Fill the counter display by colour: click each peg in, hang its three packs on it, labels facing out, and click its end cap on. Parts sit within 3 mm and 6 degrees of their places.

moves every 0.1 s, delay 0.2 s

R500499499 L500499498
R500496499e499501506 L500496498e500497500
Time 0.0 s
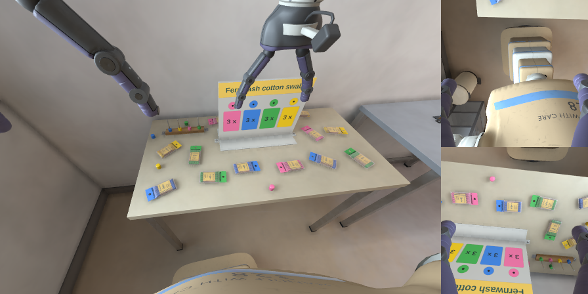C548 R527546324500600500402500482126t500426646i500574647e567478282 L462526285500600500598500518126t500575646i500426647e433469237

R500489498e500499513 L500489498e500490499
R500481498e499491513 L500481499e500482499
R500477498e498483507 L500477499e501478500
R500478498e498481502 L499479499e500479501
R500485499e498486501 L499485499e499485502
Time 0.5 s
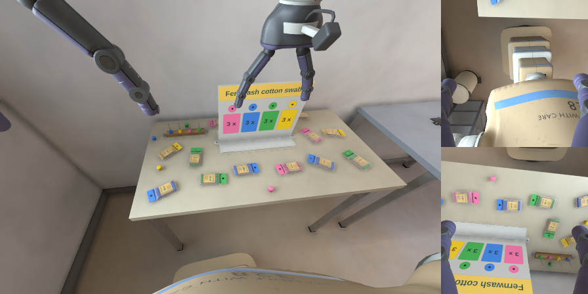C548 R527545324500600500402500482126t500426646i500574647e567481286 L462526285500600500598500518126t500575646i500426647e433470236

hold
L500498499
hold
hold
R508498506503502502500t500502500i500498500 L499506503503502496500t500498500i500502500
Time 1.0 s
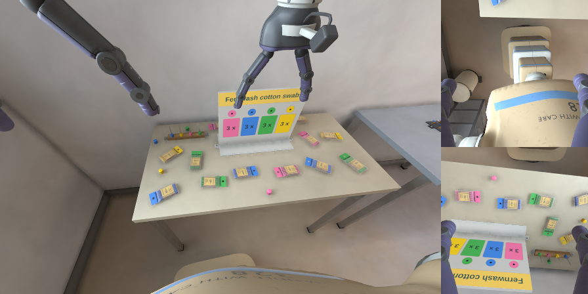C548 R527546325500600500402500482126t500426646i500574647e567480286 L462526285500600500598500518126t500575646i500426647e433469236

R518499516506505505500t500512500i500488500e525500499 L497514510505503490500t500488500i500512500e446510522
R532502531509507507500e540501497 L496522521505502486500t500488500i500512500
R542505542512509509500t500510499i500489499e547507500 L496526526502501485500t500489500i500511500
R547508546512508509500t500507499i500490499e548515506 L497519523497498490500t500493500i500511500
R546509542511507507500t500506500i500489500e541519508 L499508515493496496500t500495500i500511500
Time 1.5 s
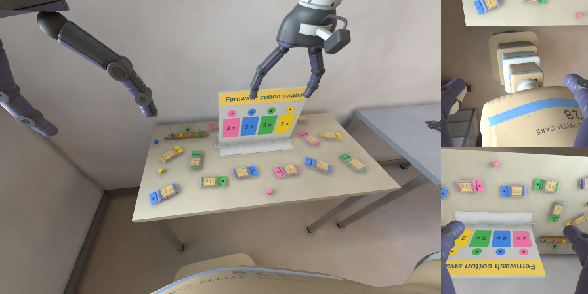C548 R539547337491599512401493490107t500438646i500561647e582481286 L461535293517599504597483515107t500562646i500438647e412476248

R537507532510506505500t500506500i500488500e531516505 L500501507494497499500t500495500i500511500
R523504518508504504500t500506500i500487500 Lt500494500i500511500
R509500507t500507500i500490500 Lt500493500i500511500
Rt500508500i500495500 Lt500492500i500511500
Rt500508500i500497500 Lt500492500i500512500
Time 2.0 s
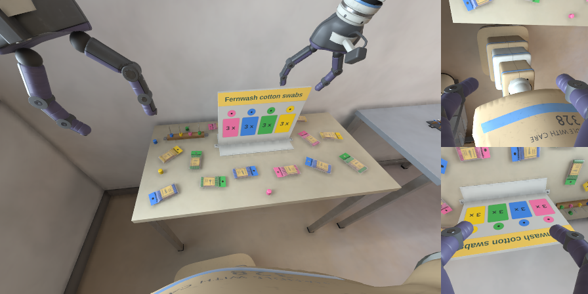C548 R554550352484595527401484497078t500449646i500543647e596488287 L460537297520598498596480520078t500551646i500456647e412478252

Rt500508500 Lt500492500i500512500
Rt500504501i500486499 Lt500492500i500512500
R500499499t500500501i500499500 Lt500492500i500512500
Rt500508499i500490499 L500499497t500489500i500506500
Rt500502499i500506500 L499498496t500488500i500505500
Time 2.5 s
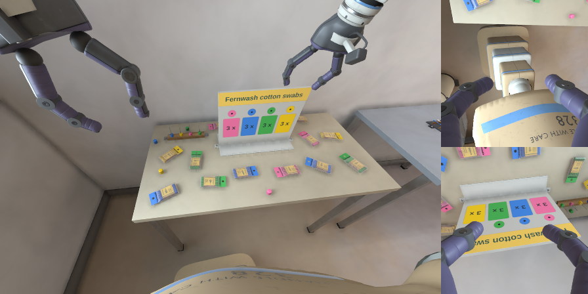C548 R554551352484595527401484497063t500456647i500536646e596488287 L460537297520598498596481520049t500539646i500473647e412478252

Lt500488500
Lt500497499i500508498
Lt500488496i500520493
Lt500495499i500505499
Lt500489498i500509497 B501498500
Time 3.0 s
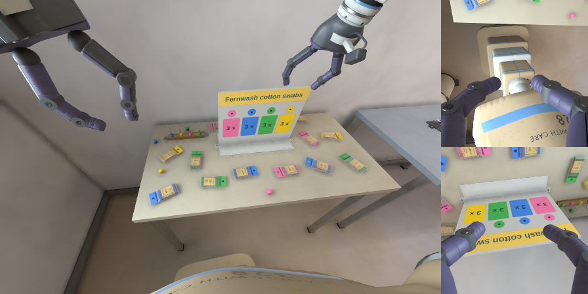C548 R554551352484595527401484497065t500459646i500541646e596488288 L460537297520598498596480520027t500526645i500483645e412477252

Lt500502502i500489504 B504491499
Li500490503 B509480497
B514469496
L506499501499500501500 B518460495
R504500500 L504499500 B522451493
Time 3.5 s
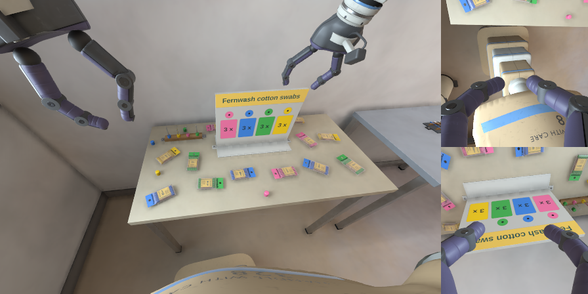C548 R554550353484595527401485497065t500459646i500541646e598488289 L461537297521598498596480520027t500523646i500479647e414478253

B525444492
B526441492
B527438492
B528438492
B527440492
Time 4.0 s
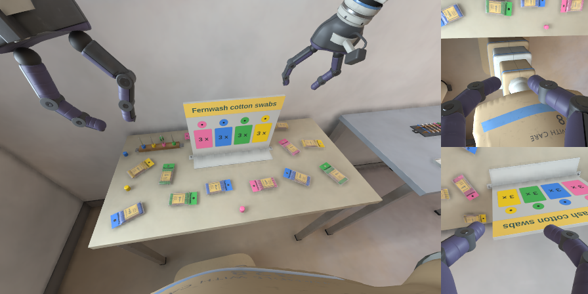C548 R554550352484595527401484497065t500459646i500541646e593488286 L460537297520598497596481520029t500523646i500477647e410477249

B524446493
B521453494
B518460495
B513471496
B509481497
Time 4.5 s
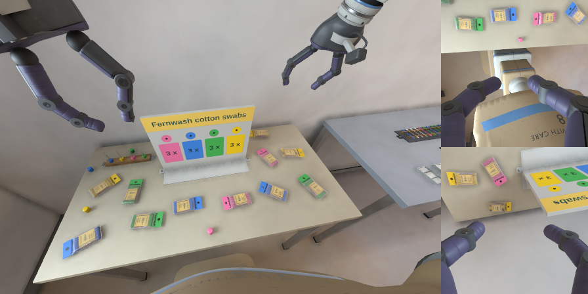C548 R553551352484595527401484497065t500459646i500541646e594488286 L460537296520598497596481520029t500523646i500477647e410477249

B503492499
hold
hold
hold
hold
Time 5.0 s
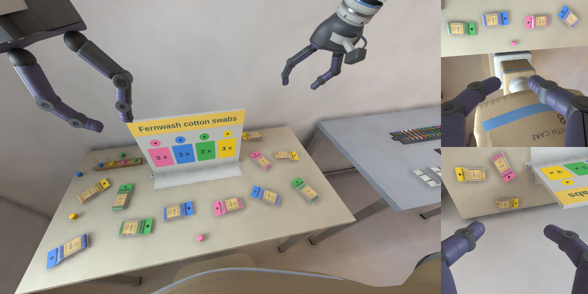C548 R553550352484595527401484497065t500459646i500541646e596488287 L460537296520598497596481520029t500523646i500477647e412477251

hold
hold
hold
L498500498
L494506501503500500500
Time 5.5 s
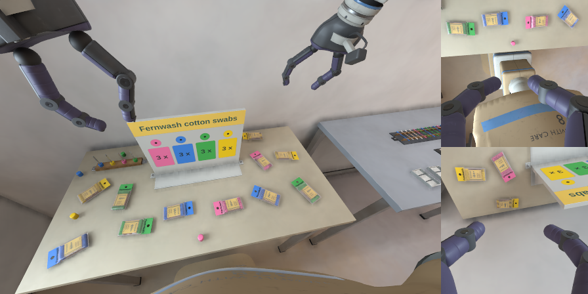C548 R554551352484595527401484497065t500459646i500541646e596488287 L460537297520598497596481520029t500523646i500477647e413477252

L487515504506500501500
R499499499 L477529509511501502500
L469542513515501502500
L466548517517500503500
L465551520517499503500
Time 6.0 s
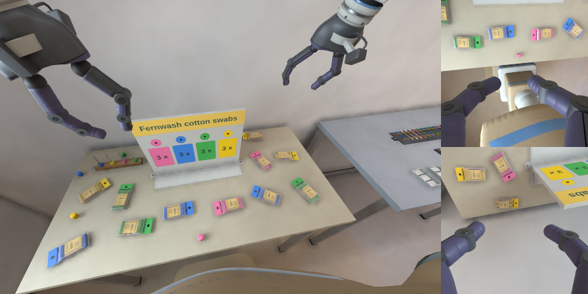C548 R554551352484595527401484497065t500459646i500541646e596488288 L450551302517598514597481516029t500523646i500477647e400483253

L466551522517499504500
L467550523517499505500e475526506
L467550525518499506500e480527509
L467551526518498506500e482532514
L468550528517498506500e484536517
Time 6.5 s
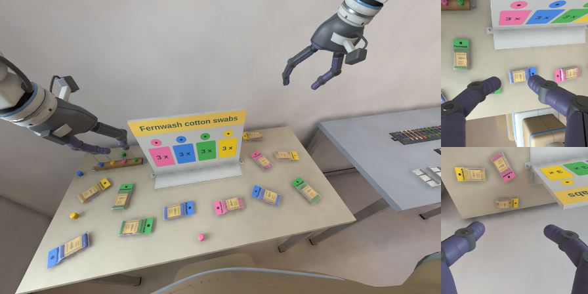C548 R554550352484595527401484497065t500459646i500541646e596488287 L435575314510591539598483512029t500523646i500477647e385497256

L468550529516498506500e486540517
L469550531515497506500
L470550533514497507500e486555514
L471549534513497507500
L471549535512497507500e492556509
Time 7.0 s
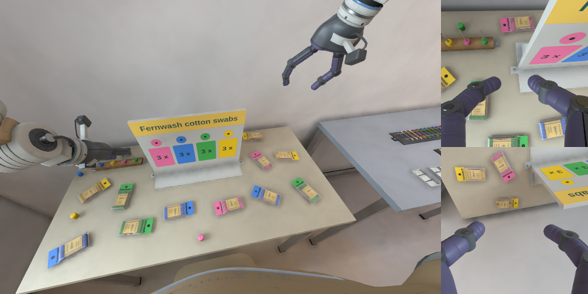C548 R554551352484595527401484497065t500459646i500541646e597488287 L419601331500578562599490513029t500523646i500477647e378519264

L471549537511497507500e496554507
L473548537509497507500
L477546536505498505500
L481542534503499503500
L487531525502500502500
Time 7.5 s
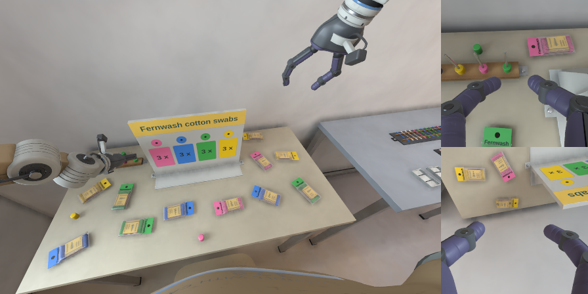C548 R554551352484595527401484497065t500459646i500541646e597488287 L404629352488568572598499518029t500523646i500477647e378543269

L493519514501500501500
L497509506
hold
hold
hold
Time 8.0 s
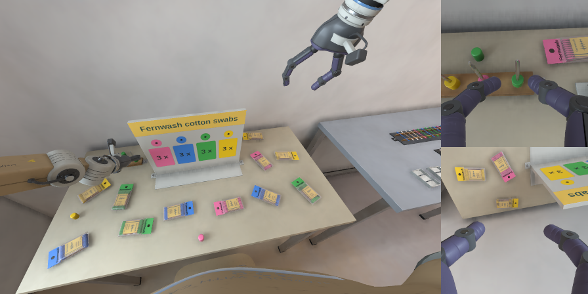C548 R554551352484595527401484497065t500459646i500541646e597488287 L401637358487567573598500518029t500523646i500477647e383551273

hold
hold
L501498501
hold
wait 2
L501504501
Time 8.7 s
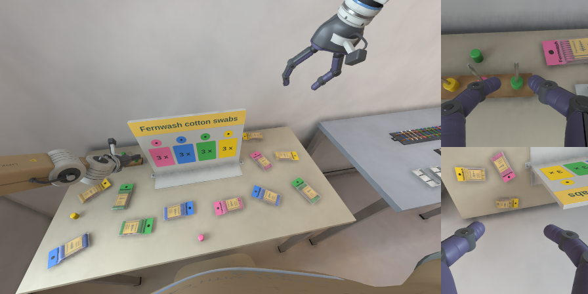C548 R554551352484595527401484497065t500459646i500541646e597488287 L401637358487567573598500518029t500523646i500477647e383551273

L501510503500500501500
L501516506
L500518507
L500515506
L499511504
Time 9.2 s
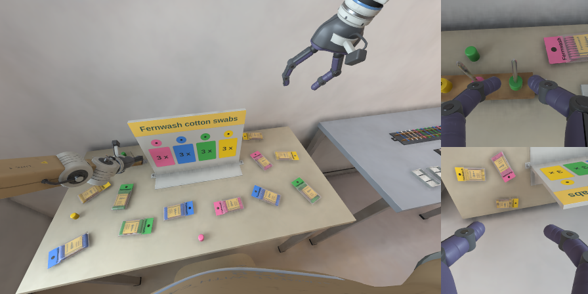C548 R554551352484595527401484497065t500459646i500541646e597488287 L401645361486567573598501518029t500523646i500477647e388556275

L500505501
hold
hold
hold
Lt500495500i500506500
hold
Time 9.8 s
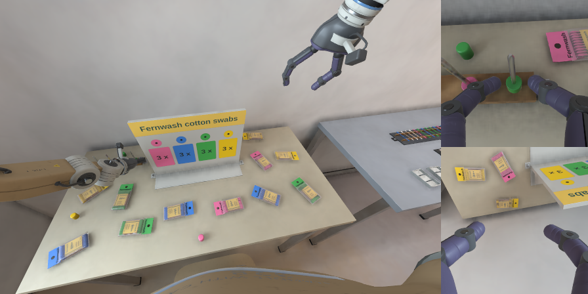C548 R554551352484595527401484497065t500459646i500541646e597488287 L401647362486567573598500518029t500523646i500477647e390558276

Lt500495500i500506500
Lt500495500i500506500
Lt500497499i500505498
Lt500487495i500519492
L500497499t500481491i500529485
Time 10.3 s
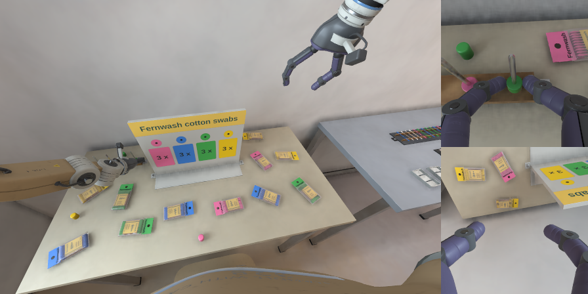C548 R554551352484595527401484497065t500459646i500541646e597488287 L401647362486567573598500518015t500516646i500485647e390558276

L500490499t500480490i500528485
L500481498500499498500t500480490i500528485
L502472491501494491500
L504469482501488483500
L508472475502482476500i500529485
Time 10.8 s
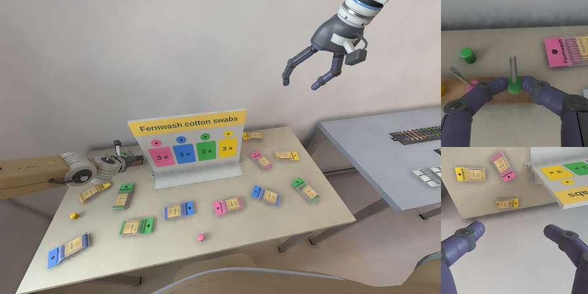C548 R554551352484595527401484497065t500459646i500541646e597488287 L402640361487567573598495522012t500515645i500487646e386554274

L512476471502478471500t500480490
L516482471501476468500
L518485473501476468500
L521486474500475468500e489502487
L523488475500475468500e493502491
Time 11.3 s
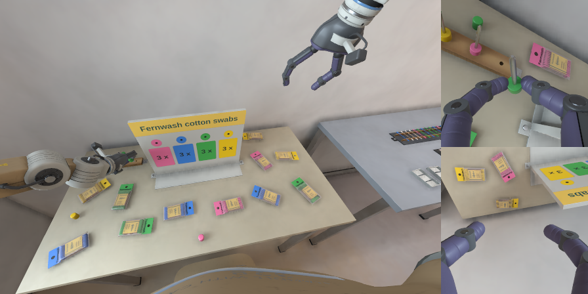C548 R554551352484595527401484497065t500459646i500541646e597488287 L409629346495570571564447556011t500515645i500487646e375552263

L525488478500475468500
L526488480499475468500
L529488483499475469500
L532488485498475468500
L534489488498475469500
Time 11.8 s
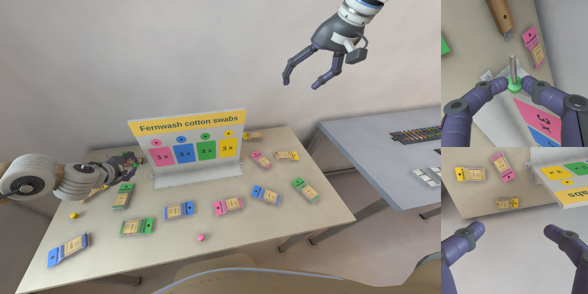C548 R554550352484595527401484497065t500459646i500541646e597488287 L423623336504571570496430571011t500515645i500487646e372553260

L534488490498475469500
L536487492497476469500
L538487495497476469500
L540487498497476469500e523506521
L542487500496476469500e526504524
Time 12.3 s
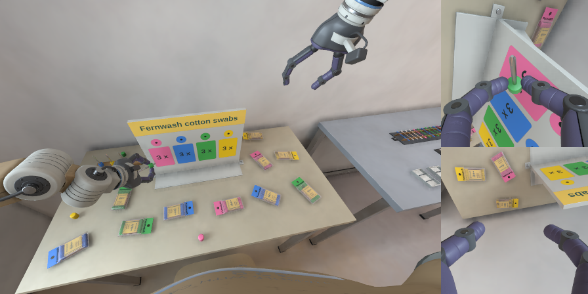C548 R554550352484595527401484497065t500459646i500541646e597488287 L440617332512570571438450560011t500515645i500487646e378558266

L543486503496477469500
L544485506495478470500
L545485509495478470500
L547484511495478470500
L548484514495479470500
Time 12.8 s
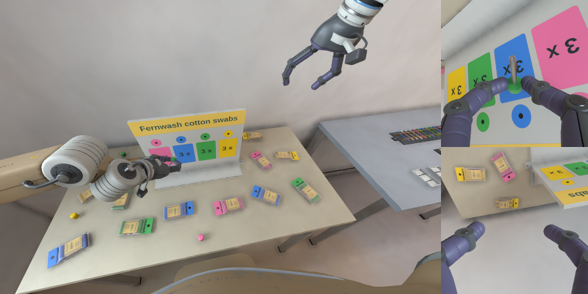C548 R554551352484595527401484497065t500459646i500541646e596488287 L465610336521566572403503525011t500515645i500487646e393561278

L547484517495480470500
L540486518494482472500
L531488517494483474500
L518491511496487480500
L506495504498492487500
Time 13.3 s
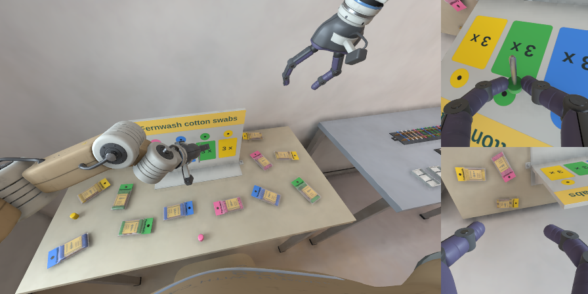C548 R554551352484595527401484497065t500459646i500541646e596488287 L486604345528562573414550490011t500515645i500487646e410568283

L500497501499496493500e497500499
hold
L499498499
hold
L500498499
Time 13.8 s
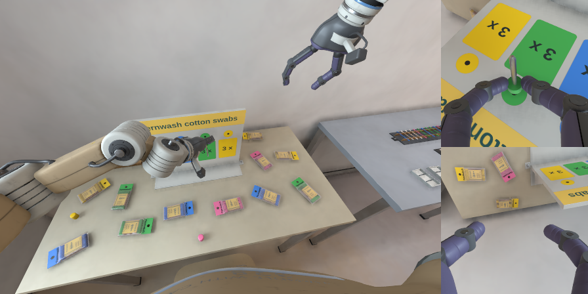C548 R554551352484595527401484497065t500459646i500541646e596488287 L487603346529561574419557485011t500515645i500487646e411569283

L499498504
L498497509
L498497511
L497498510
L498498507
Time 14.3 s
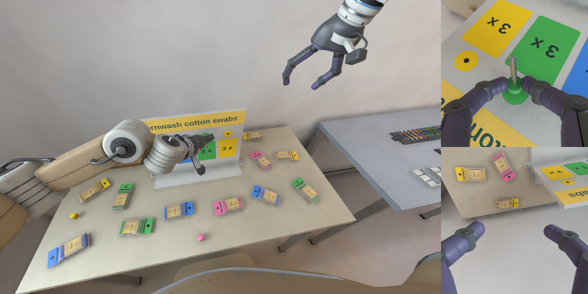C548 R554551352484595527401484497065t500459646i500541646e596488287 L486603350529561573419556485011t500515645i500487646e411568283

L498498506
hold
L498498503
hold
hold
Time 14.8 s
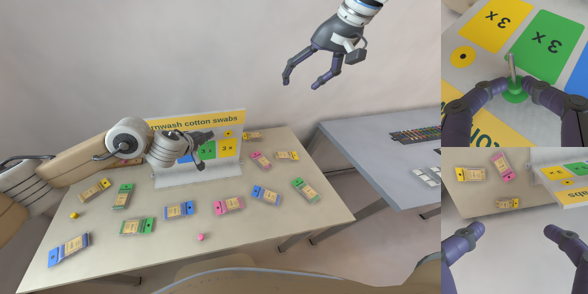C548 R554551353484595527401484497065t500459646i500541646e596488288 L486603352529561573419556485011t500515645i500487646e411567284

Lt500484493i500523489
Lt500494498i500508497
Lt500501500i500499500
Lt500503500i500497500
Li500498500
hold
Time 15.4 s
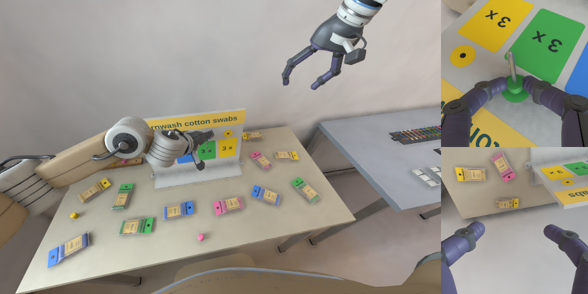C548 R554551353484595527401484497065t500459646i500541646e596488288 L486603353529561573419557485017t500517645i500484646e411567284

L500498497
L500498493
L501498490
L501498489
L501498489t500499500i500499500
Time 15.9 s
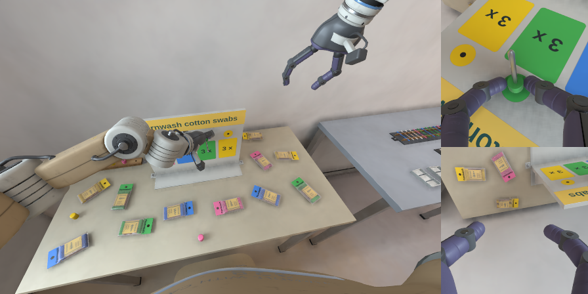C548 R554551352484595527401484497065t500459646i500541646e596488287 L486603351529561574419557485018t500518645i500484646e411567283

Lt500500501i500498500
Lt500501501
Li500498501
Lt500501500
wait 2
L499499497
hold
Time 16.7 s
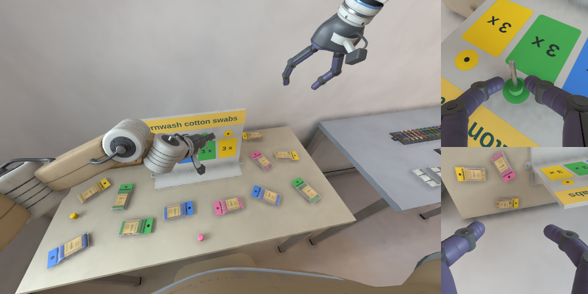C548 R554551352484595527401484497065t500459646i500541646e596488287 L487603348529561574419557485021t500519646i500481647e411568283

hold
hold
Lt500496500i500506500
hold
L499498498t500496500
Lt500496500i500505499
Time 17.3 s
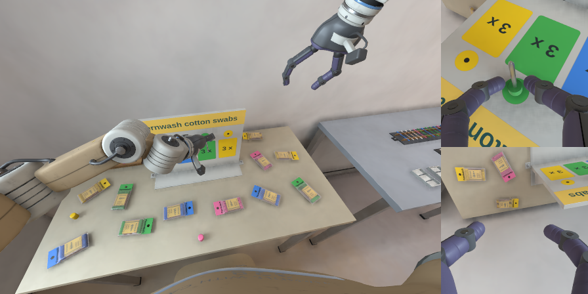C548 R554551352484595527401484497065t500459646i500541646e596488287 L487603348529561574419557485015t500516646i500485647e411568283

Lt500499500i500502499
Lt500493497i500512495
Lt500498500i500501500
Lt500493498i500509497
Lt500488494i500517491
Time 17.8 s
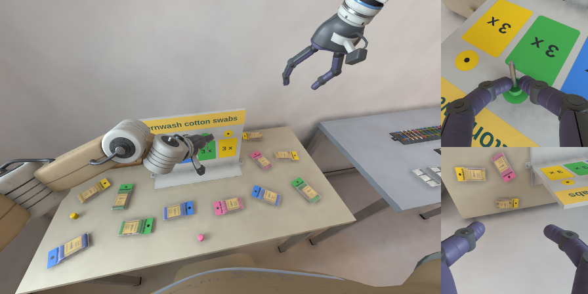C548 R554551352484595527401484497065t500459646i500541646e596488287 L486603348529561574419557485002t500511645i500492645e411568283

Lt500486493i500522488
L498498502t500489495i500517491
L496498508500499500500i500515493
L493498511t500491496i500514494
L491498513i500513494
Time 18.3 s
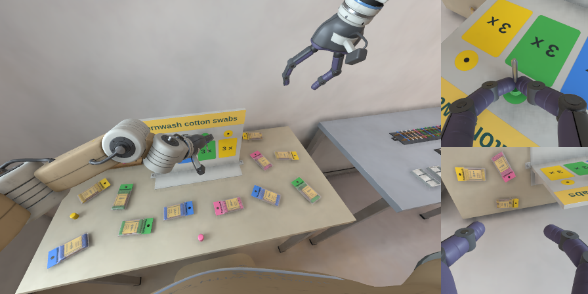C548 R554550352484595527401484497065t500459646i500541646e596488288 L486603349529561573419556485000t500509644i500494644e411568283

L490499515
L490500513500498500500i500512495
L490499514t500490496i500515494
L490499514t500487494i500520491
L491499512t500485493i500522490
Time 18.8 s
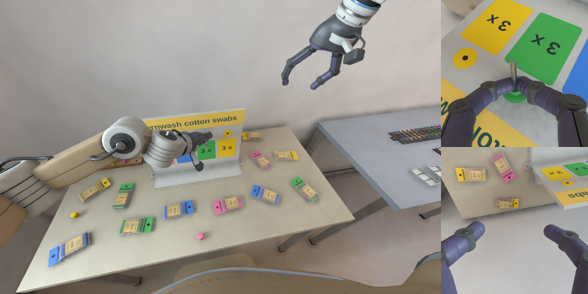C548 R554550353484595527401484497065t500459646i500541646e595488290 L485603352531562572419557486000t500509644i500493643e410568285

L493499508i500522489
L496499504
L498499501t500486493i500522489
L498499500t500487493i500521490
hold
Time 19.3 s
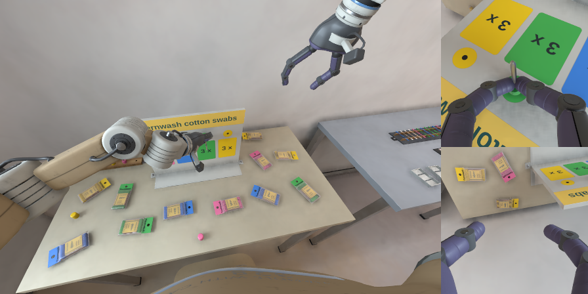C548 R554551353484595527401484497065t500459646i500541646e595488288 L486603350529562573419557485000t500508644i500493644e411568284

Lt500488494i500520491
Li500519491
Lt500489495i500518492
L498499500t500494497i500509496
L498498499t500500499i500501500
L499498498t500502500i500498500
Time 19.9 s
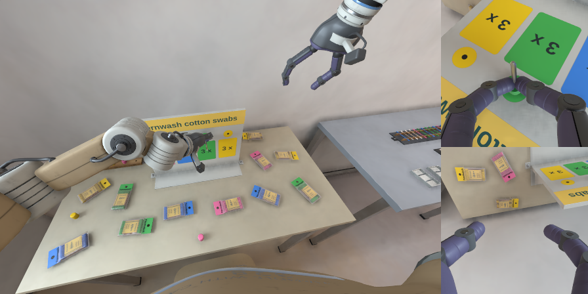C548 R554551353484595527401484497065t500459646i500541646e596488288 L486603350529561573419557484000t500508644i500493644e411568283

Lt500504500i500496500
L497496495t500511501i500488501
L495490489t500512501i500485501e496496501
L489489484500501500500i500488502
L481493482498503502500t500504501i500494501
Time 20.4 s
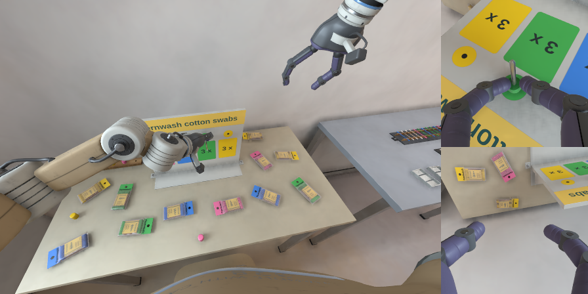C548 R554551352484595527401484497065t500459646i500541646e596488287 L485601348529561574419557484019t500519645i500483645e411568283

L467503481496507505500t500502501
L451510481495510508500
L439516481494511509500
L435518483494510510500
L433519487494509511500
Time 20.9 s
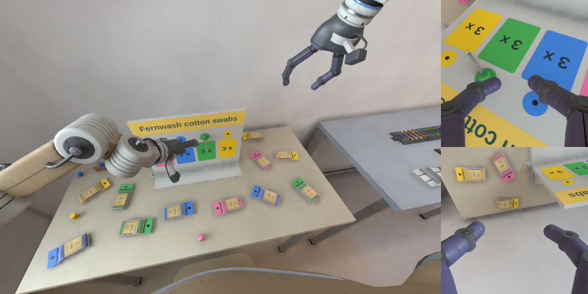C548 R554551352484595527401484497065t500459646i500541646e596488287 L466604339531568566413548491030t500523646i500477646e394567276

L434519492495507511500
L433520497495505511500
L435519502496503511500
L435519508496501511500
L437520514496499511500e491491493
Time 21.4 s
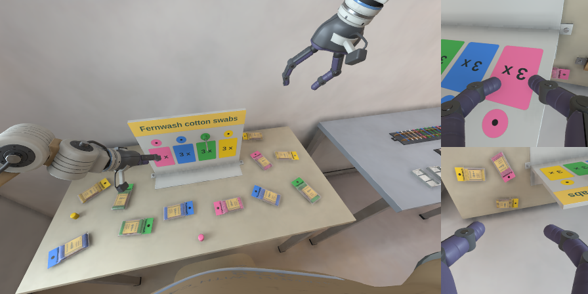C548 R554551352484595527401484497065t500459646i500541646e597488287 L431615336524579556405530498030t500523646i500477646e376564260

L439521521497496512500
L443521527498493512500
L449523531498491511500
L456524534498490510500
L467523529498491509500
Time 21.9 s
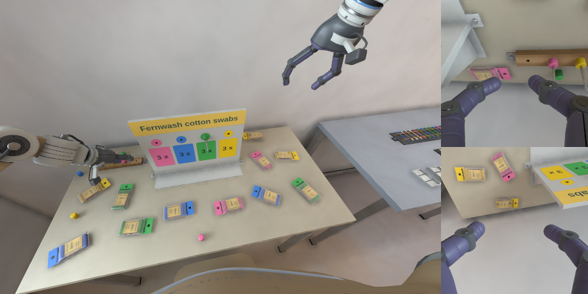C548 R554551352484595527401484497065t500459646i500541646e597488287 L400627347504585552401511490030t500523646i500477646e376562261

L480518519498494507500
L491511509499497505500
L498504503500499503500
hold
hold
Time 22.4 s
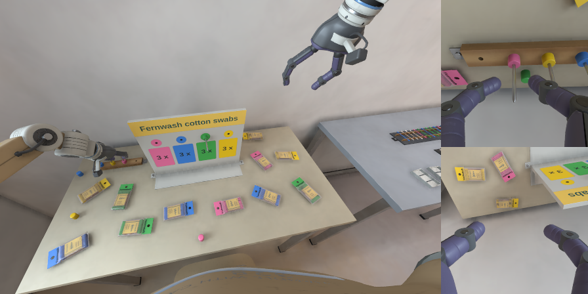C548 R554551352484595527401484497065t500459646i500541646e597488287 L389636356491587549402500481030t500523646i500477646e384563269

hold
hold
hold
L503499499
hold
hold
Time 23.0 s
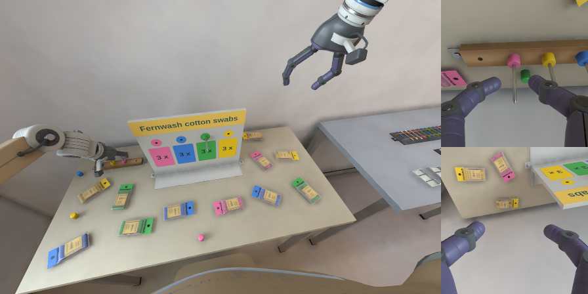C548 R554551352484595527401484497065t500459646i500541646e597488287 L390636357491587549402500481030t500523646i500477646e384564269

hold
L499504501
L497510504
L497516506
L499517506
L499516504
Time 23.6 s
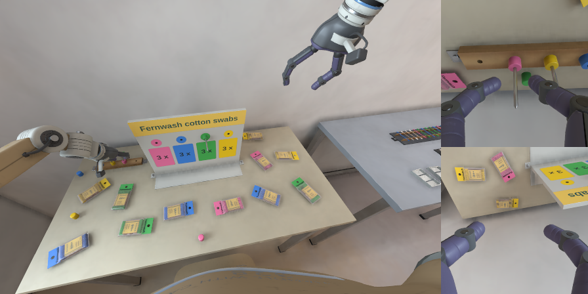C548 R554551352484595527401484497065t500459646i500541646e597488287 L389639358491587549402500481030t500523646i500477646e387565271

L499512502
L500506500
hold
hold
hold
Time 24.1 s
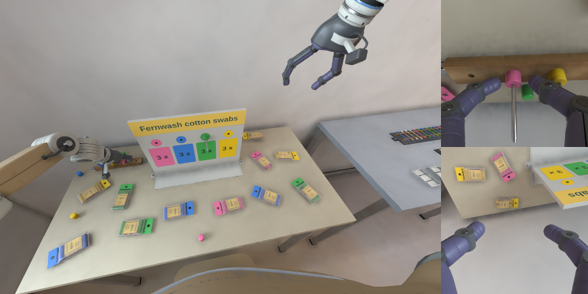C548 R554551352484595527401484497065t500459646i500541646e597488287 L388646360491587549402500481030t500523646i500477646e391567273

Lt500495500i500510501
hold
Lt500495500i500505500
Lt500495500i500504500
Lt500497500i500502499
Lt500494498i500512496
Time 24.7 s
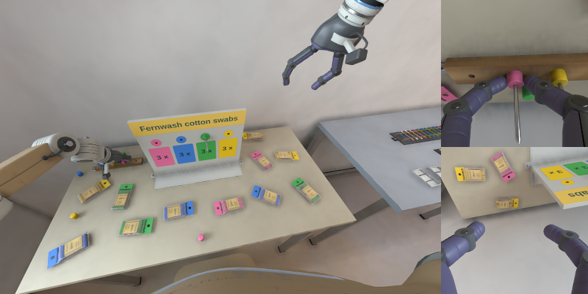C548 R554551352484595527401484497065t500459646i500541646e597488287 L389646360491587549402500481017t500518646i500484647e391567273

Lt500486493i500524488
Lt500481490i500530484
L500494498t500484492i500526486
L501485498t500483492i500527486
L501478496502506502500t500482492i500529485
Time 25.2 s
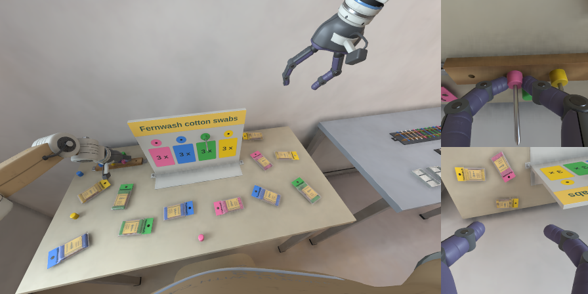C548 R554551352484595527401484497065t500459646i500541646e597488287 L389645360491587549402500481012t500515645i500487646e391567273

L501475491505516505500t500481491i500530484
L503478485509526508500
L507481480512533511500
L512485477514535514500
L517486476517534517500
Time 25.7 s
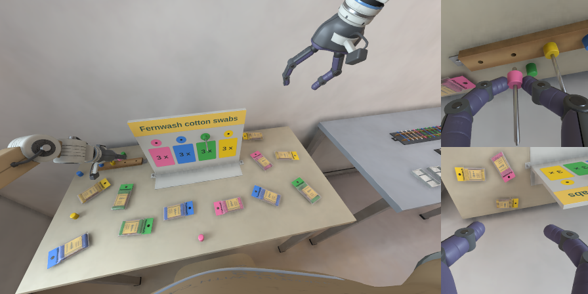C548 R554550352484595527401484497065t500459646i500541646e597488287 L391635355501578562403486519011t500515645i500487646e377564261

L521486475518532519500
L524486476519531520500
L528485477520529521500
L530484478521526523500
L533482479522524524500t500482492i500529485
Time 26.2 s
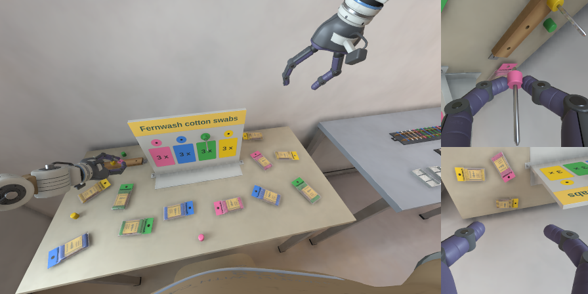C548 R554550352484595527401484497065t500459646i500541646e597488288 L403627343516558580437444553011t500515645i500487646e366563243

L536481480522522525500
L539480482522519526500e502509496
L541478484522517526500
L543476487521515526500
L546475489521513526500
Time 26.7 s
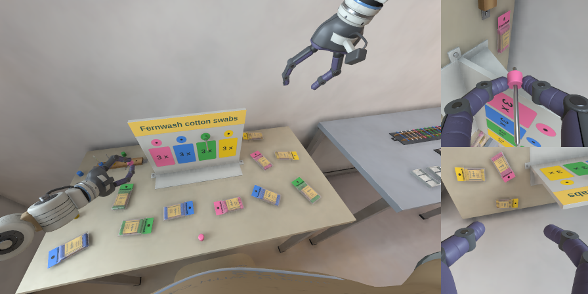C548 R554550352484595527401484497065t500459646i500541646e597488288 L420617335524537590485410541011t500515645i500487646e366567237

L547474494519511524500
L545475502517508521500
L535479509513506517500t500483492i500528486
L519487513509504511500
L507493511505502506500
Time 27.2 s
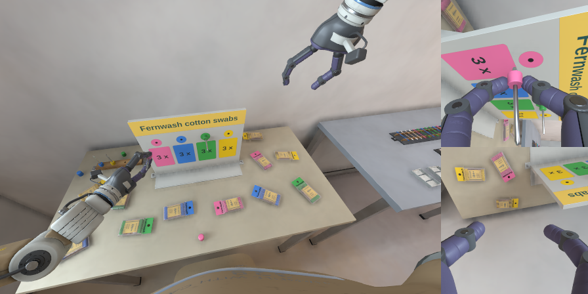C548 R554550352484595527401484497065t500459646i500541646e596488288 L443604335529519594530405510011t500515645i500487646e373577244

L502497505503501503500
hold
Li500527486
Lt500484493
hold
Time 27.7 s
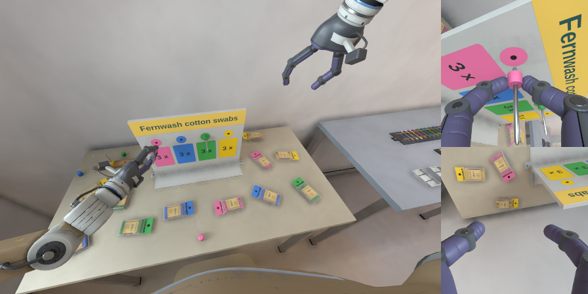C548 R554550352484595527401484497065t500459646i500541646e597488288 L444604337530517594533406506011t500515645i500487646e375578246

L500499499
hold
L499499499
hold
Li500526487
hold
L501499500
L500499505
L500499510
L499499513
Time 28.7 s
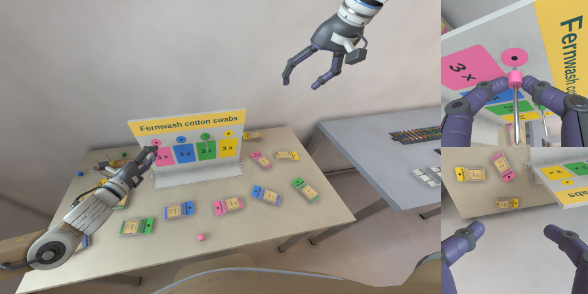C548 R554550352484595527401484497065t500459646i500541646e597488288 L444604339530517594533406506011t500515645i500487646e375578247

L498499512
L498499508
L498499506
L499499505
L499499504
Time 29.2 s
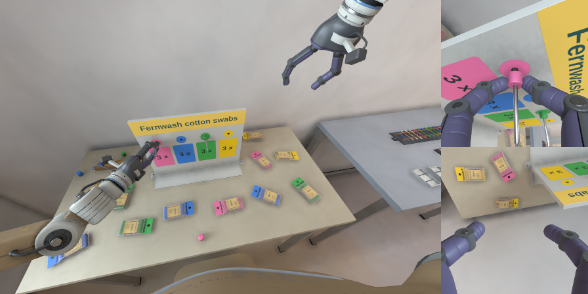C548 R554550353484595527401484497065t500459646i500541646e596488288 L443604344530517594533406506011t500515645i500487646e376577250

hold
hold
L499499503501500500500t500488495i500521491
Lt500496499i500507498
Lt500501500i500499500
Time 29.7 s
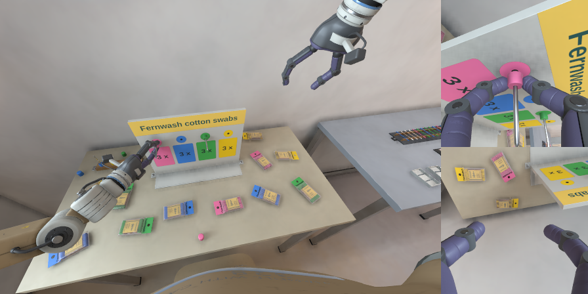C548 R554550353484595527401484497065t500459646i500541646e596488289 L443604344531516594533406506011t500515645i500487646e376577250

Lt500503500i500497500
hold
hold
L500498498
L501497494i500498501
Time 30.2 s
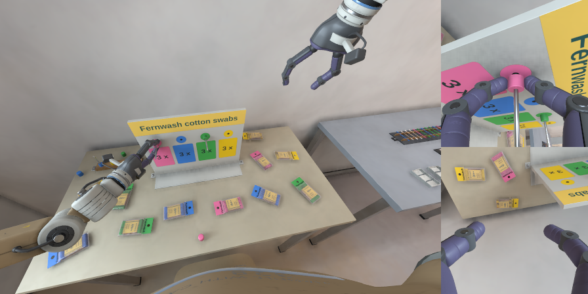C548 R554551353484595527401484497065t500459646i500541646e596488288 L443604345531516594533406505016t500518645i500485646e376577250

L501498490t500499500
L502498488
L502498489500500500500i500498500
L501498493
Lt500501501
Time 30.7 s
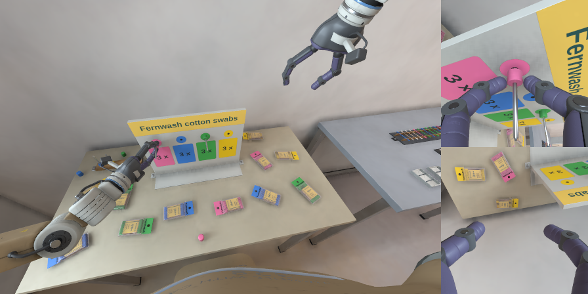C548 R554550352484595527401484497065t500459646i500541646e597488287 L443604341530516594533406505018t500518645i500483647e375578248

L500499499i500499500
Lt500501501
Lt500496500i500505500
Lt500495500
Lt500495500i500505500
hold
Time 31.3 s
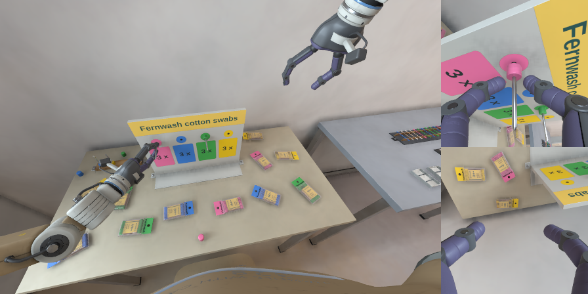C548 R554550352484595527401484497065t500459646i500541646e597488288 L444604340530516594533406506014t500516646i500485647e375578247

Lt500492497i500512495
Lt500498500i500503500
Lt500492497i500511495
Lt500487494i500519491
L500498500t500487493i500521489
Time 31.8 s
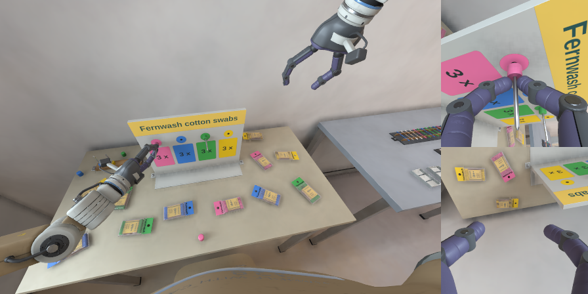C548 R554550352484595527401484497065t500459646i500541646e597488288 L444604340530516594533406506003t500510645i500490646e375578247

L499498504t500490495i500518491
L497497509t500492496i500517492e501494508
L496496512i500516492
L495496514i500517492
L494497514t500492496i500519491
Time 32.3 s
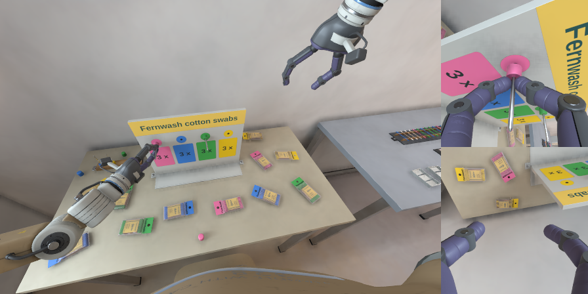C548 R554550353484595527401484497065t500459646i500541646e596488289 L443604342531517594533406506002t500508644i500489646e375576250

L493497514t500489495i500521489
Lt500485493i500526486
L494496513t500483492i500529484
L495497509t500481490i500531481
L497497505
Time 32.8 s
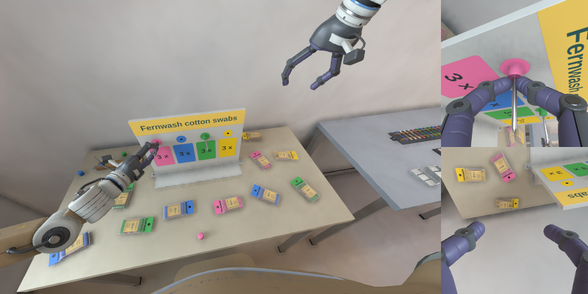C548 R554551353484595527401484497065t500459646i500541646e596488290 L443604344532517593533406506002t500509644i500490645e374576251

L499497502
L500498500
L501498499i500531482
hold
hold
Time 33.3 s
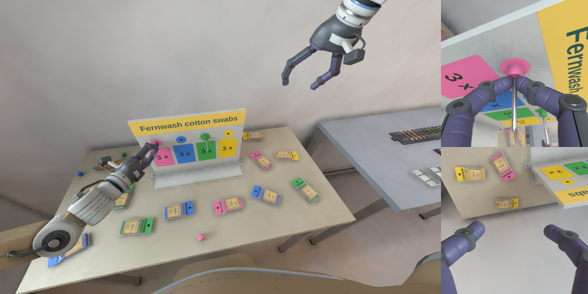C548 R554551353484595527401484497065t500459646i500541646e596488288 L443604342530517594533406506002t500508644i500490645e375577249

Lt500482491i500530483
Lt500483491i500528483
Lt500490495i500520489
L501499498t500504500i500502498
Lt500514502i500489501
L500499497t500516502i500486501
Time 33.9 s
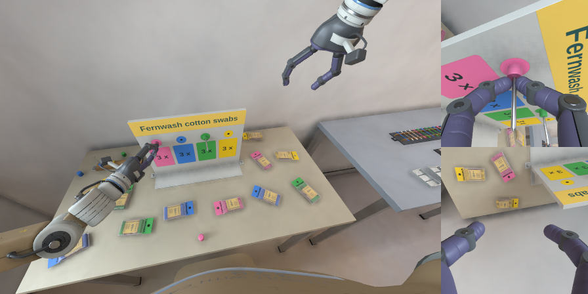C548 R554551352484595527401484497065t500459646i500541646e597488288 L443604342530517594533406506002t500509644i500490646e375577249

L495497492i500486502
L489495486500500501500t500505501i500493501
L483495481499500504500t500501500i500498500
L477498481496502507500t500499500
L467507490493505513500t500499500
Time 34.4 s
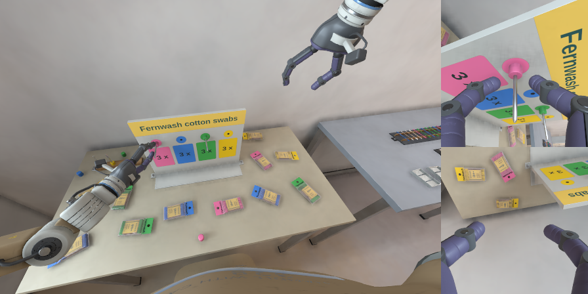C548 R554551352484595527401484497065t500459646i500541646e597488288 L439603337530518594536407506031t500524646i500477647e372575244

L459517501490507519500
L452525510489508521500
L450528516488508521500
L452527519489507521500
L451525520489506522500
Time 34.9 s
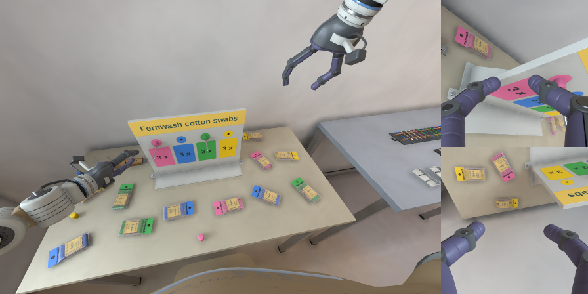C548 R554551353484595527401484497065t500459646i500541646e597488288 L416615340530544584566426515030t500523646i500477647e364560239

L452524520490505523500e505488523
L452522520490503525500
L453521520489502527500
L455520519487501528500
L461518516486502527500
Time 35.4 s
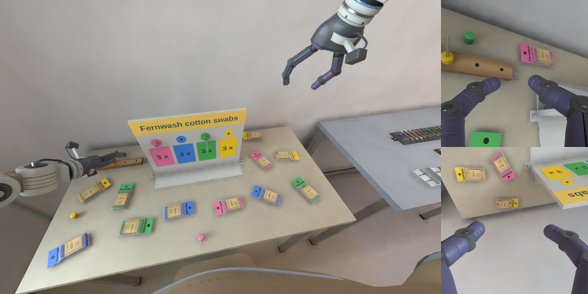C548 R554550352484595527401484497065t500459646i500541646e597488287 L392627349515566574589459519030t500523646i500477647e366554249

L469515513486503525500
L481510508488503518500
L492506504492502511500
L498503501496501506500
hold
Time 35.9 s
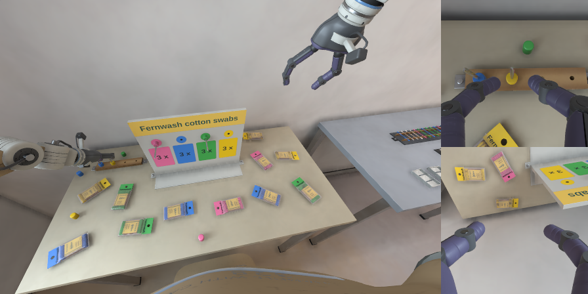C548 R554550352484595527401484497065t500459646i500541646e597488287 L377635355490581557598499518030t500523646i500477647e376552265

hold
hold
hold
L501505500
L501512502
L501518503499500500500
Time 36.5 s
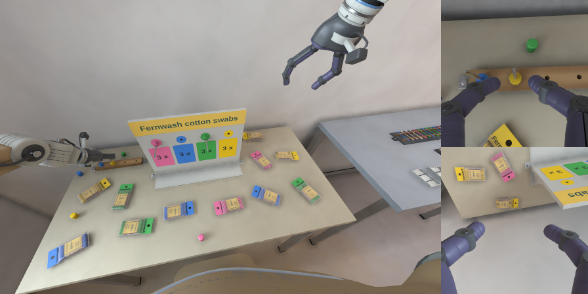C548 R554550352484595527401484497065t500459646i500541646e597488287 L377636355489582557598500518030t500523646i500477647e377552266

L501519504
L500516504
L500513503
L500506501
hold
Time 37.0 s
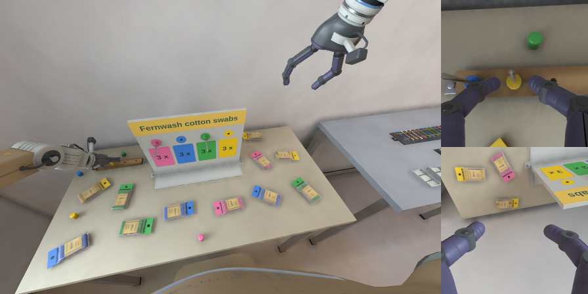C548 R554550352484595527401484497065t500459646i500541646e597488287 L377646358489582556598500518030t500523646i500477647e383559270

hold
hold
Lt500495500i500510500
hold
Lt500495500i500505500
Lt500495500i500504500
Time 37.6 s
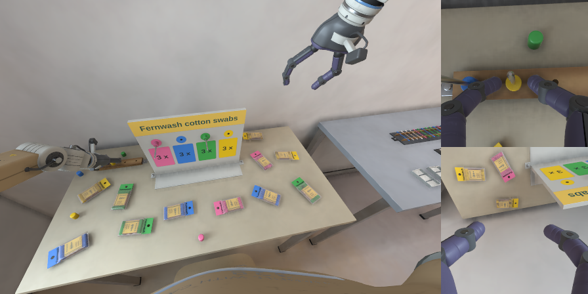C548 R554550352484595527401484497065t500459646i500541646e597488287 L377646358489582556598500518021t500520646i500483647e383559270

Lt500495500i500501500
Lt500495498i500508497
Lt500486493i500523489
Lt500485493i500525488
L501494499t500491496i500516493
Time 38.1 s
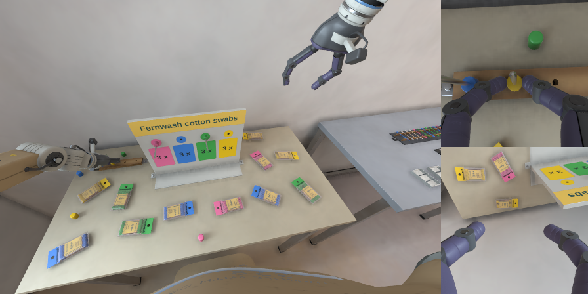C548 R554550352484595527401484497065t500459646i500541646e597488287 L377647358489582556598500518013t500515645i500486646e383559270

L501486499t500492497i500514494
L504480496502498496500
L510479489504494490500t500491497i500515494
L519482482506489482500t500489496i500517493
L528486477506485473500t500487494i500520490
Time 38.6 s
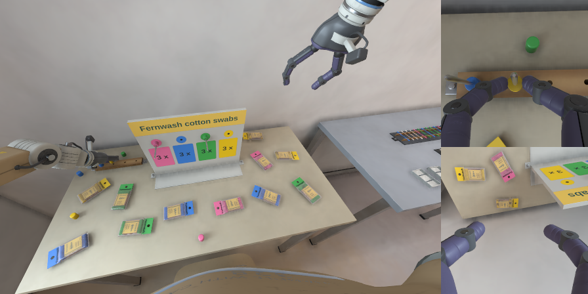C548 R554550352484595527401484497065t500459646i500541646e597488287 L379640356492581558597494522013t500516645i500486646e378556266

L535490474505482468500t500484493i500523489
L539492475504481466500t500482492i500526487
L542493478502481466500t500480490i500529484
L544492479499481465500t500478489i500532482
L545492481497481466500
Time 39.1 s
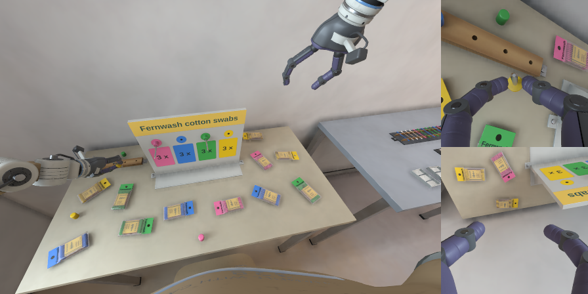C548 R554550352484595527401484497065t500459646i500541646e597488287 L397635345515574565569445547012t500515645i500487646e369559251

L544492483495482467500
L545491485494482467500
L546490487493481466500
L547490488491481467500t500484493i500525488
L547490490490481467500t500483492i500526487e507513503
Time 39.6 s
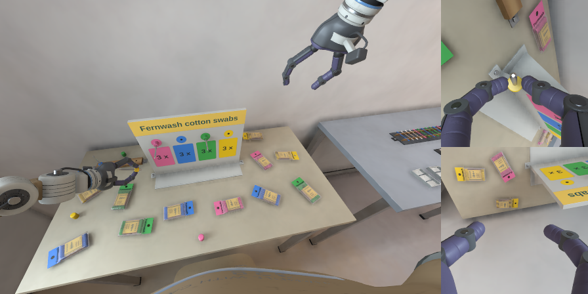C548 R554550352484595527401484497065t500459646i500541646e597488287 L423631336536564568501427568011t500515645i500487646e368564245

L547489492490481468500t500481491i500529485e508513505
L548488493489481468500t500479489i500532481
L548487495489481468500
L548487497489482468500i500532482
L548486498488482469500t500479489i500532481
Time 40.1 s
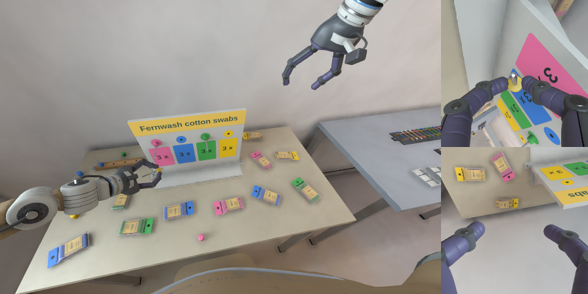C548 R554551352484595527401484497065t500459646i500541646e597488287 L448625333546554571442458570011t500515645i500487646e372572247

L549485499488481468500t500480490i500530483
L549484501488481468500t500483492i500527486
L548485503489482469500t500480490i500531483
L548484505489482469500t500485494i500524489
L547483506490482469500t500485493i500524488e544529508
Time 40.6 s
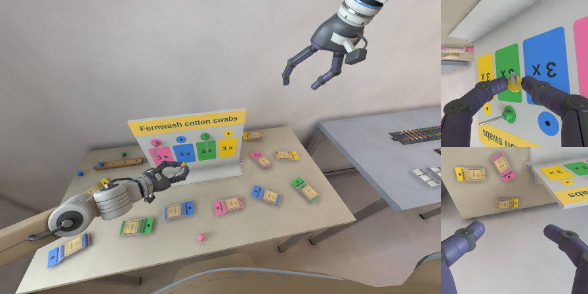C548 R554550352484595527401484497065t500459646i500541646e597488288 L470618334549543576414508551011t500515645i500487646e386587252

L547483508490482469500t500482492i500528486e550528507
L547482510491482468500t500480490i500530483e557527505
L546482513491482468500t500478489i500533481
L545481515492482468500i500532481
L540483518493483468500t500479489
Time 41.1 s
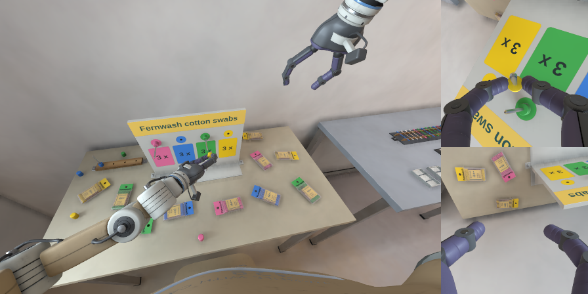C548 R554550352484595527401484497065t500459646i500541646e596488287 L495610340545531584424563517011t500515645i500487646e412601255

L530485519494485469500
L519490516495489474500
L508493512497493481500
L501497506499497489500
L499498502t500484493i500525487
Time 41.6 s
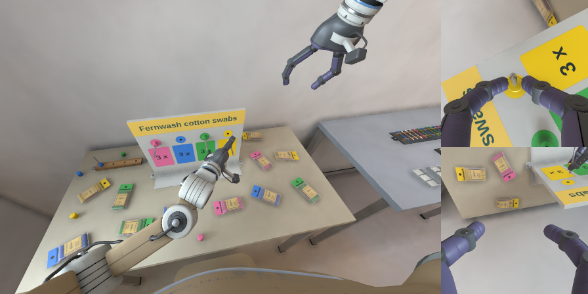C548 R554550352484595527401484497065t500459646i500541646e596488287 L508604349537521590462592494011t500515645i500487646e436604254

Lt500490496i500517493
Lt500492497i500515494
hold
Lt500490496i500514494
hold
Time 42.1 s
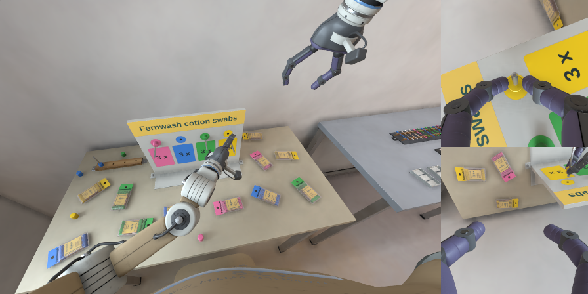C548 R554550352484595527401484497065t500459646i500541646e596488287 L508604350537520591466594494013t500516645i500487646e437604254

L498498499
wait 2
L499498498
hold
L499498499
L498498504499500500500
L497498510
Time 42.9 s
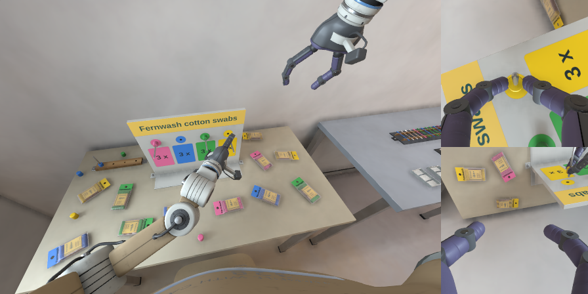C548 R554550352484595527401484497065t500459646i500541646e596488288 L508603350537520591466594494013t500516645i500487646e437604254

L497499512499500500500
L497499510
L497498507
L497498506t500489496i500516494
Lt500486494i500519491
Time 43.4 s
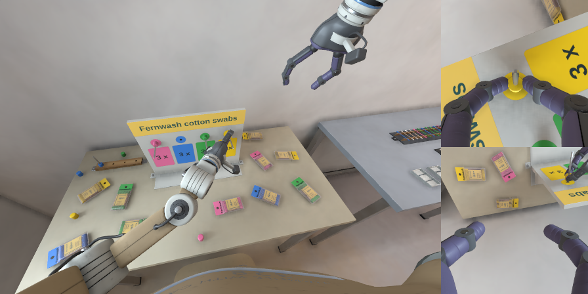C548 R554550352484595527401484497065t500459646i500541646e596488288 L507603355537521590466594492012t500516645i500487646e437602257

Lt500484493i500523489
Lt500482492i500526487
Lt500479490i500529484
Lt500483492i500524488
Lt500494498i500509497
Lt500501500i500499500
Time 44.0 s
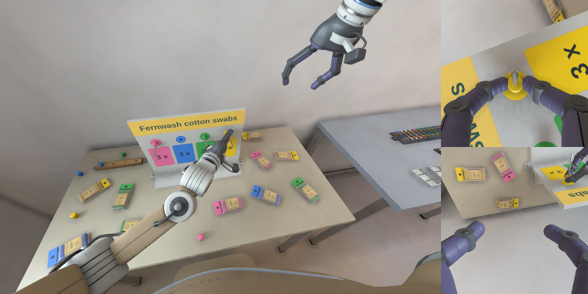C548 R554550353484595527401484497065t500459646i500541646e596488288 L507604356538521590466594492011t500515645i500487645e437602257

Lt500503500i500498500
Lt500502500
hold
hold
L500499494
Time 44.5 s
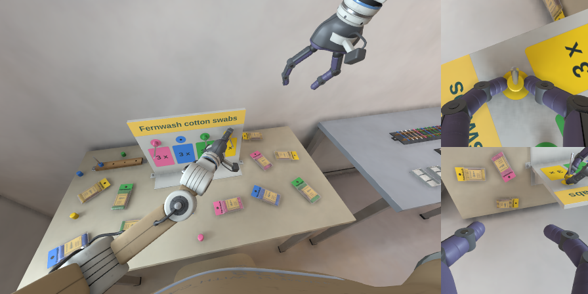C548 R554551352484595527401484497065t500459646i500541646e596488288 L507603357537521590466594492017t500518645i500485645e437602257

L500499490
L501499488
L501499489t500499500
L501499492
Li500498500
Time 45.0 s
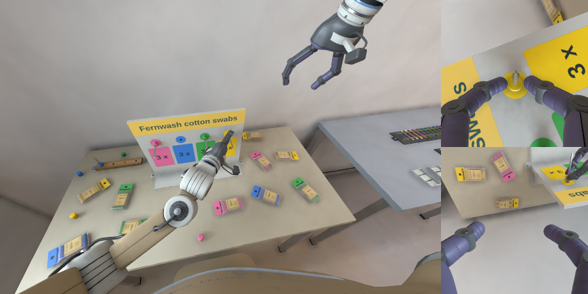C548 R554550352484595527401484497065t500459646i500541646e596488287 L507604353537521590466594492017t500518645i500485646e437603255

Lt500501501i500497501
hold
Lt500497501i500503501
Lt500496500
Lt500495500i500505500
Li500502500
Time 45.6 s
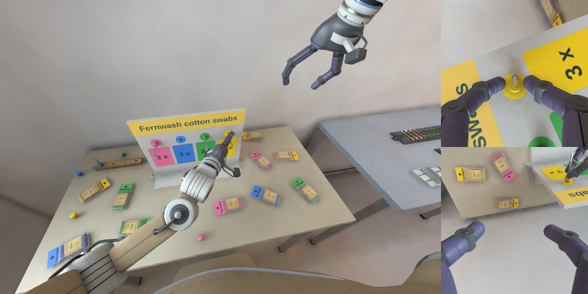C548 R554550352484595527401484497065t500459646i500541646e596488287 L508604352537521590466594492013t500515646i500485647e437603255

Lt500492497i500512495
Lt500498500i500503500
Lt500492497i500512495
Lt500486494i500520490
L498499500t500485493i500522488
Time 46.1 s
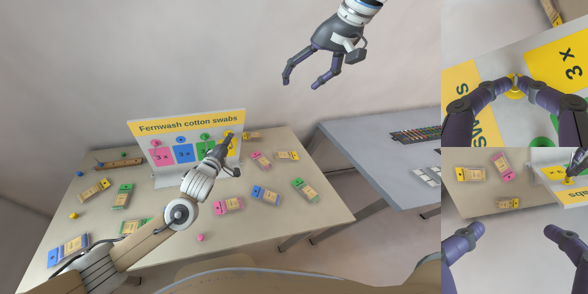C548 R554550352484595527401484497065t500459646i500541646e596488287 L508604352537521590466594492004t500511645i500490646e437603255

L497500505500499499500t500489494i500520490
L494500510t500491496i500517492
L492501512t500493497i500515493
L492501513t500494497
L491501513500499500500i500515493
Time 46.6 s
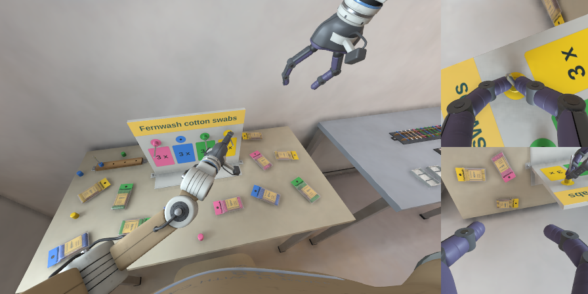C548 R554550353484595527401484497065t500459646i500541646e595488289 L507604355538520590467594493002t500508644i500489646e437603257

L490501514t500493497i500516493
L490501514t500488495i500522489
L491501514t500485492i500527485
L493500510t500483491i500529483
L495500506i500530483e502497504
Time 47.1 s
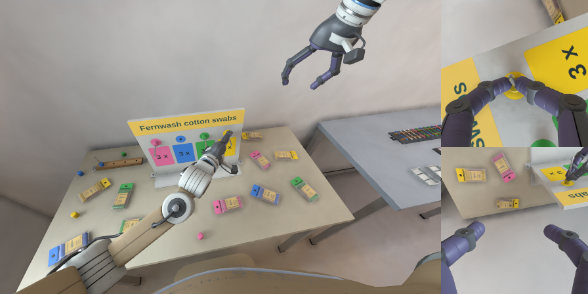C548 R553550353484595527401484497065t500459646i500541646e595488290 L507604356539520590466594494002t500508644i500489645e436603258

L497499502
L498499500
L499499500
hold
hold
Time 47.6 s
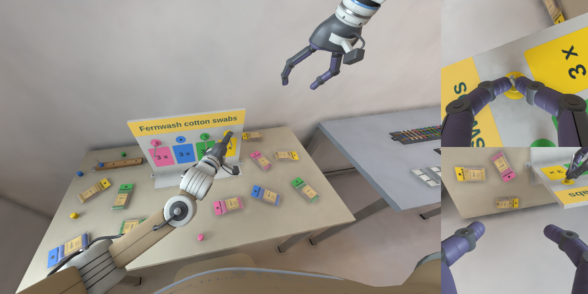C548 R553551353484595527401484497065t500459646i500541646e595488288 L507604354538520591467594493002t500508644i500490645e436603256

L499499499t500486493i500526486
Lt500497498i500512494
Lt500510502i500494500
L498498497t500515502i500487501
L493496491t500516503i500485502
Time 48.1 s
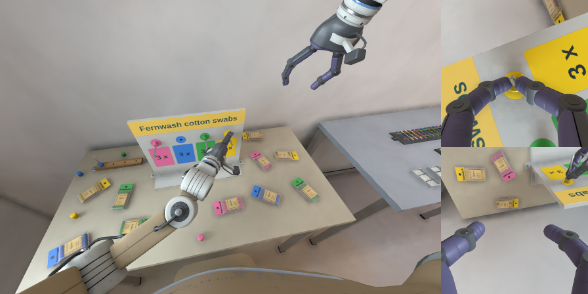C548 R554551353484595527401484497065t500459646i500541646e596488288 L507604354537520591467594493004t500510644i500489645e437603256

L487493481t500509501i500489501
L478493466501501497500t500502500i500496500
L470494454501502493500
L463499449501504489500i500501500
L458504448500504487500e442505456
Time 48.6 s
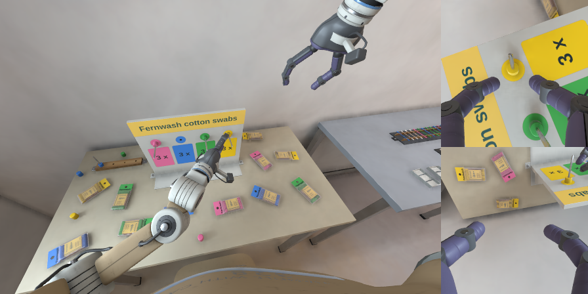C548 R554551352484595527401484497065t500459646i500541646e596488287 L499602341539518590471595493031t500524646i500476646e427607247

L452508452498503485500
L448510458496502483500
L442512466494501482500
L440513474491499482500
L437514482488496482500
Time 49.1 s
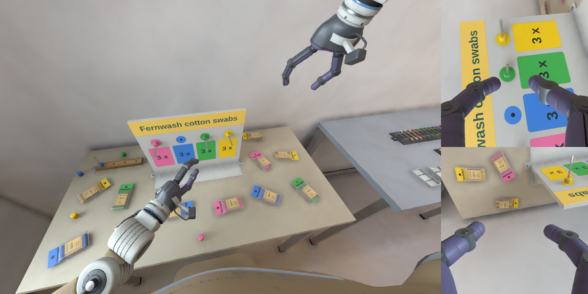C548 R554551353484595527401484497065t500459646i500541646e596488288 L474606319547512588497599488030t500524646i500477646e396604224

L437513490486494482500e454462482
L436513497485492482500e460461489
L436513503483490483500
L439513509482488483500
L440512514482486484500
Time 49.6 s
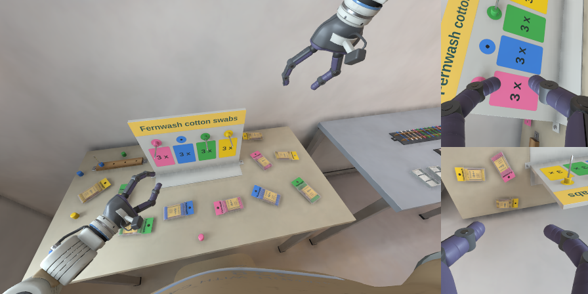C548 R554551353484595527401484497065t500459646i500541646e597488288 L441614315542520588530589465030t500524646i500477646e373585215

L441512517482484484500
L442511520481483484500
L444511523481482484500
L446511525481481484500
L448511527481479485500
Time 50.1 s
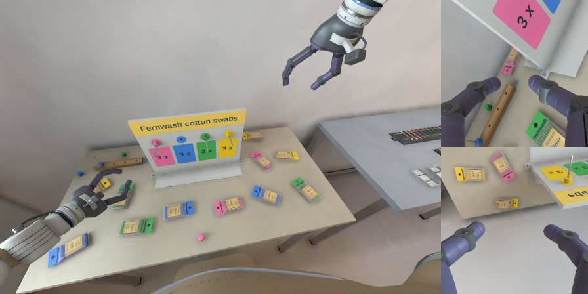C548 R554551353484595527401484497065t500459646i500541646e597488288 L410621325526540588564561453030t500524646i500477646e366572217

L449511528481477485500
L451511529481476486500
L452511531481475485500
L456512530482474486500
L459512529482472486500
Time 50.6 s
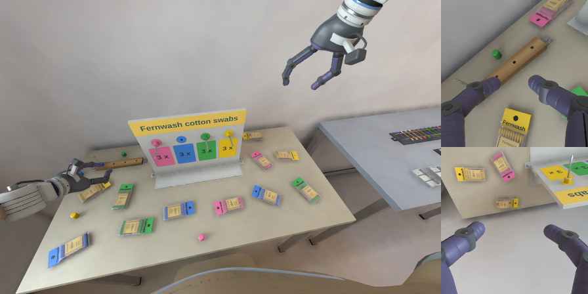C548 R554551353484595527401484497065t500459646i500541646e597488288 L380629341505565576594523475030t500524646i500477646e367573231

L466512525484472487500
L474511520487474489500
L484509512491479492500
L493506505494486495500e517502523
L497503501497492498500
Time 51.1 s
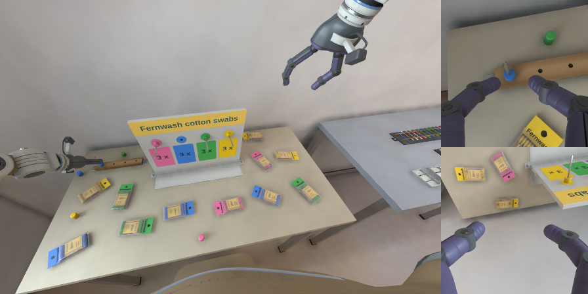C548 R554551352484595527401484497065t500459646i500541646e597488287 L366636351492580559599501512030t500524646i500477646e377573254

hold
hold
hold
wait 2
L503498499
hold
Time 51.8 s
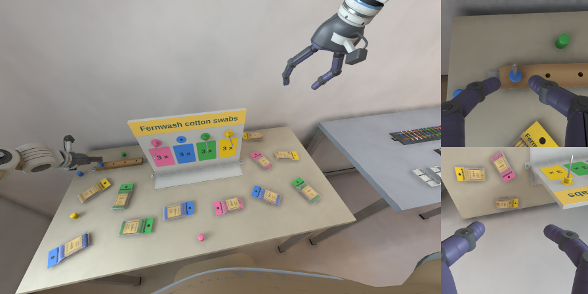C548 R554550352484595527401484497065t500459646i500541646e597488287 L365637352489582556598500519030t500524646i500477646e379574257

hold
hold
L500504501
L499510504
L499515506
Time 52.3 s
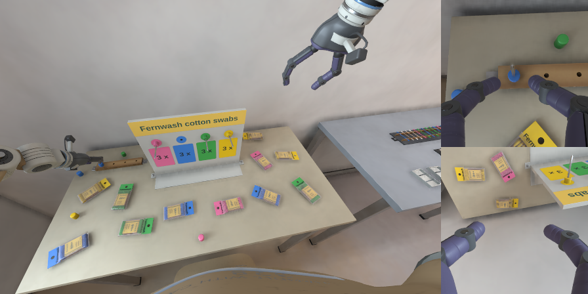C548 R554550352484595527401484497065t500459646i500541646e597488287 L365637352489582556598500519030t500524646i500477646e380575257

L499516506
L500515505
L500511503
L500506500
L501501499
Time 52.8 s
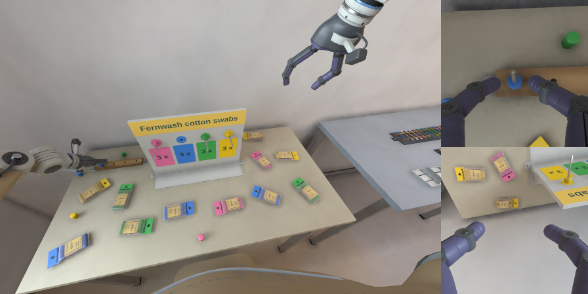C548 R554551352484595527401484497065t500459646i500541646e597488287 L364646355490582556598500519030t500524646i500477646e385575263

hold
hold
Lt500495500i500505500
Lt500495499i500508498
L501499498t500482493i500526489
L501499498500500500500t500471486i500540477
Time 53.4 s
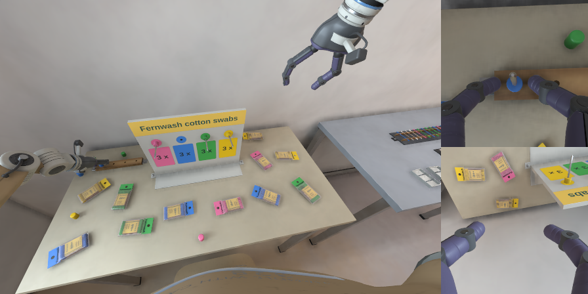C548 R554551352484595527401484497065t500459646i500541646e597488287 L364647356489582557598500519024t500521646i500480646e385575263

L501498498t500471484i500539475
Lt500477489i500531483
L501496498t500483493i500523490
L501490498t500489496i500515495
L502484498
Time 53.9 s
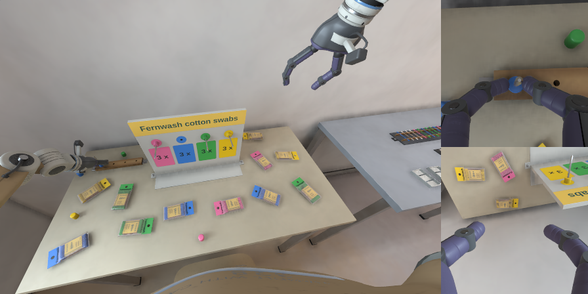C548 R554550352484595527401484497065t500459646i500541646e597488287 L364647356490582556598500519011t500515644i500488643e385575263

L509483494502503501500i500516493
L520486489504507502500t500487495i500518492
L532489483506512504500t500485494i500520491
L542492480507515505500t500482492i500524488e486512466
L551494477510518507500t500479490i500529484e487511463
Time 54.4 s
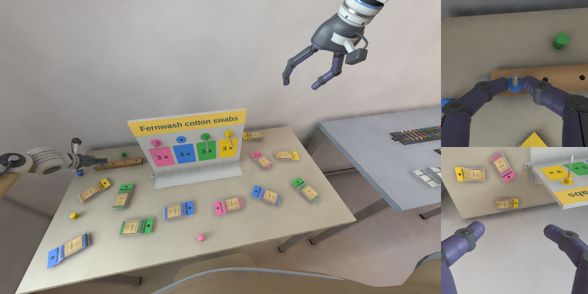C548 R554550352484595527401484497065t500459646i500541646e597488287 L371640352492579561599502510012t500516645i500487644e380579253

L557495476512521508500t500476488i500533481
L561494475513522509500t500474486i500536477
L562493477515522511500t500471483i500539473
L563491478517522512500
L561490479518521513500
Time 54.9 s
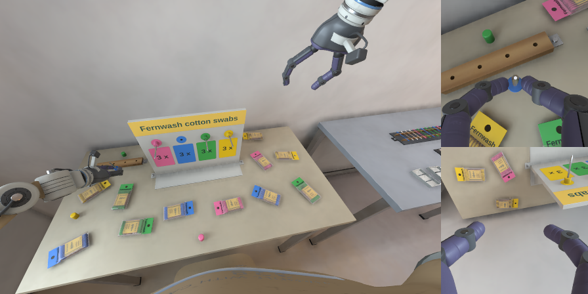C548 R554550352484595527401484497065t500459646i500541646e597488288 L401637341505564576595520477011t500515644i500487644e375584235

L560488481519521515500t500472484
L560487484521520516500e515518489
L559484487522519517500
L556482490524518519500
L555478493526516520500
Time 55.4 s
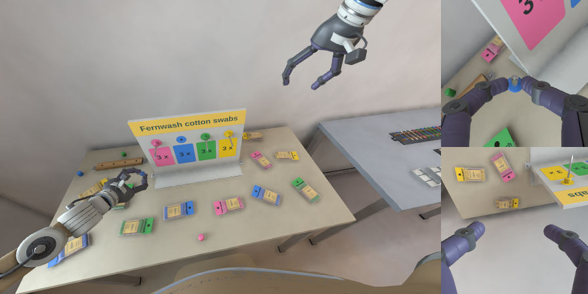C548 R554551353484595527401484497065t500459646i500541646e597488288 L432631333521540589573554458011t500514644i500487644e381593226

L552475497527514520500
L548470503527512521500
L544466508528511522500t500474486i500537477
L534463516526508519500t500473485i500538475
L526462521523505516500t500472484i500540473
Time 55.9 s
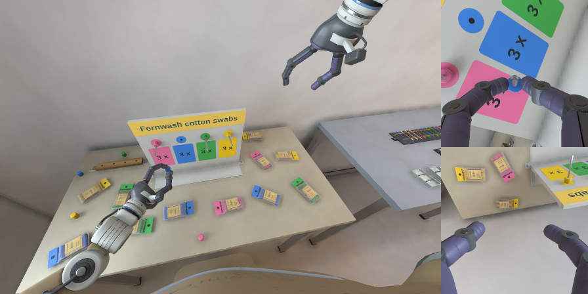C548 R554551353484595527401484497065t500459646i500541646e596488288 L456618332534511593541588475011t500514644i500487644e394602229

L513471519517503512500
L505483514511502508500t500477488i500534480e502496519
L500492507t500482492i500526487
L499496502502500501500t500488495i500518492
hold
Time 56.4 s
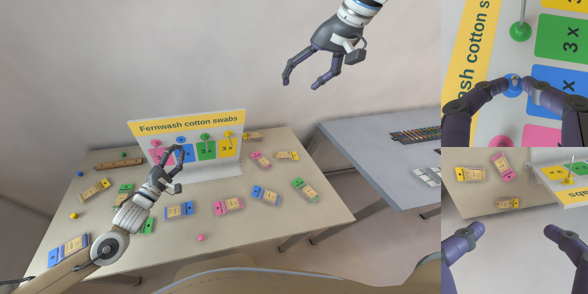C548 R554551352484595527401484497065t500459646i500541646e596488288 L465604341541490591518598503011t500515644i500487644e397602239

Li500518492
hold
hold
L499499499
hold
L499499499
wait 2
L499498504498498500500
L498498510497497499500
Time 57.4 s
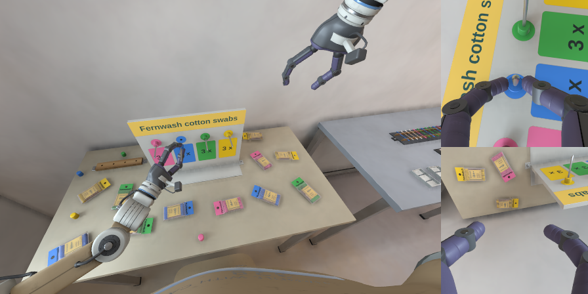C548 R554551352484595527401484497065t500459646i500541646e596488288 L465604342540489591518598504012t500515645i500487645e397602239

L497498513497497499500
L497499512
L498499509
L498498506
Lt500484493i500523489
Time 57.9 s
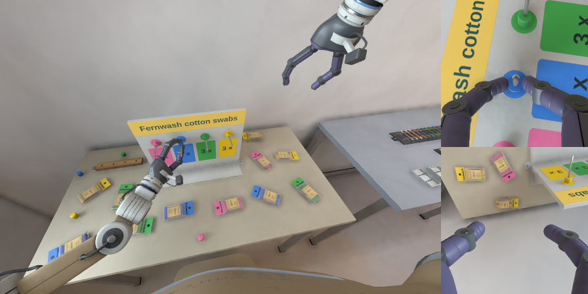C548 R554551352484595527401484497065t500459646i500541646e596488288 L464604347538492592518598501012t500515645i500487645e399602242

L498499503t500481491i500527486
Lt500478489i500531483
Lt500475486i500534479
Lt500480490i500528485
Lt500493497i500510496
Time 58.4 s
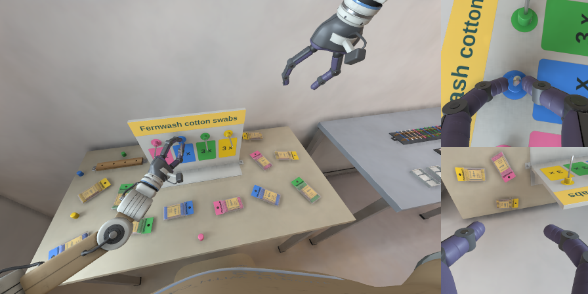C548 R554551353484595527401484497065t500459646i500541646e596488288 L464604348538492592519598501011t500515644i500487644e399602243

Lt500502500i500499500
L499499498
L500500493
L502500489
L502500488t500499500
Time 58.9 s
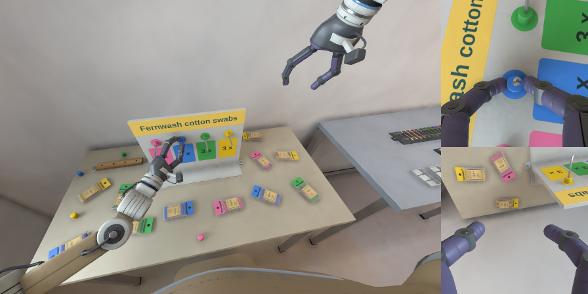C548 R554551353484595527401484497065t500459646i500541646e596488288 L464604348537492593518598501016t500517645i500485645e399602242

L501499492
Lt500501501i500499501
Lt500502501i500497501
Lt500502501i500497502
Lt500497501i500501502
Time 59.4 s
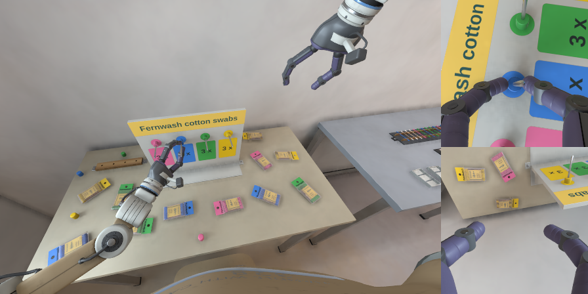C548 R554550352484595527401484497065t500459646i500541646e596488288 L464605344537492593518598501016t500517645i500485645e399602240

hold
Lt500496500i500504500
hold
Lt500492497i500513495
Lt500497500i500503500
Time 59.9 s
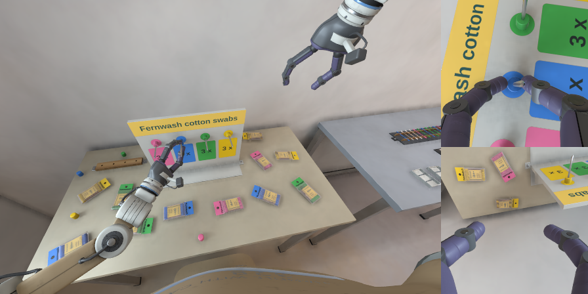C548 R554551352484595527401484497065t500459646i500541646e596488288 L465605344537492593518598501012t500514646i500486647e399602240

Lt500491497i500513495
Lt500485492i500523488
L500499500t500485492
L499499504501500500500t500491495i500517491
L497500509t500492496i500518491
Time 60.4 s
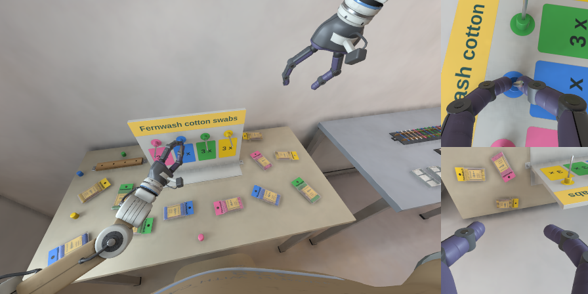C548 R554551353484595527401484497065t500459646i500541646e596488288 L464604344537492592518598501002t500509644i500490646e399602240

L495500512500500501500t500491496i500520490
L493500513t500489495i500524488
L492500514t500487493i500527485
L492500513
L492500514t500486493
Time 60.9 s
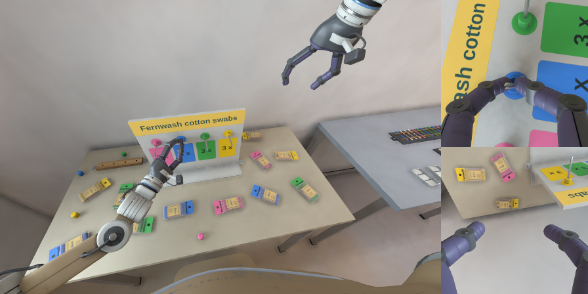C548 R554550353484595527401484497065t500459646i500541646e596488289 L464604347539491592518598502002t500508643i500489645e399602243

L492500513t500485492i500528484
L494500509t500483491i500531482
L496500505
L498500502i500531481
L499500500
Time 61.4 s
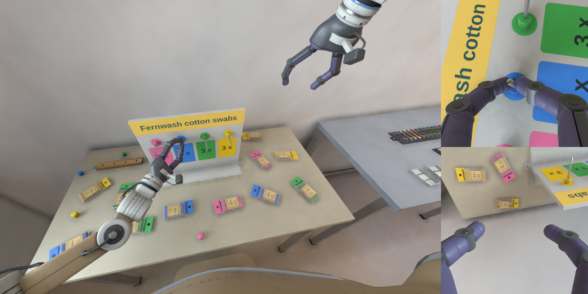C548 R554551353484595527401484497065t500459646i500541646e595488289 L464604347538490592518598503002t500508643i500490645e399602243

L499500499i500531482
hold
hold
Lt500484491i500530482
Lt500485492i500528483
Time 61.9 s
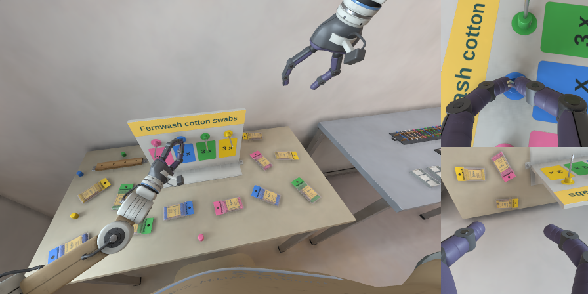C548 R554551353484595527401484497065t500459646i500541646e596488288 L465604346538491592518598503001t500508643i500490645e400602242

L500499499t500495497i500516491
L500498498t500516502i500491500
Lt500528503i500473501
L499499497t500532503i500467502
L494499491t500520501i500476501
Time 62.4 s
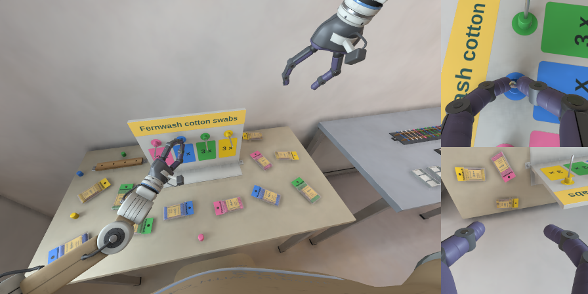C548 R554551353484595527401484497065t500459646i500541646e596488288 L465604346538491592518598502021t500521645i500483645e400602241

L487501481499501499500
L479504467497505495500i500497500e470489478
L473507456494509489500e460481470
L469511448491514485500
L467514446487517483500
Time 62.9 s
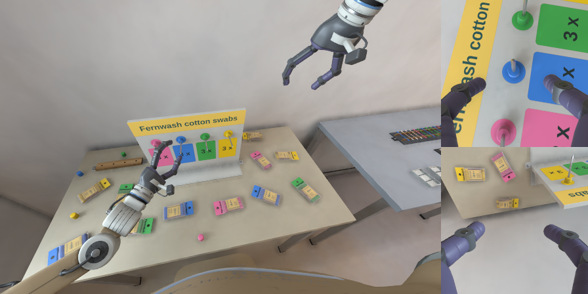C548 R554551352484595527401484497065t500459646i500541646e596488288 L456607331545493589527596494065t500541646i500459647e389598232

L463516447484517483500
L460516451483515485500
L456518455482513487500
L453519458480511489500
L449520460479508490500
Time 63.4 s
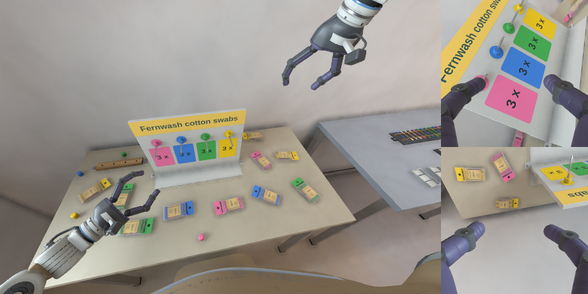C548 R554551353484595527401484497065t500459646i500541646e597488288 L436616306565503576545579458065t500541646i500459647e369578216

L447520462479506492500
L447520465479504494500
L445521467478503495500
L443522470478501496500
L444522473478499497500
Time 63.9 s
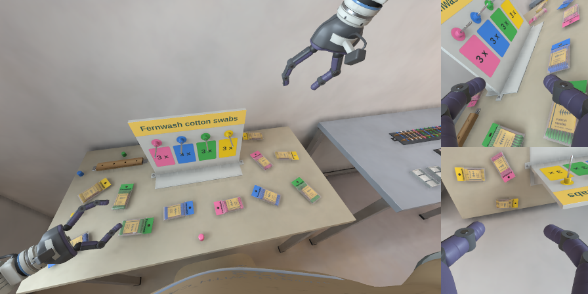C548 R554551353484595527401484497065t500459646i500541646e597488288 L408628287573522565548550428065t500541646i500459647e362561210

L443522474477498498500
L442523476476497499500
L446522479476495499500
L454520483477495499500
L468515489481496499500
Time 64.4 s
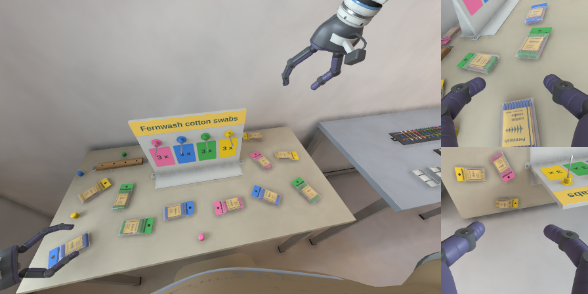C548 R554551353484595527401484497065t500459646i500541646e597488288 L379640275571544555554516417065t500541646i500459647e361558210

L483509495486497499500
L494504498492498500500
L499500499
hold
hold
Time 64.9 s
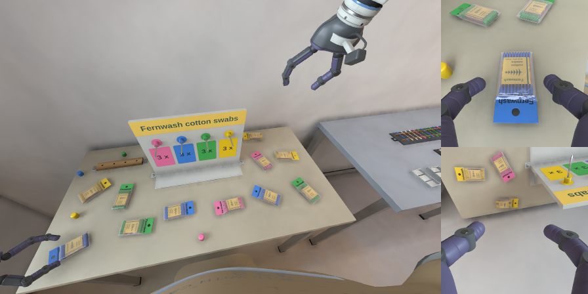C548 R554551353484595527401484497065t500459646i500541646e597488288 L372645273570552549557501418065t500541646i500459647e361560214

hold
hold
L502498499
L503498499
hold
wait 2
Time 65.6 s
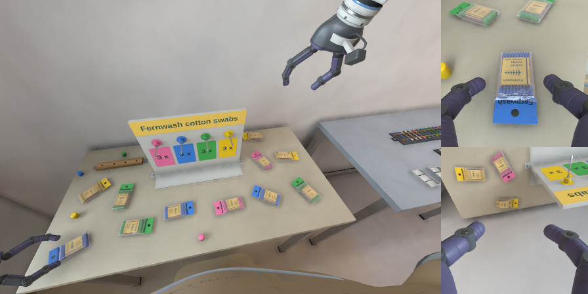C548 R554551353484595527401484497065t500459646i500541646e597488288 L373645273570553549557501418065t500541646i500459647e361560214

L501504499499503500500
L502510500499505500500
L504513502
L505513502
L504508500
hold
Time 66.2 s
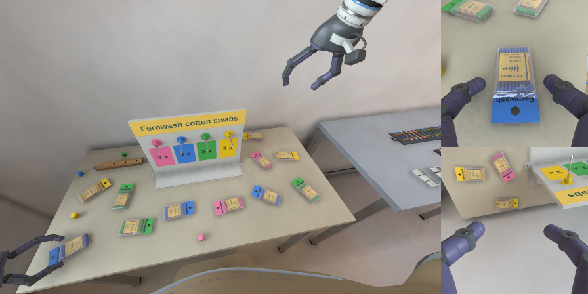C548 R554551353484595527401484497065t500459646i500541646e597488288 L374650273572553545553500415065t500541646i500459647e363565220

hold
hold
Lt500494500i500506500
L501498500t500488500i500512500
Lt500492500i500508500
Lt500496499i500506499
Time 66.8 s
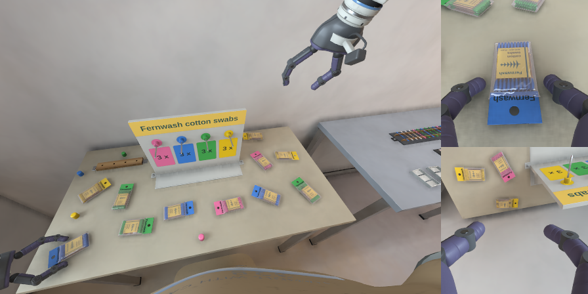C548 R554551353484595527401484497065t500459646i500541646e597488288 L374651273572553545554500416060t500538646i500462647e363566220

Lt500493498i500511497
Lt500489497i500516496
L501497499
L500491500500501501500t500490498
L499484501501503502500
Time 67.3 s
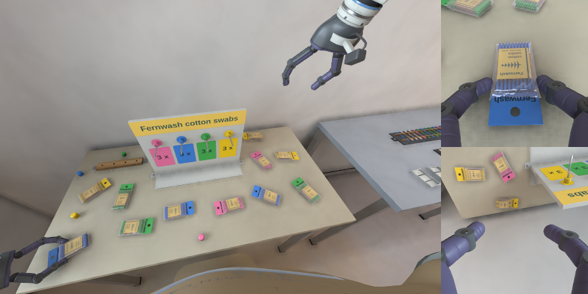C548 R554551353484595527401484497065t500459646i500541646e597488288 L374651273572553545554500416045t500531645i500470646e363566220

L497483504502507503500
L496485508503510505500
L495487512505513507500
L496488513506515508500
L499487518508518509500
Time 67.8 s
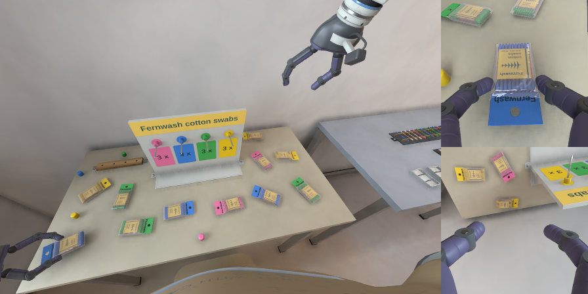C548 R554551353484595527401484497065t500459646i500541646e597488288 L372644276573556538542507409044t500531645i500470646e361560225

L504486522511521511500
L513484528515524515500
L523482532518526517500
L533481534519526518500
L541481533520524518500
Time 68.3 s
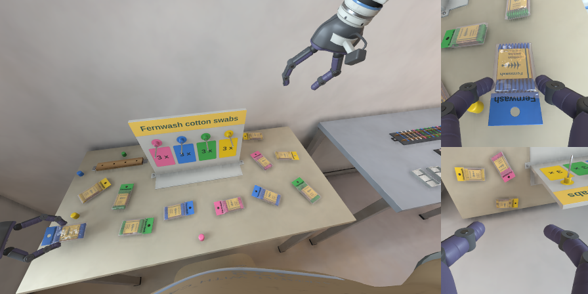C548 R554551352484595527401484497065t500459646i500541646e597488288 L376638288571566524501533406044t500531645i500470646e362552237

L548481531520521518500
L552482529519517517500
L557482528519515517500
L559483526518514518500
L560483524516512518500e507491525
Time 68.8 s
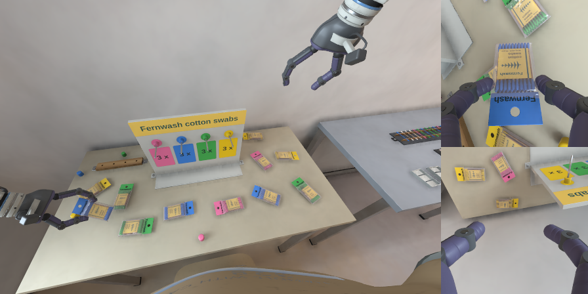C548 R554551352484595527401484497065t500459646i500541646e597488288 L400630305556579525455555429044t500531645i500470646e361543238

L561483523515510518500e512489536
L561484521514509519500e520488545
L561485519513508519500e530488555
L559486517512506518500e540485559
L555487515511505518500
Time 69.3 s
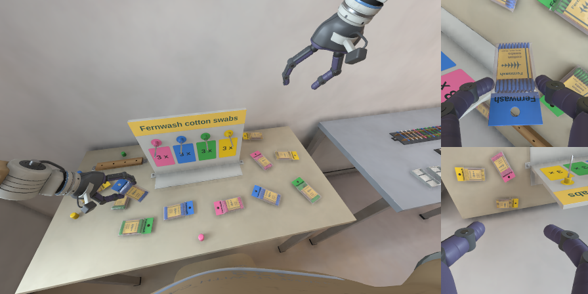C548 R554550352484595527401484497065t500459646i500541646e597488288 L427623316537586536428551453044t500531645i500470646e369537257

L549488514509505517500
L546489512507505517500
L543490511506504516500
L542490510505504517500
L540491509504506519500e585481522
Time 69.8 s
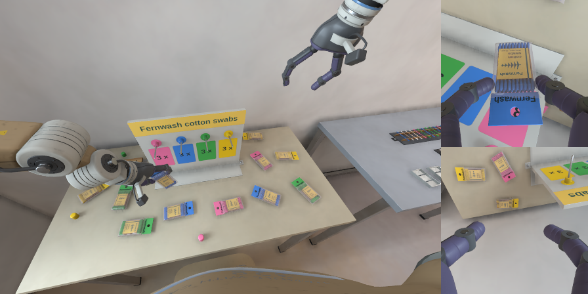C548 R554551352484595527401484497065t500459646i500541646e597488287 L452618324514587548411532467044t500531645i500470646e400529284

L535492507503508521500e581483511
L523494504501508518500e560490503
L512496501500506513500e535497500
L503498499500504506500
hold
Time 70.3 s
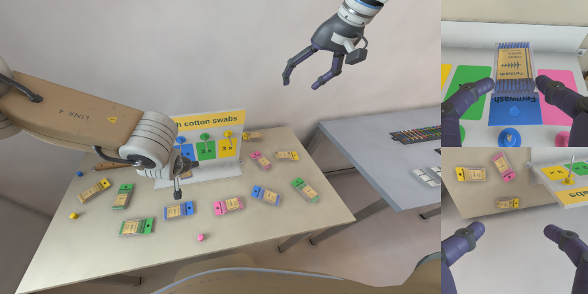C548 R554551352484595527401484497065t500459646i500541646e596488287 L468614328491585552402501480044t500531645i500470646e432522289

L499499499500500500500
hold
hold
hold
L499499498
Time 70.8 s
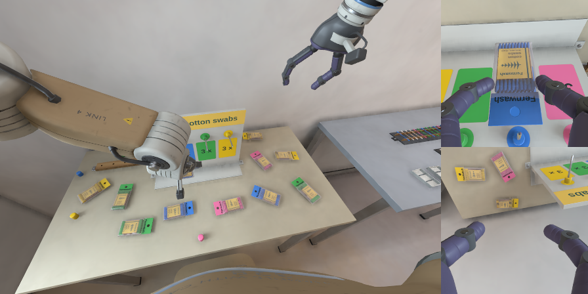C548 R554551352484595527401484497065t500459646i500541646e596488287 L469614328490585552402500482044t500531645i500470646e434523289

L498499498
L497500497
hold
L498499498
hold
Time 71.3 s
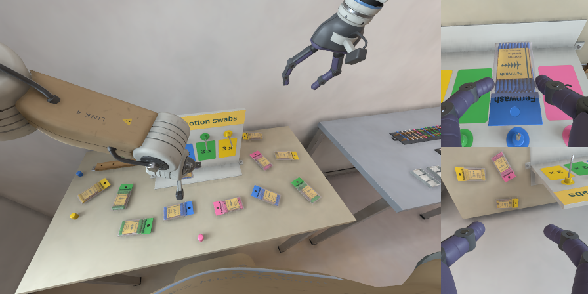C548 R554551352484595527401484497065t500459646i500541646e596488287 L468615328490585552402500482044t500531645i500470646e434523289

hold
L498492502500501500500
L497486506500502500500
L496486510500503500500
L496490513
L496494515
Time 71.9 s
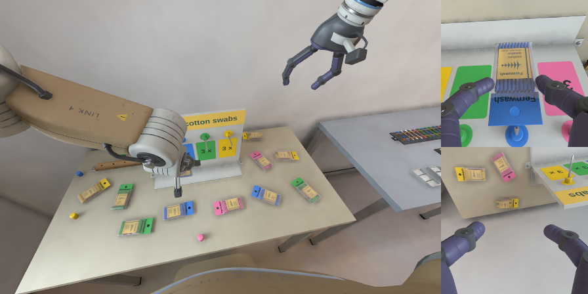C548 R554551352484595527401484497065t500459646i500541646e596488287 L468612330491585552401500483044t500531645i500470646e431520289

L497497514
L496499514
L496500514
L497500515
L497499514
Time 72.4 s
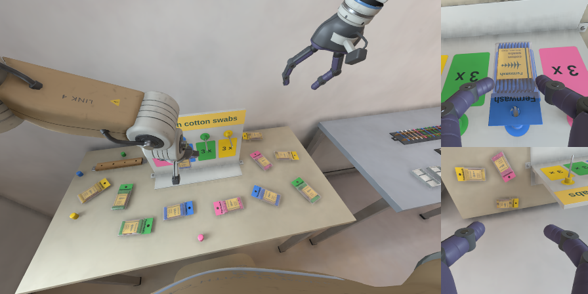C548 R554551352484595527401484497065t500459646i500541646e596488287 L466610339492585552401500485044t500531645i500470646e429521289

L497499512
L497499510
L498500505
L499501501
hold
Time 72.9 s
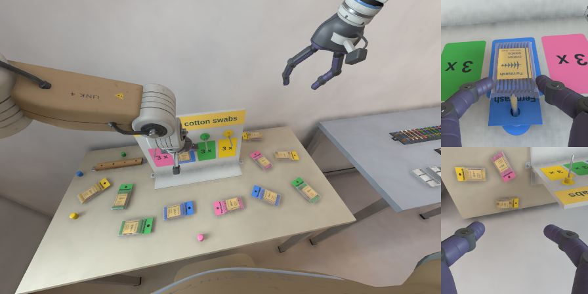C548 R554551352484595527401484497065t500459646i500541646e596488287 L465611345492585552401500485044t500531645i500470646e429523289

hold
L499499498
hold
Lt500493498i500511498
Lt500498500i500504500
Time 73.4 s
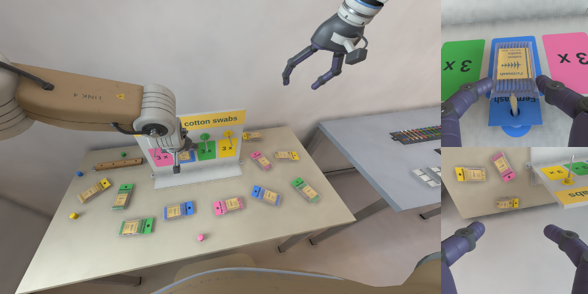C548 R554551352484595527401484497065t500459646i500541646e596488287 L465611345492585552401500485044t500531645i500470646e429523289

Lt500501500i500499500
Lt500503500i500497500
Lt500505500i500495500
Lt500509500i500491500
Lt500507500i500493500
hold
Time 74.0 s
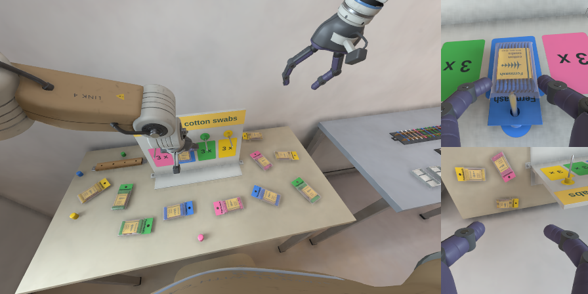C548 R554551352484595527401484497065t500459646i500541646e596488287 L465611345492585552401500485056t500537646i500464646e429523289

Li500499500
L499499498500498499500
L500498497500497500500
L501497490500498500500e505496499
L502495480500500500500
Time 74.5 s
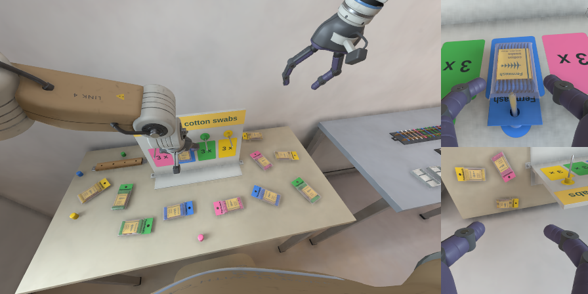C548 R554551352484595527401484497065t500459646i500541646e596488287 L465611345491585552401500483064t500541646i500460646e430523290

L500494466498506503500
L495493458497513506500
L486494457494523510500
L478497461492531513500
L471499467492535515500e466486491
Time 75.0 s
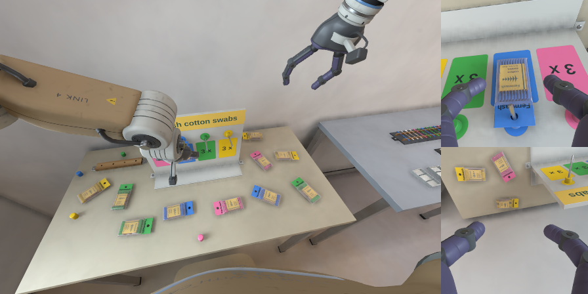C548 R554550352484595527401484497065t500459646i500541646e596488287 L464609331492586550400494495064t500541646i500460646e425517288

L468501471492537514500e463488488
L468503476492537514500e460494488
L469504480493538513500e461501487
L469505484494537513500e461503486
L469507486494537512500e463503484
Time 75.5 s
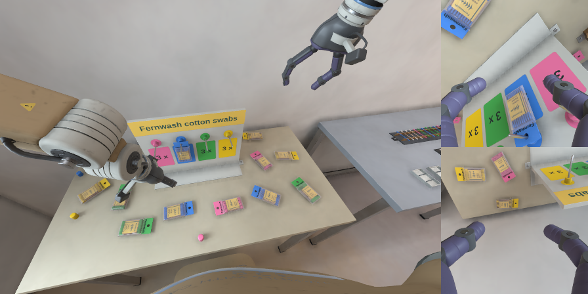C548 R554551352484595527401484497065t500459646i500541646e597488287 L448610315500592540427473562064t500541646i500460646e406513282

L470507490494536511500
L471508493495536511500
L471509495495537511500e470516486
L472510497495537510500e473518487
L472511500496537509500e476521488
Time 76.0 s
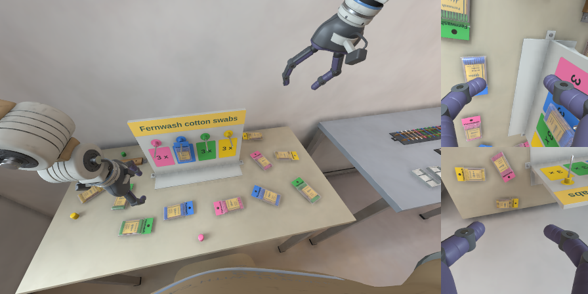C548 R554551352484595527401484497065t500459646i500541646e597488287 L435614311504595531480471593064t500541646i500460646e389516274

L473512503496538509500e482518491
L473514506496538509500e489519496
L473516509495539509500e496515501
L474517512495539508500e503511506
L474519515495540507500e507515510
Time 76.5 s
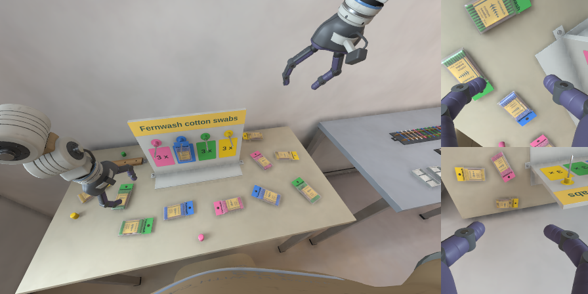C548 R554551352484595527401484497065t500459646i500541646e597488287 L421622312506598519546481586064t500541646i500460646e381525270

L475522519495539507500e511518514
L476525520495538506500e517523518
L478528521495536505500e521526521
L480530520495532505500e526530521
Re498500502 L487522512497523503500e520524515
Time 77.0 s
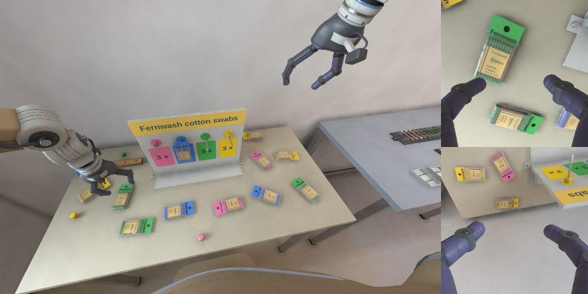C548 R554550352484595527401484497065t500459646i500541646e597488287 L406636322502600504595496531064t500541646i500460646e387535277

L492515503498515502500e511520507
L497503500500507501500e505508502
hold
L500499499
hold
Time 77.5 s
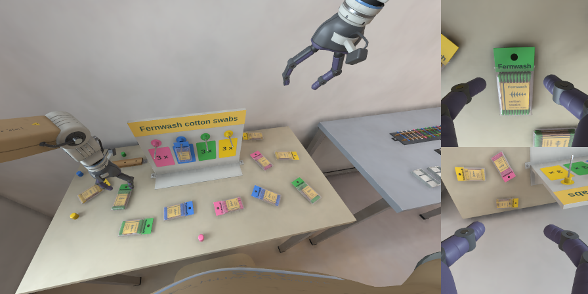C548 R554550352484595527401484497065t500459646i500541646e597488287 L402643325500600500600500508064t500541646i500460646e392542280

hold
hold
hold
L501498499
hold
L501498499
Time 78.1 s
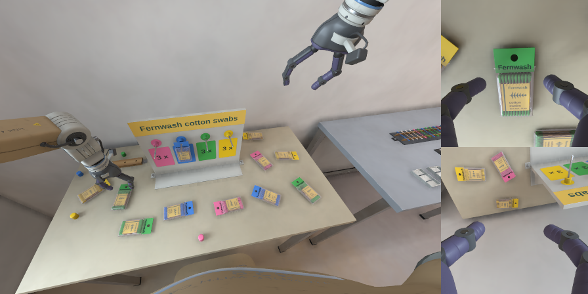C548 R554550352484595527401484497065t500459646i500541646e597488287 L402643326500600500600500508064t500541646i500460646e392543280

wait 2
L500506496
L500513493500501499500
L500516492
L500514494
L500508496
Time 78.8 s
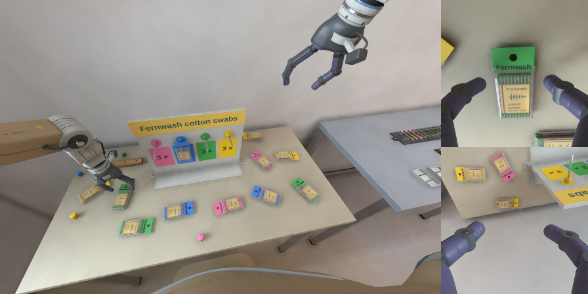C548 R554550352484595527401484497065t500459646i500541646e597488287 L402648324501600500600499507064t500541646i500460646e392545280

L501502498
L501499498
hold
Lt500494500i500506500
Lt500498500i500502500
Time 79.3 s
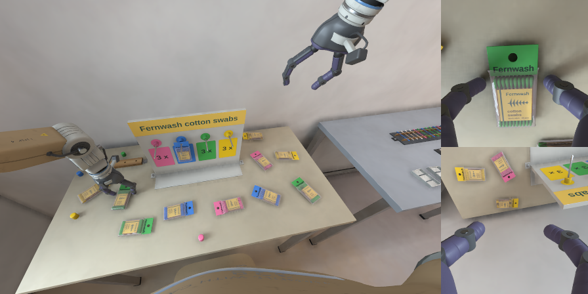C548 R554550352484595527401484497065t500459646i500541646e597488287 L402650323501600500600499507064t500541646i500460646e392547280

Lt500495500i500507500
Lt500492499i500513498
Lt500489498i500516497
Lt500489498i500515497
L500497498t500489499i500513498
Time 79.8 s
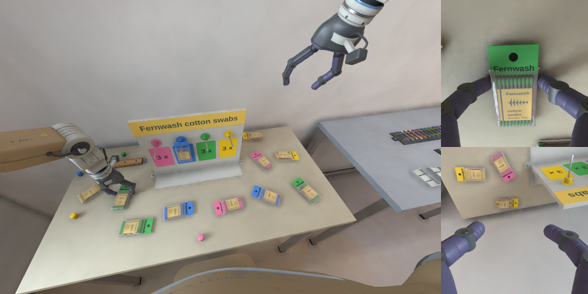C548 R554551352484595527401484497065t500459646i500541646e597488287 L402650323501600500600499507046t500532645i500470645e392547280

L500487498500500501500
L501473498i500513497
L502455498501499501500t500491498i500514497
L502445496501498502500
L502450496
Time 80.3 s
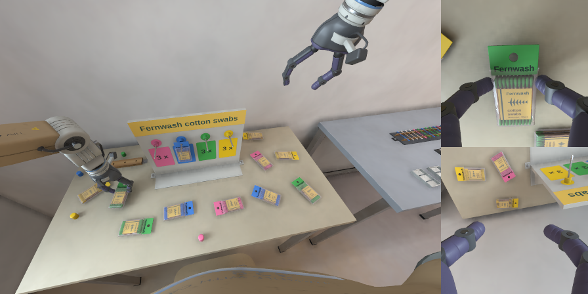C548 R554550352484595527401484497065t500459646i500541646e597488287 L403640323499600501600500508044t500531646i500470646e389540278

L502465496
L501483498
L500493499
hold
L500498499500500501500
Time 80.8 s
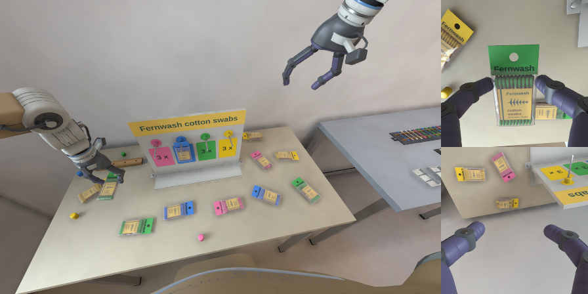C548 R554551352484595527401484497065t500459646i500541646e597488287 L403625322498600501600502509044t500531646i500470646e387531276

hold
hold
hold
B498495506
B494487518
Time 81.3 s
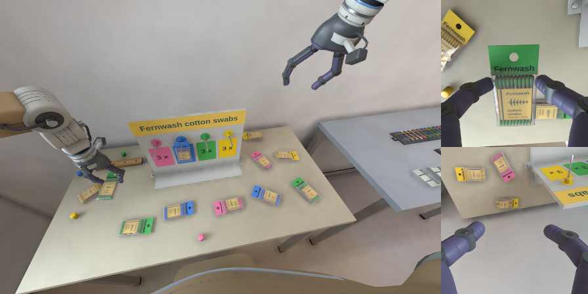C548 R554550352484595527401484497065t500459646i500541646e597488287 L403625322497600501600503509044t500531646i500470646e387531276

B490478531
B487470543
L502498498 B484461554
B481454563
B479449570
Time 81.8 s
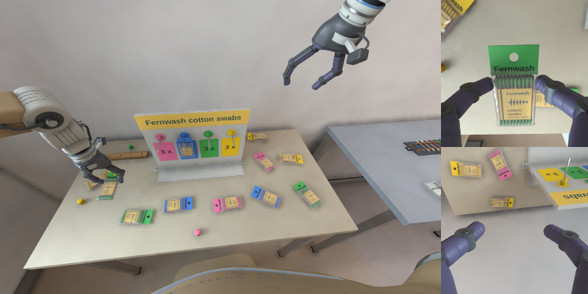C548 R554550352484595527401484497065t500459646i500541646e598488287 L404625322497600501600503509044t500531646i500470646e388531276

B478444577
B478443578
B477442579
B477443578
B478446574
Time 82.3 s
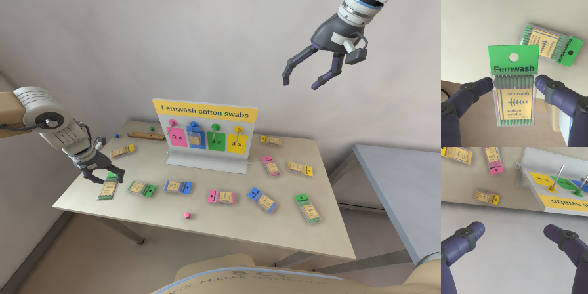C548 R554551352484595527401484497065t500459646i500541646e595488286 L403625322497600501600503509044t500531646i500470646e386531281

B480451567
L500499499 B483457559
B486465548
B488473538
B492484523
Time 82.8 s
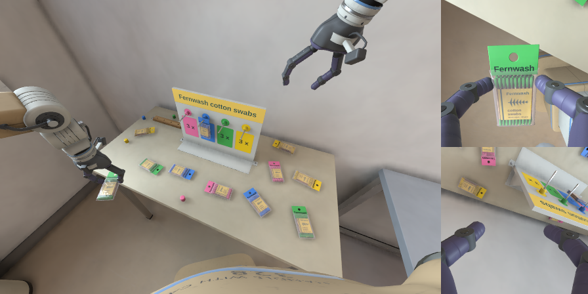C548 R554551353484595527401484497065t500459646i500541646e596488288 L403625322497600501600503509044t500531646i500470646e387531277

B496492511
hold
hold
hold
hold
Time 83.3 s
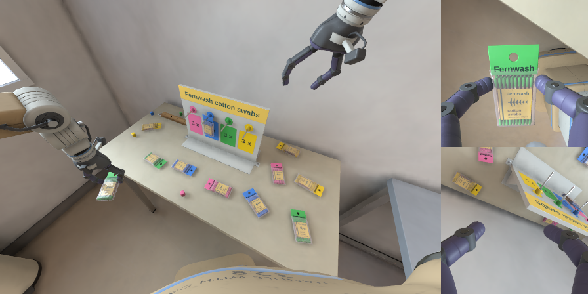C548 R554551352484595527401484497065t500459646i500541646e597488287 L403625322497600501600503509044t500531646i500470646e387531276

hold
hold
hold
L501490497501497499500
L502481495502491497500
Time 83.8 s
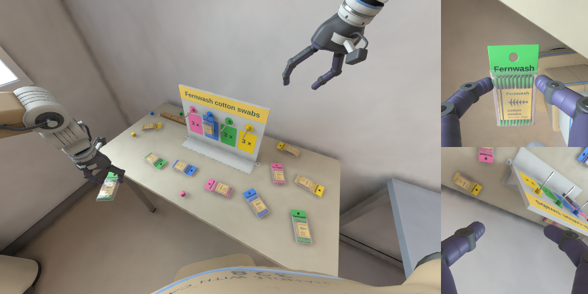C548 R554550352484595527401484497065t500459646i500541646e597488287 L403625322497600501600503509044t500531646i500470646e387531276

L504474491503481493500
L507473487505471490500
L510475484505464487500
L512479484503463485500
L514482484501462483500
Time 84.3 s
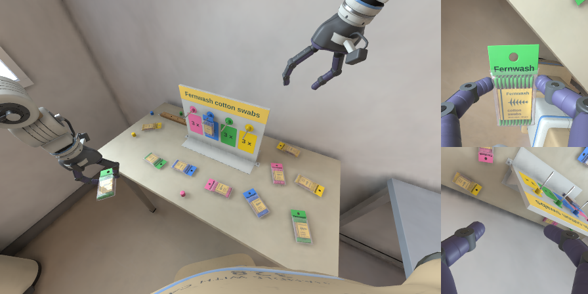C548 R554550352484595527401484497065t500459646i500541646e597488287 L407613317511599511585485551044t500531646i500470646e377528266

L516486486500462482500
L517489487499463482500
L519490488497464481500
L520491489495464479500e488509478
L522493490494464478500e489510479
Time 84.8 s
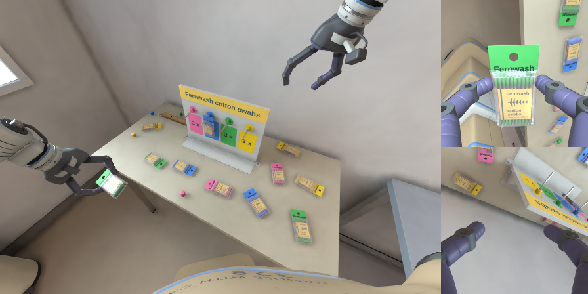C548 R554550352484595527401484497065t500459646i500541646e597488287 L416607311531592523527468591044t500531646i500470646e366532252

L522495491493467478500e491511481
L524496492492467477500e493512483
L525497494490468476500
L526498496489469474500
L527499498487470473500
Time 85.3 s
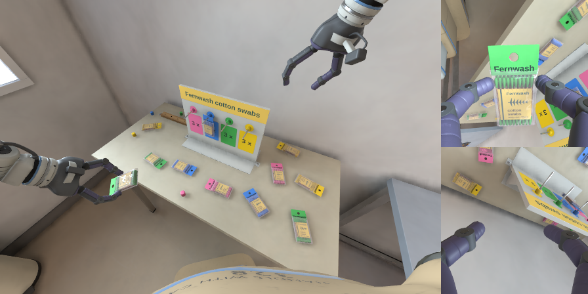C548 R554551352484595527401484497065t500459646i500541646e597488288 L427605308547582533466482592044t500531646i500470646e362538242

L527500499486471473500
L529501500485472473500
L530502501485474473500
L530502503484476472500
L531503505482477470500
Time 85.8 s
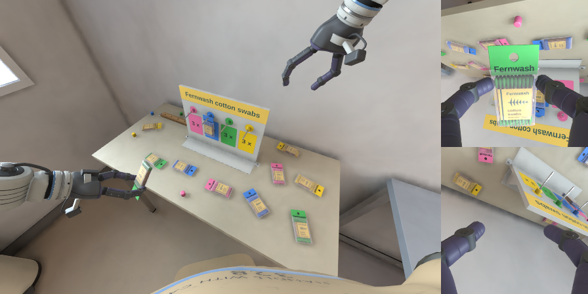C548 R554551352484595527401484497065t500459646i500541646e597488288 L442605309562565543427529562044t500531646i500470646e361546239

L531504506481479470500e506520511
L531504507481481470500e508520514
L531503509480482470500e510524514
L530502509479484470500e513528513
L527502509480486471500e513528511
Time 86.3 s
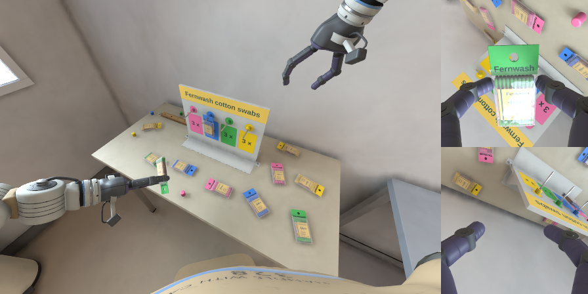C548 R554550352484595527401484497065t500459646i500541646e597488288 L460607314575542550446583511044t500531646i500470646e365556244

L522501508483489475500e512523510
L521498508487491481500
L523495507490493486500
L525493508487489485500
L526492508482484480500
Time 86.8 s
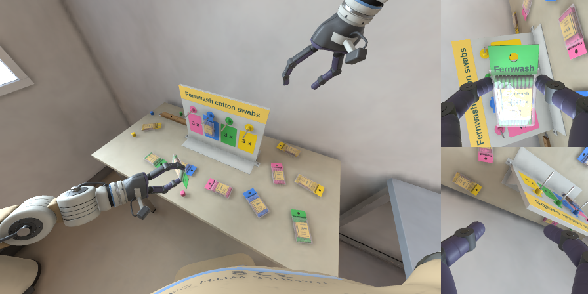C548 R554550352484595527401484497065t500459646i500541646e597488287 L472606319579527555481596480044t500531646i500470646e371567250

L524494509479481475500
L519497512479480473500
L517500518479481471500
L517502523480482470500e532530507
L518506529482483470500e538529508
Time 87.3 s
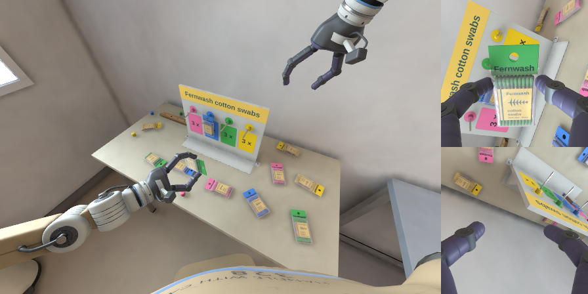C548 R554550352484595527401484497065t500459646i500541646e596488288 L482605327569517571535578448044t500531646i500470646e382582253

L520508535483484468500e545530508
L521510539484486469500e549527508
L522510542485487469500e555524510
L522509542488488471500e557518510
L519507538490490474500
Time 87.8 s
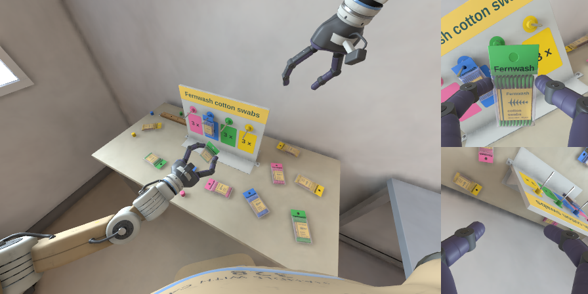C548 R554551352484595527401484497065t500459646i500541646e596488287 L493610347554505584580527446044t500531646i500470646e405596257

L514504527493493481500
L508500516496495488500
L503499507498497494500
hold
hold
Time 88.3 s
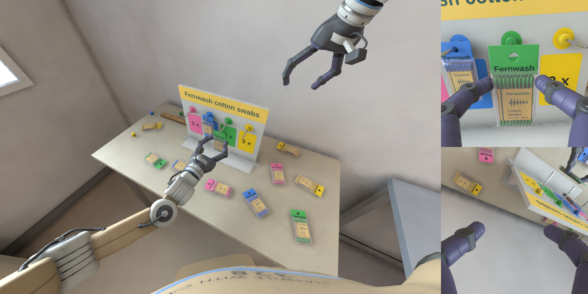C548 R554551352484595527401484497065t500459646i500541646e596488287 L498611358547500589589500453044t500531646i500470646e423600260

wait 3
L499497499
hold
L498498499
hold
hold
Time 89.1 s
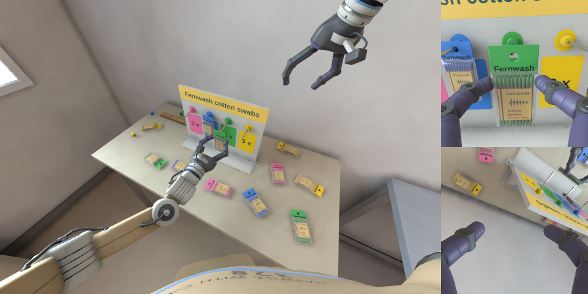C548 R554551352484595527401484497065t500459646i500541646e596488287 L498611358546500589589500454044t500531646i500470646e423600260

L502499504
L504499510500501499500
L505499513
L506499513
L507499513
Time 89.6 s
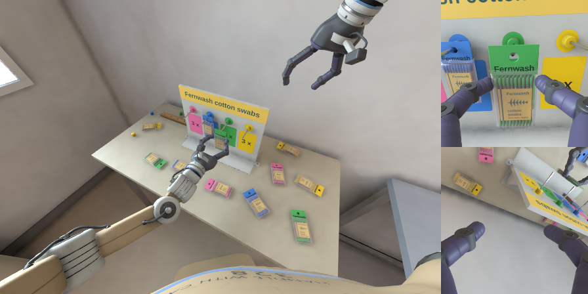C548 R554551352484595527401484497065t500459646i500541646e596488287 L499612362547500588588499453044t500531646i500470646e426599262

L507498513
L507498513
L507498513
L506499511
L504499509
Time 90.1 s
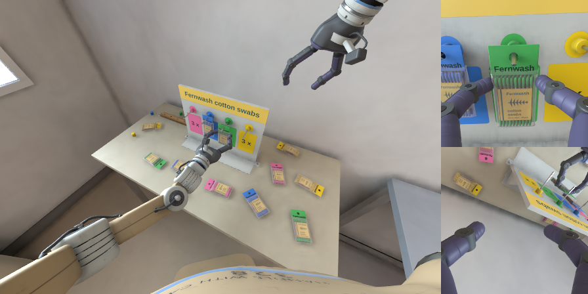C548 R554551352484595527401484497065t500459646i500541646e596488287 L503612369547500588588499453044t500531646i500470646e435595266

L502499504
L500500500
hold
hold
hold
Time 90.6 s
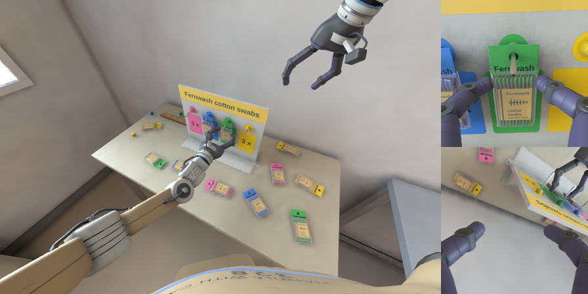C548 R554551352484595527401484497065t500459646i500541646e596488287 L504612372547500588588499453044t500531646i500470646e439593268

R501503501500503504500t500501500i500498500 Lt500493498i500510498
R502509504499507509500i500499500 L499499499t500498500i500504500
R506524509496511517500 Lt500501500i500499500
R509539513494514522500e538546514 L499499497500499501500t500503500i500497500
R513550514492516524500 L495499491t500505500i500495500
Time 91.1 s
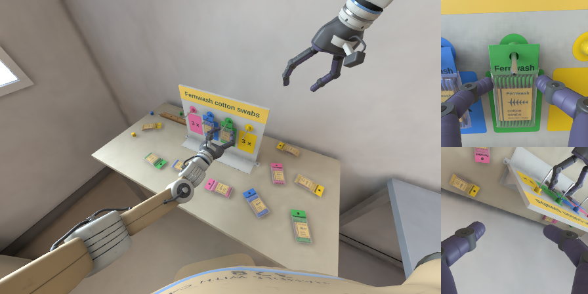C548 R554553354477594527403476504064t500459646i500540646e603494289 L505612372547500588588499453046t500532646i500469646e439593268

R514553512490516524500 L491499483500500501500t500506500i500493500
R514555509488516524500 L482498475500502503500i500495500e464509492
R515556506486517524500 L475498470499504507500t500502500e450505492
R517556503485518522500 L464499469498508513500e436496493
R519556501484518521500 L456499470497512518500e428485494
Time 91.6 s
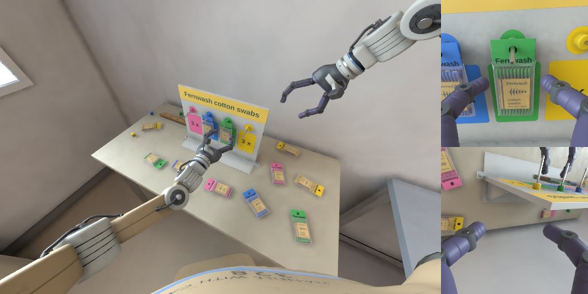C548 R560580361447582521427443536064t500460646i500540646e619521292 L499613365548503588588503452059t500538646i500463646e424597264

R520554497483519520500 L448499471497514519500e426474494
R522554493481520519500 L443500472497514519500e430466492
R524551489481520517500 L441500474498515518500e437461489
R524549485481521516500 L441500475498515518500e446459487
R526548480480523514500 L439501475498516517500e453458484
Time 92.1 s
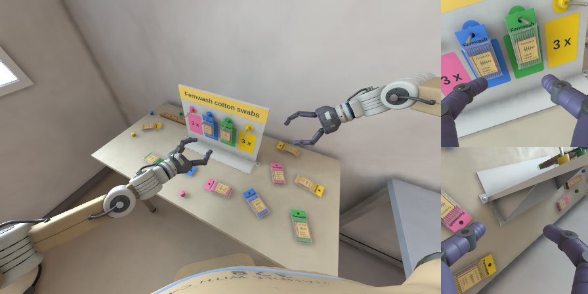C548 R570609360427565519467441574064t500460646i500540646e625541290 L476614350560524576572525435060t500539646i500462646e389584259

R526543476481523513500 L441501476498516515500e463461484
R527540471481524512500 L439501477498517515500e469462484
R527535467483525511500 L440501477498517515500e476465487
R527530462484527509500 L439501478499518514500e482467490
R528526458486528508500 L439501479499519514500
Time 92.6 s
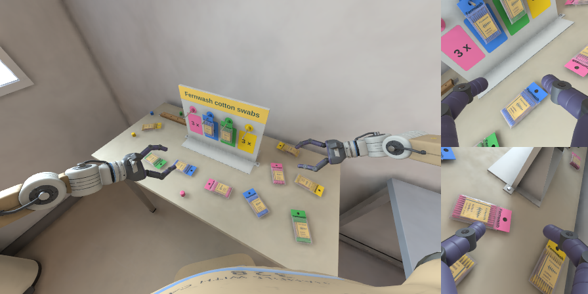C548 R586634348422555532519472594064t500460646i500540646e631555279 L443616336569547555539540417060t500539646i500462646e369565249

R526520457488527507500 L440501480499521514500
R522515459491524507500 L442501480498524515500
R514508472493518506500 L449500482498525514500
R507504485495511506500 L458499486498525512500
R502502494497505504500 L472498491498520509500
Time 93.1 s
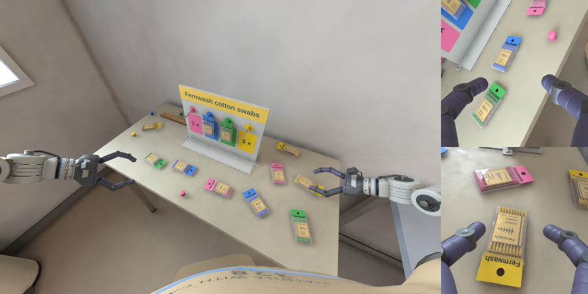C548 R598644330433554551558494581064t500460646i500540646e637555265 L416618326571563530499544410060t500539646i500462646e366551252

L484496496499513506500
L494496497500507503500
R499498498501500500500 L498497498500503502500
hold
hold
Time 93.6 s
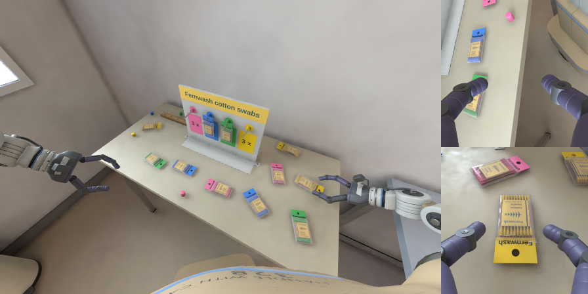C548 R599645328435553554564500577064t500460646i500540646e637555264 L406618322569572511471541413060t500539646i500462646e372545261

hold
hold
R500498499
R500497499 L500499499
hold
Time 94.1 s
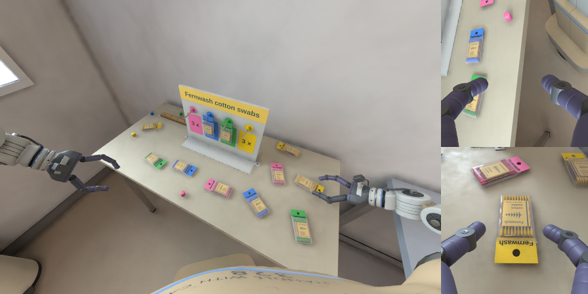C548 R599644328435553554564500577064t500460646i500540646e637555264 L406618322568572511471541413060t500539646i500462646e372544262

hold
hold
hold
R497505502500499500500
R495512506500497500500
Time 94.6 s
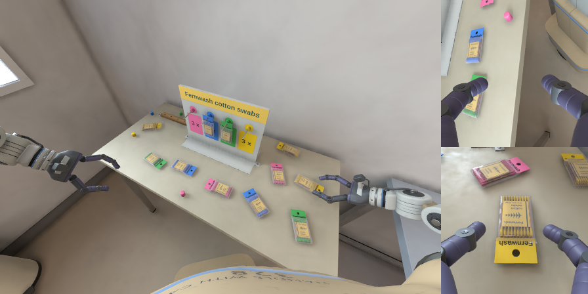C548 R599644328435553554564500577064t500460646i500540646e637555264 L406618322568572511471541413060t500539646i500462646e372544262

R494515506
R495514504
R497508501
hold
hold
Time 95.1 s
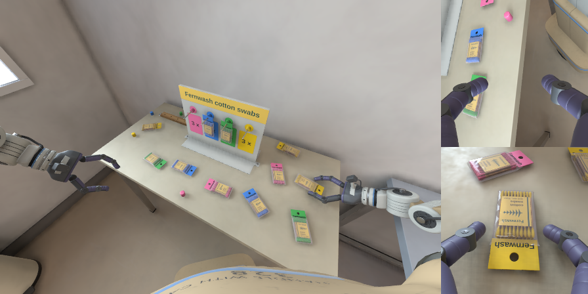C548 R597651330433553552561500579064t500460646i500540646e634562267 L406618322568572511471541413060t500539646i500462646e372544262

hold
R499499499t500512500i500488500
Rt500503500i500495500
Rt500507499i500489499
Rt500511498i500484497
R499494499
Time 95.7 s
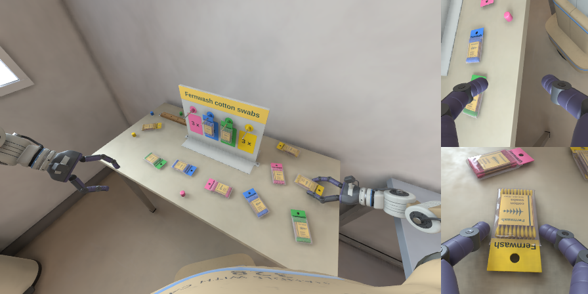C548 R597651331433553552562500579051t500465646i500534646e634562267 L406618322568572511471541413060t500539646i500462646e372544262

R498487499499500500500t500511498i500487497
R489480498497497502500t500511498i500486497
R472478495494493504500 L500499498
R455481494493489504500
R443486494492486504500
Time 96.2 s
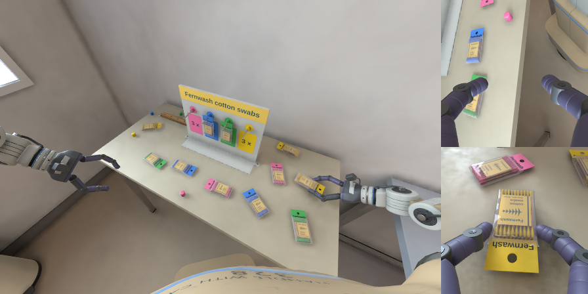C548 R591645330430553547558505581044t500469645i500530646e636556266 L406618322568572511471541413060t500539646i500462646e372544262

R436490494494482503500
R435491495498480500500e488508525
R436490496503478497500e485507529
R437489498508477495500e481505534
R440488500512476491500e479503534
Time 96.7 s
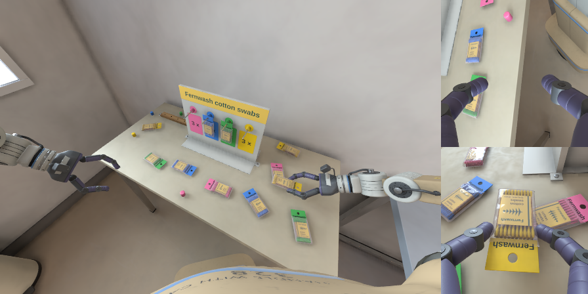C548 R562640327419554523534512593044t500469645i500530646e632558276 L406618322568572511471541413060t500539646i500462646e372544262

R442485503517475487500e476500536
R448483504519475484500e473495537
R453481506521476481500e468490540
R460480507522477479500e465482540
R466478508523478476500
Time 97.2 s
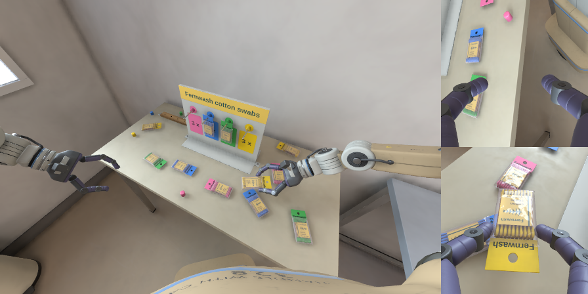C548 R531633328429570504486480597044t500469645i500530646e620556294 L406618322568572511471541413060t500539646i500462646e372544261

R471477509522479473500
R476477510521481471500
R480477512521483470500
R484477512520485469500
R488478513518488468500e415459514
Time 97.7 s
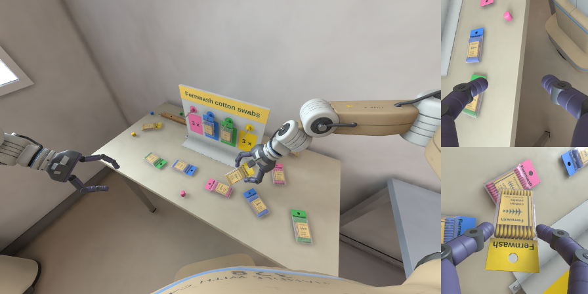C548 R519624333461591514443464574044t500469645i500530646e593541313 L406618322568572511471541413060t500539646i500462646e372544261

R492479514517490468500e413457502
R497481516515493470500e415458489
R502482518514494471500e421466480
R506487518510496476500e441482480
R506491515506496483500e463496487
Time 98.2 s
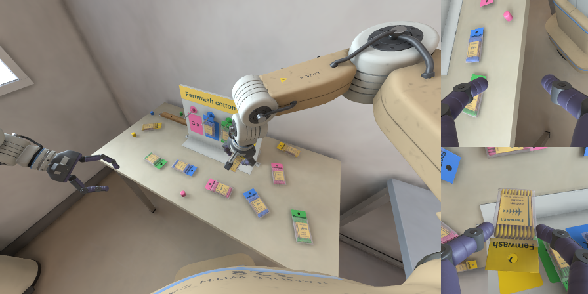C548 R515613342507592539415484551044t500469645i500530646e552521312 L406618321569572511471541413060t500539646i500462646e373545261

R506496509502498491500
R504498504500499496500
hold
hold
hold
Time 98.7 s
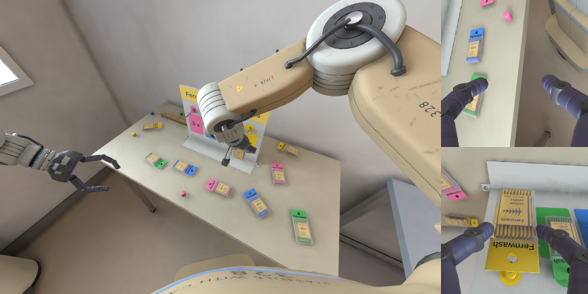C548 R518610348524585547411501545044t500469645i500530646e543519309 L406618322568572511471541413060t500539646i500462646e372544261

hold
R502500498
R503500498
R503500498
hold
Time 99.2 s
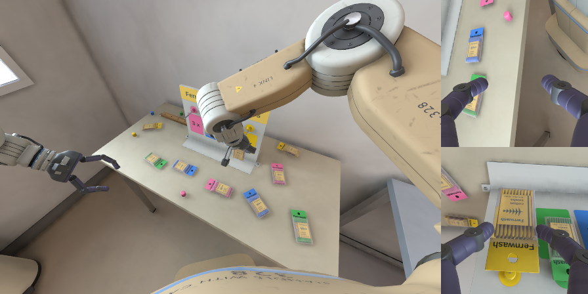C548 R518611348524585547411500545044t500469645i500530646e543519309 L406618322568572511471541413060t500539646i500462646e373545261

hold
hold
R505497504499500500500
R508496510498500500500
R509497513
R509498514
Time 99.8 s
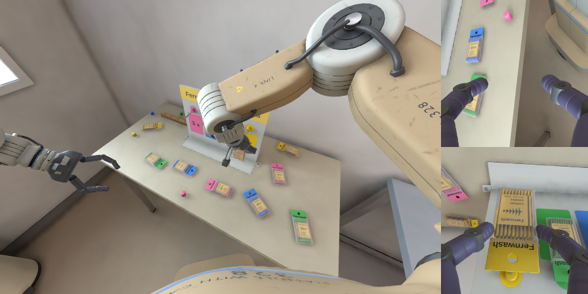C548 R519610350524586545411501545044t500469645i500530646e545519310 L406618322568572511471541413060t500539646i500462646e373544261

R509499514
R509499514
R509499514
R510499513
R509499512
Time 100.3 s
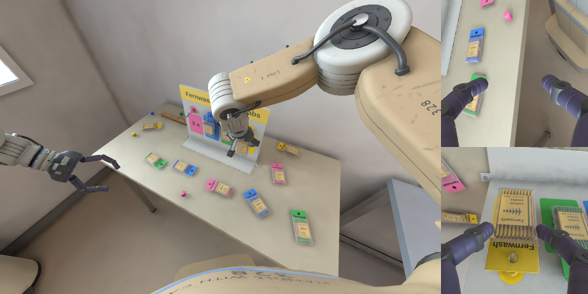C548 R523610357524586545411501545044t500469645i500530646e548520311 L406618322568572511471541413060t500539646i500462646e373544261

R507500509
R504501505
R502501501
hold
hold
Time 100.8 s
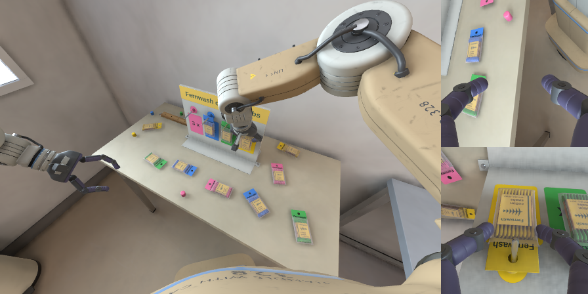C548 R526611362524586545411501546044t500469645i500530646e549521312 L406618321568572511471541413060t500539646i500462646e372544261

hold
Rt500507499i500489498
Rt500502500i500496500
Rt500499500i500501500
Rt500497500i500503500
Rt500495500i500505500
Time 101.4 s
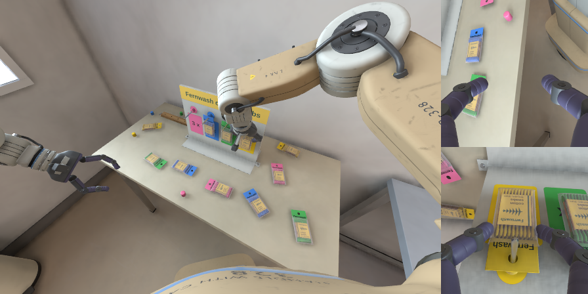C548 R526611362524586545411501545045t500468646i500531646e549521312 L406618322568572511471541413060t500539646i500462646e372544261

Rt500494500i500507500
Ri500505500
Rt500498500
R502499499
hold
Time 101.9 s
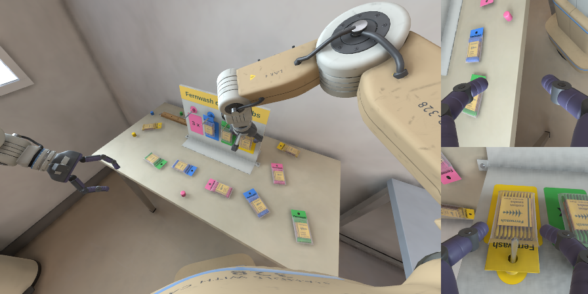C548 R526611362524586545411501545059t500462646i500538646e549521312 L406618321568572511471541413060t500539646i500462646e372544261

R502499497501501501500
R498497490
R495495483
R494494476499497500500
R497494472497492498500
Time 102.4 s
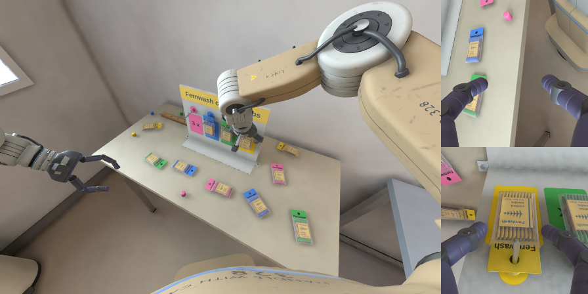C548 R525611360524586546411500546059t500462646i500538646e549520311 L406618321568572511471541413060t500539646i500462646e372544261

R508494471494482495500e512485498
R520495472491473491500e524481499
R528497474489466489500e533483500
R530499478489463489500e537487500
R529501483490462489500
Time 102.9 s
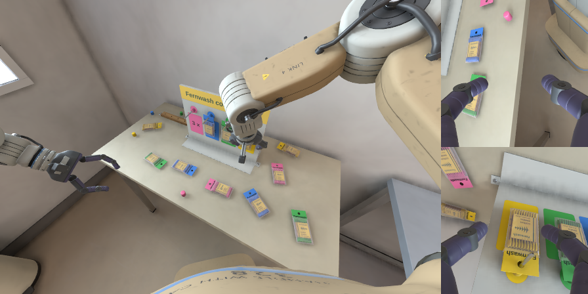C548 R528608346518588544402512517059t500462646i500538646e559512311 L407618322569572511471541413060t500539646i500462646e373544261

R528502486490463489500e541502502
R527503488491462489500e542506501
R527505490491461489500e542510500
R526505492492461489500e540512498
R524506494493461489500e538515497
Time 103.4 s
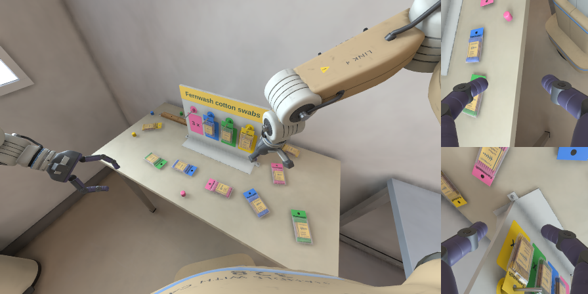C548 R543610338507593536423528443059t500462646i500538646e580512311 L406618322569572511471541413060t500539646i500462646e372544261

R523507496493460490500e536516495
R521508498493461491500e531514494
R520509499494461491500e527518495
R519510501495461491500e523517495
R518511503495460492500
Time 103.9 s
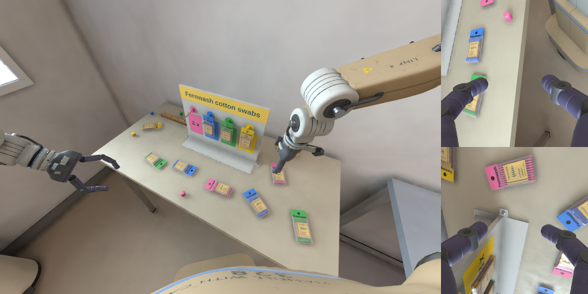C548 R553614337501596528476528407059t500462646i500538646e598519308 L406618322568572511471541413060t500539646i500462646e372544261

R516513505494459492500e513514497
R515514507495460493500e509515499
R513515508495460494500e504513501
R512517511495459494500e498515504
R510519514495459494500e493517507
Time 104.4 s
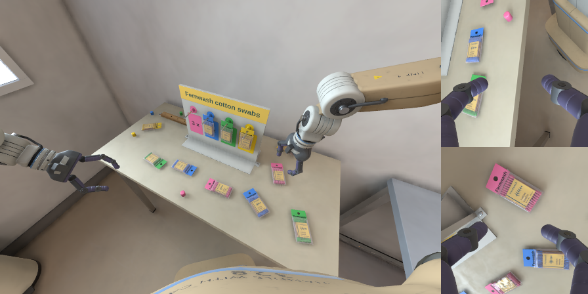C548 R561621339498598518546517413059t500462646i500538646e605527306 L406618322568572511471541413060t500539646i500462646e372544261

R508522516495460495500e485514510
R506525519494460496500e477513513
R503529521494463496500e469521516
R501531521495468496500e465527515
R501524513497477498500e475523511
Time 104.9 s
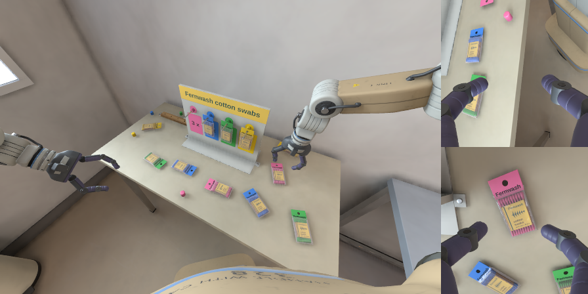C548 R565635349499600504595502469059t500462646i500538646e597534311 L406617322568572511471541413060t500539646i500462646e372544261

R502514504498485499500e487518504
R502505500500492500500e495508501
Re497504501
hold
hold
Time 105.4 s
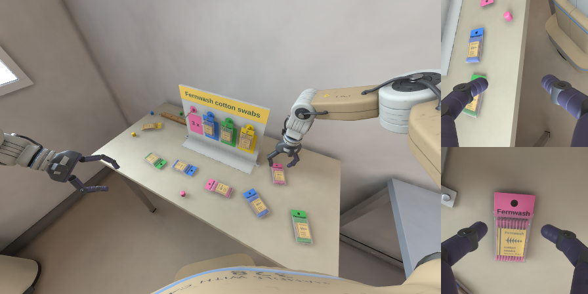C548 R566643352500600500600500494059t500462646i500538646e590542314 L406618321568572511471541413060t500539646i500462646e372544261

hold
hold
R500498499
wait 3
R499506497500503500500t500498500i500502500
R498513495499505500500
R498516493
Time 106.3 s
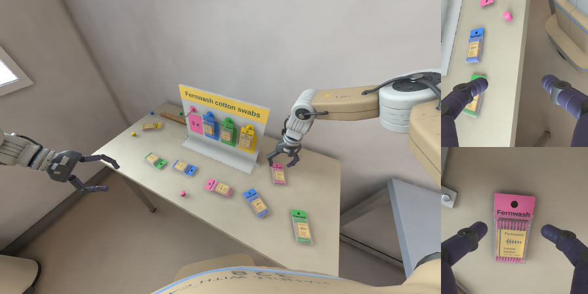C548 R565643352500600500600500493060t500461646i500538646e590542314 L406618321568572511471541413060t500539646i500462646e372544261

R500515493
R501509495
hold
hold
Rt500506500i500494500
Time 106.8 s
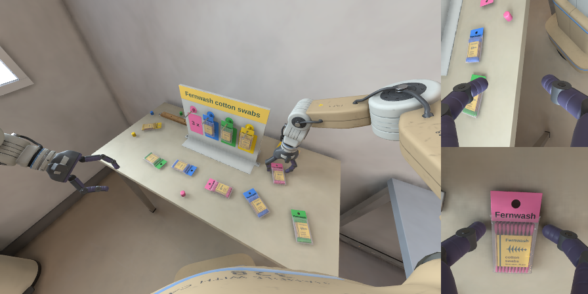C548 R565650350500600500599500490063t500460646i500539646e589546314 L406618321568572511471541413060t500539646i500462646e372544261

Rt500501500i500498500
Rt500505500i500492500
Rt500505500i500495500
Rt500505500
Rt500505500i500495500
Rt500505500
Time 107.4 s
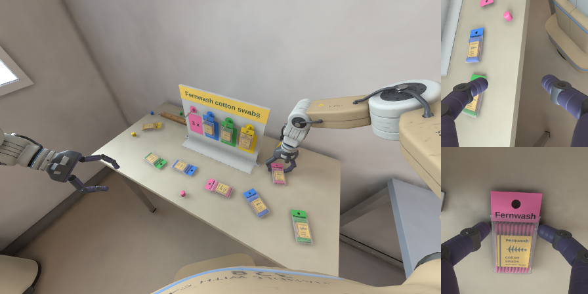C548 R565650350500600500599500490049t500467646i500532646e589546314 L406618321568572511471541413060t500539646i500462646e372544261

Rt500503499i500495499
Rt500506499i500489498
Rt500509498i500485497
R500497498501501500500i500486497
R501489497501502501500t500511498i500485497
R502478495502505501500
R503465487505511502500
R504457477507516503500i500485496
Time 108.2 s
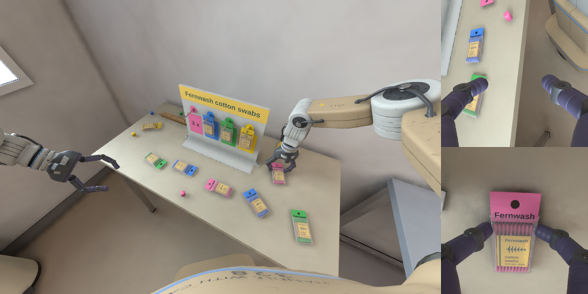C548 R565645350499600501599501486044t500469646i500530646e593543313 L406618321568572511471541413060t500539646i500462646e372544261

R505453470508519505500
R506456469508520505500
R505467476507517504500
R503479484505512504500
R501490493501506502500
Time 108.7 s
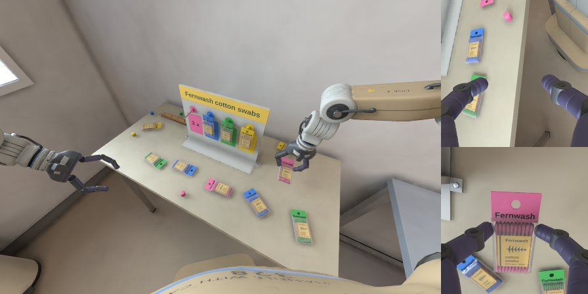C548 R567626338495599516591511459044t500469646i500530646e613534302 L406618321568572511471541413060t500539646i500462646e372544261

R500496497
hold
R500499498500500500500
hold
hold
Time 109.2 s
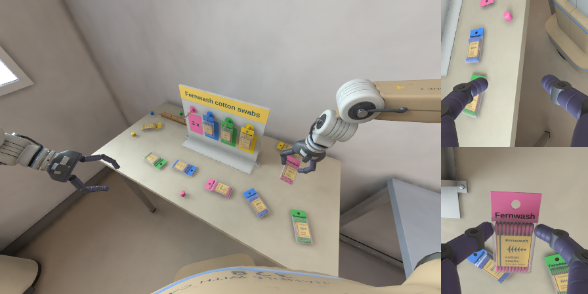C548 R567622336494598518587514453044t500469646i500530646e615533300 L406618322568572511471541413060t500539646i500462646e372544261

hold
B501505499
B502513497
B503523494
B504533492
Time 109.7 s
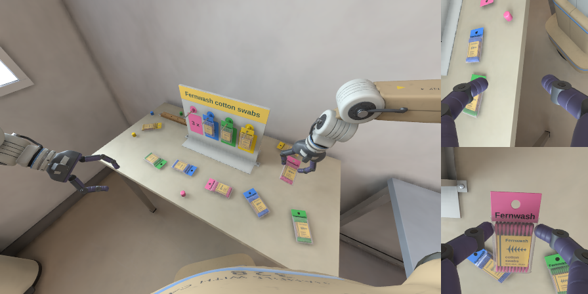C548 R566622336494598519587515453044t500469646i500530646e614533300 L406618322568572511471541413060t500539646i500462646e371544261

B505542490
B506550488
B507557486
B508563484
B509567483
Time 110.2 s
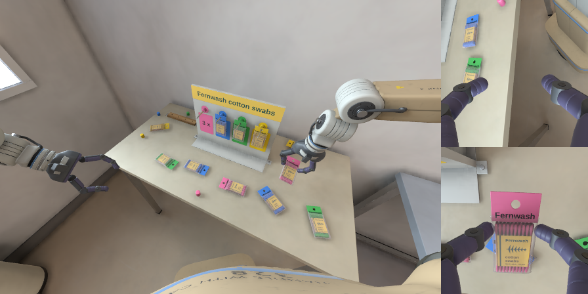C548 R566622336494598519587514453044t500469646i500530646e614533300 L406618322568572511471541413060t500539646i500462646e371544261

B509569483
B509572482
B509571482
R501499499 B510571483
B509567484
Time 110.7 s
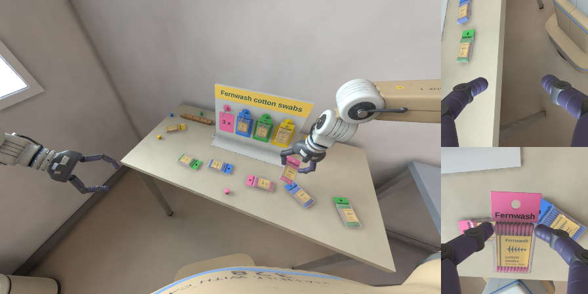C548 R567622336494598519587514453044t500469646i500530646e615533300 L406618322568572511471541413060t500539646i500462646e372544261

B508563484
B507559485
B507551488
B506544489
B504535491
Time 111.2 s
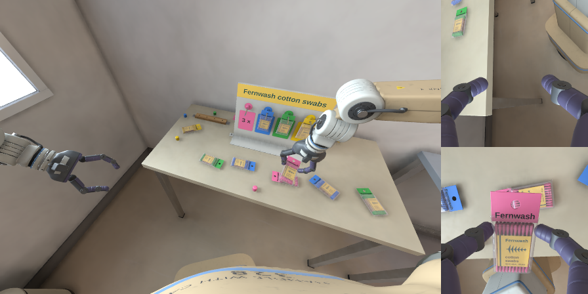C548 R567622336494598519587514453044t500469646i500530646e616533300 L406618322569572511471541413060t500539646i500462646e373544262

B503525494
B502516496
hold
hold
hold
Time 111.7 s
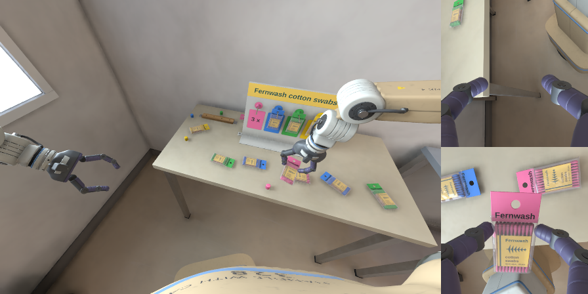C548 R568622336494598519587514453044t500469646i500530646e616533300 L407618322569572511471541413060t500539646i500462646e373544261

hold
hold
R498493504502499500500
R497489511506498499500
R492491525514496498500
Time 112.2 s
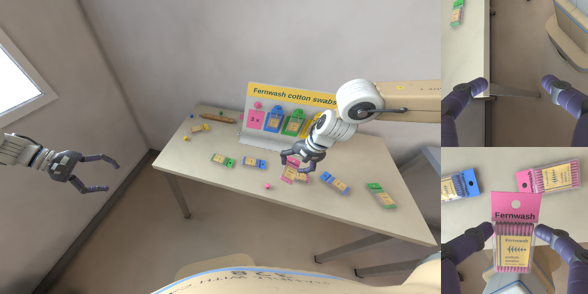C548 R567622337494598519587515453044t500469646i500530646e615533300 L406618322568572511471541413060t500539646i500462646e372544261

R486496538521494496500
R481500547525494495500
R477503549528494494500
R475504547529495493500e470516519
R473504545530497492500
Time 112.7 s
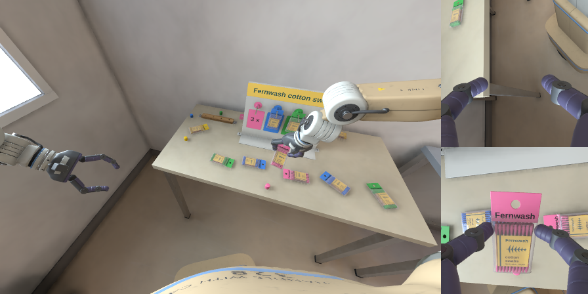C548 R558620360498583556593522470044t500469646i500530646e607536306 L406618322568572511471541413060t500539646i500462646e372544261

R469502542532499489500
R466500536533502487500
R464494526534505484500
R466490517533507482500
R473488509530508481500
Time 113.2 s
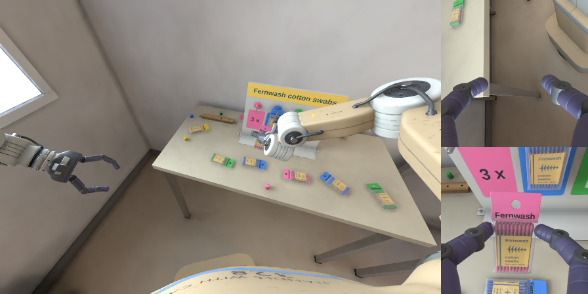C548 R542620380515540590597514478044t500469646i500530646e581550315 L406618321568572511471541413060t500539646i500462646e372545261

R483489505527508482500
R492493503520506486500
R498496503513503492500
R501497502507501496500
R502498500
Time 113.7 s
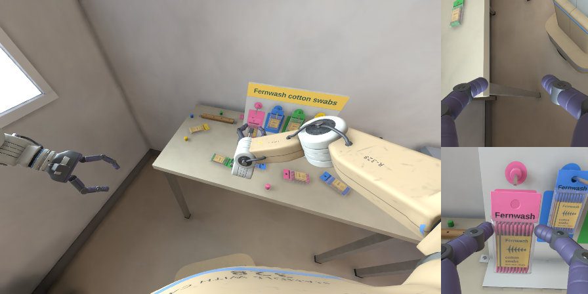C548 R536615384529502596596500471044t500469646i500530646e558566311 L406618321568572511471541413060t500539646i500462646e372544261

hold
hold
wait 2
R503493504501501500500
R505488509502502500500
R506489513
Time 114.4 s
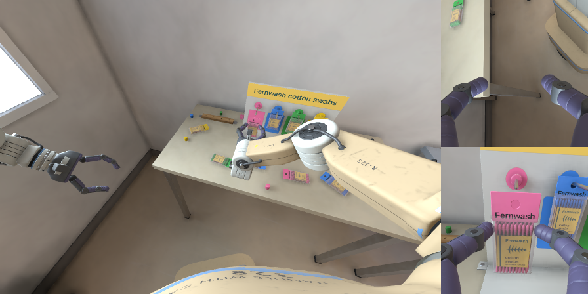C548 R536614385530500595595500470044t500469646i500530646e556567311 L406618321568572511471541413060t500539646i500462646e372545261

R506494515501500501500
R506497516
R507498515
R507498516
R507498516
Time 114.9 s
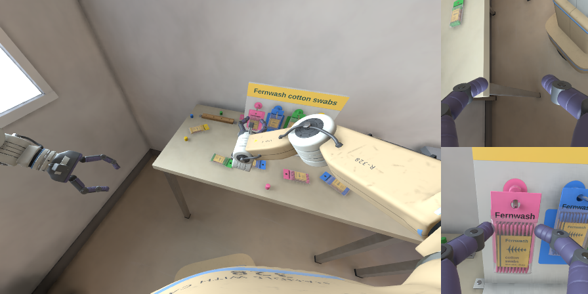C548 R539612393531498595595501469044t500469646i500530646e553564311 L406618321568572511471541413060t500539646i500462646e372545261

R507498514
R506498511
R503499505
R502501500
hold
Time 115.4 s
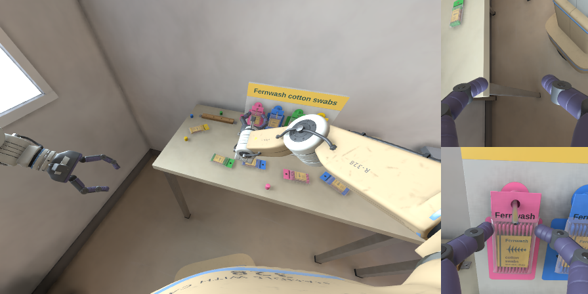C548 R541612400531498595595501469044t500469646i500530646e551564310 L406618321568572511471541413060t500539646i500462646e372544261

hold
hold
Rt500505499i500492499 L502498499
Rt500501500i500499500
Rt500498500i500502500
Rt500496500i500504500
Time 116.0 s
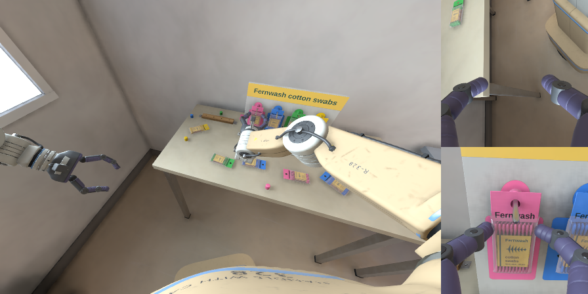C548 R541613400531498595595501470044t500469646i500530647e551564310 L406618322568572511471541413060t500539646i500462646e372544261

Rt500491500i500509500
Ri500509500
Ri500506500
Rt500499500
hold
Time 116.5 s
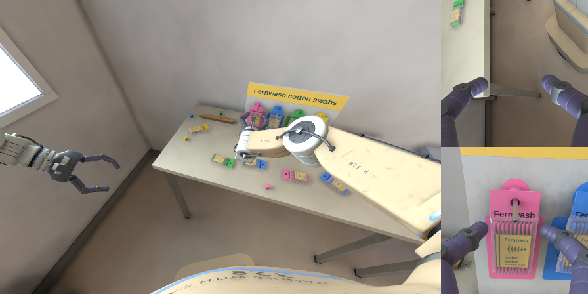C548 R541613400531499595595501469062t500460646i500539647e551564310 L406618322568572511471541413060t500539646i500462646e372544261

R501498499500500499500
R500498494
R498499486
R497498480499499501500
R496499479499499504500
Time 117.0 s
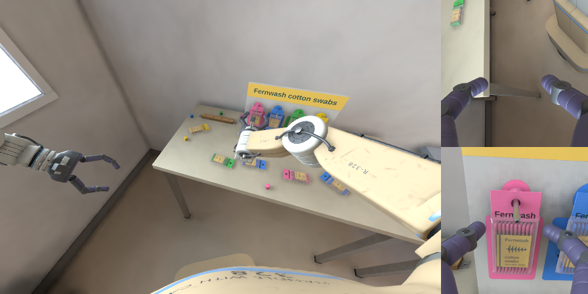C548 R541613399530499595595500470064t500460646i500540647e552564310 L406618321568572511471541413060t500539646i500462646e372544261

R498501483495498511500
R500505486490496521500e532483511
R503507487485496529500
R505512486481498534500
R506516484478502536500
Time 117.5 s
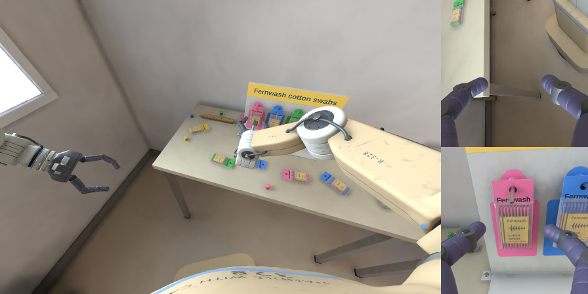C548 R539615390525514596595517473064t500460646i500540647e565557315 L406618322569572511471541413060t500539646i500462646e373544261

R506519482476505536500
R507519480477507535500
R509519479477509535500
R511518477477511534500
R511518476476513533500
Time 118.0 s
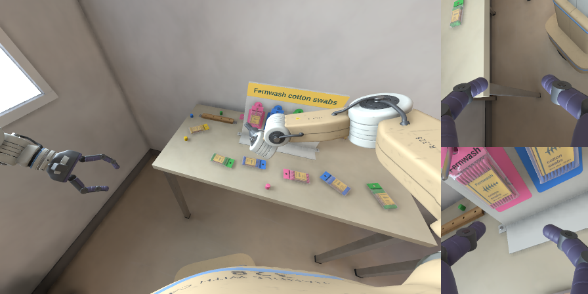C548 R541626380505563578563558449064t500460646i500540647e588553313 L406618322569572511471541413060t500539646i500462646e372544261

R511518475475514532500
R511517475475514531500
R510515476474514530500
R509515477471515528500
R507514480470515525500e504503497
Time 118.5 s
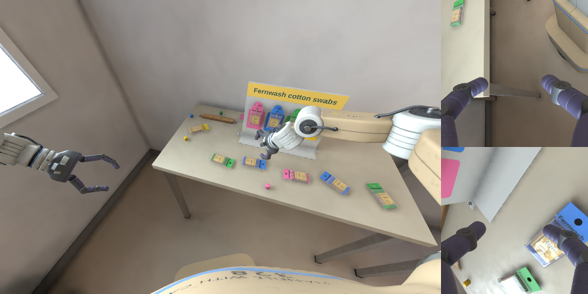C548 R545635368480585549518553417064t500460646i500540647e605557305 L406618322568572511471541413060t500539646i500462646e372544261

R505513483470515521500
R502510489474512515500
R500506493481508509500
R499502496489504504500
hold
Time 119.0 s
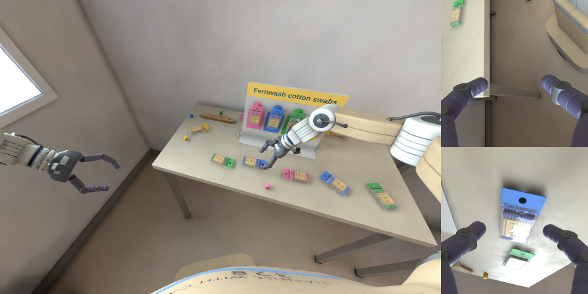C548 R547642360455588513481505402064t500460646i500540647e603559306 L406618322568572511471541413060t500539646i500462646e372544261

hold
R501499499500500500500
R500499499
hold
hold
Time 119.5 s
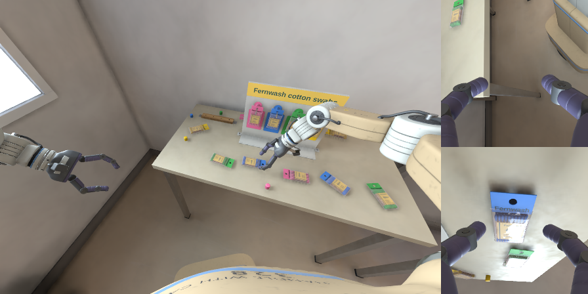C548 R546643359454588509480500402064t500460646i500540647e601559307 L406618322568572511471541413060t500539646i500462646e372544261

R497506501500502500500
R494513503500503500500
R492516503501503500500
R493514501
R495509500
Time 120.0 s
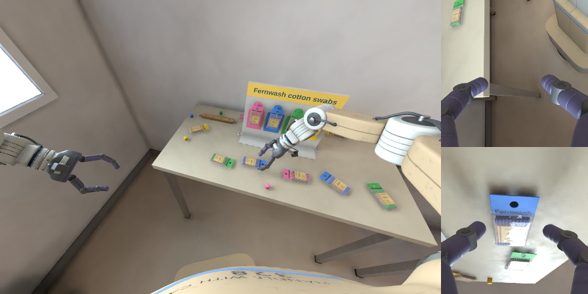C548 R544647361454588511477500403064t500460646i500540647e598562307 L406618322568572511471541413060t500539646i500462646e372544261

hold
R500500498500500499500
hold
hold
Rt500506500i500494501
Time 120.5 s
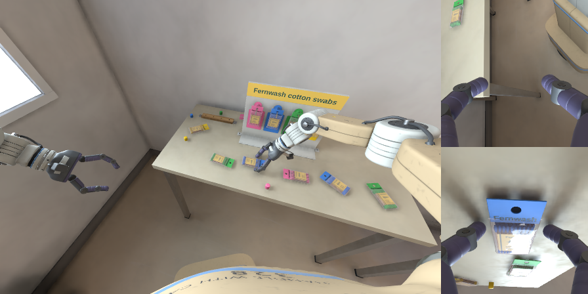C548 R543650361455588511477500403064t500460646i500540646e596563308 L406618322568572511471541413060t500539646i500462646e372544261

Rt500502500i500498500
Rt500506499i500491499
Rt500509498i500485497
R501499499t500511498i500483497
R500491499501500499500t500511499i500485498
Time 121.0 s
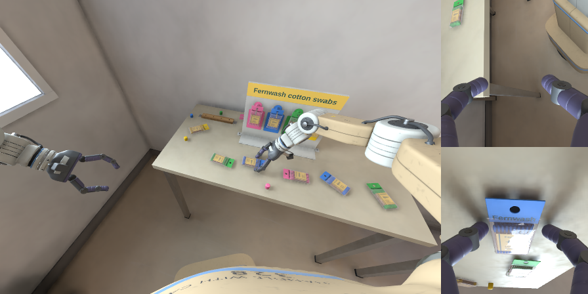C548 R543650361455588511477500403055t500464646i500536646e596563308 L406618322568572511471541413060t500539646i500462646e372544261

R498481501501499496500t500511498
R490467506505495488500i500487498
R483457510508490479500t500510498i500486497
R482452513511485473500i500485497
R485454514512481470500
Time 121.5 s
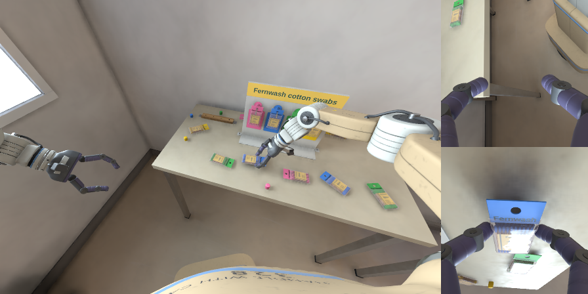C548 R539639364468594515484510402044t500469645i500530646e592555312 L406618322568572511471541413060t500539646i500462646e372544261

R491458514513477469500
R497464512512474470500
R504468510513472470500
R510473508513471471500e474472499
R516479506514471472500
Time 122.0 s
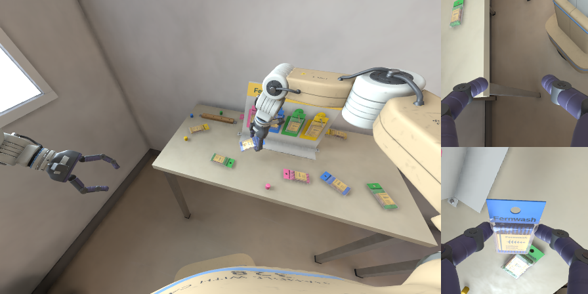C548 R537621371506595530529527408044t500469646i500530646e571538317 L406618321568572511471541413060t500539646i500462646e372544261

R520483505515472473500
R525488504518473473500
R530492504519475474500
R531497504519478475500
R529499504518482477500e505515502
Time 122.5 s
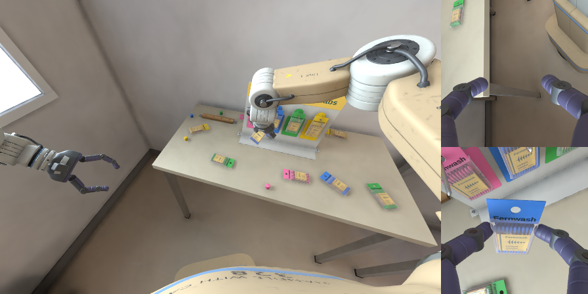C548 R548611376526570567584518448044t500469646i500530646e571530316 L406618322568572511471541413060t500539646i500462646e372544261

R521500503514488481500
R511500502508494487500
R503499501503498493500
R501499500
hold
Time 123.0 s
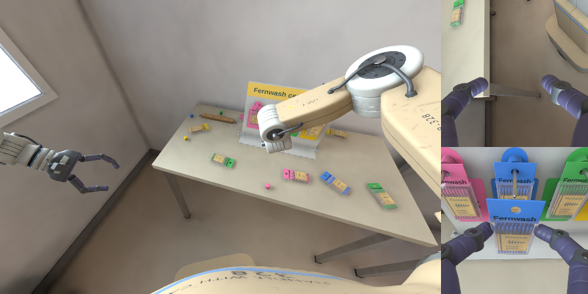C548 R557610378528547584595501468044t500469646i500530646e570535317 L406618322568572511471541413060t500539646i500462646e372544261

R502499499501500500500
hold
R501499498
hold
R501499499
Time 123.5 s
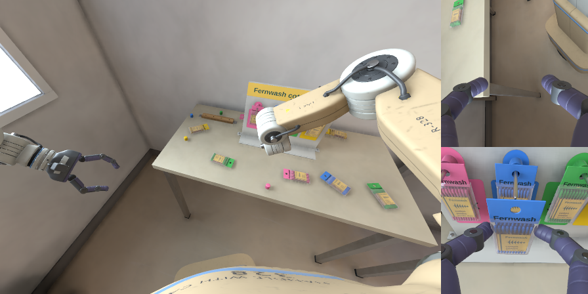C548 R557610378528546584595500468044t500469646i500530646e570536317 L406618321568572511471541413060t500539646i500462646e372544261

R503499504499500501500
R505498509498500501500e513499499
R506498513498500501500e517502498
R506499513e514505500
R506499513e513506499
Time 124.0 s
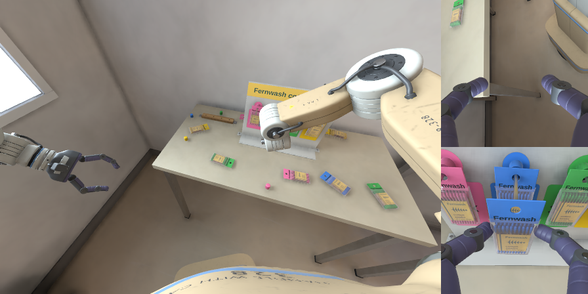C548 R558611382528548583595500468044t500469646i500530646e574536317 L406618322568572511471541413060t500539646i500462646e372544261

R506499513e513507499
R506498513e510505499
R505500510e505504498
R503500505e502502501
R502501500e500502500
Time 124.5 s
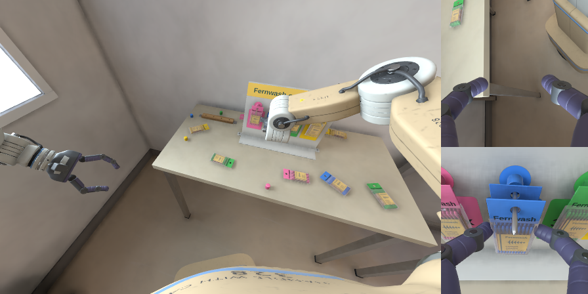C548 R561611389528548583595500468044t500469646i500530646e580539316 L406618321568572511471541413060t500539646i500462646e372544261

Re500502500
hold
hold
R501499499
Rt500507499i500489498
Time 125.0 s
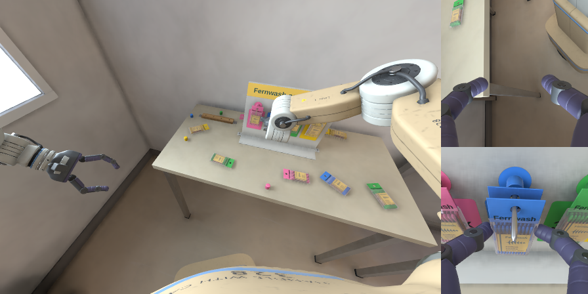C548 R561611390528548583595500468044t500469646i500530646e580539316 L406618321568572511471541413060t500539646i500462646e372544261

Rt500502500i500496500
Rt500499500i500501500
Rt500497500i500503500
Rt500495500i500505500
Rt500491500i500509500
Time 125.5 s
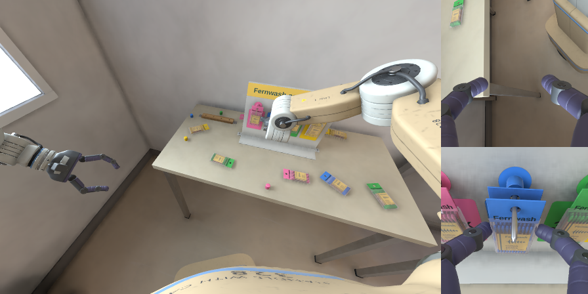C548 R561612390528548583595500468048t500467646i500532647e580539316 L406618321568572511471541413060t500539646i500462646e372544261

Rt500494500
Ri500505500
hold
hold
hold
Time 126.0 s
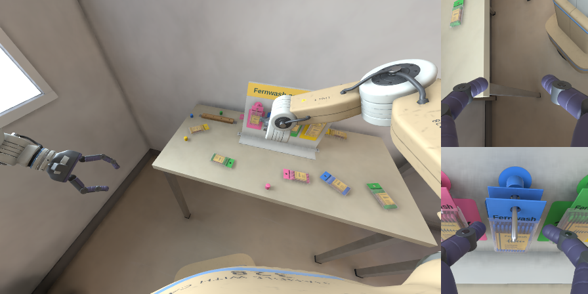C548 R561612390528548583595500468063t500460646i500540647e580539316 L406618321568572511471541413060t500539646i500462646e372544261

R501499499500499500500
R501499497500498500500
R498498488
R496496478500500501500
R500495465496503505500
R509495457491507510500e515495498
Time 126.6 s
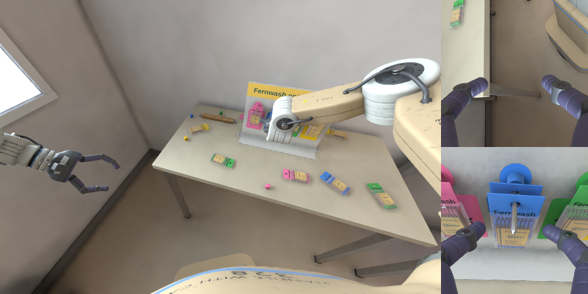C548 R560611384526549583595501470063t500460646i500540647e581539316 L406618321568572511471541413060t500539646i500462646e372544261

R521499456485515516500e517481494
R530505461482522518500e514474495
R530514464481530518500e502475497
R526520467483535515500e492484500
R518526470486539511500e478498505
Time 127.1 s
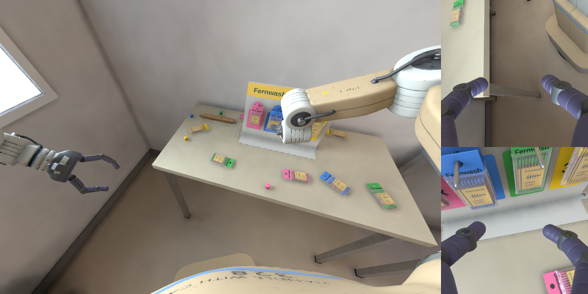C548 R571615363533576556576514437063t500460646i500540647e588530314 L406618322568572511471541413060t500539646i500462646e372544261

R513530472489541508500e474511507
R508533475491541505500
R507535476492541503500
R506536477493539502500e468532505
R505534481495535501500
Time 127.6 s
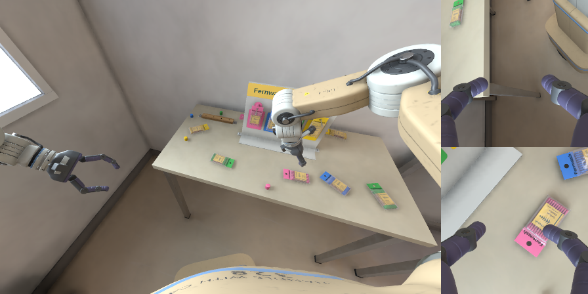C548 R577631351547587516521506402063t500460646i500540647e577537316 L406618322568572511471541413060t500539646i500462646e372544261

R504526487496526499500
R504516491497516499500
R503507496499508500500
R502501498
R501499499500500500500
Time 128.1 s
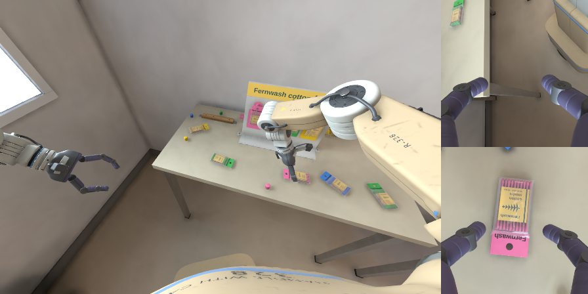C548 R578643344549587490480500402063t500460646i500540647e567549316 L406618321568572511471541413060t500539646i500462646e372544261

hold
hold
R504506500500502500500
R506512501500504500500
R506516500
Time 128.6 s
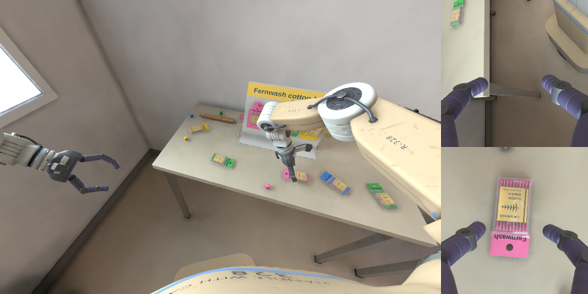C548 R578644345549587489479500402063t500460646i500540647e566551316 L406618321568572511471541413060t500539646i500462646e372544261

R504515499
R504509498
R502502498
R501500498
hold
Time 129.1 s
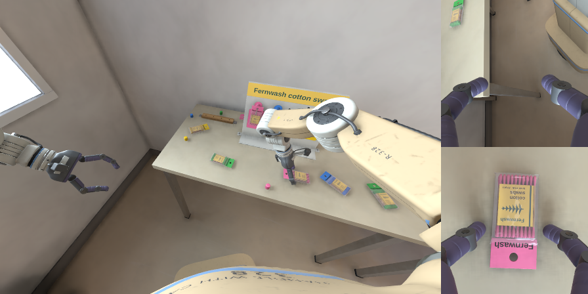C548 R580650345549587488476500403064t500460646i500540646e563556315 L406618322568572511471541413060t500539646i500462646e372544261

hold
Rt500506500i500494500
Rt500502500i500498500
Rt500506499i500491499
Rt500509499i500485498
R501499498501501500500t500511499i500484498
R501492498502501500500t500511499i500486498
R500484499504503500500t500511498i500488498
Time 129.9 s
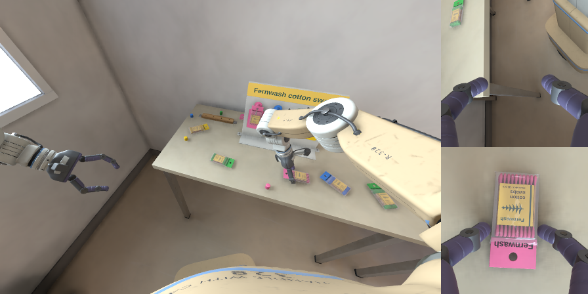C548 R580650345549587488476500403046t500467645i500530645e563557315 L406618322568572511471541413060t500539646i500462646e372544261

R494477504513509500500t500511498i500486497
R487474510522514501500
R480473516528518502500
R476474519530520504500e501481502
R473475521531521506500e494479501
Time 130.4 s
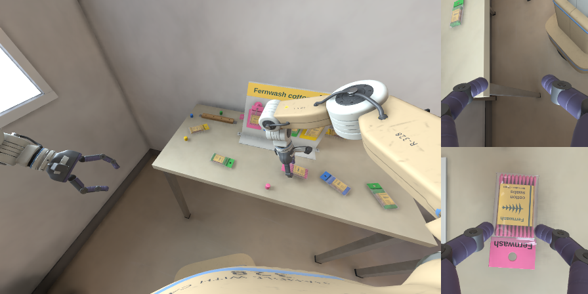C548 R574640350547588504459526413044t500469646i500530646e571546317 L406618321568572511471541413060t500539646i500462646e372544261

R471476521530520508500e490485501
R469477522530520509500e485486500 Le503501504
R469477522530520511500e482489500
R470477521529518513500
R469477522530518515500
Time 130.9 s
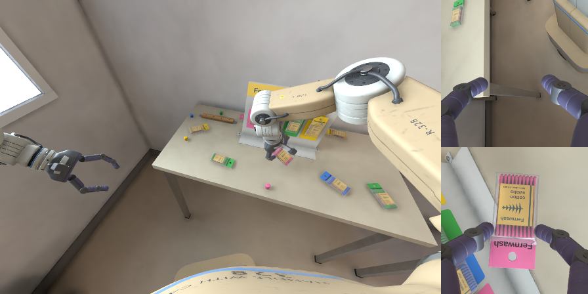C548 R557626364541583538426555462044t500469646i500530646e566538317 L406618321569572511471541413060t500539646i500462646e372545261

R469477522530517516500
R470477521530517518500
R472479521529515520500
R475481521529514521500
R482484520527512521500
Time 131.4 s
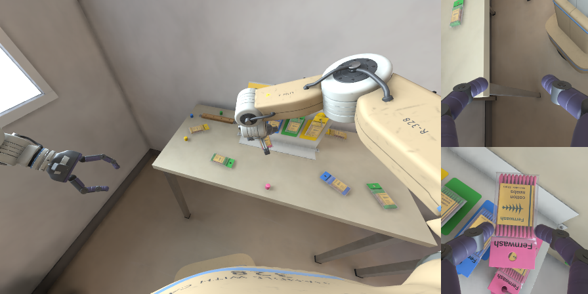C548 R542616375534568564408538508044t500469646i500530646e559537316 L406618322568572511471541413060t500539646i500462646e372544261

R489488518524509520500
R497493513517506516500
R501497508511503511500
R502498503506501505500
hold
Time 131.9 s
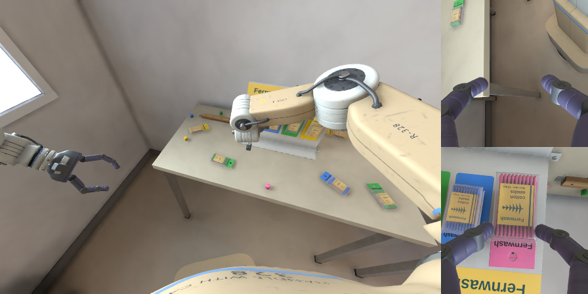C548 R536611384527552581405502530044t500469646i500530646e559541316 L406618322568572511471541413060t500539646i500462646e372544261

R501499498
hold
hold
hold
R502499498
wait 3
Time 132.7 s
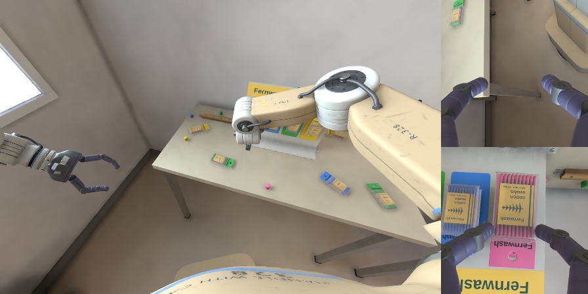C548 R536611385526550582405500530044t500469646i500530646e559542316 L406618322568572511471541413060t500539646i500462646e372544261

R502500505499501500500
R503500510499501499500
R504500514
R505498514499500499500
R507498514
R507498513
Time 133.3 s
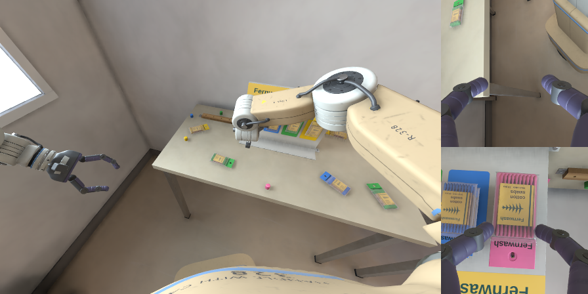C548 R537611390528551582405502531044t500469646i500530646e559542316 L406618322568572511471541413060t500539646i500462646e372544261

R506498512
R505498510
R503500505
R502501501
hold
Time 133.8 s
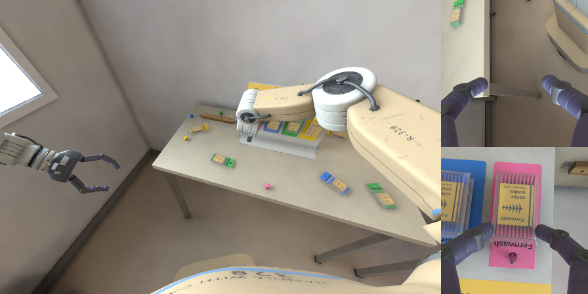C548 R540611396528551581405503531044t500469646i500530646e559542316 L406618321568572511471541413060t500539646i500462646e372544261

hold
Rt500508499i500487498
Rt500503499i500495499
Rt500499500i500501500
Rt500497500i500503500
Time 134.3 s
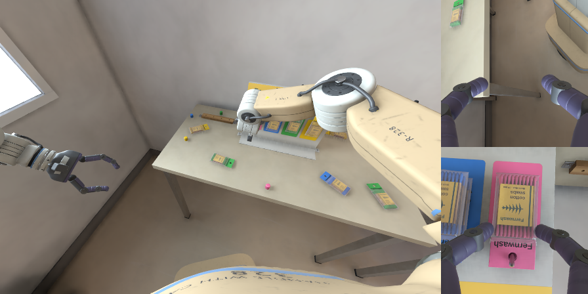C548 R540612397528551581405503531044t500469646i500530646e559543316 L406618322568572511471541413060t500539646i500462646e372544261

Rt500496500i500505500
Rt500492500i500509500
hold
Rt500496500i500505500
hold
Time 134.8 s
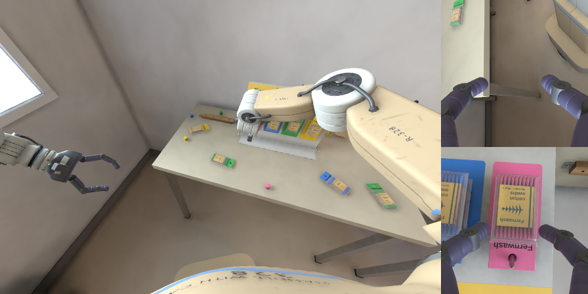C548 R540612397528551581405503531061t500461646i500538646e559543316 L406618321568572511471541413060t500539646i500462646e372544261

R502499498501499501500
R502499498501499503500
R500498492501499503500
R497497483
R492499474499502508500
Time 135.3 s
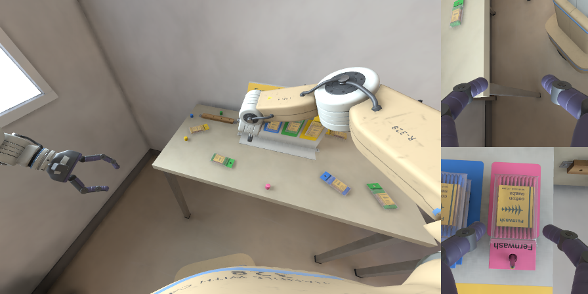C548 R539612395526551582405500530063t500460646i500540646e561542316 L406618321568572511471541413060t500539646i500462646e372544261

R489502468497505518500e512498501
R488507469495509527500e518500502
R487512473494511533500e524505501
R486516476491514537500
R485516479490515537500
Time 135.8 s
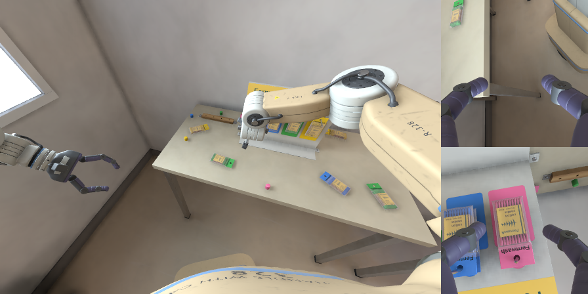C548 R532616380512565575417464543063t500460646i500540646e569542317 L406618322569572511471541413060t500539646i500462646e372544261

R484516481488516535500
R483517483486517534500
R483518484485517532500e515515496
R483519485483518531500
R482518486482519529500
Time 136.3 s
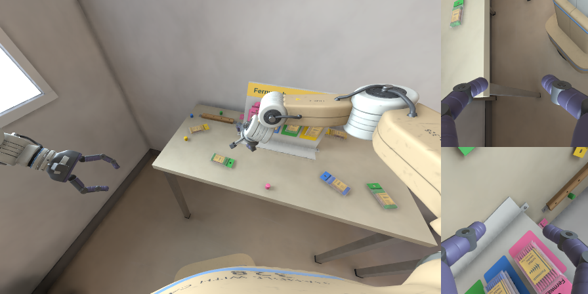C548 R522626371488581558466442574063t500460646i500540646e581550315 L406618322568572511471541413060t500539646i500462646e372544261

R481518487480519528500
R480519488478520527500
R481520489477520524500
R483520490476519521500
R486519492477518518500
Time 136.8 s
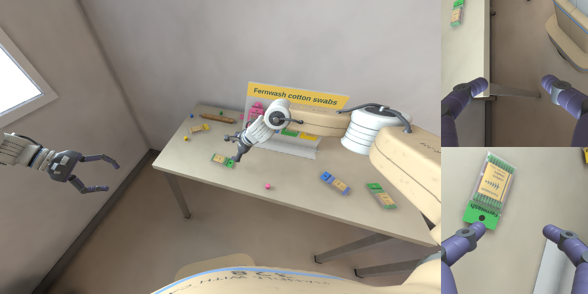C548 R512636365466587536516468593063t500460646i500540646e582561313 L406618322568572511471541413060t500539646i500462646e372544261

R490515493482514514500
R495510495489509509500
R499504497494504504500
hold
R501499499500500500500
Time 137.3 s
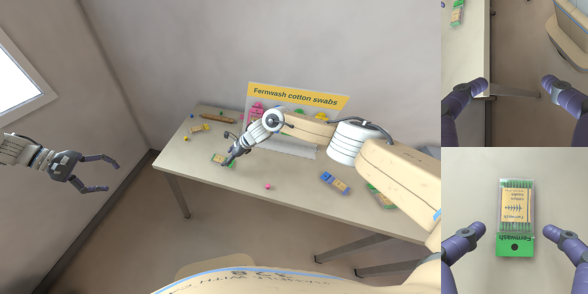C548 R507643362454587520540500592063t500460646i500540646e577567311 L406618321568572511471541413060t500539646i500462646e372544261

R501499499
R501499499
R500504501500499500500
R500511503500498500500
R499515502
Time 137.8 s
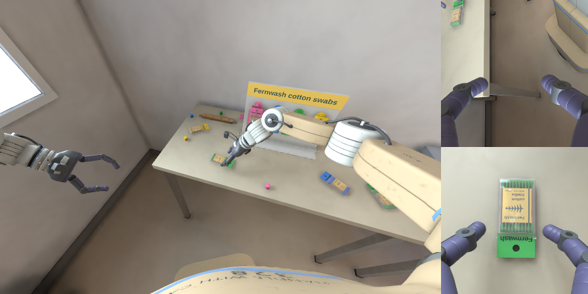C548 R506645363454587519539500592063t500460646i500540646e576567311 L406618322568572511471541413060t500539646i500462646e372544261

R498515500
R499510499501500500500
hold
Ri500501501
hold
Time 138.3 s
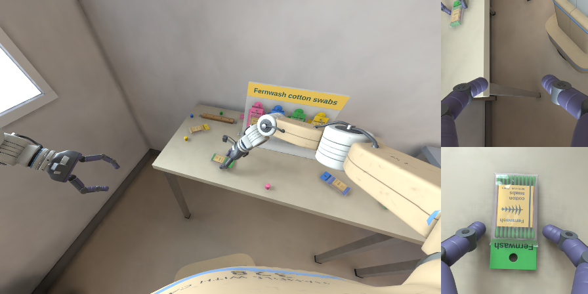C548 R506650364454586519538500593063t500460646i500539646e572569311 L406618322568572511471541413060t500539646i500462646e372544261

Rt500503501i500497501
Rt500505500i500496500
Ri500493500
Rt500509498i500487498
Rt500511498i500483497
R503493498501499499500t500511498i500485497
R504484499503498498500t500511499i500487498
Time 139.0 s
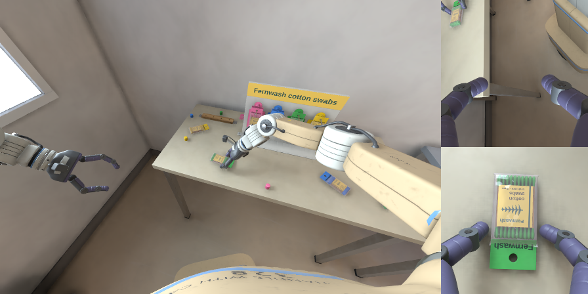C548 R505650364454586519538500593046t500467645i500530645e571569311 L406618322568572511471541413060t500539646i500462646e372544261

R512476502511492493500e515485506
R521472503518485487500i500487498e522479506
R532472504522481482500i500486497e526477504
R539473505523479480500e527477502
R545474506522479478500
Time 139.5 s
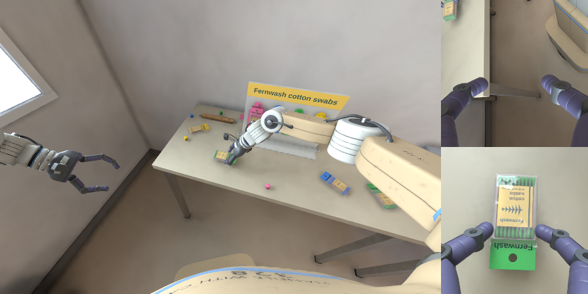C548 R514639366464588532518474595044t500469646i500530646e582562312 L406618321569572511471541413060t500539646i500462646e372544261

R548476505520480477500
R550476503518481476500
R552476502517482475500
R553477501516483474500e526481492
R552478500515484474500e524483490
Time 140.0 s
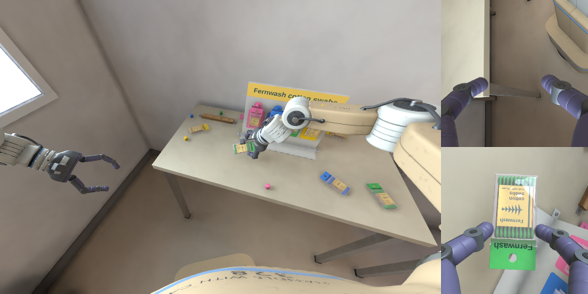C548 R536628369483584552473445579044t500469646i500530646e598551310 L406618321569572511471541413060t500539646i500462646e372545261

R551478499514484472500e523484490
R551478498514485470500e521487489
R548480499513486469500e517489490
R543482500511487467500
R535485502510488465500
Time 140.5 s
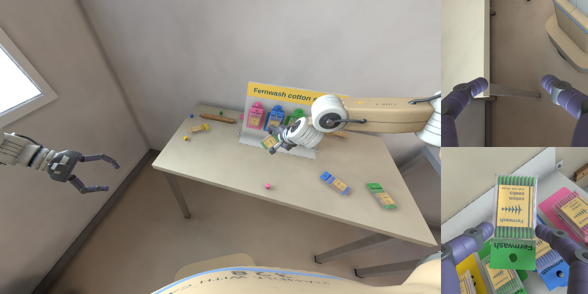C548 R565616370506569572423457547044t500469646i500530646e611543304 L406618322568572511471541413060t500539646i500462646e372544261

R527489503508490466500
R516493503506493473500
R508496503504496482500
R502499501502498491500
hold
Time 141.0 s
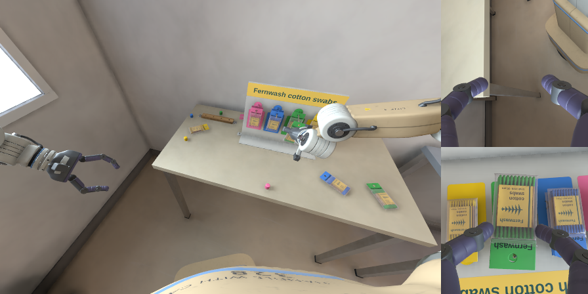C548 R578611371523552582405495530044t500469646i500530646e609542305 L406618322568572511471541413060t500539646i500462646e372544261

R500499499
hold
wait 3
R499498498
hold
hold
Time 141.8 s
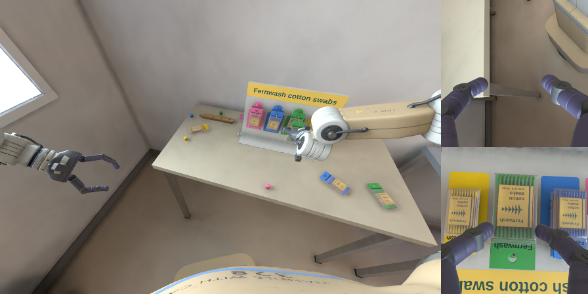C548 R578611372525550583404500529044t500469646i500530646e608543306 L406618322568572511471541413060t500539646i500462646e372544261

hold
R501499504498500499500
R503498510497500499500
R504497513
R505498514e498492501
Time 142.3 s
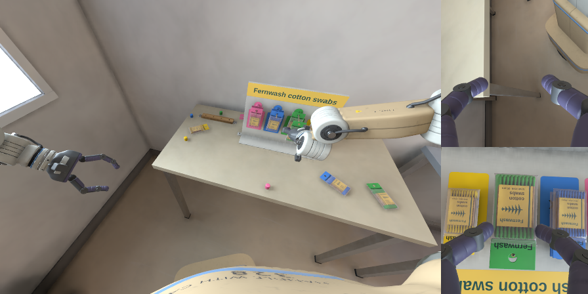C548 R578611373525551582404501529044t500469646i500530646e607542306 L406618322568572511471541413060t500539646i500462646e372544261

R505499514
R505499513
R504499512
R504499510
R502500505
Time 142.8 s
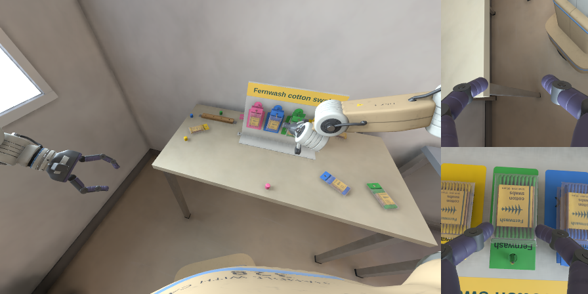C548 R581611381525552582404501529044t500469646i500530646e607539306 L406618322568572511471541413060t500539646i500462646e372544261

R501500501
hold
hold
Rt500507499i500490498
Rt500502500i500496500
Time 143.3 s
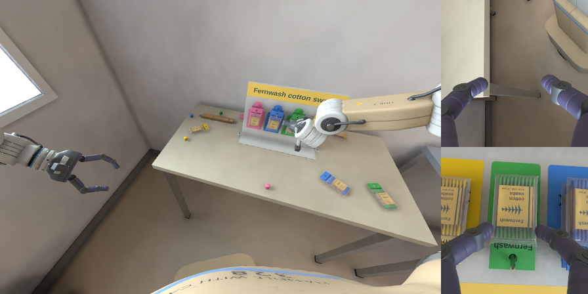C548 R581611384525552582404501529044t500469646i500530646e607539306 L406618322568572511471541413060t500539646i500462646e372544261

Rt500499500i500501500
Rt500497500i500503500
Rt500495500i500505500
Rt500491500i500510500
Rt500494500i500508500
Ri500505500
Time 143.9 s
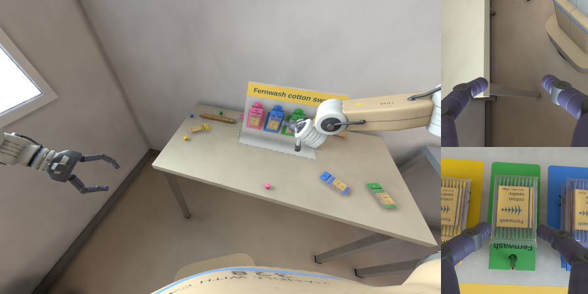C548 R581611383525552582404501529056t500463646i500535646e607539306 L406618322568572511471541413060t500539646i500462646e372544261

hold
R500499499
R500499497500501501500
R497498489
R495497480499500500500
R498499473492497496500
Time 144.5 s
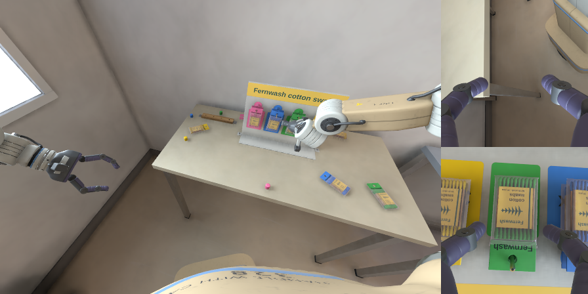C548 R581611382525552581404500530064t500459646i500540646e607540306 L406618322568572511471541413060t500539646i500462646e372544261

R505503471482494492500e502492500
R517511470473491490500e507486496
R527517470467489489500
R535522470464486489500
R539523470465485491500
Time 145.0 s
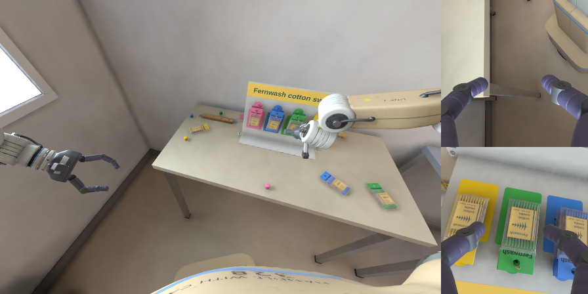C548 R586616367525574563403521513064t500459646i500540646e612535303 L406617321568572511471541413060t500539646i500462646e372544261

R541525468467484494500
R541525467468484496500
R542526466468483498500
R541527466469483500500
R535526468470483503500
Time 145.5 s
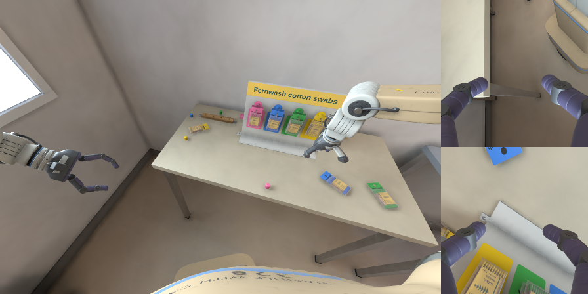C548 R607630350522596518409526470064t500459646i500540646e617536299 L406617322568572511471541413060t500539646i500462646e372544261

R528524473472483504500
R518517482479487504500
R509510491486492503500
R503504496493496502500
hold
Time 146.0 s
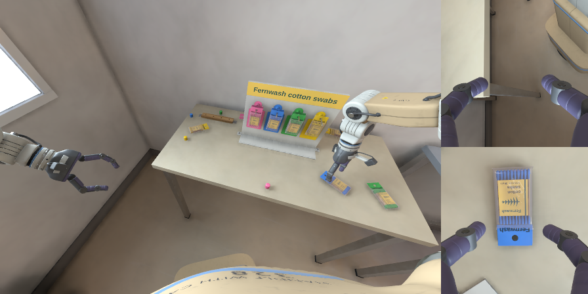C548 R619641338516597482418503442064t500459646i500540646e608544306 L406617322568572511471541413060t500539646i500462646e372544261

hold
R499505500501499499500
R499513501501498500500
R500516500501498500500
R501514499
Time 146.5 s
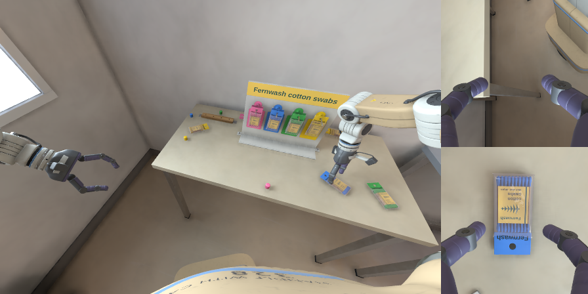C548 R619645338516597479421500439064t500459646i500540646e605547307 L406617322568572511471541413060t500539646i500462646e372544261

R500508498
hold
hold
Rt500506500i500494500
Rt500502500i500498500
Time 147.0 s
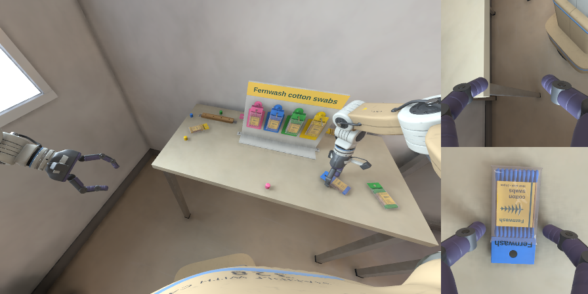C548 R619649338516597480421500438063t500459646i500540646e604550307 L406617322568572511471541413060t500539646i500462646e372544261

Rt500505500i500492500
Rt500508499i500486499
Rt500511498i500483497
Rt500511498i500485497
R500497498t500511498i500486497
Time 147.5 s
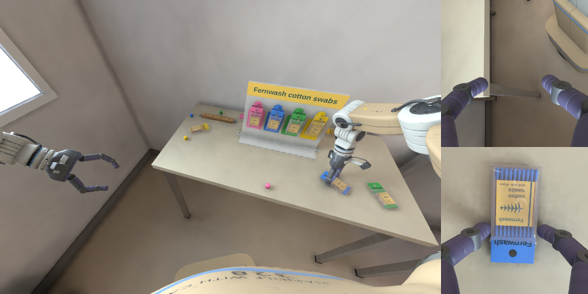C548 R619649338516597480421500438045t500468645i500530646e604550307 L406617322568572511471541413060t500539646i500462646e372544261

R500488499501500499500
R499479501503501498500
R492474510510503496500i500486497
R484474520519504493500
R474479529527507493500
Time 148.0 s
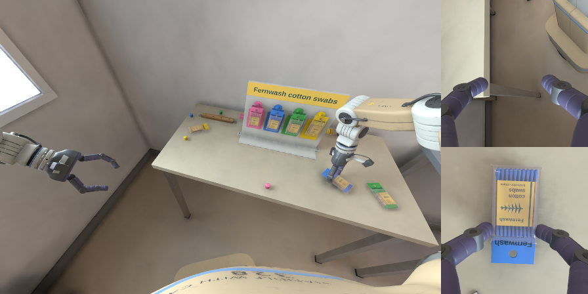C548 R618642340519597486420507440044t500469646i500530646e608544305 L406617321568572511471541413060t500539646i500462646e372544261

R465484533533509495500
R459487531535511500500
R455488528536512504500
R453487525536513507500
R452486522534513509500
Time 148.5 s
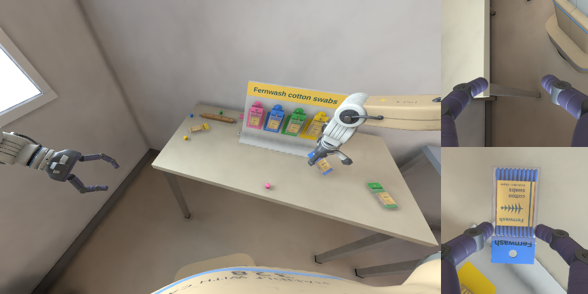C548 R600634358526590536413538468044t500469646i500530646e615541301 L406617322568572511471541413060t500539646i500462646e372544261

R450484520534512510500
R450483518533512511500
R448481516534512512500
R448480514533512512500
R451479512531511511500e460539510
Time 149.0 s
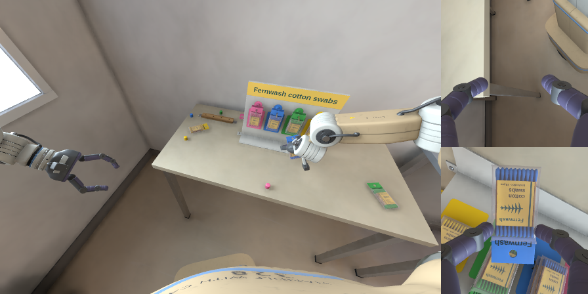C548 R574626370525560576404527510044t500469646i500530646e604551307 L406617322568572511471541413060t500539646i500462646e372544261

R457480510529509510500e461530506
R471485506523507508500e467514506
R486492504516503505500
R496496502509501503500
hold
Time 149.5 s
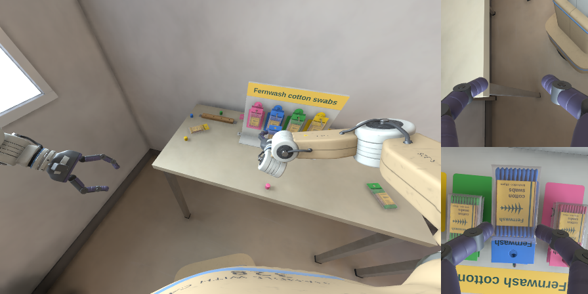C548 R556618376530526592405501531044t500469646i500530646e588564310 L406618322568572511471541413060t500539646i500462646e372545261

hold
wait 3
R502499499
hold
hold
hold
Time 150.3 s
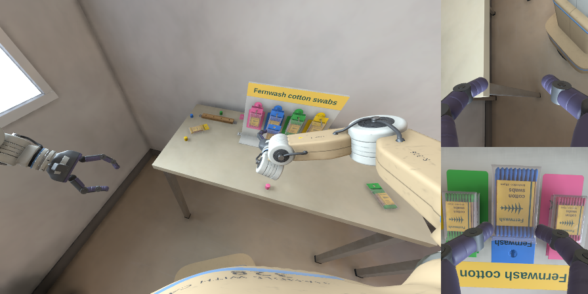C548 R556618376530525592405500531044t500469646i500530646e586563311 L406618322568572511471541413060t500539646i500462646e372545261

R501491502
R502484505
R504482509499500499500
R505484512
R505490514
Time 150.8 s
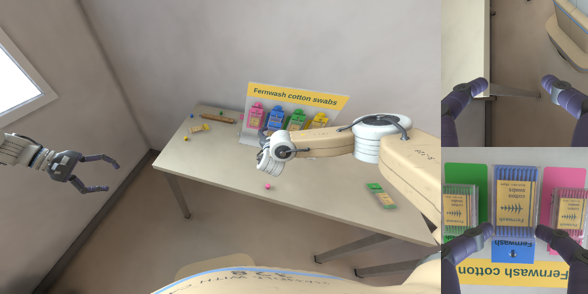C548 R557613379530526592405501531044t500469646i500530646e588561311 L406618322568572511471541413060t500539646i500462646e372545261

R505495514
R505498513
R505499511
R503500506
R502501501
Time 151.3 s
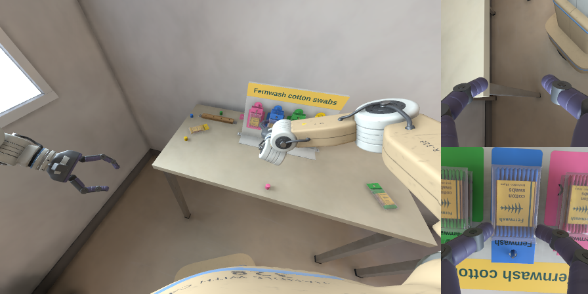C548 R559611386530525592405501531044t500469646i500530646e585554314 L406618322568572511471541413060t500539646i500462646e372545261

hold
hold
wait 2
R501500499
hold
hold
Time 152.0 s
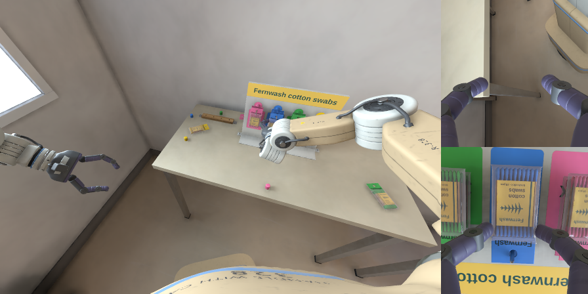C548 R559612386530526592405501531044t500469646i500530646e585554314 L406618322568572511471541413060t500539646i500462646e372545261

hold
Rt500505499i500493499
Rt500501500i500499500
Rt500498500i500502500
Rt500496500i500504500
Rt500492500i500509500
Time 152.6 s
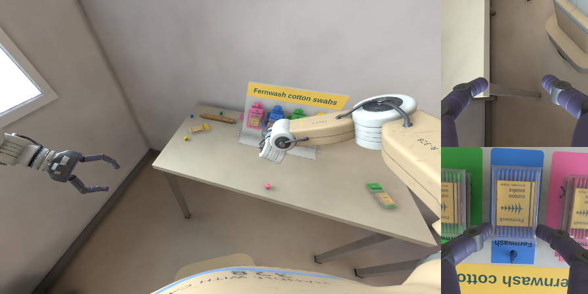C548 R559612387530525592405501531047t500467646i500531646e584554314 L406618322568572511471541413060t500539646i500462646e372545261

Rt500492500i500509500
Rt500495500i500506500
hold
hold
R501499498501499501500
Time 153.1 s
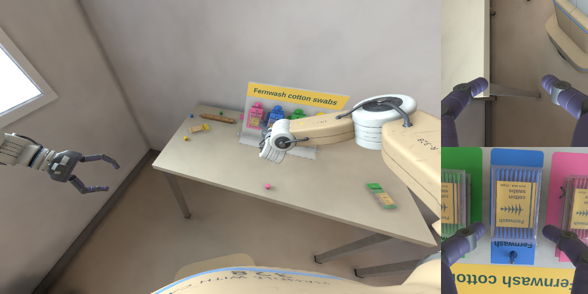C548 R559612386530526592405501531064t500459646i500540646e584554314 L406618322568572511471541413060t500539646i500462646e372545261

R500499494
R498498488
R495491483499498502500
R493481482498494506500
R491465485497491509500
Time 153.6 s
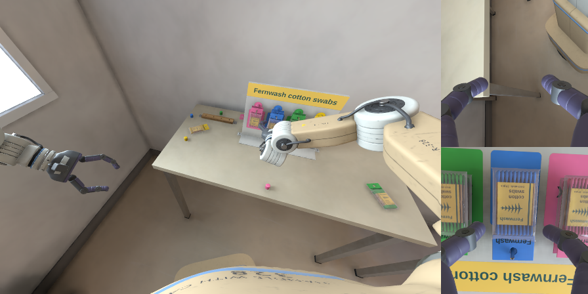C548 R558610382526527593404498528064t500459646i500540646e588555313 L406618321569572511471541413060t500539646i500462646e372545261

R489450489496488511500
R487440492494486511500e532461490
R486437491493485510500e528458487
R486437489492484508500
R485437487491482506500
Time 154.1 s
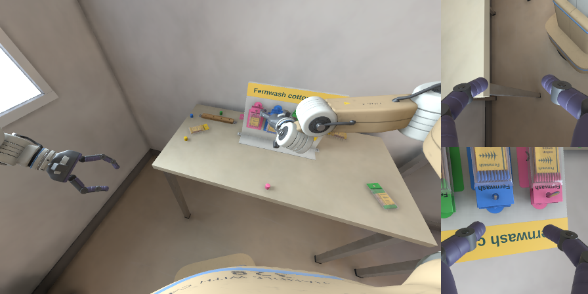C548 R550584377499538592402483506064t500459646i500540646e604540308 L406618322569572511471541413060t500539646i500462646e372544261

R486441486490480506500
R487448485490480506500
R490458487492483505500
R493471490494488504500e510488488
R496483495496493503500
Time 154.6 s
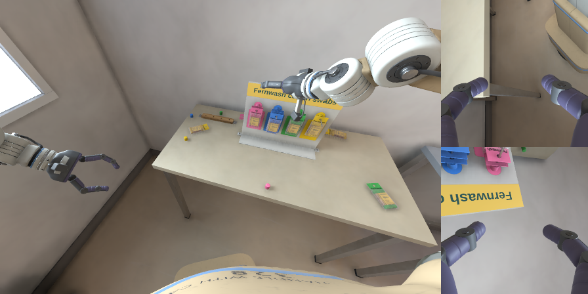C548 R544561371470549582405473481064t500459646i500540646e617526297 L406618322568572511471541413060t500539646i500462646e372544262

R498492497
hold
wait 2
B500498501
B500491504
B499481509
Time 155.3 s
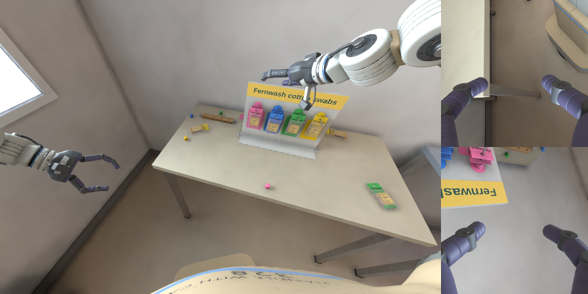C548 R542557369464551578407470476064t500459646i500540646e619524295 L406618322568572511471541413060t500539646i500462646e372544261

B499471513
B499461518
B499453521
B499444525
B499439527
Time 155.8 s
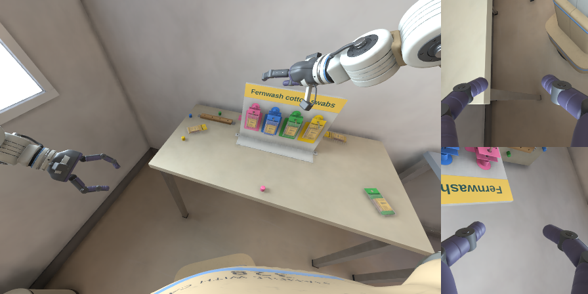C548 R543557370464551578407470476064t500459646i500540646e622525297 L407618322568572511471541413060t500539646i500462646e375544261

B498433530
B498430531
B499430531
R499498499 B499428532
B499431531
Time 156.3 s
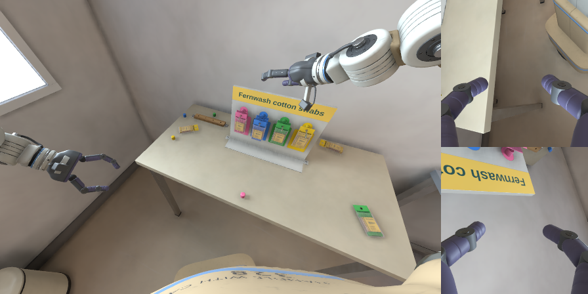C548 R542557370464551578407470476064t500459646i500540646e622524298 L406618322568572511471541413060t500539646i500462646e376545261

B499432530
B499439527
B499445525
B499452522
B499460518
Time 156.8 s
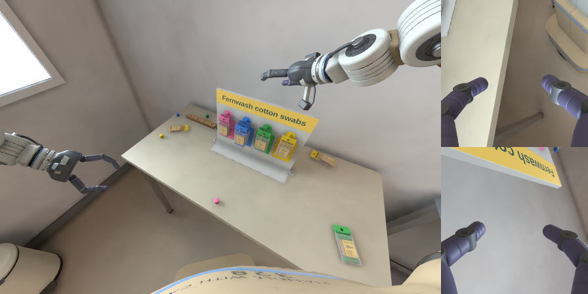C548 R542557370464551578408470476064t500459646i500540646e620524297 L406618322568572511471541413060t500539646i500462646e374544261

B499468514
B499479509
B499490505
hold
hold
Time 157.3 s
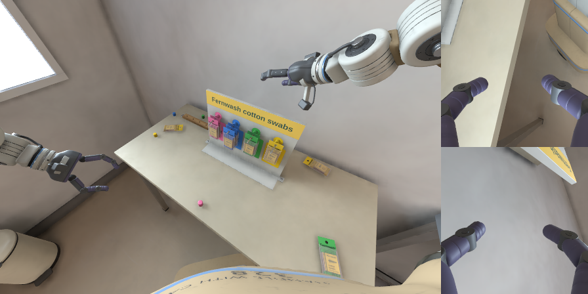C548 R542557370464551578408470476064t500459646i500540646e617524296 L406618322568572511471541413060t500539646i500462646e371545261

hold
hold
hold
hold
hold
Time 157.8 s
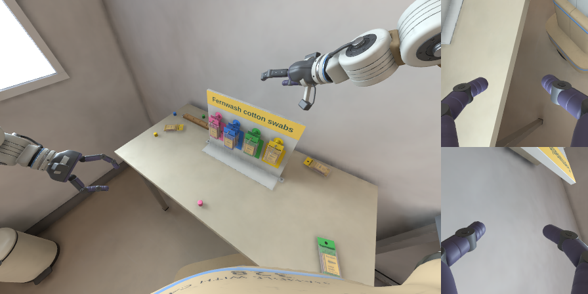C548 R542557370464551578407470476064t500459646i500540646e618524295 L406618322568572511471541413060t500539646i500462646e372544261

R499493495498499500500
R499490490495498500500
R498497477487497499500
R496508464480496498500
R497519456475495498500
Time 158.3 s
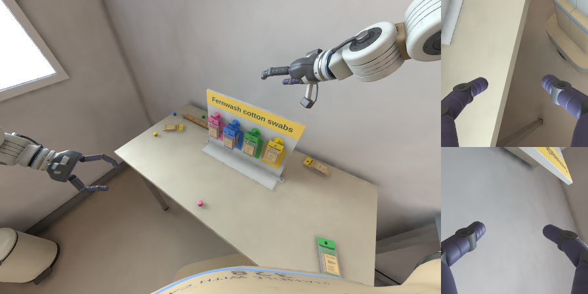C548 R542555367462555574408469476064t500459646i500540646e618522295 L406618322568572511471541413060t500539646i500462646e372544261

R499529452472495497500e496493501
R502534452472496497500e497492499
R504537452472497496500e498496501
R507539452473498496500e499499501
R510540454474499496500e499503502
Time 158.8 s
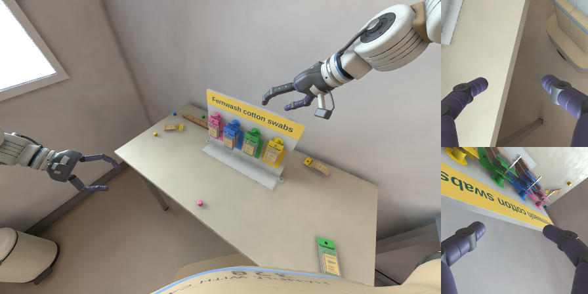C548 R542571341462585536408464486064t500459646i500540646e617518294 L406618322568572511471541413060t500539646i500462646e372544262

R513541454473500496500e501508503
R515541456473501496500
R517541458474501496500
R520542458474501496500
R523541460475501495500
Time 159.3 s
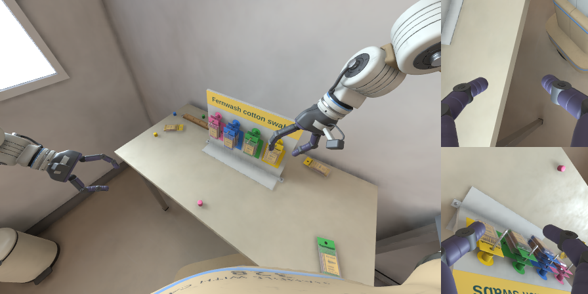C548 R548593318468595494405468503064t500459646i500540646e618523295 L406618322568572511471541413060t500539646i500462646e372545262

R525541462476501495500
R527542462477501495500
R529541464478500496500
R532540465478500496500
R535540466478500496500e493523508
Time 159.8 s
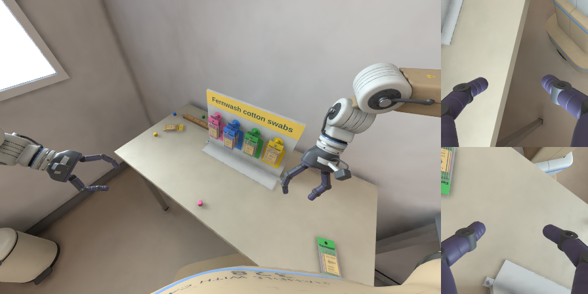C548 R562615297475585454403480516064t500459646i500540646e619536297 L406618322568572511471541413060t500539646i500462646e372544261

R537540468479500496500e488522511
R539541470480500496500
R536538473482499496500
R532534477484498496500
R521525484488498496500
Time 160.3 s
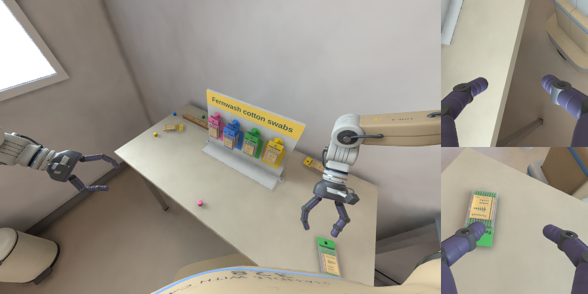C548 R580636280479563425402493521064t500459646i500540646e613549301 L406618322568572511471541413060t500539646i500462646e372545261

R511517490492498497500
R504508494
R501502498499499499500
R500499499
hold
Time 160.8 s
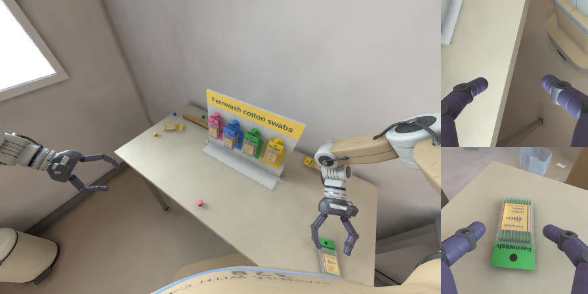C548 R587644275484553417402500519064t500459646i500540646e604559305 L406618322568572511471541413060t500539646i500462646e372545261

R500499499501501500500
R499505498500503500500
R499511496500506500500
R499514495
R499513494
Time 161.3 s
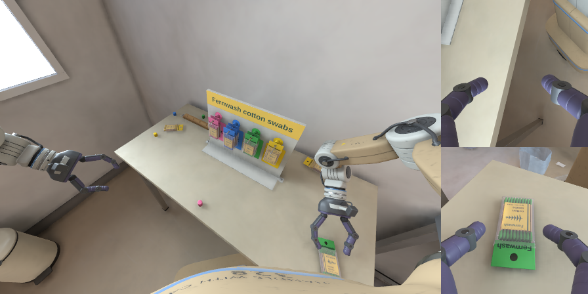C548 R586646275482553417402500521064t500459646i500540646e604561305 L406618322568572511471541413060t500539646i500462646e372545261

R498508496
hold
R500499499
hold
Rt500506500i500494500
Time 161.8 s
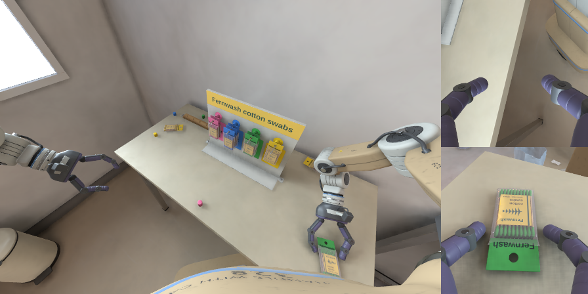C548 R586651274479553418403500524064t500459646i500540646e603564304 L406618322568572511471541413060t500539646i500462646e372545261

Rt500502500i500498500
Rt500505500i500493500
Rt500505500
hold
Rt500505500i500495500
Rt500505500i500495500
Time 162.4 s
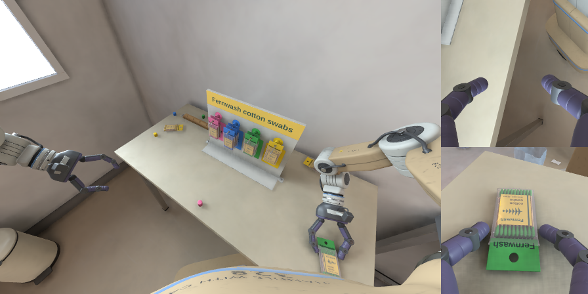C548 R586651274479553418403500524051t500466646i500533646e603564304 L406618322568572511471541413060t500539646i500462646e372545261

Rt500501500i500499500
Rt500504499i500494499
Rt500507498i500488497
R500497499t500510498i500485497
R499489499
R497479501502500499500t500510498i500485497
R489466508506500496500t500510498
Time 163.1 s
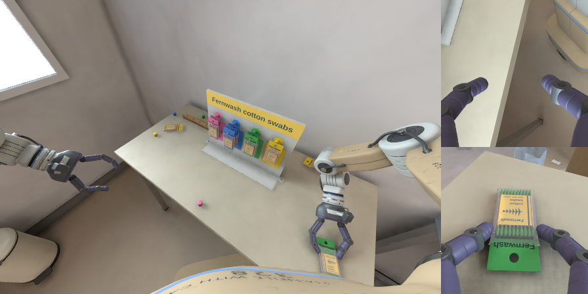C548 R586649274479553418403500524044t500469646i500530646e604563304 L406618322568572511471541413060t500539646i500462646e372545261

R478456518511500493500e520461496
R468455526516501490500e510455503
R461458531519501488500
R457463535521502487500e485462513
R456467537523503487500e474464515
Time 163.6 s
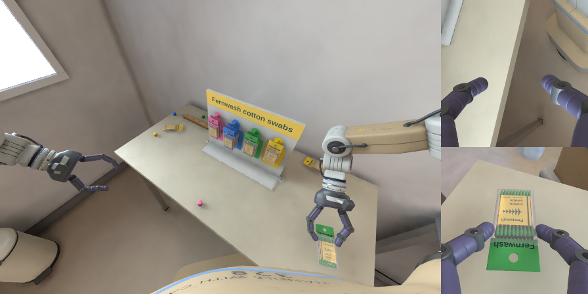C548 R574630285488573432404508526044t500469646i500530646e612543303 L406618322568572511471541413060t500539646i500462646e372544262

R455472537524503487500e464465519
R456476537524504488500e455466518
R456478538525505489500e448469516
R457481538526505489500e441470512
R457484539527505489500e435470507
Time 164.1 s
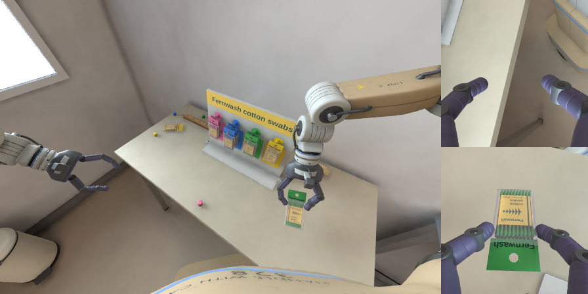C548 R553618304503594466408516535044t500470646i500530646e593525311 L406618322568572511471541413060t500539646i500462646e372544261

R457486540528505490500e429474501
R458488541528505491500e427479494
R461491542528505492500e429489490
R465494543528505493500e434501488
R471497540526504494500
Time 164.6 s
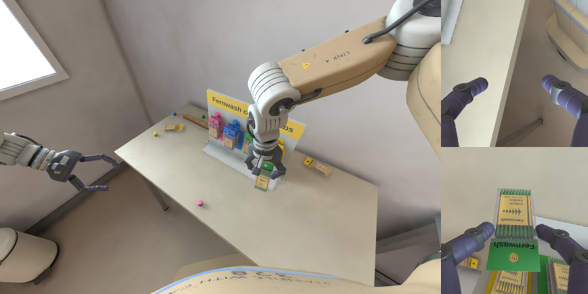C548 R531611326521597512414512550044t500470646i500530646e557513311 L406618322568572511471541413060t500539646i500462646e372544261

R484499530520503496500
R495500519514501497500
R502500509507500499500
R502500502503500500500
hold
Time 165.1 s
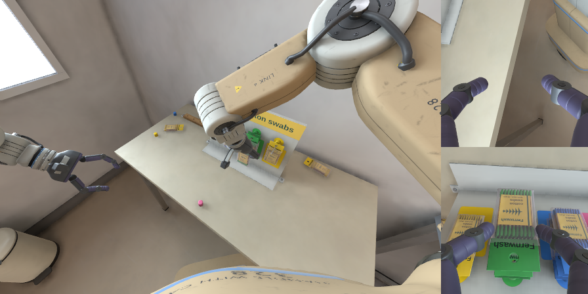C548 R521610344530585543418500557044t500470646i500530646e540516307 L407618322568572511471541413060t500539646i500462646e373544261

hold
hold
hold
R503499499
hold
hold
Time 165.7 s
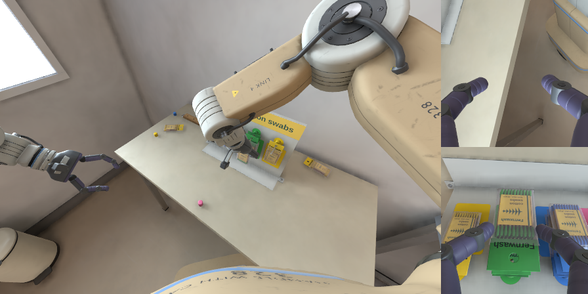C548 R521610344530585544418500557044t500470646i500530646e540517307 L406618322568572511471541413060t500539646i500462646e373544261

hold
R505499503
R509499507499500500500
R511499510
R510499511
R509500510
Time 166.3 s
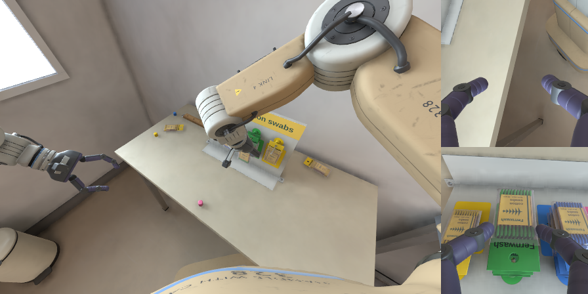C548 R524610346530585543418500557044t500470646i500530646e543517308 L406618322568572511471541413060t500539646i500462646e373544261

R508500508
R505500505
R502501501
hold
hold
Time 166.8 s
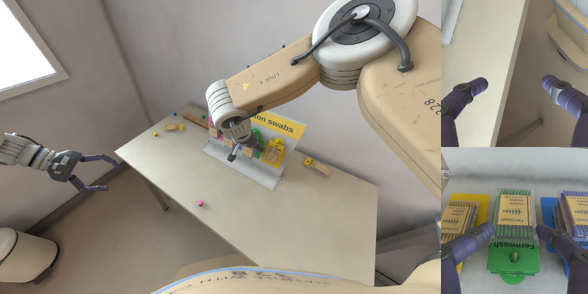C548 R526611350530585543418500557044t500470646i500530646e545518309 L406618322568572511471541413060t500539646i500462646e373544261

hold
Rt500505499i500492499
R502499499t500499500i500499500
Rt500498500i500502500
Rt500496500i500504500
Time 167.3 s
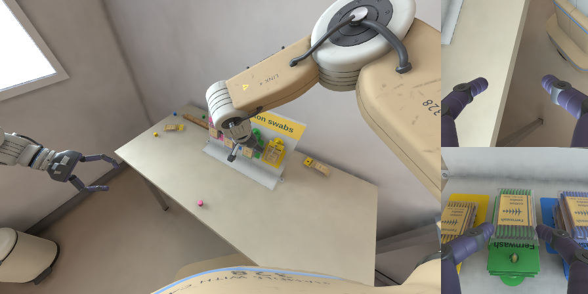C548 R526611350530585543418500557046t500468646i500531647e545518309 L406618322568572511471541413060t500539646i500462646e373544261

Rt500494500i500507500
Rt500494500
Ri500504500
Rt500499500
hold
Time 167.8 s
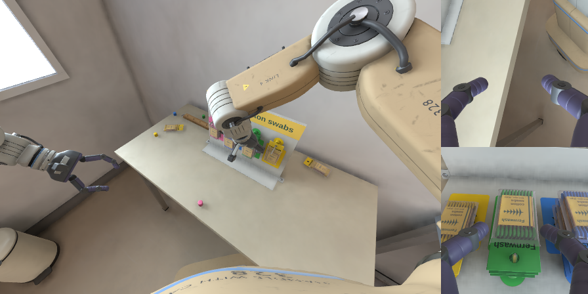C548 R526611350530585543418500557060t500461646i500538647e545518309 L406618322568572511471541413060t500539646i500462646e373544261

hold
R500498495
R495496488
R495497478499501503500
R502499467496503507500e511492501
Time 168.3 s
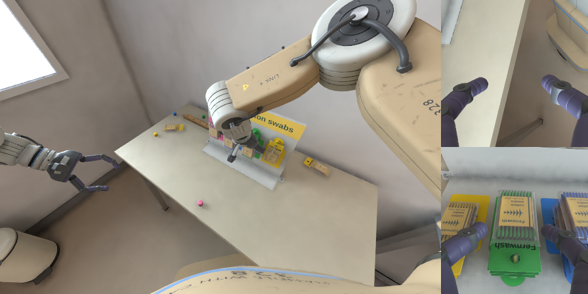C548 R525610347530585543418500557059t500462646i500538647e544517309 L406618322568572511471541413060t500539646i500462646e372544261

R516504459493505511500
R530510456490508515500
R541514458488511517500
R546516464486513516500
R548517470486514514500
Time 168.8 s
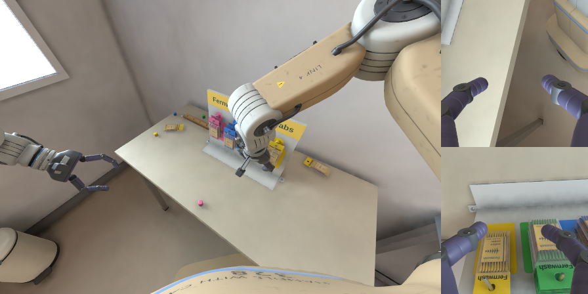C548 R534614329516594530425492566060t500462646i500538647e565515312 L407618322569572511471541413060t500539646i500462646e373544262

R550518476486516512500e582525492
R553519483487519511500
R556521490487522509500e575532474
R556521499488523506500e561530471
R556520507490525504500e544524473
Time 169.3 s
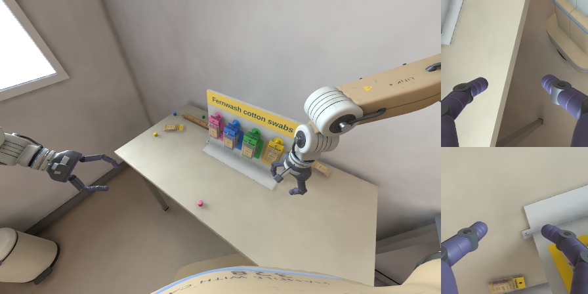C548 R562626318498600502455497589060t500462646i500538647e605527306 L406618322568572511471541413060t500539646i500462646e372544261

R554519515492527502500e527516480
R551518523494528500500e513516489
R548517530496529498500e505518497
R543515535498529497500e495515505
R538514540501528496500e487511514
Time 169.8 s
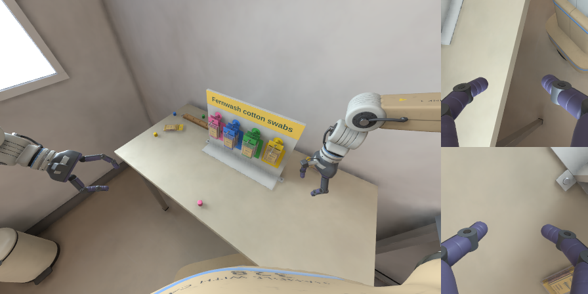C548 R589636329494599492503509600060t500462646i500538647e620537296 L406618322568572511471541413060t500539646i500462646e372544261

R534512545503527495500
R529509548505526494500
R522507546506524495500
R515505537505520496500
R507502523503515497500
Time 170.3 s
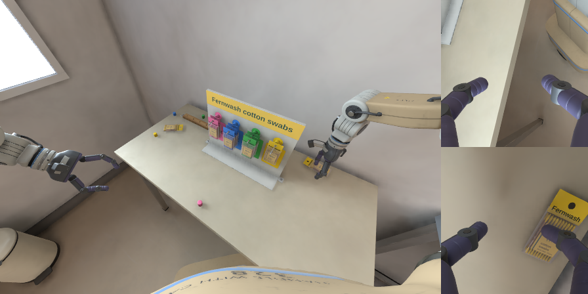C548 R604642350498600497545504589060t500462646i500538647e610544304 L406618322568572511471541413060t500539646i500462646e372544261

R501500512502509498500
R499499504
hold
hold
hold
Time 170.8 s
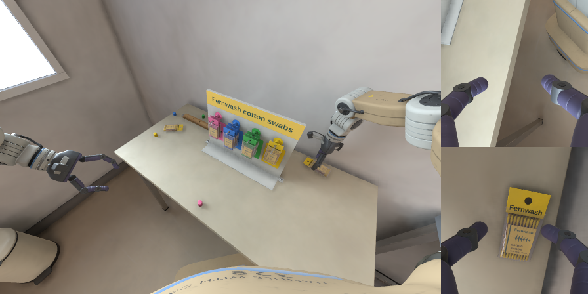C548 R606643357500600500557500582060t500462646i500538647e603547308 L406618322568572511471541413060t500539646i500462646e372544261

hold
R499498498
R498498498
R498498498
R498498498
hold
R500498498
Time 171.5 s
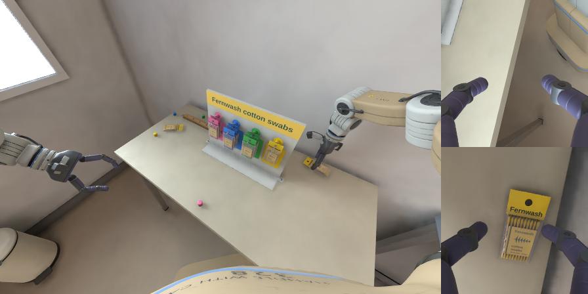C548 R606643357500600500557500582060t500462646i500538647e604547308 L406618322568572511471541413060t500539646i500462646e372544261

Rt500498500i500502500
R501500499500504500500
R501502500500508500500
R503506501500510500500
R505511501500510500500
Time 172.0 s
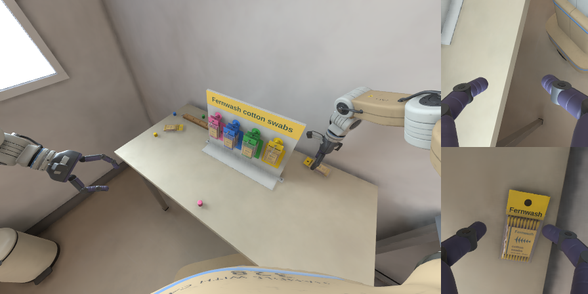C548 R606643357500600500562500579063t500460646i500539647e603548308 L406618322568572511471541413060t500539646i500462646e372544261

R507514501500507500500
R506513500
R504508499
R502502498501500500500
hold
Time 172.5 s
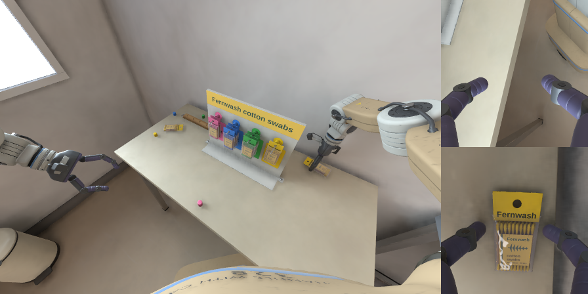C548 R609650358500600499569501572063t500460646i500540647e596555310 L406618321568572511471541413060t500539646i500462646e372544261

hold
hold
hold
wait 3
L498493506501500501500
L495487514503500503500
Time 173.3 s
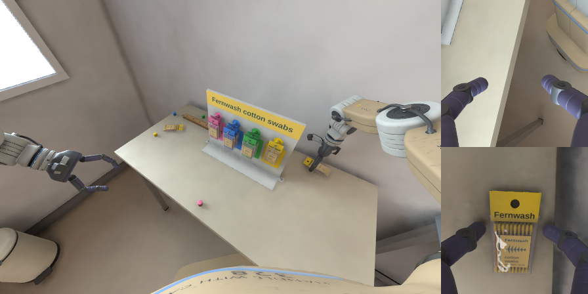C548 R609650359500600500569500572063t500460646i500540647e597555310 L406618322568572511471541413060t500539646i500462646e372544261

R500498497 L493477525509501508500
L490470532515502514500
L488462537517503517500
L487456540518503517500
R499498497 L487452538517502517500
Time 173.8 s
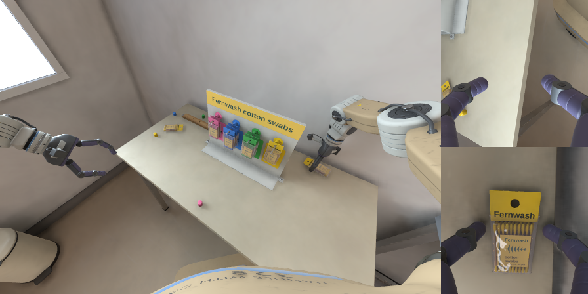C548 R609650359500600500569500572063t500460646i500540647e597555310 L401606336556580523461550422060t500539646i500462646e375536265

L487449535516501517500
L488447527514501516500
L490447518511500514500
L493446499507496509500
L497448482503493503500e494473481
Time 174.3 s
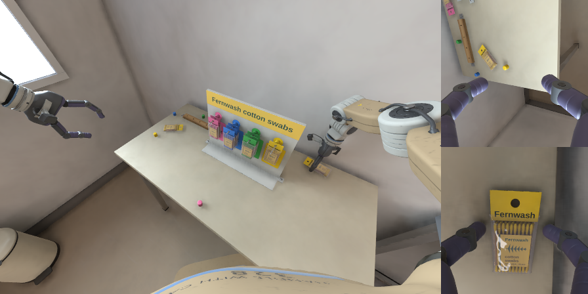C548 R609650358500600500569500572063t500460646i500540647e597554309 L394577353531584545443554438060t500539646i500462646e380521267

L502445475504493497500e488478473
L506442477507494493500e486485471
L507446483510495493500
L506455489510497494500
L505463493509498496500
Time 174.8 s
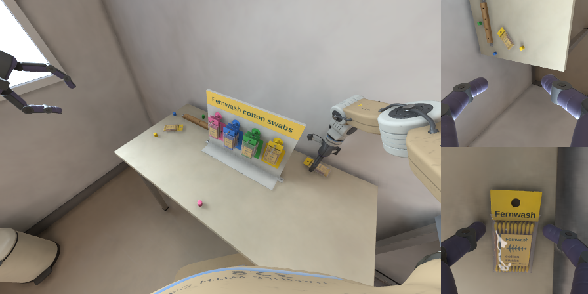C548 R609650359500600500569500572063t500460646i500540647e597555310 L395550344530576558454565439060t500539646i500462646e373512252

L504471494507499497500
L503484496504499498500
hold
hold
hold
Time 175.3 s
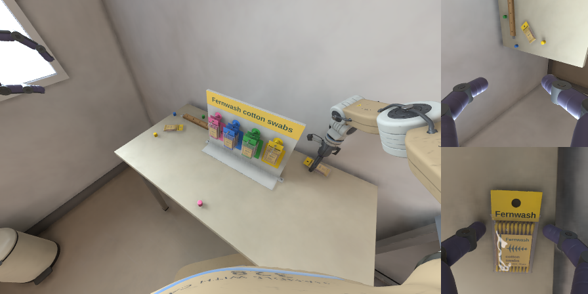C548 R609650359500600500569500572063t500460646i500540647e597555310 L396540343532569565458571444060t500539646i500462646e370511247

hold
L500499498
hold
L500499498
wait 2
Rt500512500i500488500
Rt500503500i500495500
Rt500503500
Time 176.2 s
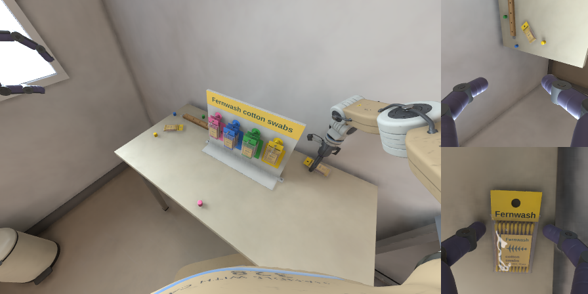C548 R609650359500600500569500572063t500460646i500539647e597555310 L396540343532569564458571444060t500539646i500462646e370511247

Rt500505500i500495500
Rt500505500
Rt500505500
Rt500502499i500496499
Rt500506499i500490498
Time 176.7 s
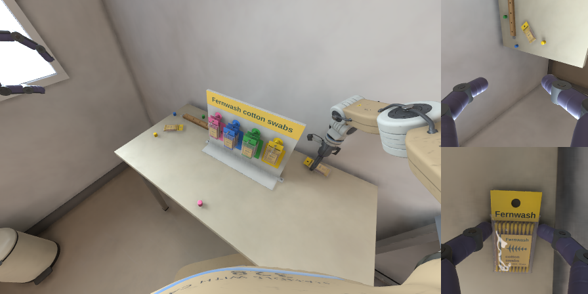C548 R609650359500600500569500572046t500468646i500532647e597555310 L396540343532569564458571444060t500539646i500462646e370511247

Rt500510498i500484496
Rt500510498
R499494497500499500500t500511497i500484496
R498486496500497501500
R494475490499490504500
R487466481498480508500
R478462473498473512500
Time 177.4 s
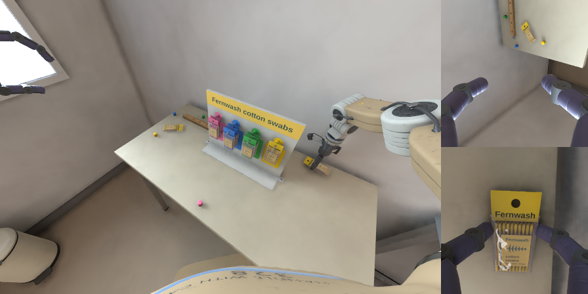C548 R608647358499600500567501575044t500470646i500530646e602550308 L396540343532569564458571444060t500539646i500462646e370511247

R472462468498470514500
R468464465499469513500 L500499498
R464465463500469513500
R463468463500470513500
R460469462500469512500
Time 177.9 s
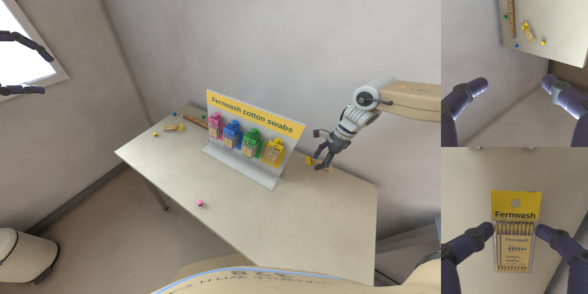C548 R595628344481598494522510597044t500470646i500530646e618538298 L396540343532569564458571444060t500539646i500462646e370512247

R459471462501470511500
R458472462501470511500
R457474463500471511500e497488501
R456475463500471510500e493483505
R454476463500471509500e487485510
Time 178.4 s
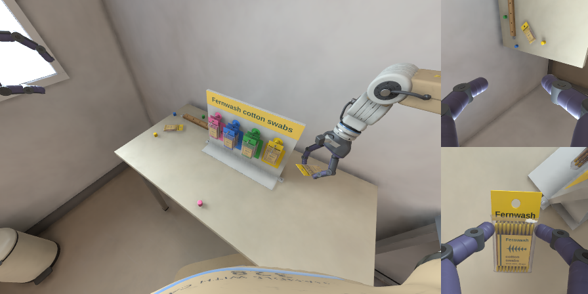C548 R572612324468593481463506593044t500470646i500530646e623533293 L396540343532569564458571444060t500539646i500462646e370511247

R453477463499471509500e485488514
R452477463498470510500
R452477463498471510500
R454479465498472511500
R457480466498474511500
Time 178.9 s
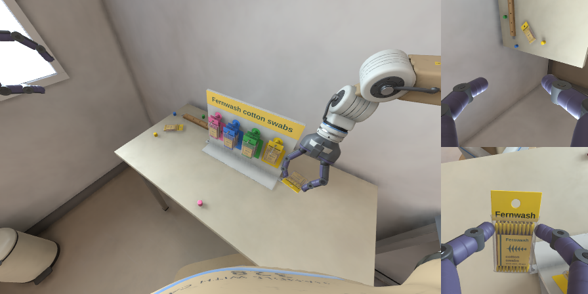C548 R548601305468588464422497562044t500470646i500530646e615526299 L396540343532569564458571444060t500539646i500462646e370511247

R466483473498479510500
R477487481499485509500
R489492490499491507500
hold
R500499498
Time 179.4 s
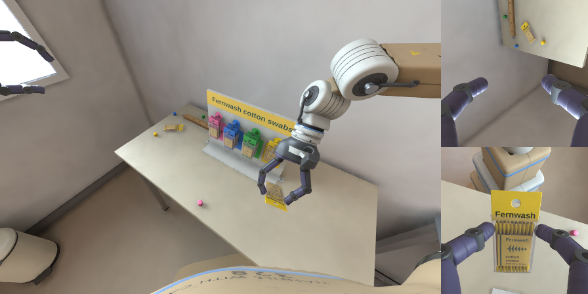C548 R534594294470583453407485534044t500470646i500530646e606524305 L396540343532569564458571444060t500539646i500462646e370511247

hold
hold
hold
hold
R502499500
hold
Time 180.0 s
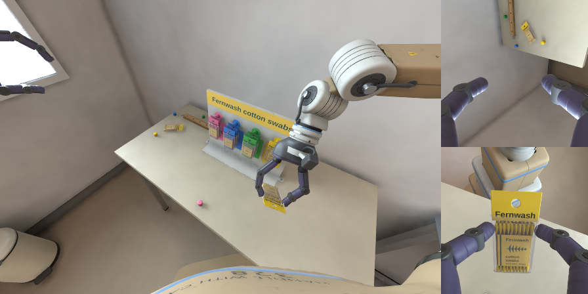C548 R533593293469582452407484532044t500470646i500530646e606525305 L396540343532569564458571444060t500539646i500462646e370511247

R501499500
hold
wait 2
B500501497
B500504491
B500508484
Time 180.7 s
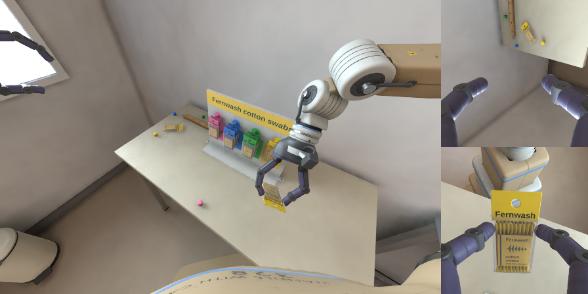C548 R533593294469582452407484533044t500470646i500530646e606525305 L396540343532569564458571444060t500539646i500462646e370511247

B500513478
B500516471
B501519464
B501522457
B501526452
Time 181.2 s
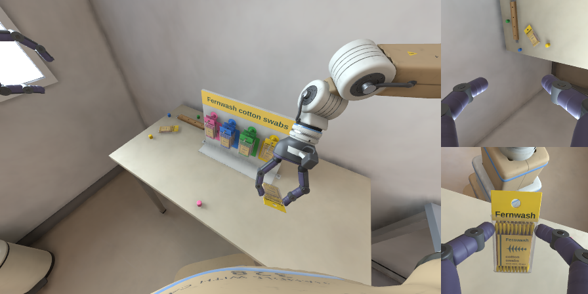C548 R533593294469582452407484533044t500470646i500530646e606525305 L396540343532569564458571444060t500539646i500462646e370511247

B501529447
B502531441
B502533436
B502537431
B503539428
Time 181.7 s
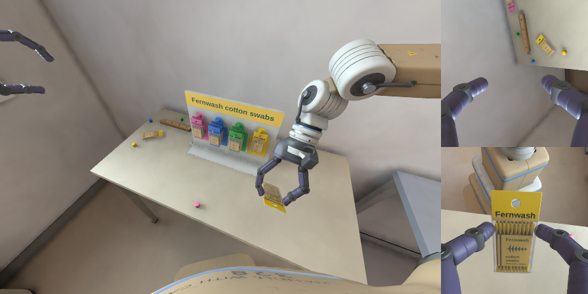C548 R533593294469582452407484533044t500470646i500530646e606525305 L396540343532569564458571444060t500539646i500462646e370511247

B503541423
B503543419
B503543418
B504545414
B504546413
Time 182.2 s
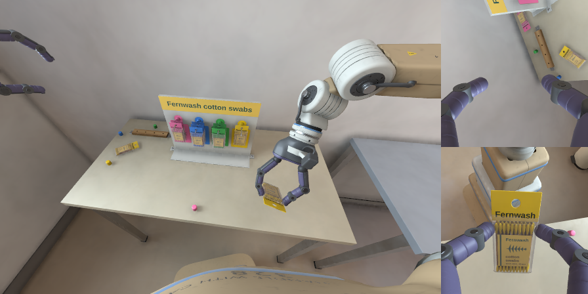C548 R533593294469582452407484533044t500470646i500530646e606525302 L396540343532569564458571444060t500539646i500462646e369511251

B504547413
B504547411
B504547410
B504547412
B503546415
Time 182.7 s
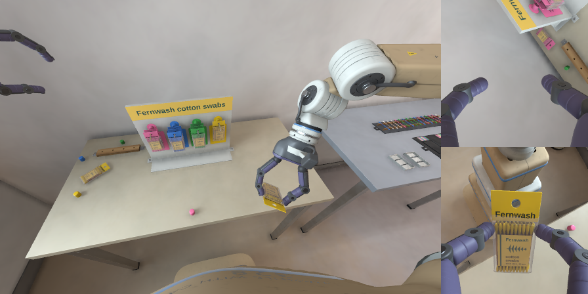C548 R533593294469582452407484533044t500470646i500530646e606525301 L396540343532569564458571444060t500539646i500462646e369511251

B503545416
B503544416
B503541421
B503540424
B503540426
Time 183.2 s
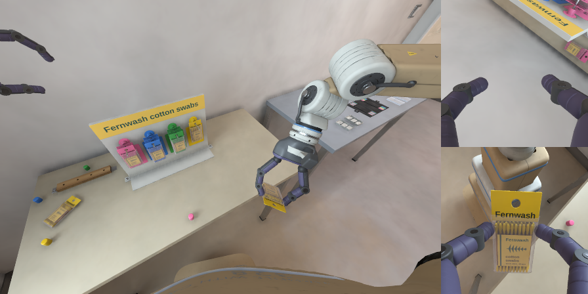C548 R533593294469582452407484533044t500470646i500530646e607525302 L396540343532569564458571444060t500539646i500462646e369511251

B503536432
B502534436
B502532440
B501528447
B501525453
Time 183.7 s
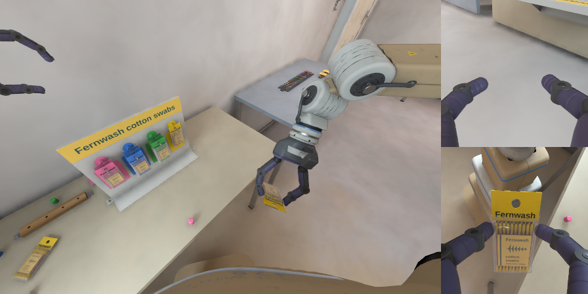C548 R533593294469582452407484533044t500470646i500530646e606525305 L396540343532569564458571444060t500539646i500462646e370511247

B501522458
B501519465
B501515471
B500512478
B500508485
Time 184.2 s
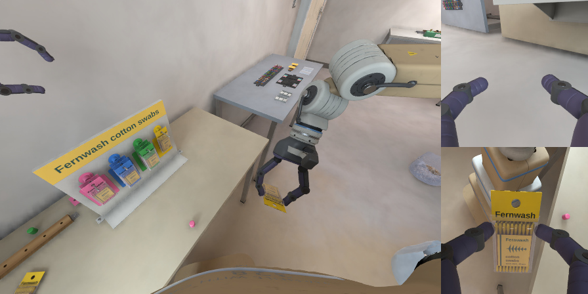C548 R533593294469582452407484533044t500470646i500530646e607525304 L396540343532569564458571444060t500539646i500462646e370511248

B500504492
hold
hold
hold
hold
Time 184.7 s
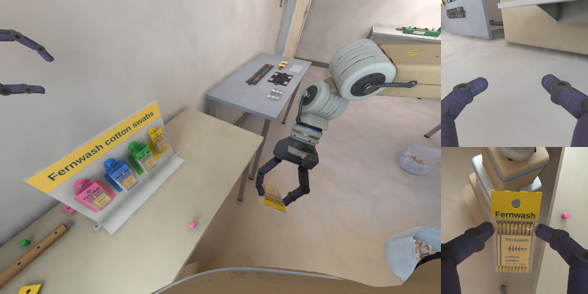C548 R533593294469582452407484533044t500470646i500530646e606525305 L396540343532569564458571444060t500539646i500462646e370511247

R496499502500505502500
R490499507501512504500
R480502515501521507500
R471506522500527510500
R463509527498530512500
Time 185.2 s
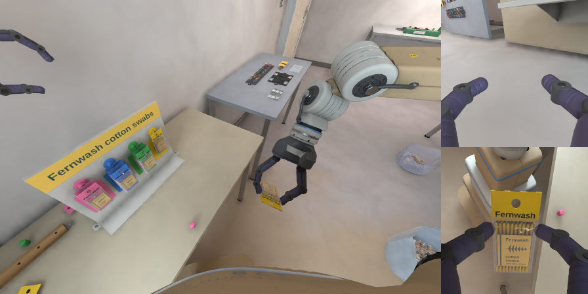C548 R530594296461581457412480542044t500470646i500530646e610528304 L396540343532569564458571444060t500539646i500462646e370511247

R459511530498530512500
R456512532497530513500
R456512532497529514500e492528506
R454512533496528515500
R454512532496527516500
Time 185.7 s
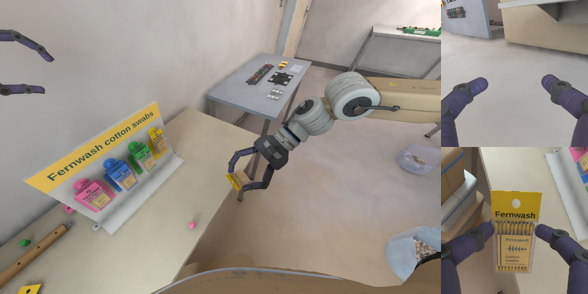C548 R508599312429568482450469581044t500470646i500530646e609542305 L396540343532569564458571444060t500539646i500462646e370511247

R454513532496526517500
R453513533495525518500
R453513532495524518500
R453512532495523519500
R452512532495523522500e455552492
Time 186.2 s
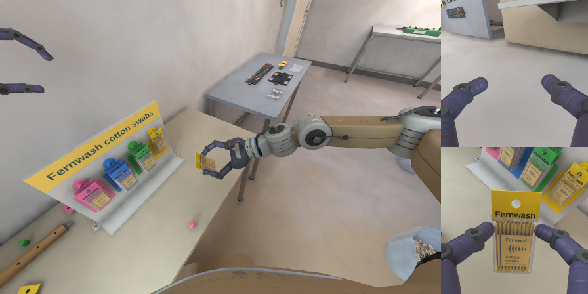C548 R484605330412545513499471596044t500470646i500530646e597562308 L396540343532569564458571444060t500539646i500462646e370511247

R454510530495522524500e450551485
R459508526495520525500e446549478
R465507522496518524500
R477504514497514519500
R487502506498509513500
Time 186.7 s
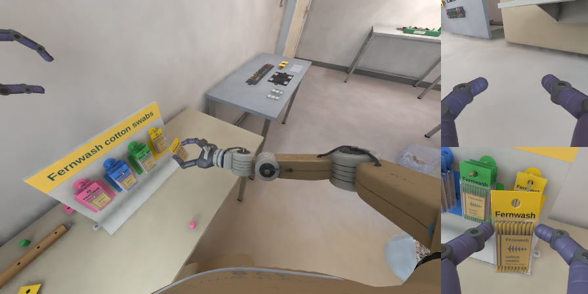C548 R460610347411513543542490590044t500470646i500530646e572587300 L396540343532569564458571444060t500539646i500462646e370511247

R495499502499504507500
R499498500500502503500
hold
hold
hold
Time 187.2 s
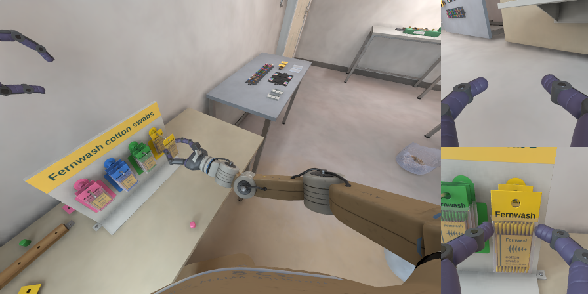C548 R455611351415500552552500585044t500470646i500530646e565592295 L397540343532569564458571444060t500539646i500462646e371511247

hold
hold
R501497499
hold
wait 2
R497499502
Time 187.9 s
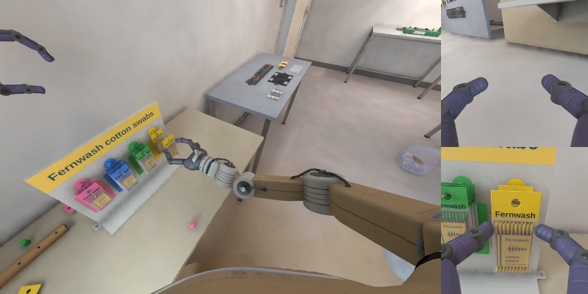C548 R455611350415500553553500585044t500470646i500530646e565592295 L397540343532569564458571444060t500539646i500462646e371511247

R492500505
R489499507
R488499507
R488499507
R488499507
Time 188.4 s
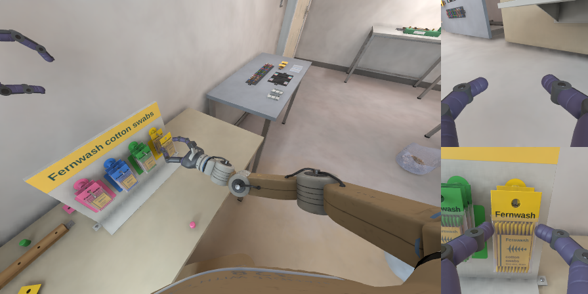C548 R450611354415500552552500585044t500470646i500530646e559591295 L397540343532569564458571444060t500539646i500462646e371511247

R489498507
R491498505
R496500502
R500501500
hold
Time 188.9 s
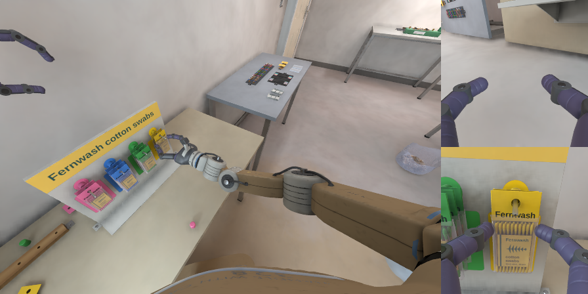C548 R445612357415500552552500585044t500470646i500530646e551590294 L397540343532569564458571444060t500539646i500462646e371511247

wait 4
R502499499
hold
hold
Rt500505499i500492498 L499506498499497497500t500502500i500498500
Rt500501500i500499500 L495517498497494492500
Rt500498500i500502500 L489535496496491487500
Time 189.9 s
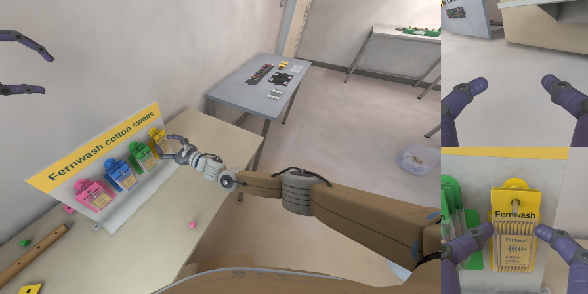C548 R445612357415500552552500585044t500470646i500530646e550590294 L397541343532569565459572444060t500539646i500462646e370512247

R503499498t500496500i500504500 L484551494494489483500
R509498494t500493500i500507500 L481559491493487481500
R519497490501500500500t500494500 L481560490492486480500
R534497488503498495500i500504500e543498512 L481560487492486480500
R547497489505495488500t500499500e558487520 L480561485492485480500
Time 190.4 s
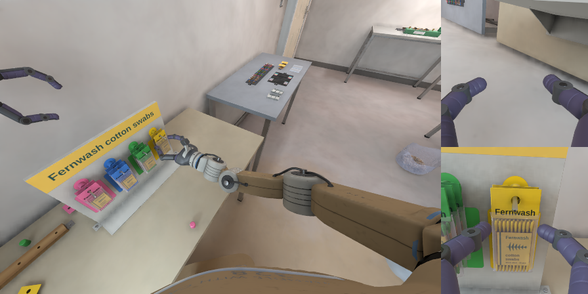C548 R448612355415500553553499585057t500463646i500537647e556591294 L388567340539566564494571430063t500540646i500461646e363529240

R557495495507493484500e566475522 L480559484492485481500
R564493500509491481500 L480560482491485480500
R565492503509489482500 L480557480491485480500
R567492505509489483500 L479557478490484479500
R568492507508489484500e552457502 L478557475490483479500
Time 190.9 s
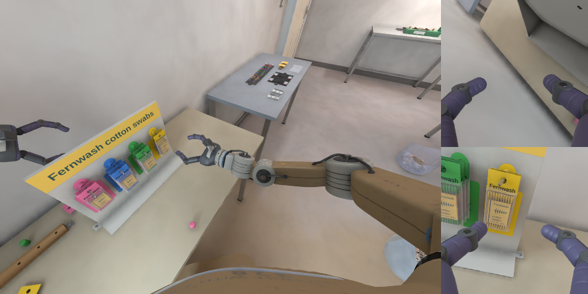C548 R473611353412516545542478588060t500461646i500538647e588579303 L378596333545562565533556424063t500540646i500461646e360543231

R568491508508489484500e546456498 L479556473490483479500
R568490508507488485500e540459494 L479555471490482479500
R568491507507488485500e535463490 L480552470491482480500
R568490507507488485500e529465489 L481549470492484482500
R568490507508487486500e523468489 L484544472494486485500
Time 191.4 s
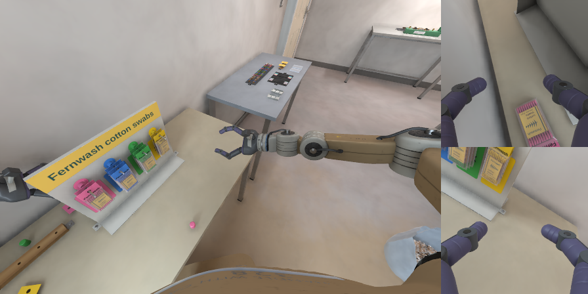C548 R507608356412535532516458589060t500461646i500538647e612559300 L366625320547556568571522433063t500540646i500461646e360555228

R566490507508486486500 L491533481496490490500
R565490507508485485500 L497523490497493494500
R561490506507484485500 L500511497
R554491505507484486500
R540492504506487489500
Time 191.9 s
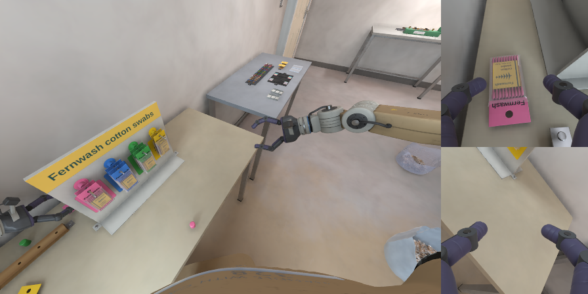C548 R544604360419556517479444580060t500461646i500538647e621544296 L360644311545553572585500447063t500540646i500461646e364567228

R524493502504490492500
R511495500
R503497499500498498500
R500499499
hold
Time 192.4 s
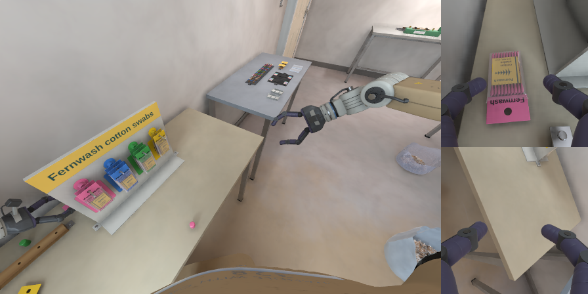C548 R555603360424564509461443572060t500461646i500538647e619538297 L360644311545553572585500447063t500540646i500461646e364567228

hold
hold
L501498500
R500499499 L501498501
hold
hold
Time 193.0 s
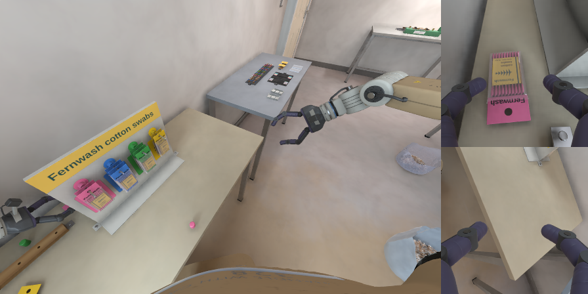C548 R555603361424564509461444573060t500461646i500538647e619538298 L360644311545553572585500447063t500540646i500461646e364566228

hold
L499504500500496499500
L498511501500494499500
L498514504
L499514506500498500500
L500508505
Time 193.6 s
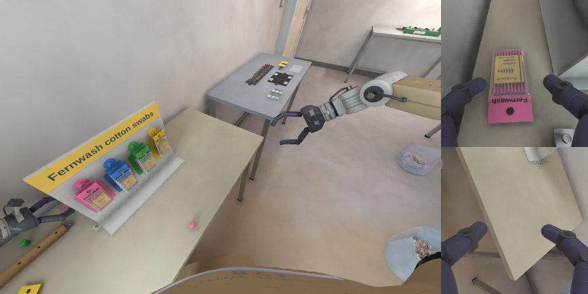C548 R555603361424564509461444573060t500461646i500538647e618538298 L359648312542553574587500451063t500540646i500461646e365570230

hold
L500498499
hold
Lt500494500i500506500
Lt500498500i500502500
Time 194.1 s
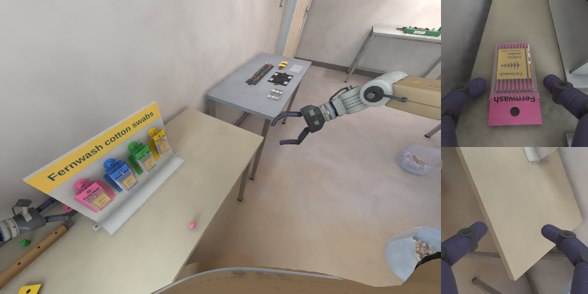C548 R555603361424564509461444573060t500461646i500538647e618538298 L359650314541553574588499452063t500540646i500461646e367573232

Lt500495499i500508499
Lt500495500i500505500
hold
Lt500496501i500504501
Lt500498500i500501500
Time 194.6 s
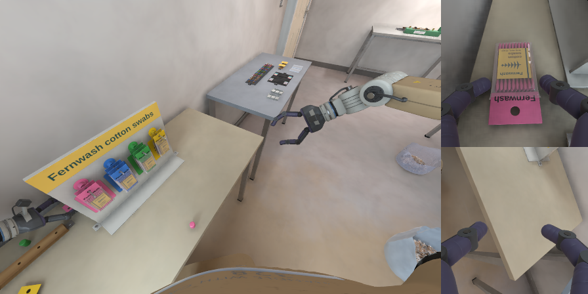C548 R555603361424564509461444573060t500461646i500538647e618538298 L359650314541553574588500452049t500533646i500468646e367573232

Lt500496499i500506499
Lt500493498i500511497
Lt500490498i500515497
L501497499t500491498
L501490498t500490498i500515497
L500480496501501501500
L497468487500505503500t500489498
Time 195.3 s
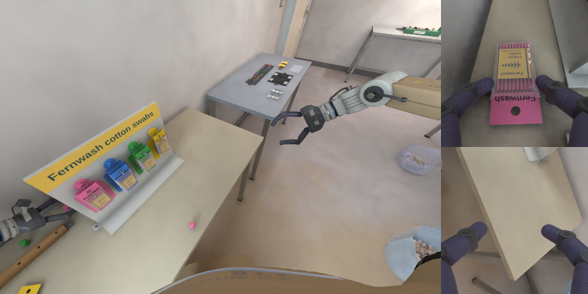C548 R555603361424564509461444573060t500461646i500538647e618538298 L359648313541553574588500452044t500531646i500470646e366572231

L496461474500510506500
L497464460500516509500
L502473449500522511500
L510482444500526513500
L521489448501528513500
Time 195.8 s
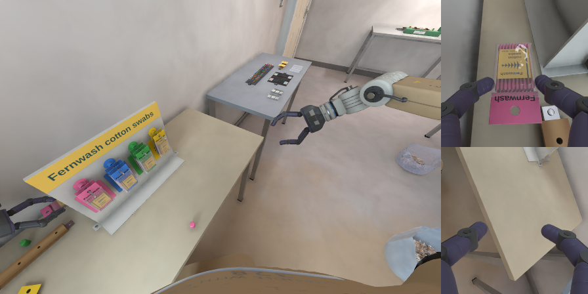C548 R555603361424564509461444573060t500461646i500538647e619538298 L358634298548559565575510435044t500530646i500470646e359553219

L534492455503529512500
L545493464504529511500
L554493475504527510500
L560492485505526510500
L563491495505523508500
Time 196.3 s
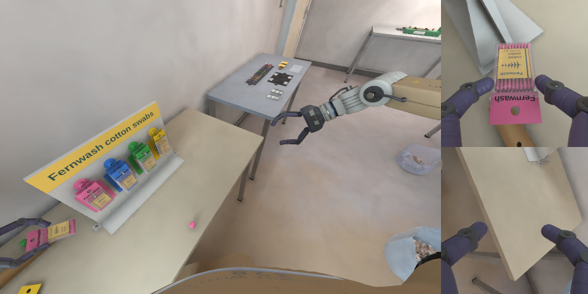C548 R555603361424564509461444573060t500461646i500538647e618538298 L379630277561569540529528409044t500530646i500470646e359543209

L563489502505521507500
L564488507505519506500
L563487511505517505500
L562487514505516504500
L561486516506515503500
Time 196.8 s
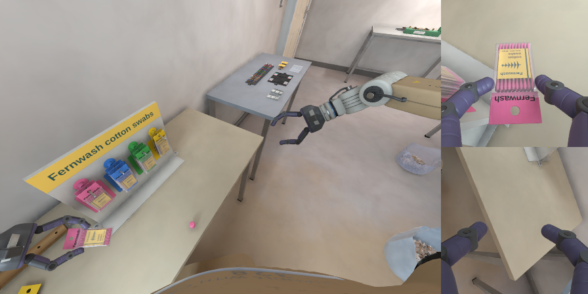C548 R555603361424564509461444573060t500461646i500538647e618538298 L409626279563573526496537407044t500530646i500470646e358544212

L560485518506515503500e503516545
L561485518506515503500e507515553
L559484519505515503500e512512559
L558483518505515503500e519510563
R500499498 L556483516506516502500e523507560
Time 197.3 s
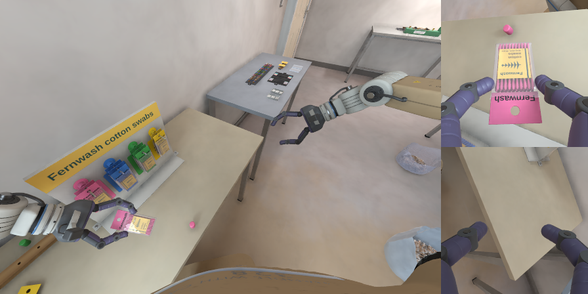C548 R555603361424564509461444573060t500461646i500538647e618538298 L443618289564575515466545417044t500530646i500470646e361551236

L549485512506516501500
L535488506505514501500
L520491501503510501500
L509495499502506500500
hold
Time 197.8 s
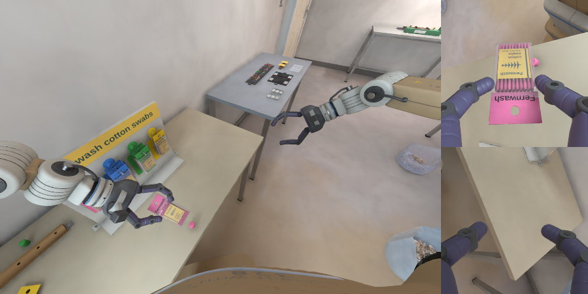C548 R555603360424564509461444573060t500461646i500538647e618538297 L461612293565576506448550431044t500530646i500470646e371553259

L499499499500500499500
hold
hold
hold
hold
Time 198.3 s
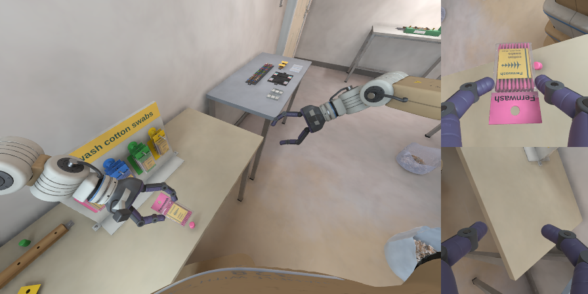C548 R555603360424564509461444573060t500461646i500538647e618538297 L462612293565576505447550432044t500530646i500470646e371553259

L499499498
L498500498
L499500498
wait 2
B499498504
B497493516
B494486533
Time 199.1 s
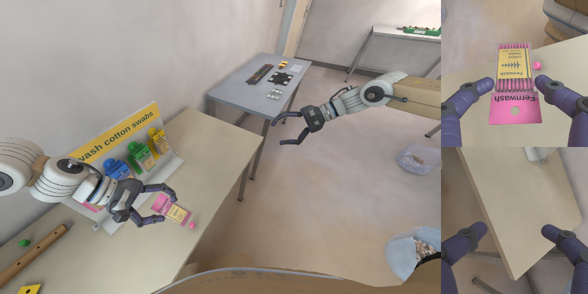C548 R555603360424564509461444573060t500461646i500538647e618538297 L462612293565576505447550432044t500530646i500470646e371553259

B490479550
B488473561
B487471567
B488470569
L499499500 B488472565
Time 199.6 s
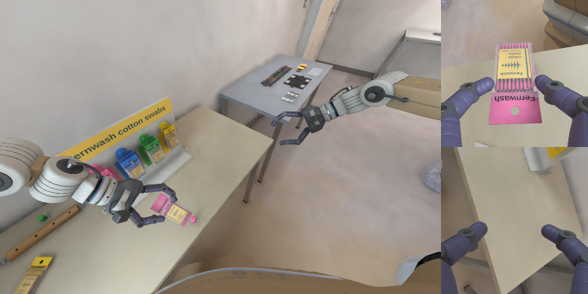C548 R555603360424564509461443572060t500461646i500538647e618538300 L462612293565576505447551432044t500530646i500470646e372553255

B490476554
B492483540
B496491523
hold
hold
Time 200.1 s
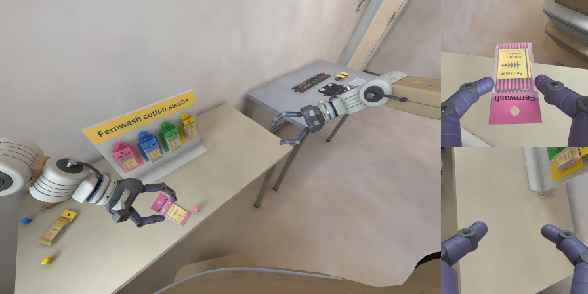C548 R555603360424564509461444573060t500461646i500538647e617538298 L462612293565576505447550432044t500530646i500470646e370553258

hold
hold
hold
hold
hold
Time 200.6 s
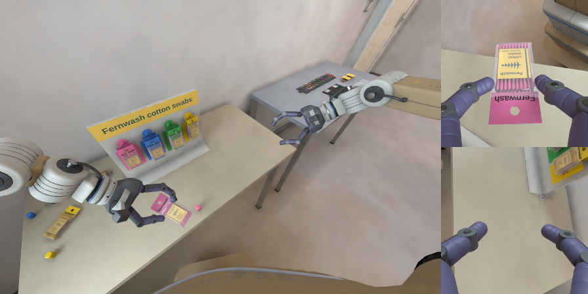C548 R555603360424564509461444573060t500461646i500538647e618538297 L462612293565576505447550432044t500530646i500470646e371553259

L498495503502500505500
L494491508504501512500
L487490521506502522500
L478492532507503530500
L470494539510503534500e540451539
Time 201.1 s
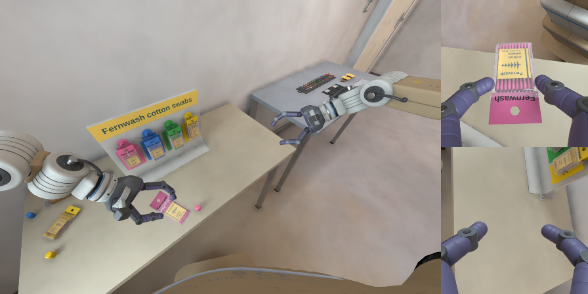C548 R555603360424564509461444573060t500461646i500538647e618538298 L460611296556582507441547434044t500530646i500470646e376547266

L464497539512502535500e543446532
L459499537516499535500e543448524
L458499533518497532500e543457518
L458501531517496530500e545466515
L462500531515495526500e548476514
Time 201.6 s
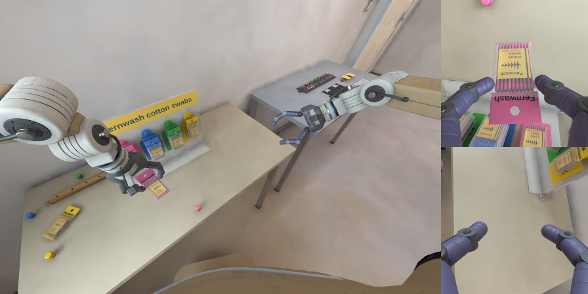C548 R555603360424564509461443573060t500461646i500538647e618538297 L442610316502597526420517442044t500530646i500470646e396523280

L472499525510496519500e538488511
L482498517506498512500e523497507
L491499508
L496499502501500502500
hold
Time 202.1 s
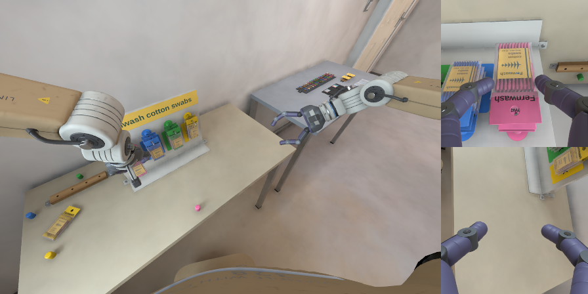C548 R555603360424564509461444573060t500461646i500538647e618538297 L426610329469585542420501439044t500530646i500470646e410516284

hold
L497501501502500501500
L494503505
L492503508502500501500
L491501510
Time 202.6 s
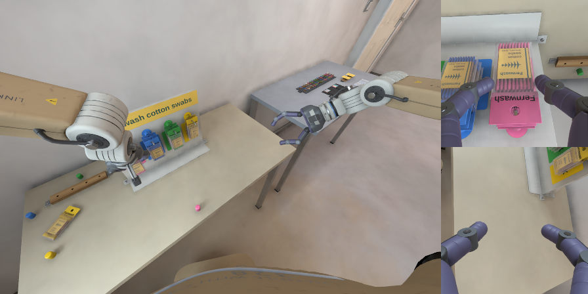C548 R555603360424564509461443573060t500461646i500538647e618538297 L425610330467584543420500439044t500530646i500470646e411517285

L491499509
L493498507
L496500504
L498501501
hold
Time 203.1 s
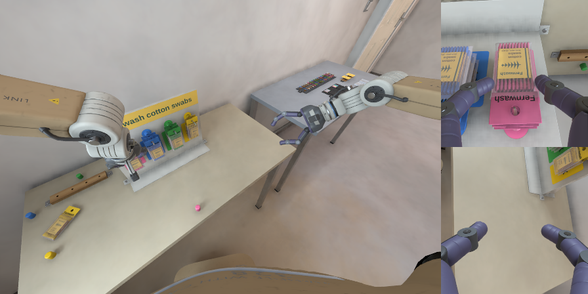C548 R555603360424564509461443573060t500461646i500538647e618538297 L422611335467583544420500439044t500530646i500470646e409519285

hold
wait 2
Lt500494499i500509498
Lt500499500i500502500
Lt500502500i500498500
Lt500504500i500496500
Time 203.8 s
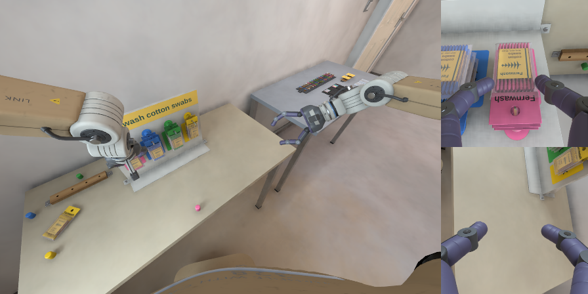C548 R555603360424564509461444573060t500461646i500538647e618538297 L422611336467583544420500439046t500531646i500469647e409519285

Lt500507500i500493500
Lt500507500
Lt500504500i500496500
hold
L499499498
hold
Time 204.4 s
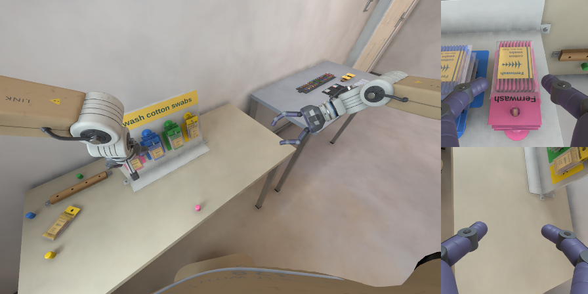C548 R555603360424564509461444573060t500461646i500538647e618538297 L422612336467583544420500439060t500539646i500462647e409519285

L501499495500499500500
L507497488500499499500
L516497481500497493500
L526501474500492481500
L533508472500488470500
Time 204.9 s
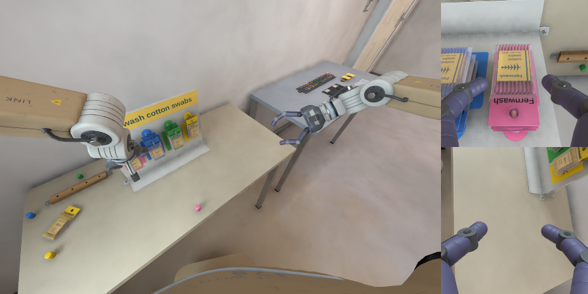C548 R555603360424564509461444573060t500461646i500538647e618538297 L424611333468584544421502439060t500539646i500462646e409518285

L539515472498485465500e466516490
L541519475495484465500e471524492
L544522478493484466500e474531493
L544525479491485466500
L544528480489485466500
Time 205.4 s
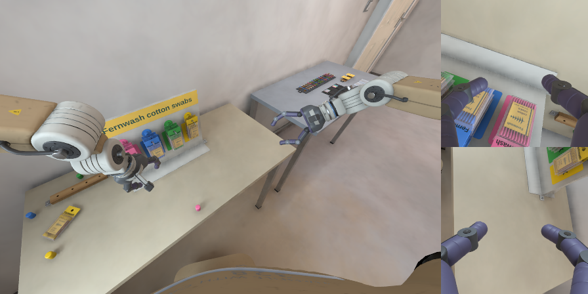C548 R555603360424564509461443573060t500461646i500538647e618538297 L444618320505593537449534421060t500539646i500462646e395527281

L542529482486485467500
L540530484483485467500
L535529487481485468500
L528527490479487470500
L522524492480489473500e500539488
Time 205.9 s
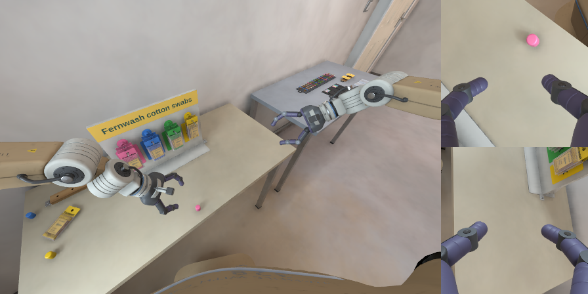C548 R555603360424564509461444573060t500461646i500538647e618538297 L469634310553583520497526403060t500539646i500462646e386552275

L512516495485493481500
L506509497491496488500
L502503499496498494500
L500500499
hold
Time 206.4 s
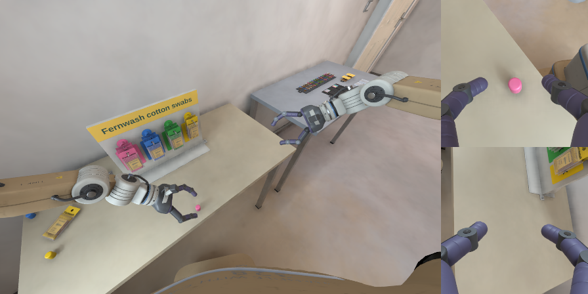C548 R555603360424564509461444573060t500461646i500538647e618538297 L476642308573567510513500401060t500539646i500462646e387565271

hold
L500507499t500490500i500509500
L501514500t500488500i500512500
L502517500t500488500i500512500
L502515500t500497499i500503499
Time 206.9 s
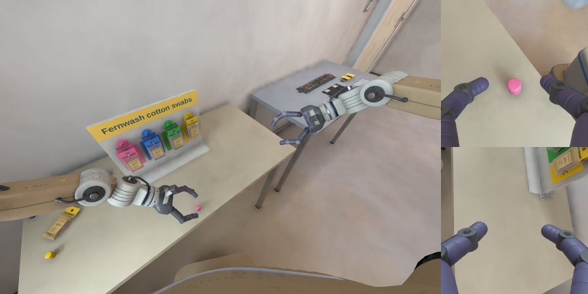C548 R555603360424564509461444573060t500461646i500538647e618538297 L477645308574567510513500401047t500531646i500468647e388567271

L502509499t500494498i500508498
Lt500498500i500502500
Lt500494499i500507499
Lt500500501i500500501
Lt500498500i500504500
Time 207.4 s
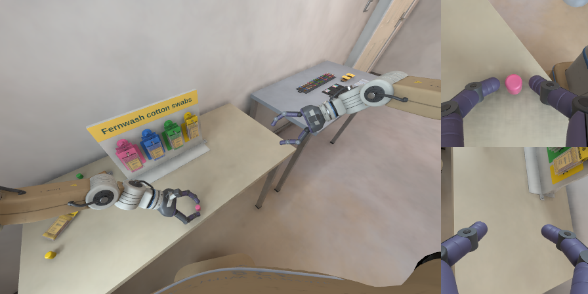C548 R555603360424564509461443573060t500461646i500538647e618538297 L478649308574567510513500401029t500523645i500477646e390570271

Lt500492501i500508501
Lt500498499i500504499
Lt500492498i500511497
Lt500498500i500502500
Lt500495499i500506499
Lt500491497i500512496
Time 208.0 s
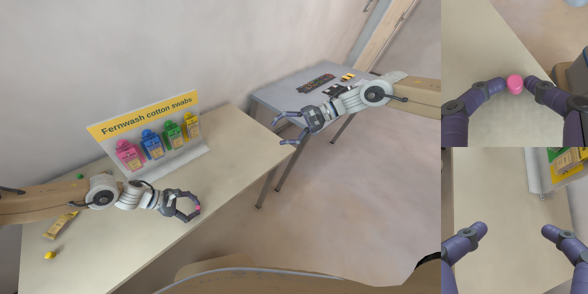C548 R555603360424564509461444573060t500461646i500538647e618538297 L478649308574567510513500401016t500517645i500485645e390570271

Lt500488495i500518492
L499497499t500489496
L498490500502500502500t500489496
L496481501504501505500i500517493
L488472505511504512500
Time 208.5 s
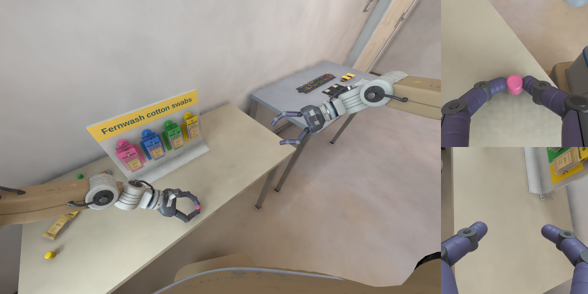C548 R555603360424564509461444573060t500461646i500538647e618538297 L477649308573567510513501401013t500515645i500485645e389569271

L480466509517506520500e493459511
L472463512522508526500e495451512
L470465512523510527500e502453512
L467466513523512529500
L466469512522512529500
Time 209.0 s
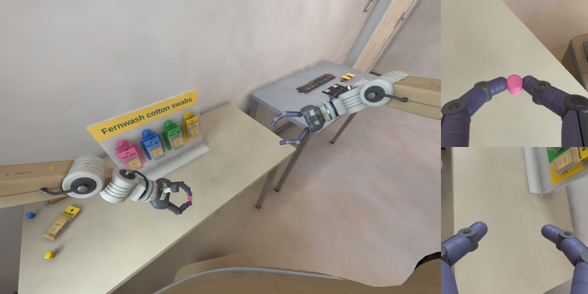C548 R555603360424564509461444573060t500461646i500538647e618538297 L468634313552582525500529404013t500515645i500485645e386549275

L465469512523512529500
L463471511523511529500
L462471511523509529500
L460471511523507528500e516475507
L461472511522505525500e515480506
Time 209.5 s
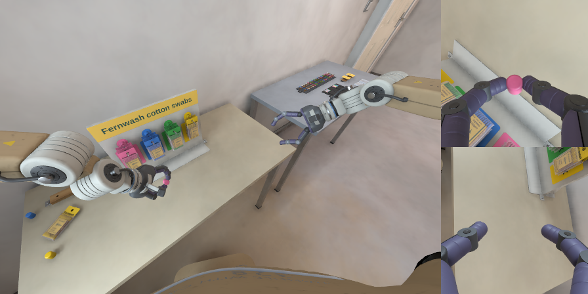C548 R555603360424564509461444573060t500461646i500538647e618538297 L449619320517583552460554426013t500515645i500485645e390532278

L463475510521502520500e515485506
L472482506516500514500e516494508
L482489503511500509500e516496508
L491495501e510499506
L497498500502499502500e505500502
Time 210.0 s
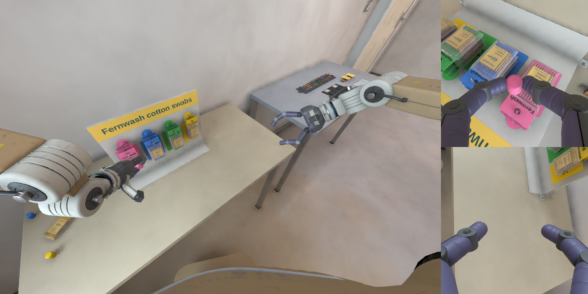C548 R555603360424564509461444573060t500461646i500538647e618538297 L432606326495563577436557449013t500515645i500485645e396525281

L499499499
hold
hold
hold
hold
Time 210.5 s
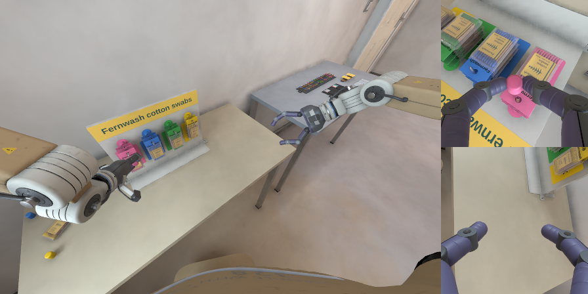C548 R555603360424564509461444573060t500461646i500538647e618538297 L430606326493561579435557451013t500515645i500485645e398525282

L500499497
hold
L501499497
hold
hold
L500499497
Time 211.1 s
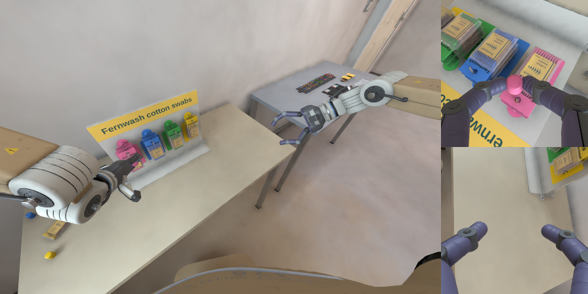C548 R555603360424564509461444573060t500461646i500538647e618538297 L430606326493561579435557450013t500515645i500485645e399525282

L498498497
L494495498
L491494501499500499500
L491495503
L492496505
L494498505
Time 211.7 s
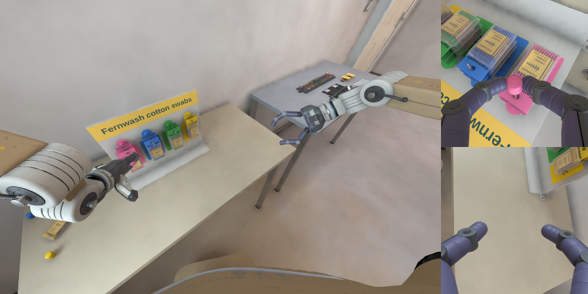C548 R555603360424564509461443573060t500461646i500538647e618538297 L427605327493561579435557450013t500515645i500485645e390525277

L494498506
L495497505
L495496504
L496496504
L498496503
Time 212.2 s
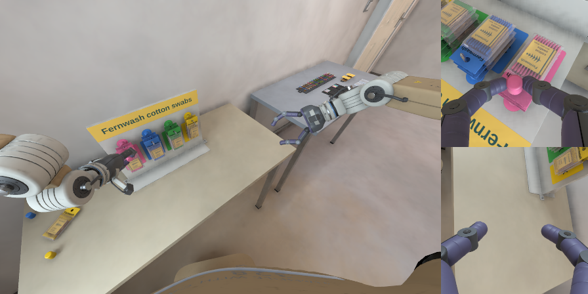C548 R555603360424564509461444573060t500461646i500538647e618538297 L424604331493561579435557450013t500515645i500485645e383527272

hold
hold
hold
hold
hold
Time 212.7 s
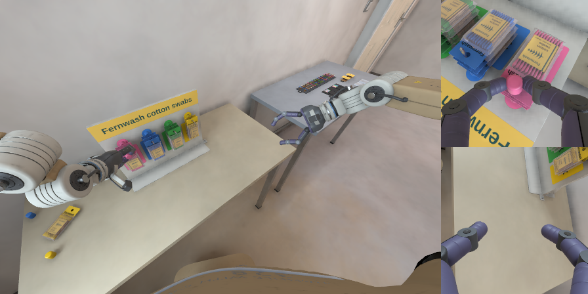C548 R555603360424564509461444573060t500461646i500538647e618538297 L424603332493561579435557450013t500515645i500485645e382527271

Lt500494498i500509497
Lt500501500i500501500
Lt500502500i500498500
Lt500503500i500497500
Lt500502500i500497500
Li500498500
Lt500502500i500498500
Lt500502500i500498500
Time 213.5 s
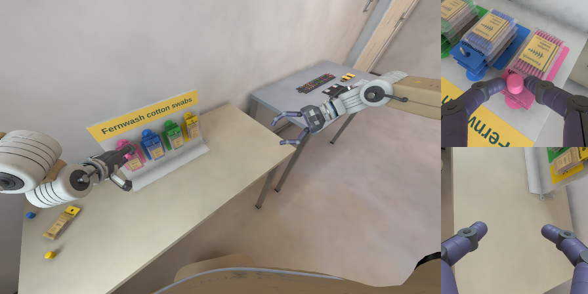C548 R555603360424564509461444573060t500461646i500538647e618538297 L424603332493561579435557450022t500520645i500481646e382527271

L501499496i500498501
L505499491t500502501i500498501
L508499488
L509498487
L506498490i500499500
L503498495
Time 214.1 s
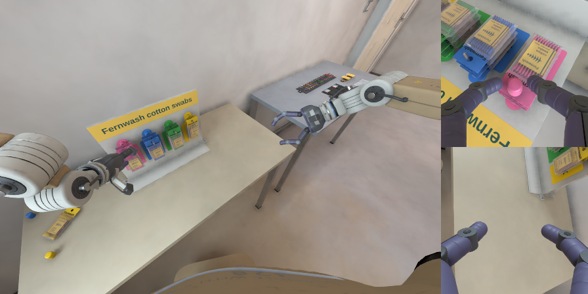C548 R555603360424564509461444573060t500461646i500538647e618538297 L426603328494561579435557450026t500522646i500479647e387525275

hold
L499499498
hold
L499498498498501499500t500494500i500505500
L499496497494502497500
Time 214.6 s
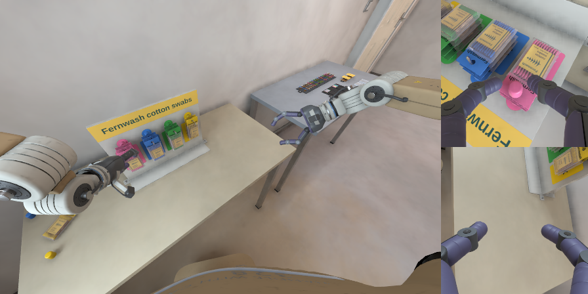C548 R555603360424564509461444573060t500461646i500538647e618538297 L427603327494562578435557450027t500522646i500478647e389525276

L498495496489504494500t500494500i500505500
L498495496484506491500t500494500i500505500
L498496498481508489500t500494500i500505500
L498497500481512488500t500494500i500505500
L497499503482515488500t500494500i500505500e485502481
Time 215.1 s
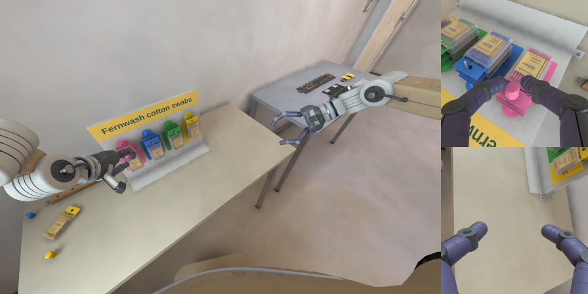C548 R555603360424564509461443573060t500461646i500538647e618538298 L427602327510579561437552442009t500512646i500486647e376524264

L496500506485517489500t500494500i500505500
L497499506488516491500i500505500
L498499503491512493500i500505500
L497499504494507496500t500498499i500502499
L494499507t500490495i500513493
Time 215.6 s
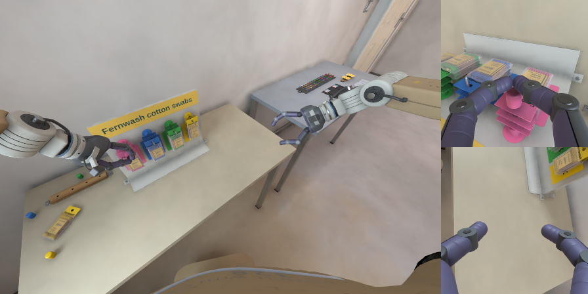C548 R555603360424564509461444573060t500461646i500538647e618538297 L426603329534586538432550447000t500506647i500491647e372525259

L492498509t500486493i500519490
L491497509t500486493i500520490
L490497510501499500500t500476485i500534477
L489499512t500469478i500543466
L489499512
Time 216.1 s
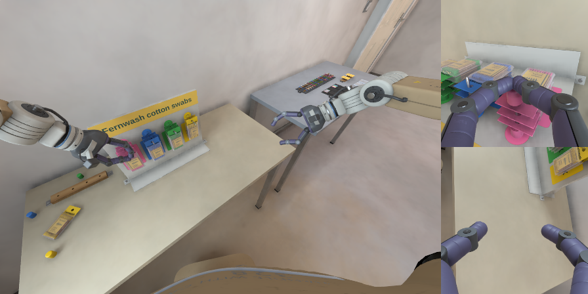C548 R555603361424564509461443572060t500461646i500538647e617538299 L424602332537587533430550448000t500504646i500493646e372526262

hold
L491498510
L493498507
L496499504
L498499501
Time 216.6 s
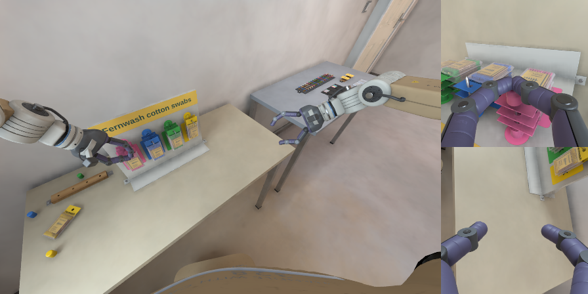C548 R554603361424564509461443572060t500461646i500538647e617538300 L423603332538587533430550448000t500503645i500493646e372526262

L500498499
L501498497
L504498494
L506498490
L506498489
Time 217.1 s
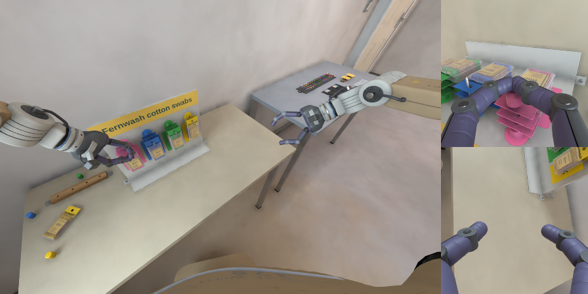C548 R555603360424564509461444573060t500461646i500538647e618538298 L426603330537586534431550448000t500503645i500493646e372526260

L503498493
hold
L500499498
hold
L501501495t500475482i500538471
L503503489t500492493i500518488
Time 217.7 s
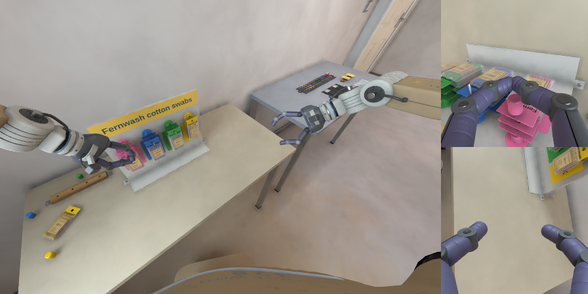C548 R555603360424564509461444573060t500461646i500538647e618538297 L427602327536587534431550448000t500503645i500493646e372526259

L501510482500506502500t500514500i500492499e498501497
L494521476500517506500t500522501i500481501
L487531470500527509500t500520502i500480503
L482537466500533510500t500512501i500486502
L478534466501534510500t500503500
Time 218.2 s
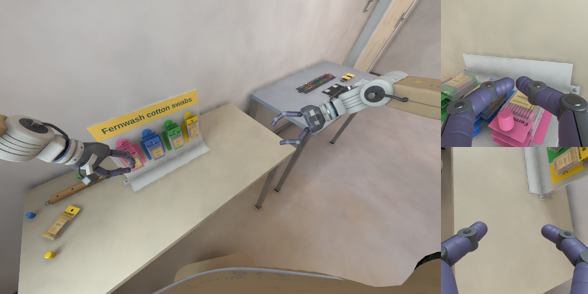C548 R555603360424564509461443573060t500461646i500538647e618538297 L426609319536589529421546459018t500519645i500484645e370527257

L475529467504536510500i500499500
L469523473508538512500e491510488
L462518481513540516500e491513485
L458514491516540519500e491513484
L458509501517537520500t500499500i500501500e492509485
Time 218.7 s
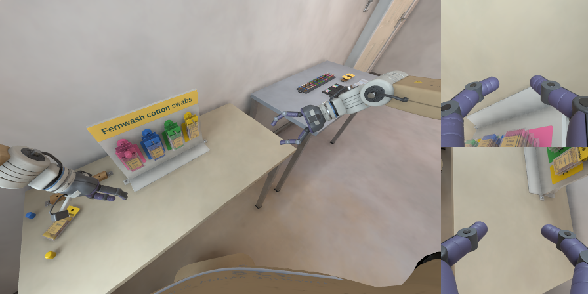C548 R555603360424564509461443573060t500461646i500538647e618538297 L413625304531594514406528519034t500525646i500475646e366533251

L461505509516533520500
L461504511515532521500
L462504513513532523500e497506494
L463504515511531523500
L464504517510531524500
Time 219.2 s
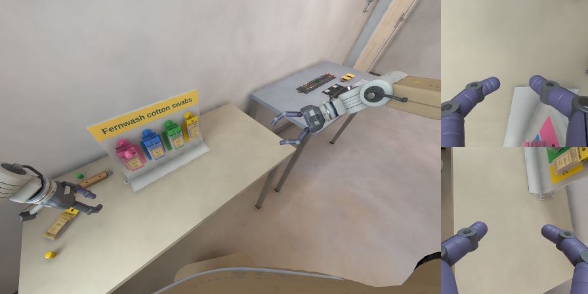C548 R555603360424564509461444573060t500461646i500538647e618538298 L391630307510595528436484575032t500524645i500476646e362537244

Re498500503 L465503518509531526500e500508501
L467503520507530527500
L467504522505529528500
L468504525503529529500e504510511
L471504526502528530500
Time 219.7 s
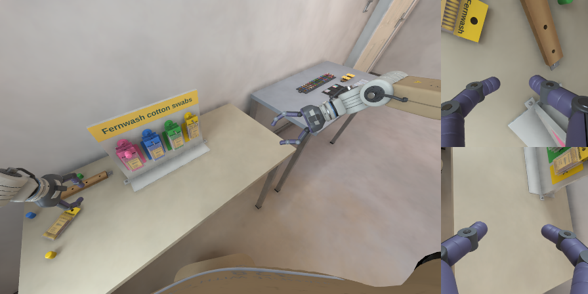C548 R555603360424564509461444573060t500461646i500538647e619538298 L370633319485589544504456590032t500524645i500476646e363540245

L472506527500527531500e508514517
L472507530499526532500e510515520
L475510529497523530500e513520522
L477513528496521529500e516522524
L482514522496517524500e515522520
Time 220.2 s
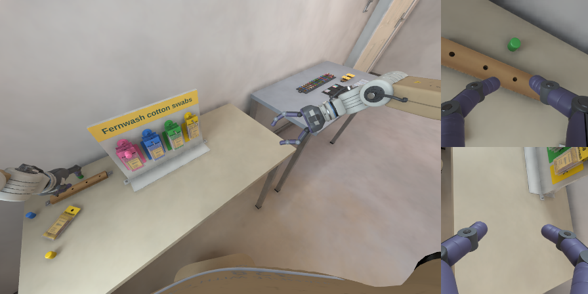C548 R555603360424564509461444573060t500461646i500538647e619538297 L356636332465577554559473576032t500524645i500476646e367547253

L489512514498513518500
L495507506499507510500
hold
hold
hold
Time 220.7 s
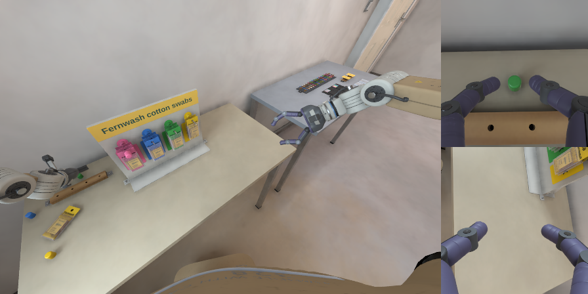C548 R555602360424564509461444573060t500461646i500538647e619538297 L348642340455567559579500561032t500524645i500476646e371553258

hold
hold
L501499500
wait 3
L498506500
L497513501500500501500
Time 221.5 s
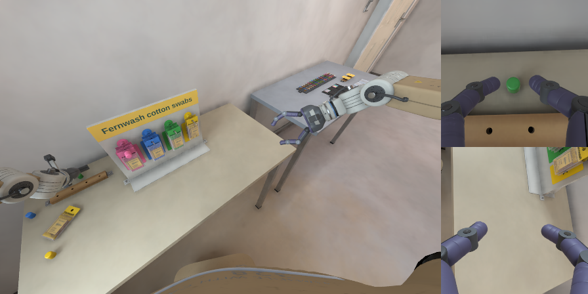C548 R555602360424564509461444573060t500461646i500538647e619538297 L349642341455567559579500561032t500524645i500476646e371554259

L497516502
L497514502
L498508501
hold
hold
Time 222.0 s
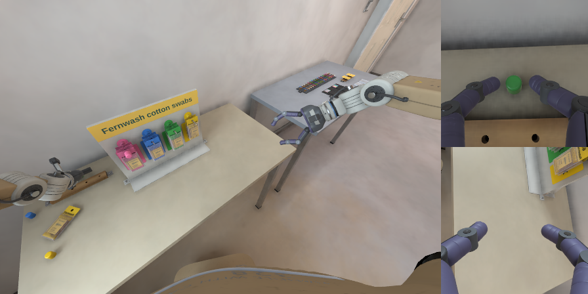C548 R555603360424564509461444573060t500461646i500538647e619538297 L347649342454567559579501561032t500524645i500476646e375559262

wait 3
L500498499
hold
hold
Lt500490500i500510500
Lt500498500i500505499
Lt500498500i500504500
Lt500496500i500505500
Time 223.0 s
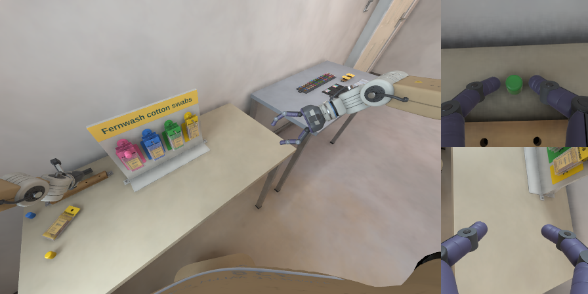C548 R555602360424564509461444573060t500461646i500538647e619538297 L347649342454567559579500561021t500519646i500482646e375559262

Lt500496501i500504501
Lt500496500i500504500
Li500503498
Lt500494497i500511495
Lt500489495i500517492
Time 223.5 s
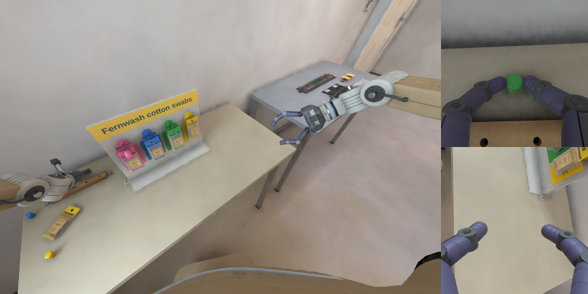C548 R555602360424564509461444573060t500461646i500538647e619538297 L347649342454567559579500561016t500517646i500484647e375559262

Lt500488495i500518493
L501494498501500499500t500488495
L502485497502499498500
L507479492505495492500
L516478483510489483500
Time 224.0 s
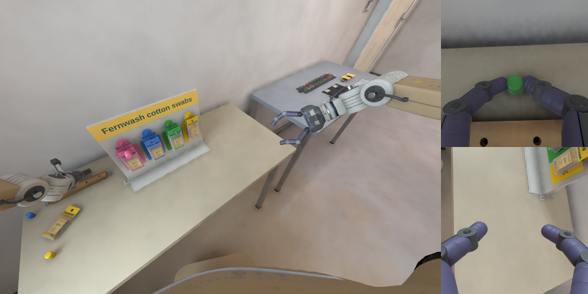C548 R555603360424564509461444573060t500461646i500538647e619538297 L347648342455567559579499561013t500516645i500486646e374557260

L526479477514484475500
L533482474516481470500
L537486475516481468500
L540489476514480467500
L541490478513480467500
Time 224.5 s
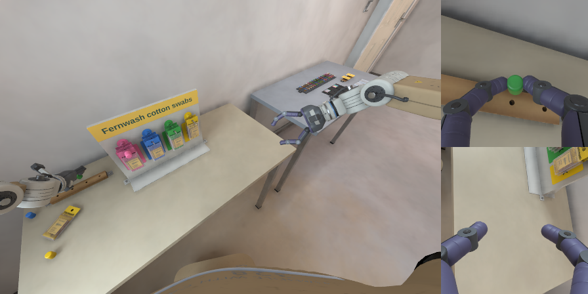C548 R555602360424564509461443573060t500461646i500538647e619538297 L359638333465569564555459573013t500516645i500486646e364553245

L542491481512479467500
L543491484511479466500
L543491486509479466500
L543490489508479466500e499502496
L544489491508479465500e501503500
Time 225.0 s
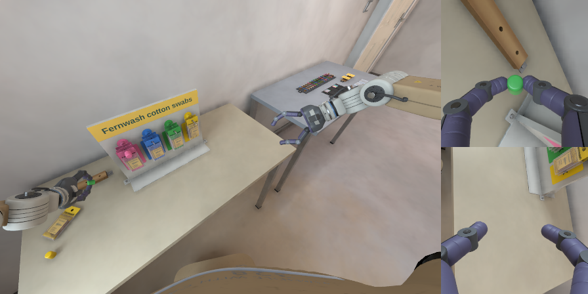C548 R555602360424564509461444573060t500461646i500538647e618538298 L381633323482570569492429570013t500516645i500486646e361554235

L544489494508479466500e502505504
L545489496507478466500
L545489499506479466500
L544488502506479465500
L545487504506480465500
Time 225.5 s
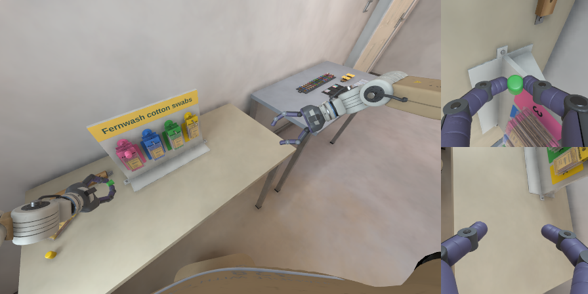C548 R555603360424564509461444573060t500461646i500538647e618538298 L404628321496567574429446545013t500516645i500486646e362557237

L545487506505480465500
L544486509505481466500
L545485511505481465500e518524521
L543485513505482466500e522526522
L544484517505482465500
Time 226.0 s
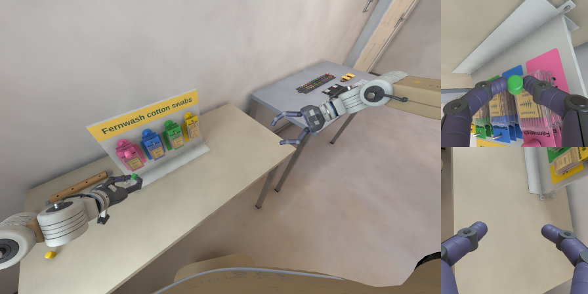C548 R555603360424564509461444573060t500461646i500538647e618538298 L430621325508557582400505506013t500516645i500486646e369568246

L544483520506483465500
L544482523506484465500
L541481526507485466500
L541480530507486466500e546525522
L537481532507487468500e544520519
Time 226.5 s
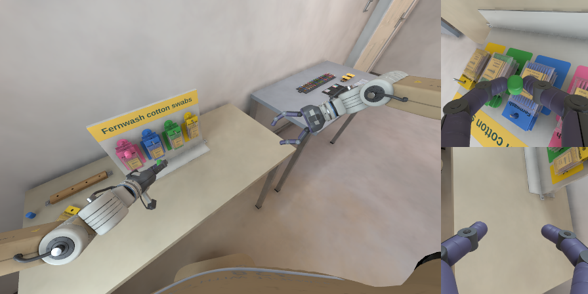C548 R555603360424564509461444573060t500461646i500538647e618538298 L450613335513544589420558483013t500516645i500486646e386584256

L531482534507489469500e540515515
L520486528506492474500e528511508
L508491518504495481500e514506503
L500496508502498489500
hold
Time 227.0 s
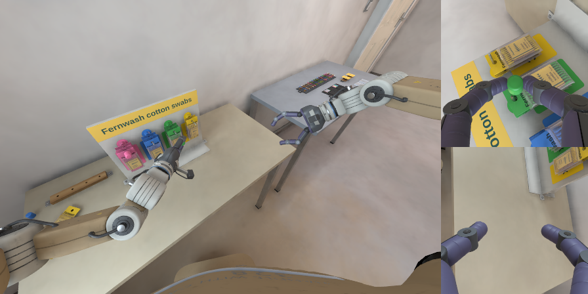C548 R555603360424564509461444573060t500461646i500538647e618538297 L466605351514527595465591479013t500516645i500486646e403591262

hold
hold
L495496499
L490495500
L488495502
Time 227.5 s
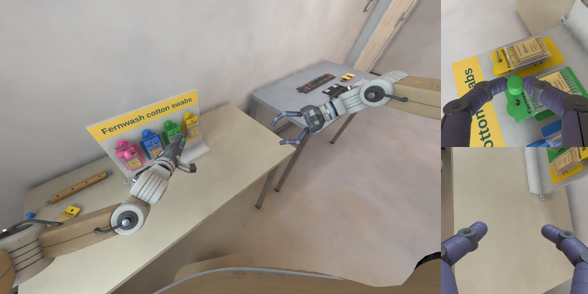C548 R555603360424564509461443573060t500461646i500538647e618538297 L466605353515526596472594479013t500516645i500486646e402591262

L489497504
L491498506
L492498506
L493498506
L494498506
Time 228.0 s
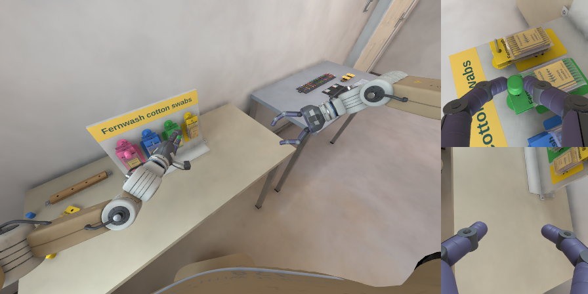C548 R555603360424564509461443573060t500461646i500538647e618538297 L461603356515525596472594479013t500516645i500486646e398589262

L495498505
L496498503
L498498501
L499498500500500499500
hold
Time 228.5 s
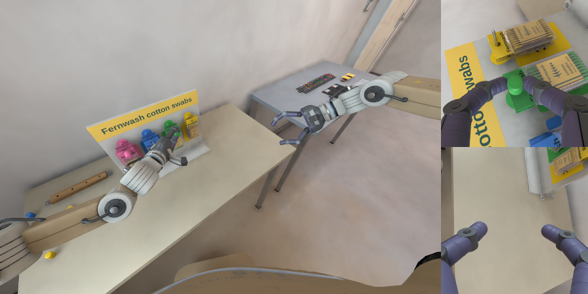C548 R555603360424564509461443573060t500461646i500538647e618538297 L458603359515526596472594479013t500516645i500486646e397588262

hold
Lt500490496i500512495
Lt500497499i500504499
Lt500501500i500499500
Lt500503500i500497500
Lt500504500i500496500
hold
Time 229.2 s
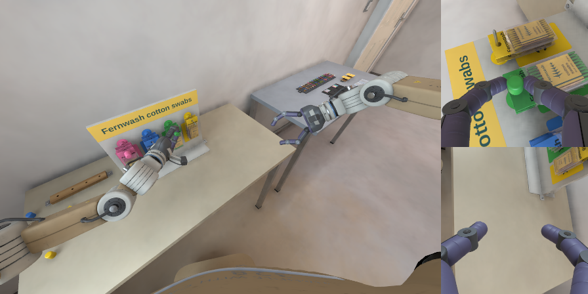C548 R555603360424564509461444573060t500461646i500538647e618538298 L458603359515526595472594479018t500519646i500484646e397589262

Li500497500
Li500497500
L500498497t500501500
L502499494
L505499490
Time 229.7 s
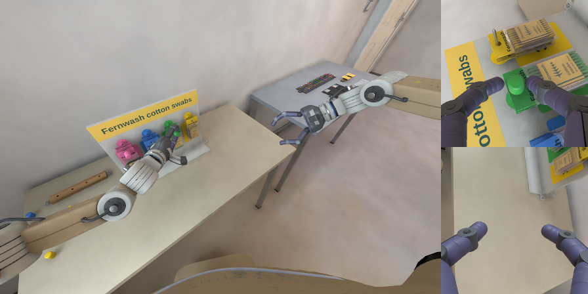C548 R555603360424564509461443573060t500461646i500538647e618538297 L458603359515526595472594479025t500521646i500480646e397588262

L507499488
L507499489i500499500
L504499493
hold
hold
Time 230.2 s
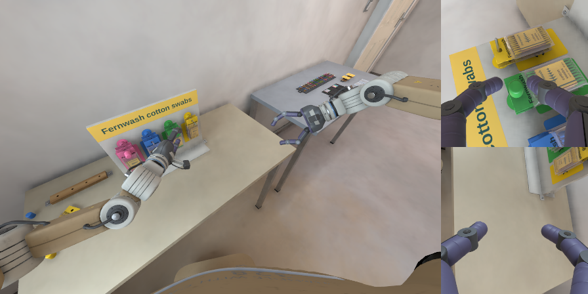C548 R555603360424564509461443573060t500461646i500538647e618538297 L461603355515526595472594479026t500522646i500479646e399590261

L502496497498505499500t500496500i500504500
L504493495496509497500e482487500
L504491494494512496500
L505491494493515497500t500496500i500504500
L506492493491517498500t500496500i500504500
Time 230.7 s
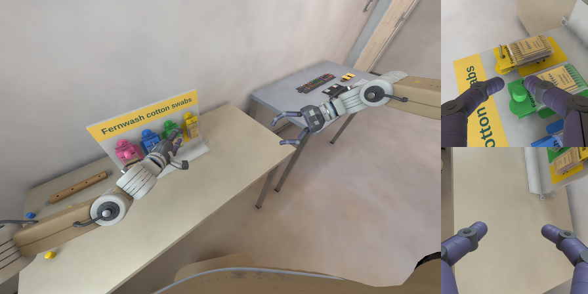C548 R555603360424564509461443573060t500461646i500538647e618538297 L464601353528530591473594477019t500518646i500482646e393586261

L505493493490519498500
L505493494487523501500t500496500i500504500
L504494496484526505500t500496500i500504500
L500495499479526511500i500504500
L496497503476524517500t500496500i500504500
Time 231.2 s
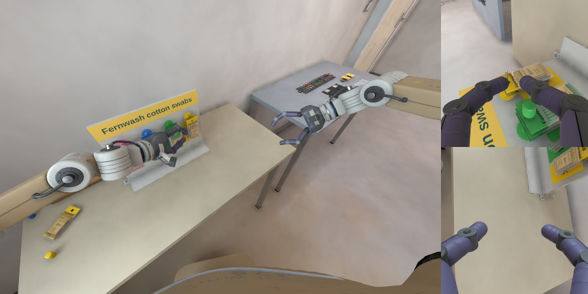C548 R555603360424564509461443573060t500461646i500538647e618538297 L468599351555545570463588471009t500512646i500487646e386572266

L490501508475514522500t500496500i500504500
L486503511477503524500i500504500
L486503510484496521500t500496500i500504500
L487502508492493514500i500504500
L487501509497495508500t500497499i500506498
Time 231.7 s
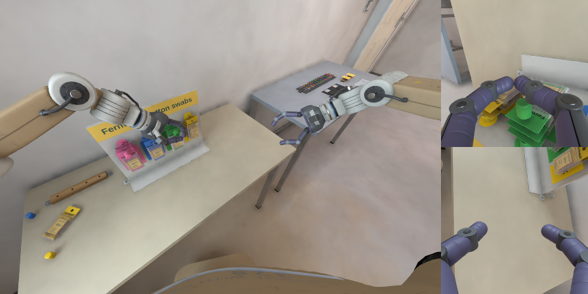C548 R555603360424564509461444573060t500461646i500538647e618538297 L463602354544583535432556452000t500507646i500492646e402547285

L487499510499498503500t500493497i500511495
L488499508t500496499i500506498
L487499509t500486493i500521489
L486500510t500475484i500536475
L485500512t500469478i500544464
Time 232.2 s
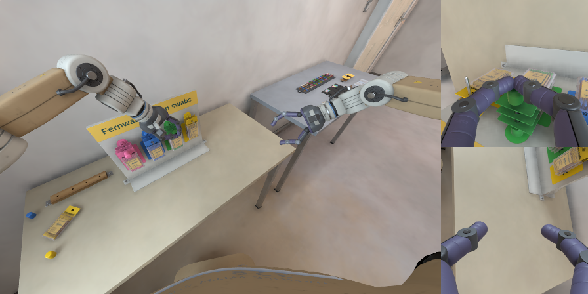C548 R554603361424564509461443572060t500461646i500538647e617538299 L458602358537587533431550448000t500506646i500493647e406543289

Li500543465
L486499511
L498500501500500500500
hold
Lt500471480
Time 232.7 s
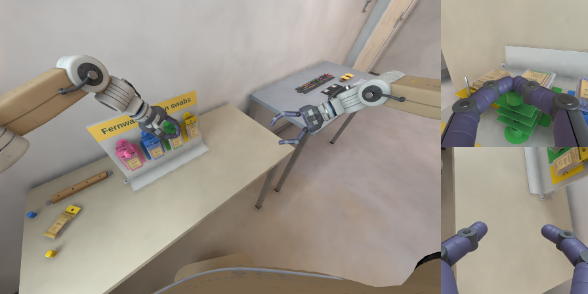C548 R554603361424564509461443573060t500461646i500538647e616538299 L458603358538587532430550448000t500504644i500494646e407543289

hold
L496498502
hold
L497499500t500472480
Lt500473480i500541466
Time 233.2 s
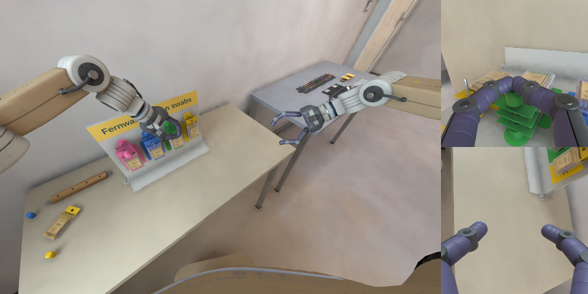C548 R554603361424564509461443573060t500461646i500538647e617538298 L459603358538587532430549448000t500504644i500494646e407543288

L498499499t500474480
L499498499i500540466
L499498498t500475480i500539466
L498498499i500539467
L496498501502498500500t500474481i500540467
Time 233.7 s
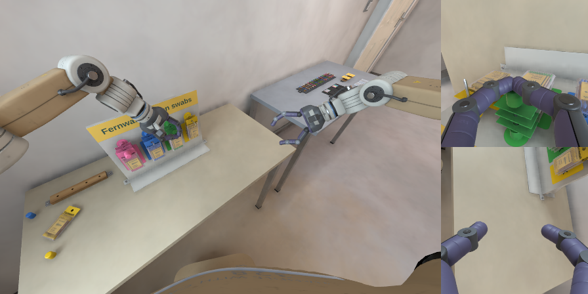C548 R555603360424564509461444573060t500461646i500538647e618538297 L459603357538587532430549448000t500504643i500495645e407543288

L495497503503497500500t500473482i500540468
L496497502
L498497500t500503503i500500502
L500498498t500502503
L502498495t500500502
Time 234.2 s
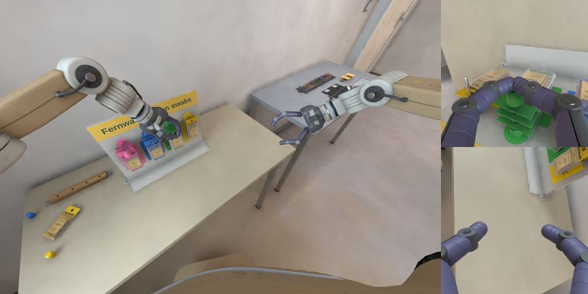C548 R555603360424564509461443573060t500461646i500538647e618538298 L459602357537586535431550448000t500505644i500495645e406544287

L505498491t500491495i500517491
L507498489t500477486i500535477
Lt500471480i500543466
L501499496t500470479i500544464
Lt500471480
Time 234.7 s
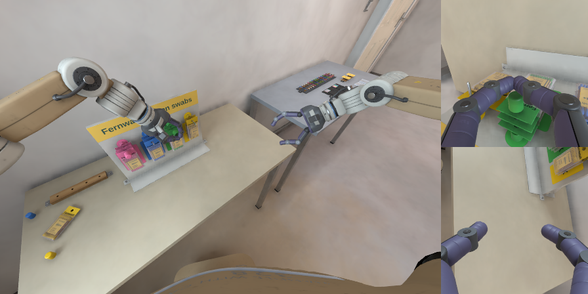C548 R555603360424564509461443573060t500461646i500538647e618538297 L462602354537586535431550448000t500505645i500495646e405545286

L499499498
L500499496t500473482i500541467
L502501488500501501500t500491492i500522484
L499505478499503504500t500520501i500486499
L487513467498508508500t500536501i500464501e485496494
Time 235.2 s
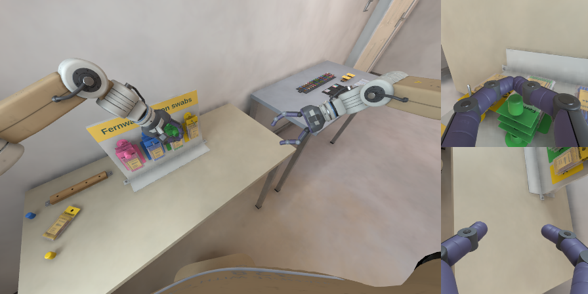C548 R555603360424564509461444573060t500461646i500538647e618538297 L462603352536586535431550448000t500505644i500495646e404546286

L473520459496512510500t500533502i500462503e477489491
L461524458495513511500t500521501e472488486
L454524460494514511500i500489500e475490487
L450524463493514510500t500502500
L447523466493514510500e478494486
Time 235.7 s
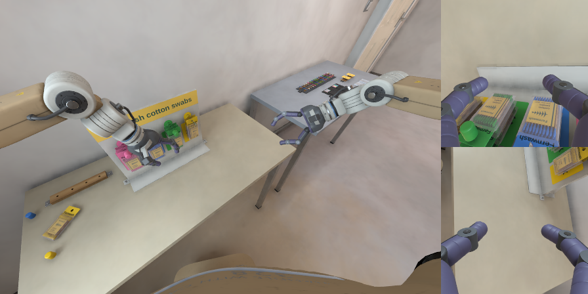C548 R555603360424564509461443573060t500461646i500538647e618538297 L448613334527594524415534460065t500541646i500460647e391543280

L445522469493514509500e480495486
L443520471493514508500e481496485
L443519473492513507500t500499500i500501499e485493488
L442519475492513507500e489493490
L441517478493513507500
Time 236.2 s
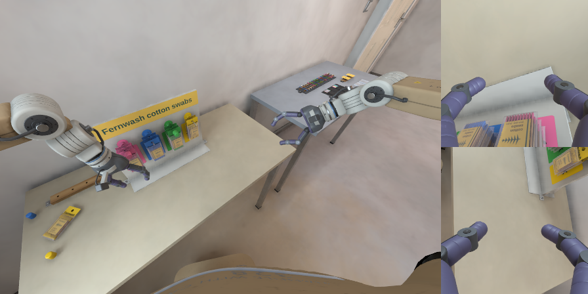C548 R555602360424564509461444573060t500461646i500538647e618538297 L416626317515599504403515482065t500541646i500460647e380540271

L440517478493513506500
L439518478492513506500
L439516480492512506500
L439515482492512505500
L440515484492512505500
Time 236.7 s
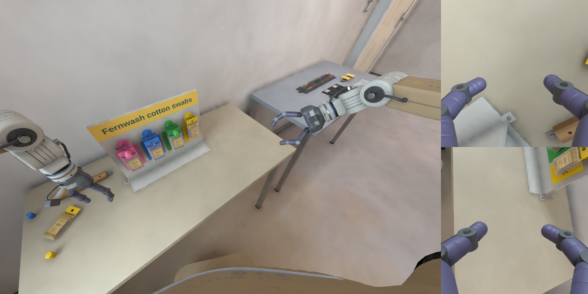C548 R555603360424564509461444573060t500461646i500538647e619538297 L385636306504599489400505503064t500541646i500460646e376541266

L443515485492512505500
L451513488493511504500
L466509492494510503500
L482506496495508503500
L494502498
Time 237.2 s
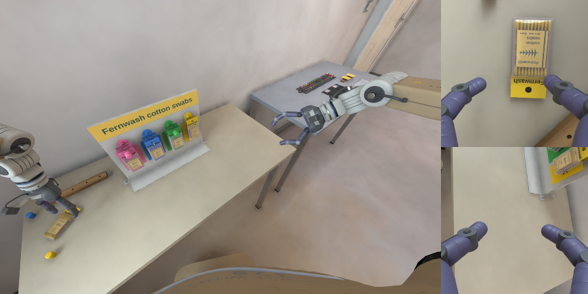C548 R555603360424564509461444573060t500461646i500538647e619538297 L361642300497597477402502520064t500541646i500460646e382547272

hold
hold
hold
hold
hold
L502499497
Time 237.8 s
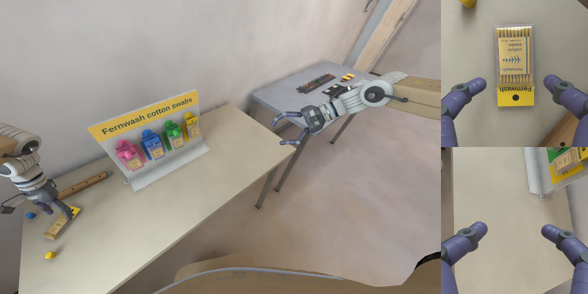C548 R555603360424564509461444573060t500461646i500538647e619538297 L359643300494597475403500523064t500541646i500460646e385549274

hold
hold
hold
L501506498
L500513498501501500500
L499515498
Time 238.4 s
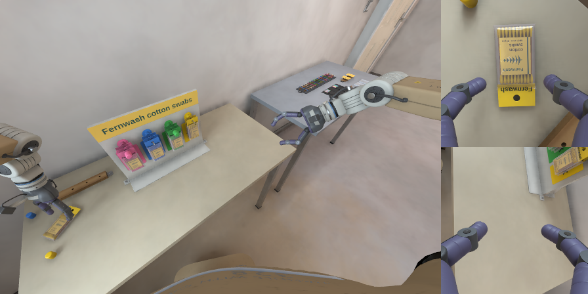C548 R555603360424564509461444573060t500461646i500538647e619538297 L359644300494597475403500523064t500541646i500460646e385550274

L499513497
L501508497
hold
hold
Li500499501
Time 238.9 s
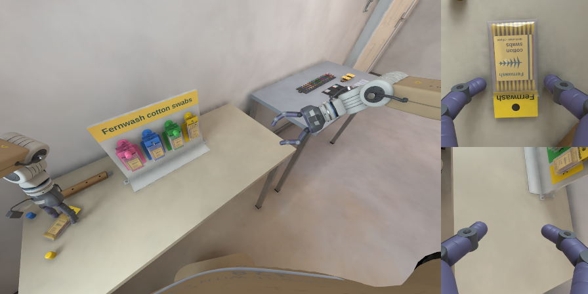C548 R555603360424564509461444573060t500461646i500538647e619538297 L359650299494597475403500524064t500541646i500461646e387555275

Lt500494500i500506501
Lt500488500i500511501
Lt500499500i500502500
Lt500497499i500508499
Lt500493499i500514498
Lt500488498i500518497
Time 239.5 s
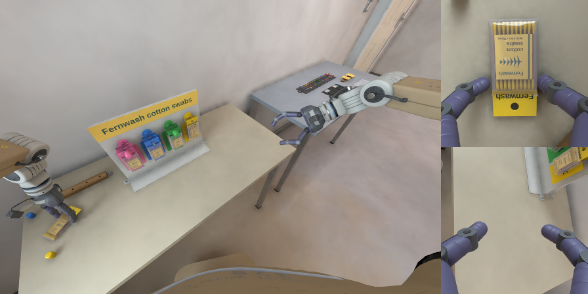C548 R555603360424564509461443573060t500461646i500538647e618538297 L359650299494597475403500524053t500535646i500465647e387555275

hold
Lt500490498i500515497
L500498498
L499490498501499499500
L498478499504499498500t500490498
L492461502510498495500
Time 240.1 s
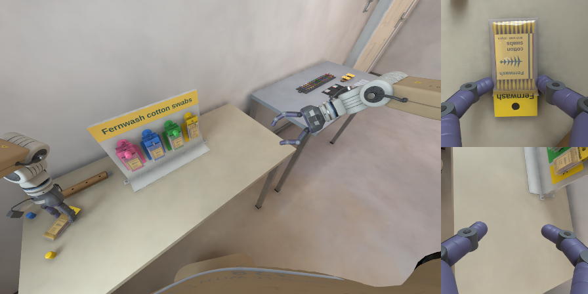C548 R555603360424564509461444573060t500461646i500538647e618538297 L359648299495597476403501524044t500531646i500471646e386554274

L485448504516496492500
L481445506518496489500
L482450507518496489500
L487463507514496491500
L492477504510497494500
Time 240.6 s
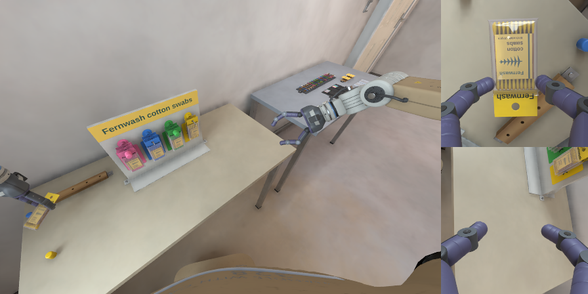C548 R555603360424564509461443573060t500461646i500538647e619538298 L352626304509600502402508519044t500531646i500470646e369537257

L497488501505499497500
L500495499502500499500
hold
hold
B498497496
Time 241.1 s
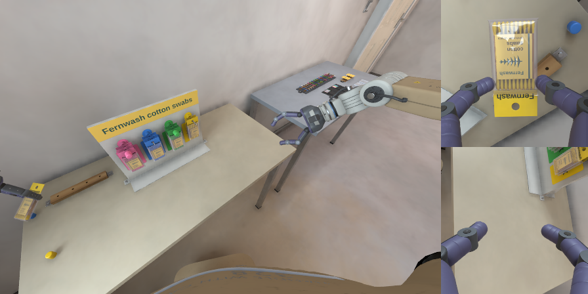C548 R555603360424564509461444573060t500461646i500538647e619538297 L350620305514598511402512518044t500531646i500470646e366535252

B492487487
L502498498 B485475475
B479465465
B475460460
B476462462
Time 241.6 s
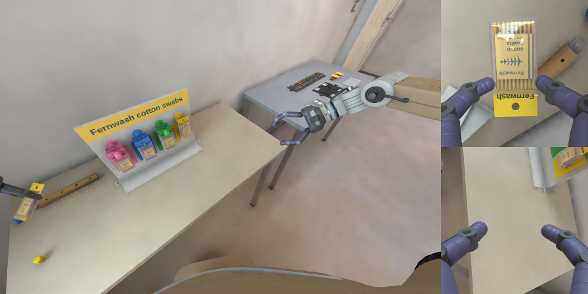C548 R556603360424565509461444573060t500461646i500538647e621538296 L351620305515598511402513518044t500531646i500470646e368535251

B481469468
B489482481
hold
hold
hold
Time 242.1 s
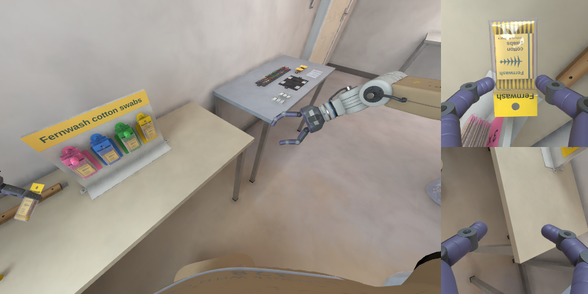C548 R554603361424564509461443573060t500461646i500538647e617538298 L349620305514598511402512518044t500531646i500470646e366535253

hold
hold
hold
hold
hold
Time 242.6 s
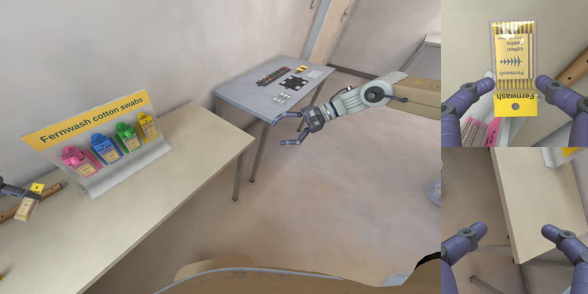C548 R555603360424564509461443573060t500461646i500538647e618538298 L350620305514598511402512518044t500531646i500470646e366535252

hold
hold
L504489499501502501500
L509480499503504502500
L518474500506509505500
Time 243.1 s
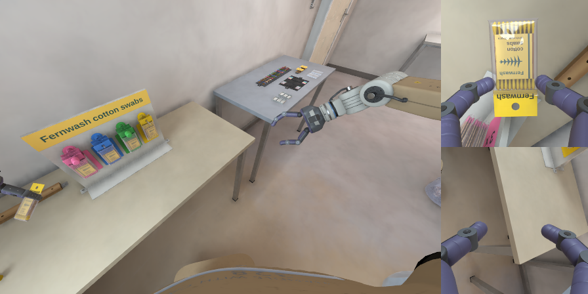C548 R555603360424564509461444573060t500461646i500538647e619538297 L351617305514598512403511520044t500531646i500470646e366534251

L525472500509513507500
L532471502512516508500
L538472504514517508500
L545475507517518508500
L550476509519519507500
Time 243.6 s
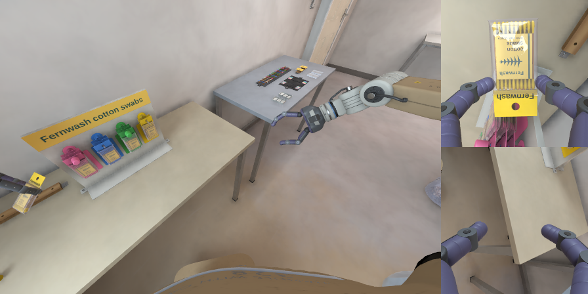C548 R555603360424564509461444573060t500461646i500538647e619538298 L365604308505596529410491544044t500531646i500470646e361531236

L554478511521518505500
L557481514522517503500
L559485518523514499500
L558489522523509496500e500504501
L558493526522504493500
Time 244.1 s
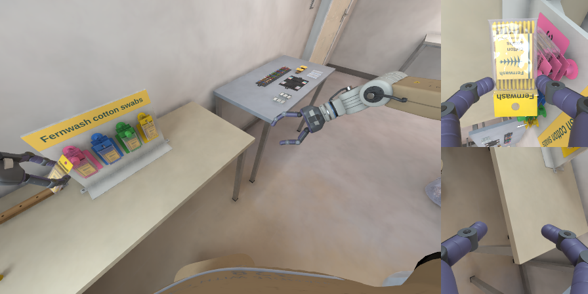C548 R555603360424564509461444573060t500461646i500538647e618539298 L391594316509581558426467558044t500531646i500470646e359534227

L557497529521499490500
L553503533519492487500
L549507536517486485500
L543510537515481485500
L536513535513477485500e533536561
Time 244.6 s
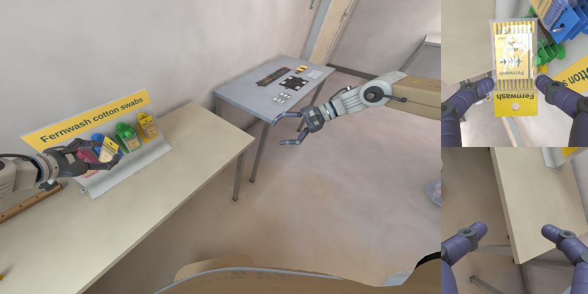C548 R555603360424564509461444573060t500461646i500538647e618538298 L419593333515553583416462539044t500531646i500470646e362539243

L528514531511475487500
L523516529509474489500
L518516529508473490500
L515516531507471491500
L513516532507469492500
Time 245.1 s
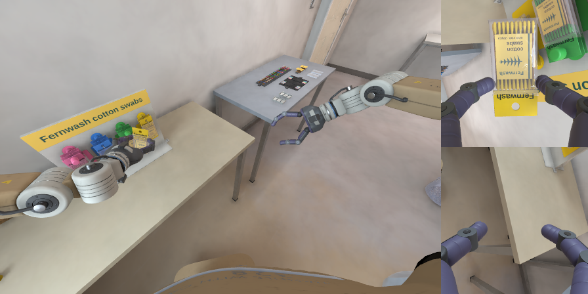C548 R555603360424564509461444573060t500461646i500538647e618538297 L432600350485537592402480493044t500531646i500470646e382555271

L510516528506470493500
L506514524506473495500
L503513522505476496500
L500511519505479498500
L497510516505482499500
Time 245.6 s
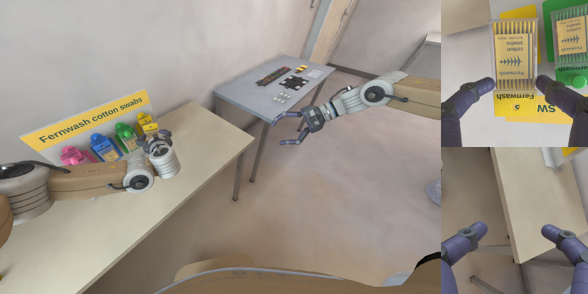C548 R555603360424564509461444573060t500461646i500538647e618538297 L435608365443532576419495441044t500531646i500470646e413569283

L496506511505487500500
L495503508506491500500
hold
L498500500
hold
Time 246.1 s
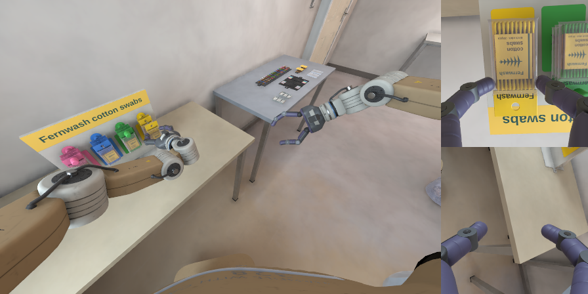C548 R555603360424564509461444573060t500461646i500538647e618538297 L433611370430526567431500428044t500531646i500470646e432574283

hold
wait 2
L498498498
L497497498
hold
hold
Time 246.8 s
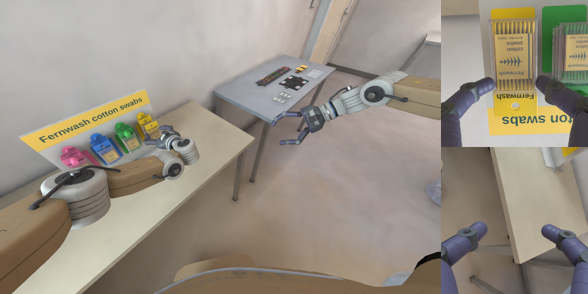C548 R555603360424564509461444573060t500461646i500538647e618538297 L432611370430526567431500428044t500531646i500470646e431574283

hold
L495499502502501500500
L491500505
L488500508
L489499508
L490499507501501500500
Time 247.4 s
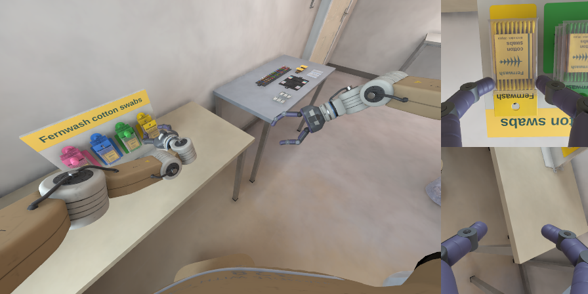C548 R555603360424564509461444573060t500461646i500538647e618538297 L429611373431525568430501428044t500531646i500470646e431574283

L491499506
L494500503
L497500500500500500500
hold
hold
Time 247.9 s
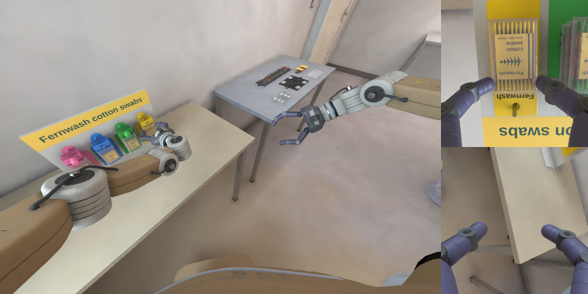C548 R555603360424564509461443573060t500461646i500538647e618538297 L426612376431524568430501429044t500531646i500470646e432574283

Lt500493499i500511498
Lt500498500i500504500
Lt500501500i500499500
Lt500503500i500497500
Lt500505500i500495500
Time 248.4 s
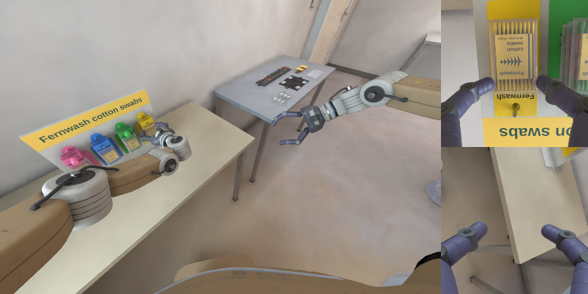C548 R555603360424564509461444573060t500461646i500538647e618538297 L426612376431524568430501429046t500532646i500469647e432574283

Lt500506500i500493500
Lt500504500
Li500497500
hold
L499498498499499501500
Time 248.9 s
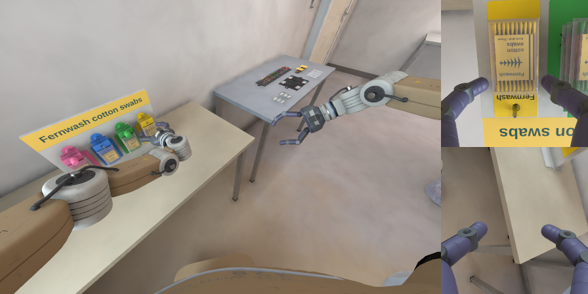C548 R555603360424564509461444573060t500461646i500538647e618538297 L426612376431524568430501429059t500538646i500462646e432574283

L500498497499498501500
L507498491
L512498483499500501500
L511499474494504505500
L504501467488507509500
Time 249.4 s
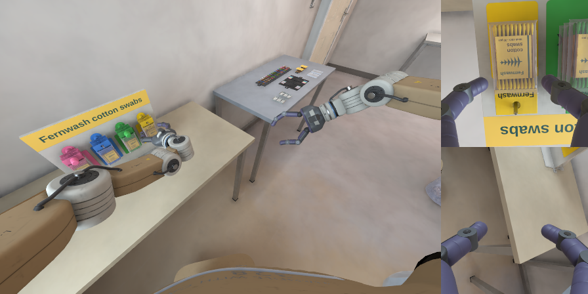C548 R555603360424564509461443573060t500461646i500538647e618538297 L430612372430524567430498428059t500538646i500462646e433574283

L492504463481510514500
L482505462477513518500
L473507461474514521500
L468508462473514522500
L464510462472514523500
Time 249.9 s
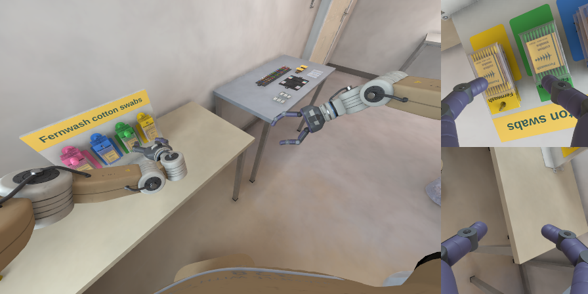C548 R555603360424564509461443573060t500461646i500538647e618538297 L425615356437530571424459449059t500538646i500462646e410571281

L462510461472514523500
L460510461473514523500
L460509461474513523500
L459509460474512522500
L460510459474512521500
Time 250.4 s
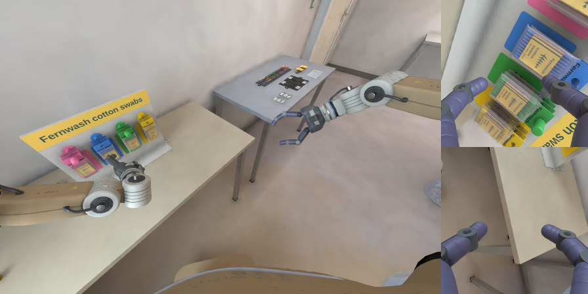C548 R555603360424564509461443573060t500461646i500538647e618538297 L406621336440540570443418498059t500538646i500462646e386567270

L458511458474512521500e469492468
L458511457474511521500e472491467
L459510457475509519500e475492466
L459510456475509518500e477491464
L459510455475508517500e480490465
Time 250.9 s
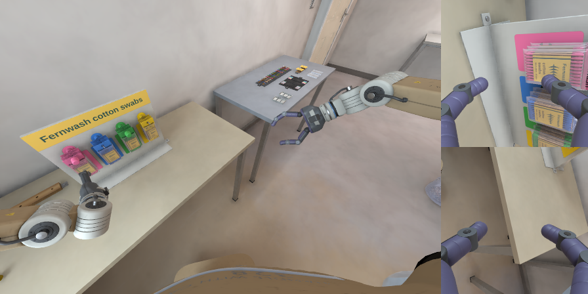C548 R555603360424564509461443573060t500461646i500538647e618538298 L385627315438548562480414547059t500538646i500462646e370563253

L458510453474508516500
L460511452475507514500
L460511451475506512500
L461510451476505510500
L460510449475504509500
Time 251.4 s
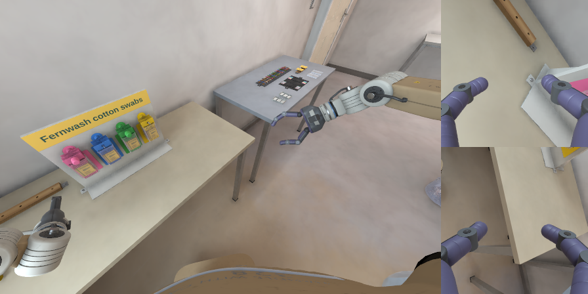C548 R555603360424564509461443573060t500461646i500538647e618538298 L362633288431557546512446584059t500538646i500462646e362556235

L461510448476503507500
L462512446477502505500
L465512449479502503500
L469511455481501502500
L478508467484502501500
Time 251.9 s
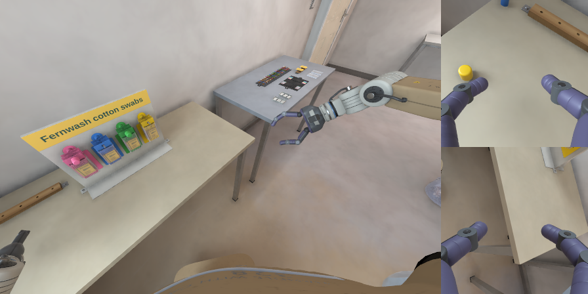C548 R555603361424564509461443573060t500461646i500538647e618539298 L345639265428563527520482596059t500538646i500462646e359550218

L488505481488503501500
L495502492493502500500
hold
L499500498
hold
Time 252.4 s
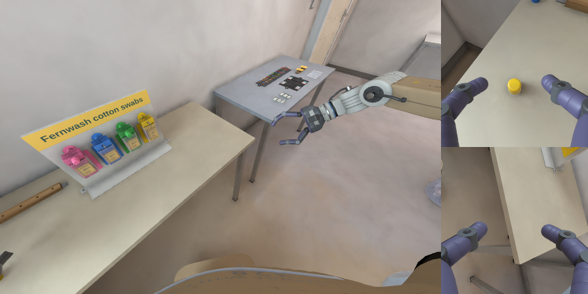C548 R555603361424564509461444573060t500461646i500538647e618538298 L339642256428567517523500597059t500538646i500462646e359549215

hold
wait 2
L501499500
hold
hold
L500500499
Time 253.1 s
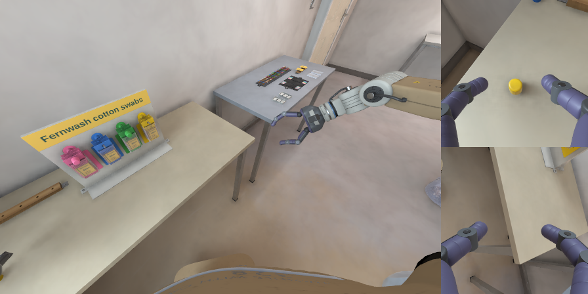C548 R555603361424564509461444573060t500461646i500538647e618539298 L339642256428567517523500597059t500538646i500462646e359550216

hold
hold
L498506498t500488500i500512500
L497514499
L496517499t500488500i500512500e500508501
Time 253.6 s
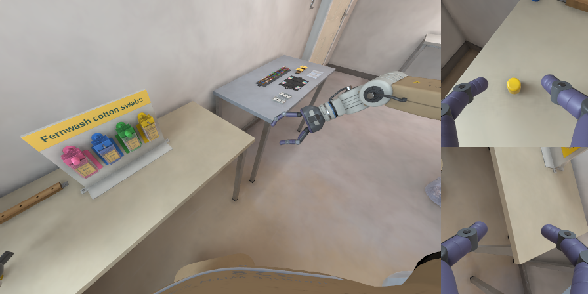C548 R555603361424564509461444573060t500461646i500538647e618538298 L339642256428567517523500597059t500538646i500463647e359550216

L496515500500501500500t500497499i500505499e501508502
L497509499t500494499i500509498
Lt500498500i500502500
Lt500495499i500507499
Lt500501501i500498501
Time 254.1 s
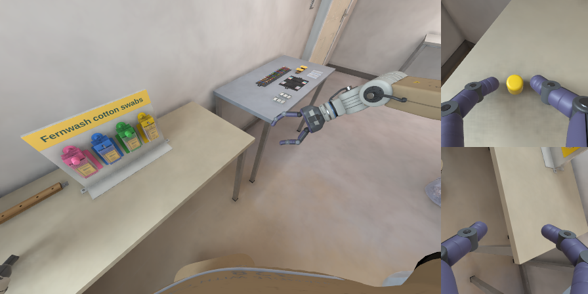C548 R555603361424564509461444573060t500461646i500538647e618539298 L337650256428567518524500597028t500523645i500478646e359553217

Lt500496501i500503501
Lt500495501i500503501
Lt500495500
Lt500494500i500505500
Lt500499500i500501500
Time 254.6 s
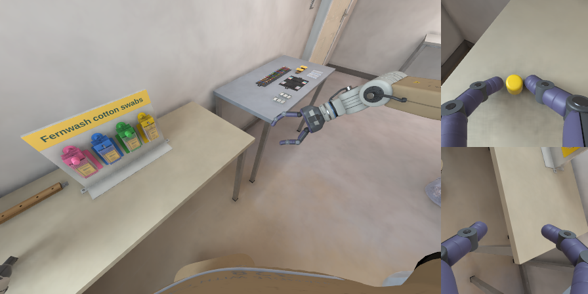C548 R555603361424564509461444573060t500461646i500538647e618539298 L337650257428567518524500597019t500518646i500482647e359553217

Lt500495498i500507497
Lt500491496i500514494
Lt500487494i500519492
L501498499t500488495
L501493500502500499500
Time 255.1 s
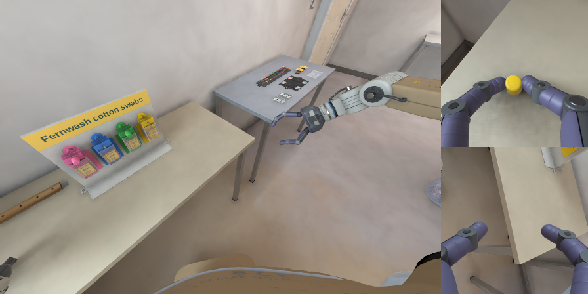C548 R555603361424564509461444573060t500461646i500538647e618539298 L337650257428567518524500597014t500515645i500485646e359553217

L503487502504499498500
L509481508512496492500
L516476516520493486500
L522474523526490480500
L527473529528488477500
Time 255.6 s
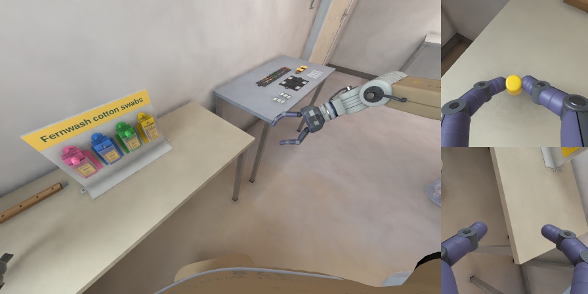C548 R555603361424564509461444573060t500461646i500538647e618539298 L341643261434571525517482597013t500515645i500485645e359547211

L530474533527487476500
L532475535525485475500
L534477537523484474500
L535478538521484473500
L536479539520483473500
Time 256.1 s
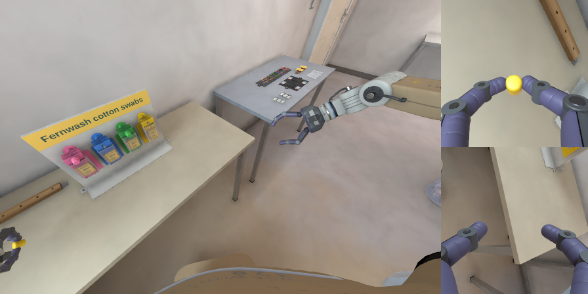C548 R555603361424564509461444573060t500461646i500538647e618539298 L357630278457578546478441578013t500515645i500485645e359542205

L537480539518482474500
L537481540516482474500
L539481542514481474500
L540482542513480474500
L541484543512480474500e504507549
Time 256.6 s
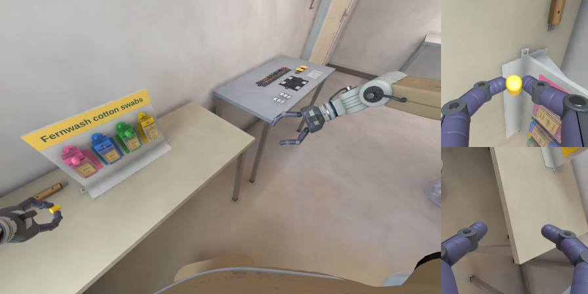C548 R555603361424564509461444573060t500461646i500538647e618539298 L377621300477577560430444544013t500515645i500485645e358545217

L540485543511480475500e508506552
L540485543510480476500
L543486544510479476500
L542487544509479477500
L542488544509478478500
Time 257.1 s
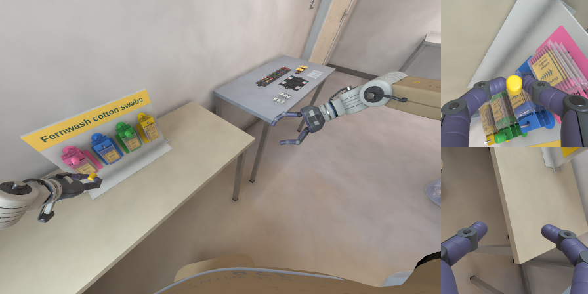C548 R555603360424564509461444573060t500461646i500538647e618538298 L398614323487572568403477505013t500515645i500485645e363549244

L543488545508478478500
L544489545508478478500
L544490545509478479500e545506547
L544492545509477479500
L542493546509477480500
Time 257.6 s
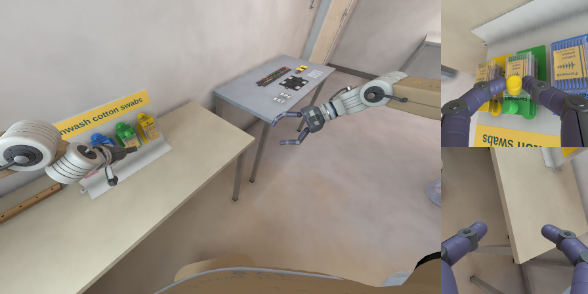C548 R555603360424564509461444573060t500461646i500538647e618538297 L420608347486567573407517467013t500515645i500485645e381553271

L536495541509477479500
L529496535510478479500
L515497521508484483500
L504498509506491488500
L499498502504496493500
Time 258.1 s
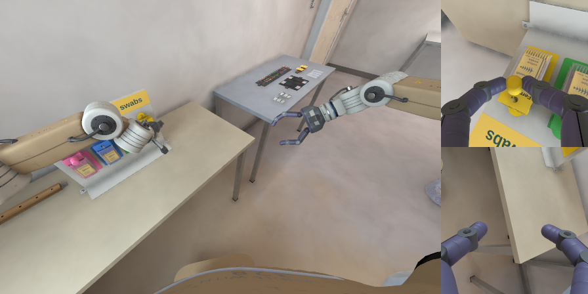C548 R555603360424564509461444573060t500461646i500538647e618538297 L437606367480562576438552441013t500515645i500485645e402558283

hold
hold
hold
hold
hold
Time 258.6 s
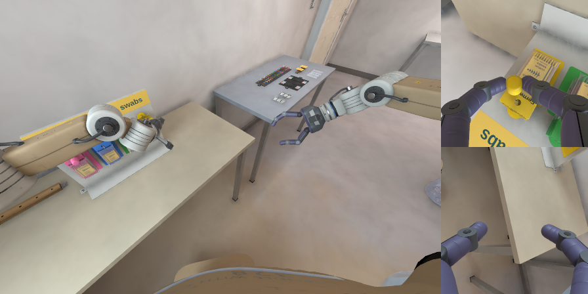C548 R555603360424564509461443573060t500461646i500538647e618538297 L437606368481561577443557441013t500515645i500485645e402559283

L498498497
hold
hold
hold
L495496499
L491493500500499500500
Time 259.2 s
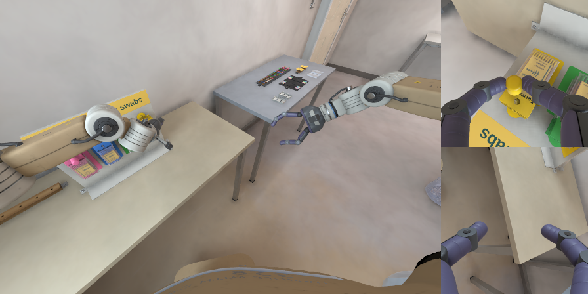C548 R555603360424564509461444573060t500461646i500538647e618538297 L437606368481561577443557441013t500515645i500485645e401559282

L489493502
L490495504
L491497505500500499500
L491498506
L492498505500500500500
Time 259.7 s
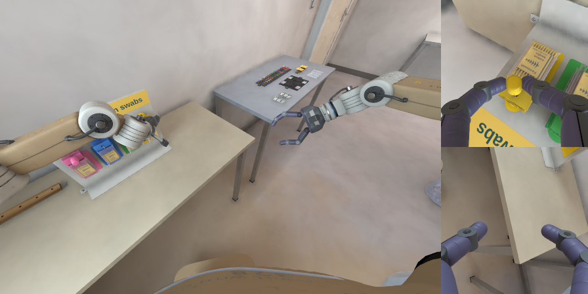C548 R555603360424564509461443573060t500461646i500538647e618538297 L432604370481561577444557440013t500515645i500485645e399557282

L493498504
L494497503
L495496502
L497497501
hold
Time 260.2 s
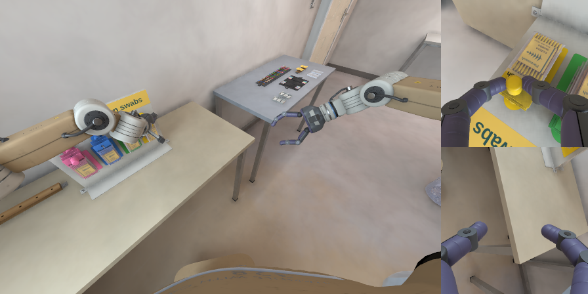C548 R555603360424564509461443573060t500461646i500538647e618538297 L429604373481561577443557440013t500515645i500485645e398556282

hold
hold
Lt500494498i500508498
Lt500501500i500501500
Lt500502500i500498500
Lt500504500i500496500
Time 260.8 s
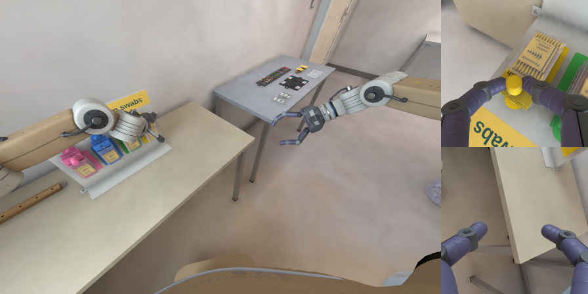C548 R555603360424564509461443573060t500461646i500538647e618538297 L429604373481561577443557441015t500515645i500484646e398556282

hold
hold
Lt500502500i500498500
Lt500502500
L502498496i500498500
L505499492e503498502
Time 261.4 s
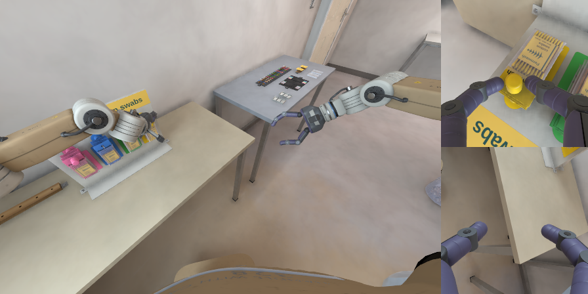C548 R555603360424564509461443573060t500461646i500538647e618538297 L429604373481561577444557440024t500521646i500480646e398556282

L508499490t500501501i500499501
L509498489
L507498491t500501500
hold
hold
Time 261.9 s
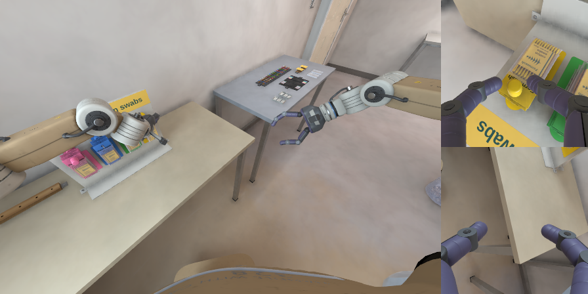C548 R555603360424564509461443573060t500461646i500538647e618538297 L433603370481561577444557441027t500522646i500478647e399556282

hold
hold
L503503495505500498500t500496500i500506499
L506507491510501497500
L508510488512502496500t500496500i500506500
L508510487512503496500t500496500i500505500
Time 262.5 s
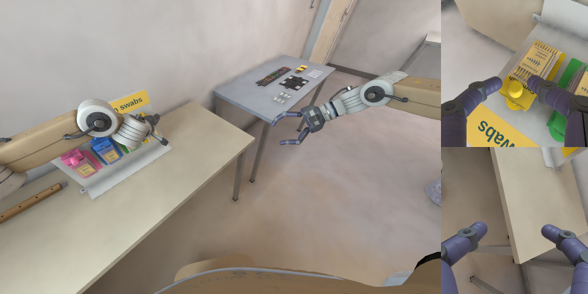C548 R555603360424564509461444573060t500461646i500538647e618538297 L434605369482558579444561443023t500520646i500481647e397558280

L508511487511503495500t500496500i500504500
L508510488511504495500t500496500i500505500
L508510489510505495500t500496500i500505500
L507510490509507495500t500496500i500505500
L504508491504510494500t500496500i500505500
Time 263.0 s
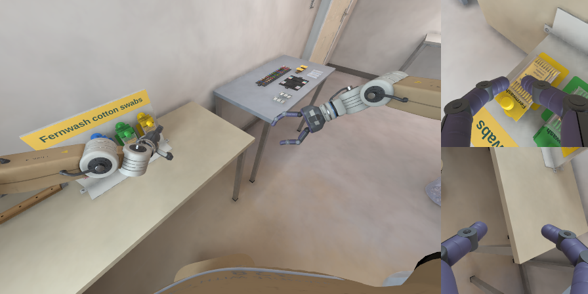C548 R555603360424564509461443573060t500461646i500538647e618538297 L439611363491541591447575461008t500514646i500489647e393555279

L502505494499514494500t500496500i500505500e486495492
L498499499491515495500t500496500i500505500e479493487
L494493504485513496500t500496500i500503500
L490487508479512497500i500501500e490469496
L488486510476510498500t500492496i500514493
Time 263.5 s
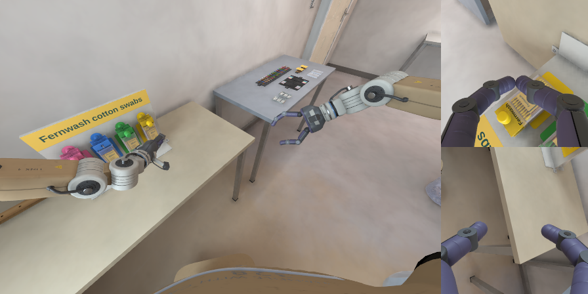C548 R555603360424564509461443573060t500461646i500538647e618538297 L441613362512544589447578468000t500509646i500494647e386549276

L486483512474508498500t500496498i500507497
L487483512474507499500
L488483512476506499500t500497499
L489485511478505499500
L491488508482504499500t500497499
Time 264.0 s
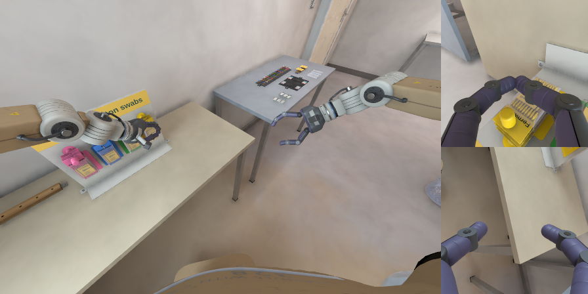C548 R555603360424564509461444573060t500461646i500538647e618539297 L435607367527575560442563447000t500508646i500495647e392534280

L493490506487503499500
L491493506
L487495507i500505498
L486498506500500500500t500497499
L483497507t500486493i500521488
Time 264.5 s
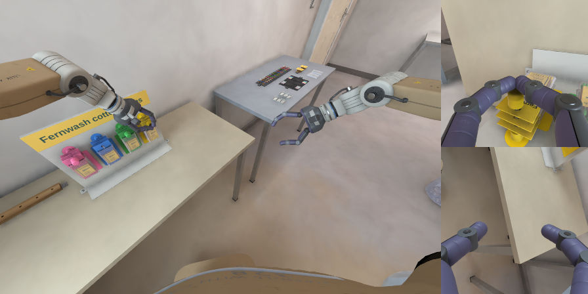C548 R555603360424564509461443573060t500461646i500538647e618538297 L431603372531587539440550437000t500508646i500495647e408532287

L482499508t500475484i500536473
L480499509t500469478i500543463
Li500543464
Lt500470480
L485499506
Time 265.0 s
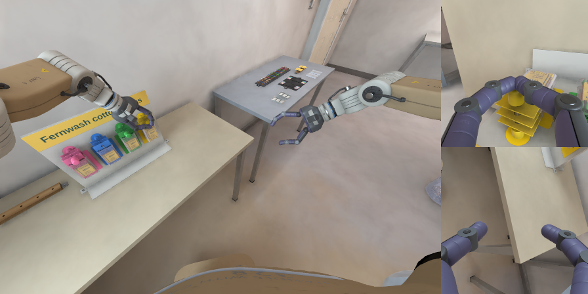C548 R554603361424564509461443572060t500461646i500538647e616539300 L429603374533587537440550438000t500506645i500496646e412535291

L489499503
L493499501
L497499500
L499498498
L501498496
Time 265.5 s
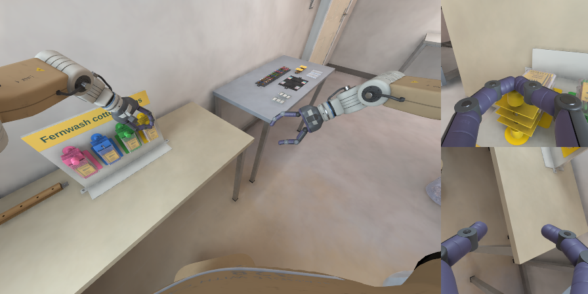C548 R554603361424564509461444573060t500461646i500538647e617539299 L430603373532587538440550437000t500506645i500496646e409533289

L504498492
L507498489
L506498491
hold
hold
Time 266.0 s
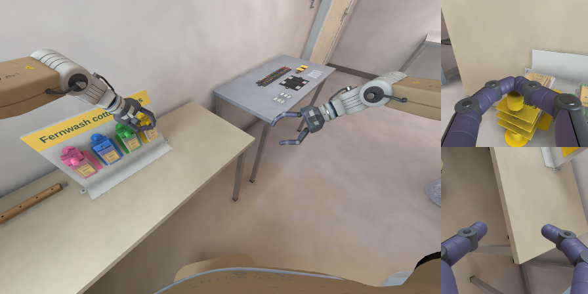C548 R555603360424564509461444573060t500461646i500538647e618538297 L433603369531587539440550437000t500506645i500496646e404531286

hold
L499499497
hold
L501499493t500475483i500538470
L505499486501501502500t500492493i500517487
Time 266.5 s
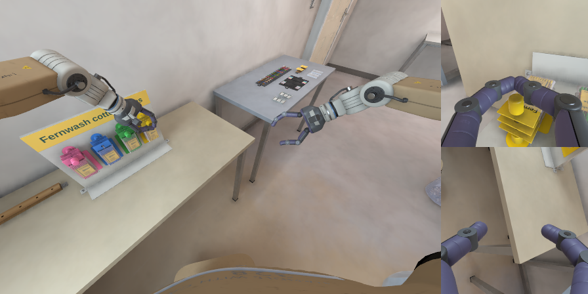C548 R555603360424564509461444573060t500461646i500538647e618538297 L433603369531587539440550437000t500506645i500496646e404531286

L504498475502504505500t500513500i500489499
L497498464503509509500t500520501i500477501e475486485
L486499455504514513500t500518502
L475501450504517516500i500485502
L467503448503519519500t500503501
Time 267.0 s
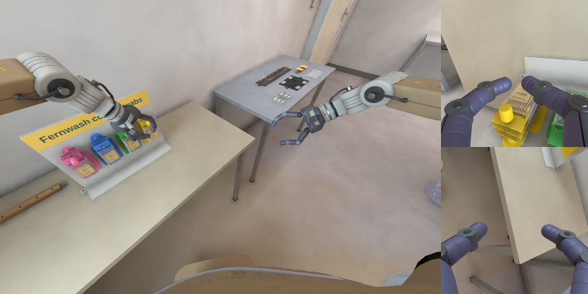C548 R555603360424564509461443573060t500461646i500538647e618538297 L431602353523588541425543450031t500525645i500477646e392525279

L461504449502521520500
L458505452500521520500t500499500i500500501
L455506455499521520500t500499500i500501500
L453506458498522520500t500499500
L452507460497522520500
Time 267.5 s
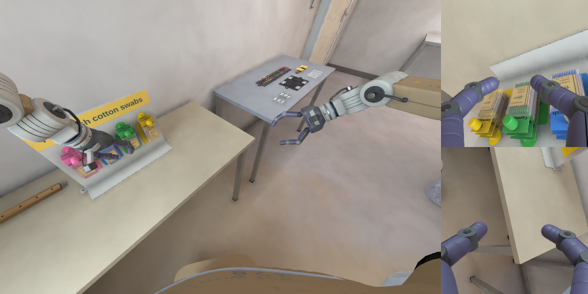C548 R555603360424564509461443573060t500461646i500538647e618538297 L412605331507592539403516479034t500526646i500475647e377520263

L450509461496522520500t500499500i500501500e479510473
L449509463495522520500e480514473
L448510465493522519500
L448510467493522519500e486514475
L448512469492522519500e487515475
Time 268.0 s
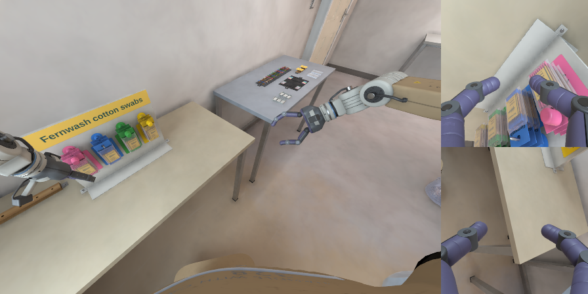C548 R555603360424564509461443573060t500461646i500538647e618538298 L386610312489594533404482519032t500524646i500476647e366524248

L447512470491522519500
L447512472490522519500
L446513474490523519500
L446515475489523519500e493519479
L445516476488522519500e495520480
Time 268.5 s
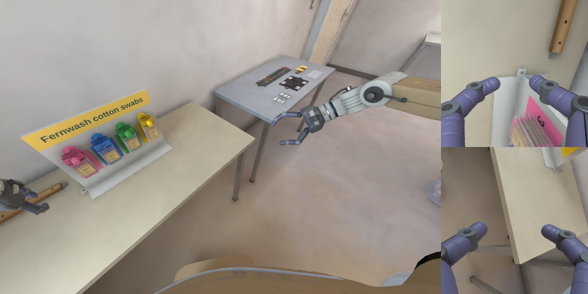C548 R555603360424564509461444573060t500461646i500538647e618539298 L355618296469591526433459563032t500524646i500476647e360532233

L446516478488521518500e496517482
L444517480487522519500e497514485
L445517482486521519500e499511491
L445519483486520518500e500510495
L446520485486520518500e500510499
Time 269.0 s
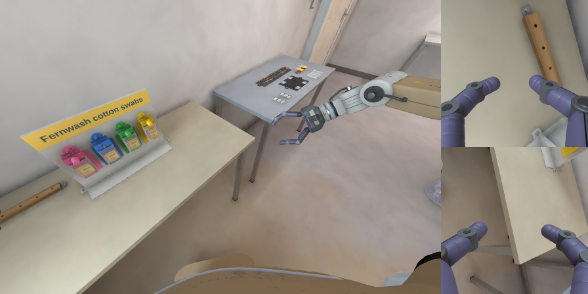C548 R555603360424564509461444573060t500461646i500538647e619538298 L329626286451585521472462588032t500524646i500476647e358540224

L445522486485520518500e502514504
L448522488484520518500
L454523490484518518500
L465520494486516515500e504519519
L480514497489511511500e504517514
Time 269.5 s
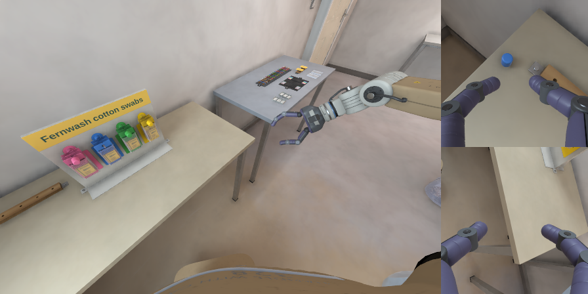C548 R555603361424564509461444573060t500461646i500538647e619539298 L301638279433572517512487598032t500524646i500476647e359547227

L492507499494506506500
L499502501498503503500
L501499501
hold
hold
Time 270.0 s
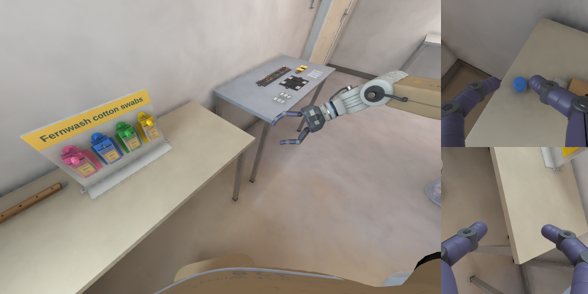C548 R555602360424564509461444573060t500461646i500538647e619538298 L295642278428567518523500597032t500524646i500476647e360551231

hold
hold
L503498500
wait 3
L498506502
L496513505
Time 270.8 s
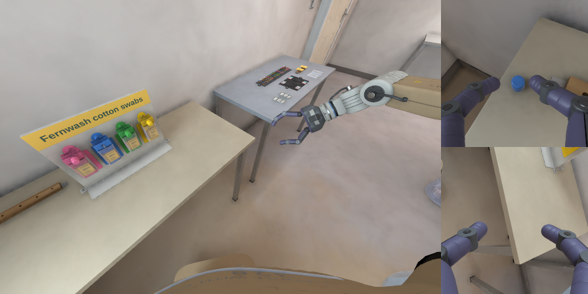C548 R555602360424564509461444573060t500461646i500538647e619538298 L295642279428567518523500597032t500524646i500476647e360551230

L496517505
L497515502
L498509500
L500502498
hold
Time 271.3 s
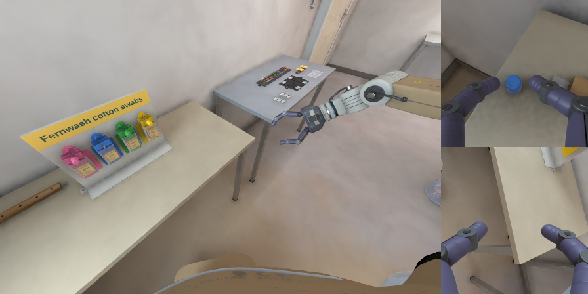C548 R555602360424564509461444573060t500461646i500538647e619538298 L293649280428567517523500597032t500524646i500476647e363557237

hold
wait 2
Lt500490500i500510500
Lt500497499i500506498
Lt500497500i500504500
Lt500496500i500505500
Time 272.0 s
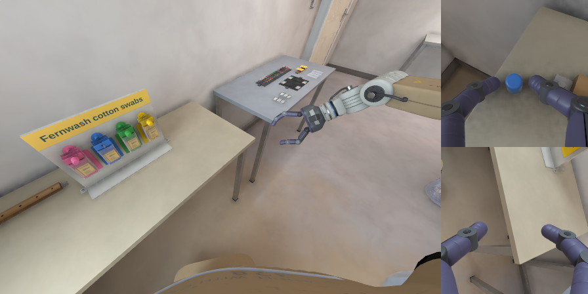C548 R555602360424564509461444573060t500461646i500538647e619538298 L293649280428567518523500597020t500519646i500482646e362557237

Lt500497501i500503501
Lt500496500i500504500
Lt500498499i500504498
Lt500493497i500511495
Lt500488495i500518492
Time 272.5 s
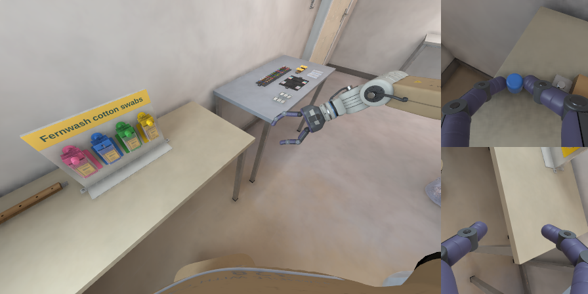C548 R555602360424564509461444573060t500461646i500538647e619538298 L293649280428567518523500597016t500517646i500484647e362557237

Lt500488495
L501493500t500487495i500517493
L502485500501499499500
L509481502505495495500
L521482506512489490500t500488495
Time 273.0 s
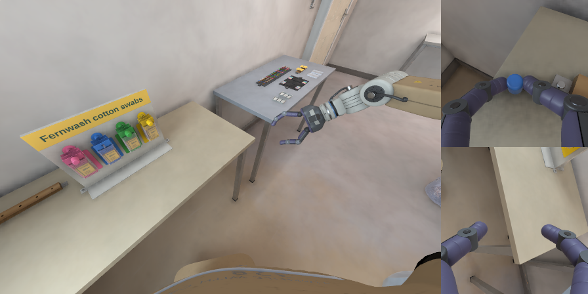C548 R555602360424564509461444573060t500461646i500538647e619538298 L293648280428567518523499597013t500516645i500486646e362555236

L532486511519483485500
L539491514522478482500
L543494516523474480500
L546494517523473480500
L546494517523472480500
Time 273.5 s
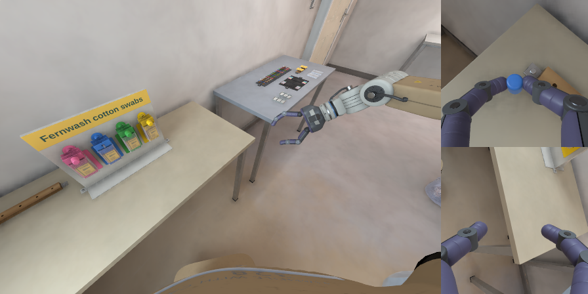C548 R555602360424564509461444573060t500461646i500538647e619538298 L307642286439577520494470595013t500516645i500486646e359550230

L545493517521472481500
L547492518521471481500
L547491518520471481500
L547490518520471481500e501497507
L547488518519472481500
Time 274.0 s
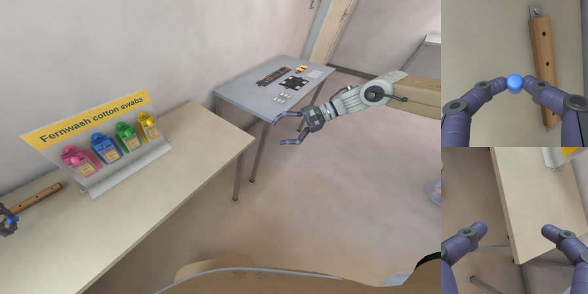C548 R555602360424564509461444573060t500461646i500538647e619538298 L331639295456586526438450560013t500516645i500486646e359549230

L547487518519472481500
L547486518518472481500
L547484520518472480500
L549482521519472480500
L547482520518474481500
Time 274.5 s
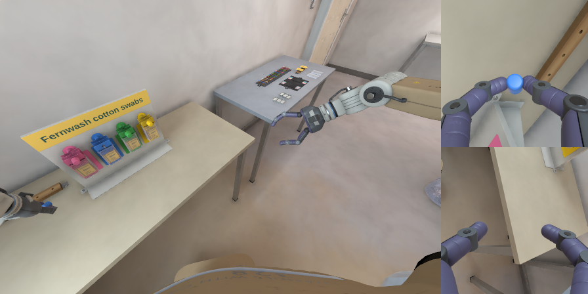C548 R555603360424564509461444573060t500461646i500538647e618539298 L356633306469587537406465504013t500516645i500486646e360549233

L548480520518475480500
L548479521519476480500e505501518
L549477522520476480500
L548475524519478480500
L549473525520480481500
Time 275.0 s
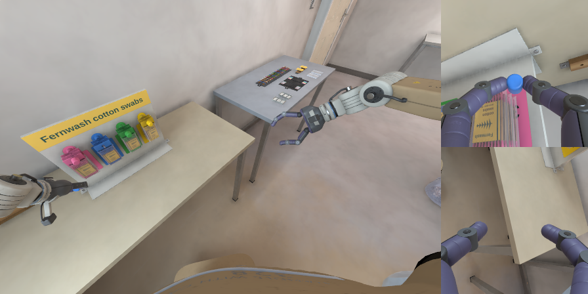C548 R555603360424564509461444573060t500461646i500538647e618539298 L381623318478581554411506456013t500516645i500486646e362550241

L546472527520483483500
L541472528519485485500
L530476525516488488500
L514484519511492491500
L503491511507495494500
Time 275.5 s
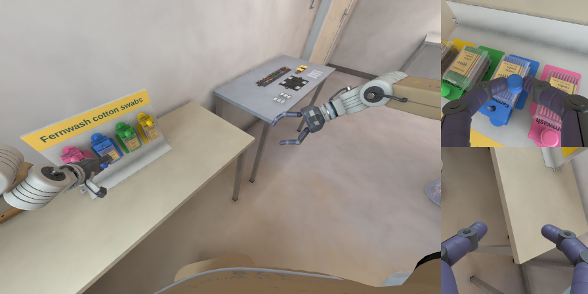C548 R555603360424564509461444573060t500461646i500538647e618538298 L404609332481566573436548440013t500516645i500486646e370553257

L499496503503498497500
hold
hold
hold
hold
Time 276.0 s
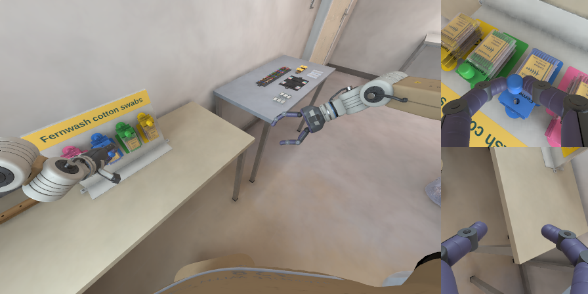C548 R555603360424564509461443573060t500461646i500538647e618538297 L406607337481561577444557440013t500516645i500486646e370554257

hold
L499499497
hold
hold
hold
L497494500
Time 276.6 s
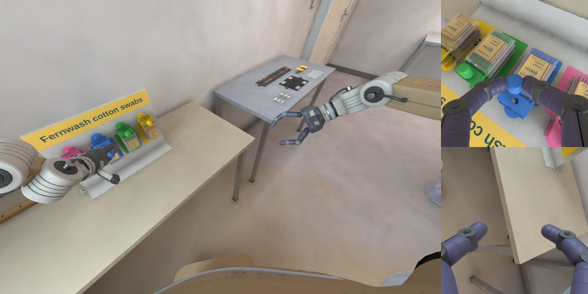C548 R555603360424564509461444573060t500461646i500538647e618538297 L406607336481561577444557441013t500516645i500486646e370554256

L494491501
L492492502
L491494504
L491496506
L492498506
L493498505
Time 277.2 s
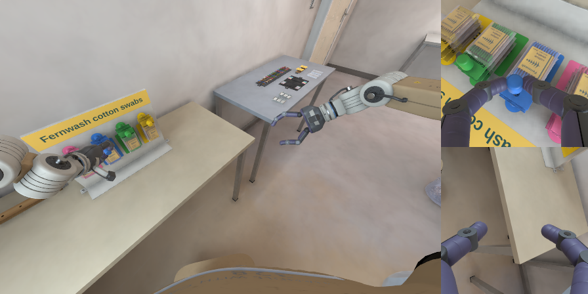C548 R555603360424564509461444573060t500461646i500538647e618538298 L402604338481561577444557441013t500516645i500486646e368553254

L494497504
L495496504
L496496503
L498497502
hold
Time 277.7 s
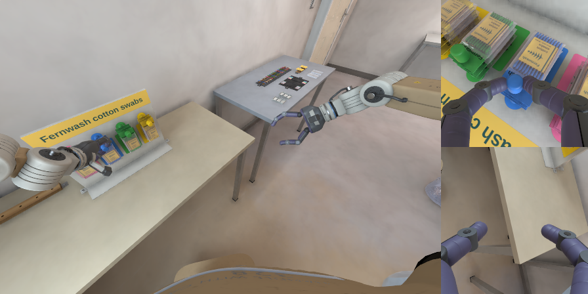C548 R555603360424564509461444573060t500461646i500538647e618538297 L399603342481561577444557440013t500516645i500486646e368552253

hold
L499498499
Lt500490496i500512496
Lt500497499i500504499
Lt500501500i500499500
Lt500503500i500497500
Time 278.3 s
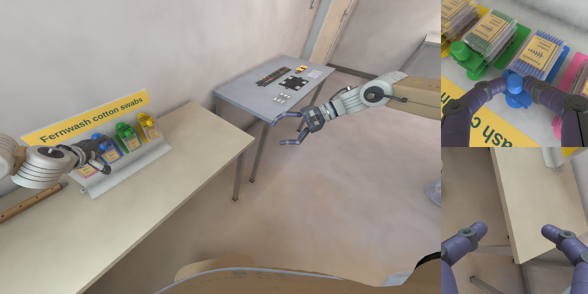C548 R555603360424564509461444573060t500461646i500538647e618538298 L399603342481561577444557441014t500516645i500485646e368552253

Lt500504500i500496500
hold
hold
Lt500502500i500498500
L501499498i500498500
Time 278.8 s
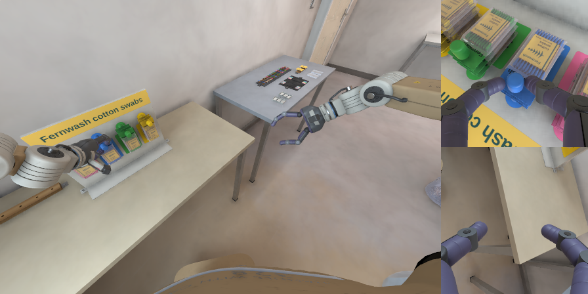C548 R555603360424564509461444573060t500461646i500538647e618538297 L399603342481561577444557441023t500520646i500481646e368552253

L504499495
L508499491e502497505
L510498489
L510498490i500499500
hold
L502499497
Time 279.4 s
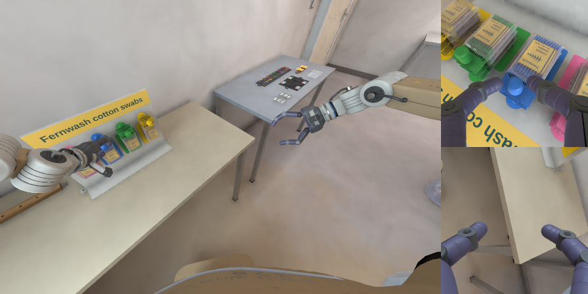C548 R555603360424564509461444573060t500461646i500538647e618538297 L402603338481561577444557441026t500522646i500479646e368551255

hold
hold
L499498499495504496500t500496500i500504500
L498497500489508492500
L497496500484512488500t500496500i500504500
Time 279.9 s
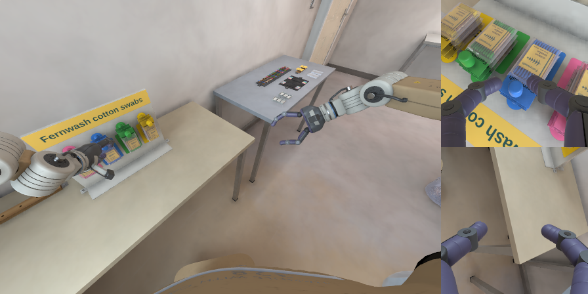C548 R555603360424564509461444573060t500461646i500538647e618538297 L403603338483563576444557440026t500521646i500479646e368551254

L496497501481515485500t500496500i500504500
L496497502480517484500t500496500i500504500
L495497503479518483500t500496500i500504500
L497497502483514486500t500496500i500504500
L498497502488510489500t500496500i500504500
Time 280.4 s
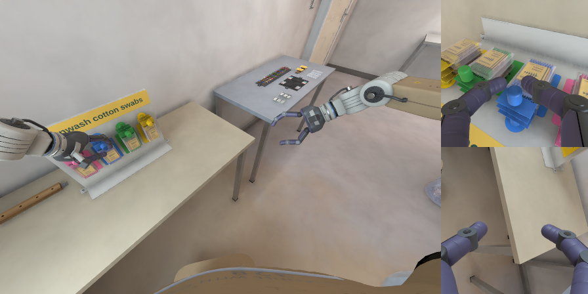C548 R555603360424564509461443573060t500461646i500538647e618538298 L402603339518584551441551438013t500514646i500485646e367545254

L495497503t500496500i500504500
L491498506498502498500t500496500i500504500
L490498506t500496500i500504500
L489498507t500495500i500501500
L488498507t500496499
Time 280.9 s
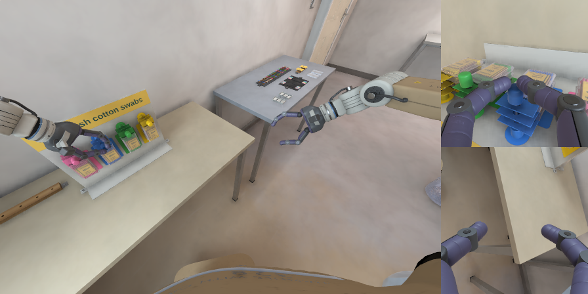C548 R555603361424564509461443572060t500461646i500538647e618538298 L399602341533586538440550438005t500510647i500489647e370542261

L488499508t500487494i500519491
L488499509t500476486i500536478
L489499509t500468478i500546465
L492499507
L494499504i500541468
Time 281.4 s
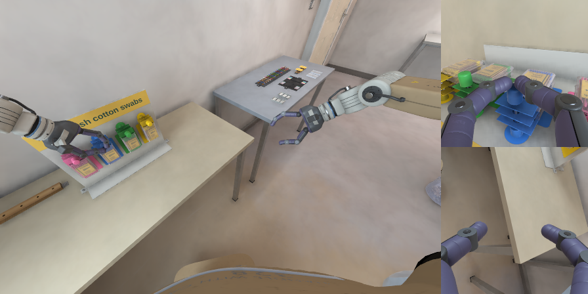C548 R554603361424564509461443572060t500461646i500538647e616539300 L398602342533587537439550438000t500505644i500493645e370542263

L497499502t500473481
L499498501
L501498499
L503497496
L506497493i500539469
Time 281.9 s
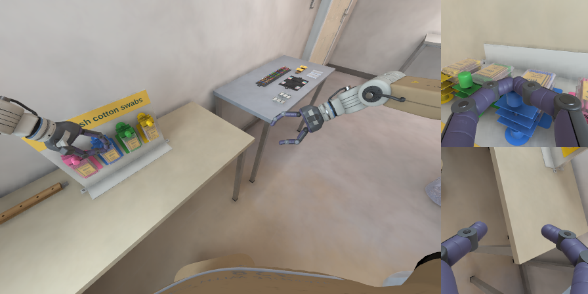C548 R555603361424564509461444573060t500461646i500538647e618539298 L400603341532587539440550438000t500504644i500494645e371543261

L508498490
L506499491
hold
L501499498
hold
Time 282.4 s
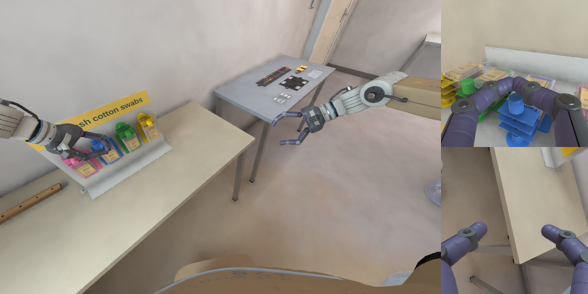C548 R555603360424564509461443573060t500461646i500538647e619538297 L403602338531586539440550438000t500504644i500494645e369543258

L501499498t500474483i500539470
L505498492500501501500t500484489i500527481
L511498485501502501500t500505498i500502496
L518496474502504502500t500520502i500483502
L522494467503507503500t500521502i500479503e491499485
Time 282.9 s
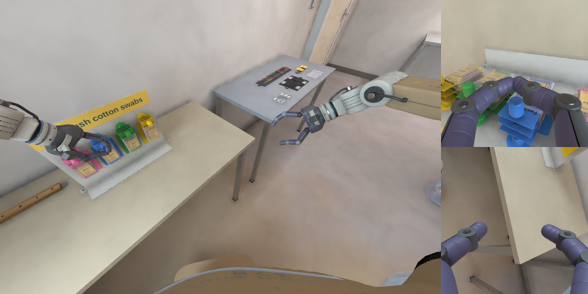C548 R555603360424564509461444573060t500461646i500538647e619538297 L405602335531587539439550439000t500506643i500495644e368543256

L518495470502507503500t500516503i500482504e493496487
L512496478501505502500t500506501i500491501
L506497490
L502498497500501500500t500499500i500499500
L501499499500501500500
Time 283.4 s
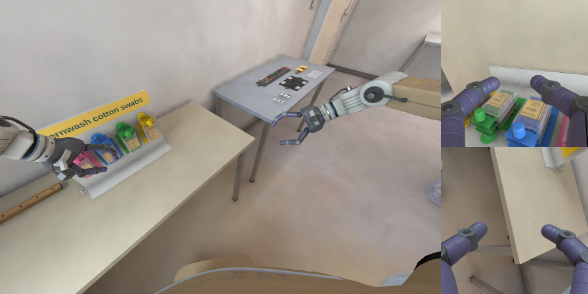C548 R555603360424564509461443573060t500461646i500538647e618539298 L413601323531587540432549446034t500526646i500475647e365543250

Li500501500
L502498497t500507500i500493500
L511492488t500518500i500482500
L521486478t500517500
L528482471
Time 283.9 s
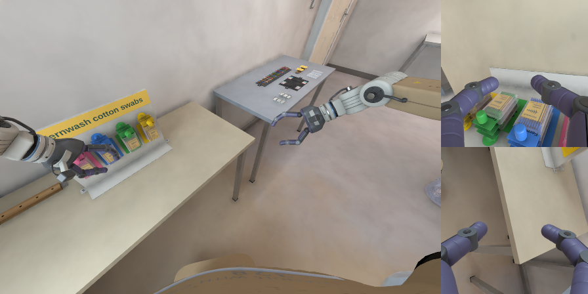C548 R555603360424564509461444573060t500461646i500538647e619539297 L415600321531587539431549446046t500532646i500469647e365542249

L530481470e501486501
L525483475e501483503
L518488481e501486503
L510494489e502492503
hold
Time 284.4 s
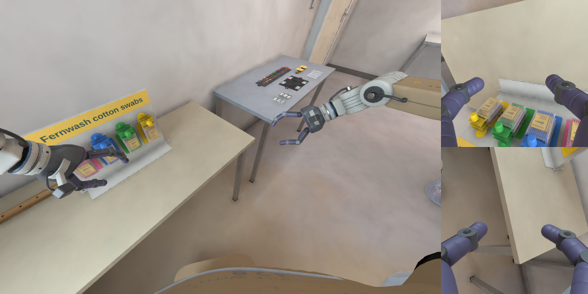C548 R555603360424564509461444573060t500461646i500538647e618539298 L428591308531587540431549446069t500543646i500458647e365536249

hold
hold
hold
hold
hold
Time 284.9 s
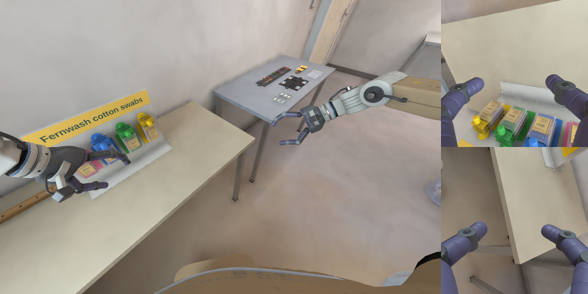C548 R555603360424564509461444573060t500461646i500538647e618538298 L429591308531587539431549446069t500543646i500458647e365535250

hold
hold
hold
hold
hold
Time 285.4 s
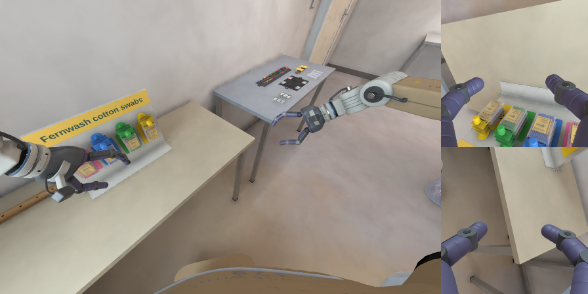C548 R555603360424564509461444573060t500461646i500538647e618538298 L429591308531587539431549446069t500543646i500458647e365535250

done
